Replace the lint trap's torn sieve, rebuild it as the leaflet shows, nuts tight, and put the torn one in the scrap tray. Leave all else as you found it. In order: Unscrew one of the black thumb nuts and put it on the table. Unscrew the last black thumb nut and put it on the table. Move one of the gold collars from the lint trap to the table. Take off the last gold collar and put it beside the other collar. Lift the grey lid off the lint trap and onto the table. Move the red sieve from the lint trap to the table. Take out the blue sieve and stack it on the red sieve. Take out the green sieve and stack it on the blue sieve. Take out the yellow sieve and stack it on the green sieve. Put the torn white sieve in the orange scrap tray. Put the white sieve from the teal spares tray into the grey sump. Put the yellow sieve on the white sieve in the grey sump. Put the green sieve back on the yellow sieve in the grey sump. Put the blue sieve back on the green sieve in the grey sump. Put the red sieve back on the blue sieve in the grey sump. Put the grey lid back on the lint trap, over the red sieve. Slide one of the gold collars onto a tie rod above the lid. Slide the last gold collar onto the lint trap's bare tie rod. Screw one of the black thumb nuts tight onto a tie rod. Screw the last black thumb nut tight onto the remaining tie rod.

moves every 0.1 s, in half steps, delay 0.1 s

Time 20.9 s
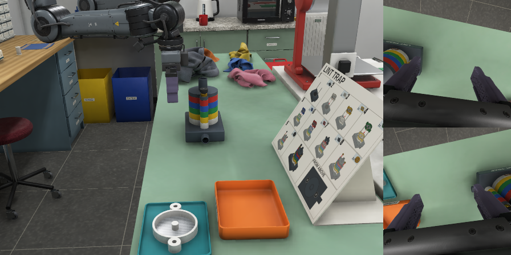C523 R483589501500600500497500600094e397541529 L478583600500600500498500600094e398538643

hold
L500500508
L498500521
L498500537
L499500553
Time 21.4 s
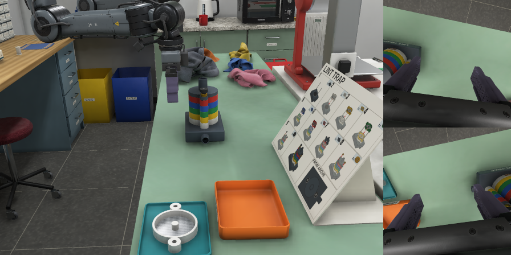C523 R483589501500600500497500600094e397541529 L478583605500600500497500600094e397539645

L499500553
L498500539
L501500522
L500502510
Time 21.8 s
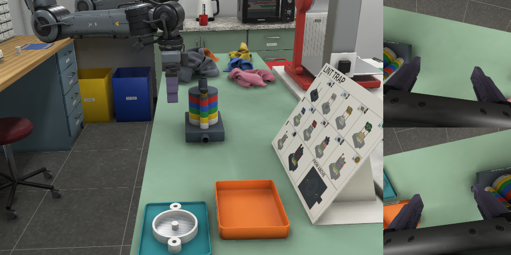C523 R483589501500600500497500600094e397541529 L477583614500600500497500600094e394540648

hold
hold
hold
B500497504
B499491515
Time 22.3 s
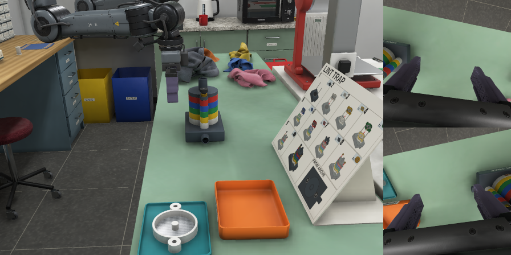C523 R483589502500600500497500600094e397541528 L477583614500600500497500600094e394540648

B499482529
B499472543
B500465555
B500460563
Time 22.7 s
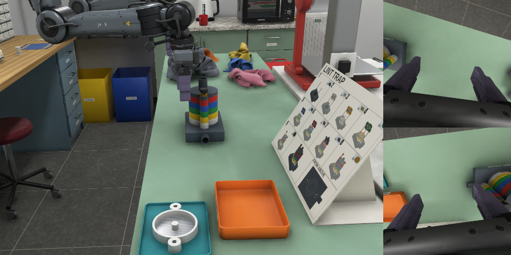C523 R494589506500600500485500599094e406541522 L474583617500600500485500599094e387540640

B499456568
B499455570
B500456570
B500459566
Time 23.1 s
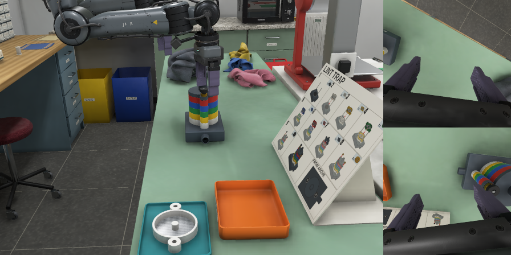C523 R512589517500600500464500593094e422541513 L469583621500600500464500593094e379540625

B500463559
B500470548
B499478536
B499486522
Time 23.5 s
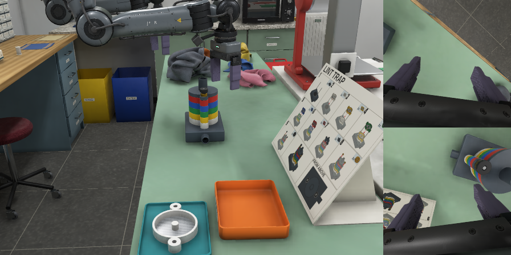C523 R523589527500600500450500587094e434540510 L464583623500600500450500587094e375540613

hold
hold
hold
hold
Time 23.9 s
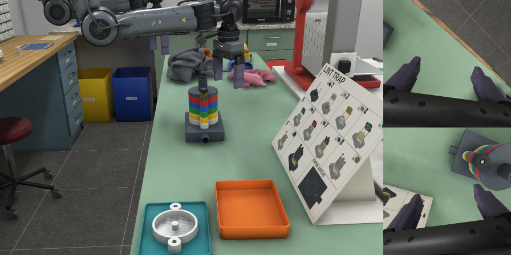C523 R524589528500600500449500586094e435541510 L464583624500600500449500586094e375540612

hold
hold
R500500500500504500460
R496500501500522500460
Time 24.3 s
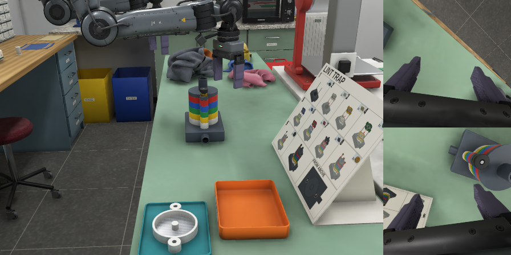C523 R524589528500600500450500587094e435541509 L464583624500600500449500586094e375540612

R492500504500544500460
R487500507500570500500
R484498510500590500500
R482500509500598500461
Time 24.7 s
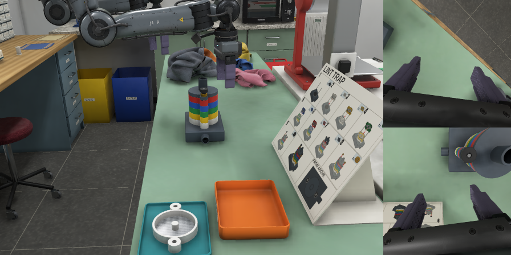C523 R521589529500600500498500600067e434541508 L464583623500600500449500586094e375540612

R483502507500600500500
R483500507500600500500
R484498510500602500500
R482500509500602500500
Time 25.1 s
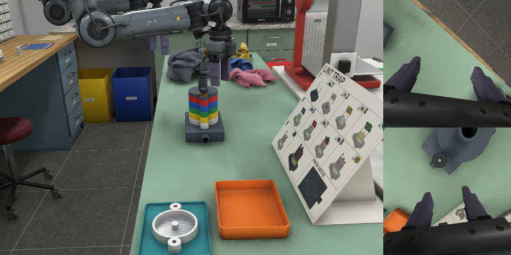C523 R518589531500600500570500572043e433541505 L464583623500600500449500586094e375540612

R482500509500600500500
R482500509499600502500
R482500509499600502500
R482500509500602500500
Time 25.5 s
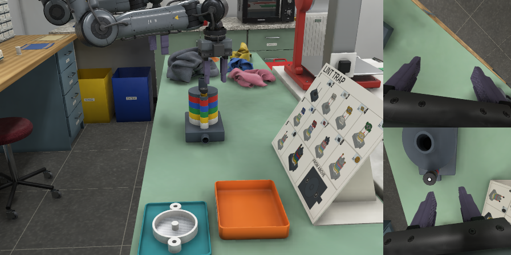C523 R514589533500600500600500502042e435541502 L464583623500600500449500586094e375540612

R482500509500602500500
R482500509500602500500
R485500508500600500500e509496486
R482500509500600500500e499500491
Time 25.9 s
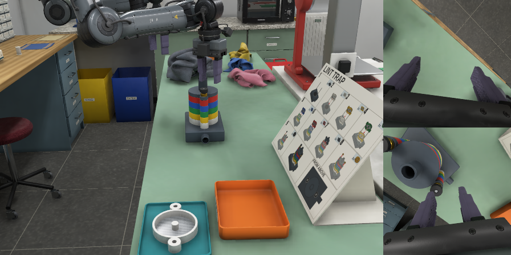C523 R510589535500600500572500431042e438540498 L464583623500600500449500586094e375540612

R482500509500596500500e492502493
R487500507500578500500e497500495
R490500505500556500500e499500496
R495498503500530500500e499500497
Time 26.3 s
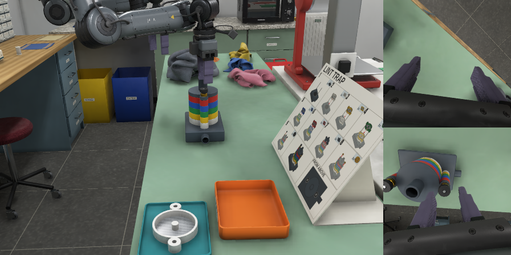C523 R507589537500600500520500402042e437540497 L464583623500600500449500586094e375540612

hold
hold
hold
R499512502
R496524505
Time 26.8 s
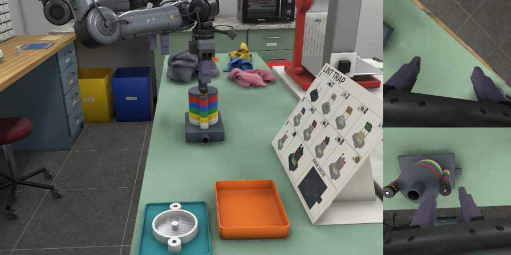C523 R507589537500600500516500401042e436540498 L464583623500600500449500586094e375540612

R494534506
R497538503
R499530502
R499520502
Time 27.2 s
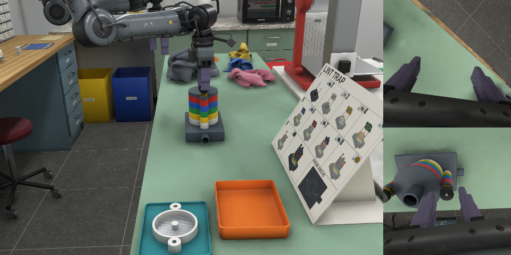C523 R506597538500600500516500401042e432541505 L464583624500600500449500586094e375540612

R500512500500500500500
hold
hold
R500500500500500500460
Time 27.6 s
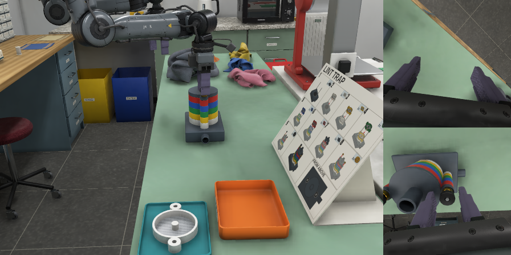C523 R506599538500600500516500401042e431542507 L464583623500600500449500586094e375540612

R500500500500500500460
R500500500500500500460
R500500500500500500462
hold
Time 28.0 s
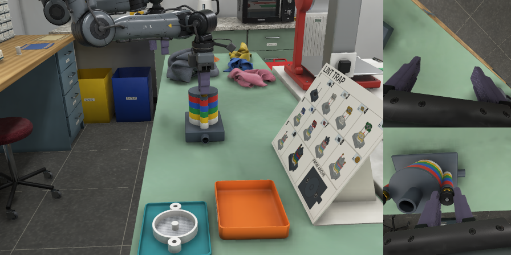C523 R506599538500600500516500401026e431542507 L464583623500600500449500586094e375540612

hold
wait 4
R500500500500454500500
R500500500500408500500
R500500500500392500500
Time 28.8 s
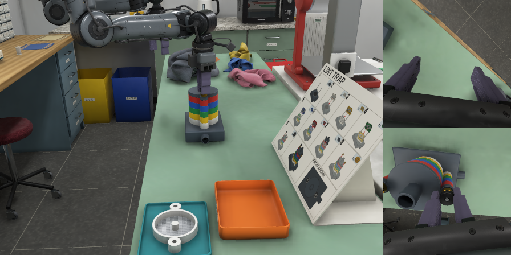C523 R506599538500600500549500413025e429542507 L464583623500600500449500586094e375540612

R500500500500390500500
R500500500500392500500
R500500500500392500500
R500500500500392500500
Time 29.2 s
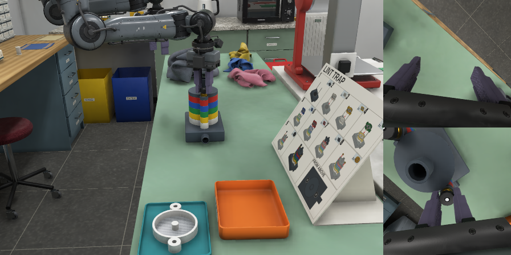C523 R506599538500600500598500478025e425543506 L464583623500600500449500586094e375540612

R500500500502392501500
R500500500502392501500
R500500500500394500500
R500500500500392500500
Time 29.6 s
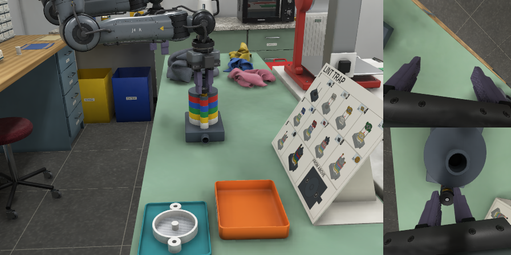C523 R506599538500600500582500558025e422543506 L464583623500600500449500586094e375540612

R500500500500392500500
R500500500500392500500
R500500500500392500500
R500500500500392500500
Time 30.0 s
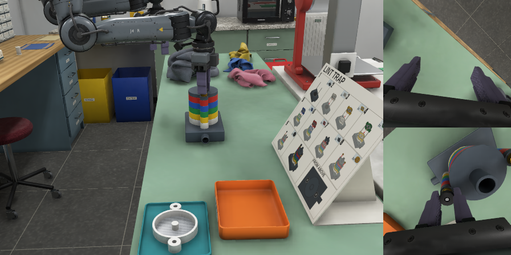C523 R506599538500600500512500599025e420543508 L464583623500600500449500586094e375540612

R500500500500392500500
R500500500500392500500
R500500500500392500500
R500500500500392500500
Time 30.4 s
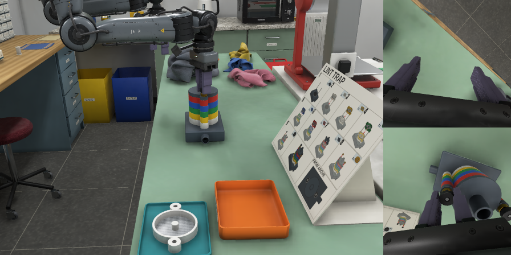C523 R506598538500600500434500575025e421543510 L464583623500600500449500586094e375540612

R500500500500392500500
R500500500500394500500
R500500500500392500500
R500500500500392500500
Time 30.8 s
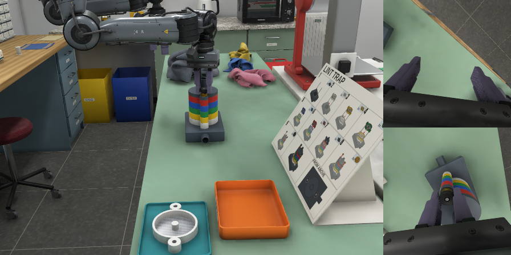C523 R506598538500600500400500501025e424543512 L464583623500600500449500586094e375540612

R500500500500394500500
R500500500500392500500e525494520
R500500500500392500500e520496517
R500500500500392500500e508496507
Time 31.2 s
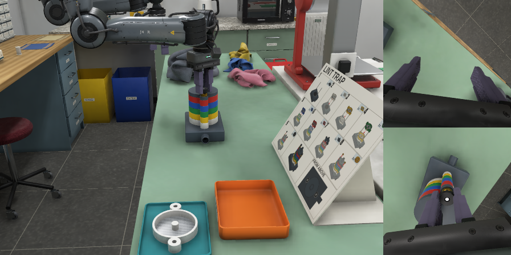C523 R506598538500600500432500427025e428542515 L464583624500600500449500586094e375540612

R500500500500392500500e502496501
R500500500500392500500e499498502
R500500500500392500500e497500501
R500500500500392500500e497500501
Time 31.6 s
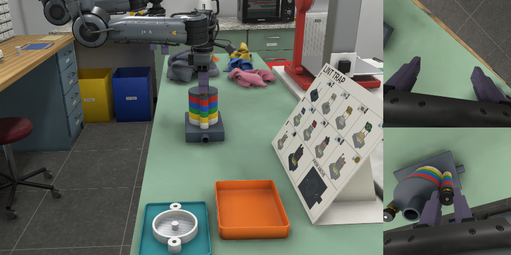C523 R506598538500600500508500400025e429542515 L464583623500600500449500586094e375540612

R500500500500400500500e501498503
R500500500500438500500
R500500500500478500500
hold
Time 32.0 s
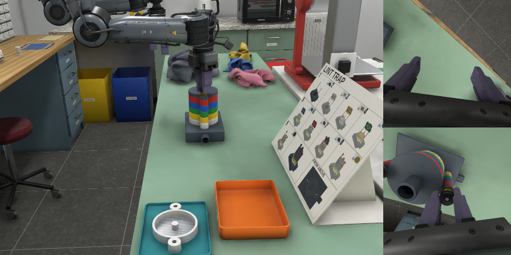C523 R506598538500600500554500416025e429542516 L464583623500600500449500586094e375540612

hold
R500500500500500500511
hold
hold
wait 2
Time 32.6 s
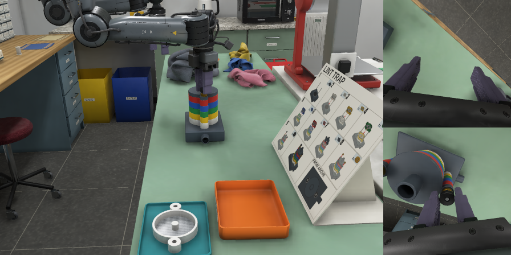C523 R506598538500600500554500416036e429542516 L464583623500600500449500586094e375540612

hold
R500500500500526500500
R500500500500570500500
R498500499500598500500
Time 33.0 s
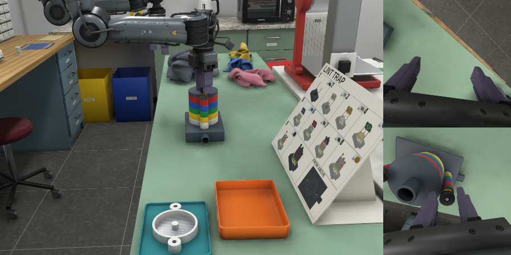C523 R506598538500600500531500405036e428542515 L464583623500600500449500586094e375540612

R500500500500608500500
R499500502500608500500
R500498500500608500500
R500500500500608500500
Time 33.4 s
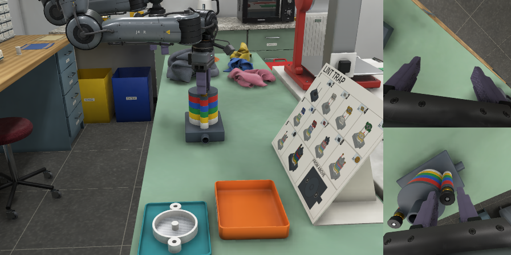C523 R506598538500600500450500413036e423543513 L464583624500600500449500586094e375540612

R500500500500608500500
R501500498498608499500
R500500500498608499500
R500500500500606500500
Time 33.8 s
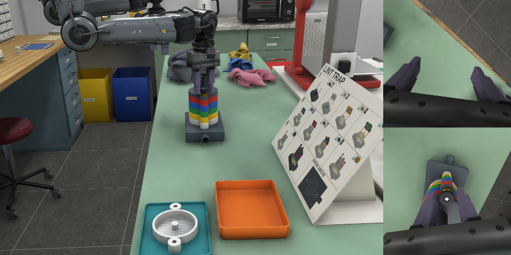C523 R506598538500600500402500479036e421544510 L464583623500600500449500586094e375540612

R500500500500606500500
R500500500500608500500
R500500500500608500500
R500500500500608500500
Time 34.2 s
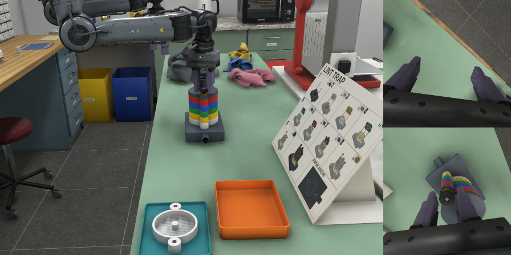C523 R506598538500600500419499558036e420544508 L464583623500600500449500586094e375540612

R500500500498606499500
R500500500498608499500
R500500500500608500500
R500500500500606500500
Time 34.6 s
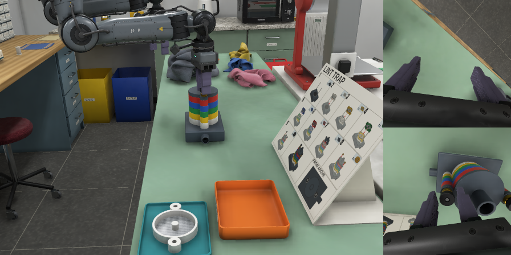C523 R506598538500600500489500599036e422544506 L464583623500600500449500586094e375540612

R500500500500608500500
R502500501500608500500
R500500500500608500500
R500500500500606500500
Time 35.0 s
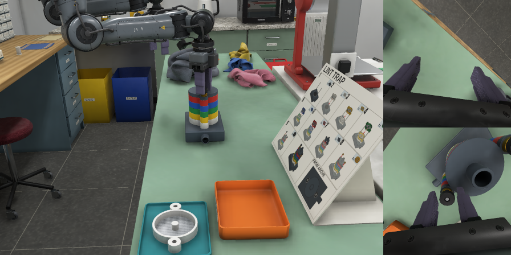C523 R506598538500600500566500575036e425543505 L464583624500600500449500586094e375540612

R500500500500608500500e530494503
R500500500499608502500
R500498500499606502500
R500500500500608500500e516496501
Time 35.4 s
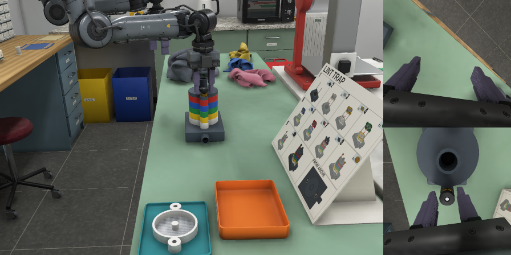C523 R506598538500600500600500502036e431542506 L464583624500600500449500586094e375540612

R500500500500608500500e504498501
R500500500500608500500e502498501
R501500498500608500500e500500500
R500500500500608500500e499500497
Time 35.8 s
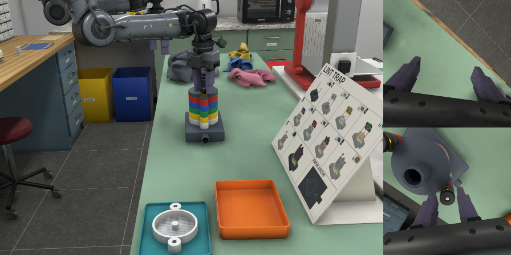C523 R506598538500600500568500427036e432542506 L464583624500600500449500586094e375540612

R498500499499608502500e499500497
R500500500499584502500
R500500500500540500500e498500499
hold
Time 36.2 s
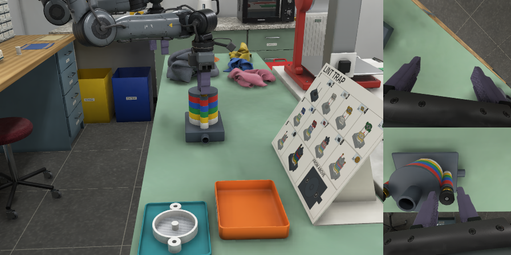C523 R506598538500600500516500401036e432542506 L464583624500600500449500586094e375540612

R498502499
R502500501500498500464
hold
hold
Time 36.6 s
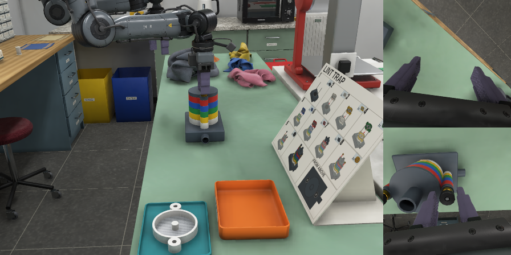C523 R506598538500600500516500401036e432542506 L464583623500600500449500586094e375540612

hold
R500500500
hold
R500500500500476500500
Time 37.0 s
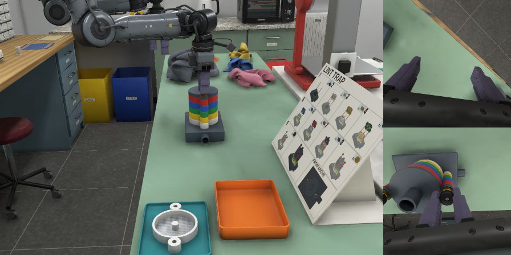C523 R506598538500600500516500401025e432542506 L464583623500600500449500586094e375540612

R500500500500432500500
R500500500500402500500
R500500500500392500500
R500500500500392500500
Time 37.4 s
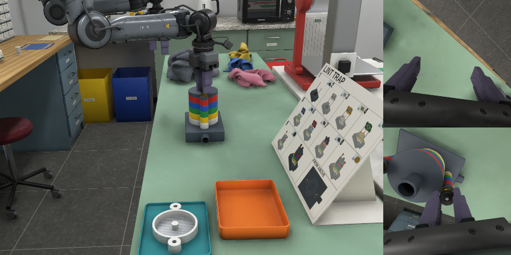C523 R506598538500600500574500432025e428543506 L464583623500600500449500586094e375540612

R500500500500392500500
R500500500500392500500
R500500500502392501500
R500500500502392501500
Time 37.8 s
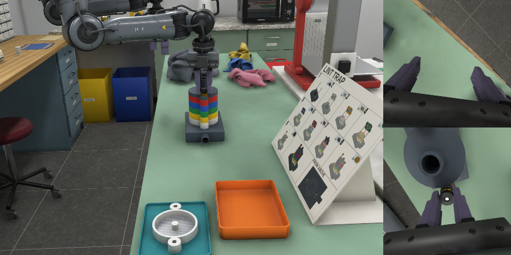C523 R506598538500600500600500509025e424543506 L464583623500600500449500586094e375540612

R500500500500392500500
R500500500501392498500
R500500500501392498500
R500500500500392500500
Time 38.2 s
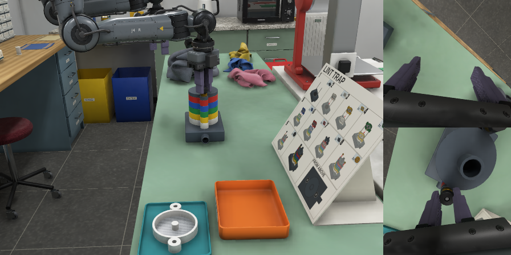C523 R506598538500600500560500580025e421544506 L464583623500600500449500586094e375540612

R500500500502392501500
R500500500502392501500
R500500500500392500500
R500500500500394500500
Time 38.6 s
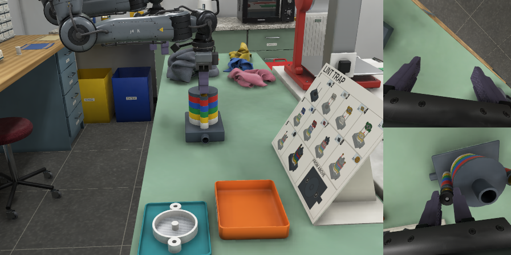C523 R506598538500600500480500598025e420544508 L464583623500600500449500586094e375540612

R500500500500392500500
R500500500500392500500
R500500500500392500500
R500500500500392500500
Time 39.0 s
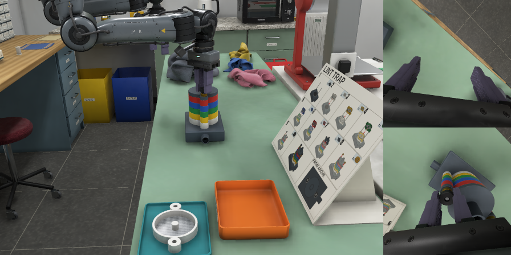C523 R506598538500600500414500552025e422543511 L464583623500600500449500586094e375540612

R500500500500392500500
R500500500500392500500e521494519
R500500500500392500500
R500500500500392500500
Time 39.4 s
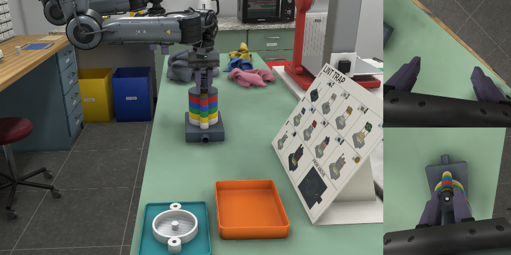C523 R506598538500600500404500471025e426542514 L464583623500600500449500586094e375540612

R500500500500392500500
R500500500500392500500e508496507
R500500500500392500500e500500500
R500500500500392500500e500500500
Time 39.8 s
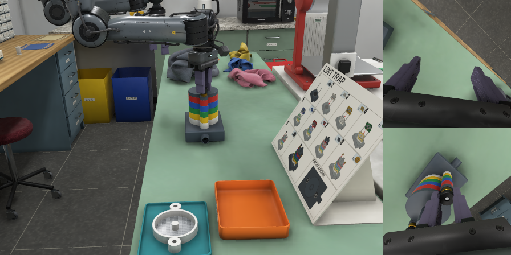C523 R506598538500600500457500410025e428542516 L464583623500600500449500586094e375540612

R500500500500392500500e498500499
R500500500502392501500e500500500
R500500500502392501500e500500500
R500500500500416500500
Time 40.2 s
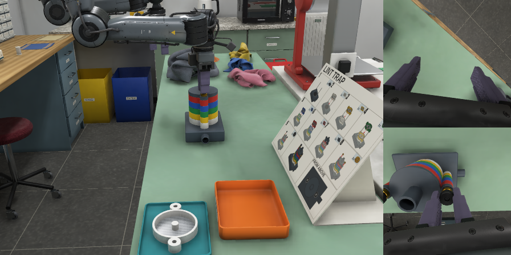C523 R506598538500600500538500408024e428541516 L464583623500600500449500586094e375540612

R500500500500460500500
hold
hold
R500500500500500500512
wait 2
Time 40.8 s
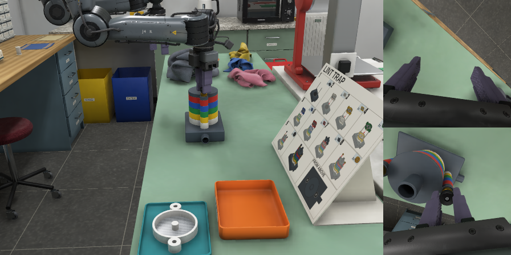C523 R506598538500600500554500416024e429541516 L464583623500600500449500586094e375540612

hold
hold
hold
R500500500500508500500
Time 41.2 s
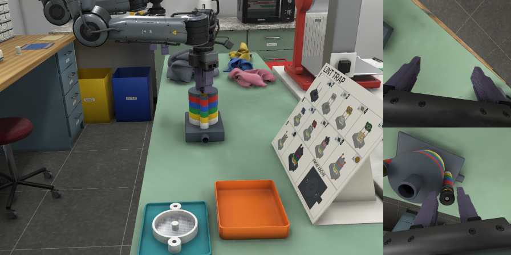C523 R506598538500600500554500416036e429541516 L464583623500600500449500586094e375540612

R500500500500548500500
R500500500500588500500
R498500499500604500500
R500500500500608500500
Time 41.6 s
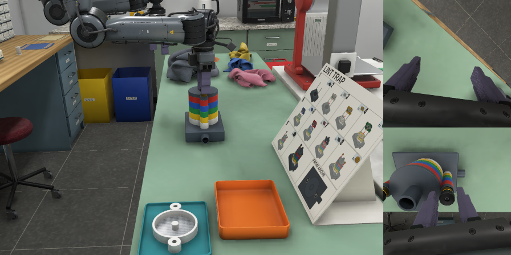C523 R506598538499600500501500400036e426542514 L464583623500600500449500586094e375540612

R499500502500608500500
R500500500498608499500
R500500500498608499500
R500500500500608500500
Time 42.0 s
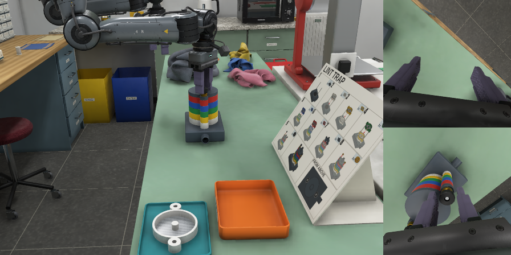C523 R506598538499600500426500433036e422543511 L464583623500600500449500586094e375540612

R500500500500606500500
R500500500498606499500
R500500500498608499500
R500500500500608500500
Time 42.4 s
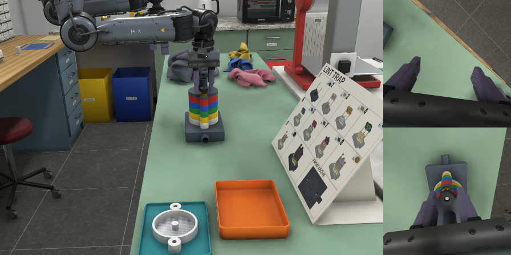C523 R506598538500600500400500509036e421543509 L464583623500600500449500586094e375540612

R500500500500608500500
R500500500500608500500
R501500498500608500500
R500500500500608500500
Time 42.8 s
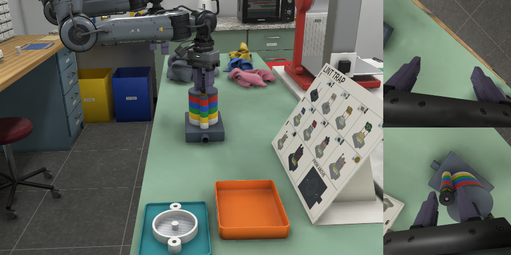C523 R506598538500600501440499580036e420544507 L464583623500600500449500586094e375540612

R500500500498608499500
R500500500498608499500
R502500501500606500500
R502500501500608500500
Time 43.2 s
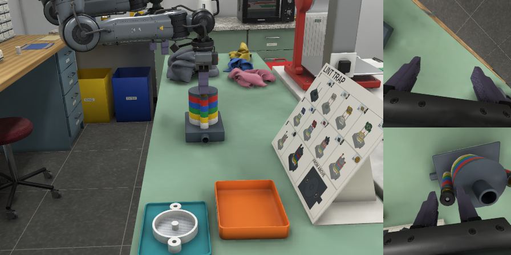C523 R506598538500600500519500598036e423543506 L464583623500600500449500586094e375540612

R500500500500608500500
R498500499500608500500
R500500500499608502500
R502500501499606502500
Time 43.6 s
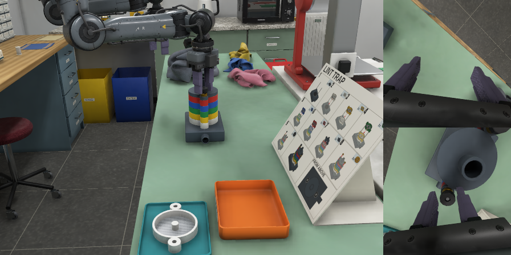C523 R506598538500600500586500551036e427543506 L464583623500600500449500586094e375540612

R500498500500606500500e531494501
R498500499500608500500
R500500500500608500500e515496500
R500500500500606500500e503500499
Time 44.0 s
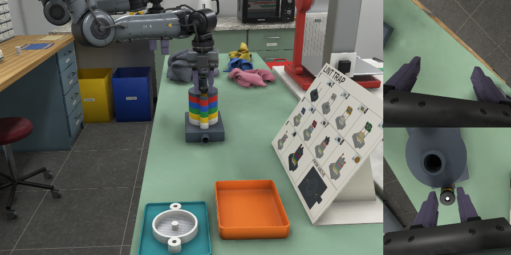C523 R506598538500600500596500471036e432542506 L464583624500600500449500586094e375540612

R498500499499608502500e499500497
R500500500499608502500e501500498
R502500501498608499500e500500500
R500500500498602499500
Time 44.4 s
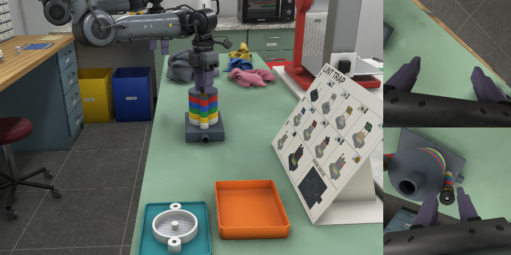C523 R506598538500600500543500410036e432542506 L464583623500600500449500586094e375540612

R498500499500562500500e502500501
R500500500500520500500
hold
R502500501500500500464
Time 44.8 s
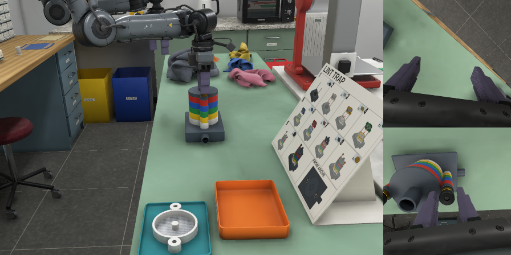C523 R506598538500600500516500401036e433541506 L464583623500600500449500586094e375540612

hold
hold
hold
hold
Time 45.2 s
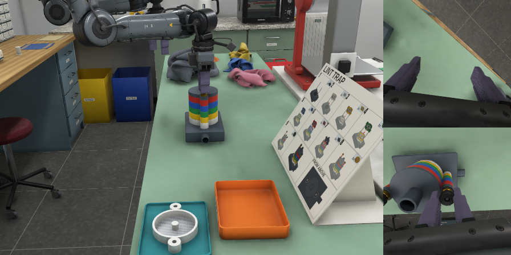C523 R506598538500600500516500401026e433541506 L464583623500600500449500586094e375540612

hold
R498500499500492500500
R498500499500452500500
R498500499500412500500
R498500499500396500500
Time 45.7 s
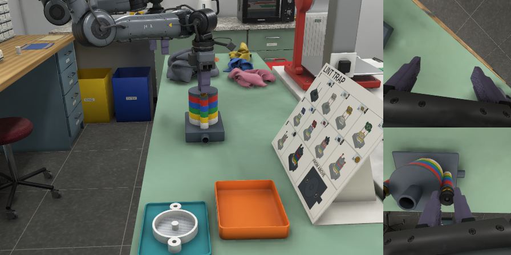C523 R506598538500600500540500408026e430542506 L464583623500600500449500586094e375540612

R498500499500390500500
R498500499502390501500
R498500499502390501500
R500500500500390500500
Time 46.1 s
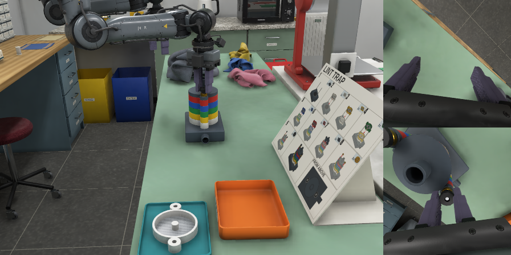C523 R506598538500600500594500467026e425543505 L464583623500600500449500586094e375540612

R500500500500390500500
R500500500500392500500
R500500500500392500500
R500500500500392500500
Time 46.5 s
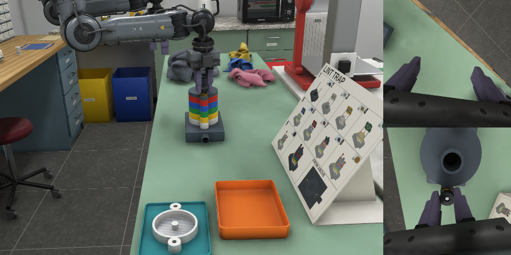C523 R506598538500600500587500549026e422543506 L464583623500600500449500586094e375540612

R500500500500392500500
R500500500500392500500
R500500500500392500500
R500500500500392500500
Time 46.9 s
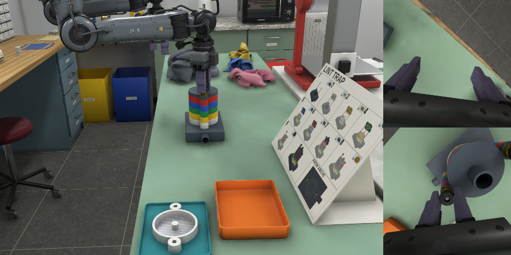C523 R506598538500600500522500598026e420544507 L464583623500600500449500586094e375540612

R500500500500392500500
R500500500500394500500
R500500500500392500500
R500500500500392500500
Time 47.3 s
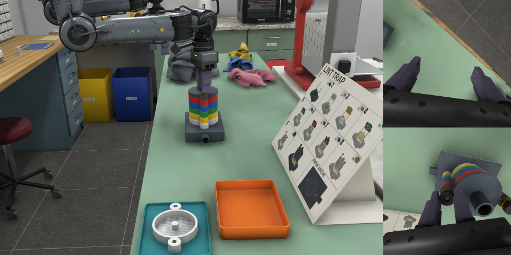C523 R506598538500600500443500582026e421543510 L464583623500600500449500586094e375540612

R500500500500392500500
R499500502500392500500
R499500502500392500500
R499500502500392500500
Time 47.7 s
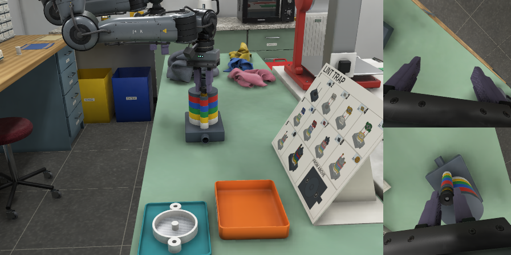C523 R506598538500600500401500512026e423543512 L464583623500600500449500586094e375540612

R499500502500392500500e523494520
R499500502500392500500
R499500502500394500500
R499500502500392500500e510496509
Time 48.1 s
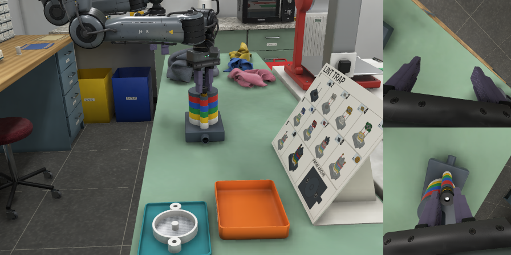C523 R506598538500600500424500435026e428542516 L464583623500600500449500586094e375540612

R499500502500392500500e499500502
R497500501502392501500e498500499
R497500501502400501500e500498500
R497500501500438500500
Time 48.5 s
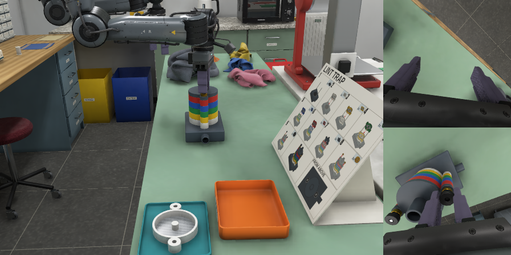C523 R506598538500600500497500400026e429541516 L464583623500600500449500586094e375540612

hold
hold
R497500501500500500510
hold
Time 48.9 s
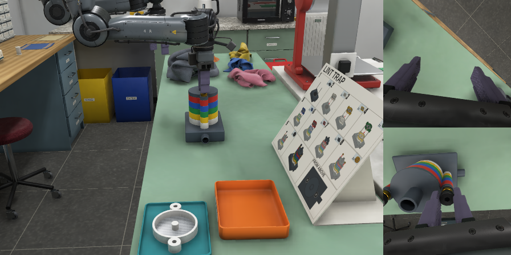C523 R506598538500600500515500401026e429541516 L464583623500600500449500586094e375540612

hold
hold
hold
R501500498
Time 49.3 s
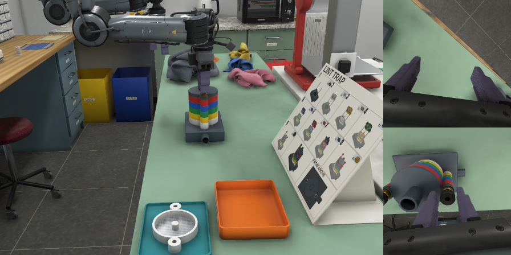C523 R505598538500600500516500401036e429541516 L464583624500600500449500586094e375540612

R503500499500510500500
R501500498500548500500
R500500500500588500500
R500500500500604500500
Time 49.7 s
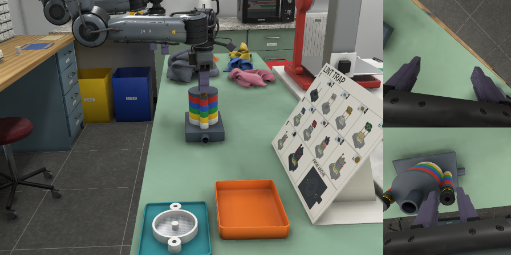C523 R506598538500600500490500401036e427542515 L464583624500600500449500586094e375540612

R500500500500608500500
R500500500500608500500
R500500500500606500500
R500500500500608500500
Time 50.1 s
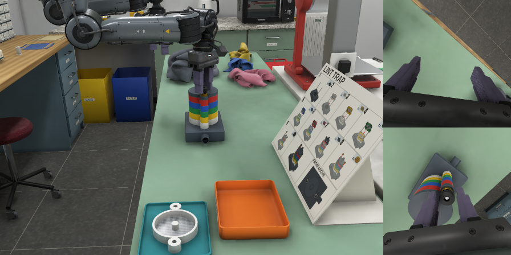C523 R506598538499600500420500440036e423543512 L464583624500600500449500586094e375540612

R500500500500608500500
R500500500498608499500
R500500500498608499500
R500500500500608500500
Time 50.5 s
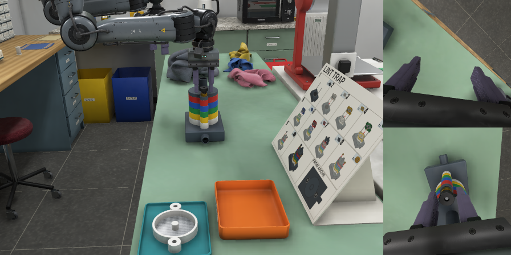C523 R506598538500600500402500520036e421543509 L464583623500600500449500586094e375540612

R500500500500606500500
R500500500500606500500
R500500500500608500500
R500500500500608500500
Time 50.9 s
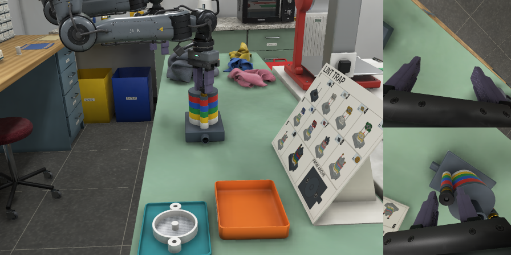C523 R506598538500600500449500586036e420543507 L464583623500600500449500586094e375540612

R500500500500608500500
R500500500500608500500
R502500501499608502500
R502498501499606502500
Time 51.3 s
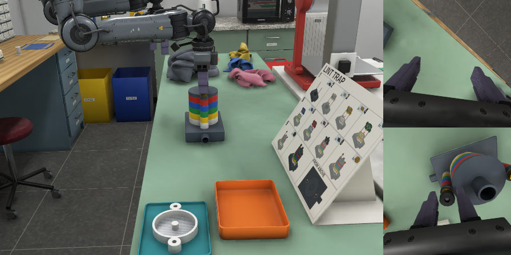C523 R505598538500600500530500595036e422543506 L464583623500600500449500586094e375540612

R500498500498608499500
R499502497498608499500
R500502500500608500500
R502498501500608500500
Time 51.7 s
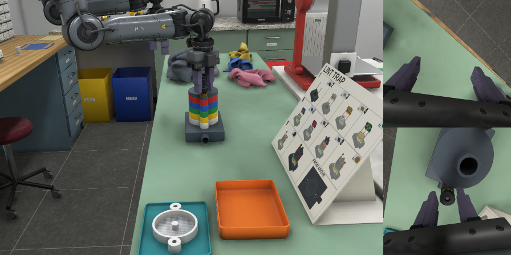C523 R506598538500600500591500542036e426543505 L464583623500600500449500586094e375540612

R500498500500608500500
R498500499500608500500
R499502502499606502500
R500500500499608502500e519498500
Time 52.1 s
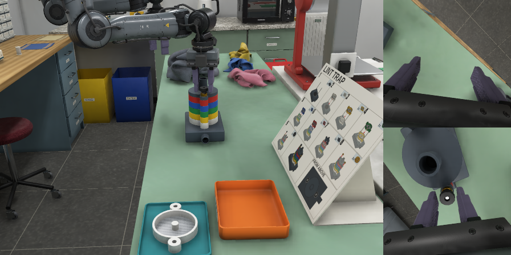C523 R505598538500600500592500460036e431542506 L464583623500600500449500586094e375540612

R503498499500608500500e505500497
R499500497500608500500e499502497
R500500500500608500500e503500499
R500500500499606502500e506498500
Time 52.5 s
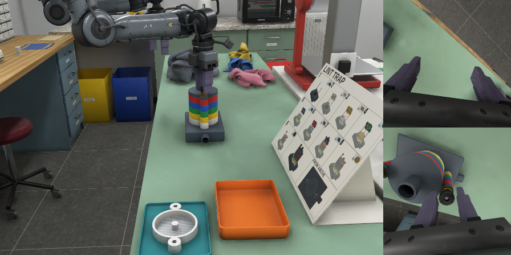C523 R506598538500600500533500405036e432542505 L464583623500600500449500586094e375540612

R500500500499600502500
R499500502498562499500
R500500500498520499500
R500500500
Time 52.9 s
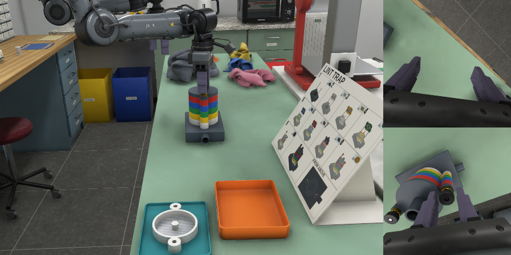C523 R506598538500600500475500403036e435541505 L464583624500600500449500586094e375540612

R500500500500500500464
hold
hold
hold
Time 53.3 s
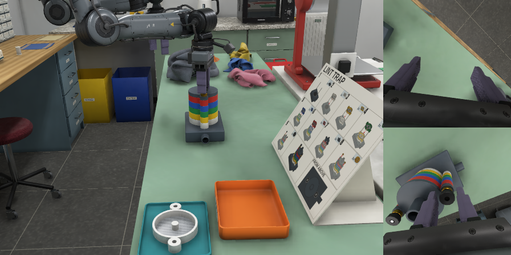C523 R506598538500600500474500403036e435541505 L464583623500600500449500586094e375540612

hold
hold
R500500500500492500500
R500500500500454500500
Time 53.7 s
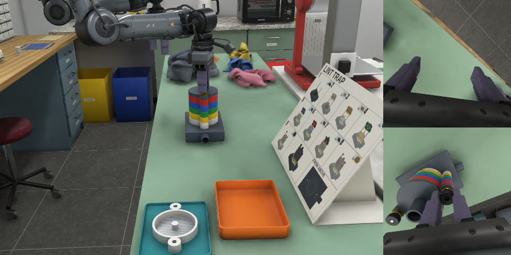C523 R506598538500600500477500403024e434541505 L464583623500600500449500586094e375540612

R500500500500412500500
R500500500502394501500
R502500501502392501500
R502500501500392500500
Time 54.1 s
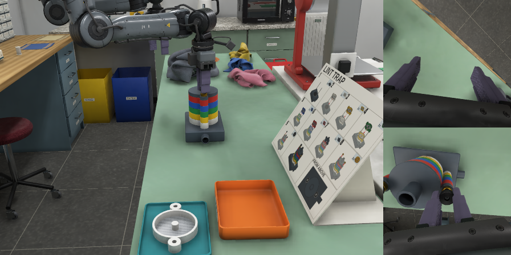C523 R506598538500600500549500413024e429542505 L464583623500600500449500586094e375540612

R502500501502392501500
R500500500502394501500
R499498502500392500500
R499498502500392500500
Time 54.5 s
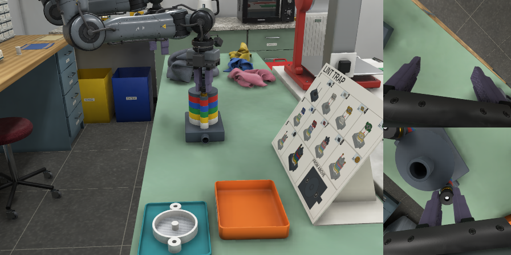C523 R506598538500600500598500478024e425543505 L464583623500600500449500586094e375540612

R499498502502392501500
R499498502502392501500
R499498502500394500500
R499498502500392500500
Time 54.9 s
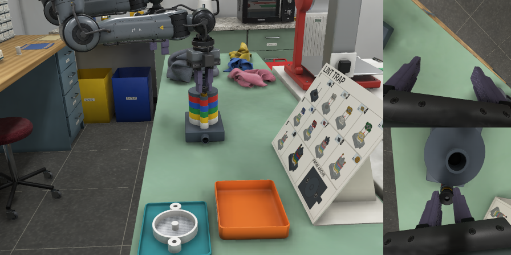C523 R506597538500600500582500558024e422543506 L464583623500600500449500586094e375540612

R499498502500392500500
R497498501500392500500
R497498501500392500500
R497498501499392502500
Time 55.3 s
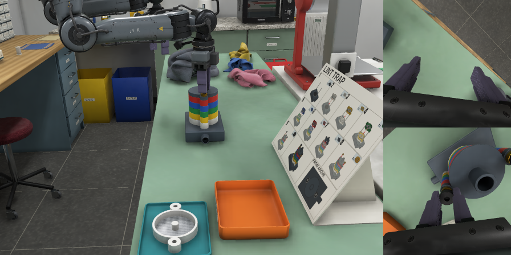C523 R506597538500600500512500599024e420544508 L464583623500600500449500586094e375540612

R497498501499392502500
R497498501500392500500e507498519
R498498499500392500500
R498496499500392500500
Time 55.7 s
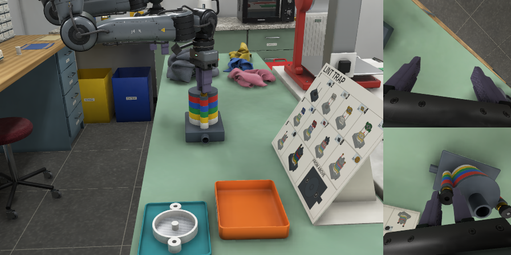C523 R506597538500600500434500575024e422543511 L464583624500600500449500586094e375540612

R498496499500392500500
R498496499500392500500
R498496499500392500500
R498496499500392500500
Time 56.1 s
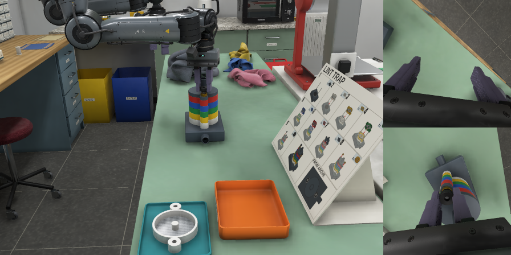C523 R506597538500600500400500502024e425542514 L464583624500600500449500586094e375540612

R498496499500392500500
R500496500500392500500
R500496500500392500500e507498511
R501496498500392500500e497500501
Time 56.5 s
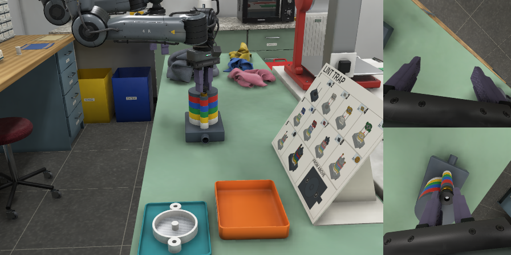C523 R506597538500600500432500427024e428541517 L464583623500600500449500586094e375540612

R500500500500392500500e500500500
R500500500501392498500e501500498
R501500498501400498500e500500500
R501500498500438500500
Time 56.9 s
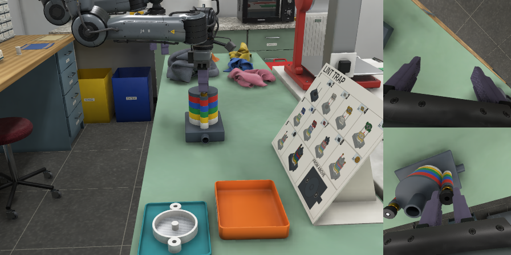C523 R506597538500600500506500400024e428541517 L464583623500600500449500586094e375540612

hold
hold
hold
R502482501
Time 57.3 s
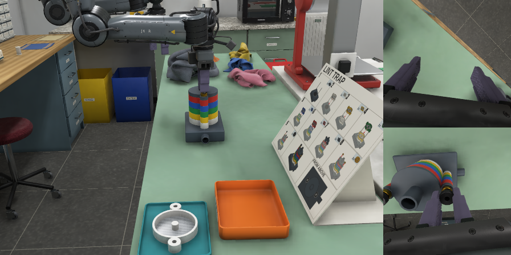C523 R506597538500600500515500401024e428541518 L464583623500600500449500586094e375540612

R501466496500506500500e483498528
R504480472500534500500e479502502
R507506444500568500500
R512530426500588500500
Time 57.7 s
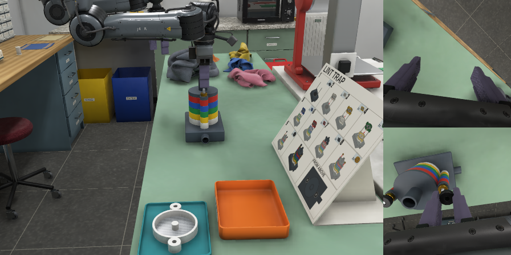C523 R507593532500600500488500401024e425542518 L464583624500600500449500586094e375540612

R514548423500598500500
R512556420498602499500
R512556420498602499500
R512556420500602500500
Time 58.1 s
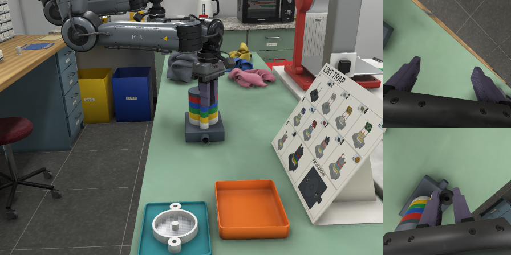C523 R510605514499600500422499438024e424543505 L464583623500600500449500586094e375540612

R512556420501602498500
R512556422498602499500
R512558420498602499500
R514558421498604499500
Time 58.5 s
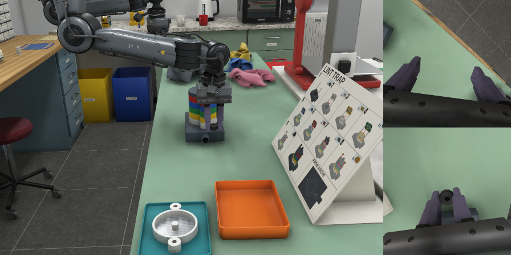C523 R512618496499600501401499512024e425543499 L464583623500600500449500586094e375540612

R512556422498602499500
R513556424498600499500
R512556426498598499500
R510552440498584499500
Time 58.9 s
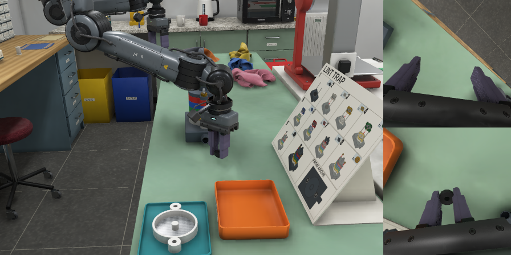C523 R515630479500600500438500578024e434541498 L464583624500600500449500586094e375540612

R506546460500566500500
R504538480500542500500
R502528494500520500518
R500514500
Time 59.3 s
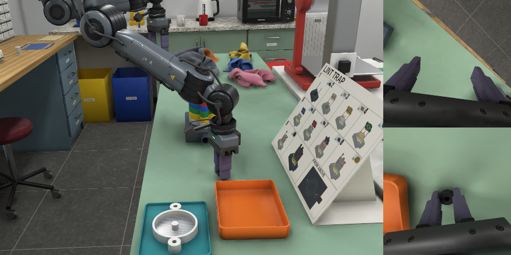C523 R516639473499600500469499595024e442538497 L464583624500600500449500586094e375540612

hold
R499502502500500500500
hold
hold
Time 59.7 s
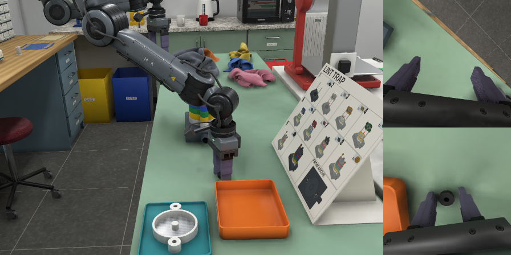C523 R516640473500600500470500595042e442538497 L464583624500600500449500586094e375540612

hold
hold
R499480502
R499456502500504500500
R499434504500528500500
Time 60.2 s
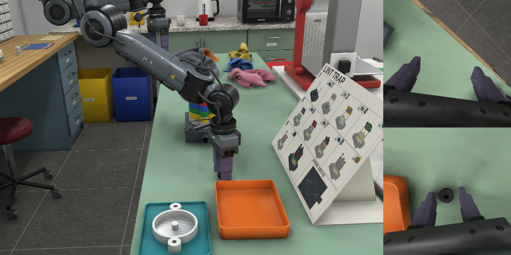C523 R516635474500600500471500596042e439539498 L464583623500600500449500586094e375540612

R500414508500556500500
R500402521500572500500
R496402534499578502500
R494410553499578502500
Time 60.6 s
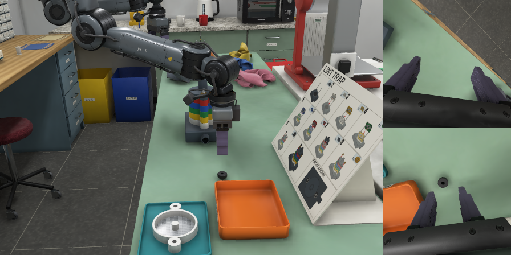C523 R516614478500600500520500598042e431542504 L464583624500600500449500586094e375540612

R493420569499578502500
R490434585499580502500
R487448595500580500500
R487462601502578501500
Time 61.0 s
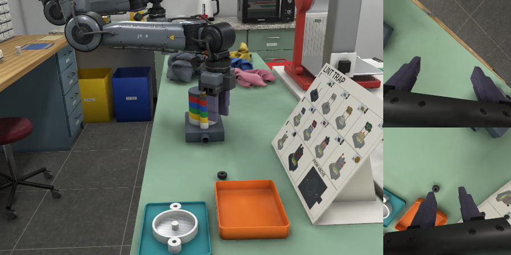C523 R514599496501600499572500570042e428542500 L464583623500600500449500586094e375540612

R488472605501580503500
R490474606499580502500
R488476605500580500500
R486476605502580501500e530492499
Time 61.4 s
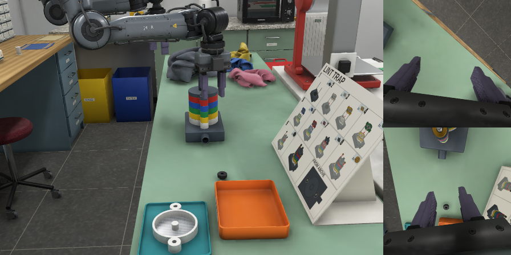C523 R511593519500600499599500516042e433541496 L464583623500600500449500586094e375540612

R488474607502578501500e527494508
R488474607500578500500e528492517
R488476605500578500500e532492525
R488478605502580501500e530492537
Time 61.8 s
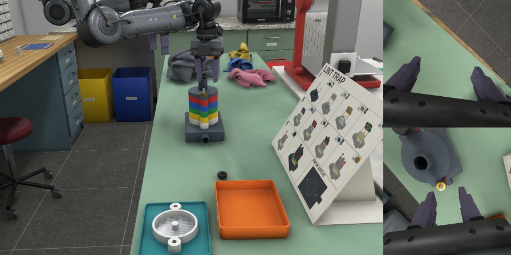C523 R508588542500600499591500458042e440539500 L464583623500600500449500586094e375540612

R488480605502578501500e525492548
R487490601500574500500e520490557
R489502591500568500500e512492562
R493514563500554500500e500496554
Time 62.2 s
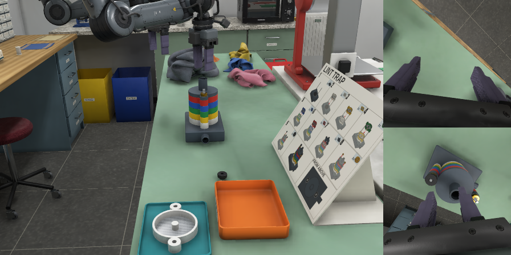C523 R506585564500600500553500415042e445537512 L464583624500600500449500586094e375540612

R496522534502536501500e491498541
R496516511502518501500e491500522
R499504504
hold
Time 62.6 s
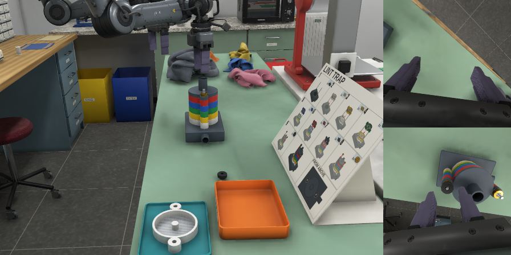C523 R505589569499600500538500408042e443537517 L464583623500600500449500586094e375540612

hold
R500512500
R500526500
R500534500
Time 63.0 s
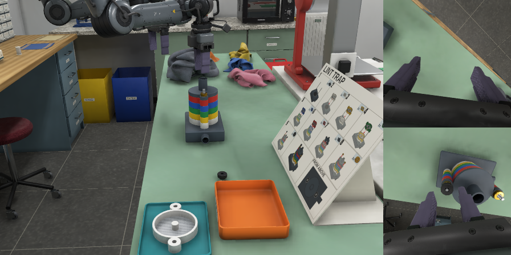C523 R505591569499600500538501408042e442537520 L464583623500600500449500586094e375540612

R501538498
R500532500
R498522499
R500512500499500497500
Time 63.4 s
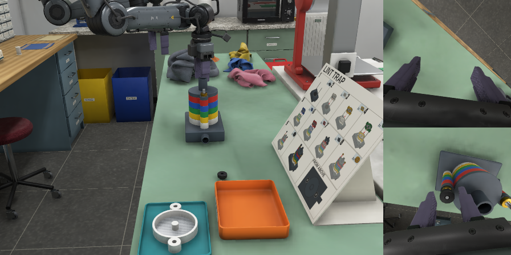C523 R505598569499600500538501408042e437537525 L464583624500600500449500586094e375540612

R500504500
hold
R501498498500500500460
R500500500500500500460
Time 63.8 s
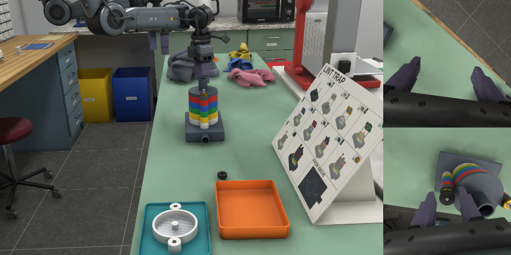C523 R505599569500600500538500408042e437538525 L464583623500600500449500586094e375540612

R500500500500500500460
hold
hold
R502500501500500500472
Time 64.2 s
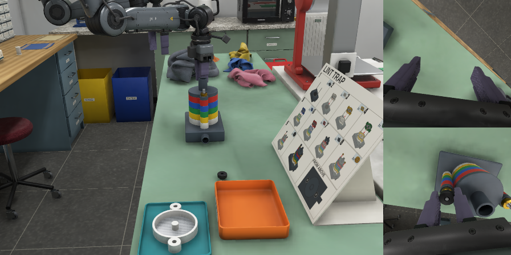C523 R505599569500600500538500408024e437538526 L464583623500600500449500586094e375540612

hold
hold
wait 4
R502500501500454500500
R502500501500406500500
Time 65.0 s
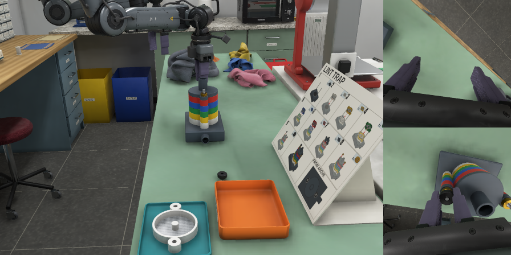C523 R505599569500600500543500410024e436538525 L464583623500600500449500586094e375540612

R502500501500390500500
R500500500500390500500
R500500500500390500500
R500500500500390500500
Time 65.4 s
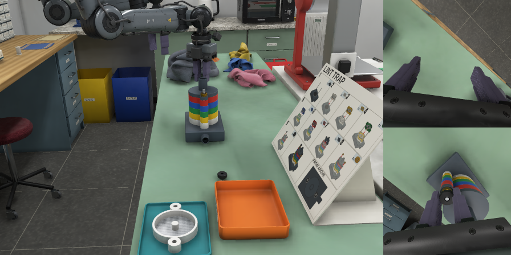C523 R505599569500600500595500470024e433540520 L464583623500600500449500586094e375540612

R499500502500390500500
R499500502502392501500
R499500502502394501500
R499500502500392500500
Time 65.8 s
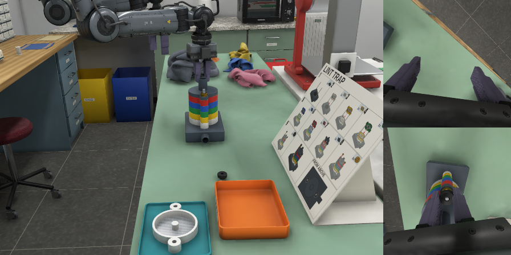C523 R505598569500600500586500551024e431541518 L464583623500600500449500586094e375540612

R499500502500392500500
R497500501502392501500
R497500501502392501500
R497500501500392500500
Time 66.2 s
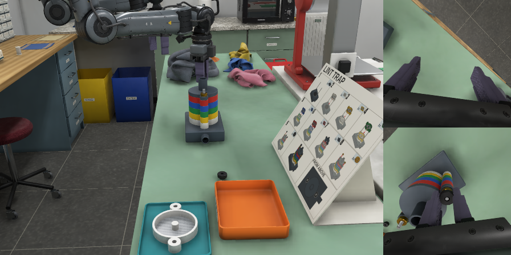C523 R505598569500600500520500598024e431541517 L464583623500600500449500586094e375540612

R498500499500392500500
R498500499500392500500
R498500499500392500500
R498500499500392500500
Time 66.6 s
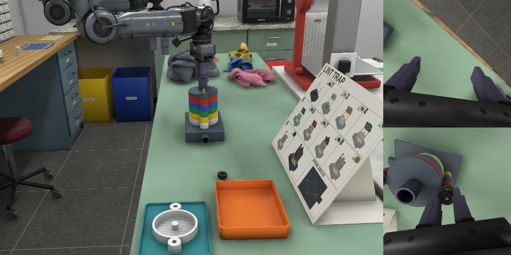C523 R505598569500600500440500580024e432540518 L464583624500600500449500586094e375540612

R498500499500392500500
R498500499500392500500e524492510
R498500499500392500500
R498500499500392500500
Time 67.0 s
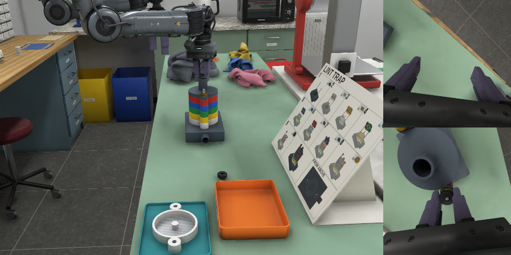C523 R505598569500600500400500510024e437539520 L464583624500600500449500586094e375540612

R501500498500392500500
R501500498500394500500
R501500498500394500500e516492501
R500500500500392500500e504498501
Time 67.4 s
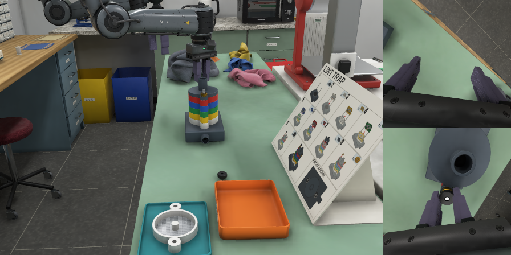C523 R505598569500600500426500433024e442537520 L464583624500600500449500586094e375540612

R501500498500392500500e499500502
R500500500500392500500e497500501
R500500500500392500500e498500499
R500500500500392500500e498502499
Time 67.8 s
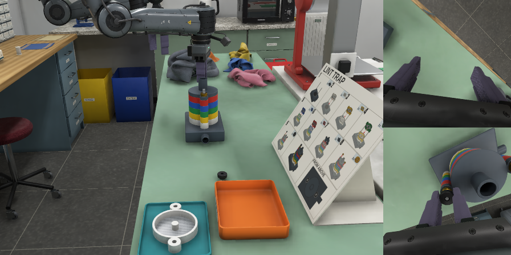C523 R505598569500600500500500400024e442537520 L464583623500600500449500586094e375540612

R500500500500392500500e500500500
R500500500500400500500e503500499
R500500500500438500500
R500500500500478500500
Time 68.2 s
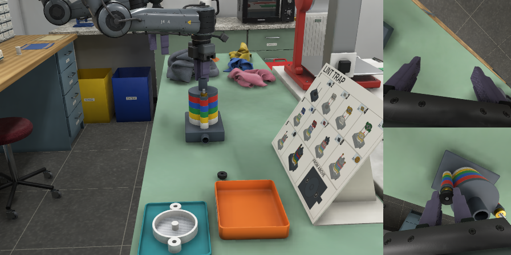C523 R505598569500600500569500427024e442537521 L464583623500600500449500586094e375540612

hold
hold
R499500502500500500512
hold
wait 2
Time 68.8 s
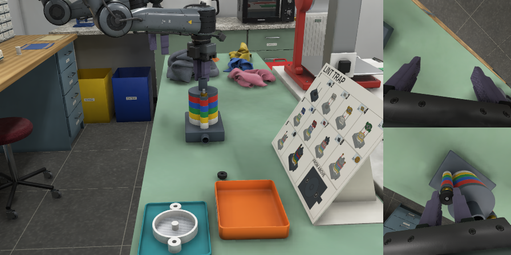C523 R505598569500600500572500431024e442537521 L464583623500600500449500586094e375540612

R500500500
hold
R501500498500526500500
R500500500500570500500
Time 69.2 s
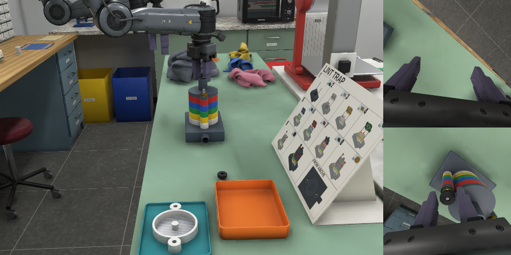C523 R505598569500600500570500429036e442537521 L464583623500600500449500586094e375540612

R499500502500600500500
R500500500500608500500
R501500498500608500500
R500500500498606499500
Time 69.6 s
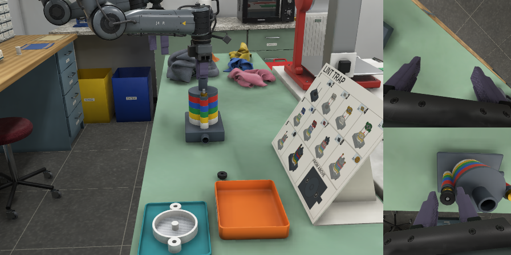C523 R505598569499600500503500400036e436539520 L464583624500600500449500586094e375540612

R500500500498606499500
R500500500501608498500
R500500500500608500500
R500500500500606500500
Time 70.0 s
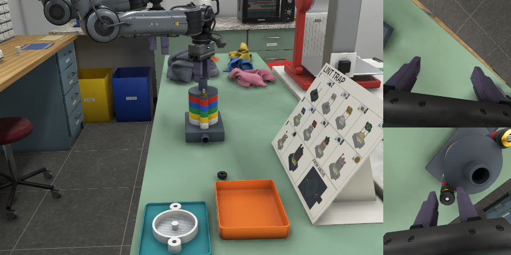C523 R505598569500600500428500431036e432540518 L464583623500600500449500586094e375540612

R502500501498608499500
R498502499498608499500
R500500500500608500500
R501500498500608500500
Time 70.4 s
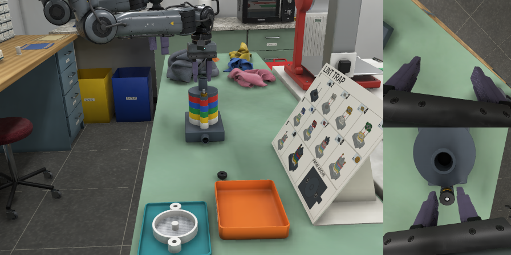C523 R505598569500600500400500507036e431541517 L464583623500600500449500586094e375540612

R500500500500608500500
R500500500500608500500
R500500500500608500500
R502498501500606500500
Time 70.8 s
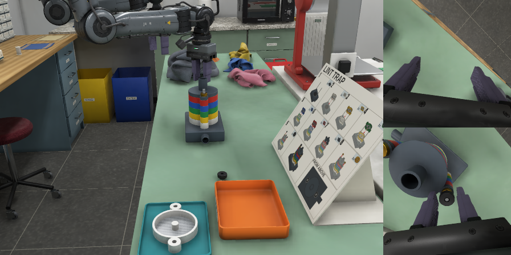C523 R505598569500600501438500579036e431541518 L464583623500600500449500586094e375540612

R500500500499608502500
R500500500499608502500
R500500500498606499500
R500500500498606499500e519492519
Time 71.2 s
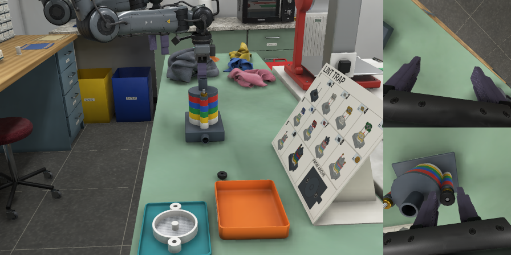C523 R505598569500600501517500599036e433540520 L464583623500600500449500586094e375540612

R500500500500608500500
R499498502500608500500
R500500500499608502500
R500500500500608500500e512490523
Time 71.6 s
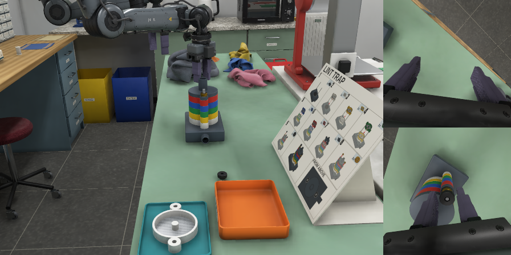C523 R505598569500600500585500553036e437537526 L464583623500600500449500586094e375540612

R500500500498606499500e505496510
R501502498499608502500e504498501
R501500498500608500500e501500498
R500500500500608500500e499502496
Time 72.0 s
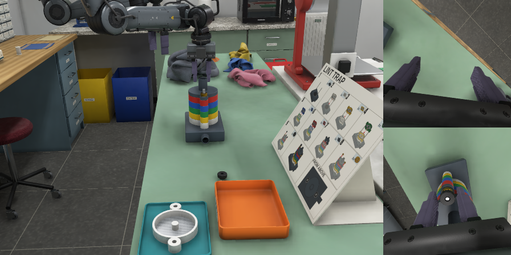C523 R505598569500600500596500473036e437537527 L464583623500600500449500586094e375540612

R500500500500608500500e499500497
R500500500500608500500e501498503
R500500500500584500500e501498503
R499500502500540500500
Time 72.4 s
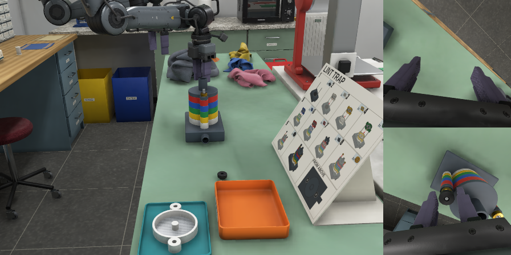C523 R505598569500600500547500412036e437537527 L464583623500600500449500586094e375540612

R500500500
hold
R500500500500498500464
hold
hold
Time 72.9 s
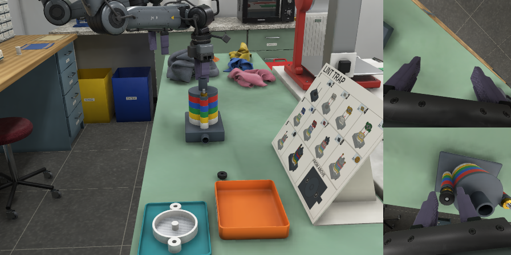C523 R505598569500600500539500408036e437537527 L464583623500600500449500586094e375540612

hold
hold
hold
R500500500500476500500
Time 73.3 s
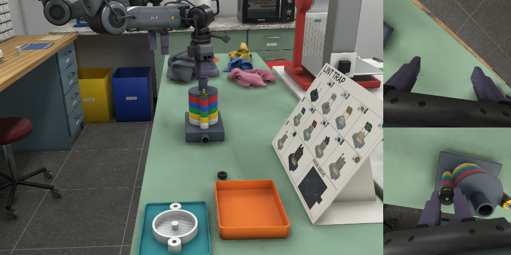C523 R505598569500600500539500408026e437537527 L464583624500600500449500586094e375540612

R500500500500432500500
R500500500500402500500
R500500500500392500500
R500500500500390500500
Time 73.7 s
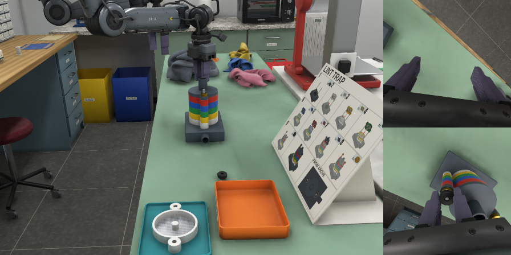C523 R505598569500600500581500442026e435539523 L464583623500600500449500586094e375540612

R500500500500390500500
R500500500500392500500
R500500500500392500500
R500500500500392500500
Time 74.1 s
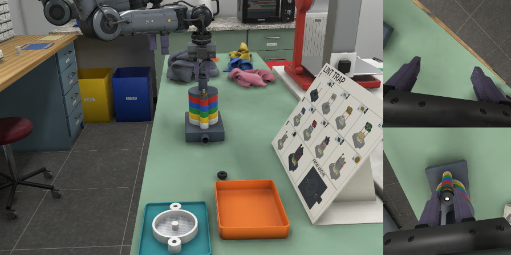C523 R505598569500600500598500522026e433540519 L464583623500600500449500586094e375540612

R500500500500392500500
R500500500500392500500
R500500500500392500500
R500500500500392500500
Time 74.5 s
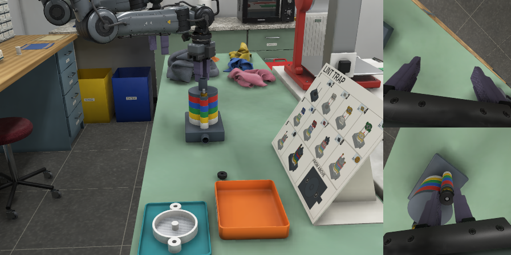C523 R505598569500600500549500587026e431541518 L464583623500600500449500586094e375540612

R500500500500392500500
R500500500500392500500
R500500500500392500500
R500500500502392501500
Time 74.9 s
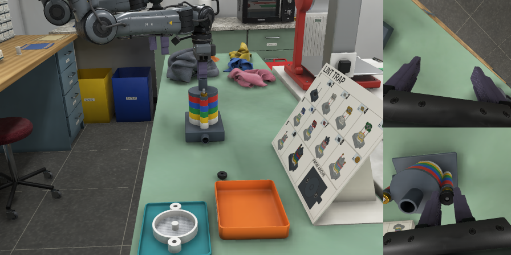C523 R505598569500600500468500595026e431541518 L464583623500600500449500586094e375540612

R500500500502392501500
R500500500500394500500
R500500500500392500500
R500500500502392501500
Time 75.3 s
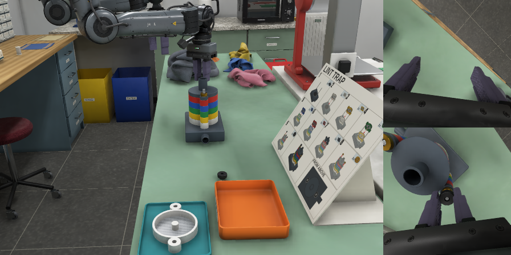C523 R505598569500600500408500540026e433540518 L464583624500600500449500586094e375540612

R500500500500394500500e524490510
R500500500500392500500
R500500500500392500500
R500500500500392500500
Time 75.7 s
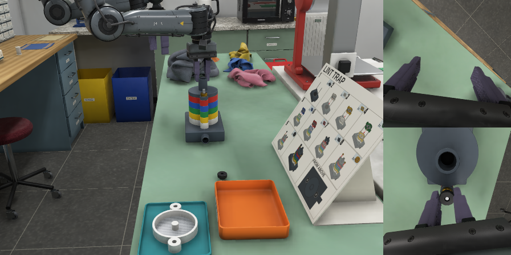C523 R505598569500600500409500459026e438538520 L464583623500600500449500586094e375540612

R500500500500392500500
R500500500500392500500e512496502
R500500500500392500500e496502499
R500500500500392500500e496502499
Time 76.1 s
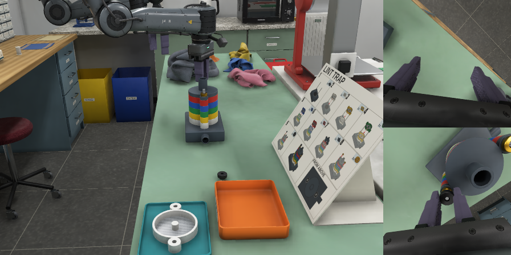C523 R505598569500600500470500405026e442537521 L464583623500600500449500586094e375540612

R500500500500392500500e496502499
R500500500500392500500e500500500
R500500500500392500500e503500499
R500500500502418501500
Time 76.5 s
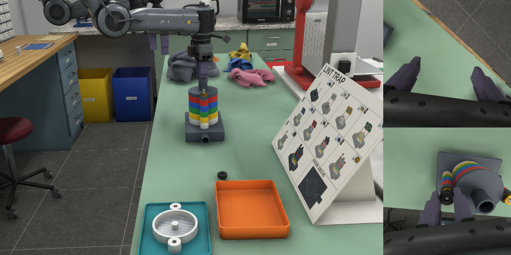C523 R505598569500600500550500413026e441537521 L464583623500600500449500586094e375540612

R500500500502460501500e500500500
hold
hold
hold
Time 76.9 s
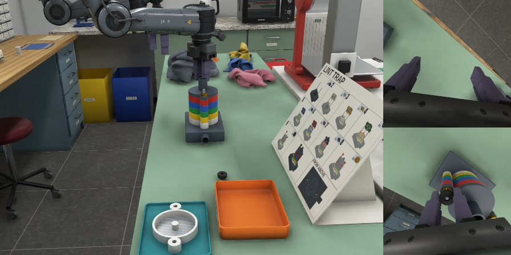C523 R505598569500600500572500431026e442537521 L464583624500600500449500586094e375540612

R500500500500500500510
hold
hold
hold
hold
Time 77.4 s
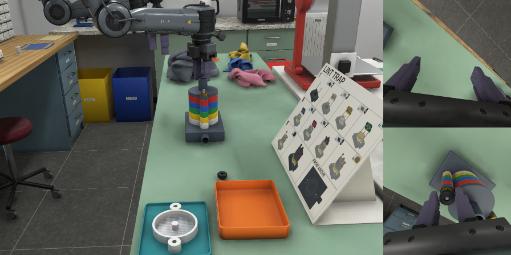C523 R505598569500600500572500431036e442537521 L464583623500600500449500586094e375540612

hold
R500500500500526500500
R499500502500570500500
R497500501500600500500
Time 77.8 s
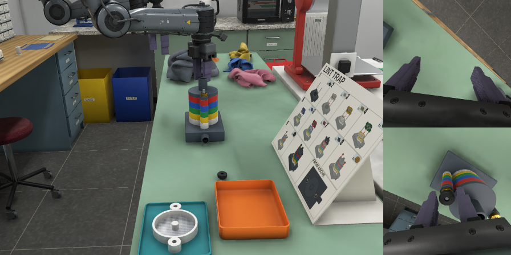C523 R505598569500600500553500415036e440538521 L464583623500600500449500586094e375540612

R500500500500608500500
R501500498500608500500
R500500500500606500500
R500500500498608499500
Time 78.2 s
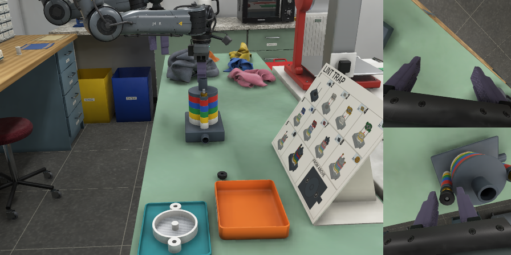C523 R505598569499600500472500404036e434539520 L464583623500600500449500586094e375540612

R500500500498608499500
R500500500500608500500
R500500500500606500500
R502500501498606499500
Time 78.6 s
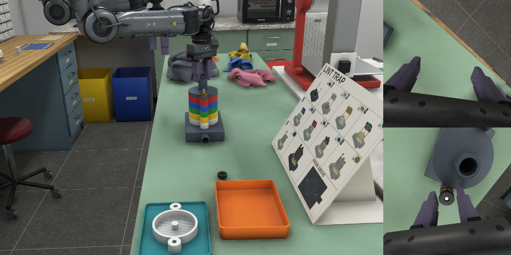C523 R505598569499600500410500456036e431540518 L464583623500600500449500586094e375540612

R500500500498608499500
R500500500500608500500
R500500500500608500500
R500500500498608499500
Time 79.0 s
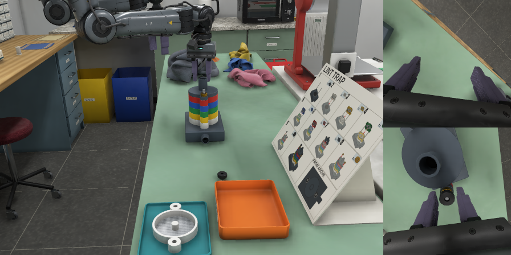C523 R505598569499600500407499538036e431541518 L464583623500600500449500586094e375540612

R501500498498608499500
R501500498500606500500
R500500500500606500500
R499500502500608500500
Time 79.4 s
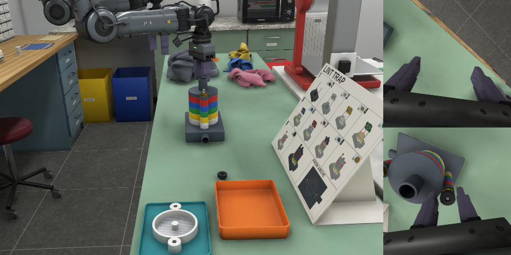C523 R505598569500600500466500594036e431540518 L464583623500600500449500586094e375540612

R500500500500608500500
R500500500500608500500
R500500500500606500500
R500500500499608502500
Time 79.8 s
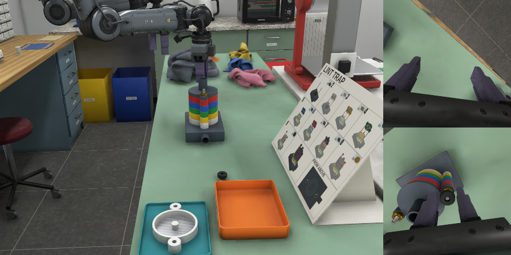C523 R505598569500600501546499589036e433539521 L464583623500600500449500586094e375540612

R500500500499608502500e523488526
R502500501498608499500
R499500502498606499500e514490521
R498500499499606502500e506494508
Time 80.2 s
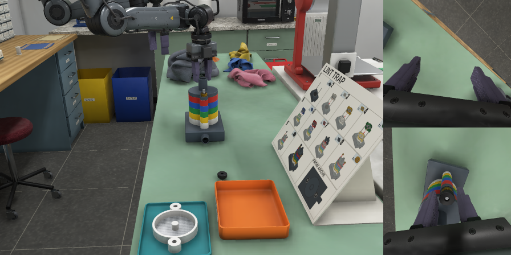C523 R505598569500600500597500525036e437537526 L464583624500600500449500586094e375540612

R501500498500608500500e502498501
R500500500500608500500e501500498
R499500502500608500500e501500498
R500500500500608500500e499500496
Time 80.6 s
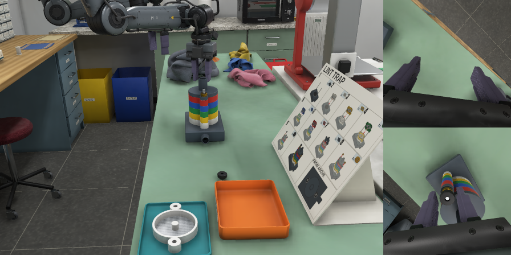C523 R505598569500600500583500445036e437537526 L464583624500600500449500586094e375540612

R501500498500608500500e500498500
R501500498500584500500e501498503
R500500500500540500500
hold
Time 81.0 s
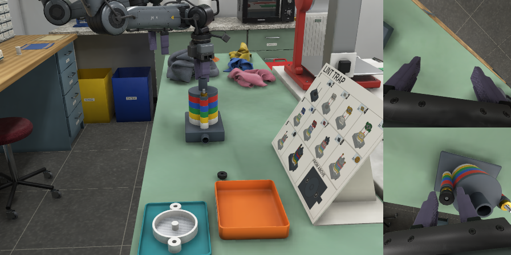C523 R505598569500600500539500408036e437537527 L464583624500600500449500586094e375540612

hold
R501500503500500500464
hold
R500500500
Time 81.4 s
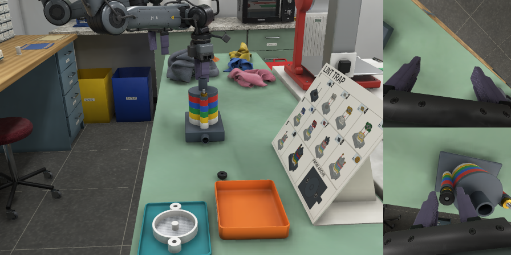C523 R505598569500600500538500408035e438537527 L464583624500600500449500586094e375540612

hold
hold
hold
R500500500500474500500
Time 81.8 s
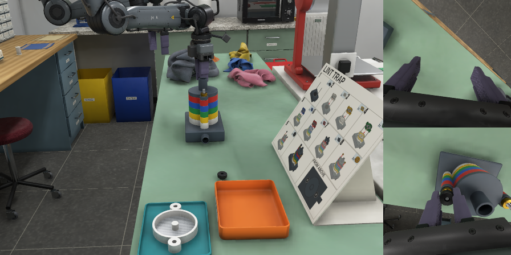C523 R505598569500600500538500408024e437537527 L464583624500600500449500586094e375540612

R500500500500430500500
R500500500500402500500
R500500500500392500500
R500500500500390500500
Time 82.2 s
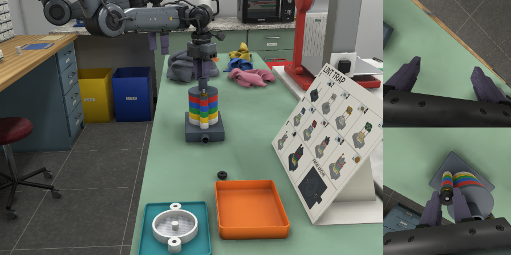C523 R505598569500600500587500451024e435539523 L464583623500600500449500586094e375540612

R500500500500392500500
R500500500500392500500
R500500500500390500500
R500500500501392498500
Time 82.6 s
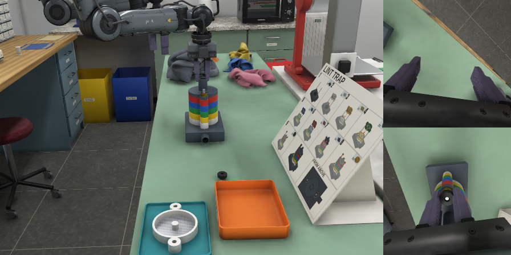C523 R505598569499600500595500532024e433540519 L464583623500600500449500586094e375540612

R500500500501394498500
R500500500500392500500
R500500500500392500500
R500500500501392498500
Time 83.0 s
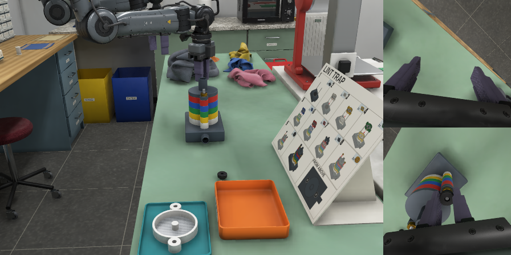C523 R505598569500600500540500592024e431541518 L464583623500600500449500586094e375540612

R500500500500392500500
R500500500500392500500
R500500500502392501500
R500500500502392501500
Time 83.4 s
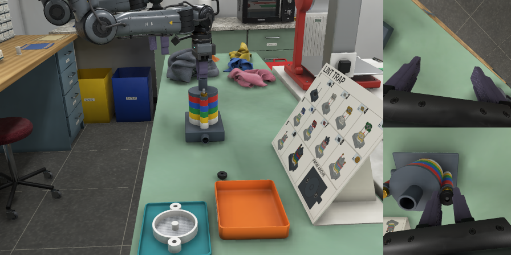C523 R505598569500600500458500591024e431541518 L464583623500600500449500586094e375540612

R500500500500392500500
R500500500500392500500
R500500500502392501500
R500500500500392500500
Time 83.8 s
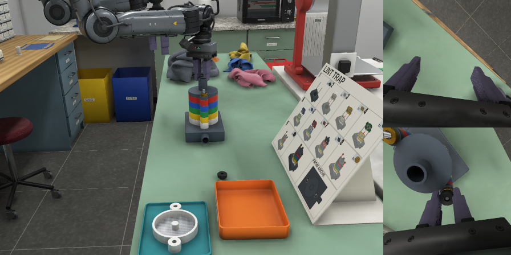C523 R505598569500600500405500530024e433540519 L464583624500600500449500586094e375540612

R500500500500394500500e524492510
R500500500502392501500
R500500500500392500500
R500500500500392500500
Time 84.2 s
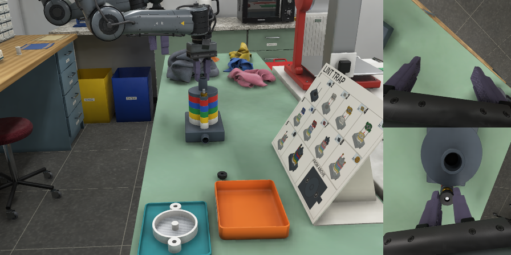C523 R505598569500600500414500450024e438538521 L464583623500600500449500586094e375540612

R500500500500392500500
R500500500500392500500e513494500
R500500500500392500500e496500499
R500500500500392500500e496502501
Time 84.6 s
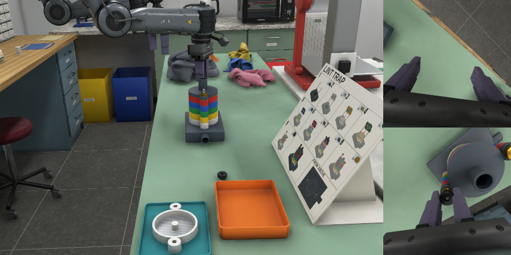C523 R505598569500600500480500402024e441537521 L464583623500600500449500586094e375540612

R498500499500394500500e497502501
R498500499500418500500
R498500499500460500500
hold
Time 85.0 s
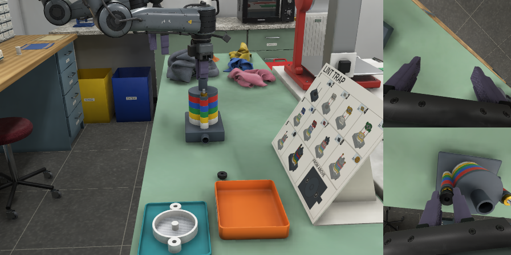C523 R505598569500600500537500407024e442537521 L464583624500600500449500586094e375540612

hold
R500500500500500500512
hold
hold
hold
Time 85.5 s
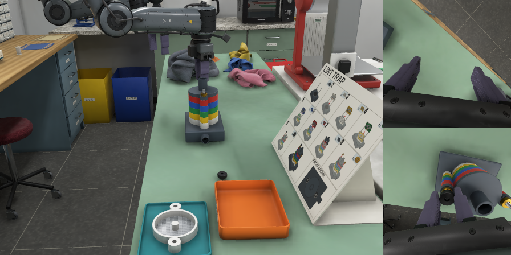C523 R505598569500600500538500408036e442537521 L464583623500600500449500586094e375540612

R500500500502510501500
R500500500500548500500
R500500500500588500500
R497500501500604500500
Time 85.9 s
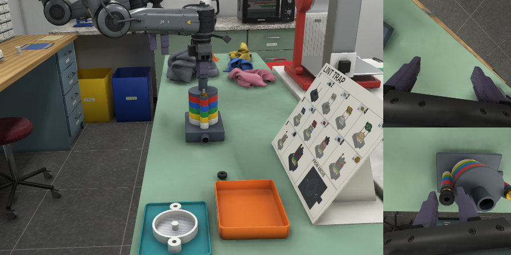C523 R505598569500600500503500400036e439538521 L464583624500600500449500586094e375540612

R500500500500608500500
R500500500500608500500
R500500500500608500500
R500500500498608499500
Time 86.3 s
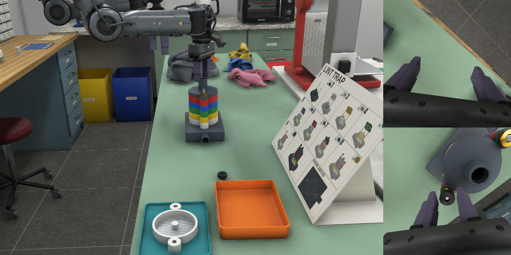C523 R505598569499600500428500431036e434540520 L464583623500600500449500586094e375540612

R500500500498606499500
R500500500500606500500
R500500500500608500500
R500500500500608500500
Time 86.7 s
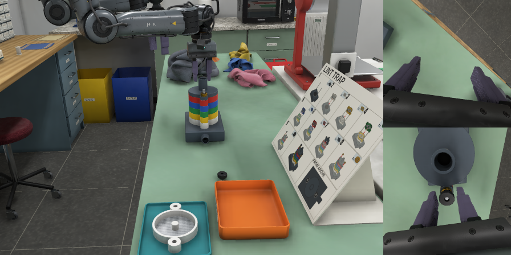C523 R505598569499600500400499507036e431541518 L464583623500600500449500586094e375540612

R500500500498608499500
R500500500498608499500
R502500501500608500500
R501500498500608500500
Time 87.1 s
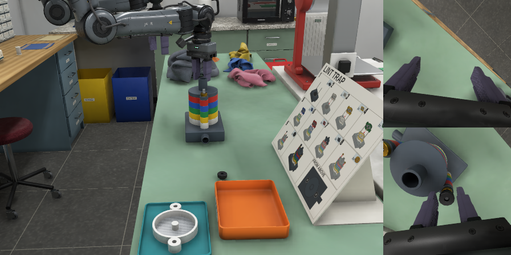C523 R505598569500600500439500579036e431541518 L464583623500600500449500586094e375540612

R500500500500606500500
R500500500500606500500
R500500500498608499500
R500500500498608499500
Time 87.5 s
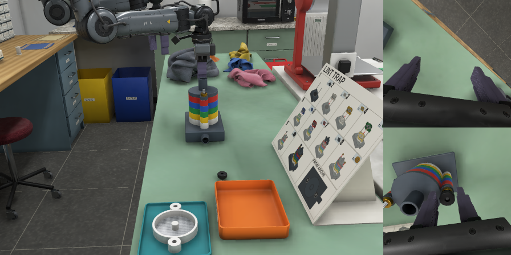C523 R505598569500600500517500599036e432541518 L464583623500600500449500586094e375540612

R500500500500608500500
R500500500500606500500
R500500500500606500500e519490520
R500500500500608500500
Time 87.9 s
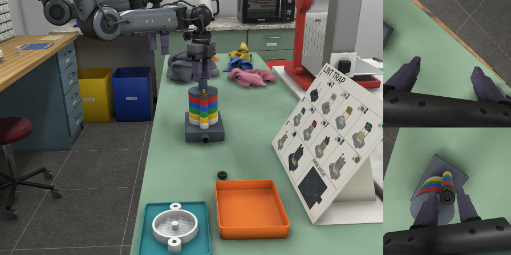C523 R505598569500600500584500553036e435539521 L464583623500600500449500586094e375540612

R501498503500608500500
R500500500499608502500
R500500500499608502500e510492514
R500500500498606499500e504498499
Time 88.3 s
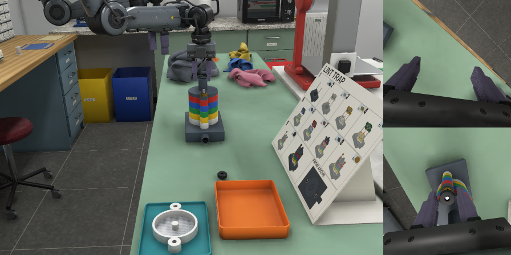C523 R505597569500600501596500473036e437537526 L464583624500600500449500586094e375540612

R499500497498606499500e501500496
R500500500500608500500e502500501
R500500500500610500500e499500502
R500500500500608500500e503498505
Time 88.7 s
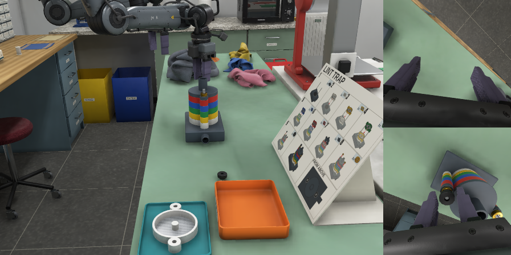C523 R505598569500600500545500411036e438537526 L464583624500600500449500586094e375540612

R500500500500600500500e504496508
R500500500500562500500
R500500500500522500500
hold
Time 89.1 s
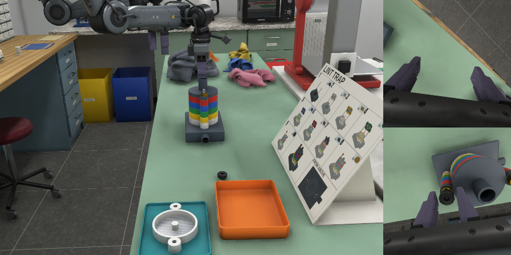C523 R505598569500600500497500400036e438536528 L464583623500600500449500586094e375540612

R502500501500498500464
hold
hold
hold
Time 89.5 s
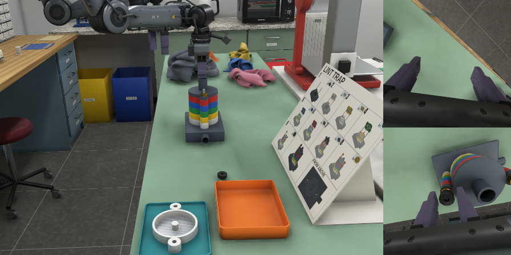C523 R505598569500600500498500400036e438536528 L464583623500600500449500586094e375540612

hold
hold
R500500500500492500500
R500500500500454500500
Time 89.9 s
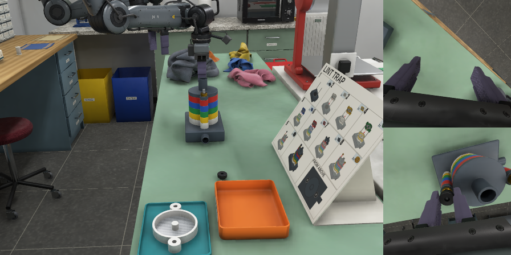C523 R505598569500600500501500400026e438536528 L464583623500600500449500586094e375540612

R500500500500414500500
R500500500500394500500
R500498500500390500500
R500498500500392500500
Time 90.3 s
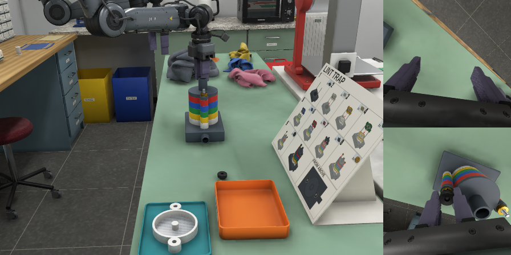C523 R505598569500600500568500427026e436539523 L464583623500600500449500586094e375540612

R500498500500392500500
R500498500500392500500
R500498500500392500500
R500498500500392500500
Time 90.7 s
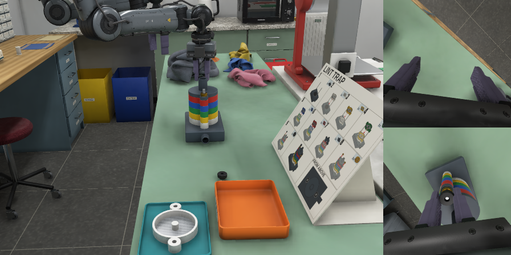C523 R505598569500600500600500501026e433540519 L464583623500600500449500586094e375540612

R500498500500392500500
R500498500500392500500
R500498500500390500500
R500498500500392500500
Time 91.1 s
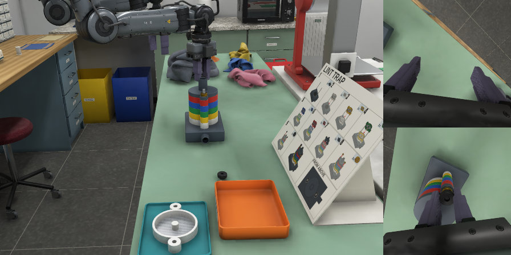C523 R505598569500600500566500575026e431541518 L464583623500600500449500586094e375540612

R500498500500392500500
R500498500500392500500
R500498500500392500500
R500496500500392500500
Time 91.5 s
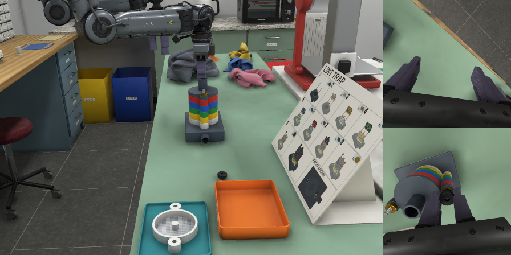C523 R505597569500600500488500599026e431541518 L464583623500600500449500586094e375540612

R500496500500394500500
R500496500500392500500
R500496500500392500500e515494511
R500496500500392500500
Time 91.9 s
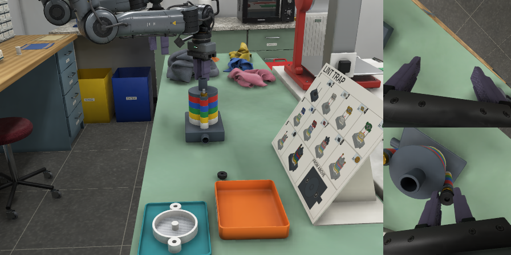C523 R505597569500600500418500558026e433540519 L464583623500600500449500586094e375540612

R500496500500392500500
R500496500500392500500
R500496500500394500500
R500496500500394500500
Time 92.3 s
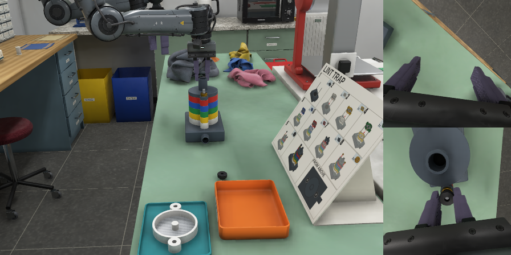C523 R505597569500600500402500479026e438538520 L464583624500600500449500586094e375540612

R500496500500392500500
R500496500500392500500e512492508
R500496500500392500500e498498506
R500496500500392500500e494500506
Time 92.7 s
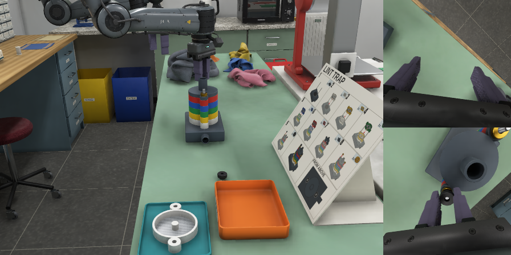C523 R505597569500600500451500413026e441537521 L464583623500600500449500586094e375540612

R497498501500392500500e494500505
R498500499500392500500e499500502
R500500500500400500500e500500500
R500500500500438500500
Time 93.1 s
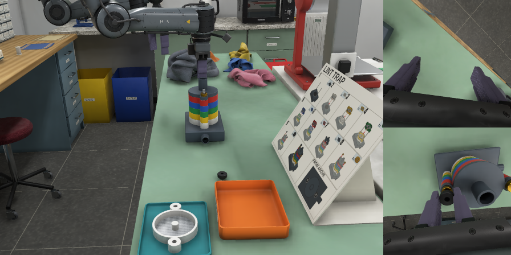C523 R505597569500600500529500404026e441537522 L464583623500600500449500586094e375540612

hold
hold
R500482500500500500500e485502516
R500462500500502500500e467502534
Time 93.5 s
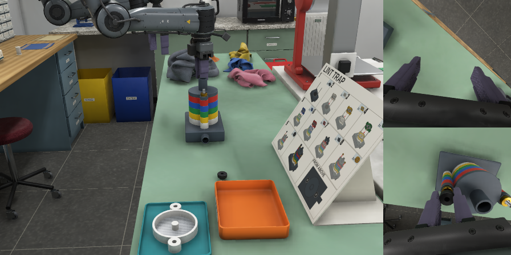C523 R505595569500600500537500407026e439537523 L464583623500600500449500586094e375540612

R492446491500518500500e448502545
R481442473500534500500e436506539
R465476449497552501500e426518494
R452518431497564501500e426526454
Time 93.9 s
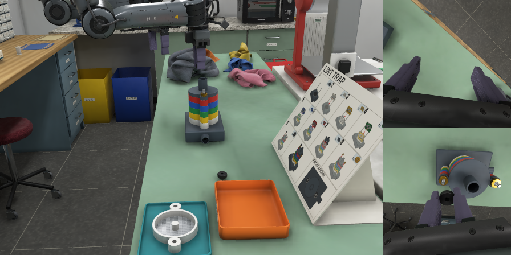C523 R501585563500600500513500401026e426539529 L464583624500600500449500586094e375540612

R448542425500568500500
R449550428500570500500
R451552430498570499500
R451554428500568500500
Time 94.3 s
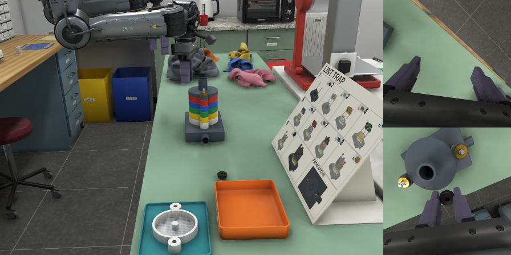C523 R490596547500600500461500408026e411543514 L464583624500600500449500586094e375540612

R452556433500564500500
R454560438500558500500
R462572446500536500500
R471584458
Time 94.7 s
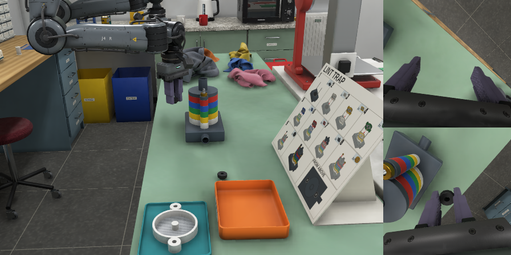C523 R480610533500600500428500431026e401543498 L464583623500600500449500586094e375540612

R479592473
R486594483
R493588489
R497576495e530498484
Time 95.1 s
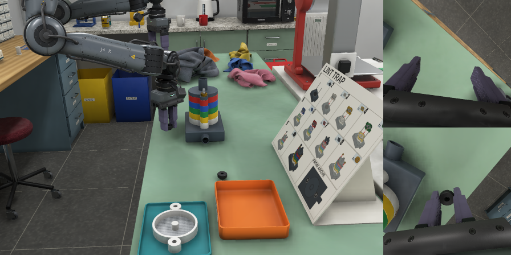C523 R476631529500600500427500431026e408542485 L464583623500600500449500586094e375540612

R499556497
R498536499500500500516
R500516500
hold
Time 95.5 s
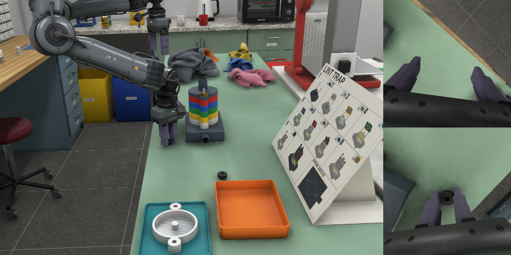C523 R476639528500600500427500431026e411542485 L464583623500600500449500586094e375540612

hold
hold
hold
hold
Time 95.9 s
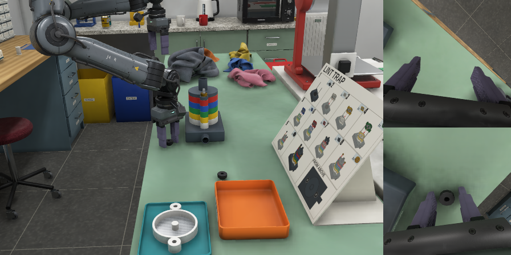C523 R476640528500600500427500431042e411542485 L464583623500600500449500586094e375540612

hold
R500480500500500500496
R500460500
R501436503
R505414506
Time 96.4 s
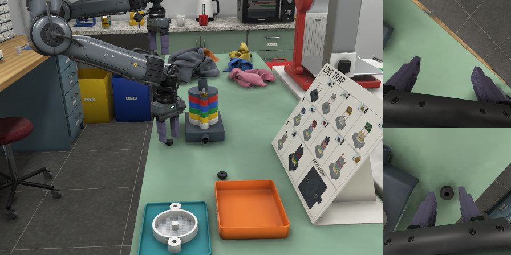C523 R476631529500600500427500431038e407542485 L464583623500600500449500586094e375540612

R507404511500500500500
R512402516
R519404525
R527408536499504502500
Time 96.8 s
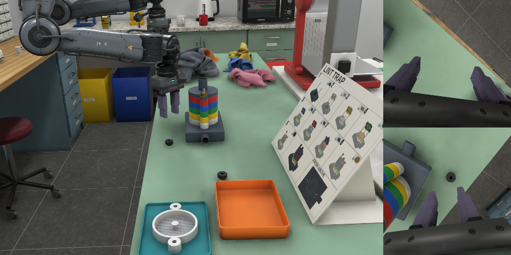C523 R479609532500600500427501431038e400543498 L464583623500600500449500586094e375540612

R534416546499524502500
R539426556500544500500
R546438567498552499500
R553450573497556501500
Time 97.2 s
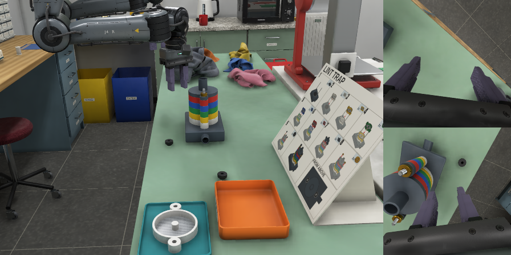C523 R487593544500600500411500454038e406544512 L464583623500600500449500586094e375540612

R557460579500556500500
R557470580500554500500
R553482577500550500500
R551492570500548500500
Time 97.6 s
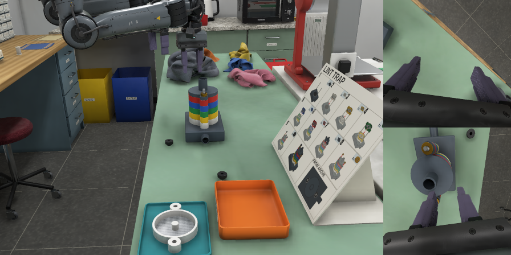C523 R500586562500600500400500494038e423542518 L464583624500600500449500586094e375540612

R535508549500536500500
R519520527503524499500
R505516510503512499500
R501506503
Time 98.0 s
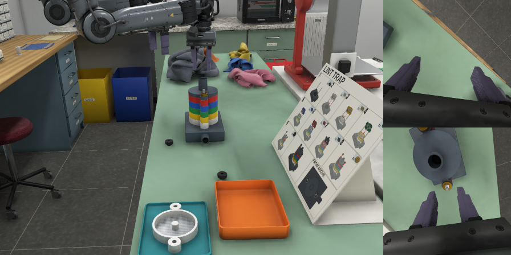C523 R505589569500600500401500515038e430541520 L464583623500600500449500586094e375540612

hold
hold
R498516499
R500532500
R500544500
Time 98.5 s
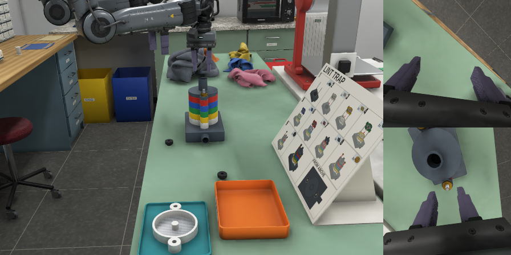C523 R505591569500600500401500515038e430541519 L464583624500600500449500586094e375540612

R500548500
R497540501
R500528500500500500500
R500514500
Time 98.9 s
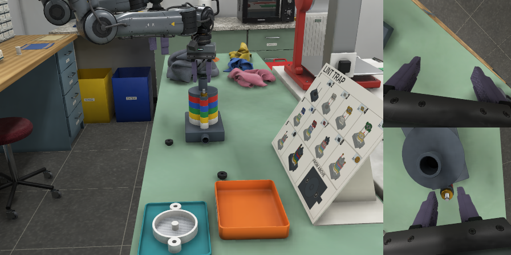C523 R505600569500600500401500515038e432541517 L464583623500600500449500586094e375540612

hold
hold
R500500500500500500462
hold
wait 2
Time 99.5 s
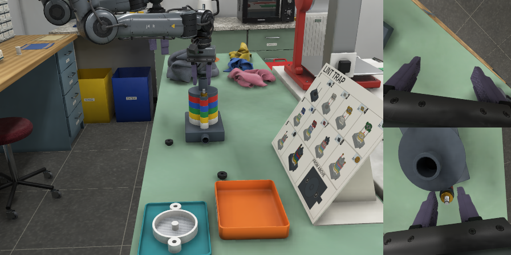C523 R505601569500600500401500515038e432541517 L464583623500600500449500586094e375540612

hold
hold
hold
hold
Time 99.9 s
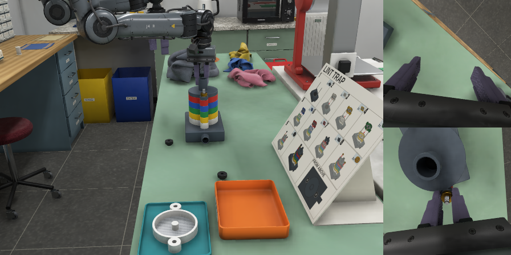C523 R505601569500600500401500515020e432541517 L464583623500600500449500586094e375540612

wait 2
R500482500
R500460500
R501436498
R499420489500502500500
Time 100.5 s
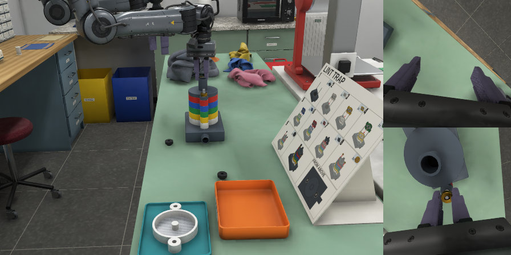C523 R505593569500600500401500515020e430541519 L464583624500600500449500586094e375540612

R498432460500506500500
R497460424499508502500
R492490403499508502500
R489512400498510499500
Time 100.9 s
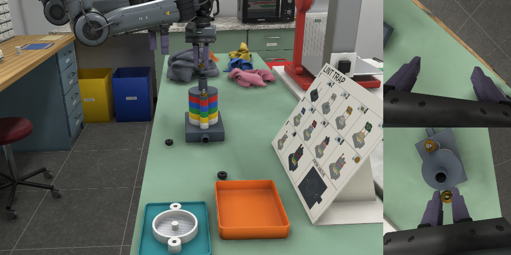C523 R504583554500600501402500520020e423542517 L464583623500600500449500586094e375540612

R485522399498510499500
R481522400498510499500
R476522402500508500500
R471522403500508500500
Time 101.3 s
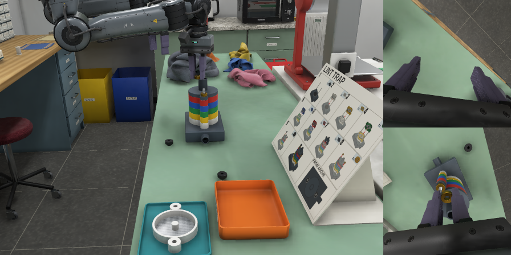C523 R500588532500600500404500527020e413544511 L464583623500600500449500586094e375540612

R467522404500510500500
R464524407498510499500
R459530410497510501500
R459538416499508502500
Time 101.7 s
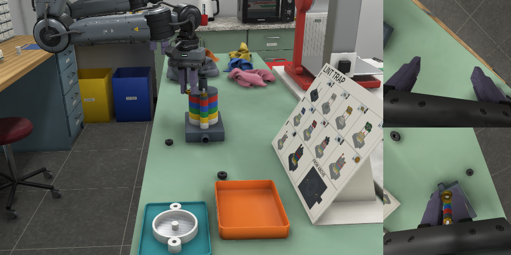C523 R492594511500600500406500534020e402543509 L464583623500600500449500586094e375540612

R466558433500508500500
R473580452498510499500
R480594464498510499500
R487598475501508498500
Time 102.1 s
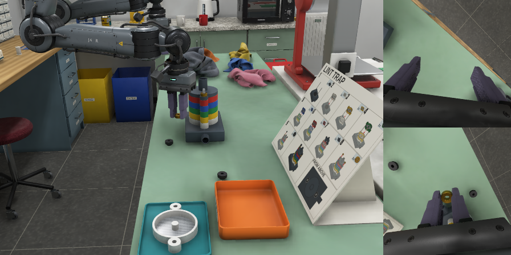C523 R485610499499600500409500540020e397543504 L464583623500600500449500586094e375540612

R492600487501508498500
R496598492500510500500e516502476
R497588495500508500500e523502486
R498572499501506498500e522502490
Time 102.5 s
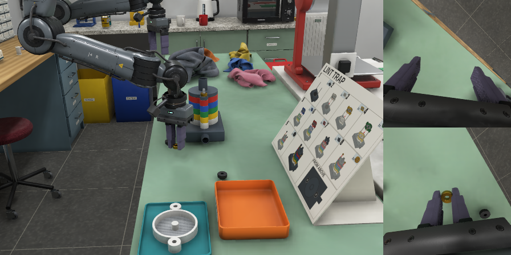C523 R484632497499600500411499546020e401543499 L464583623500600500449500586094e375540612

R500550500e517502493
R500530500500502500518
R500514500
hold
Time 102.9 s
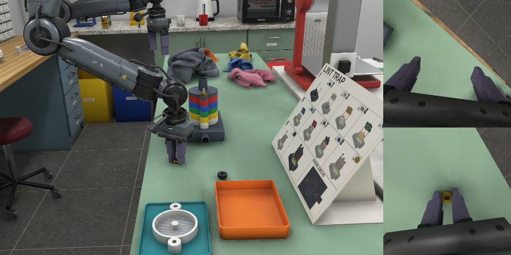C523 R484640497500600500412500548020e404544498 L464583624500600500449500586094e375540612

hold
hold
hold
hold
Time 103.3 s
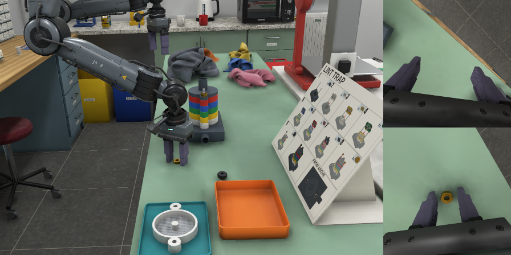C523 R484640497500600500412500548038e404544498 L464583623500600500449500586094e375540612

hold
R502484501
R505466506
R512448521500494500500
R520436538500490500500
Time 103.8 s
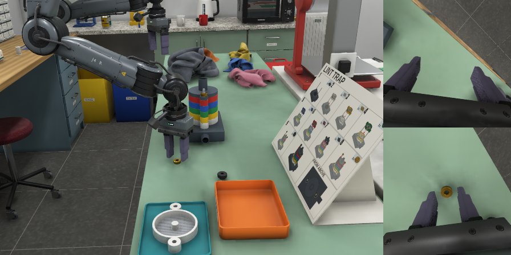C523 R485633499500600500411500546038e402543499 L464583623500600500449500586094e375540612

R526430550500486500500
R530428558500486500500
R532428560500486500500
R532430558500486500500
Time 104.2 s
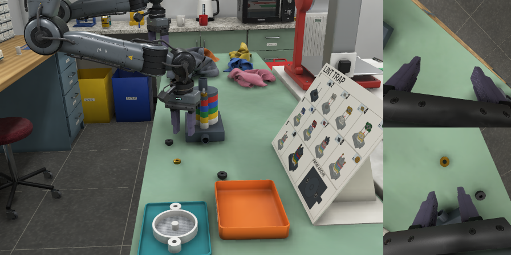C523 R491617511500600500407500537038e403544501 L464583623500600500449500586094e375540612

R532430558499484502500
R532430560500484500500
R532432560500486500500
R532434560500486500500
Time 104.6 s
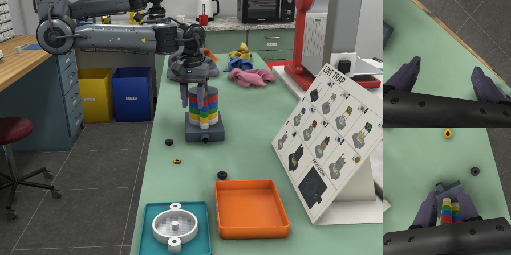C523 R498601524500600500403500526038e410544505 L464583623500600500449500586094e375540612

R532436558500486500500
R529442555499486502500
R524462545502490501500
R518482531502494501500
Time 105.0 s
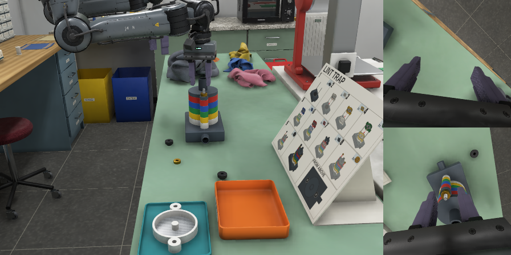C523 R505589536500600500401500516038e419544511 L464583624500600500449500586094e375540612

R506496514
hold
R500500500
hold
hold
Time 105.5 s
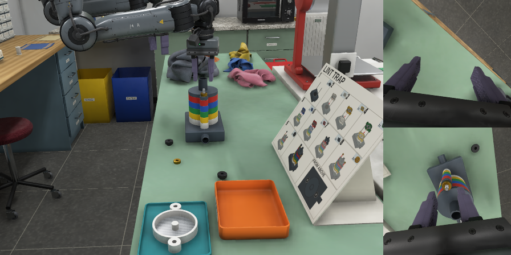C523 R506589538500600500401500515038e420543512 L464583624500600500449500586094e375540612

hold
R500516500
R500532500
R500544500
R500548500
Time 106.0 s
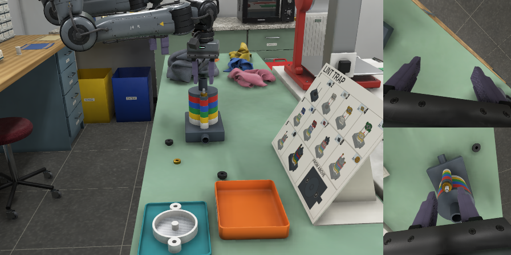C523 R506593538500600500401500515038e420543510 L464583623500600500449500586094e375540612

R500540500
R500528500
R500514500
hold
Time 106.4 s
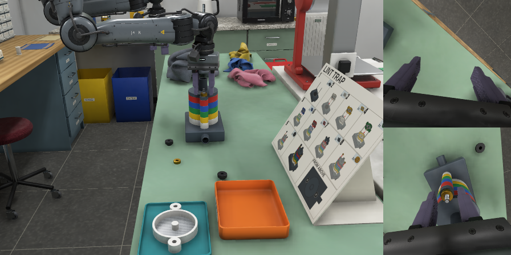C523 R506601538500600500401500515038e421544509 L464583623500600500449500586094e375540612

hold
R501500498500498500462
hold
R500500500
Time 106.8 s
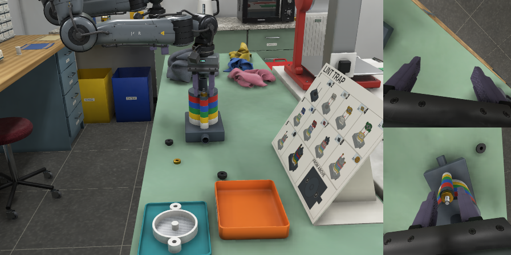C523 R506601538500600500401500514038e421544508 L464583623500600500449500586094e375540612

hold
hold
hold
hold
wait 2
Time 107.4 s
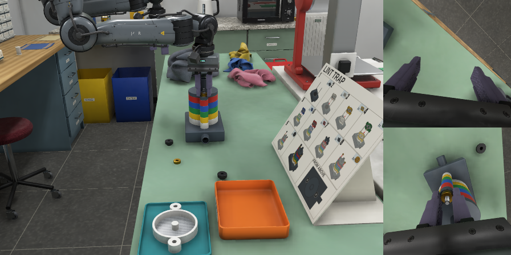C523 R506601538500600500401500514021e421544509 L464583623500600500449500586094e375540612

hold
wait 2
R500482500
R500462500
R500440500500502500500
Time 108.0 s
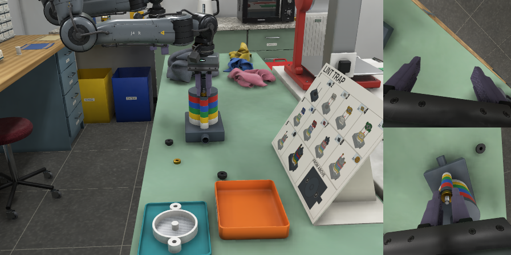C523 R506598538500600500401500514020e420544509 L464583623500600500449500586094e375540612

R497434497500504500500
R484470478500510500500
R471520458499514502500
R467558452500516500500
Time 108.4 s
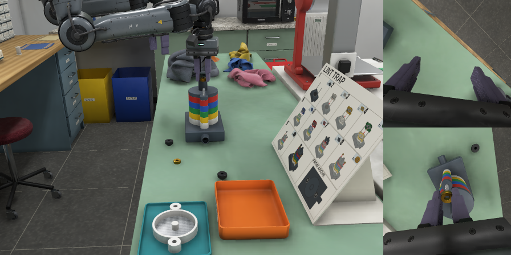C523 R503590535500600500402500520020e416544510 L464583624500600500449500586094e375540612

R469576457498518499500
R471584458498518499500
R471586458500518500500
R469584457500518500500
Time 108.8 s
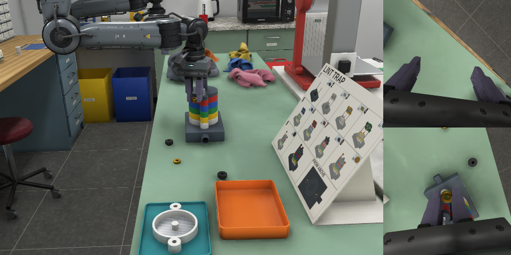C523 R497607525500600500405500533020e409544503 L464583623500600500449500586094e375540612

R471582458500518500500
R471584458501518498500
R472582462501518498500
R477576468500516500500
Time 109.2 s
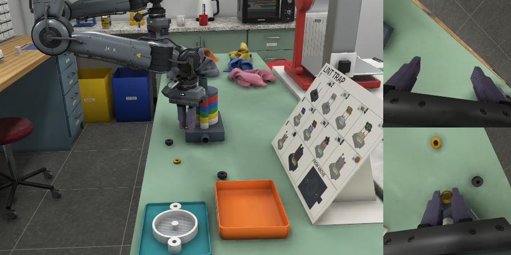C523 R490626515500600500411500546020e405544499 L464583623500600500449500586094e375540612

R485564474500514500500e504500501
R492548485e507500504
R495530496500504500518
R500514500
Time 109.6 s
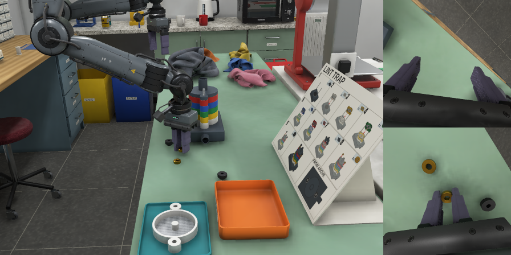C523 R487639511500600500415499553020e407544500 L464583624500600500449500586094e375540612

hold
hold
hold
hold
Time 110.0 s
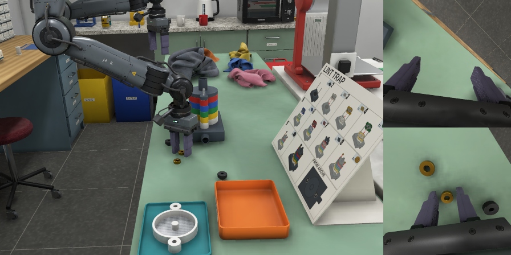C523 R487640511500600500416500554038e407544500 L464583624500600500449500586094e375540612

hold
hold
R500480500500500500512
R500456500500498500500
R501430503500492500500
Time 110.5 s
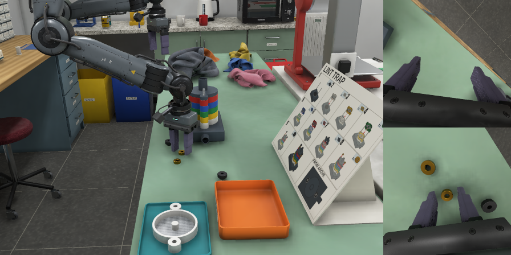C523 R487635511500600500415500553044e405544500 L464583623500600500449500586094e375540612

R504410508500486500500
R508398515500484500500
R509398524500484500500
R514402536500484500500
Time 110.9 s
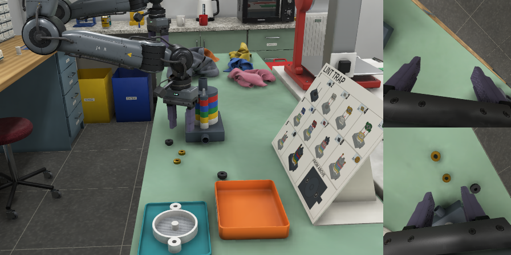C523 R488614514500600500410500543050e400543501 L464583623500600500449500586094e375540612

R521408548499484502500
R528418563499482502500
R535430576500482500500
R538448585500484500500
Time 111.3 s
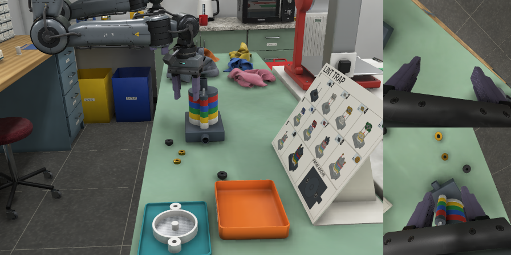C523 R494595527500600500405500531050e407544506 L464583623500600500449500586094e375540612

R540462592500484500500
R540470594500484500500
R537476589502484501500
R529490568502488501500
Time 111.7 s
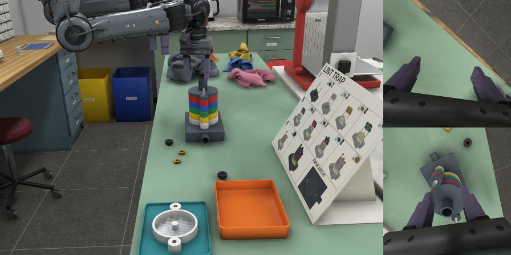C523 R503588548500600500402500519050e421543512 L464583624500600500449500586094e375540612

R520502544500492500500
R509506519
R502502507
hold
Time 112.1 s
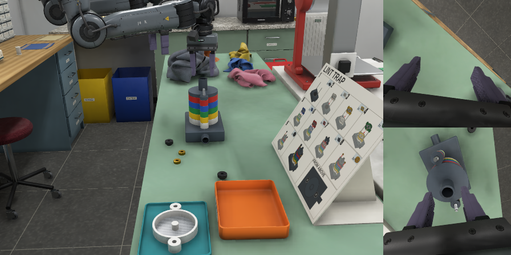C523 R506589554500600500401500515050e425542514 L464583623500600500449500586094e375540612

hold
R500514500
R500528500
R499540497
R501544498
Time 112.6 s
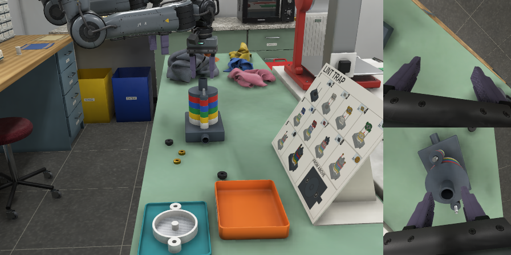C523 R506593554500600500401500515050e425543513 L464583623500600500449500586094e375540612

R500538500
R500524500
R500512500
hold
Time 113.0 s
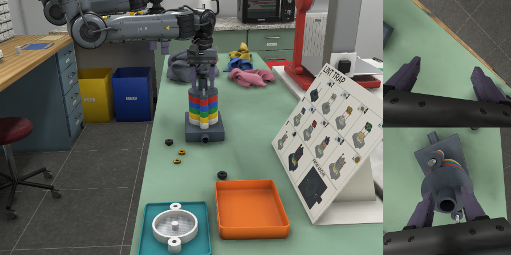C523 R506600553500600500401500515050e426543512 L464583623500600500449500586094e375540612

hold
R500500500500500500460
R498500499500500500460
R498500499500500500460
hold
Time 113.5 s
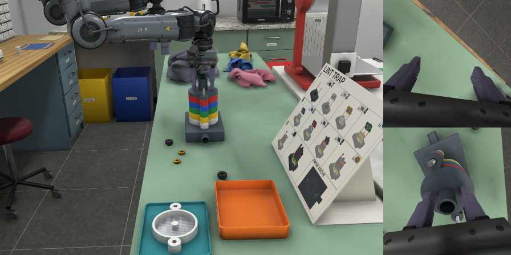C523 R505600553500600500401500515050e426543512 L464583623500600500449500586094e375540612

hold
R500500500500500500464
hold
hold
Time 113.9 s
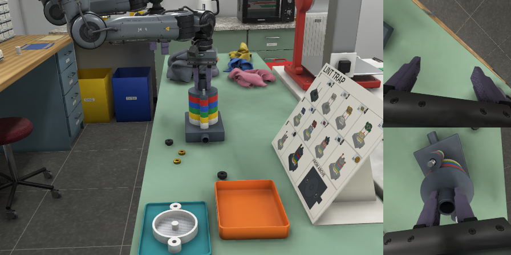C523 R505600553500600500401500515029e426543512 L464583623500600500449500586094e375540612

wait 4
R500480500
R500458500
R502434501
R504420495500502500500
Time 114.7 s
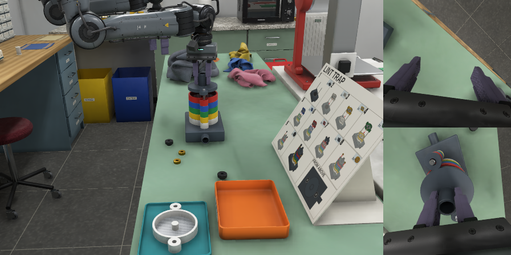C523 R505592553500600500401500515029e425543513 L464583623500600500449500586094e375540612

R503418470500508500500
R503430442500512500500
R505466416499514502500
R504504401499514502500
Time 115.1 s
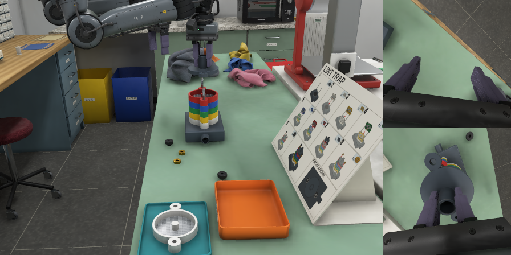C523 R506578542500600500403500523029e422543515 L464583624500600500449500586094e375540612

R501528396500514500500
R495538400500516500500
R490542403498516499500
R486546403498514499500
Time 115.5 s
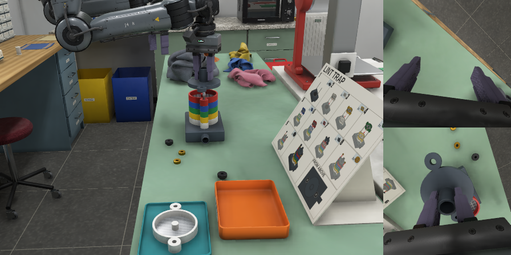C523 R505586520499600500406499534029e417544510 L464583624500600500449500586094e375540612

R480546404500514500500
R475544406500516500500
R466546408498516499500
R461546410498514499500
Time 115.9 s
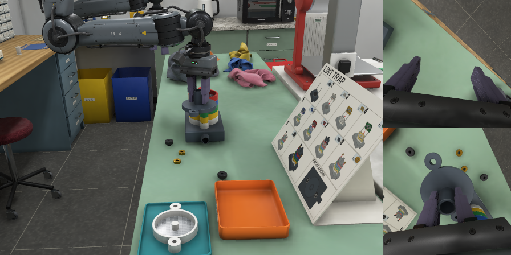C523 R499597498500600500411500545029e410544507 L464583623500600500449500586094e375540612

R455548415500514500500
R454550419500514500500
R452556424500514500500
R454564431498514499500
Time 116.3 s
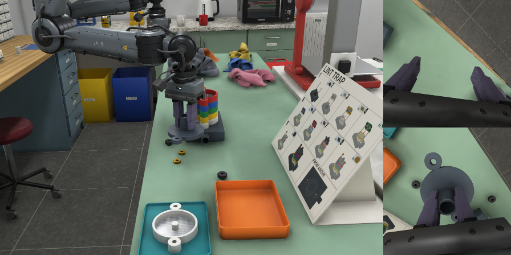C523 R489609480500600501416499554029e404544507 L464583623500600500449500586094e375540612

R460576441498516499500
R467584452500516500500
R480580469500512500500
R490572484500510500500
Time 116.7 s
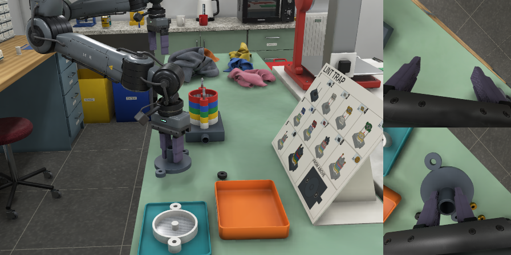C523 R482627470500600500422500563029e403544503 L464583623500600500449500586094e375540612

R495552494
R500532500498504499521e509500499
R502514501e505500504
R501504503500500500500e502500501
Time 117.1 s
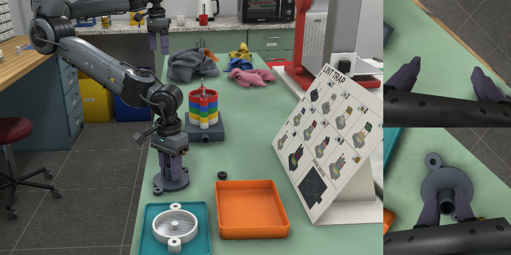C523 R481636469500600500425500566029e405544501 L464583624500600500449500586094e375540612

hold
hold
hold
hold
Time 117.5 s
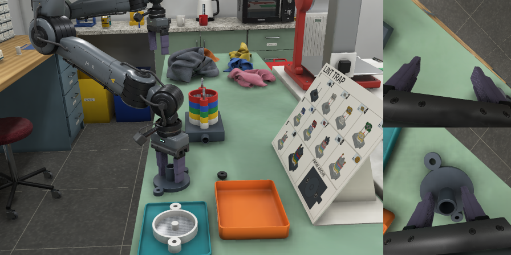C523 R481636469500600500425500566050e405544501 L464583623500600500449500586094e375540612

hold
R500482500
R500460500500500500486
R501436503500498500500
R507420511500496500500
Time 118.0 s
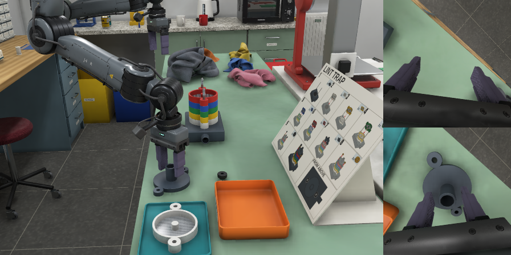C523 R481627469500600500424500565050e403544503 L464583623500600500449500586094e375540612

R525426535500490500500
R542440559502486501500
R552454575502484501500
R553464579500484500500
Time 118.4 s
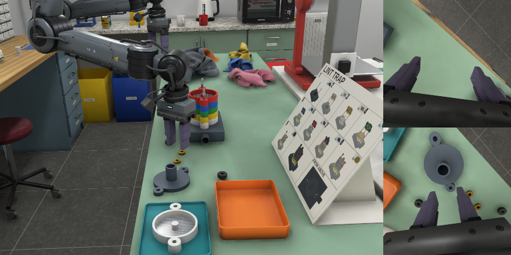C523 R489613481500600500418500558036e404544506 L464583624500600500449500586094e375540612

R550470583500482500500
R547472586500482500500
R543474591500482500500
R537474591502482501500
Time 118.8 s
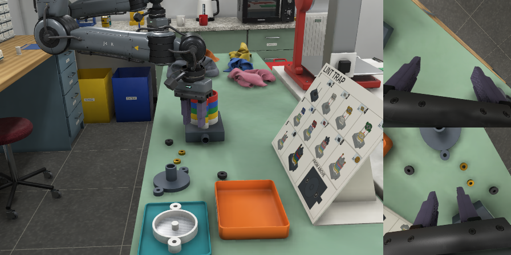C523 R500607500500600499411501546036e410544504 L464583623500600500449500586094e375540612

R530474593502484501500
R525474596500484500500
R518474598500482500500
R511474598502482501500
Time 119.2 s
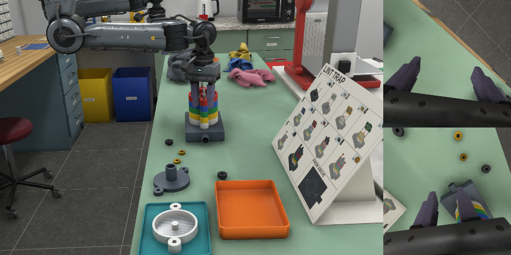C523 R505601521500600499406500534036e416544505 L464583623500600500449500586094e375540612

R507474599502482501500
R503474599500484500500
R498476594500484500500
R496478587502484501500
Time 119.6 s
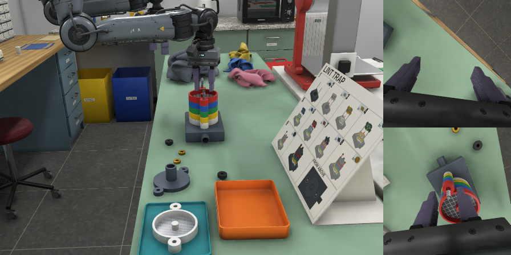C523 R506595542500600499402500521036e422543509 L464583624500600500449500586094e375540612

R495482570502488501500
R498488547500492500500
R499494523
R500498506
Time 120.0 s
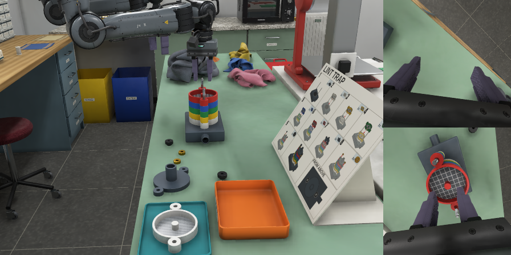C523 R506593554500600499401500515036e425542513 L464583624500600500449500586094e375540612

hold
hold
hold
R500518500
R500538500
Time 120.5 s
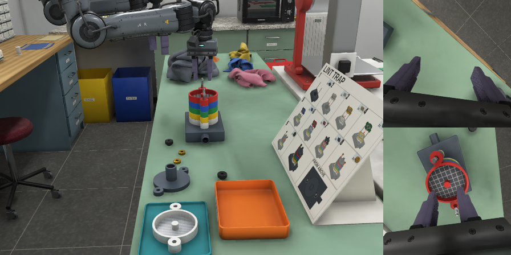C523 R506593554500600500401500515036e425542513 L464583623500600500449500586094e375540612

R498554499
R500560500
R500550500
R500532500
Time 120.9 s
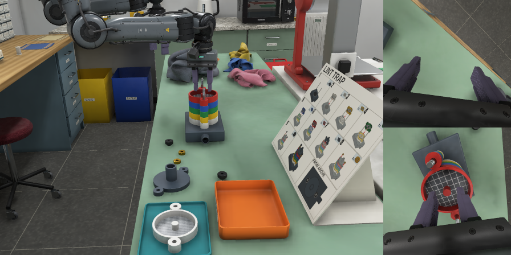C523 R505605554500600500401500515036e426542511 L464583623500600500449500586094e375540612

R500516500
hold
hold
R500500500500500500464
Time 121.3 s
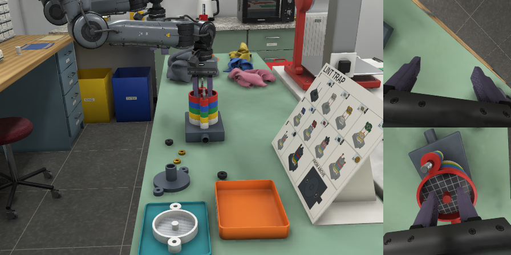C523 R505608554500600500401500515036e427542511 L464583623500600500449500586094e375540612

hold
hold
hold
hold
hold
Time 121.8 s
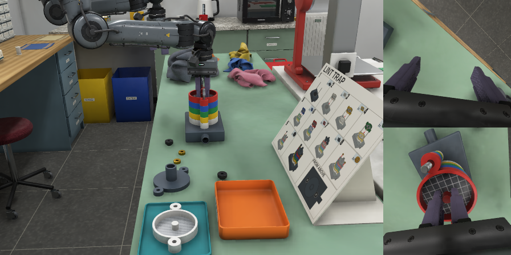C523 R505608554500600500401500515015e427542511 L464583623500600500449500586094e375540612

hold
hold
R500482500
R500462500
R500446500
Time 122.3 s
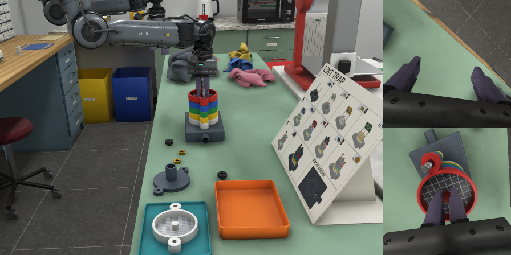C523 R505605554500600500401500515014e426542511 L464583623500600500449500586094e375540612

R500434500
R501422498
R502418492500502500500
R503430463500506500500
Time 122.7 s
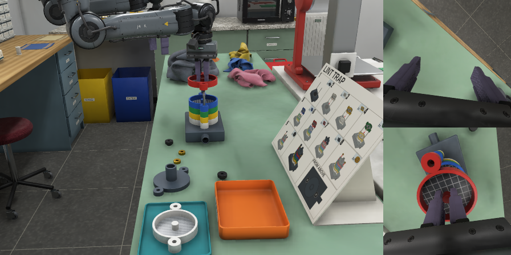C523 R505590553500600500401500515014e425542513 L464583624500600500449500586094e375540612

R504450432500508500500
R505480409499508502500
R506504401499510502500
R506516401500510500500
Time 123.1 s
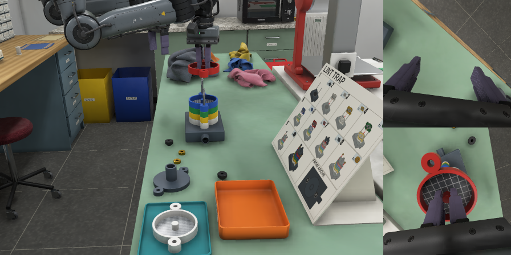C523 R506581537500600500402499521014e421543512 L464583623500600500449500586094e375540612

R506518401498508499500
R506518399498508499500
R506522401500510500500
R505542416500510500500
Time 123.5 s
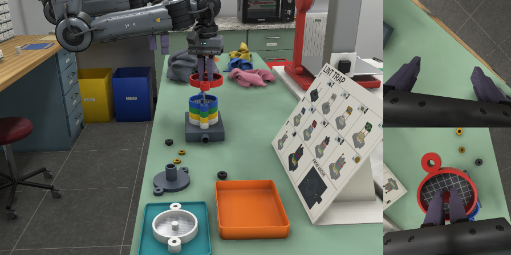C523 R508586515500600501404500528014e419544509 L464583623500600500449500586094e375540612

R504566432498510499500
R503582451498510499500
R502592465499510497500
R500598479501510498500
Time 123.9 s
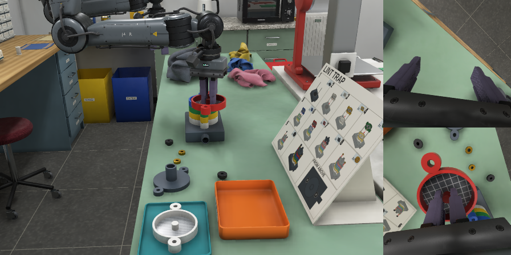C523 R508601501499600500406499535014e419544504 L464583623500600500449500586094e375540612

R500600485500508500500
R502600492500508500500
R502598494499510497500
R499588497499508497500e524498497
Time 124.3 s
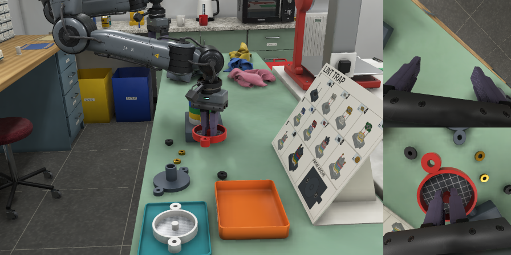C523 R509623498499600500409499542014e423543500 L464583623500600500449500586094e375540612

R500572500500506500500
R501550504500504500500
R500530500501502498522
R500514500
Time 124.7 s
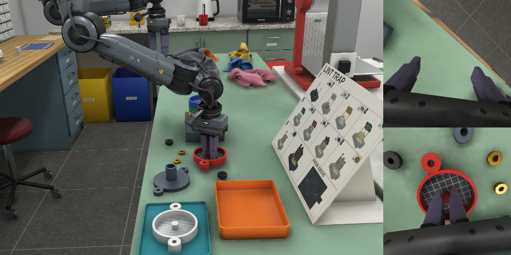C523 R508638498500600500411500545014e428542501 L464583624500600500449500586094e375540612

R500504500
hold
hold
hold
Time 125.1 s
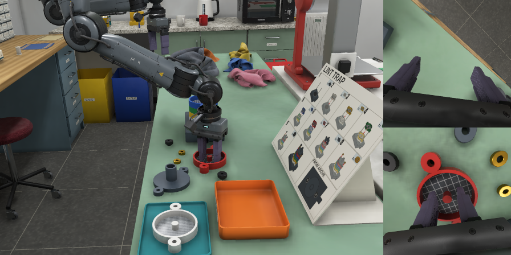C523 R508639498500600501411500546036e428542501 L464583623500600500449500586094e375540612

hold
hold
R500482500
R502460501
R501434504500496500500
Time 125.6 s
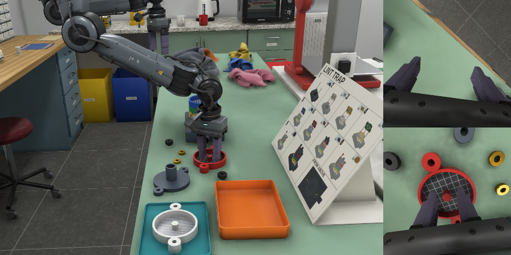C523 R509634498500600500411500546036e426543501 L464583623500600500449500586094e375540612

R500414508500492500500
R498406518499490502500
R499404529499488502500
R498408546500488500500
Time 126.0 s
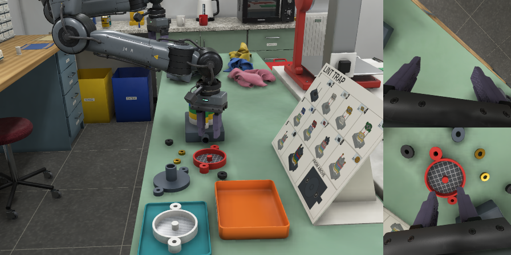C523 R508614501500600500408500539036e419544503 L464583623500600500449500586094e375540612

R497418558500488500500
R496430572499488502500
R497440583499488502500
R497452591502488501500
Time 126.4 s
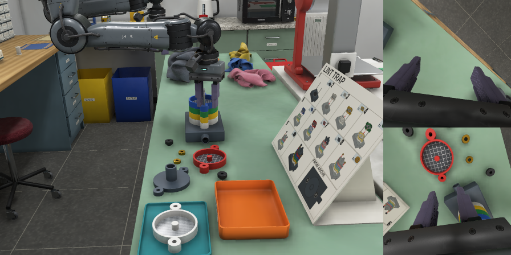C523 R508598517500600500405500531036e418544506 L464583623500600500449500586094e375540612

R495462597502488501500
R494468599500488500500
R494474599500488500500
R495484597502488501500
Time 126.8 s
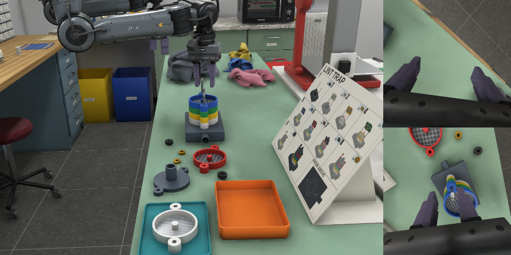C523 R506590538500600500402501522036e421543509 L464583623500600500449500586094e375540612

R495494591502490501500
R496508566500492500500
R497520537499494502500
R500516515
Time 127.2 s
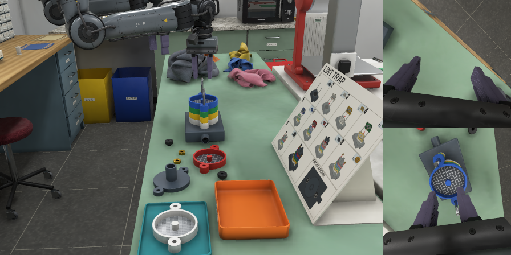C523 R505592553500600499401500515036e425543512 L464583624500600500449500586094e375540612

hold
hold
hold
R501514498
R501532498
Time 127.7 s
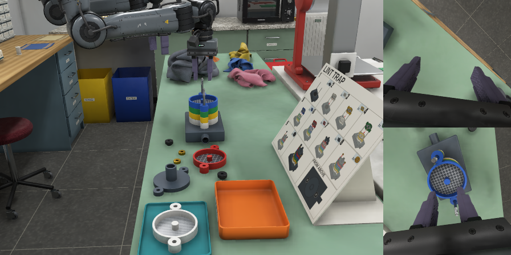C523 R506593554500600500401500515036e425543513 L464583623500600500449500586094e375540612

R498552499
R498564499
R500564500
R500554500501500498500
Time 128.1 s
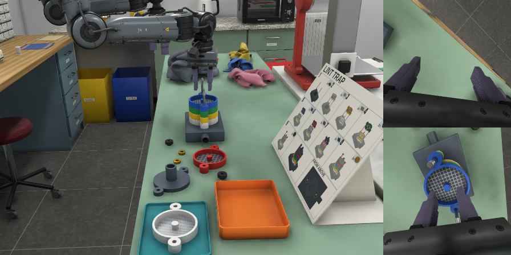C523 R505605553499600500401499515036e426542511 L464583623500600500449500586094e375540612

R500540500
R500526500
R502512501
hold
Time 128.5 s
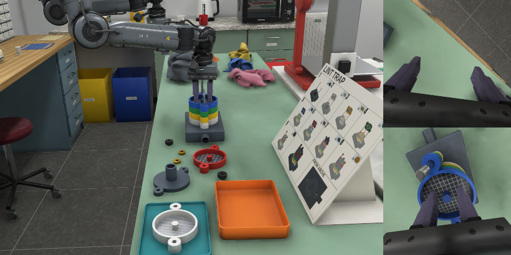C523 R505613553500600500401500515036e427542511 L464583623500600500449500586094e375540612

R500500500
R500500500500500500464
hold
hold
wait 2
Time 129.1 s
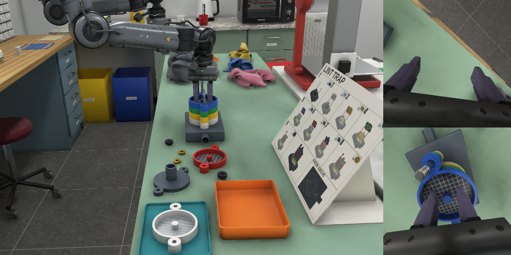C523 R506613553500600500401500515021e427542511 L464583623500600500449500586094e375540612

hold
hold
hold
R500482500
R500460500
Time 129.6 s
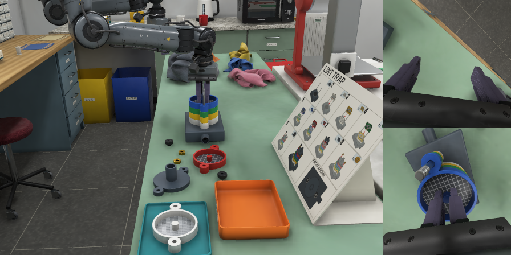C523 R505613553500600500401500515014e427542511 L464583623500600500449500586094e375540612

R500442500
R500432500
R500426500
R500428494
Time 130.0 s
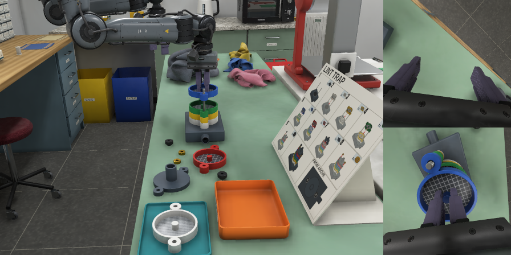C523 R506599553500600500401500515014e425543512 L464583623500600500449500586094e375540612

R501440463500504500500
R504456426500508500500
R506472406499510502500
R506484399499510502500
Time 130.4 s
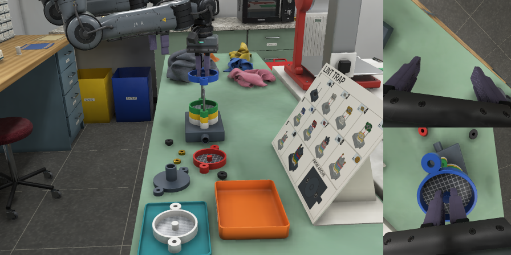C523 R506587542500600500402500519014e421543511 L464583623500600500449500586094e375540612

R507492397500510500500
R505498395498510499500e488502479
R505514397498510499500e490502478
R507532404500510500500e493502481
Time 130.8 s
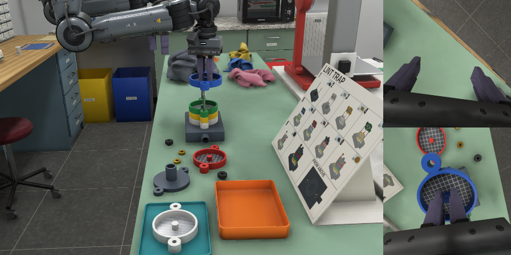C523 R507586519500600500404500527014e418544508 L464583623500600500449500586094e375540612

R504558420500510500500e497502484
R504578434498512499500
R502590453498512499500
R502598465498510499500
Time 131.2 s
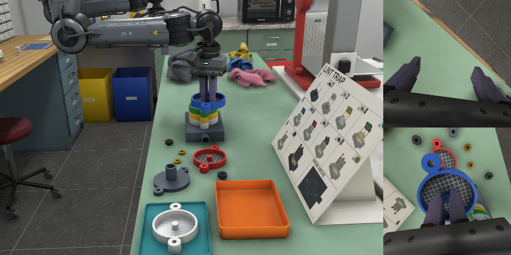C523 R508600502499600500406499535014e418544505 L464583623500600500449500586094e375540612

R503602478501510498500
R500600485501510498500
R500592494501510498500
R501578498498508499500
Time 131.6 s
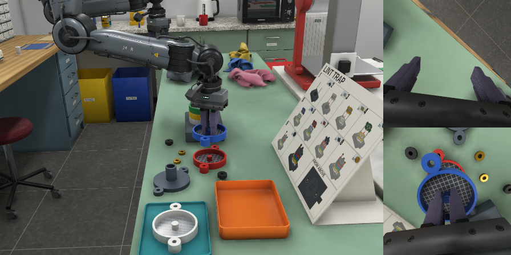C523 R508622498499600501409499542014e422543502 L464583623500600500449500586094e375540612

R502556501498506499500
R502534501501502498522
R500518500
R499506502500500500500
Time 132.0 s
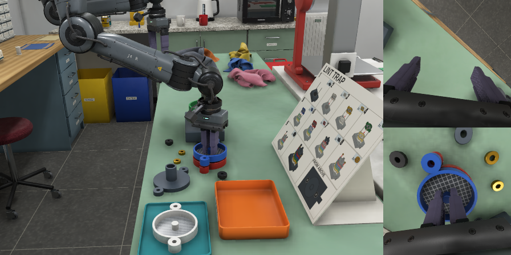C523 R509633497500600500411500545015e425543501 L464583623500600500449500586094e375540612

hold
hold
hold
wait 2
R500482500
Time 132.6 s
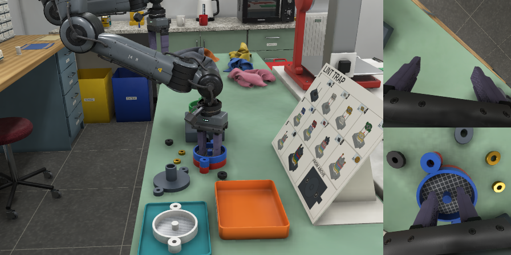C523 R509634497500600500411500545036e425543501 L464583623500600500449500586094e375540612

R500462500
R499440502500496500500
R500420508500492500500
R499410523500490500500
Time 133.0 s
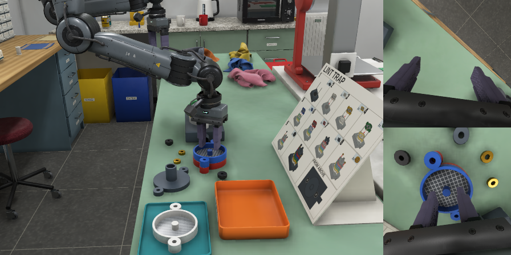C523 R508623498500600500410500543036e421544502 L464583623500600500449500586094e375540612

R498412535500490500500
R499420552499488502500
R498428566499488502500
R497438577502488501500
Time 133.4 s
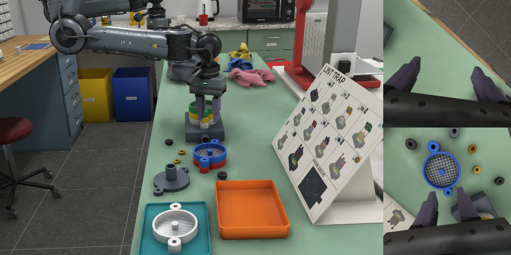C523 R508605507500600500406500535036e417544505 L464583623500600500449500586094e375540612

R495450584502488501500
R495460591500488500500
R496468593500488500500
R496472593500488500500
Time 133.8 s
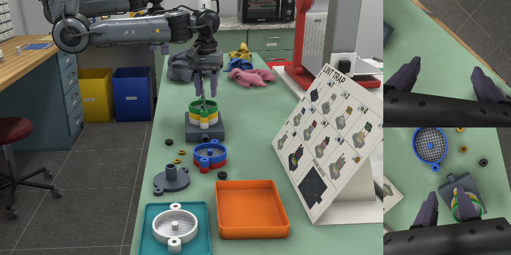C523 R507594526500600500404500527036e419544507 L464583623500600500449500586094e375540612

R496476595500490500500
R496484593502490501500
R494496586501490503500
R496510561499492502500
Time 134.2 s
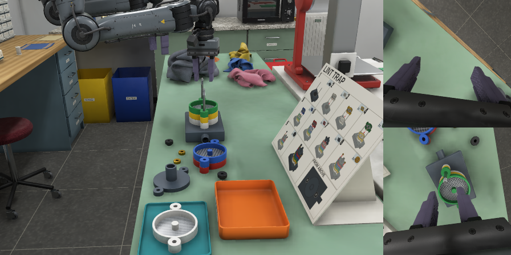C523 R506590547500600500402500519036e424543512 L464583623500600500449500586094e375540612

R498520533500494500500
R498516512
hold
R500500500
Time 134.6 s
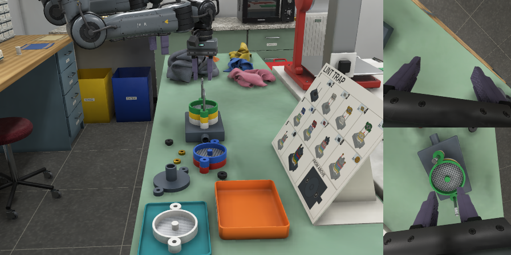C523 R505593554500600500401500515036e425543512 L464583623500600500449500586094e375540612

hold
R500502500
R500520500
R501540498
R501560498
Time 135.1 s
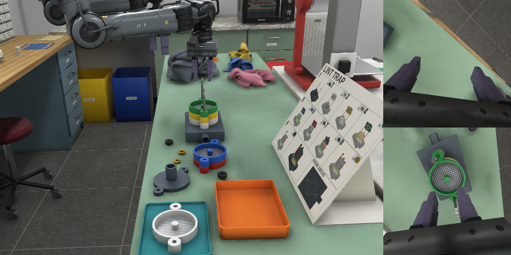C523 R506596554500600500401500515036e425543512 L464583624500600500449500586094e375540612

R500576500
R500578500
R500570500
R500550500
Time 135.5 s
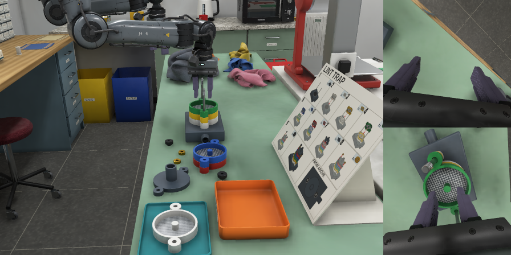C523 R505612553500600500401500515036e427542511 L464583623500600500449500586094e375540612

R500532500
R502516501
R500504500
hold
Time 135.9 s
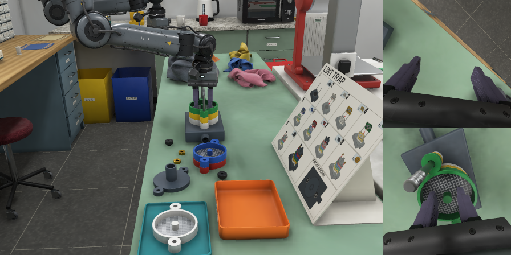C523 R506618553500600500401500515036e428542511 L464583623500600500449500586094e375540612

R500500500500500500464
hold
hold
hold
hold
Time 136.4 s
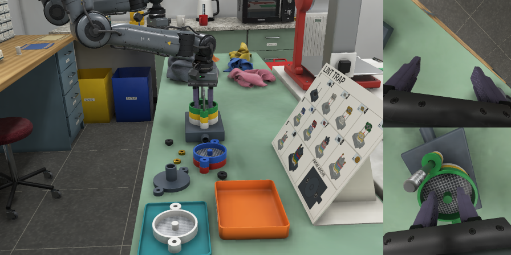C523 R506618553500600500401500515035e429542511 L464583623500600500449500586094e375540612

hold
hold
hold
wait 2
R500482500
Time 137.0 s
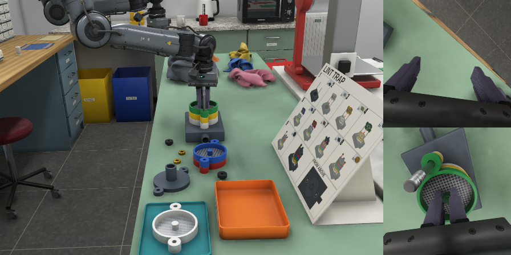C523 R506618553500600500401500515014e429542511 L464583623500600500449500586094e375540612

R500462500
R500444500
R500432500
R500428500
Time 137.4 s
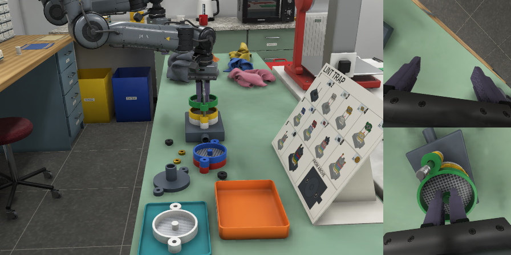C523 R506608553500600500401500515014e426543511 L464583623500600500449500586094e375540612

R500428500
R501426498
R500420494500502500500
R503420471500506500500e496500499
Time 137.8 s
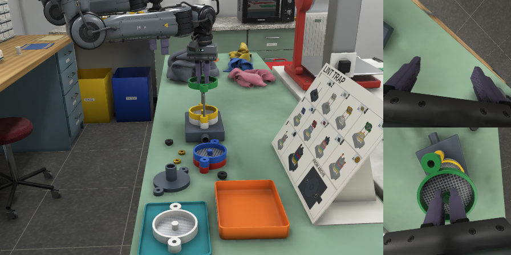C523 R506592553500600500401500515014e425543513 L464583624500600500449500586094e375540612

R504430447500508500500e494500492
R505460422499510502500e490502486
R506492406499510502500
R504514399500510500500
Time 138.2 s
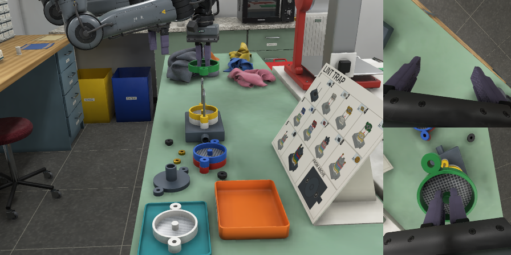C523 R506580540500600501402500522014e422543510 L464583624500600500449500586094e375540612

R506526401498510499500
R507536404498510499500
R506542408500510500500
R503556415500510500500
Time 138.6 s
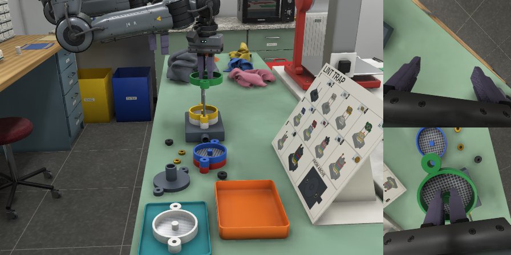C523 R508586518500600501404500529014e418544507 L464583623500600500449500586094e375540612

R504568426498510499500
R504580439498510499500
R503588451500510500500
R502594465501510498500
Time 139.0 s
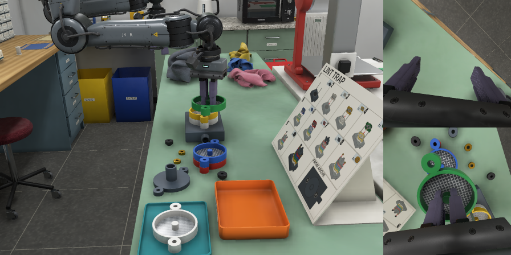C523 R508602502499600500407499537014e419544504 L464583623500600500449500586094e375540612

R503596476499510497500
R500588485498508499500
R500574494500506500500
R501552498501504498500
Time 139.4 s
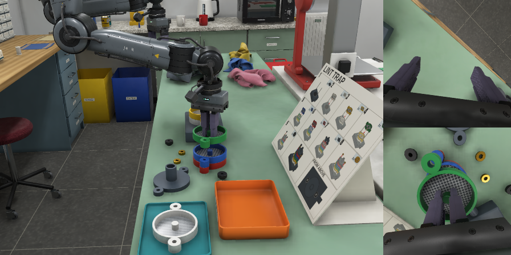C523 R509623497499600500410499543014e422543502 L464583623500600500449500586094e375540612

R502532501499502497522
R499516502
hold
hold
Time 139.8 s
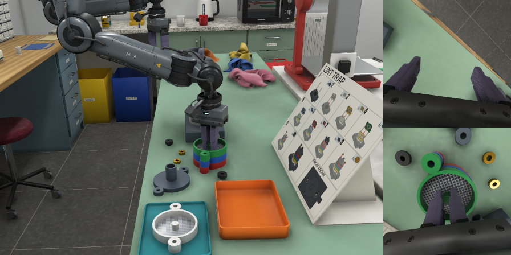C523 R509629497500600500410500544014e423543502 L464583623500600500449500586094e375540612

hold
hold
hold
hold
R500480500
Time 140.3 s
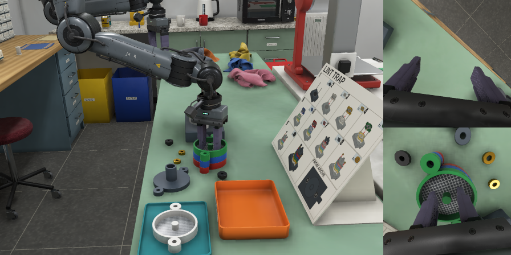C523 R509629497500600500410500544036e423543502 L464583623500600500449500586094e375540612

R501458503
R501432509502496501500
R500414519502492501500
R496412539500488500500
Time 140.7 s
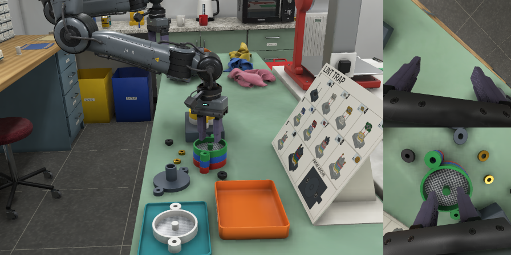C523 R509617499500600501409500542036e419544503 L464583623500600500449500586094e375540612

R494418559499488502500
R495430578499488502500
R498442587500486500500
R496454595500486500500
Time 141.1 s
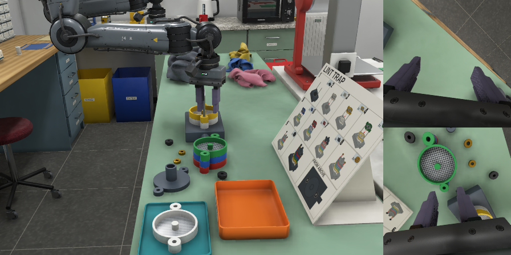C523 R508600513500600500406500533036e417544505 L464583623500600500449500586094e375540612

R494460601500486500500
R496466601502488501500
R496472601501488503500
R494480601499486502500
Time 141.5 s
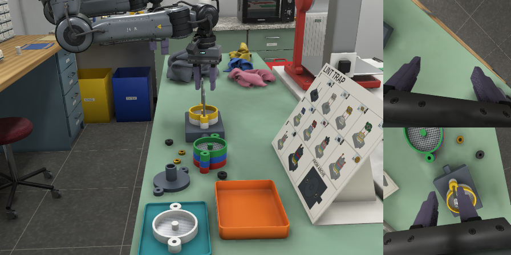C523 R507592535500600500403500524036e421543509 L464583623500600500449500586094e375540612

R494490594500488500500
R496508568502492501500
R498520539502494501500
R499516516
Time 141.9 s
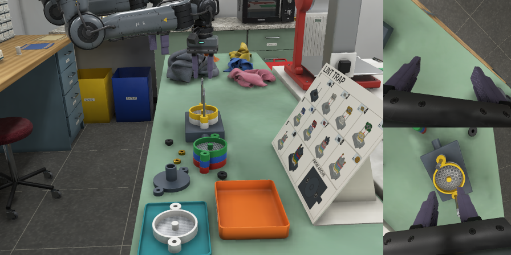C523 R506591552500600500401500516036e425543512 L464583624500600500449500586094e375540612

hold
hold
hold
R500516500
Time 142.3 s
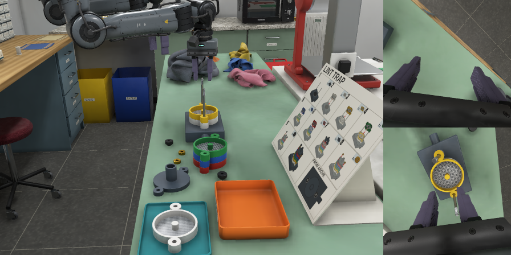C523 R506593553500600500401500515036e425543512 L464583623500600500449500586094e375540612

R500534500
R498554499
R498568499
R500574500
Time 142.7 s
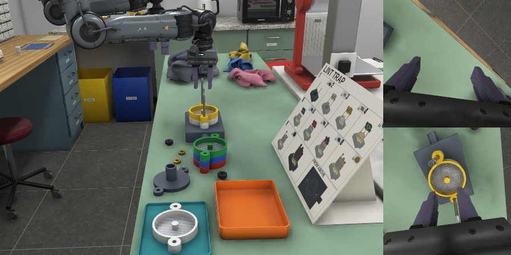C523 R505604553500600500401500515036e426543511 L464583623500600500449500586094e375540612

R502574501
R500568500
R500558500
R500544500
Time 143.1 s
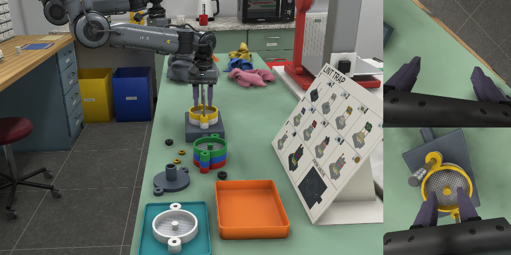C523 R505619553499600500401499515036e429542512 L464583623500600500449500586094e375540612

R500528500
R500514500
hold
hold
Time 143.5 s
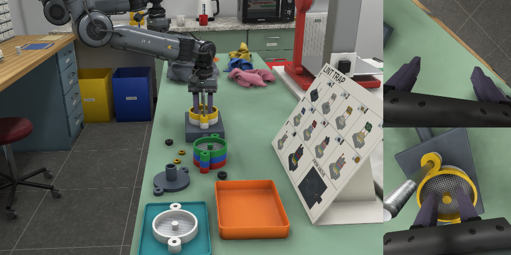C523 R506623554500600500401500515036e430542512 L464583624500600500449500586094e375540612

R500500500500500500464
hold
hold
R500498500
hold
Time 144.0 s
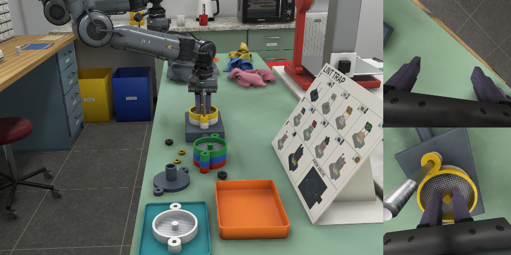C523 R506623554500600500401500515015e430542512 L464583623500600500449500586094e375540612

hold
R500500500
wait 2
R500480500
R500460500
R500444500
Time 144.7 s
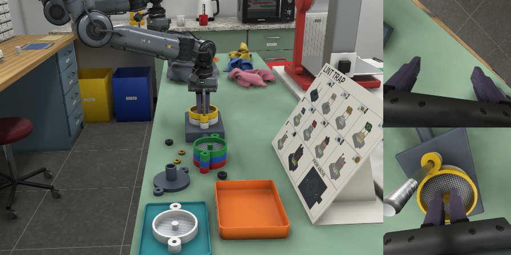C523 R505620554500600500401500515014e428542511 L464583623500600500449500586094e375540612

R500432500
R502426501
R501428498
R501428498
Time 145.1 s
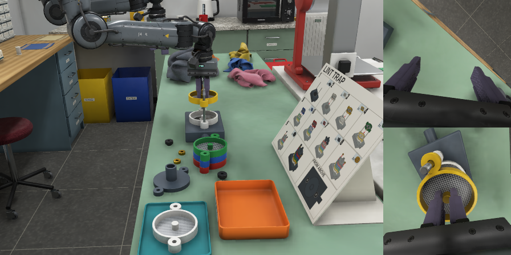C523 R506605554500600500401500515014e425543511 L464583623500600500449500586094e375540612

R501426498
R500418492500502500500
R502418480500506500500e501500496
R504446447500508500500
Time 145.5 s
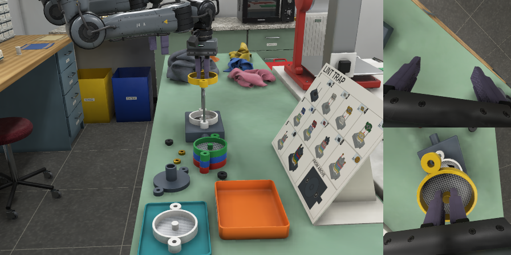C523 R506587552500600501401500517014e424543512 L464583624500600500449500586094e375540612

R505480416499510502500
R506508401499510502500
R507522402498510499500
R506526399498510499500
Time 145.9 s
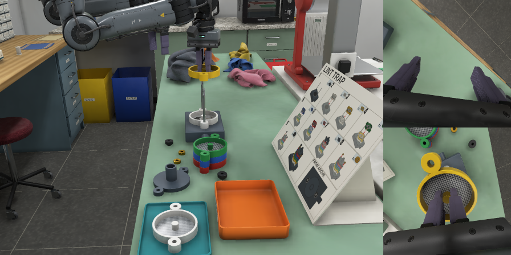C523 R507584534500600501403499524014e420543508 L464583623500600500449500586094e375540612

R507528397498512499500
R507528397500512500500
R506532401500510500500
R507550416498510499500
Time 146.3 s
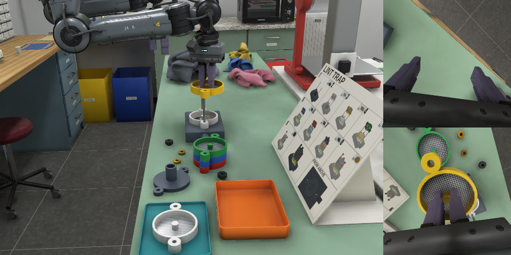C523 R508590511499600501405499532014e418544506 L464583623500600500449500586094e375540612

R506572435498510499500
R503588457498510499500
R501596475499510497500
R502590488501510498500
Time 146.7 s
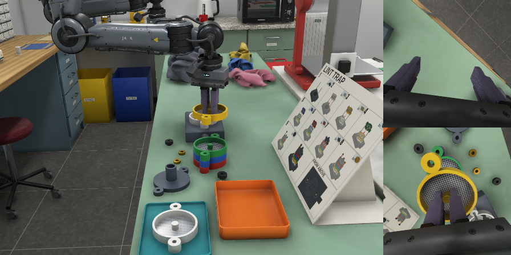C523 R509607498499600500408499539014e419544503 L464583623500600500449500586094e375540612

R499578496500508500500
R500556500
R501534503501502498522
R501514503
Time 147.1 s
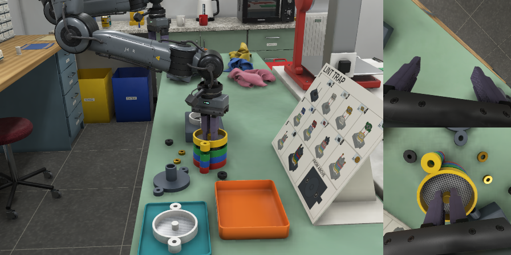C523 R509623497499600500410499543014e422543503 L464583623500600500449500586094e375540612

hold
R500502500
hold
R500500500
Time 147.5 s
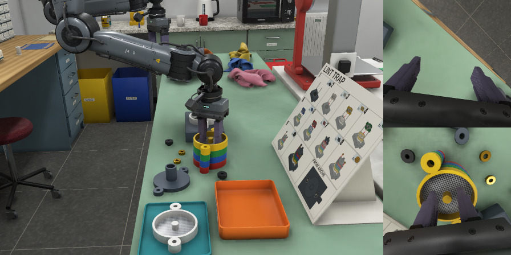C523 R509624497500600501410500544036e422543503 L464583624500600500449500586094e375540612

hold
hold
R500482500
R499460502
R500438513500496500500
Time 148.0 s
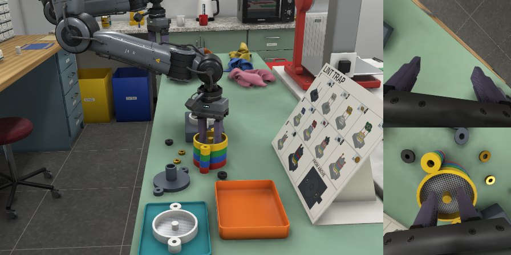C523 R509621497500600501410500544036e421543503 L464583624500600500449500586094e375540612

R498424527499492502500
R498424547499488502500
R496432568500488500500
R493442584500488500500
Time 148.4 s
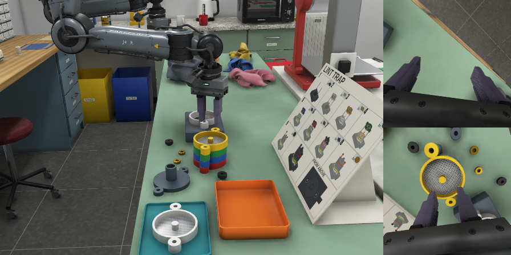C523 R509605505500600500407500538036e418544505 L464583623500600500449500586094e375540612

R494452588500486500500
R495462591500486500500
R495466597500488500500
R495468597501488503500
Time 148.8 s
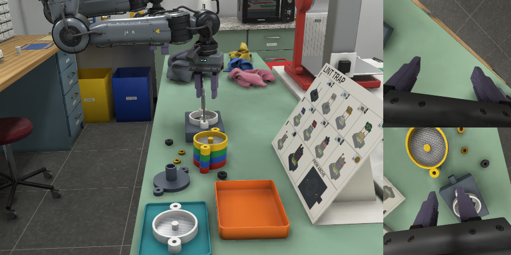C523 R507595525501600500404501528036e419544506 L464583623500600500449500586094e375540612

R495472597501488503500
R493482596502488501500
R493494590500488500500
R495510563500490500500
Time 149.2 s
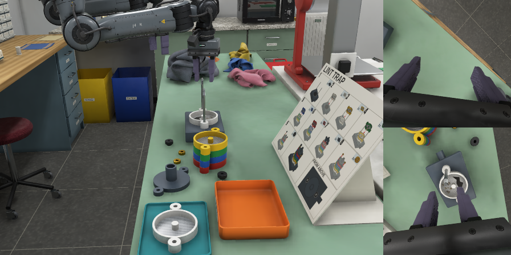C523 R506590546500600500402500519036e424543511 L464583624500600500449500586094e375540612

R498520535
R498516514502498501500
R501504504
hold
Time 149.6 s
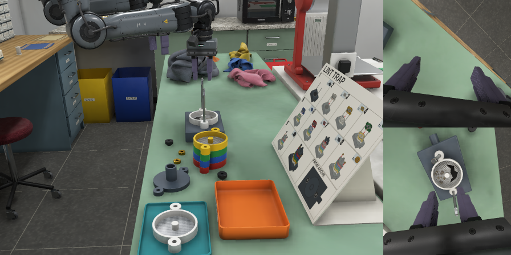C523 R505593554500600500401500515036e425543512 L464583624500600500449500586094e375540612

hold
R501520498
R501542498
R500564500
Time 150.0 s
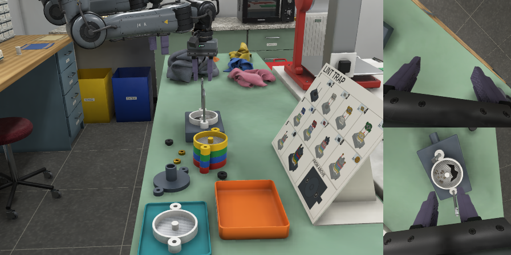C523 R506596553500600500401500515036e425543512 L464583624500600500449500586094e375540612

R500578500
R500584500
R500584500
R500580500
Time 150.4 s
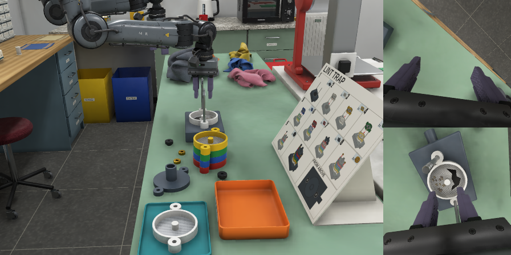C523 R506613553499600500401499515036e428542512 L464583623500600500449500586094e375540612

R500570500
R500552500e510498509
R500532500e503498509
R499516502
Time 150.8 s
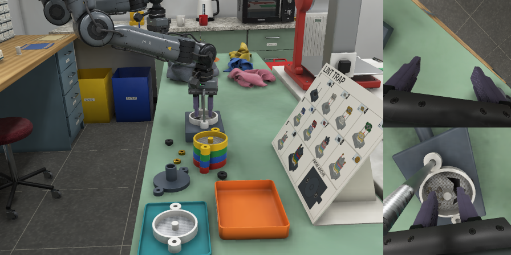C523 R506627553499600500401499515036e430541514 L464583623500600500449500586094e375540612

R500504500
hold
R500500500500500500464
R500500500
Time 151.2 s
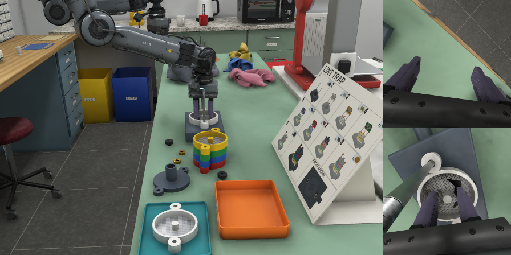C523 R506628554500600500401500515036e431541514 L464583623500600500449500586094e375540612

hold
hold
hold
hold
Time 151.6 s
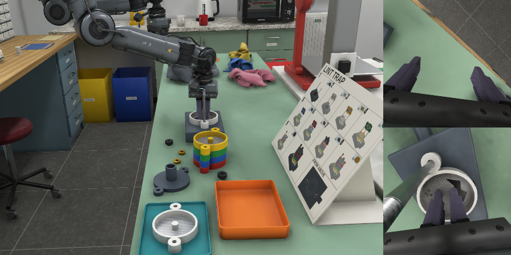C523 R506628554500600500401500515015e431541514 L464583623500600500449500586094e375540612

hold
hold
R500482500
R500462500
R500444500
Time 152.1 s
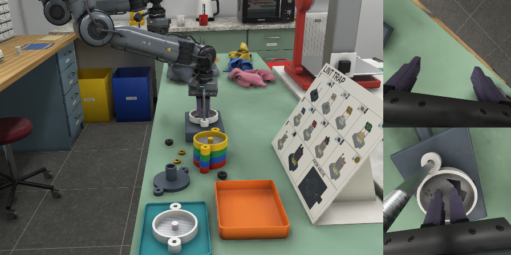C523 R506624553500600500401500515014e429542513 L464583623500600500449500586094e375540612

R500434500
R500430500
R500428500
R500428500
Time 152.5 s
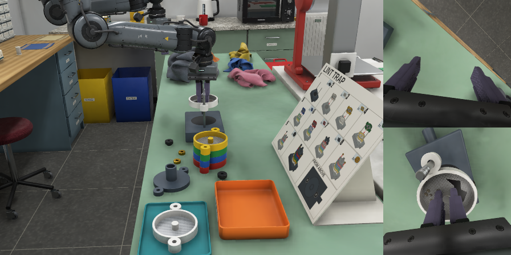C523 R506608553500600500401500515014e426543512 L464583623500600500449500586094e375540612

R500430500
R500428500
R501426496
R504422480500504500500
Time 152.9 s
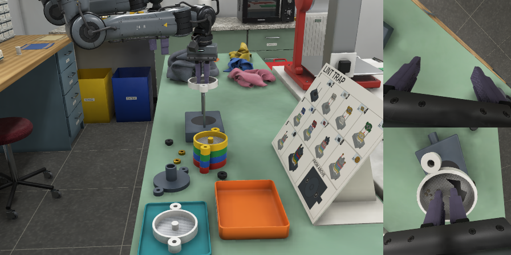C523 R505592553500600500401500515014e425543512 L464583624500600500449500586094e375540612

R507424458500508500500
R509454432500510500500
R511490411500510500500
R511518403497508501500
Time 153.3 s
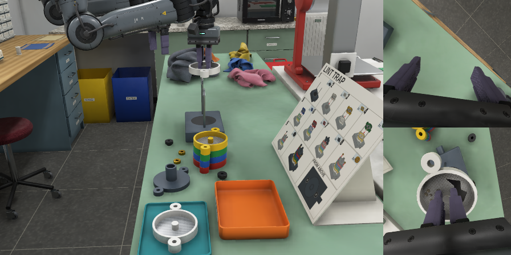C523 R507582539500600501402500522014e423543510 L464583624500600500449500586094e375540612

R511532403498508499500
R513540405498508499500
R510544407500510500500
R512544407500510500500
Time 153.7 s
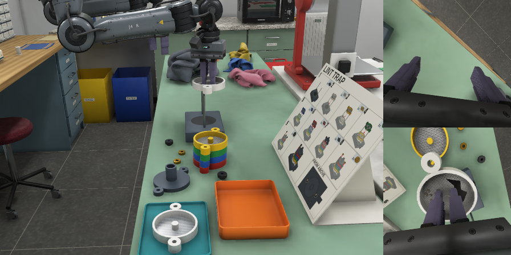C523 R510590518500600501404500529014e420544507 L464583623500600500449500586094e375540612

R511544409498508499500
R512542407498508499500
R512542407500510500500
R511544409501510498500
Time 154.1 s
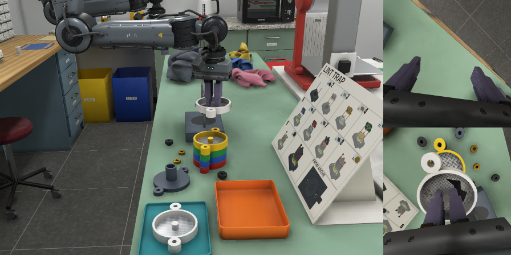C523 R512600497499600501406499535014e422543504 L464583623500600500449500586094e375540612

R510544407499510497500
R511544405498510499500
R511542409498508499500
R511542409498508499500
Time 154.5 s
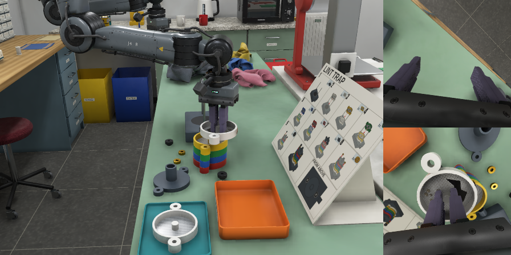C523 R515610477500600500409500542014e428542499 L464583623500600500449500586094e375540612

R510544409500510500500
R510546413500508500500
R510546421498508499500
R507540444498506499500
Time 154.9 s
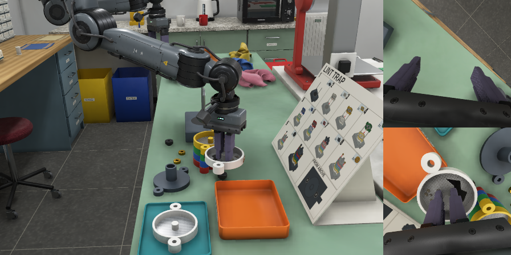C523 R517621457500600500412499548014e437539490 L464583623500600500449500586094e375540612

R504530466500504500500e526488485
R503516484
R501504496
R500498500498500499500
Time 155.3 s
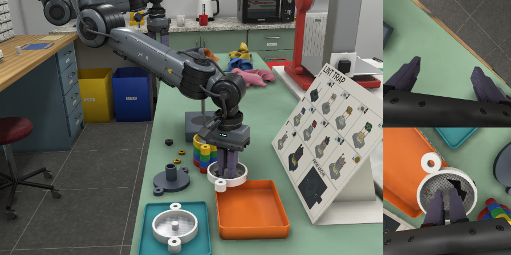C523 R518625453500600501413499549014e441537488 L464583624500600500449500586094e375540612

hold
R500500500
hold
B500491500
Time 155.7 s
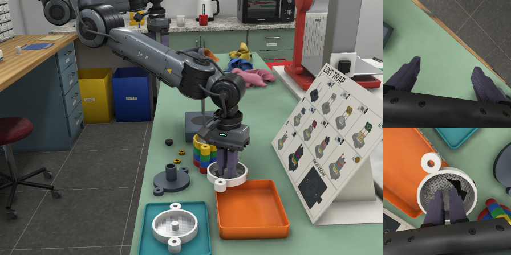C523 R518625453500600500413500549014e441537488 L464583623500600500449500586094e375540612

B499475500
B498460499
B498453499
B499454500
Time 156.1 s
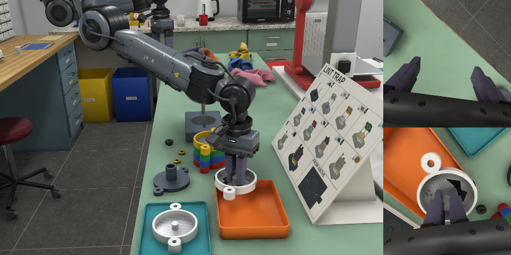C523 R525625439500600500413500550014e448537475 L471583610500600500449500586094e382540599

B499464500
B499480500
hold
hold
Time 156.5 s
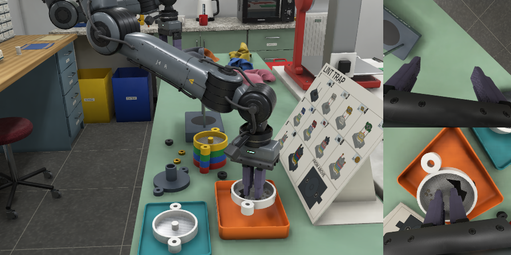C523 R530625429500600500413500549014e453537465 L476583600500600500449500586094e387540589

hold
hold
hold
hold
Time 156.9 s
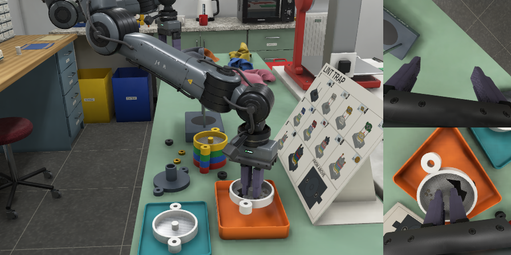C523 R529625430500600500413500549014e453537466 L476583601500600500449500586094e387540590

hold
hold
R496514505
R493530508
R493542508
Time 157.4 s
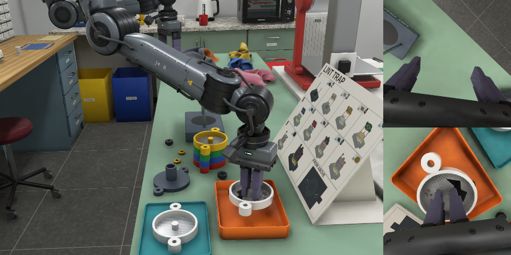C523 R529628431500600500413500549014e453537466 L476583601500600500449500586094e387540590

R498548506
R499540504
R500526500500500500522
R500514500
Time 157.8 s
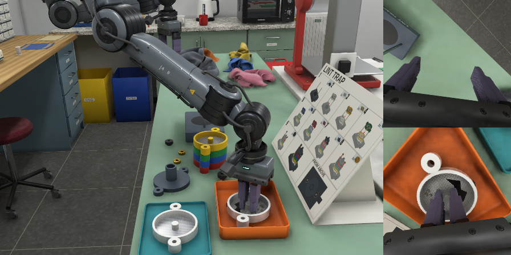C523 R528637432500600500413500549014e458535464 L476583601500600500449500586094e387540590

hold
hold
hold
hold
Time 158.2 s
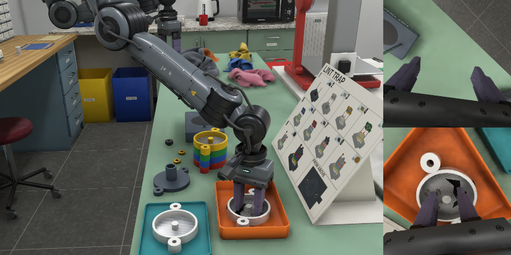C523 R528638432500600500413500549036e458535463 L476583601500600500449500586094e387540590

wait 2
R500484500
R498466499
R494444498500496500500
R487432496500492500500
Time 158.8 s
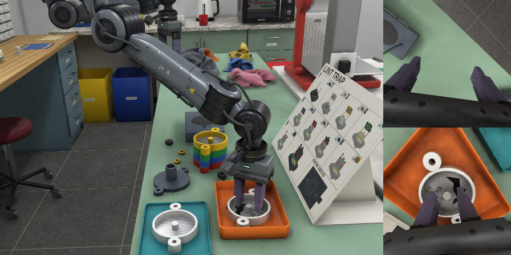C523 R528632432500600500413500549036e453537465 L476583601500600500449500586094e387540590

R459448483500488500500
R429474474500482500500
R413498469500480500500
R412514466502480501500
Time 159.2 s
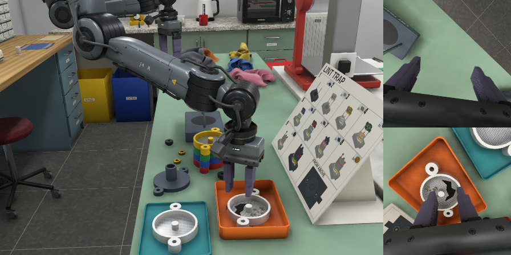C523 R517623428500600500408500539036e438542468 L476583601500600500449500586094e387540590

R412518466502480501500
R412516466499478502500e447506509
R416518468499480502500
R425516473500482500500
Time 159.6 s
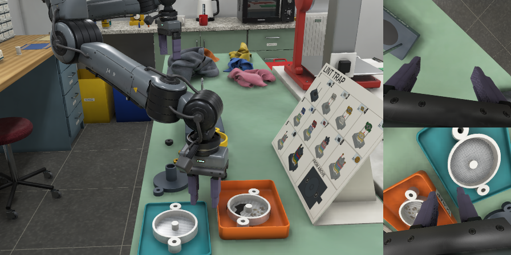C523 R498626421500600500403500524036e427543469 L476583601500600500449500586094e387540590

R440510477500486500500
R459508485500492500500
R483504493500496500500
hold
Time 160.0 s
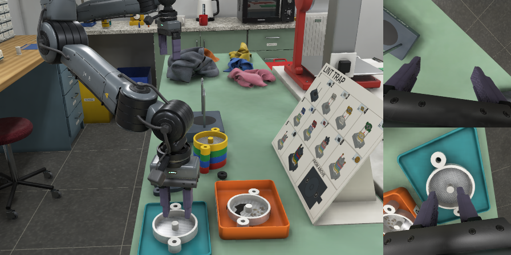C523 R486628416500600500401500515036e422543469 L476583601500600500449500586094e387540590

hold
R500500500
R500502500
R499510502
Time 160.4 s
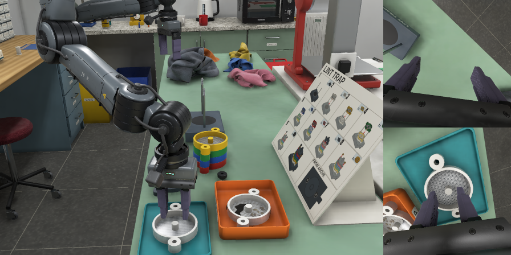C523 R486629416500600500401500514036e422543469 L476583601500600500449500586094e387540590

R498522506
R498530506
R499532504500502500500
R500528500
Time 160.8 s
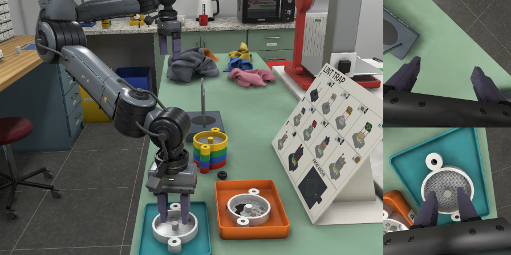C523 R486634417499600500401499515036e422543467 L476583601500600500449500586094e387540590

R500520500
R500510500
hold
hold
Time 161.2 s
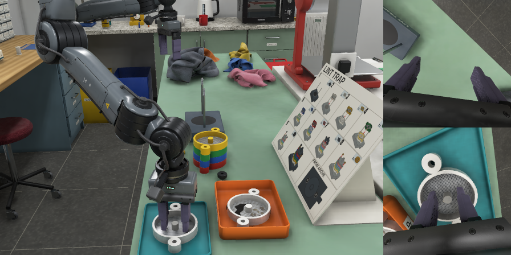C523 R486637417500600500401500515036e423543466 L476583601500600500449500586094e387540590

R500500500500500500464
hold
hold
hold
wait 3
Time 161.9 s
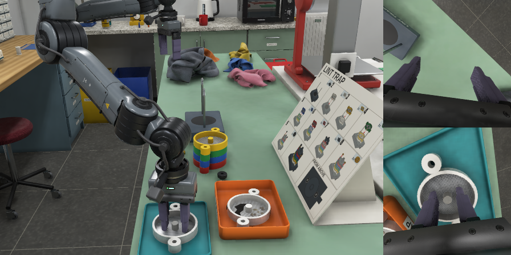C523 R486637417500600500401500515019e423543466 L476583601500600500449500586094e387540590

hold
hold
hold
R501482503
R506464506
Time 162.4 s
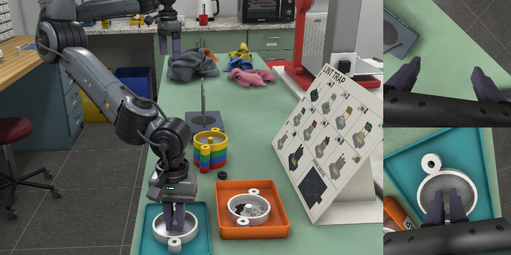C523 R486637417499600500401499515015e422543466 L476583601500600500449500586094e387540590

R527456529
R551456553
R562460570
R564464572
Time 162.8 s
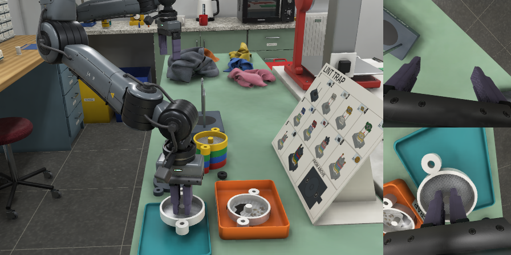C523 R494627426500600500401500515015e423543472 L476583601500600500449500586094e387540590

R564466576
R563466580
R559468581
R554468584
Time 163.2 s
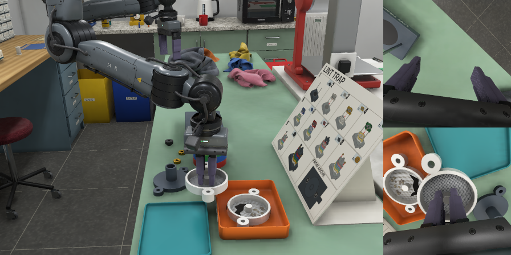C523 R507620443499600500401500515015e427544476 L476583601500600500449500586094e387540590

R549466586
R544466589
R539466592
R532466594
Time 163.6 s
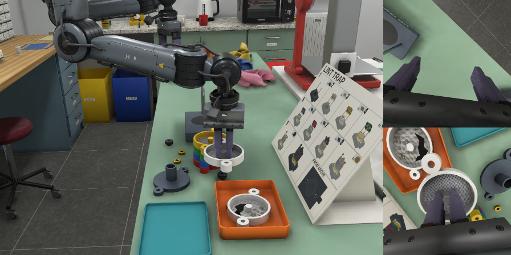C523 R518612462500600500401500515015e431544479 L476583601500600500449500586094e387540590

R525466596
R518466598
R510466597
R503468599
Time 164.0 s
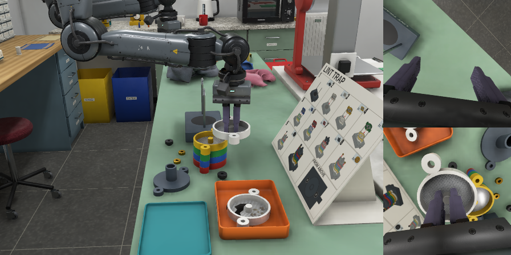C523 R523605484500600500401500515015e433544482 L476583601500600500449500586094e387540590

R496468599
R492468600
R490468600
R486468598
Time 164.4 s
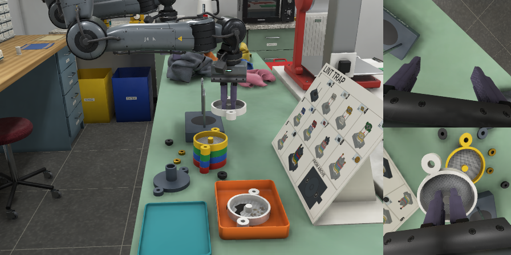C523 R522597506500600500401500515015e434543486 L476583601500600500449500586094e387540590

R483468595
R483472589
R487478569
R492486548
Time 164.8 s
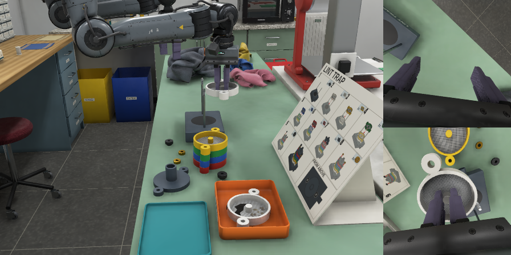C523 R518591526500600500401500515014e437543489 L476583601500600500449500586094e387540590

R495492524
hold
hold
hold
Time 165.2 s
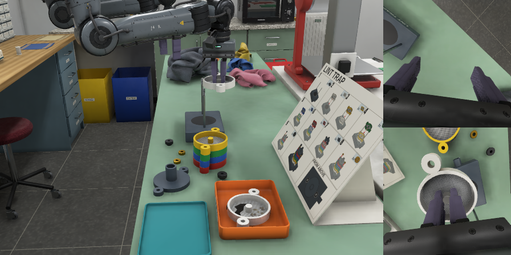C523 R517590531500600500401500515014e437543490 L476583601500600500449500586094e387540590

R500500500 B500502500
B500510500
B501524500
B502538500
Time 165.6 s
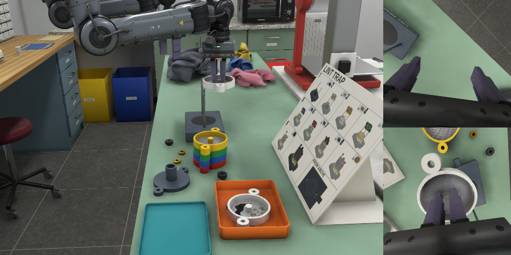C523 R516589533500600500401500515014e435543494 L475583603500600500449500586094e384540594

B502546500
B502545500
B501535500
B501519500
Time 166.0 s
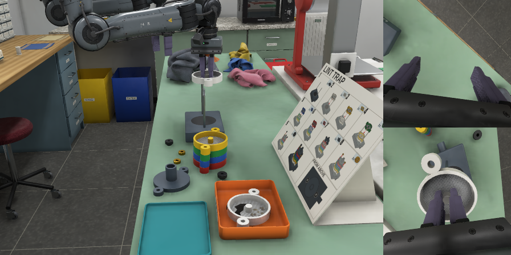C523 R507590551499600500401499515014e426543511 L465583621500600500449500586094e376540611

hold
hold
hold
hold
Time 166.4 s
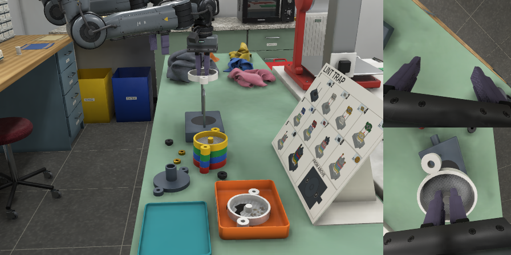C523 R506590552500600500401500515014e425543512 L464583623500600500449500586094e375540612

hold
hold
R499512502
R499524504
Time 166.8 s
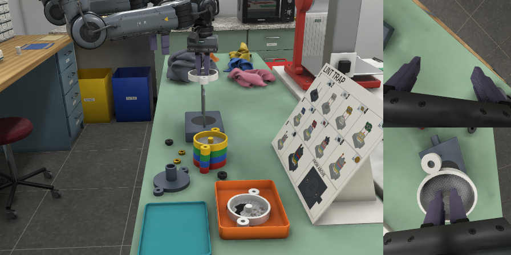C523 R506590553500600500401500515014e425543512 L464583623500600500449500586094e375540612

R499526504
R499524502
R500514500
hold
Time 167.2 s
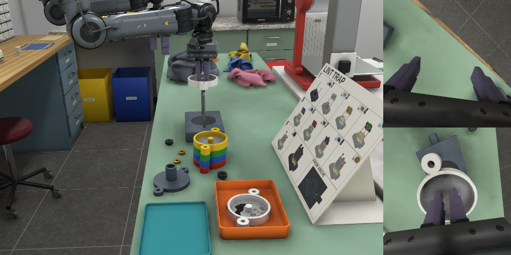C523 R505596553499600500401499515014e425543512 L464583623500600500449500586094e375540612

R500500500
hold
R500502500
R500518500
R500538500
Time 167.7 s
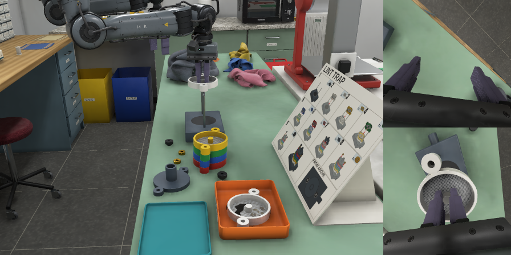C523 R505596553500600500401500515014e425543511 L464583623500600500449500586094e375540612

R500556500
R500568500
R500572500
R500572500
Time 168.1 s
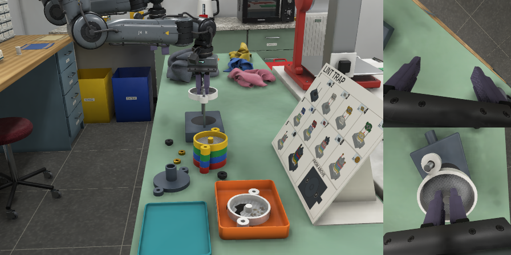C523 R505610553499600500401499515014e427542511 L464583623500600500449500586094e375540612

R500570500
R500564500
R500548500
R500532500500500500522
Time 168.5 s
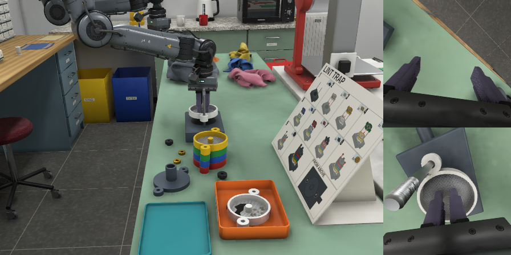C523 R505625553499600500401499515014e431542512 L464583623500600500449500586094e375540612

R500516500
hold
hold
hold
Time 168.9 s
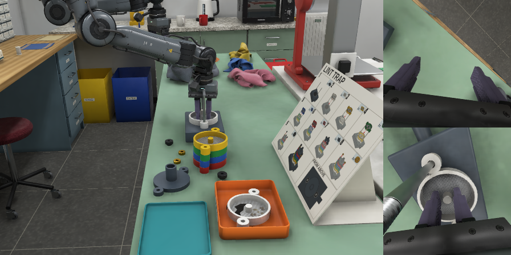C523 R505628553499600500401499515037e431541512 L464583623500600500449500586094e375540612

hold
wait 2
R500480500
R500458500
R500432500
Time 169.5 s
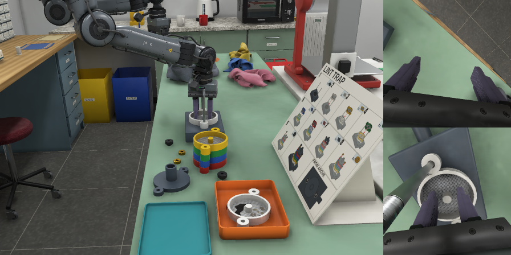C523 R505625553499600500401499515036e430542512 L464583623500600500449500586094e375540612

R500410500
R500398500500500500500
R502394501
R501394496500502500500
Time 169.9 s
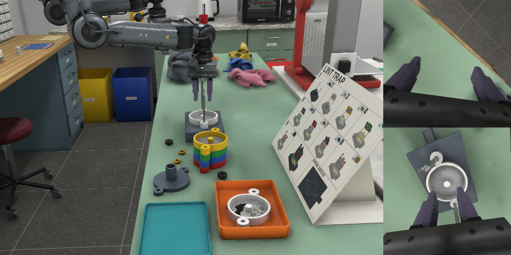C523 R505605553500600500401500515036e425543511 L464583623500600500449500586094e375540612

R502402486500504500500
R503440451499508502500
R505480416499512502500
R505516401499514502500
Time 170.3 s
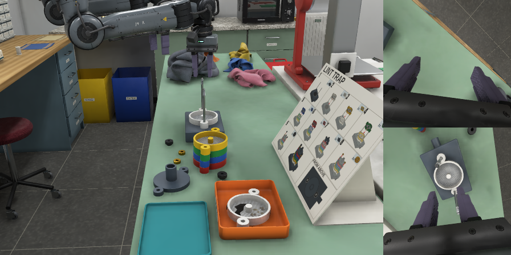C523 R506588546500600501402500520036e422543510 L464583623500600500449500586094e375540612

R507538402498514499500
R506548406498514499500
R506552406500514500500
R506552408500512500500
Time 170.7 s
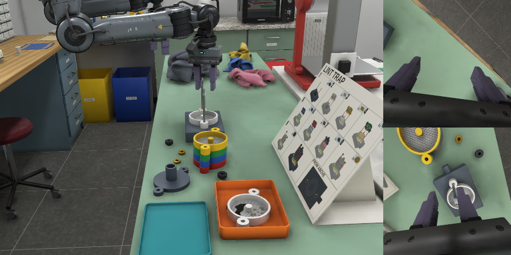C523 R507596524499600500405499531036e418544506 L464583623500600500449500586094e375540612

R506552408498512499500
R506554412498514499500
R506554418500514500500
R504546440500510500500
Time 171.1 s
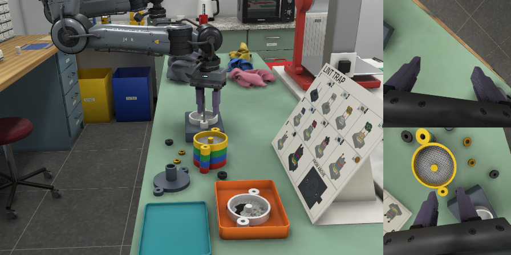C523 R508608504499600500408499540036e419544503 L464583623500600500449500586094e375540612

R502534465498506499500
R500520485
R499506496
hold
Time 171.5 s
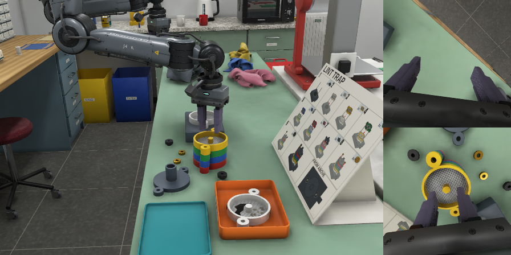C523 R509615497499600500410499544036e420544502 L464583623500600500449500586094e375540612

hold
R500510500
R502522501501502498500
R502530501
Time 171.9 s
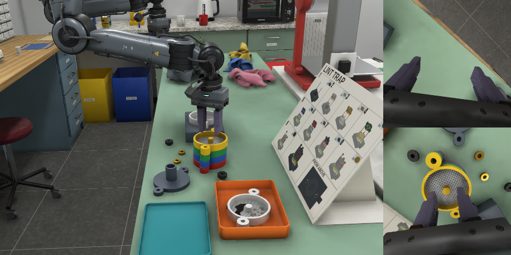C523 R509617497500600500410500544036e421544501 L464583623500600500449500586094e375540612

R500532500500500500500
R500528500
R500520500
R500510500
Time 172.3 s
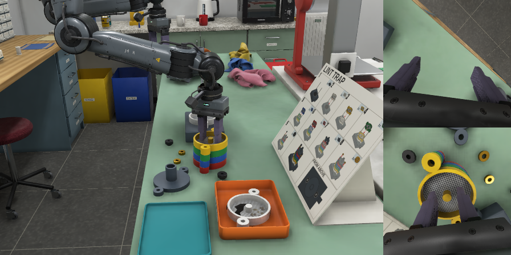C523 R509623497500600500410500544036e422543501 L464583623500600500449500586094e375540612

hold
R500500500
R500500500500500500464
hold
hold
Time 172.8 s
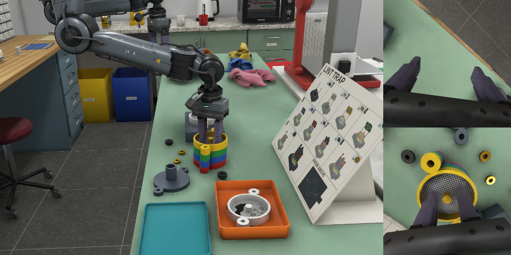C523 R509624497500600500410500544032e422543501 L464583623500600500449500586094e375540612

hold
hold
hold
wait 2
R500482500500498500500
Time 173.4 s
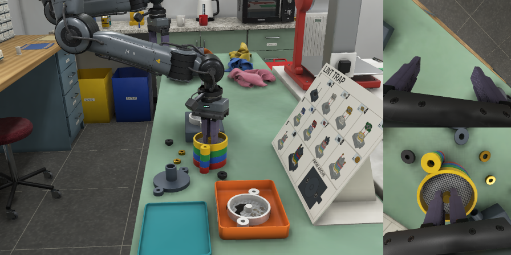C523 R509624497500600500410500544014e422543501 L464583623500600500449500586094e375540612

R499458502
R500432508500494500500
R499412516500490500500
R499404531500488500500
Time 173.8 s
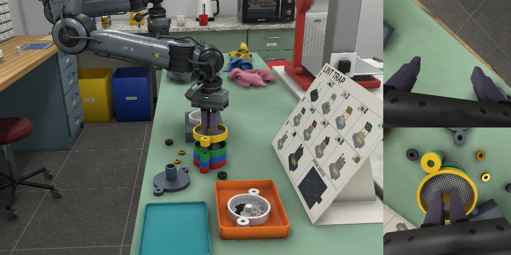C523 R509612498500600500409500541014e419544503 L464583623500600500449500586094e375540612

R498410547501488503500
R498424568501488503500
R497440585500488500500
R493462598500488500500e503500505
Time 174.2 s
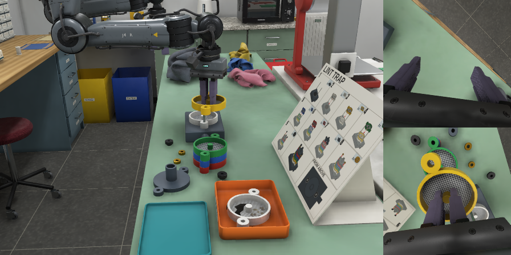C523 R508594511500600500405500532014e418544507 L464583623500600500449500586094e375540612

R493480603500488500500
R495490605500488500500
R495494605502488501500
R493500603502490501500
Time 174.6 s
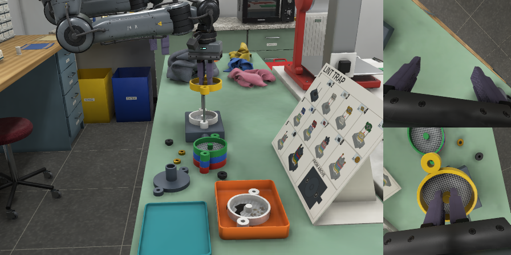C523 R507589533500600499403500523014e421544508 L464583623500600500449500586094e375540612

R495504597502490501500
R496510572500492500500
R496514547500494500500
R498510520
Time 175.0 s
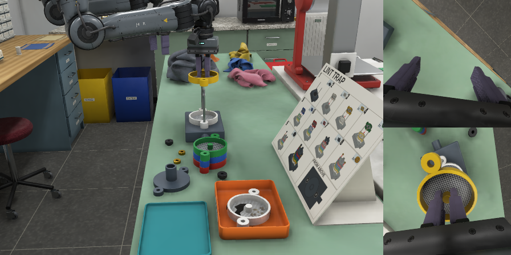C523 R506591552500600499401500517014e425543512 L464583623500600500449500586094e375540612

hold
R500500500
hold
R500502500
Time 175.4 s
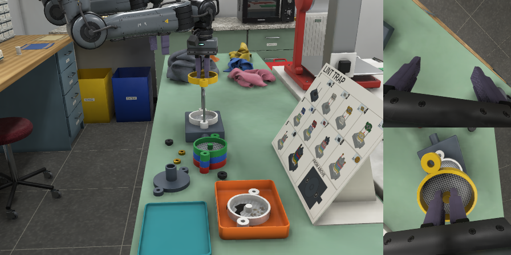C523 R505592554500600500401500516014e425543512 L464583623500600500449500586094e375540612

R500508500
R500512500
R500516500
R500516500
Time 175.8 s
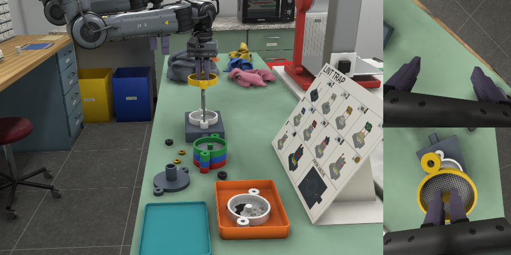C523 R505595554499600500401500516014e426543512 L464583623500600500449500586094e375540612

hold
hold
R501500498
hold
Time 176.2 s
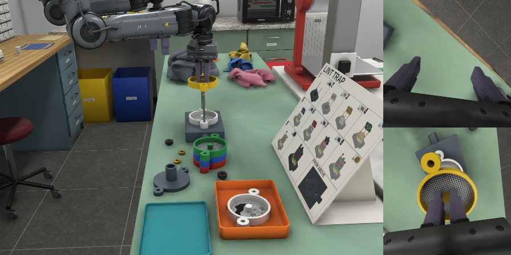C523 R505596554500600500401500516014e425543512 L464583623500600500449500586094e375540612

R500500500
hold
R500508500
R500522500
R500540500
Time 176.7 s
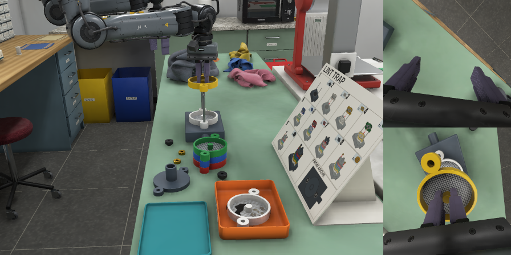C523 R505597553499600500401500516014e426543511 L464583623500600500449500586094e375540612

R500554500
R500562500
R500564500
R500562500
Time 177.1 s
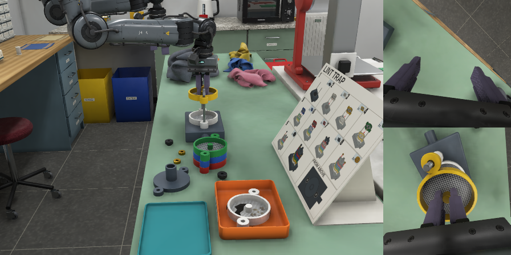C523 R505610554499600500401499516014e427542511 L464583623500600500449500586094e375540612

R500556500
R500546500
R500532500
R500520500500498500522
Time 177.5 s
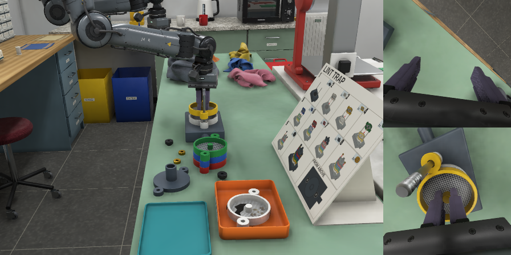C523 R505621553499600500401499516014e430542511 L464583623500600500449500586094e375540612

hold
hold
hold
hold
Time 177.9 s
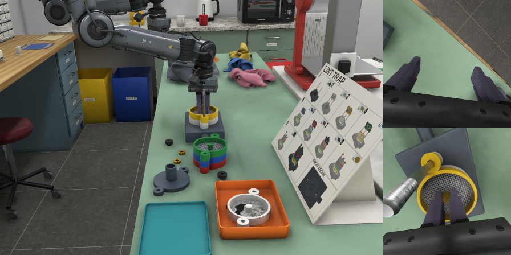C523 R505623553500600500401500515023e430542511 L464583623500600500449500586094e375540612

hold
hold
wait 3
R500482500
R500458500
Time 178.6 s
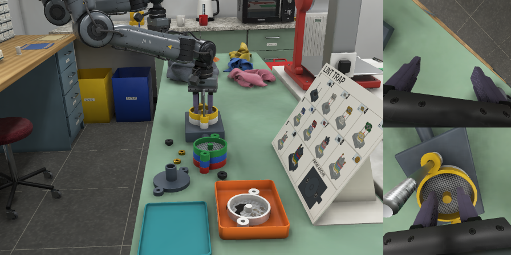C523 R505623553499600500401500515036e430542511 L464583623500600500449500586094e375540612

R500432500
R500412500
R502400501
R501398496500502500500
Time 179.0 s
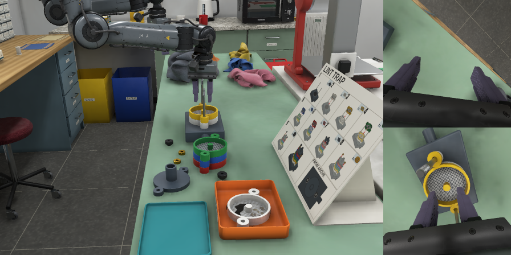C523 R505606554500600500401500515036e426543511 L464583623500600500449500586094e375540612

R502406480500504500500
R502424459499506502500
R505466430499510502500
R505510409500514500500
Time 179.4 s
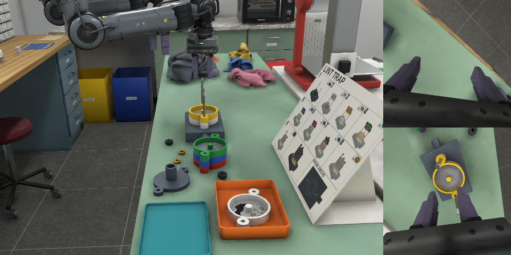C523 R506587547500600500402500519036e423543511 L464583623500600500449500586094e375540612

R504538401500514500500
R506548406500512500500
R507552408498512499500
R506552408498514499500
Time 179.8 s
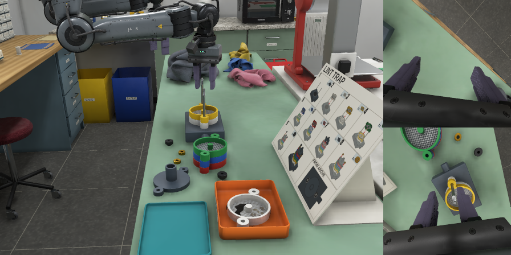C523 R507596526500600501404500529036e419544507 L464583623500600500449500586094e375540612

R503554409500514500500
R504558413500512500500
R506562420498512499500
R505564428498512499500
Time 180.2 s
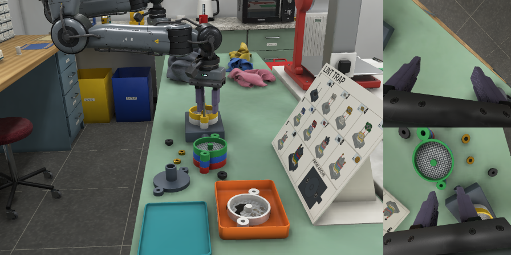C523 R508609506499600501408499538036e419544503 L464583623500600500449500586094e375540612

R504554453500510500500
R501540477500506500500
R500522492
hold
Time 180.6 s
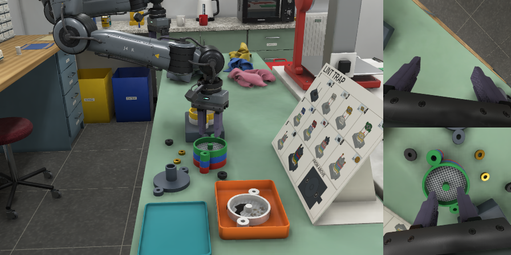C523 R509619497499600500410499544036e421544501 L464583623500600500449500586094e375540612

R500500500
hold
R500502500
R498512499
R500522500
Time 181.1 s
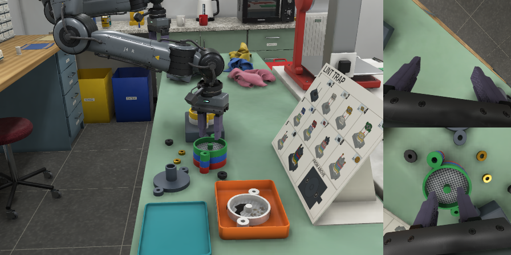C523 R509620497499600500410499544036e421544501 L464583623500600500449500586094e375540612

R500528500
R500532500
R500528500
R502520501
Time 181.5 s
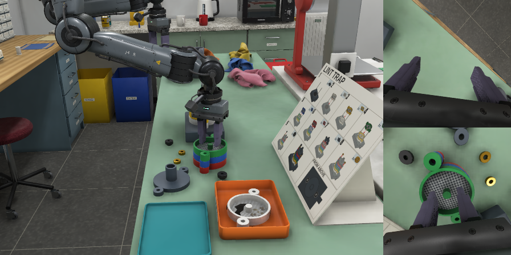C523 R509627497499600500410499544036e423543500 L464583623500600500449500586094e375540612

R502510501
hold
hold
R500500500500500500464
hold
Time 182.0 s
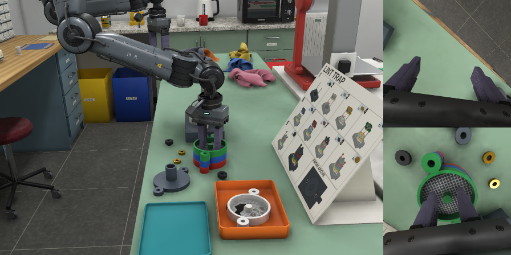C523 R509629497499600500410499544036e424543500 L464583623500600500449500586094e375540612

hold
hold
hold
hold
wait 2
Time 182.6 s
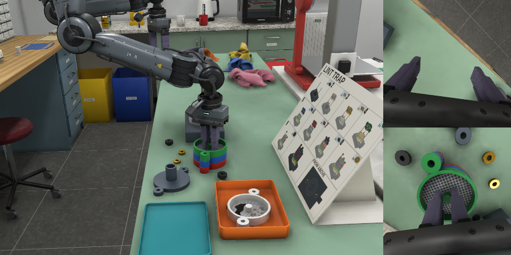C523 R509629497499600500410499544015e424543500 L464583623500600500449500586094e375540612

hold
hold
R500482500
R499462502
R499438504500496500500
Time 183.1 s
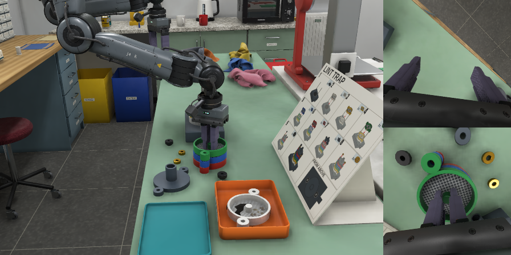C523 R509626497500600500410500544015e423543500 L464583623500600500449500586094e375540612

R500420508500490500500
R499410516500490500500
R500408527500490500500
R498414541500488500500
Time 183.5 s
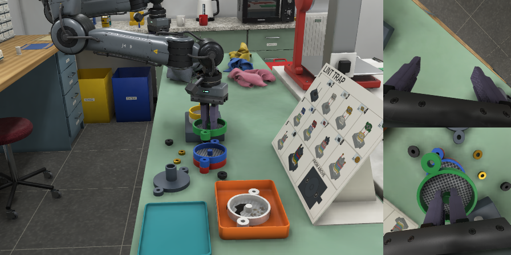C523 R509608500500600500408500538014e418544504 L464583623500600500449500586094e375540612

R497422558499488502500
R496438572499490502500
R497454585502490501500e503500509
R494472592502488501500e506498508
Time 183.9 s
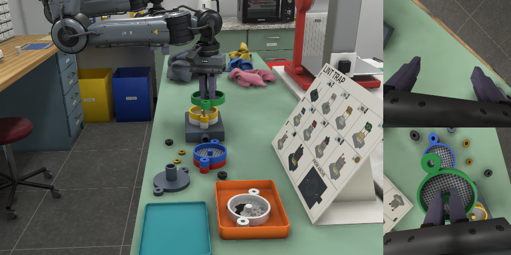C523 R508592514500600500405500530014e418544507 L464583623500600500449500586094e375540612

R493486596500488500500e512498510
R495494599500490500500
R495500599502490501500
R496504595502490501500
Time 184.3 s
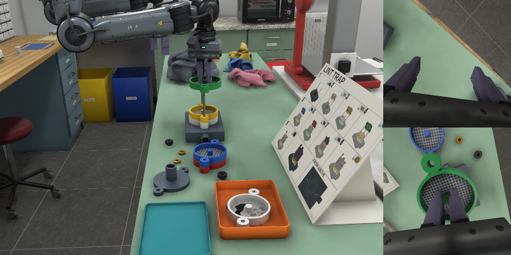C523 R506589535500600500402500522014e421543509 L464583623500600500449500586094e375540612

R496506587500490500500
R497510564500492500500
R496514541
R498510518502498501500
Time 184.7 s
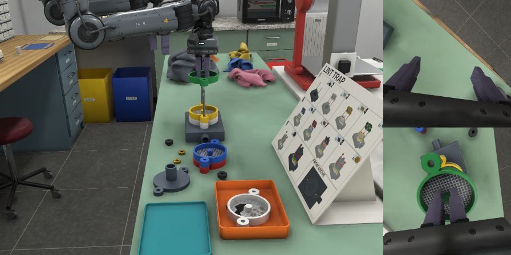C523 R506591552500600499401500516014e425543512 L464583623500600500449500586094e375540612

hold
hold
hold
hold
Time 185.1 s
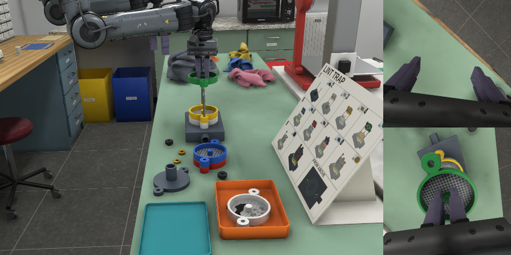C523 R506592553499600500401499515014e425543513 L464583623500600500449500586094e375540612

hold
R500506500
R500514500
R500516500
R500514500
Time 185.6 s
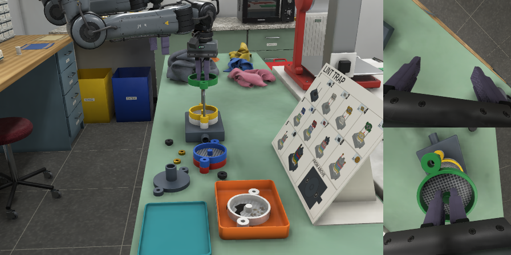C523 R505595553499600500401499515014e425543512 L464583623500600500449500586094e375540612

R500510500
hold
hold
hold
R500516500
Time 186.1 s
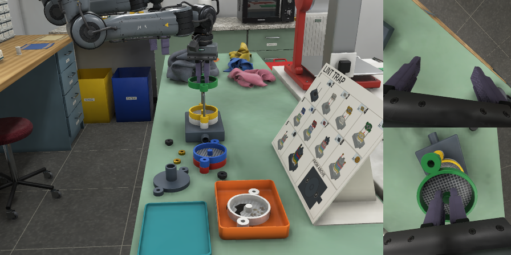C523 R505596553499600500401499515014e425543512 L464583623500600500449500586094e375540612

R500536500
R500554500
R499564502501500498500
R499564502
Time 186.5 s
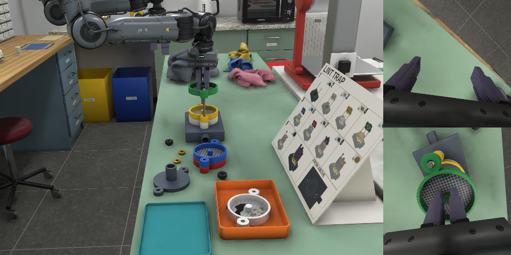C523 R506605553499600500401499515014e426543511 L464583623500600500449500586094e375540612

R500560500
R500546500
R500530500500500500522
R500514500
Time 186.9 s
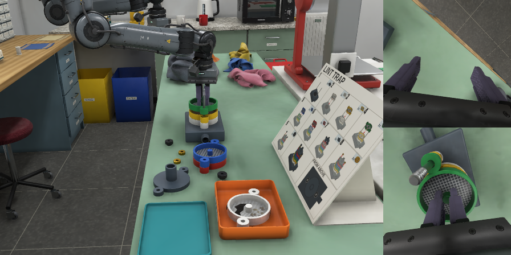C523 R505617554500600500401500515014e429542511 L464583623500600500449500586094e375540612

hold
hold
hold
hold
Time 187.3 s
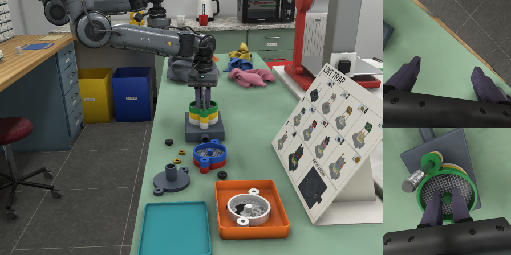C523 R505618554500600500401500515035e429542511 L464583623500600500449500586094e375540612

hold
hold
R500482500
R500460500
R500434500
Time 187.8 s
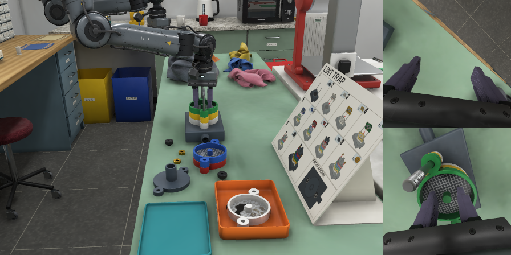C523 R505615554500600500401500515036e427542511 L464583623500600500449500586094e375540612

R500414500
R501404496
R502406486500502500500
R510436453500508500500
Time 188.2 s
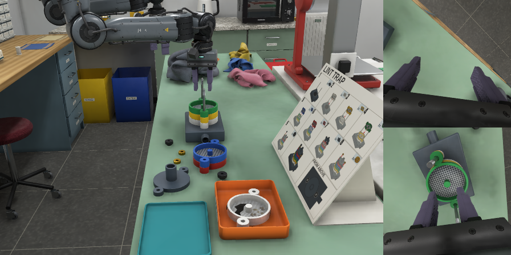C523 R506596553500600500401500515036e424543512 L464583623500600500449500586094e375540612

R515472417499512502500
R516504402499512502500
R514520402498512499500
R510530400498512499500
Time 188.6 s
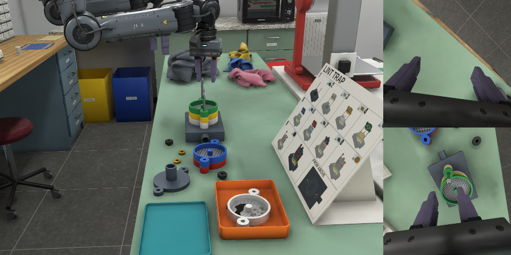C523 R509592535500600501403500524036e422543509 L464583623500600500449500586094e375540612

R506534399500512500500
R500540404500512500500
R498546411498512499500
R498558418498512499500
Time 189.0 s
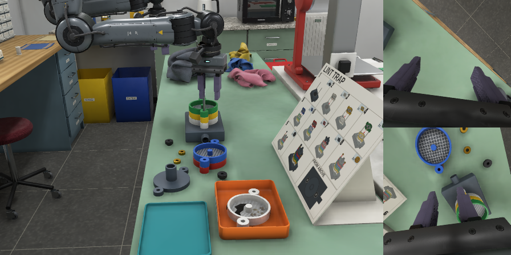C523 R509600514500600501405500532036e419544505 L464583623500600500449500586094e375540612

R496570425500512500500
R495580442500512500500
R497582461498512499500
R498566480498510499500
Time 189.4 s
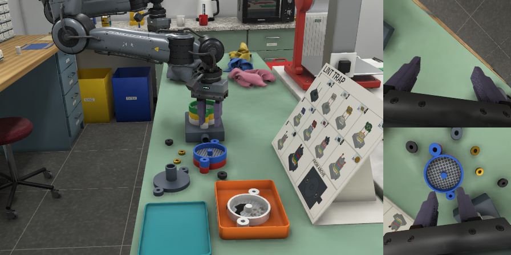C523 R509616499499600500409499541036e421544501 L464583623500600500449500586094e375540612

R499546491
R501524498501502498500
hold
hold
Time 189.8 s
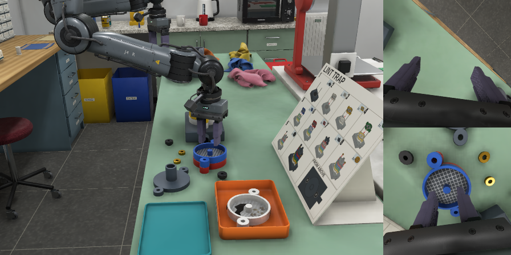C523 R509625497500600500410500545036e422543500 L464583623500600500449500586094e375540612

hold
R500510500
R500522500
R500530500
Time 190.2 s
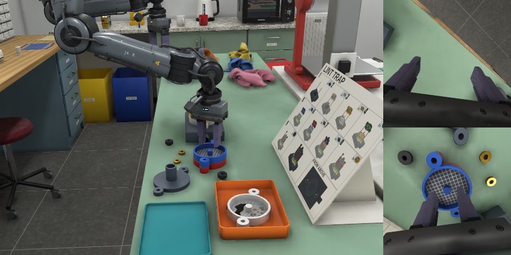C523 R509627497500600500410500545036e423543500 L464583623500600500449500586094e375540612

R499534502
R499528502
R500520500
hold
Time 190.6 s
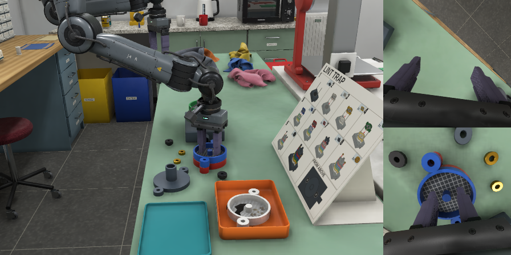C523 R508633497500600500410500544036e425543499 L464583623500600500449500586094e375540612

R500502500
R500500500500500500464
hold
hold
hold
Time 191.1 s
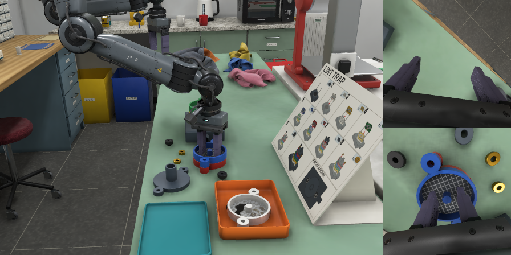C523 R509634497500600500410500544027e425543499 L464583623500600500449500586094e375540612

hold
hold
hold
hold
R500482500
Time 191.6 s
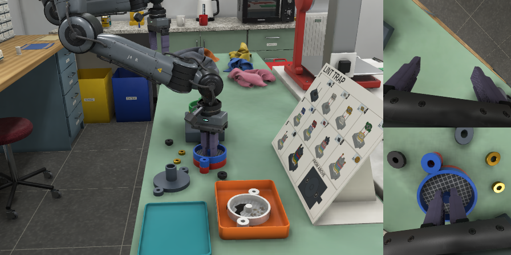C523 R509634497500600500410500544014e425543499 L464583623500600500449500586094e375540612

R500460500
R501434504500494500500
R501414509499490502500
R500404515499490502500
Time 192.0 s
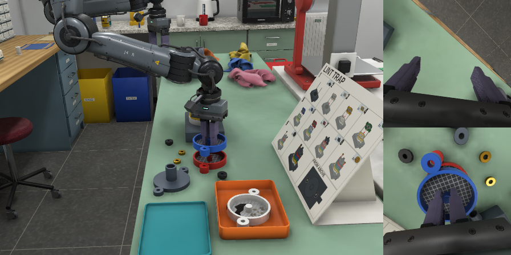C523 R508620498500600500409500541014e421544500 L464583623500600500449500586094e375540612

R499400523500490500500
R497404537500488500500
R497412549499488502500
R498424566501490503500
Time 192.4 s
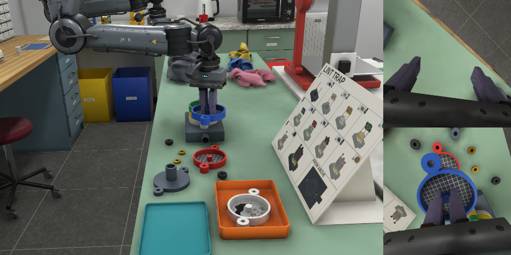C523 R508599506500600499406500533014e418544505 L464583623500600500449500586094e375540612

R497440583502490501500
R496462593500488500500e504500508
R495480599500488500500
R494492601500490500500
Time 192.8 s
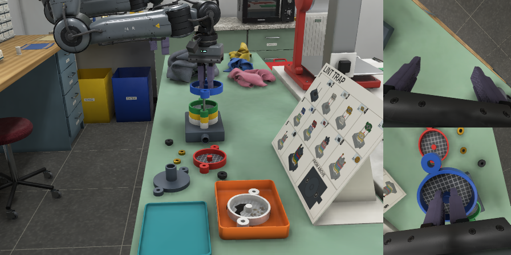C523 R507589525500600500403500525014e419544508 L464583623500600500449500586094e375540612

R495498605502490501500
R496502601502488501500
R496506595502490501500
R495512570500492500500
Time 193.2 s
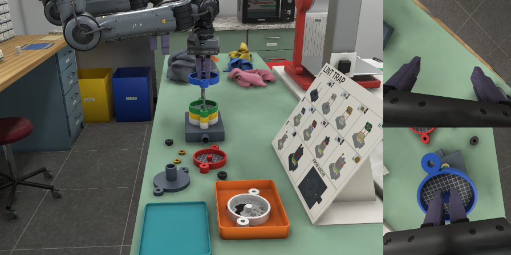C523 R506590548500600500402500517014e424543511 L464583623500600500449500586094e375540612

R497514543
R498510518
hold
R500500500
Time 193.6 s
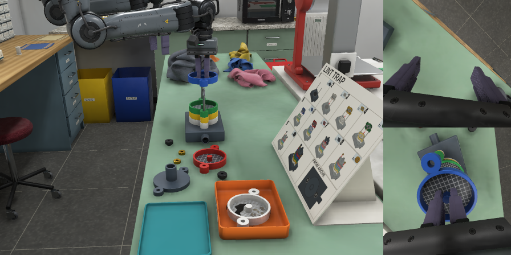C523 R505592554500600500401500516014e425543512 L464583623500600500449500586094e375540612

R500500500500498500500
hold
hold
R501506498
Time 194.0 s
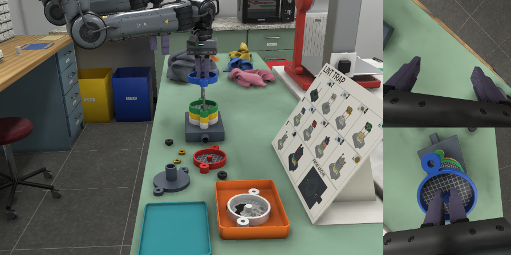C523 R505592554500600500401500515014e425543512 L464583623500600500449500586094e375540612

R501514498
R501518498
R500516500
hold
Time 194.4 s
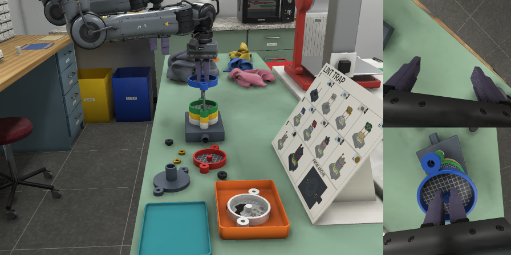C523 R505596553500600500401500515014e425543512 L464583623500600500449500586094e375540612

R500502500
hold
hold
R500512500
R500528500
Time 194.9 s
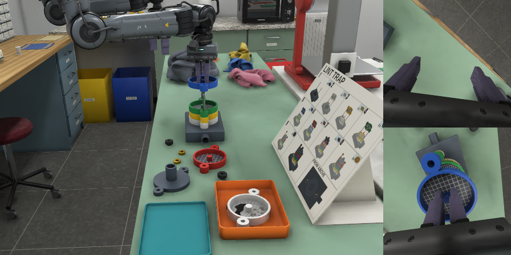C523 R505597553500600500401500515014e425543512 L464583623500600500449500586094e375540612

R500542500
R500550500
R499550502
R500546500
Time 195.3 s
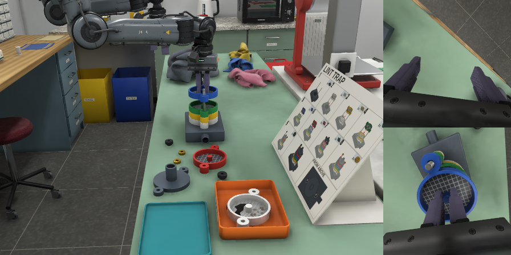C523 R505607554500600500401500515014e427543511 L464583623500600500449500586094e375540612

R500534500
R500522500500502500522
R500512500
hold
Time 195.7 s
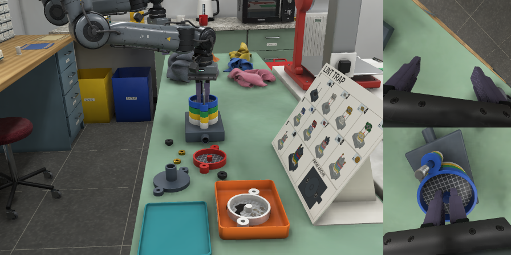C523 R505613554500600500401500516014e428542510 L464583623500600500449500586094e375540612

hold
hold
hold
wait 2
R500480500
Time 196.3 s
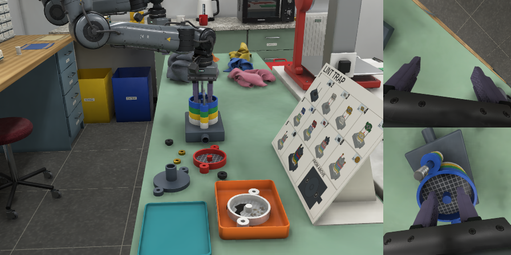C523 R505613553500600500401500516036e428542510 L464583623500600500449500586094e375540612

R500456500
R500430500
R501410498
R502400492500502500500
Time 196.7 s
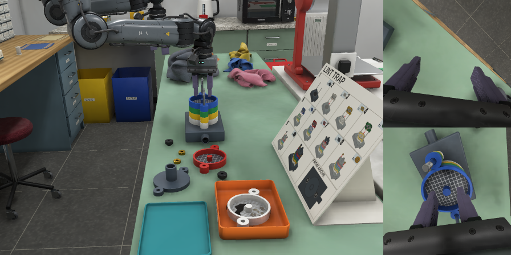C523 R505601553500600500401500516036e425543511 L464583623500600500449500586094e375540612

R505406478500506500500
R510442447500510500500
R515484417499512502500
R514522406499512502500
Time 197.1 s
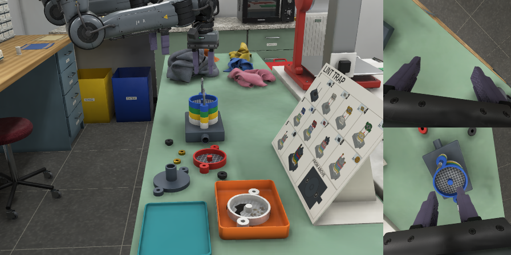C523 R507585545500600500402500521036e423543512 L464583623500600500449500586094e375540612

R513548410500512500500
R507560410500512500500
R504562411500512500500
R501566415498512499500
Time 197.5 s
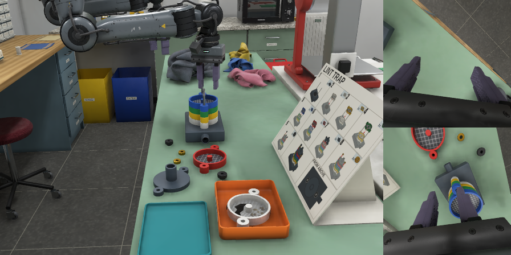C523 R509596525500600501405499530036e421544507 L464583623500600500449500586094e375540612

R500568418498512499500
R498570420500512500500
R496574425500510500500
R494582439499510497500
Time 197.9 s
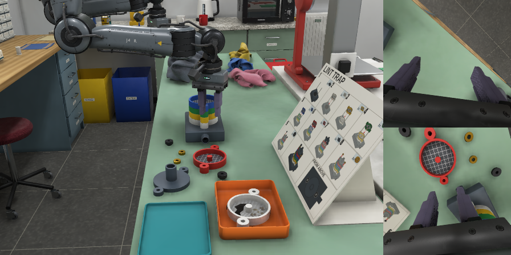C523 R509611507499600501408499539036e421544503 L464583623500600500449500586094e375540612

R496582453499512497500
R497568470500510500500
R500548487
R501524498498502499500
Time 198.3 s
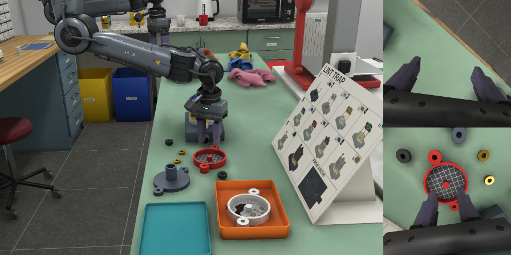C523 R508628498499600501411499545036e424543499 L464583623500600500449500586094e375540612

R500506500
R500500500
hold
R500502500
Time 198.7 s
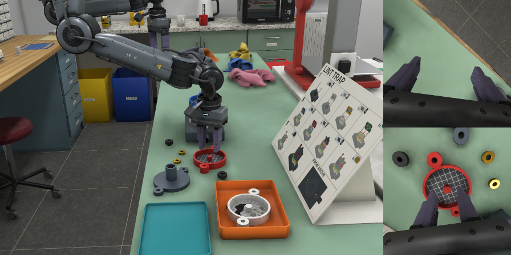C523 R508630497500600500411500546036e424543499 L464583623500600500449500586094e375540612

R500510500
R500520500
R500530500
R500532500
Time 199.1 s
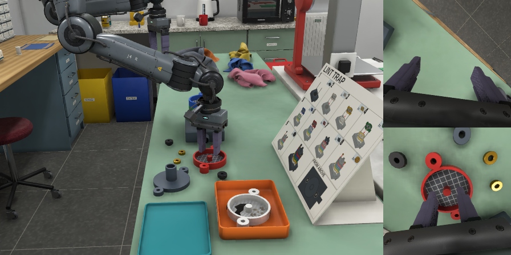C523 R508634497500600500411500546036e426543498 L464583623500600500449500586094e375540612

R500528500
R500520500
R500510500
hold
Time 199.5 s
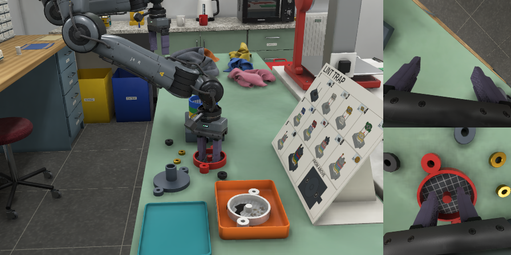C523 R508639497500600500411500546036e428542498 L464583623500600500449500586094e375540612

hold
R500500500500500500464
hold
hold
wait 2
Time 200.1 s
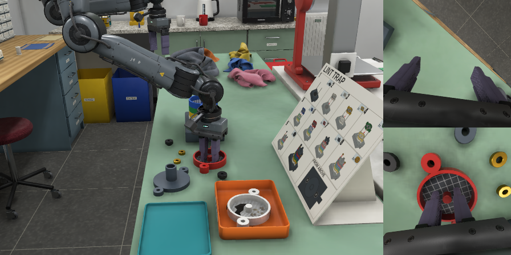C523 R508639497500600500411500546015e428542498 L464583623500600500449500586094e375540612

hold
hold
hold
R500480500
R500456500500498500500
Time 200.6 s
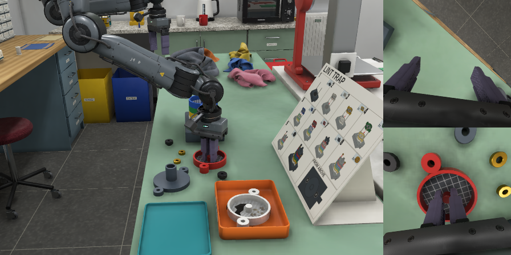C523 R508637497500600500411500546014e427543498 L464583623500600500449500586094e375540612

R501430503500494500500
R500410506502490501500
R502398513502488501500
R502396520500490500500
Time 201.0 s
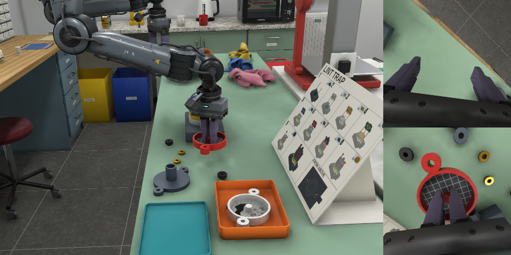C523 R509618499500600500408500540014e420544500 L464583623500600500449500586094e375540612

R503396532500490500500
R503402543499488502500
R506414561499488502500
R505426577500488500500
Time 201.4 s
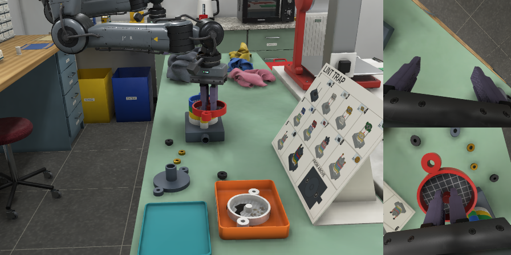C523 R509597508500600500405500532014e419544506 L464583623500600500449500586094e375540612

R503450593502488501500e510498516
R500472602502490501500e514498510
R497486606500490500500e515498513
R490496608500488500500
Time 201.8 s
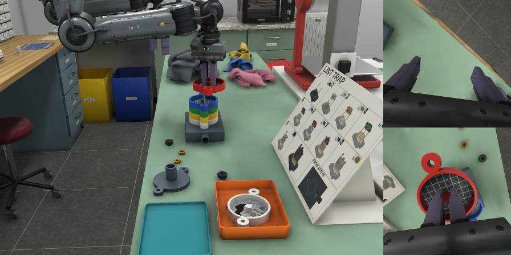C523 R509589530500600500403500524014e422543509 L464583623500600500449500586094e375540612

R486504605502488501500
R484508598502490501500
R487512576500492500500
R492516548
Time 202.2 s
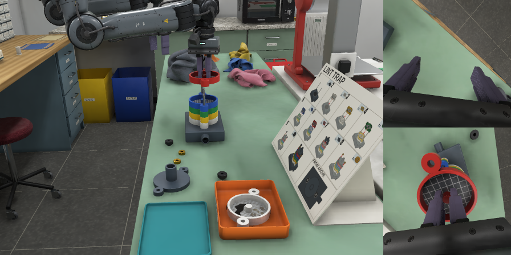C523 R506591551500600499401500516014e425543512 L464583623500600500449500586094e375540612

R496510520502498501500
hold
R500500500
hold
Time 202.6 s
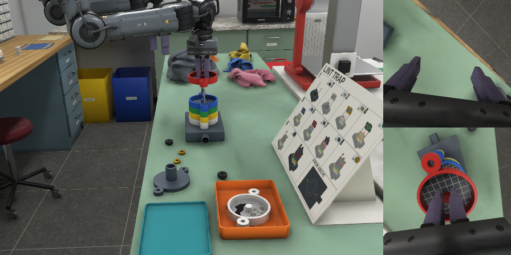C523 R505592554500600500401500515014e425543513 L464583623500600500449500586094e375540612

R500502500
R500508500
R500514500
R500516500
R501514498
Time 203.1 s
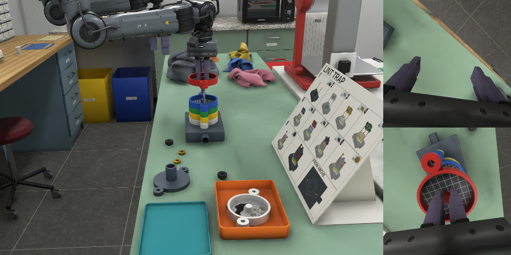C523 R505594554500600500401500515014e425543513 L464583623500600500449500586094e375540612

R501508498
hold
R500500500
hold
R500502500
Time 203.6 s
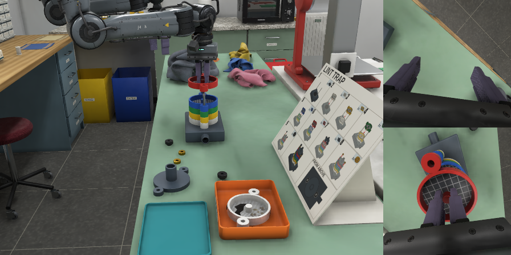C523 R505596554500600500401500515014e425543512 L464583623500600500449500586094e375540612

R500514500
R500528500
R500542500
R500546500
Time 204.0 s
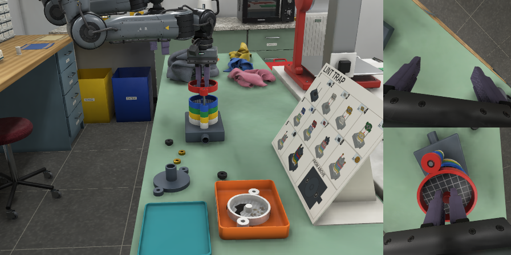C523 R505602554500600500401500515014e426543511 L464583623500600500449500586094e375540612

R500538500
R500526500500500500522
R500514500
hold
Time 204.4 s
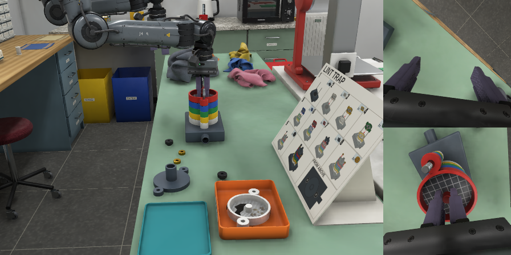C523 R505608553499600500401499515014e427543511 L464583623500600500449500586094e375540612

hold
hold
hold
hold
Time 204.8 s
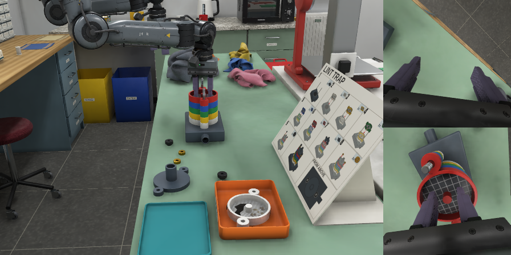C523 R506608553500600500401500515036e427543511 L464583623500600500449500586094e375540612

hold
R500482500
R500460500500500500514
R499432502
R500420494
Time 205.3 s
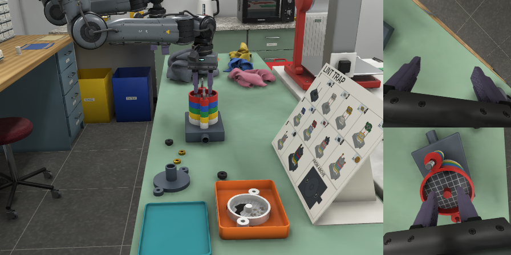C523 R505599554500600500401500515036e425543512 L464583623500600500449500586094e375540612

R504446459500506500500
R506486420500512500500
R504514401500516500500
R499528401498518499500
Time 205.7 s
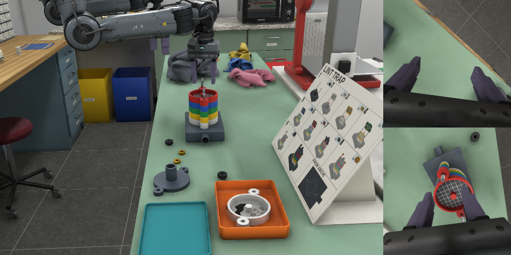C523 R506594539500600501403500523050e421543510 L464583623500600500449500586094e375540612

R497534403498518499500
R495536400500518500500
R488536402500518500500
R483536407500518500500
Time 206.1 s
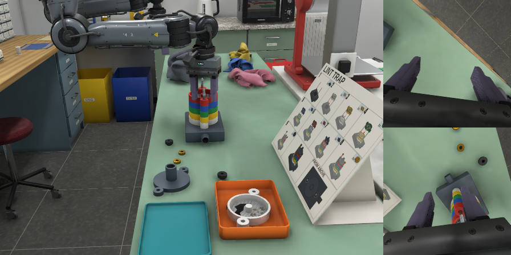C523 R505602517500600501407500536050e415544506 L464583623500600500449500586094e375540612

R477536405498518499500
R472536408498518499500
R463536409500518500500
R458536412500518500500
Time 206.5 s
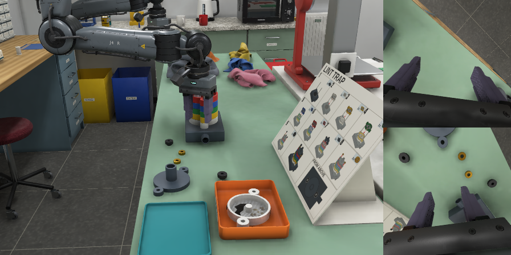C523 R498610496500600501413500549050e409544504 L464583623500600500449500586094e375540612

R455536415498518499500
R452536418498518499500
R447534421499516502500
R450530426499514502500
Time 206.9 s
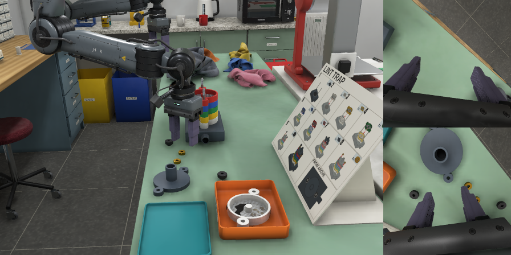C523 R488618478500600500420499560050e404544504 L464583623500600500449500586094e375540612

R461524442500512500500
R472516462500510500500
R488508484
R497502495
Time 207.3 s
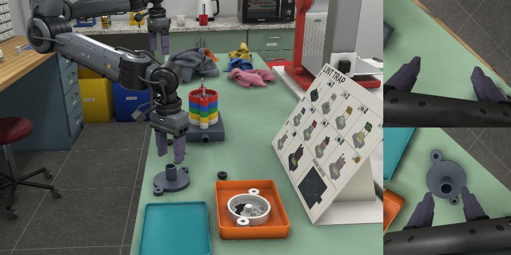C523 R481622469500600501425499566050e402544504 L464583623500600500449500586094e375540612

hold
hold
R500516500
R500534500
R500548500
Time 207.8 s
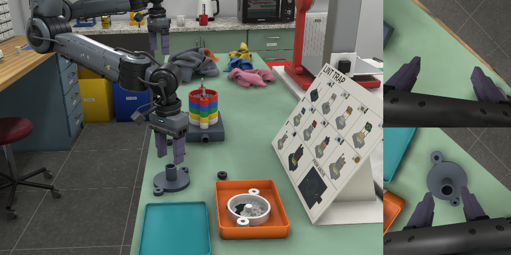C523 R481624469500600500425499566050e403544503 L464583623500600500449500586094e375540612

R500554500
R500544500
R500530500
R500514500
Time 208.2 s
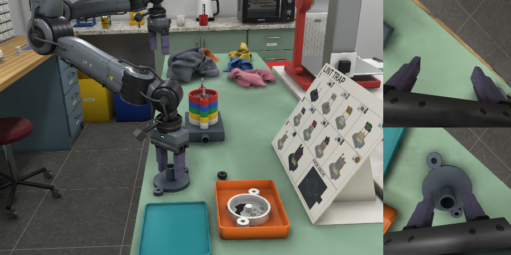C523 R481634469499600500425499566050e405544499 L464583623500600500449500586094e375540612

R500504500
R500500500
R500500500498500499460
R500500500498500499460
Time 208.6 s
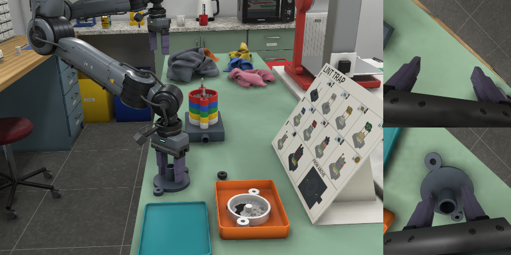C523 R481636469500600500425500566050e405544499 L464583623500600500449500586094e375540612

R500500500500500500460
hold
R500500500500500500460
hold
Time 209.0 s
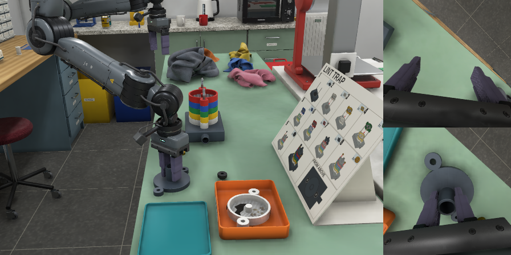C523 R481636469500600500425500566029e405544499 L464583623500600500449500586094e375540612

hold
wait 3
R500482500500498500500
R502460501
R505434504500494500500
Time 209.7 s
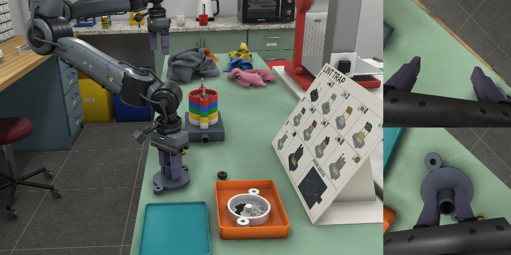C523 R481632469500600500424500565029e403544500 L464583623500600500449500586094e375540612

R508412509500488500500
R512402514500486500500
R518402524500486500500
R527408535500486500500
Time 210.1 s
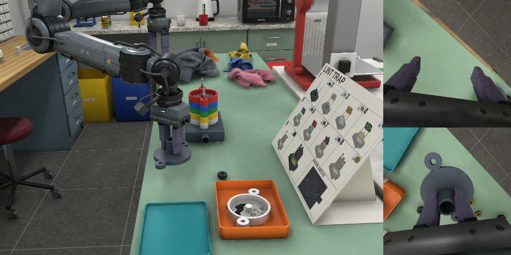C523 R484611472500600499418501557029e402543507 L464583623500600500449500586094e375540612

R535416549502486501500
R544428562502486501500
R547442571500486500500
R549458580500486500500
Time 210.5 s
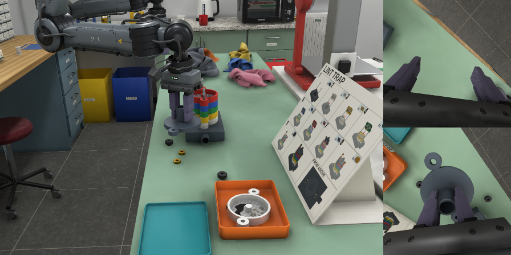C523 R492595485500600500412500548029e406544510 L464583623500600500449500586094e375540612

R549470586500486500500e528502492
R545478591500486500500e528500492
R538480593500486500500e530500499
R531480595502486501500e529500507
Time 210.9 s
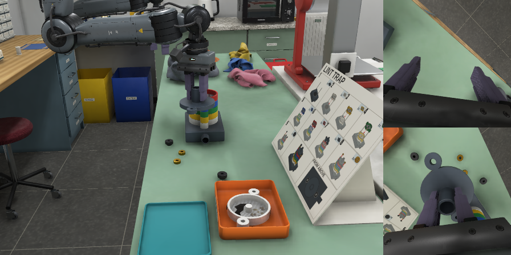C523 R502590505500600499408500539029e413544509 L464583623500600500449500586094e375540612

R526480598502486501500e528498511
R517480600502486501500e525498514
R511480600501486498500e522498515
R507484600501486498500
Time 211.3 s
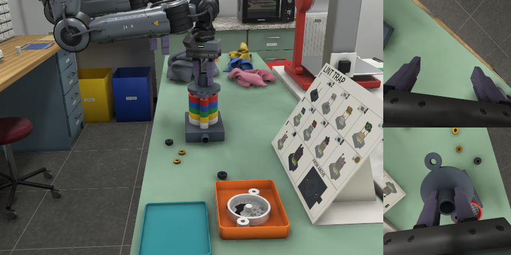C523 R506586527500600500404500528029e419544511 L464583623500600500449500586094e375540612

R502488601502486501500
R498496600502486501500
R497504591500488500500
R496516561500492500500
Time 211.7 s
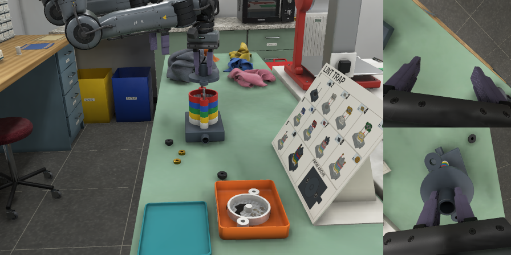C523 R506586549500600500402500518029e424543515 L464583623500600500449500586094e375540612

R498524535502494501500
R498516512
hold
R502498501
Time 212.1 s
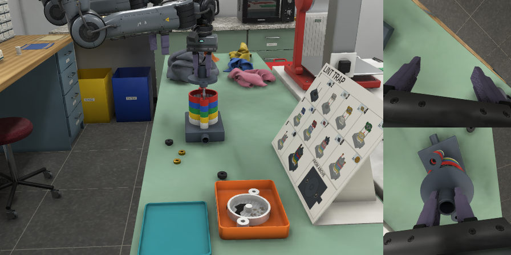C523 R505589553500600500401500516029e425542515 L464583623500600500449500586094e375540612

hold
R500500500
R501508498
R501518498
R500522500
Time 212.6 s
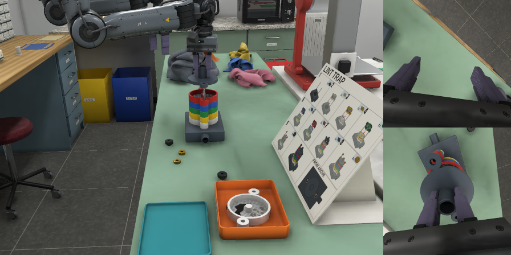C523 R505591554500600500401499516029e425542515 L464583623500600500449500586094e375540612

R500524500
R500524500
R500524500
R500522500
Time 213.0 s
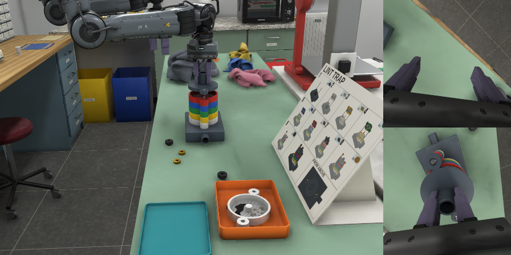C523 R505596553500600500401499516029e426543513 L464583623500600500449500586094e375540612

R500520500
R500512500
hold
hold
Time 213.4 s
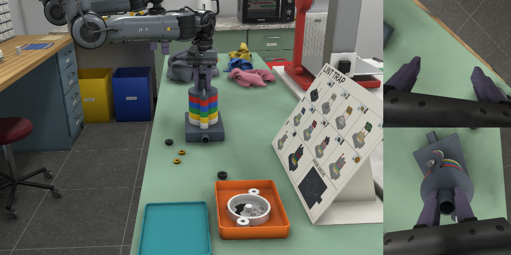C523 R505600554500600500401500516029e426543512 L464583623500600500449500586094e375540612

hold
R501502498500500500521
hold
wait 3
R500500500
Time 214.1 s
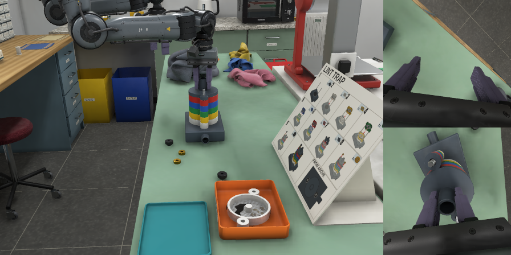C523 R506600553500600500401500516045e426543512 L464583623500600500449500586094e375540612

hold
hold
R500490500
R500474500
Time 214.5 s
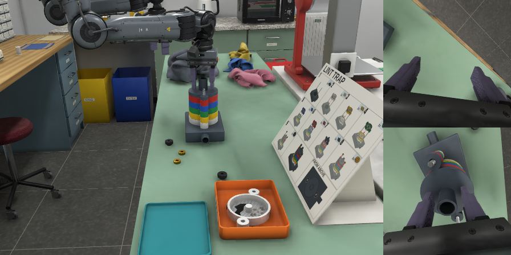C523 R505599553500600500401500516050e426543512 L464583623500600500449500586094e375540612

R498450499500502500488
R497424495500504500500
R489434474500510500500
R475472440498518499500
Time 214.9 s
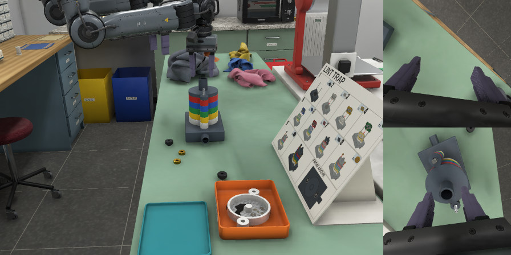C523 R505586551500600501402500520045e423543515 L464583623500600500449500586094e375540612

R464514420497522501500
R465540418499522502500
R467554423500522500500
R467562425500522500500
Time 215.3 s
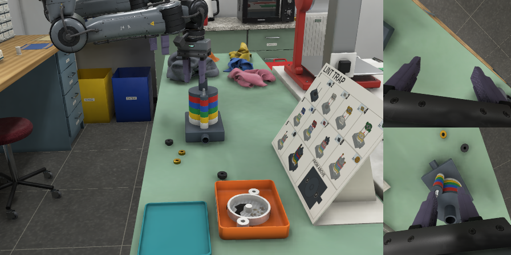C523 R497593534500600500407500536038e411544508 L464583623500600500449500586094e375540612

R468568427500522500500
R473572433500522500500
R475578440500522500500
R478582449498522499500
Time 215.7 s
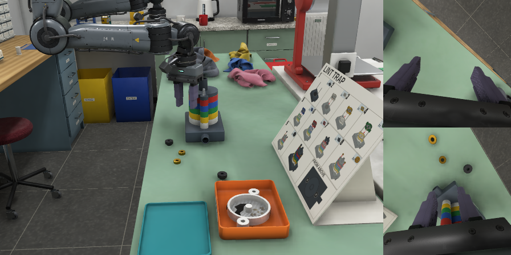C523 R491609519499600500414499551038e403544503 L464583623500600500449500586094e375540612

R481586459498522499500
R487588469501522498500
R491578481501518498500
R497558491500512500500
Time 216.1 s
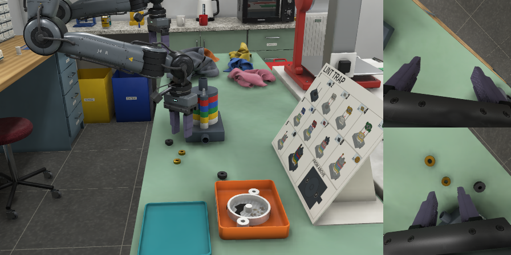C523 R487628511500600500423500564038e403544498 L464583623500600500449500586094e375540612

R501532498500508500500
R499512502
hold
hold
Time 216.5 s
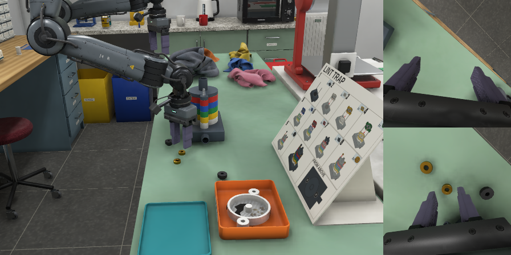C523 R487632511500600500426500567038e404544498 L464583623500600500449500586094e375540612

hold
R500516500
R501532498
R503534499
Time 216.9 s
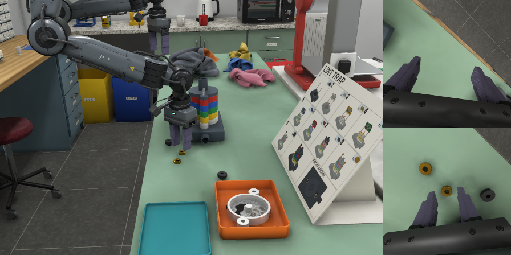C523 R487636511500600500426500567038e406544498 L464583623500600500449500586094e375540612

R500526500
R500514500
hold
hold
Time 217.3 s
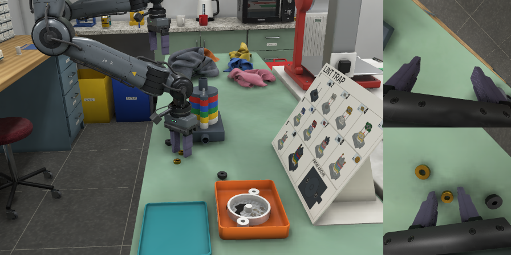C523 R487640511500600500426500567038e408544498 L464583623500600500449500586094e375540612

R500500500500500500462
hold
hold
hold
hold
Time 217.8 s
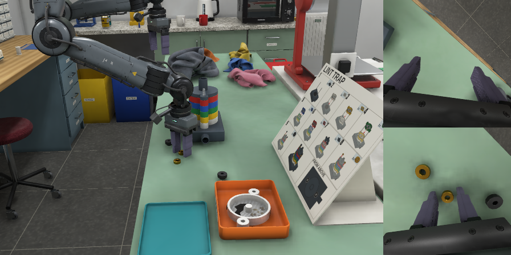C523 R487640511500600500426500567021e408544498 L464583623500600500449500586094e375540612

hold
hold
hold
R500482500500498500500
R499460502500494500500
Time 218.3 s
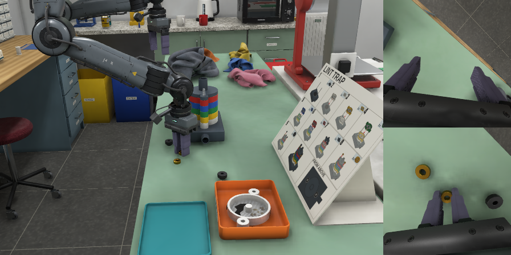C523 R487638511500600500425500567019e407544498 L464583623500600500449500586094e375540612

R504436508500486500500
R509416513500478500500
R516406522500474500500
R523406532500474500500
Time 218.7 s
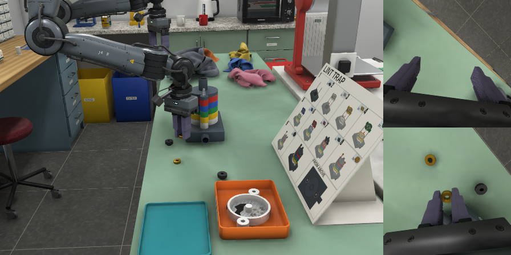C523 R489621514500600500416500555019e403544499 L464583623500600500449500586094e375540612

R529410542499472502500
R535416549499472502500
R540422554500472500500
R540424561500472500500
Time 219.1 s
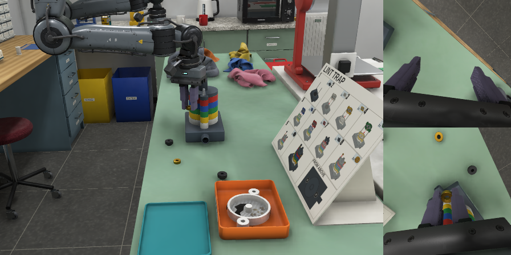C523 R496602524500600500407500536019e409544505 L464583623500600500449500586094e375540612

R540430561500474500500
R539438556500476500500
R530458545500480500500
R522480532500486500500
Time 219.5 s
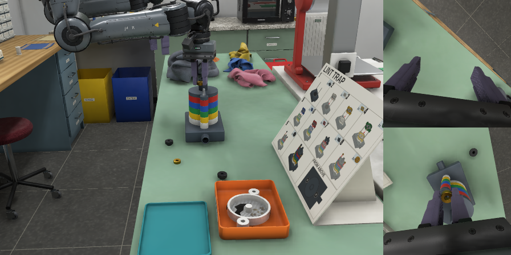C523 R504589536500600500402500518019e419543512 L464583623500600500449500586094e375540612

R510494516
hold
hold
hold
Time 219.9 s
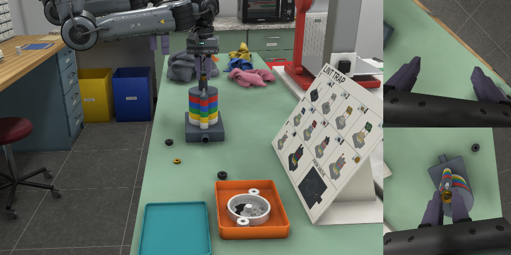C523 R506588538500600500401500516019e421543513 L464583623500600500449500586094e375540612

hold
R500516500
R500530500
R501534498
R501530498502500501500
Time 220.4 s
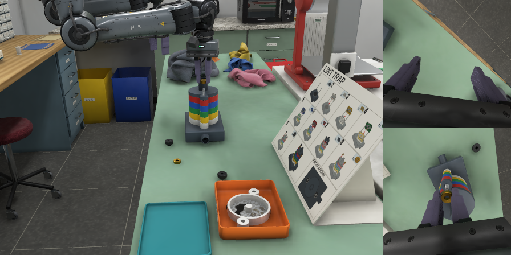C523 R506592538500600500401500516019e421543511 L464583623500600500449500586094e375540612

R500530500
R500528500
R500526500
R500524500
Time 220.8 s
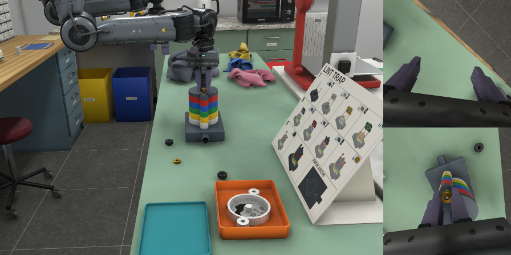C523 R506599538500600500401500516019e421543509 L464583623500600500449500586094e375540612

R500514500
R500504500
hold
hold
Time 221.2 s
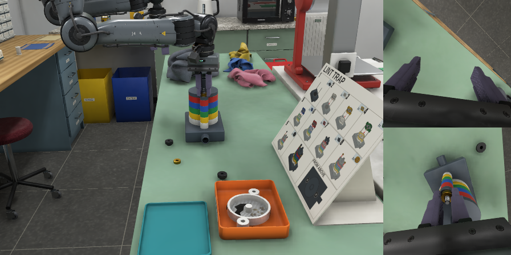C523 R506601538500600500401500515019e422543509 L464583623500600500449500586094e375540612

R498502499500500500519
hold
hold
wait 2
R502498501
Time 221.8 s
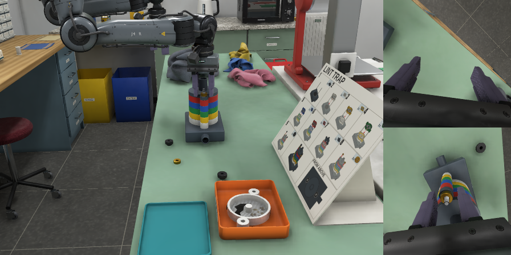C523 R506601538500600500401500515038e421544508 L464583623500600500449500586094e375540612

R502488501
R500472500
R496454492500502500500
R489440480500506500500
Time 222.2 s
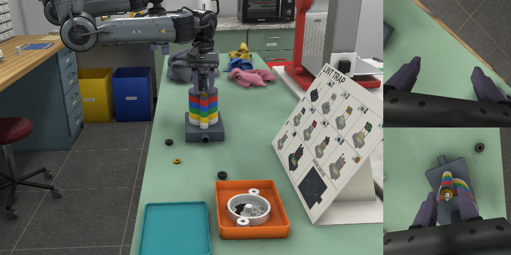C523 R505595537500600500401500516038e420543511 L464583623500600500449500586094e375540612

R479462460499510502500
R468514442499512502500
R464554432498514499500
R464572432498516499500
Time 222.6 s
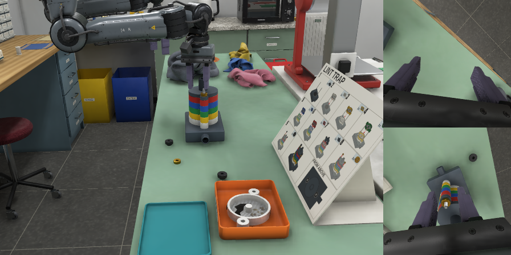C523 R499596526500600500403500525038e412544508 L464583623500600500449500586094e375540612

R467576437500516500500
R468576440500514500500
R468576440500514500500
R469576438500514500500
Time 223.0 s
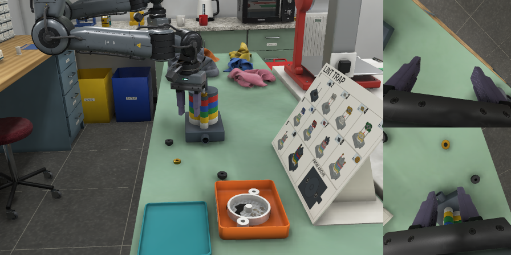C523 R492613512500600500407500536038e405544501 L464583623500600500449500586094e375540612

R468574440500514500500
R470572442500514500500
R474562450501512498500
R480544464501510498500
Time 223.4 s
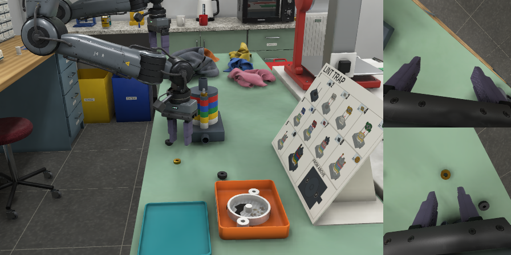C523 R486629500500600500411500545038e402543496 L464583623500600500449500586094e375540612

R489526480
R498510493
hold
hold
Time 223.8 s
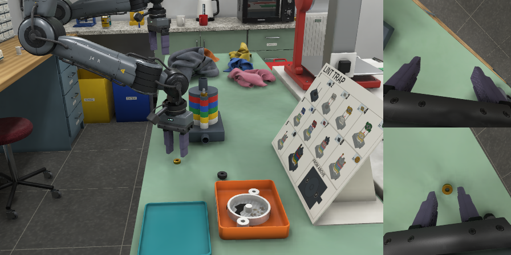C523 R484632497500600500412500548038e401543495 L464583623500600500449500586094e375540612

R498516499
R498532499e511500497
R500534500e515500500
R502526501
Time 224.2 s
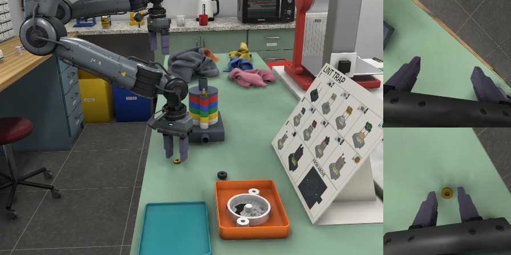C523 R484638497500600500412500547038e403543494 L464583623500600500449500586094e375540612

R500514500
hold
hold
R500500500500500500462
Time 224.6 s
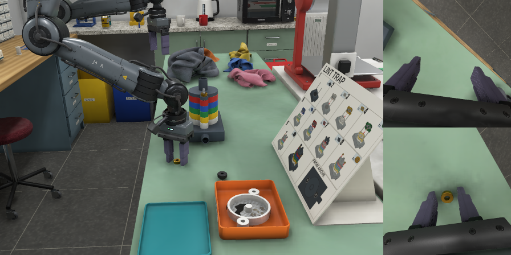C523 R484640497500600500412500547038e404543494 L464583623500600500449500586094e375540612

hold
hold
hold
hold
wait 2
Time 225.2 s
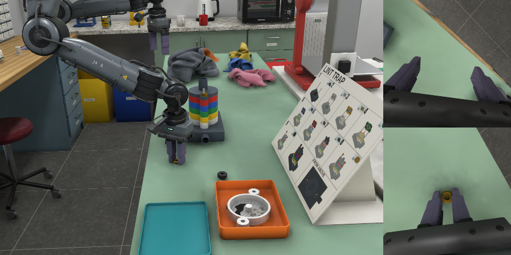C523 R484640497500600500412500547020e404543494 L464583623500600500449500586094e375540612

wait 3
R500482500
R502460501
R501436503499496502500
R504416508499492502500
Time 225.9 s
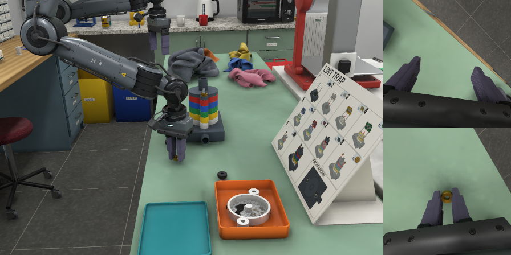C523 R484634497500600500412500547020e401543495 L464583623500600500449500586094e375540612

R509404513500490500500
R511402518500490500500
R516406528500490500500
R522410538499490502500
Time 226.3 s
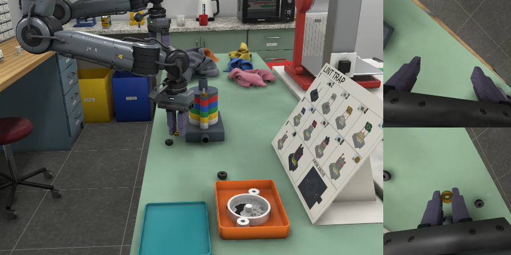C523 R486612500500600500409500540020e398543503 L464583623500600500449500586094e375540612

R528418553499492502500
R534430565500492500500
R537446576500490500500
R539460585500490500500
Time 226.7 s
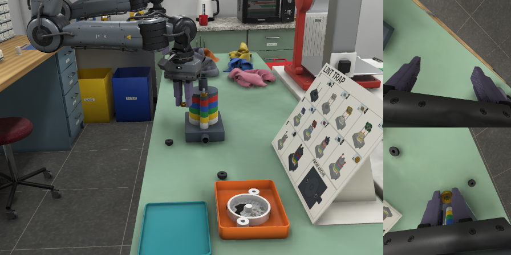C523 R492595513500600500406500534020e405543510 L464583623500600500449500586094e375540612

R537474591500490500500
R534482594502490501500
R529484597502490501500
R526484600500492500500
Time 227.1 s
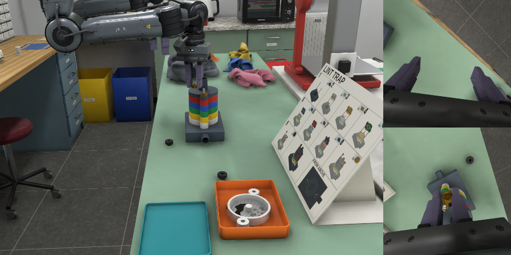C523 R500590533500600500404500527020e416543512 L464583623500600500449500586094e375540612

R519486600500492500500
R515486601502490501500
R510490597502490501500
R507494592501492498500
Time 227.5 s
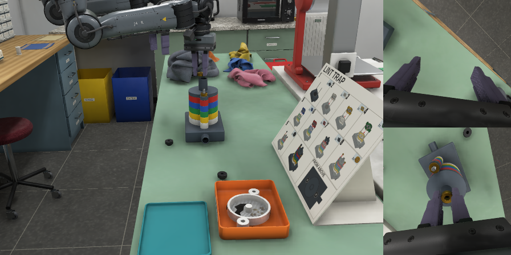C523 R504587555499600500402499520020e426542518 L464583623500600500449500586094e375540612

R506504569501494498500
R503510545502496501500
R500508521502498501500
hold
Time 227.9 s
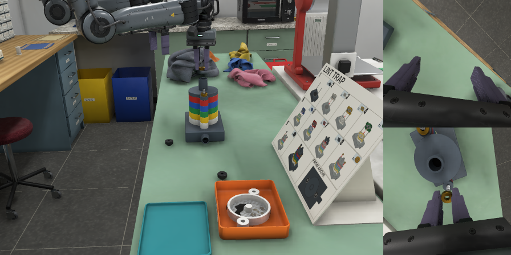C523 R505588569500600500401500516020e431540521 L464583623500600500449500586094e375540612

hold
hold
R500514500
R500530500
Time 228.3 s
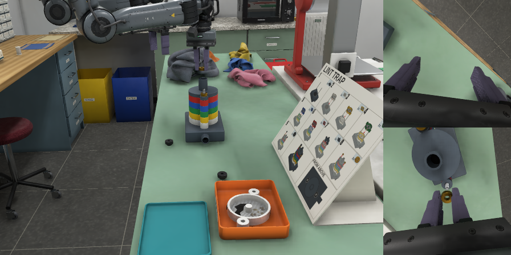C523 R505588569500600500401500516020e431540520 L464583623500600500449500586094e375540612

R500534500
R501530498
R501528498
R500528500
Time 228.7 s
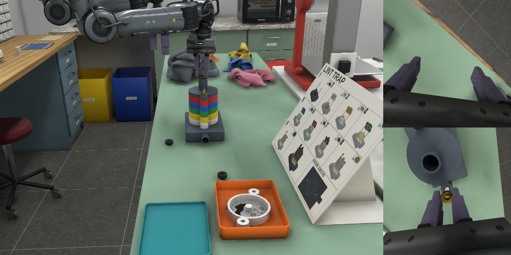C523 R505596569500600500401500516020e432540518 L464583623500600500449500586094e375540612

R499526502
R500524500
R501514498
hold
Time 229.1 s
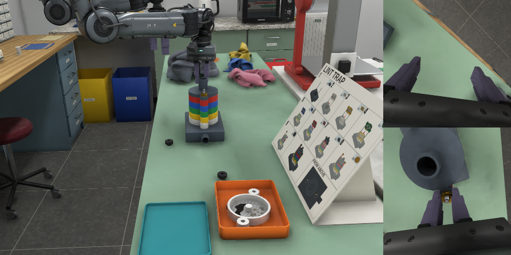C523 R505601569500600500401500516020e433540517 L464583623500600500449500586094e375540612

hold
R500500500500500500518
hold
hold
hold
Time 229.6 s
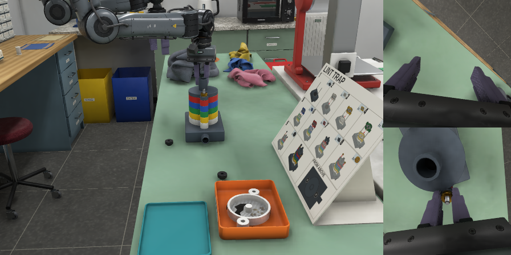C523 R505601569500600500401500516035e433540517 L464583623500600500449500586094e375540612

R500496500
R500480500
R499462497500498500504
R493438489500496500500
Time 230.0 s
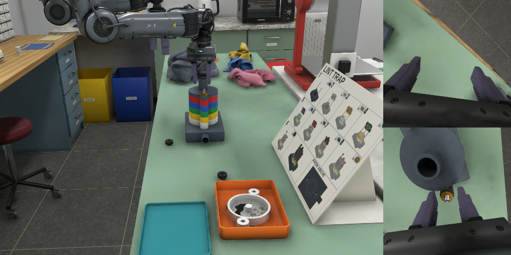C523 R505598569500600500401500515043e431540518 L464583623500600500449500586094e375540612

R480426475500494500500
R462448448500492500500
R446480425499490502500
R439508414497490501500
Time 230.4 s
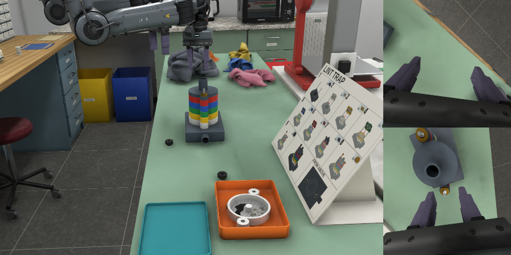C523 R499586560500600501401500510042e419543517 L464583623500600500449500586094e375540612

R441524415498490499500
R443540420500490500500
R448552425499490502500
R453566435499488502500
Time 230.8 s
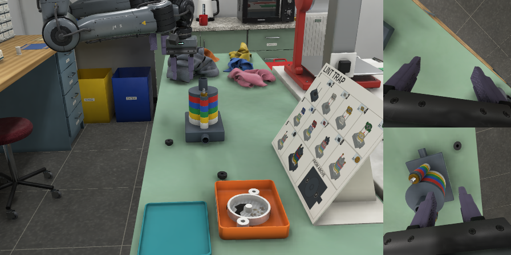C523 R486592542500600500400500502042e403543509 L464583623500600500449500586094e375540612

R461578444500490500500
R469590457500490500500
R477596468500490500500
R486598479500490500500
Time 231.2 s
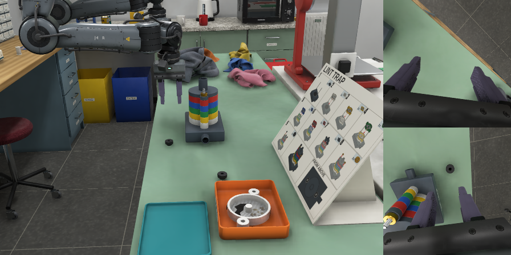C523 R478610531500600500400500494042e399542495 L464583623500600500449500586094e375540612

R491594487500490500500
R496572492501492498500
R497550497
R498524499500498500500
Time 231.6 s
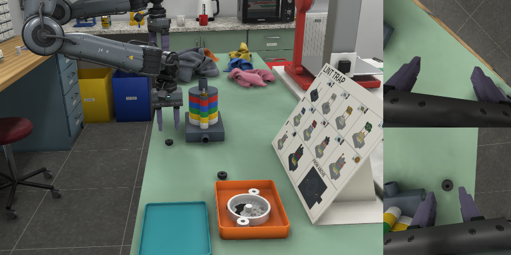C523 R476629528500600500401500487042e406542486 L464583623500600500449500586094e375540612

R500506500
hold
hold
R500510500
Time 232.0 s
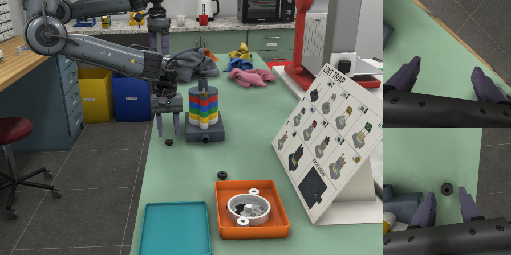C523 R476631528500600500401500487042e406542486 L464583623500600500449500586094e375540612

R501522503
R502528501
R500530500
R498526499
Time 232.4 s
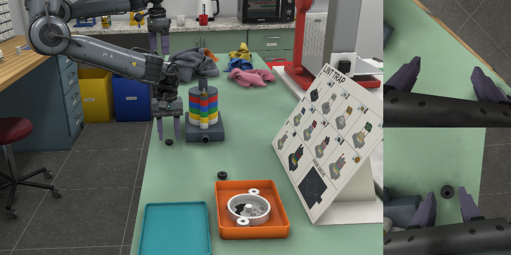C523 R476636528500600500401500487042e409542485 L464583623500600500449500586094e375540612

R500518500
R502510501
hold
hold
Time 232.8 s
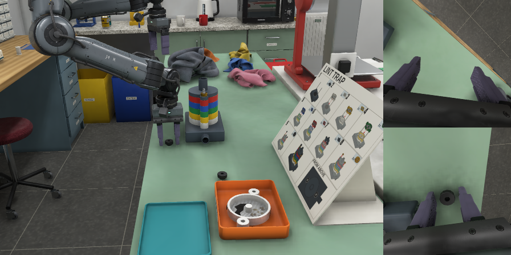C523 R476639528500600500401500487042e411542485 L464583623500600500449500586094e375540612

R498500499500500500460
R498500499500500500460
R500500500500500500460
hold
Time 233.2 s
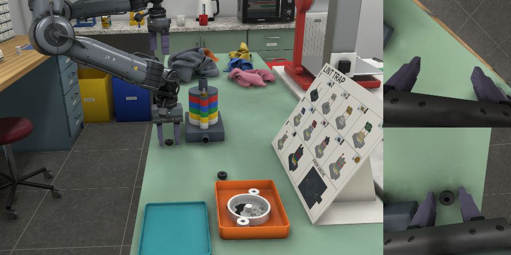C523 R476639528500600500401500487028e411542485 L464583623500600500449500586094e375540612

R500500500500500500472
hold
hold
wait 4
R500482500502496501500
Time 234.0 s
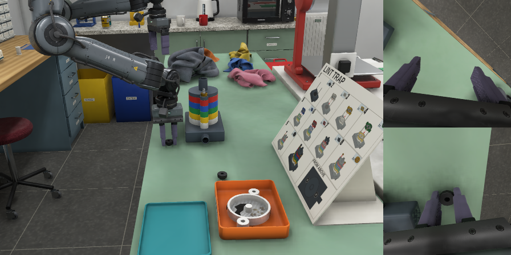C523 R476639528500600500401500487026e411542485 L464583623500600500449500586094e375540612

R502462501502488501500
R503442503500468500500e484500497
R506424508500446500500e486502504
R510410516500434500500e491504522
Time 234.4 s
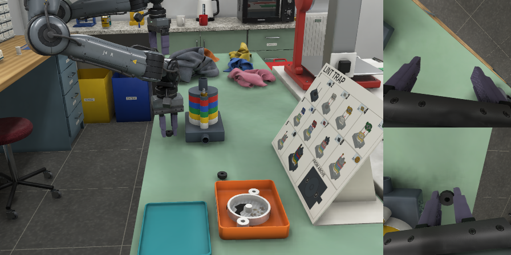C523 R477627529500600500407500463026e407542485 L464583623500600500449500586094e375540612

R516406524500428500500e495510555
R523408532499426502500e503514593
R529414540497428501500e509510626
R538422554498428499500e519502629
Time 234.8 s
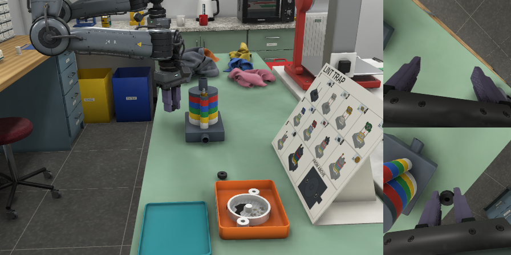C523 R482606535500600500440500420026e407544503 L464583623500600500449500586094e375540612

R542432561500426500500e526494611
R546438567499426502500e537488583
R551444572500426500500e549488559
R552452575500426500500e557488545
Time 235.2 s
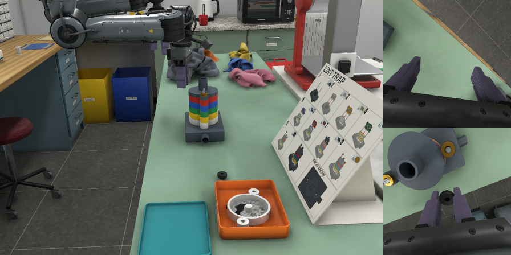C523 R492593550500600500492500400026e415542523 L464583623500600500449500586094e375540612

R552458575500428500500e562486536
R550468574501432498500e566484531
R546480567501438498500e565480526
R532498545500454500500e551486510
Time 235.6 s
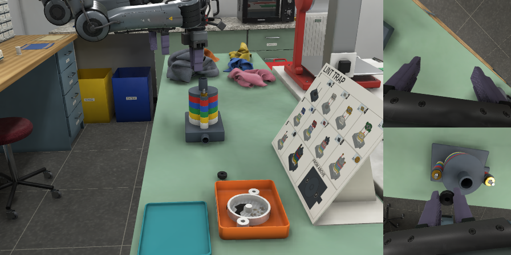C523 R503586566500600500543500410026e429538530 L464583623500600500449500586094e375540612

R518514524502470501500e535492496
R506514508502486501500
hold
R499500502501500498500
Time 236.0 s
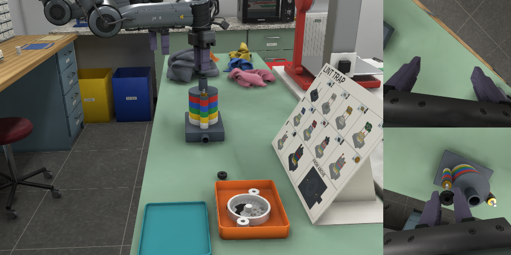C523 R505588569499600500555500417026e434537529 L464583623500600500449500586094e375540612

hold
R500500500500500500500
R500502500
R500510500
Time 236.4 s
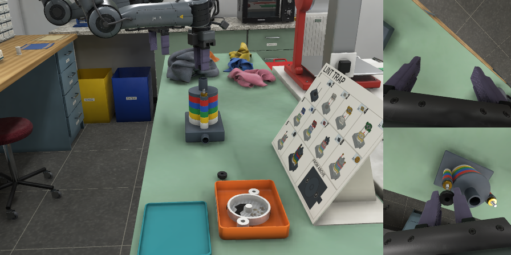C523 R505588569500600500556500417026e434537529 L464583623500600500449500586094e375540612

R501520498
R501526498
R500528500
R500524500
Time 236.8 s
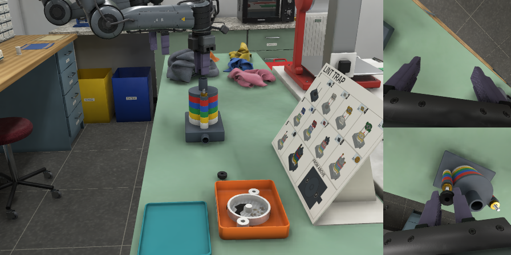C523 R505593569500600500556500417026e437538524 L464583623500600500449500586094e375540612

R500518500
R500510500
R500504500
hold
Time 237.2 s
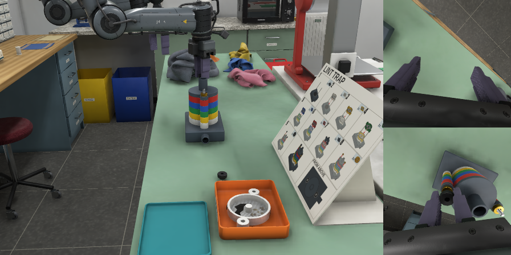C523 R505596569500600500555500417026e438538522 L464583623500600500449500586094e375540612

hold
R500508500
R500516500500508500500
R500510500500546500500
R500504500500586500500
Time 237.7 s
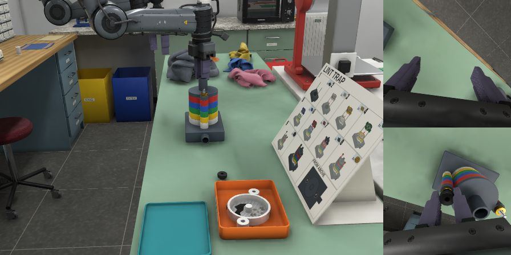C523 R505597569500600500549500413026e438538520 L464583623500600500449500586094e375540612

R500504500500604500500
R500504500500610500500
R500504500500610500500
R500504500500610500500
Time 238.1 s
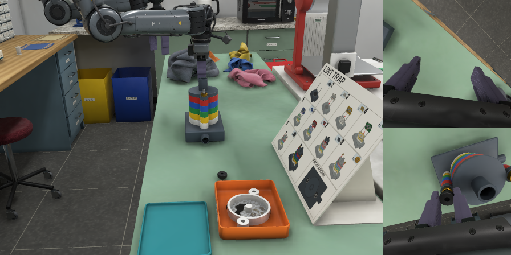C523 R505597569500600500473500404025e434540519 L464583623500600500449500586094e375540612

R500504500500610500500
R500504500500610500500
R500504500500610500500
R500504500500610500500
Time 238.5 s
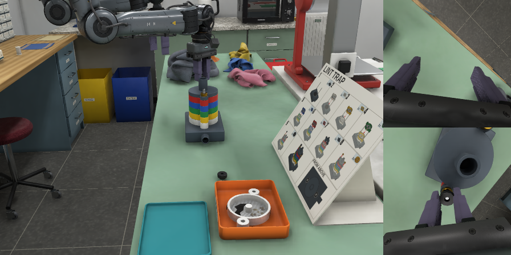C523 R505597569500600500410500456025e431541517 L464583623500600500449500586094e375540612

R502504501500610500500
R502504501500608500500
R502504501500610500500
R502504501500610500500
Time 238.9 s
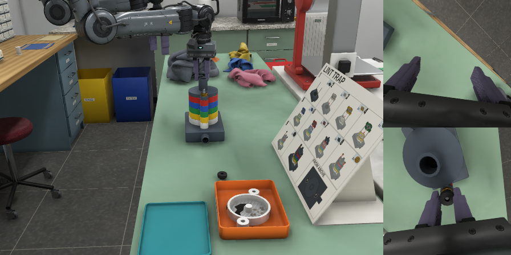C523 R505598569500600500407500537025e431541517 L464583623500600500449500586094e375540612

R502504501500608500500
R502504501500610500500
R502504501500610500500
R502504501500610500500
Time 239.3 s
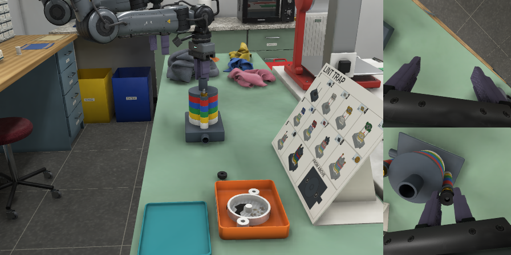C523 R505598569500600500465500594025e433540518 L464583623500600500449500586094e375540612

R502504501500610500500
R502504501500608500500e516492524
R502504501500610500500
R503504499500610500500
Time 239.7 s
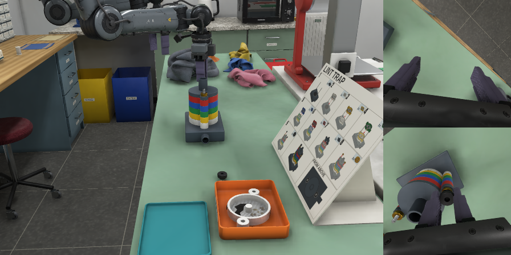C523 R505598569500600500546500589025e436539522 L464583623500600500449500586094e375540612

R503504499500610500500
R503504499500610500500e509490526
R501504498500608500500e500496515
R501504498500610500500e496500505
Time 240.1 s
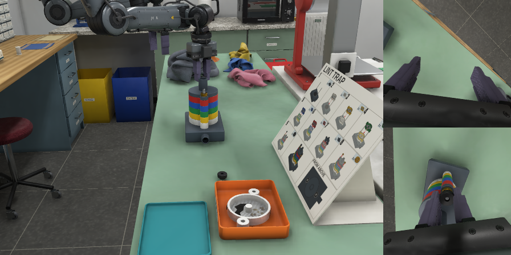C523 R505598569500600500597500525025e438537526 L464583623500600500449500586094e375540612

R501504498500610500500e497500501
R501504498500610500500e499500504
R501504498500610500500e499498504
R501504498500610500500e497500501
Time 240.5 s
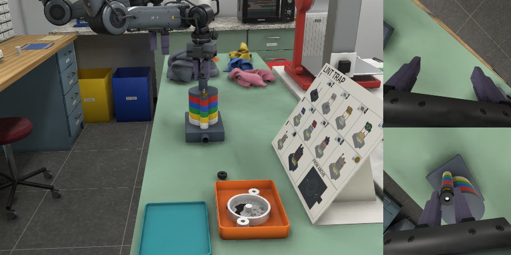C523 R505598569500600500584500445025e438537526 L464583623500600500449500586094e375540612

R501504498500610500500e497500503
R501504498500602500500e498498506
R500504500500564500500
hold
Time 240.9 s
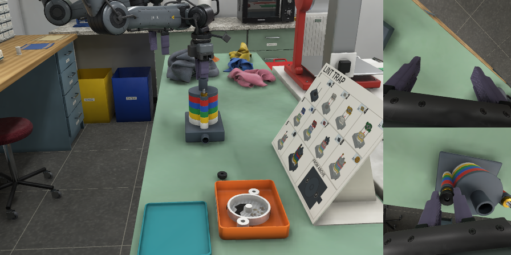C523 R505598569500600500523500403025e438537527 L464583623500600500449500586094e375540612

R500502500500504500500
hold
hold
R500504500500500500511
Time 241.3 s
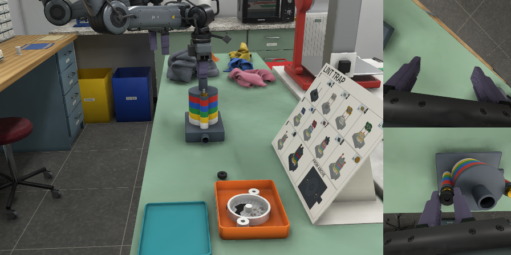C523 R505598569500600500518500402025e438537527 L464583623500600500449500586094e375540612

hold
hold
hold
R499500502500492500500
R500498500500454500500
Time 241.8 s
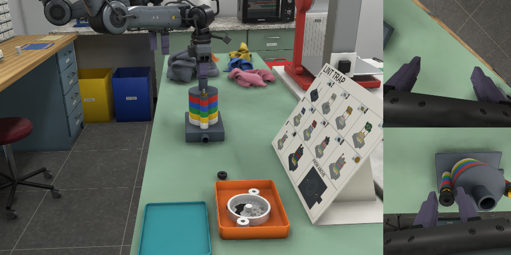C523 R505598569500600500519500402036e438537527 L464583623500600500449500586094e375540612

R500498500500412500500
R501500498500394500500
R500500500502392501500
R500500500502392501500
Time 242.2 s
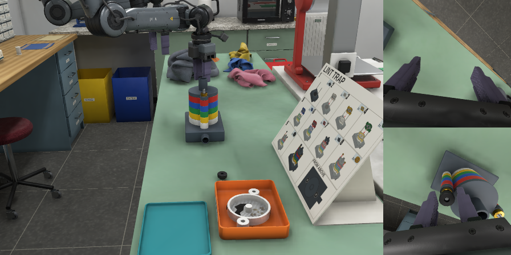C523 R505598569500600500575500434036e436539522 L464583623500600500449500586094e375540612

R500500500500392500500
R500500500500394500500
R500500500502394501500
R500500500502392501500
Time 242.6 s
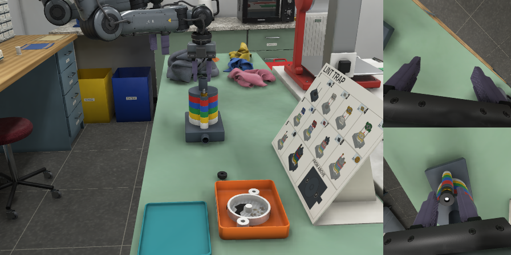C523 R505598569500600499599501512036e433540519 L464583623500600500449500586094e375540612

R500500500503392499500
R502498501503394499500
R500500500500392500500
R500500500500392500500
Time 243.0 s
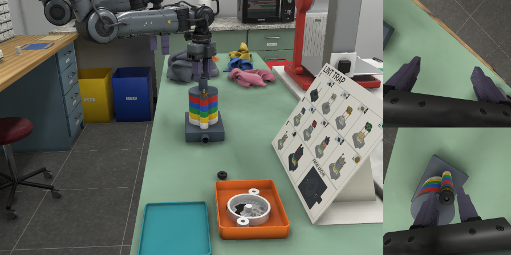C523 R505598569500600500558500581036e431541517 L464583623500600500449500586094e375540612

R500500500500392500500
R500500500500392500500
R500500500500394500500
R500500500502394501500
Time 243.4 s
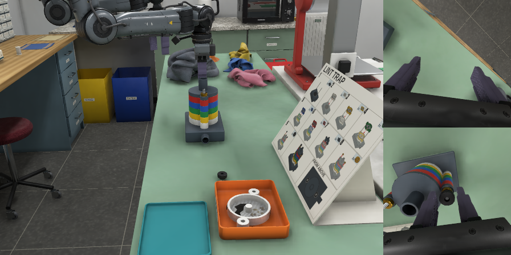C523 R505598569500600500478500598036e431541517 L464583623500600500449500586094e375540612

R500500500500392500500
R500500500500392500500e518494510
R500500500500392500500
R502498501500392500500
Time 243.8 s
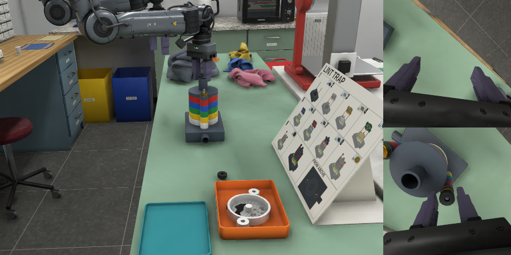C523 R505598569500600500413500549036e434540519 L464583623500600500449500586094e375540612

R500500500499392502500
R500500500499392502500
R500500500500394500500
R500500500500394500500
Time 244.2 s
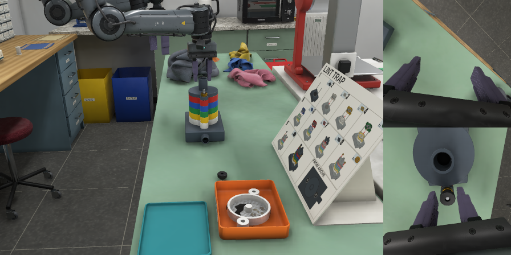C523 R505598569500600500405500468036e439538520 L464583623500600500449500586094e375540612

R500500500500394500500e518492503
R500498500500392500500e503498503
R498500499499392502500e499498502
R499500502500392500500e502498501
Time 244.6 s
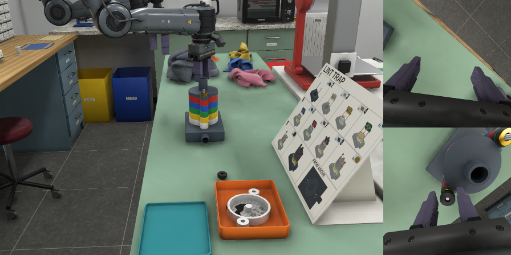C523 R505598569500600500460500408036e442537521 L464583623500600500449500586094e375540612

R500500500502392501500e500500500
R501500498500392500500e497502501
R499500502500392500500e498502499
R500500500500392500500e501500498
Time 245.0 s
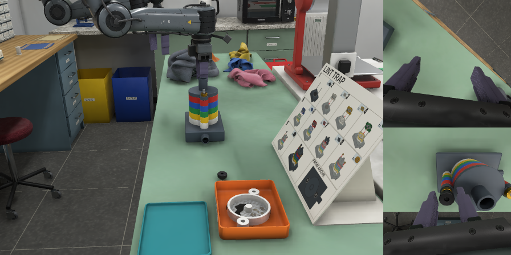C523 R505598569500600500540500409036e442537521 L464583623500600500449500586094e375540612

R500500500500398500500e506498500
R500500500500438500500
R500500500502480501500
hold
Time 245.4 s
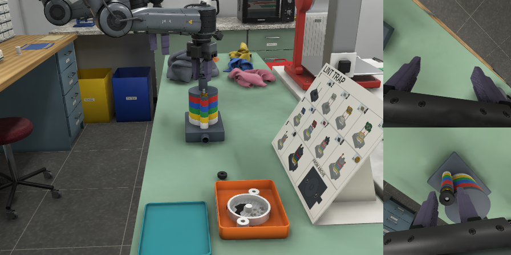C523 R505598569500600500585500447036e443537521 L464583623500600500449500586094e375540612

R500500500500500500464
hold
hold
hold
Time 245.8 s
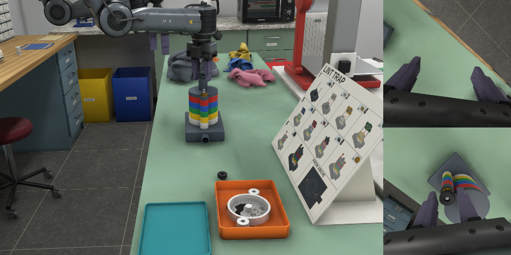C523 R505598569500600500585500447031e443537521 L464583623500600500449500586094e375540612

hold
hold
R500500500500508500500
R500500500500546500500
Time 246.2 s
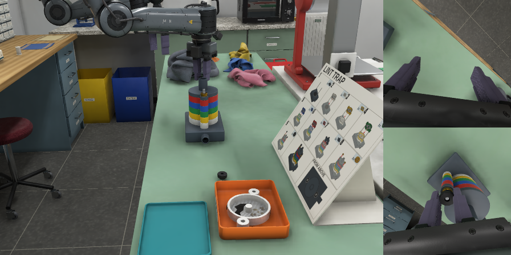C523 R505598569500600500584500446025e442537521 L464583623500600500449500586094e375540612

R500500500500588500500
R500500500500606500500
R500500500500610500500
R500500500500608500500
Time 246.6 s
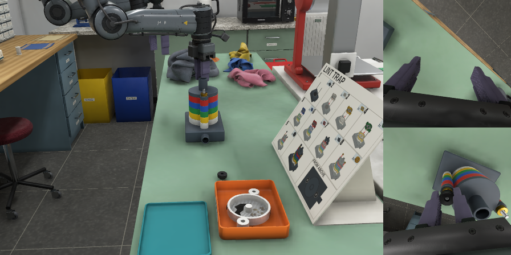C523 R505598569500600500534500406025e437539520 L464583623500600500449500586094e375540612

R500500500500608500500
R500500500499608502500
R500500500499608502500
R500500500500608500500
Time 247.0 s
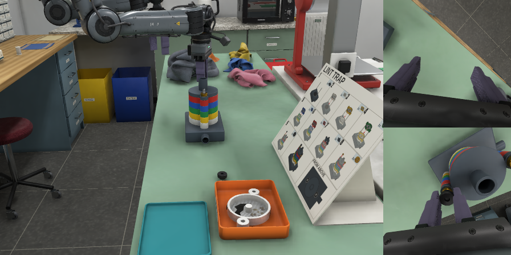C523 R505598569500600500453500412025e433540518 L464583623500600500449500586094e375540612

R500500500500608500500
R500500500499608502500
R500500500499606502500
R502500501499608502500
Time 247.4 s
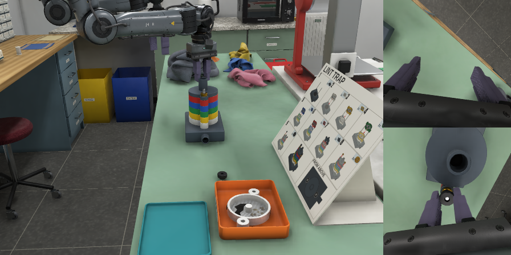C523 R505598569500600500403500476025e431541517 L464583623500600500449500586094e375540612

R502500501499608502500
R502500501499608502500
R502500501500608500500
R502500501500608500500
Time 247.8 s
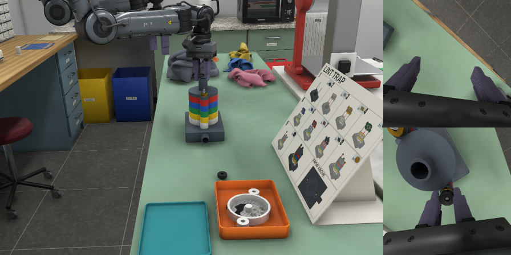C523 R505598569500600500417500556025e431541517 L464583623500600500449500586094e375540612

R502500501500608500500
R502500501500606500500
R502500501500608500500
R502500501500608500500e515492519
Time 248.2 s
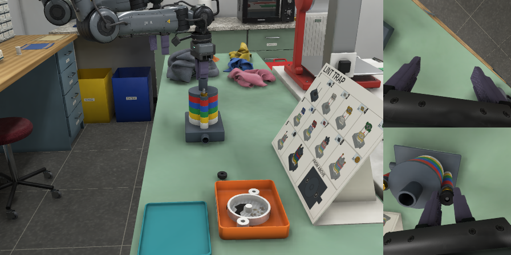C523 R505598569500600500486500599025e433540519 L464583623500600500449500586094e375540612

R502500501500608500500
R502500501500608500500
R503500499500608500500
R503500499500608500500
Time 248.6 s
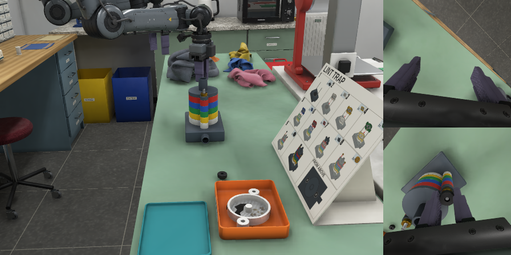C523 R505598569500600500564500577025e437538523 L464583623500600500449500586094e375540612

R503500499500608500500
R503500499500608500500e505496512
R501500498500608500500e497502497
R501500498500606500500e499502496
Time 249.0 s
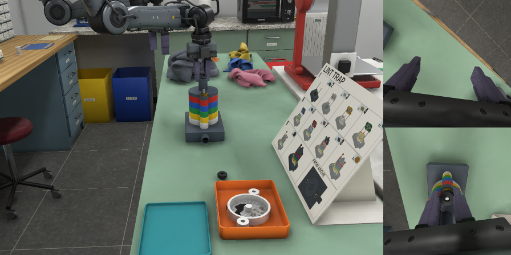C523 R505598569500600500600500504025e438537526 L464583623500600500449500586094e375540612

R501500498500606500500e502500501
R501500498500608500500e501498503
R501500498500608500500e500498500
R501500498500608500500e501500498
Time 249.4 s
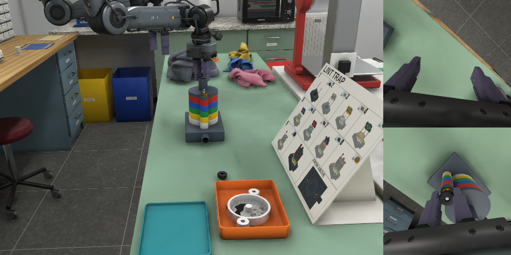C523 R505598569500600500570500429025e438537527 L464583623500600500449500586094e375540612

R501500498500600500500e502500501
R500500500500562500500
hold
hold
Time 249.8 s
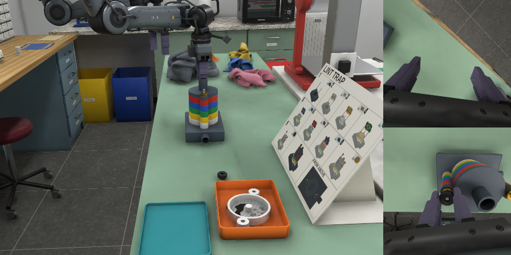C523 R505598569500600500519500402025e438537527 L464583623500600500449500586094e375540612

R500500500500500500511
hold
hold
hold
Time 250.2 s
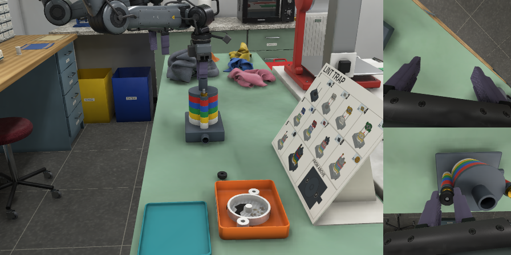C523 R505598569500600500518500402036e438537527 L464583623500600500449500586094e375540612

R500500500500492500500
R500500500500454500500
R500500500500412500500
R501500498500394500500
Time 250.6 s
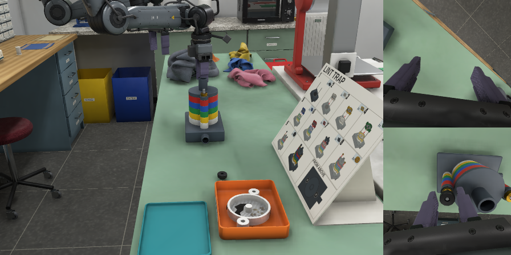C523 R505598569500600500542500409036e437538525 L464583623500600500449500586094e375540612

R501500498500392500500
R500500500502394501500
R500500500502392501500
R500500500500392500500
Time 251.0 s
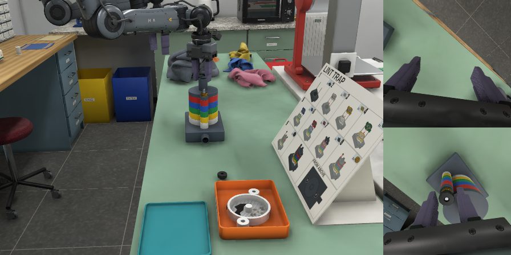C523 R505598569500600500596500470036e434540520 L464583623500600500449500586094e375540612

R500500500500394500500
R500500500502394501500
R500500500502392501500
R499500502502392501500
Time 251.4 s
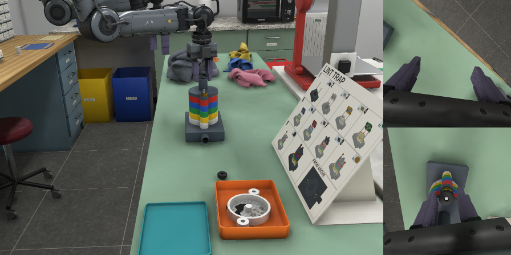C523 R505598569499600500586501551036e432541518 L464583623500600500449500586094e375540612

R500500500500392500500
R500500500500392500500
R500500500502394501500
R500500500502392501500
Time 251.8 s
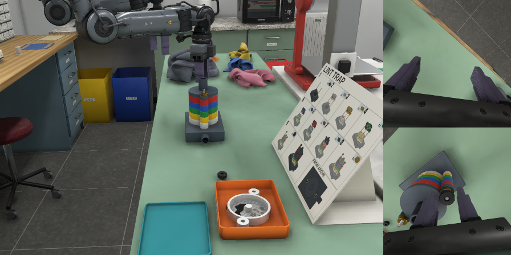C523 R505598569500600500520501598036e431541517 L464583623500600500449500586094e375540612

R500500500500392500500
R500500500500394500500
R500500500502392501500
R500500500502392501500e516494509
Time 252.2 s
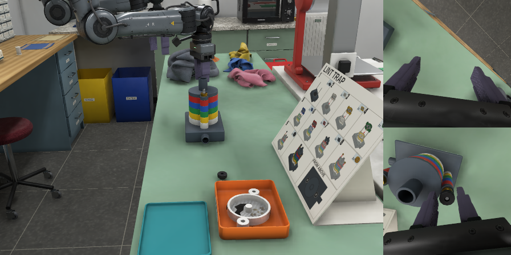C523 R505598569500600500441500581036e432541518 L464583623500600500449500586094e375540612

R500500500500394500500
R502498501500392500500
R500500500500392500500
R500500500500392500500
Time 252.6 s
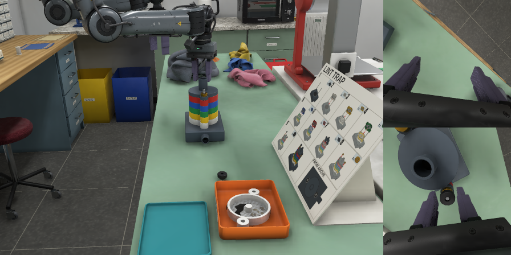C523 R505598569500600500400500510036e437539519 L464583623500600500449500586094e375540612

R500500500500392500500
R500500500500394500500
R500500500500392500500e520492504
R500500500499392502500e505496504
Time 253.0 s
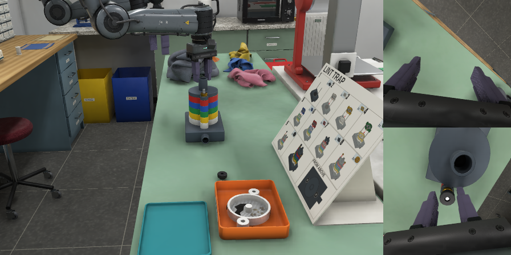C523 R505598569501600500426500433036e442537520 L464583623500600500449500586094e375540612

R498500499499394502500e497500503
R499500502502392501500e502500501
R500500500500392500500e503500499
R500500500500392500500e500500500
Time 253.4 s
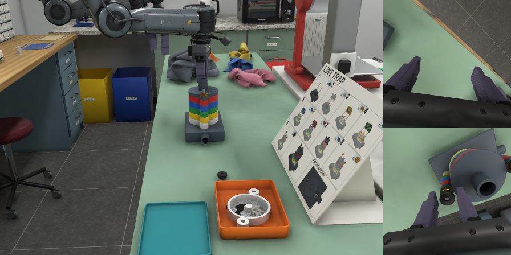C523 R505598569500600500500500400036e442537520 L464583623500600500449500586094e375540612

R499500502502392501500e498502499
R500500500502392501500e498502499
R500500500501398498500e507498498
R500500500501436498500
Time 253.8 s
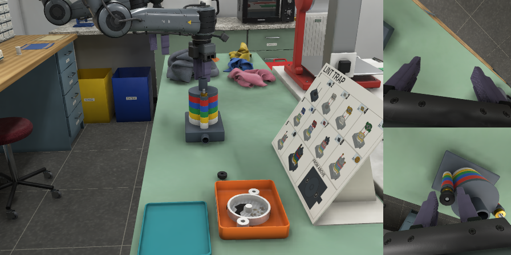C523 R505598569499600500573501432036e442537520 L464583623500600500449500586094e375540612

hold
hold
R500500500499500502464
hold
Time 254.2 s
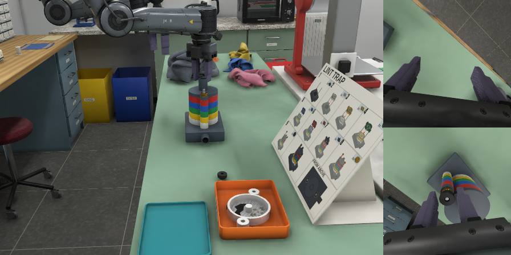C523 R505598569500600500585500447036e443536521 L464583623500600500449500586094e375540612

hold
hold
hold
hold
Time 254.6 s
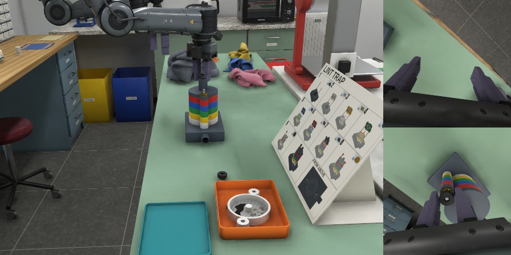C523 R505598569499600500585501447025e443536521 L464583623500600500449500586094e375540612

R500500500501508498500
R500500500500548500500
R500500500500588500500
R500500500500604500500
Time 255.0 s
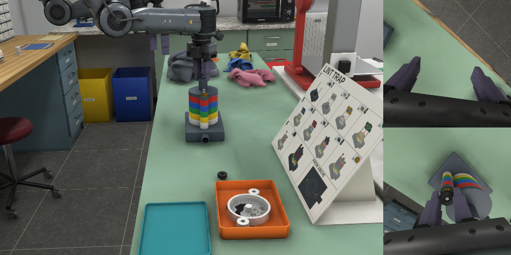C523 R505598569500600500569500427025e440538520 L464583623500600500449500586094e375540612

R500500500500608500500
R500500500500610500500
R500500500499610502500
R500500500499608502500
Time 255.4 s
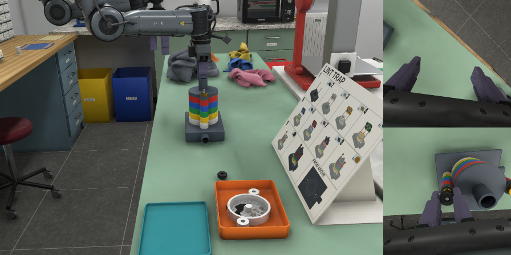C523 R505598569500600500493500400025e435540519 L464583623500600500449500586094e375540612

R500500500500608500500
R500500500500608500500
R500500500499608502500
R500500500499608502500
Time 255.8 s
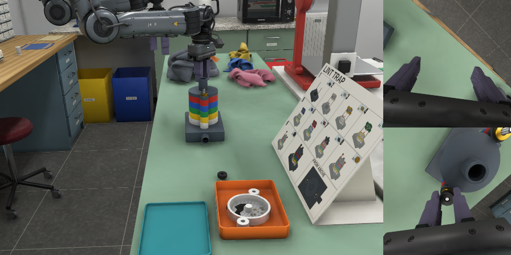C523 R505598569500600500421500439025e432541518 L464583623500600500449500586094e375540612

R500500500499608502500
R500500500499608502500
R502500501499608502500
R502500501499608502500
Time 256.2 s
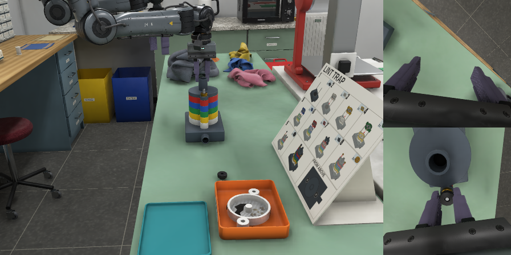C523 R505598569500600500402500517025e431541517 L464583623500600500449500586094e375540612

R502500501500608500500
R502500501500608500500
R502500501500608500500
R502500501500608500500
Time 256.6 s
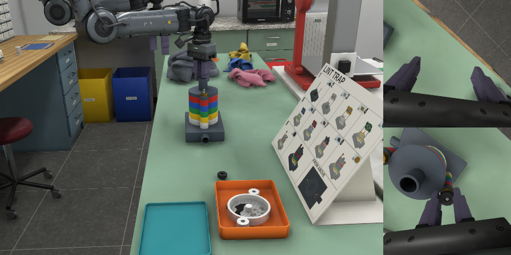C523 R505598569500600500447500585025e432541518 L464583623500600500449500586094e375540612

R502500501500608500500e514492515
R502500501500608500500
R502500501500606500500
R503500499500606500500
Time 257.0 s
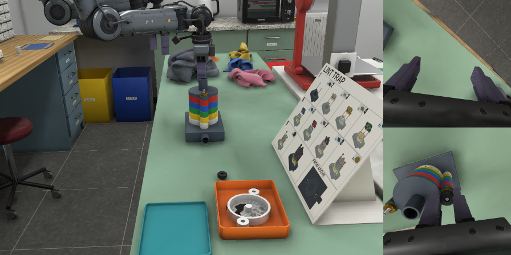C523 R505598569500600500527500596025e434539521 L464583623500600500449500586094e375540612

R503500499500608500500
R503500499500608500500
R503500499499608502500e513490525
R503500499499608502500e507494513
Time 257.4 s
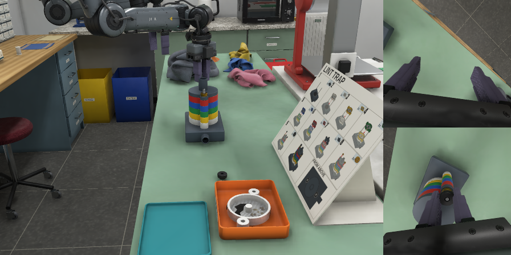C523 R505598569500600500590500544025e437537526 L464583623500600500449500586094e375540612

R501500498500608500500e501500503
R500500500498608499500e501502498
R500500500498608499500e501500498
R502500501500608500500e501498503
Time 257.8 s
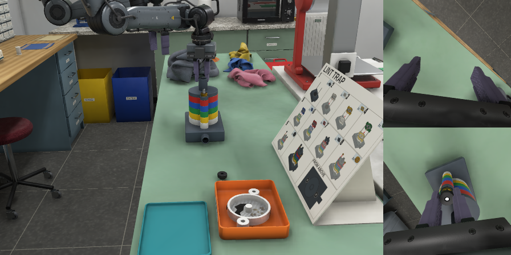C523 R505598569500600500593500463024e437537527 L464583623500600500449500586094e375540612

R502500501500608500500e502500501
R502500501498608499500e501500498
R502500501498600499500e501498503
R503500499500562500500
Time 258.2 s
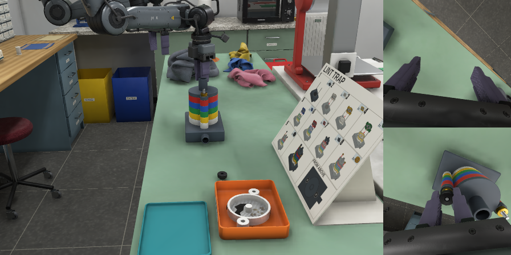C523 R505598569500600500536500407024e437537527 L464583623500600500449500586094e375540612

hold
hold
R502500501500500500500
R502500501498500499512
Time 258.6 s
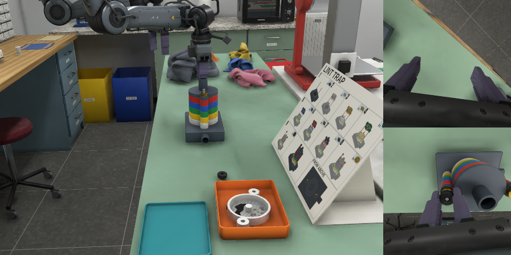C523 R505598569500600500518500402024e438536528 L464583623500600500449500586094e375540612

hold
hold
hold
hold
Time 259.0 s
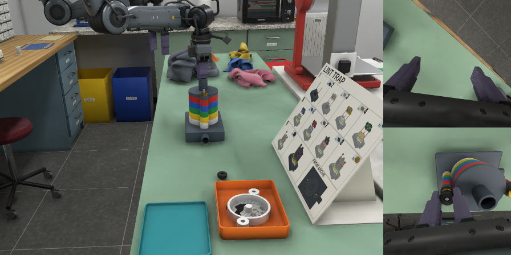C523 R505598569500600500518500402036e438536527 L464583623500600500449500586094e375540612

hold
R498500499500492500500
R500500500500454500500
R500500500500412500500
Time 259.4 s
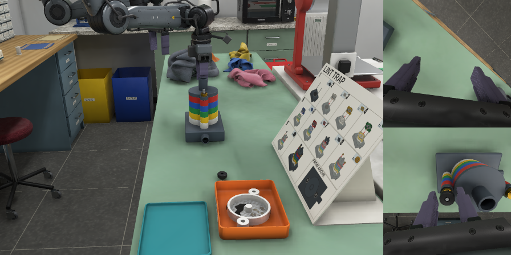C523 R505598569500600500533500406036e438537526 L464583623500600500449500586094e375540612

R501500498502394501500
R501500498502392501500
R498500499500392500500
R499500502500392500500
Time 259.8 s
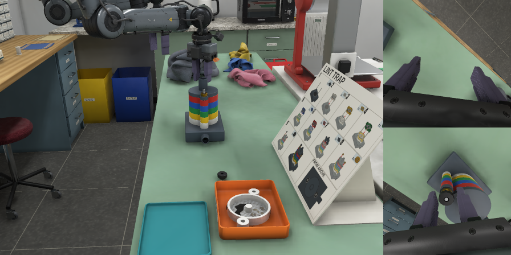C523 R505598569500600499592500460036e435539521 L464583623500600500449500586094e375540612

R500500500502392501500
R500500500502392501500
R500500500502392501500
R500500500502394501500
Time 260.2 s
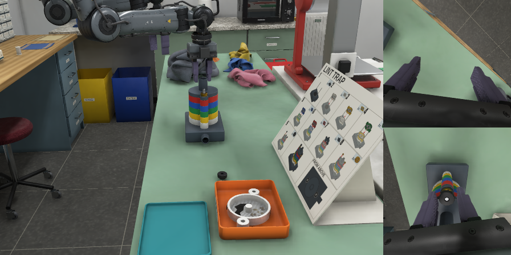C523 R505598569499600500591501542036e432540518 L464583623500600500449500586094e375540612

R500500500503394499500
R500500500501392498500
R500502500500392500500
R502500501500394500500
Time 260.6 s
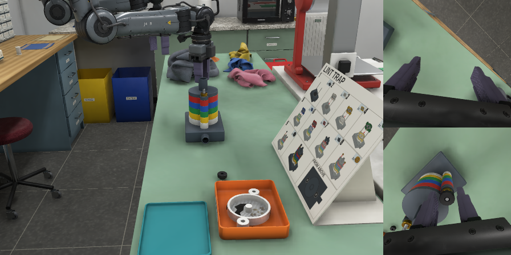C523 R505598569500600500530500595036e431541517 L464583623500600500449500586094e375540612

R500500500500392500500
R498500499500392500500
R500500500499392502500
R500500500499394502500
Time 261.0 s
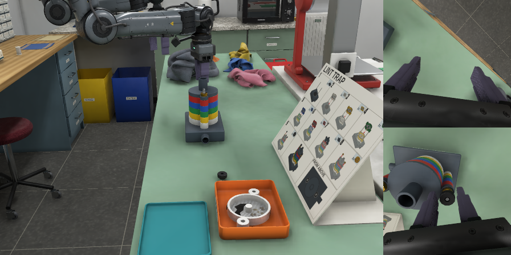C523 R505598569500600500449500586036e432541517 L464583623500600500449500586094e375540612

R500500500502394501500
R500500500502392501500
R502500501500392500500e524492510
R502500501500392500500
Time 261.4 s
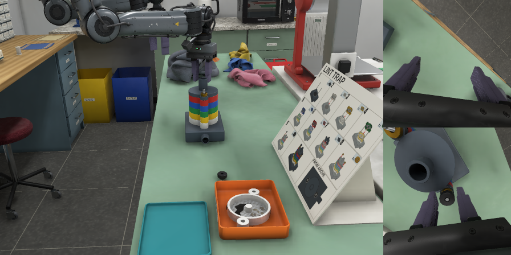C523 R505599569500600500402500520036e435539519 L464583623500600500449500586094e375540612

R500498500500392500500
R498500499500392500500
R500500500500394500500
R500500500500394500500e522492505
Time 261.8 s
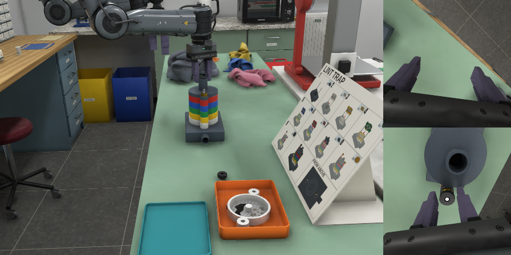C523 R505598569500600500419500441036e441537520 L464583623500600500449500586094e375540612

R500500500499392502500e507496504
R498500499499392502500e499498502
R499500502502392501500e502498501
R500500500502392501500e503500499
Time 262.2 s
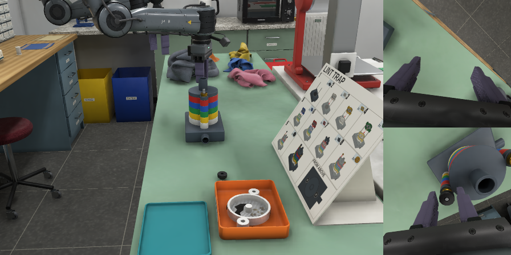C523 R505598569500600500490500401036e442537520 L464583623500600500449500586094e375540612

R500500500500392500500e500502500
R499500502500400500500e498502499
R500500500500438500500
R500500500500478500500
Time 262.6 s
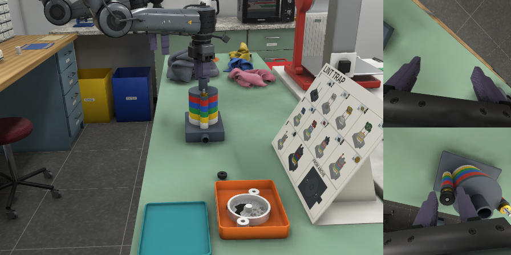C523 R505598569499600500554500416036e442537520 L464583623500600500449500586094e375540612

hold
R500500500500500500464
hold
hold
hold
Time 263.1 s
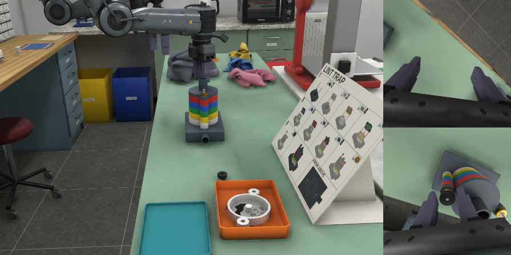C523 R505598569500600500556500417027e443536520 L464583623500600500449500586094e375540612

hold
hold
R500500500500508500500
R500500500500548500500
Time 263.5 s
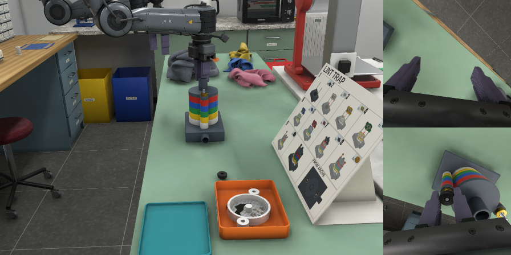C523 R505598569500600500554500416026e442537520 L464583623500600500449500586094e375540612

R500500500500588500500
R500500500500606500500
R500500500500608500500
R500500500500608500500
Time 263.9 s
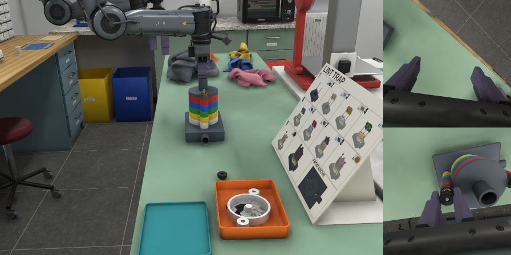C523 R505598569500600500483500402026e437539519 L464583623500600500449500586094e375540612

R500500500500608500500
R500500500500608500500
R500500500500608500500
R500500500500608500500
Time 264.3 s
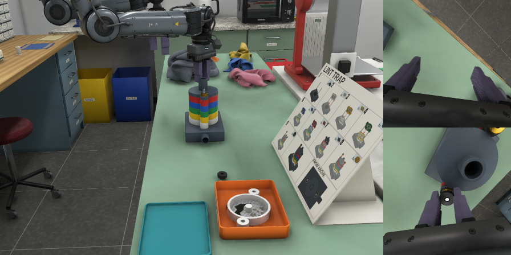C523 R505598569500600500415500447026e433540518 L464583623500600500449500586094e375540612

R500500500499608502500
R502500501499608502500
R502500501499608502500
R502500501499608502500
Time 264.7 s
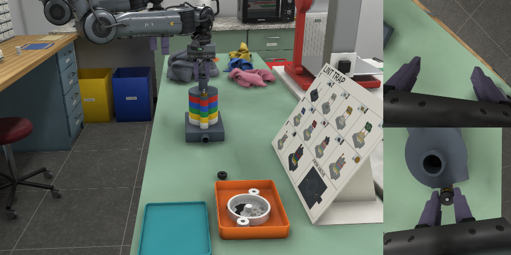C523 R505599569500600500404500528026e431541517 L464583623500600500449500586094e375540612

R502500501499608502500
R502500501499608502500
R502500501499608502500
R502500501500608500500
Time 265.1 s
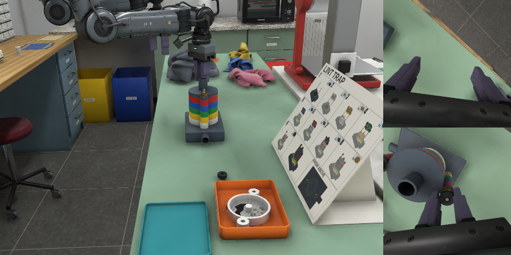C523 R505599569500600500456500590026e431541517 L464583623500600500449500586094e375540612

R502500501500608500500
R502500501500608500500
R502500501500608500500
R502500501500608500500
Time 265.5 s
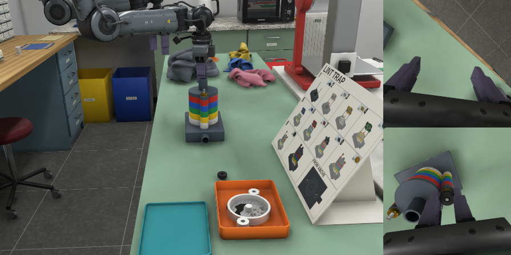C523 R505599569500600500537500593026e433540520 L464583623500600500449500586094e375540612

R502500501500608500500
R503500499500608500500e518490529
R503500499500608500500
R502500501500610500500
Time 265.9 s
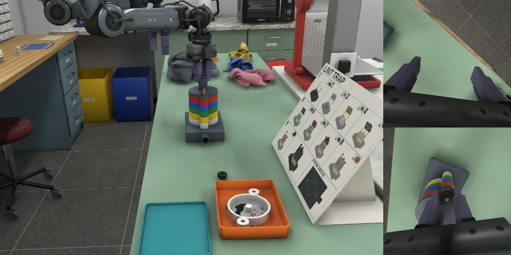C523 R505599569500600500593500536026e437538525 L464583623500600500449500586094e375540612

R500500500500610500500e505494516
R499500502500610500500e500500500
R502500501500610500500e500500500
R502500501500610500500e501498504
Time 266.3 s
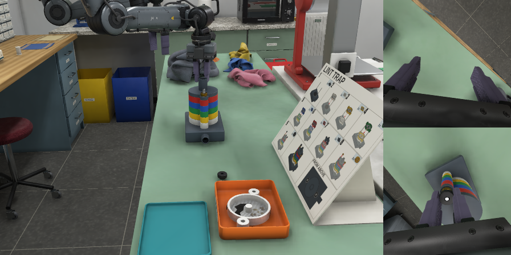C523 R505599569500600500589500455024e437537527 L464583623500600500449500586094e375540612

R502500501500612500500e501498503
R502500501500612500500e500498500
R502500501500606500500e501498504
R502500501500568500500
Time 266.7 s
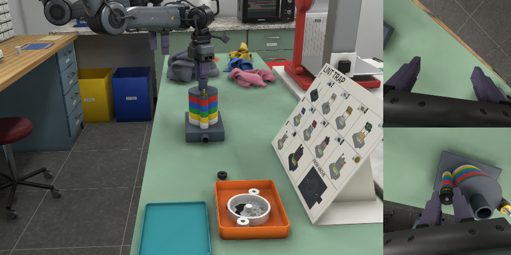C523 R505599569500600500530500405025e437537527 L464583623500600500449500586094e375540612

hold
R500500500500508500500
hold
R500500500500504500517
hold
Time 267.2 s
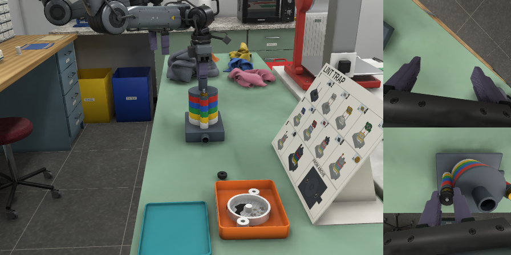C523 R505599569500600500520500402025e437537528 L464583623500600500449500586094e375540612

hold
hold
hold
hold
R500496500
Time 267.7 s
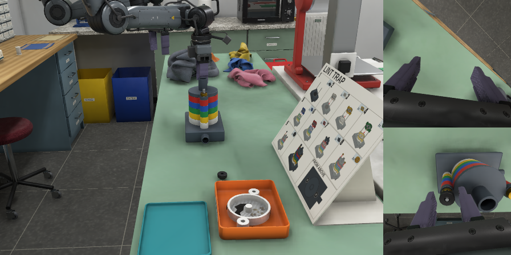C523 R505599569500600500519500402042e437537528 L464583623500600500449500586094e375540612

R503480499e514502475
R503458497500498500500e528502450
R503434484500484500500e545500424
R503424470500466500500
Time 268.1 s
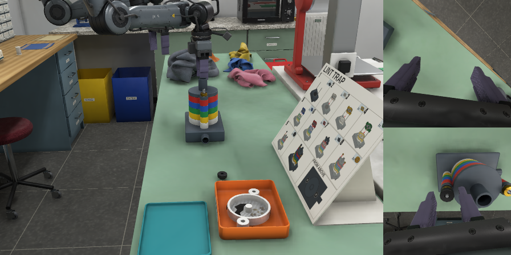C523 R505592568500600500521500402042e444537517 L464583623500600500449500586094e375540612

R505454437499446502500
R508494408501432503500
R510520394501426503500
R512530393500426500500
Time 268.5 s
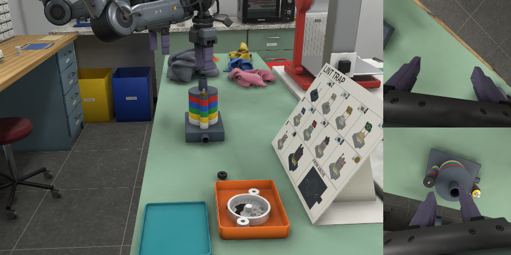C523 R507585553500600500560500420042e441539503 L464583623500600500449500586094e375540612

R514534395500428500500
R511534397500428500500
R511532397498426499500
R512534395499426497500
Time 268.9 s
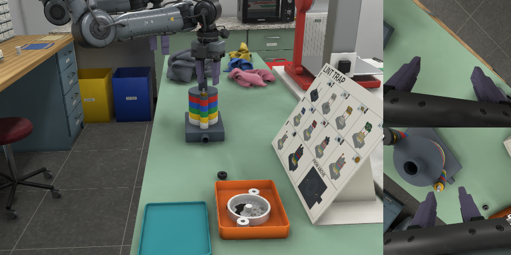C523 R510592529499600501594501465042e429542500 L464583623500600500449500586094e375540612

R513534397501428498500
R513534397500428500500
R513532397498426499500
R511532397498426499500
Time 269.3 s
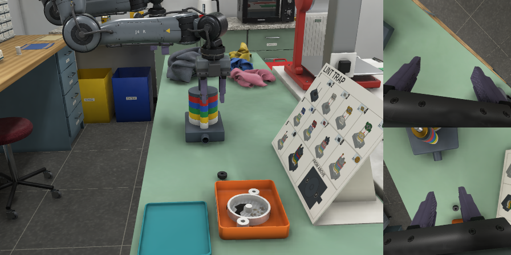C523 R513600506499600500598500520042e425543502 L464583623500600500449500586094e375540612

R511534397500428500500
R512538399500428500500
R511552409501428498500
R509570423501428498500
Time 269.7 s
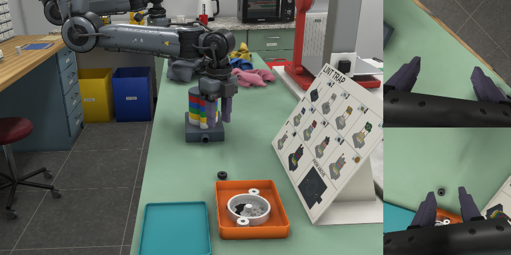C523 R515608483499600500572500570042e428542501 L464583623500600500449500586094e375540612

R505584449498430499500
R505586470498436499500
R502570486501450498500
R501546496501468498500
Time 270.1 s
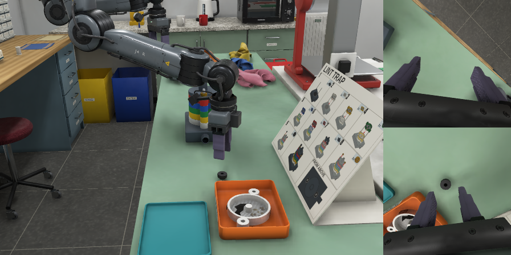C523 R516626473499600500529500596042e435541495 L464583623500600500449500586094e375540612

R500524500500484500500
hold
hold
hold
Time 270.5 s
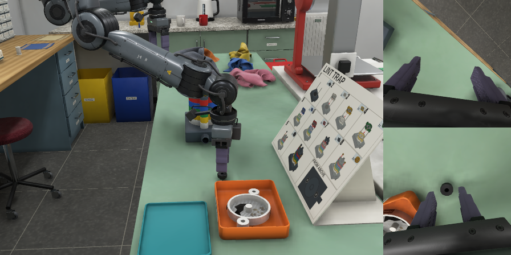C523 R516631473499600500518500598042e436540494 L464583623500600500449500586094e375540612

R498512499
R498522499
R500528500
R500530500
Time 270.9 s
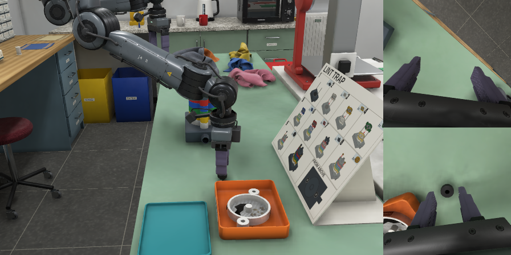C523 R516634473499600500518500598042e438539493 L464583623500600500449500586094e375540612

R500526500
R500520500
hold
R500502500
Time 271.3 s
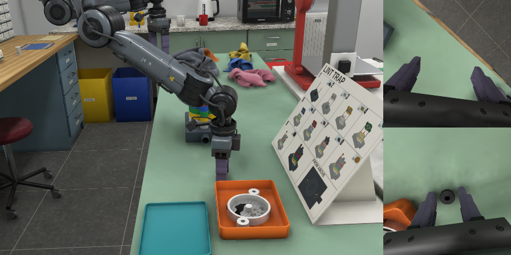C523 R516639473499600500518500598042e441538493 L464583623500600500449500586094e375540612

hold
R500500500500500500460
R500500500500500500460
R500500500500500500460
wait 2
R500500500500500500468
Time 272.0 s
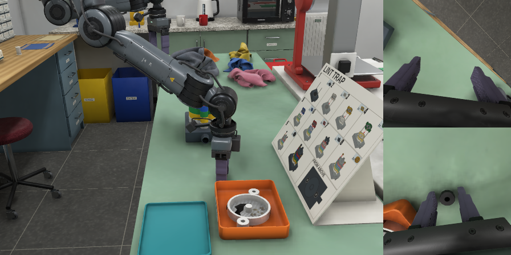C523 R516639473499600500518500598027e441538493 L464583623500600500449500586094e375540612

hold
hold
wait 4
R499486504500494500500
R498470512500482500500
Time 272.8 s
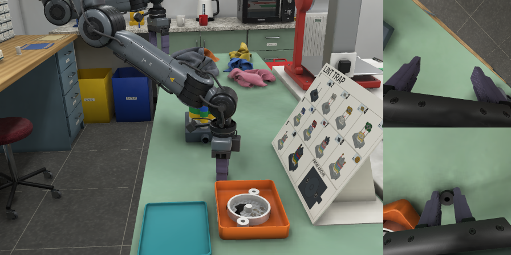C523 R516638473500600500517500599026e440539493 L464583623500600500449500586094e375540612

R496460528500452500500
R495454544500422500500
R492450554500406500500
R490450560502400501500
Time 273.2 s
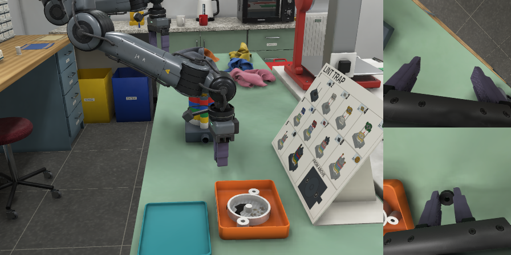C523 R515628482500600499465501594026e431541492 L464583623500600500449500586094e375540612

R489452562502398501500
R491450562502396501500
R489450564502396501500
R491452564502396501500
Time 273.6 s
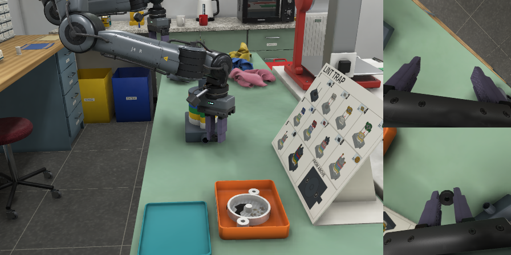C523 R512617496500600500409500541026e428542492 L464583623500600500449500586094e375540612

R491452564500396500500
R493450565500396500500
R491452564501396503500
R493452565501396503500e510502576
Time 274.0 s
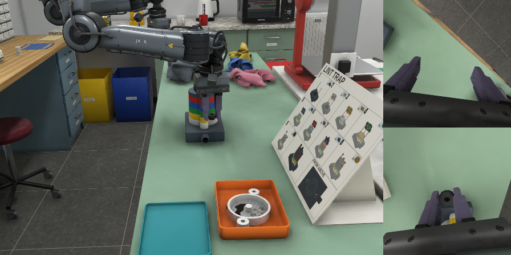C523 R510606510500600500407500463026e431542499 L464583623500600500449500586094e375540612

R493452565500396500500e492500587
R489452568500396500500e485498581
R491452564500396500500e483496568
R491454564499398502500e486492559
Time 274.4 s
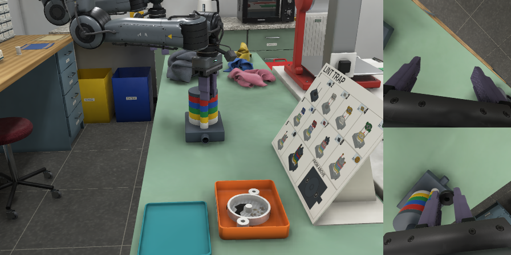C523 R508595524500600500461501408026e428542517 L464583623500600500449500586094e375540612

R489458564500402500500e489492549
R492464558500410500500e490494539
R493480544500430500500e493498521
R495494530500454500500
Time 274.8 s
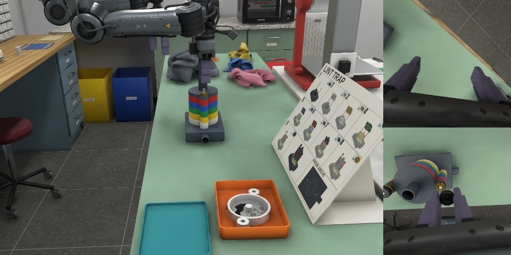C523 R506588536500600500526500404026e426540525 L464583623500600500449500586094e375540612

R498500514500478500500
R501500504500494500500
hold
hold
R498510499
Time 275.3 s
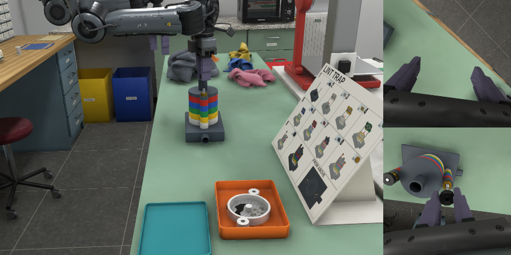C523 R506588538500600500536500407026e426540526 L464583623500600500449500586094e375540612

R499522497
R499528497
R500528500
R500524500
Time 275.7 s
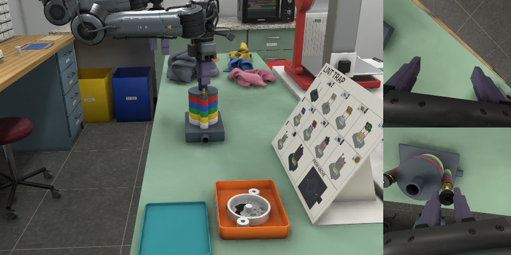C523 R506592538500600500536500407026e426541520 L464583623500600500449500586094e375540612

R500518500
R500510500
R500504500
hold
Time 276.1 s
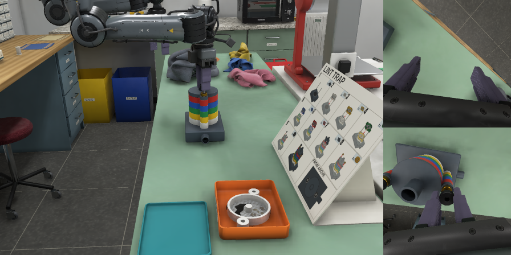C523 R506596538500600500536500407026e427542517 L464583623500600500449500586094e375540612

hold
R500508500
R500514500500508500500
R500510500500546500500
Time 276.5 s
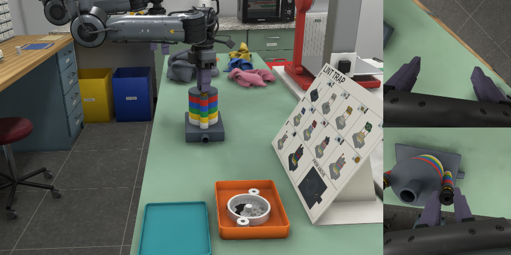C523 R506597538500600500533500406026e427542516 L464583623500600500449500586094e375540612

R500504500500586500500
R500504500500606500500
R500504500500610500500
R500504500500610500500
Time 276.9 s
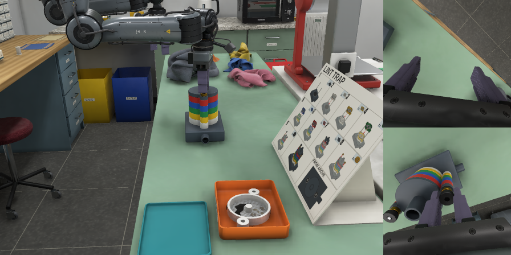C523 R506598538500600500462500408026e424543513 L464583623500600500449500586094e375540612

R500504500500610500500
R501504498500608500500
R501504498500608500500
R501504498500610500500
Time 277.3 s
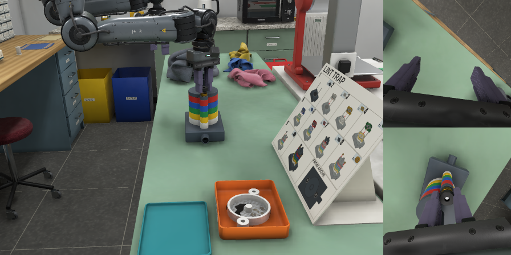C523 R506598538500600500406500466026e421543510 L464583623500600500449500586094e375540612

R501504498500610500500
R501504498500610500500
R499504497500610500500
R499504497499610502500
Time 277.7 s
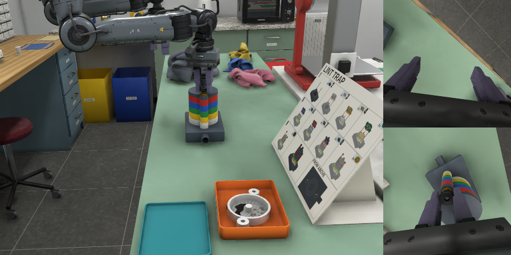C523 R506598538500600500412500547026e420544507 L464583623500600500449500586094e375540612

R499504497499610502500
R498504499500610500500
R498504499500610500500
R498504499499610502500
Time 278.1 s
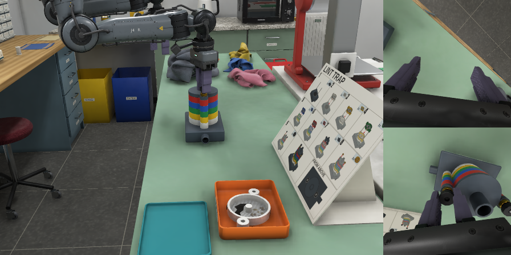C523 R506598538500600500477500597026e422544505 L464583623500600500449500586094e375540612

R498504499499610502500
R498504499500608500500
R498504499500610500500
R498504499500610500500
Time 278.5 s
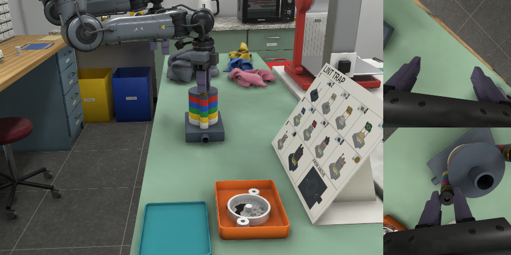C523 R506598538500600500556500583026e425543505 L464583623500600500449500586094e375540612

R498504499500608500500
R498504499500610500500
R498504499500610500500
R498504499500610500500
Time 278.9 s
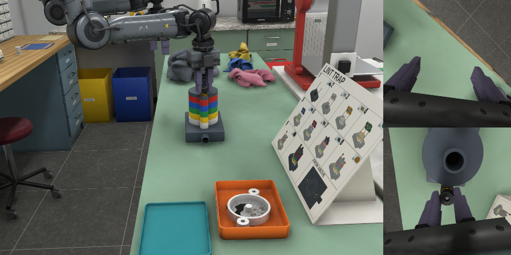C523 R506598538500600500599500514026e430542505 L464583623500600500449500586094e375540612

R500504500500610500500
R500504500500610500500e508498507
R500504500500608500500e492502504
R500504500500610500500e494502505
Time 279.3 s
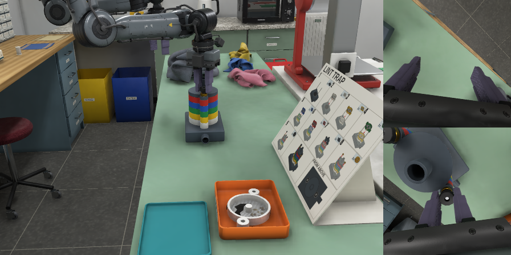C523 R506598538500600500577500436026e432542505 L464583623500600500449500586094e375540612

R500504500500610500500e496500505
R500504500500610500500e499500504
R500504500500602500500
R500504500500562500500
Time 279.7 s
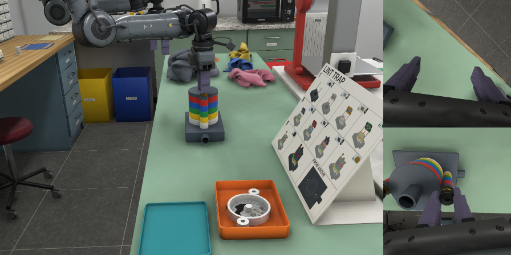C523 R506598538500600500506500400026e433541505 L464583623500600500449500586094e375540612

R500504500500522500500
hold
hold
R501504498500500500510
hold
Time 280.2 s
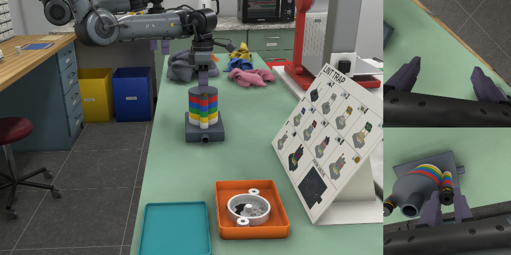C523 R506598538500600500496500400026e434541505 L464583623500600500449500586094e375540612

hold
R500502500
hold
hold
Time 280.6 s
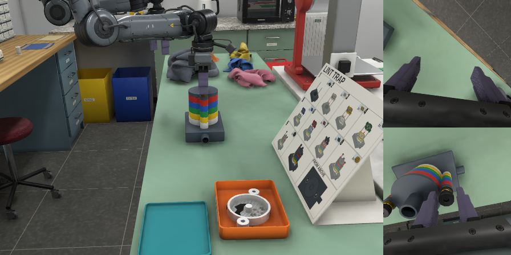C523 R506598538500600500496500400036e434541506 L464583623500600500449500586094e375540612

R500500500500476500500
R500500500500430500500
R500500500500400500500
R500500500500392500500
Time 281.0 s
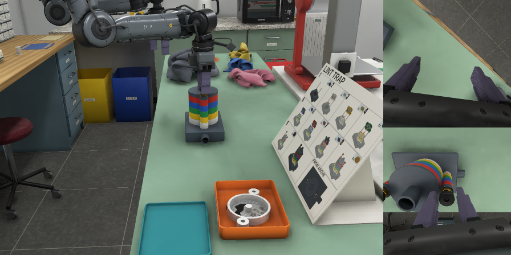C523 R506598538500600500541500409036e431542505 L464583623500600500449500586094e375540612

R500500500500392500500
R500500500502392501500
R500500500502394501500
R500500500503392499500
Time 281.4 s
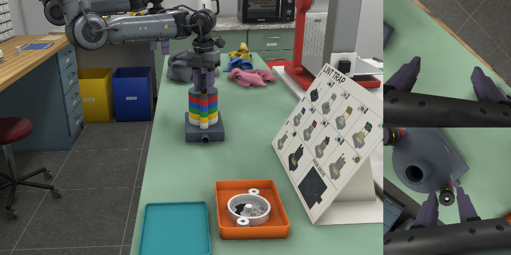C523 R506598538499600500595501469036e426543505 L464583623500600500449500586094e375540612

R498500499501392498500
R500500500500394500500
R500500500500394500500
R500500500502392501500
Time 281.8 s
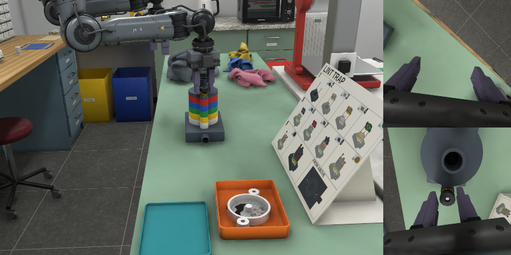C523 R506598538500600500587500550036e422544505 L464583623500600500449500586094e375540612

R500500500502392501500
R502500501500392500500
R500500500501392498500
R500500500500392500500
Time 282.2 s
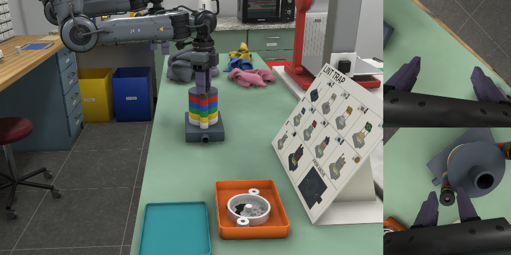C523 R506598538500600500521500598036e420544507 L464583623500600500449500586094e375540612

R500500500500394500500
R500498500502394501500
R500500500500392500500
R500500500500392500500
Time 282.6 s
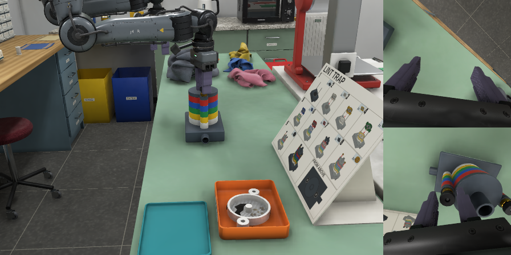C523 R506598538500600500442500581036e421544509 L464583623500600500449500586094e375540612

R500500500500392500500e515496519
R499500502500392500500
R500500500500392500500
R500500500500392500500
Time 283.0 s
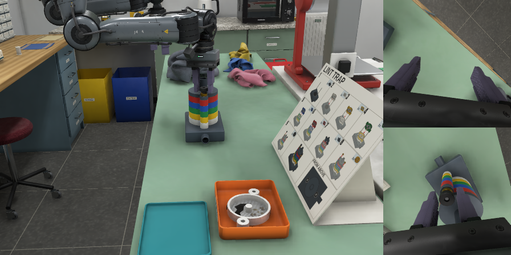C523 R506598538500600500401500511036e424543512 L464583623500600500449500586094e375540612

R500500500500392500500
R500500500499394502500
R500500500499394502500
R500498500500392500500e508498507
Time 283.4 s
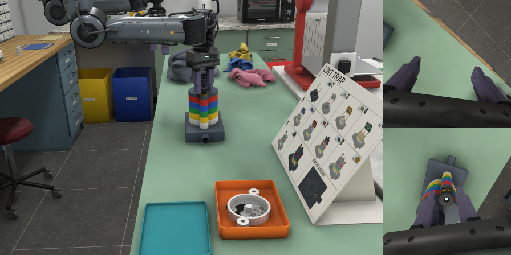C523 R506598538500600500425500434036e429542516 L464583623500600500449500586094e375540612

R500500500500392500500e498500499
R498502499500392500500e498500499
R500500500500392500500e500500500
R502498501500392500500e498500499
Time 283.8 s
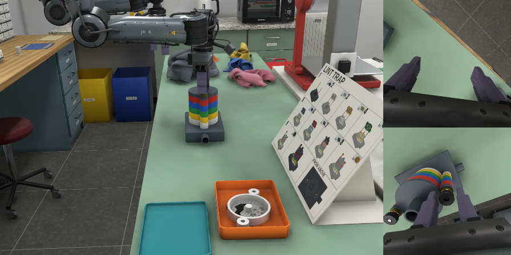C523 R506598538500600500499500400036e428542516 L464583623500600500449500586094e375540612

R500500500502392501500e499498502
R500500500502392501500e503498503
R500500500500416500500
R500500500500460500500
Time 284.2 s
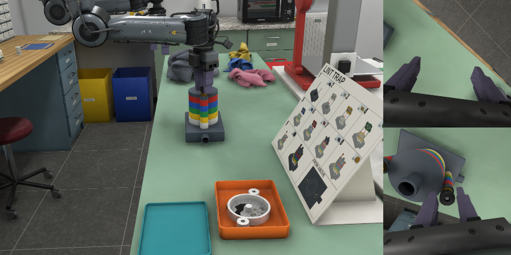C523 R506598538500600500568500427036e429541516 L464583623500600500449500586094e375540612

hold
hold
R500500500500502500464
hold
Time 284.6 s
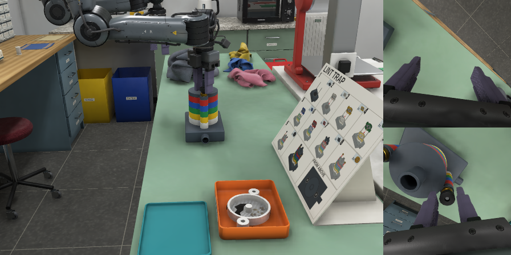C523 R506598538499600500571501429036e429541517 L464583623500600500449500586094e375540612

hold
hold
hold
hold
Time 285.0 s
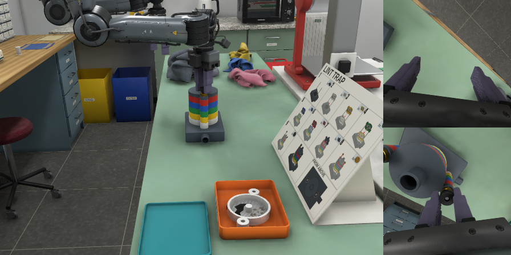C523 R506598538500600500571501429026e429541517 L464583623500600500449500586094e375540612

R500500500500524500500
R500500500500568500500
R500500500498598499500
R500500500498608499500
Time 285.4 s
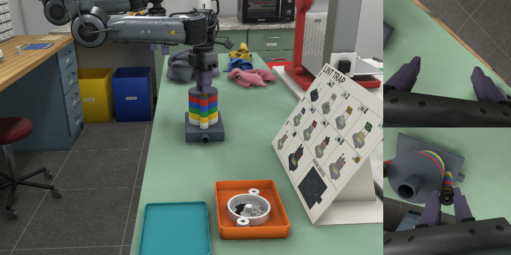C523 R506598538500600500533500406026e427542515 L464583623500600500449500586094e375540612

R500500500500608500500
R500500500500608500500
R500500500498608499500
R500500500499608502500
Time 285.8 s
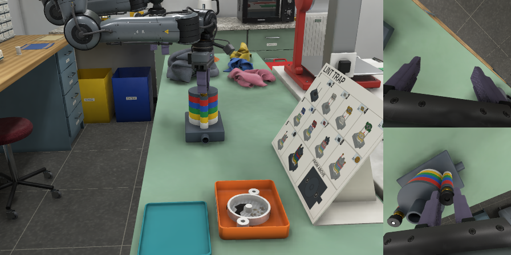C523 R506598538500600500452500413026e423543511 L464583623500600500449500586094e375540612

R501500498499608502500
R501500498500608500500
R501500498499608502500
R501500498499608502500
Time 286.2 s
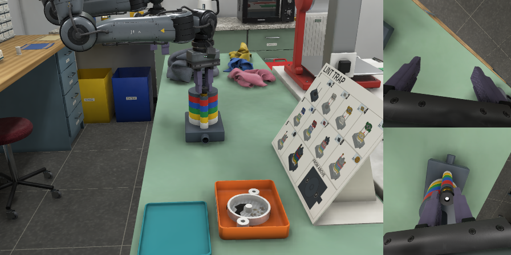C523 R506598538500600501403500477026e421543509 L464583623500600500449500586094e375540612

R501500498499608502500
R499500497499608502500
R499500497499608502500
R499500497499608502500
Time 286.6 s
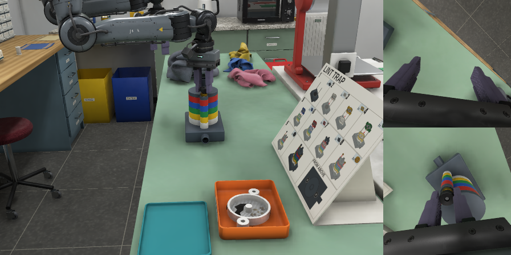C523 R506598538500600500418500557026e420544507 L464583623500600500449500586094e375540612

R499500497499608502500
R498500499499608502500
R498500499499608502500
R498500499499608502500
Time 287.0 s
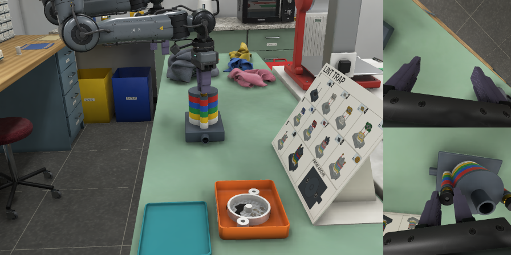C523 R506598538501600500488500599026e422543505 L464583623500600500449500586094e375540612

R498500499501608503500
R498500499502608501500
R498500499500606500500e525496499
R498500499500608500500
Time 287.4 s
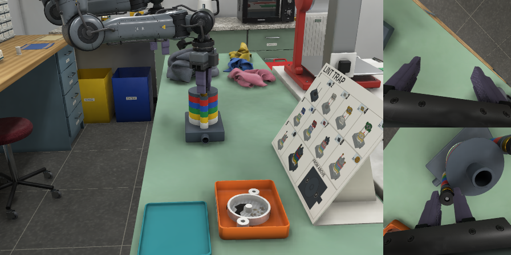C523 R506598538500600500565500576026e427543505 L464583623500600500449500586094e375540612

R498500499500608500500
R498500499500608500500
R498500499500608500500
R500500500500606500500e510498501
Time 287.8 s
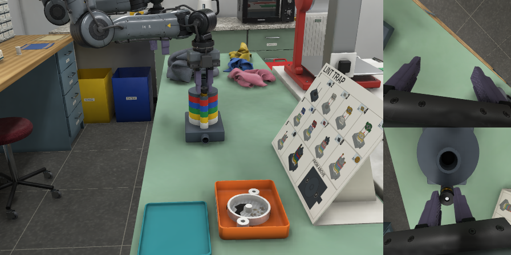C523 R506598538500600500600500502026e432542506 L464583623500600500449500586094e375540612

R500500500500608500500e496502501
R500500500500608500500e498502499
R500500500500608500500e500500500
R500500500500608500500e500500500
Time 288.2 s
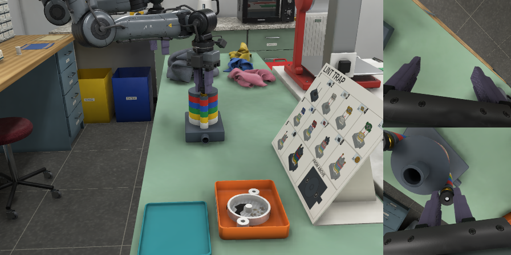C523 R506598538500600500569500428026e432542506 L464583623500600500449500586094e375540612

R500500500500608500500e500500500
R500500500500608500500e504500501
R500500500500584500500
R500500500500540500500
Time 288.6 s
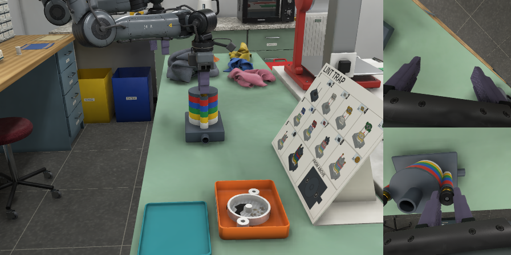C523 R506598538500600500501500400026e433541506 L464583623500600500449500586094e375540612

hold
hold
R501500498500500500510
hold
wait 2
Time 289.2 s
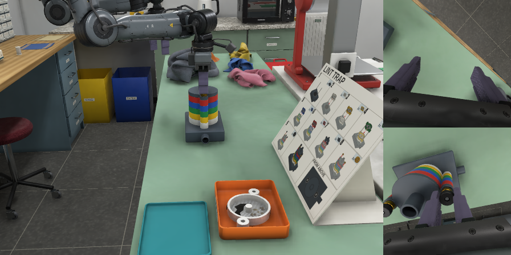C523 R506598538500600500496500400027e433541506 L464583623500600500449500586094e375540612

R500500500
hold
R499500502500492500500
R500500500500454500500
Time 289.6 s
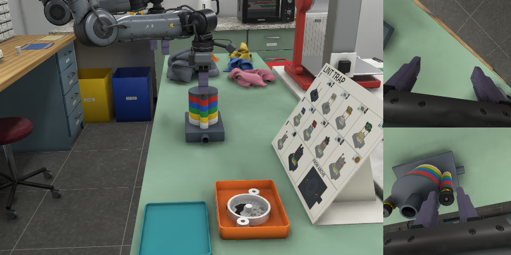C523 R506598538500600500497500400036e433541506 L464583623500600500449500586094e375540612

R500500500500412500500
R498500499500394500500
R500500500500392500500
R500500500500392500500
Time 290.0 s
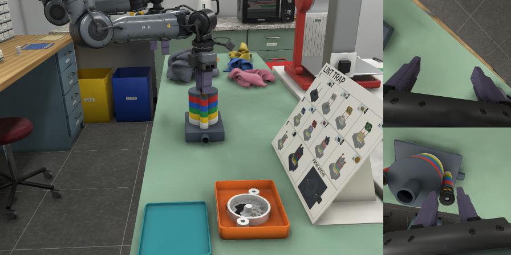C523 R506598538499600500559500419036e429542505 L464583623500600500449500586094e375540612

R500500500503392499500
R500500500503394499500
R500500500500394500500
R502498501500392500500
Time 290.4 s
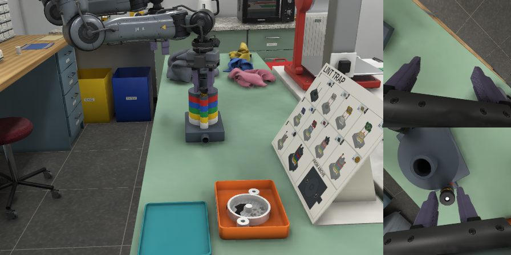C523 R506598538500600500599500489036e424543505 L464583623500600500449500586094e375540612

R500500500502392501500
R498502499502392501500
R500500500500392500500
R502498501501392498500
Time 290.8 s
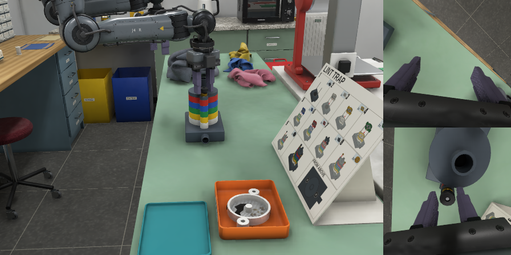C523 R506598538499600500575500567036e421544506 L464583623500600500449500586094e375540612

R500500500500392500500
R498500499500392500500
R500500500502392501500
R500500500500394500500
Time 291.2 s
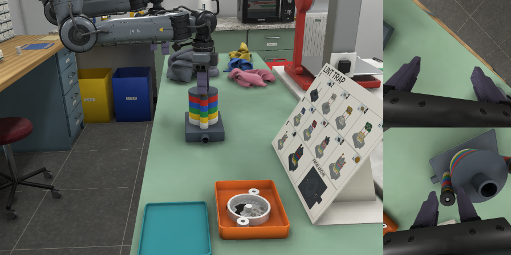C523 R506598538500600500500500600036e420544508 L464583623500600500449500586094e375540612

R500500500500394500500
R502500501500392500500
R502500501500392500500
R500500500500392500500
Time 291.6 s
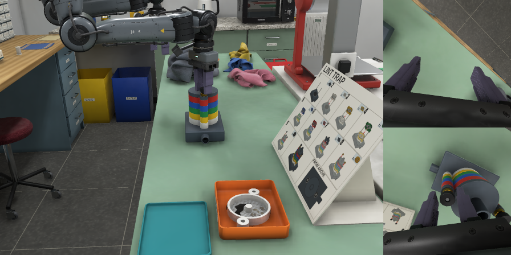C523 R506598538500600500426500567036e422543510 L464583623500600500449500586094e375540612

R498500499500392500500e517496520
R499500502500394500500
R502500501500394500500
R500500500499392502500
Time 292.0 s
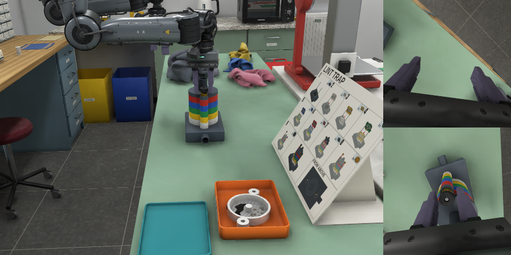C523 R506598538501600500400500491036e426543513 L464583623500600500449500586094e375540612

R498500499499392502500
R500500500500392500500e512496510
R500500500502392501500e502498501
R500500500500392500500e500498500
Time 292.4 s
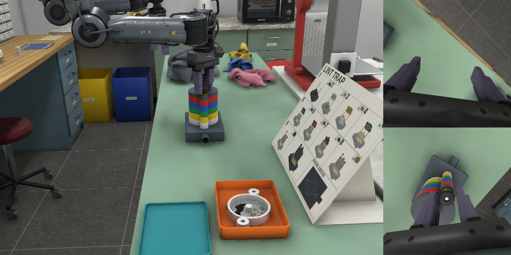C523 R506598538500600500440500420036e428542515 L464583623500600500449500586094e375540612

R500500500500392500500e502500501
R500500500500392500500e499500502
R500500500500392500500e499500502
R500500500500392500500e502500501
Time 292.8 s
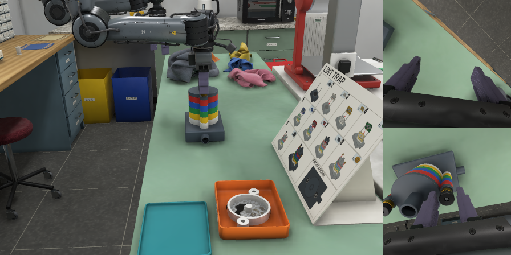C523 R506598538500600500519500402036e429542515 L464583623500600500449500586094e375540612

R500500500500398500500e503498503
R500500500500436500500
R500500500
hold
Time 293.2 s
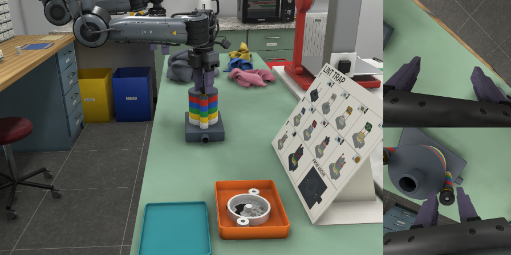C523 R506598538500600500571500429036e429542516 L464583623500600500449500586094e375540612

R500500500500500500464
hold
hold
hold
hold
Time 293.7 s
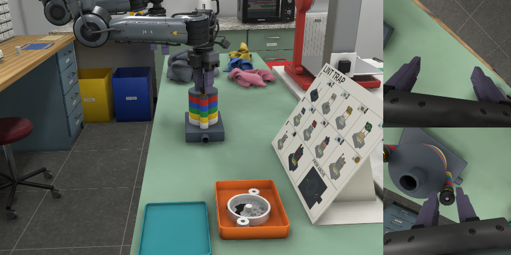C523 R506598538500600500571500430026e429542516 L464583623500600500449500586094e375540612

hold
R500500500500508500500
R500500500500548500500
R500500500500588500500
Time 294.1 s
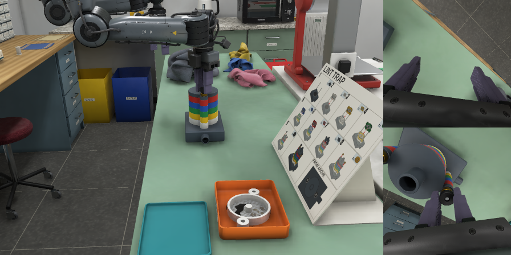C523 R506598538500600500559500419026e429542515 L464583623500600500449500586094e375540612

R500500500500604500500
R500500500500608500500
R500500500500608500500
R500500500500608500500
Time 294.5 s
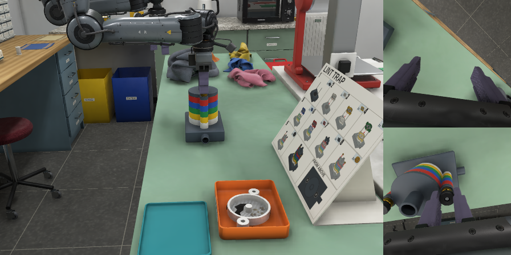C523 R506598538500600500481500402026e424543512 L464583623500600500449500586094e375540612

R500500500500608500500
R500500500500608500500
R501500498500608500500
R501500498500608500500
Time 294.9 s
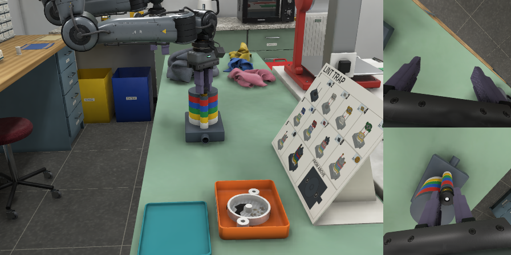C523 R506598538500600500414500448026e421543510 L464583623500600500449500586094e375540612

R501500498500608500500
R501500498500608500500
R501500498500608500500
R499500497500608500500
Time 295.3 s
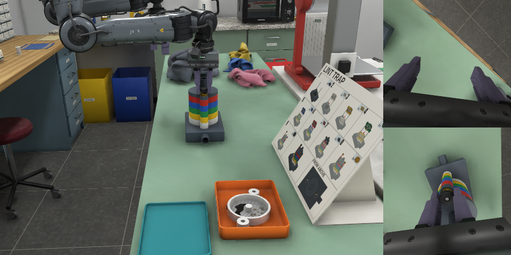C523 R506598538500600500404500529026e420544507 L464583623500600500449500586094e375540612

R499500497500606500500
R499500497499608502500
R498500499499608502500
R498500499499608502500
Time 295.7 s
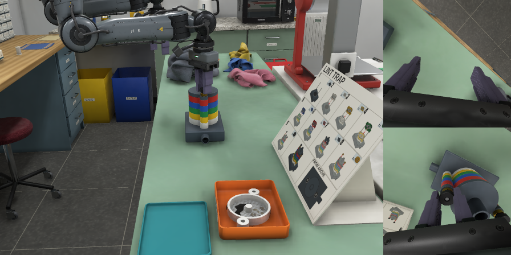C523 R506598538500600500457500590026e421544506 L464583623500600500449500586094e375540612

R498500499499608502500
R498500499499608502500
R498500499499608502500
R498500499499608502500
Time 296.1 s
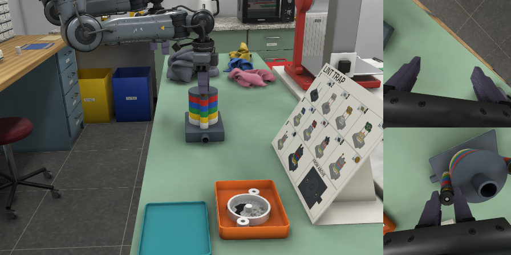C523 R506598538500600500539500592026e424543505 L464583623500600500449500586094e375540612

R498500499500606500500e527494502
R498500499500608500500
R498500499499608502500
R498500499499608502500
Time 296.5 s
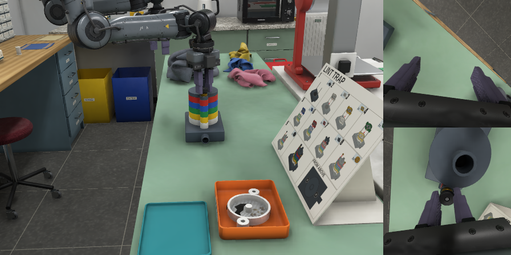C523 R506598538500600500594500533026e430542506 L464583623500600500449500586094e375540612

R498500499500608500500e516498503
R500500500500608500500e502500501
R500500500500608500500e498500499
R500500500500606500500e498500499
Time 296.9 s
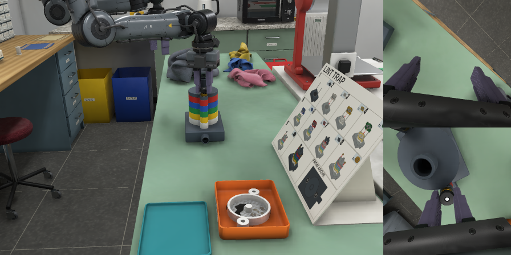C523 R506598538500600500588500452026e432542506 L464583623500600500449500586094e375540612

R500500500500608500500e500500500
R500500500500610500500e500500500
R500500500500608500500e502500501
R500500500500600500500e504500501
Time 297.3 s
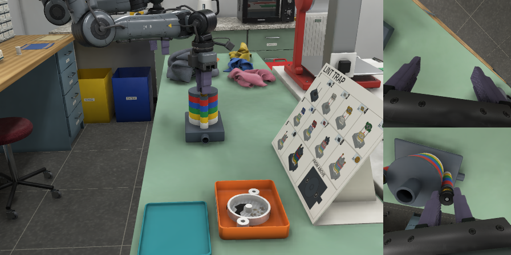C523 R506599538500600500524500403026e432542506 L464583623500600500449500586094e375540612

R500500500500564500500
hold
hold
hold
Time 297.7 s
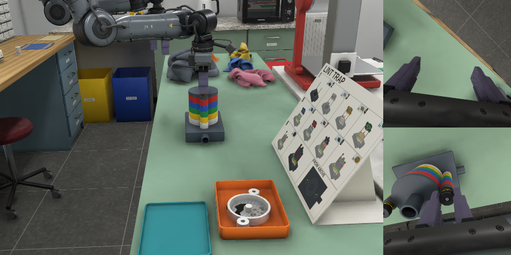C523 R506599538500600500496500400026e433541506 L464583623500600500449500586094e375540612

R501500498500500500510
hold
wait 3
R499500502
R499500502500474500500
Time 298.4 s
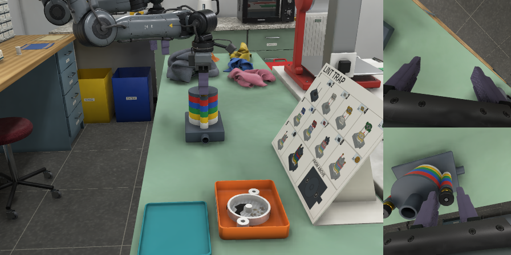C523 R506599538500600500496500400036e433541506 L464583623500600500449500586094e375540612

R500500500500430500500
R498500499500402500500
R500500500502394501500
R500500500502392501500
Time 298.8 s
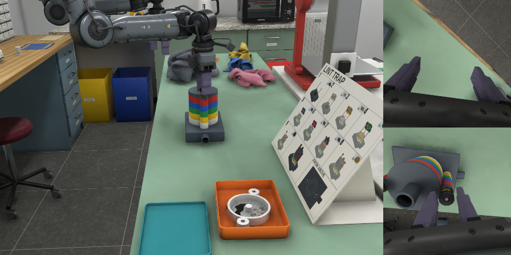C523 R506599538500600500550500413036e428542505 L464583623500600500449500586094e375540612

R500500500501392498500
R500500500501392498500
R500500500500392500500
R500500500500392500500
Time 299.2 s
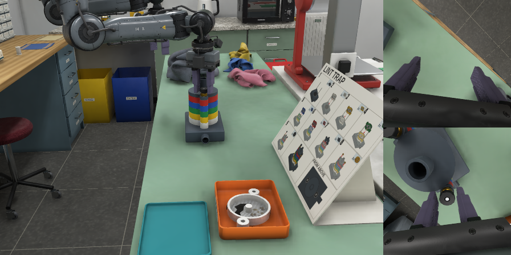C523 R506599538500600500598500479036e424543505 L464583623500600500449500586094e375540612

R500500500502394501500
R500500500502394501500
R500500500500392500500
R500500500500392500500
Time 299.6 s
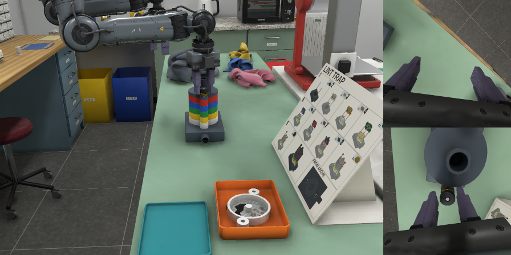C523 R506599538500600500581500558036e421543506 L464583623500600500449500586094e375540612

R500498500500392500500
R500498500500392500500
R500500500502392501500
R499500502502394501500
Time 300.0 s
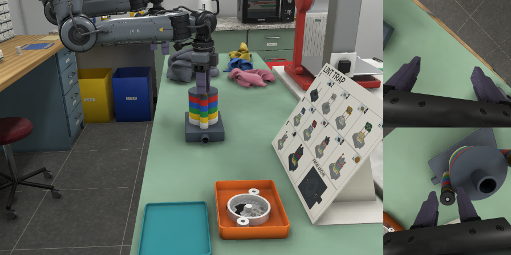C523 R506598538500600500510500599036e420544508 L464583623500600500449500586094e375540612

R499500502500394500500
R502500501500392500500
R503500499500392500500
R500500500500392500500
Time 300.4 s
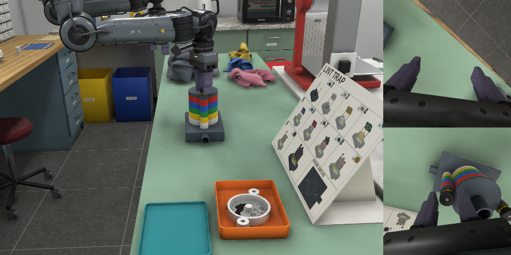C523 R506598538500600500433500575036e422543510 L464583623500600500449500586094e375540612

R498500499500394500500
R499500502500392500500e521496519
R500500500500392500500
R502500501500394500500
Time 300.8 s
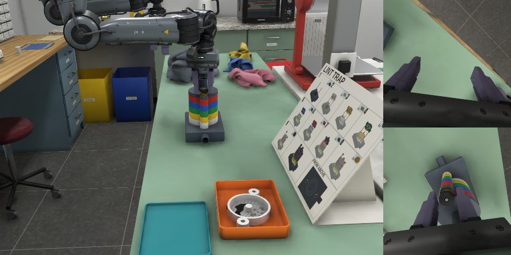C523 R506599538500600500400500500036e426543513 L464583623500600500449500586094e375540612

R500502500499392502500
R501500498500392500500e515494511
R500498500502392501500e503498505
R498500499500394500500e497500501
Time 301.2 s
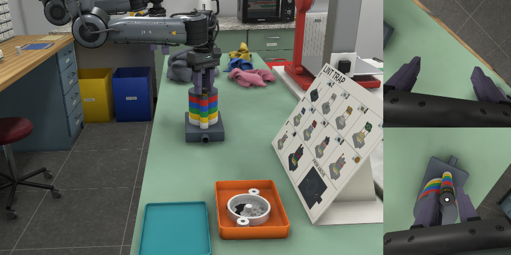C523 R506598538500600500433500426036e429542515 L464583623500600500449500586094e375540612

R499500502500392500500e500500500
R500500500500392500500e500500500
R500500500500392500500e500500500
R500500500500418500500
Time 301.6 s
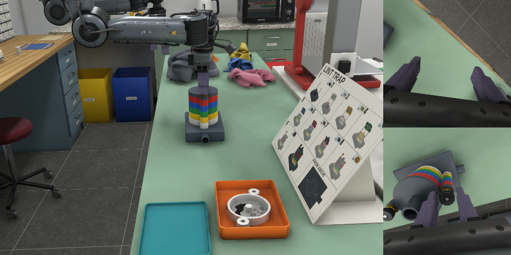C523 R506598538500600500509500400036e429542515 L464583623500600500449500586094e375540612

R500500500500462500500e498500499
R500500500500490500500
hold
R502500501500502500464
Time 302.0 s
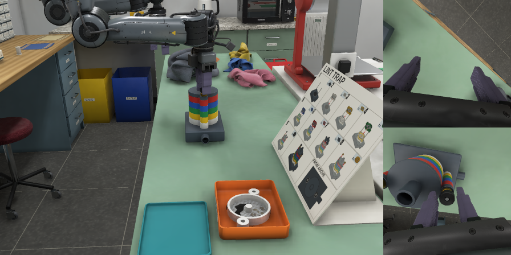C523 R505599538500600500536500407036e428542515 L464583623500600500449500586094e375540612

hold
R500500500
hold
hold
hold
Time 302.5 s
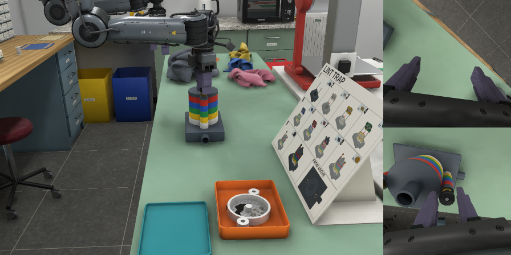C523 R506599538500600500536500407036e429542515 L464583623500600500449500586094e375540612

hold
hold
hold
hold
R500500500500524500500
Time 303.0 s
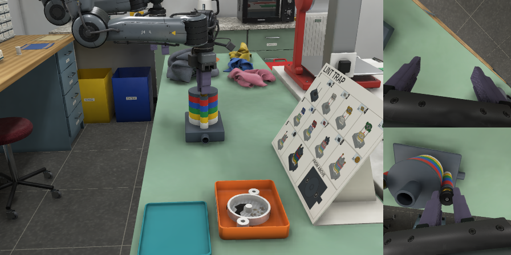C523 R506599538500600500536500407024e429542515 L464583623500600500449500586094e375540612

R500500500500568500500
R500500500500598500500
R500500500500608500500
R500500500500608500500
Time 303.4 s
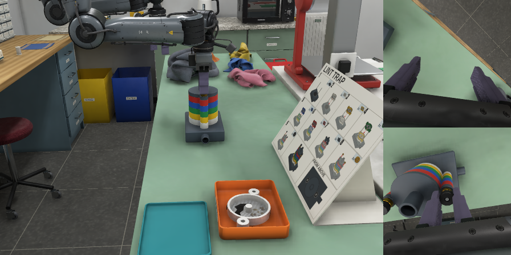C523 R506599538500600500481500402024e425543513 L464583623500600500449500586094e375540612

R500500500500608500500
R500500500500608500500
R500500500500608500500
R500500500500608500500
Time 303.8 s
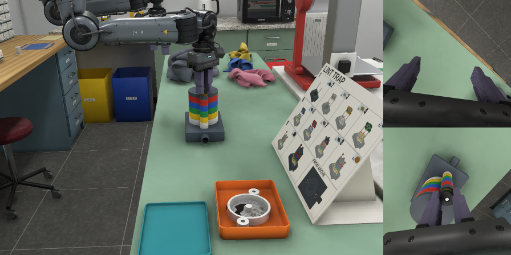C523 R506599538500600500414500448024e422543510 L464583623500600500449500586094e375540612

R501500498500608500500
R501500498500608500500
R499500497499608502500
R498500499499608502500
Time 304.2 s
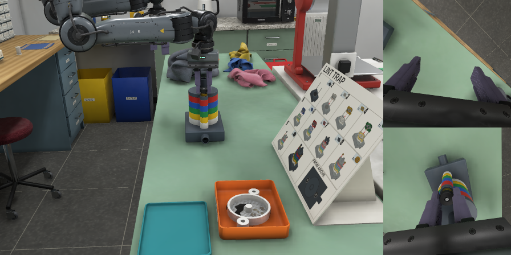C523 R506599538500600500404500529024e420544508 L464583623500600500449500586094e375540612

R498500499499608502500
R498500499499608502500
R498500499499608502500
R498500499500610500500
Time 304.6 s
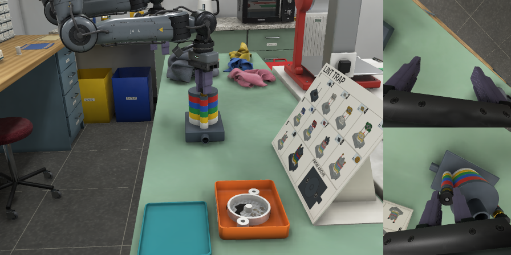C523 R506599538500600500457500590024e421544506 L464583623500600500449500586094e375540612

R498500499500610500500
R498500499500608500500
R498500499500608500500
R498500499500608500500
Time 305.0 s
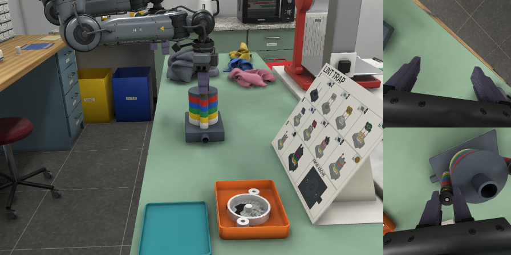C523 R506599538500600500538500593024e424543505 L464583623500600500449500586094e375540612

R498500499502610501500
R498500499502612501500
R500500500499614502500
R501500498499614502500
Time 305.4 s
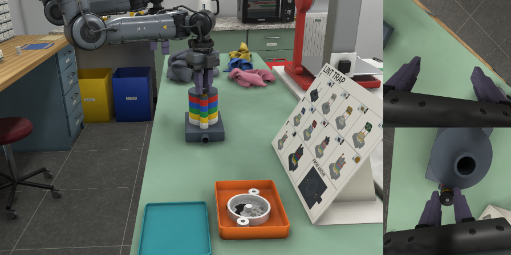C523 R506599538500600500594500535027e428542506 L464583623500600500449500586094e375540612

R499500497500612500500
R498500499500610500500e516496503
R500500500500610500500e508498500
R500502500497612501500e503500499
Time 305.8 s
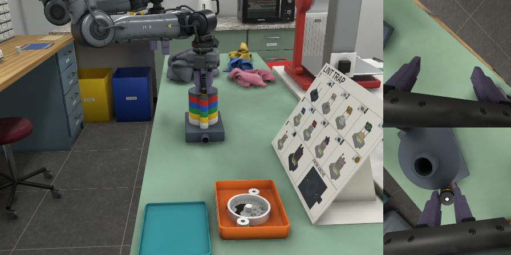C523 R506599538500600501589500454027e431542507 L464583623500600500449500586094e375540612

R500502500499612502500e503500499
R500500500500612500500e502500501
R500500500500612500500e501500503
R500500500500588500500
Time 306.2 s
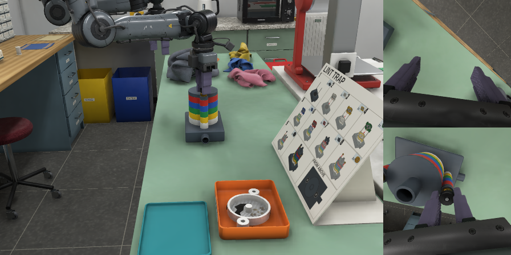C523 R506599538500600500526500403027e432542506 L464583623500600500449500586094e375540612

R501500498498544499500
hold
hold
R503500499500500500518
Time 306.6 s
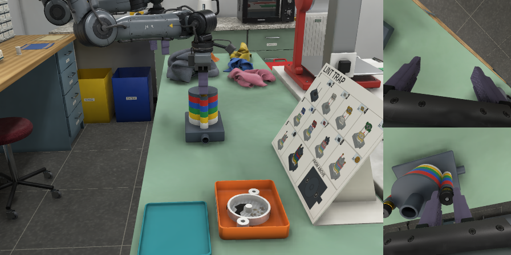C523 R505599538500600500496500400024e433541506 L464583623500600500449500586094e375540612

hold
R501500498500498500500
hold
hold
hold
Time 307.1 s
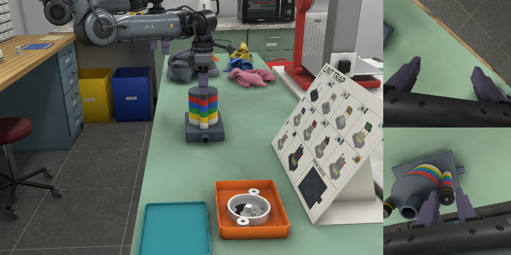C523 R506599538500600500496500400042e433541506 L464583623500600500449500586094e375540612

R501498503500498500528
R501484503
R501468496500496500500
R503464476500470500500
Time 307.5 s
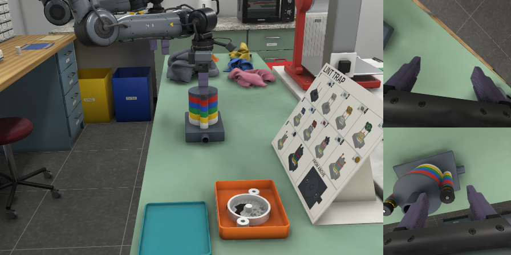C523 R506595538500600500498500400070e435541502 L464583623500600500449500586094e375540612

R505468458500442500500
R507480444502420501500
R511490436502406501500
R510496434500400500500
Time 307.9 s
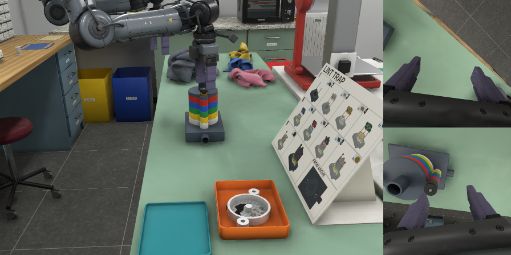C523 R508590526500600500553501415070e431541495 L464583623500600500449500586094e375540612

R511496432500400500500
R511496432500400500500
R510496434500400500500
R509496436500404500500
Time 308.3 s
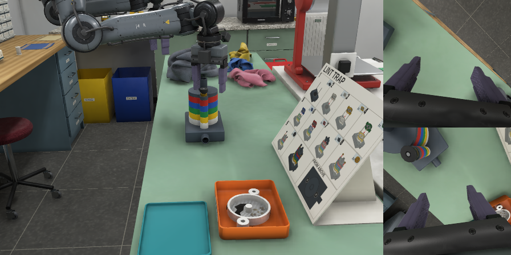C523 R510589511499600500597501476070e425543495 L464583623500600500449500586094e375540612

R510496440501414498500
R508498454501434498500
R505498470500454500500
R502498486498476499500
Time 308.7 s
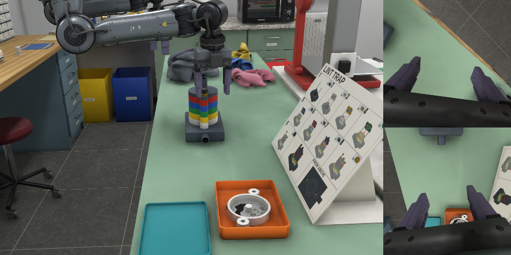C523 R511589501500600501596500528070e423543497 L464583623500600500449500586094e375540612

R501500496
hold
hold
hold
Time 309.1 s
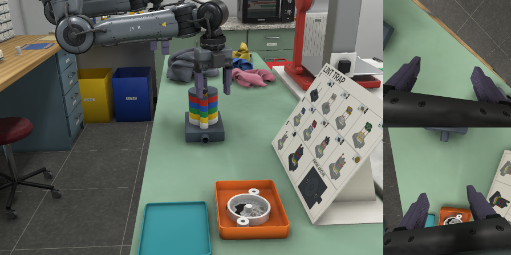C523 R512589500500600500595500531070e423543497 L464583623500600500449500586094e375540612

hold
hold
hold
hold
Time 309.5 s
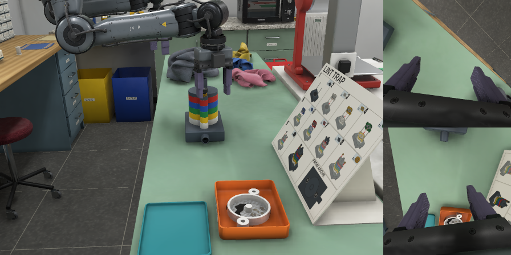C523 R512589500500600500595500531070e423543497 L464583623500600500449500586094e375540612

hold
hold
hold
hold
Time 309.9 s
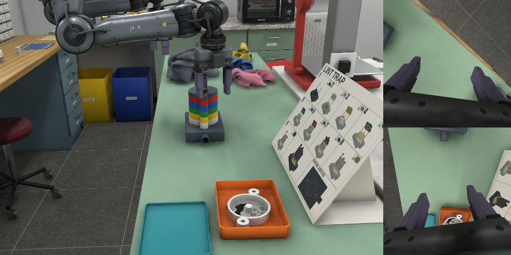C523 R512589500500600500595500531070e423543497 L464583623500600500449500586094e375540612

done
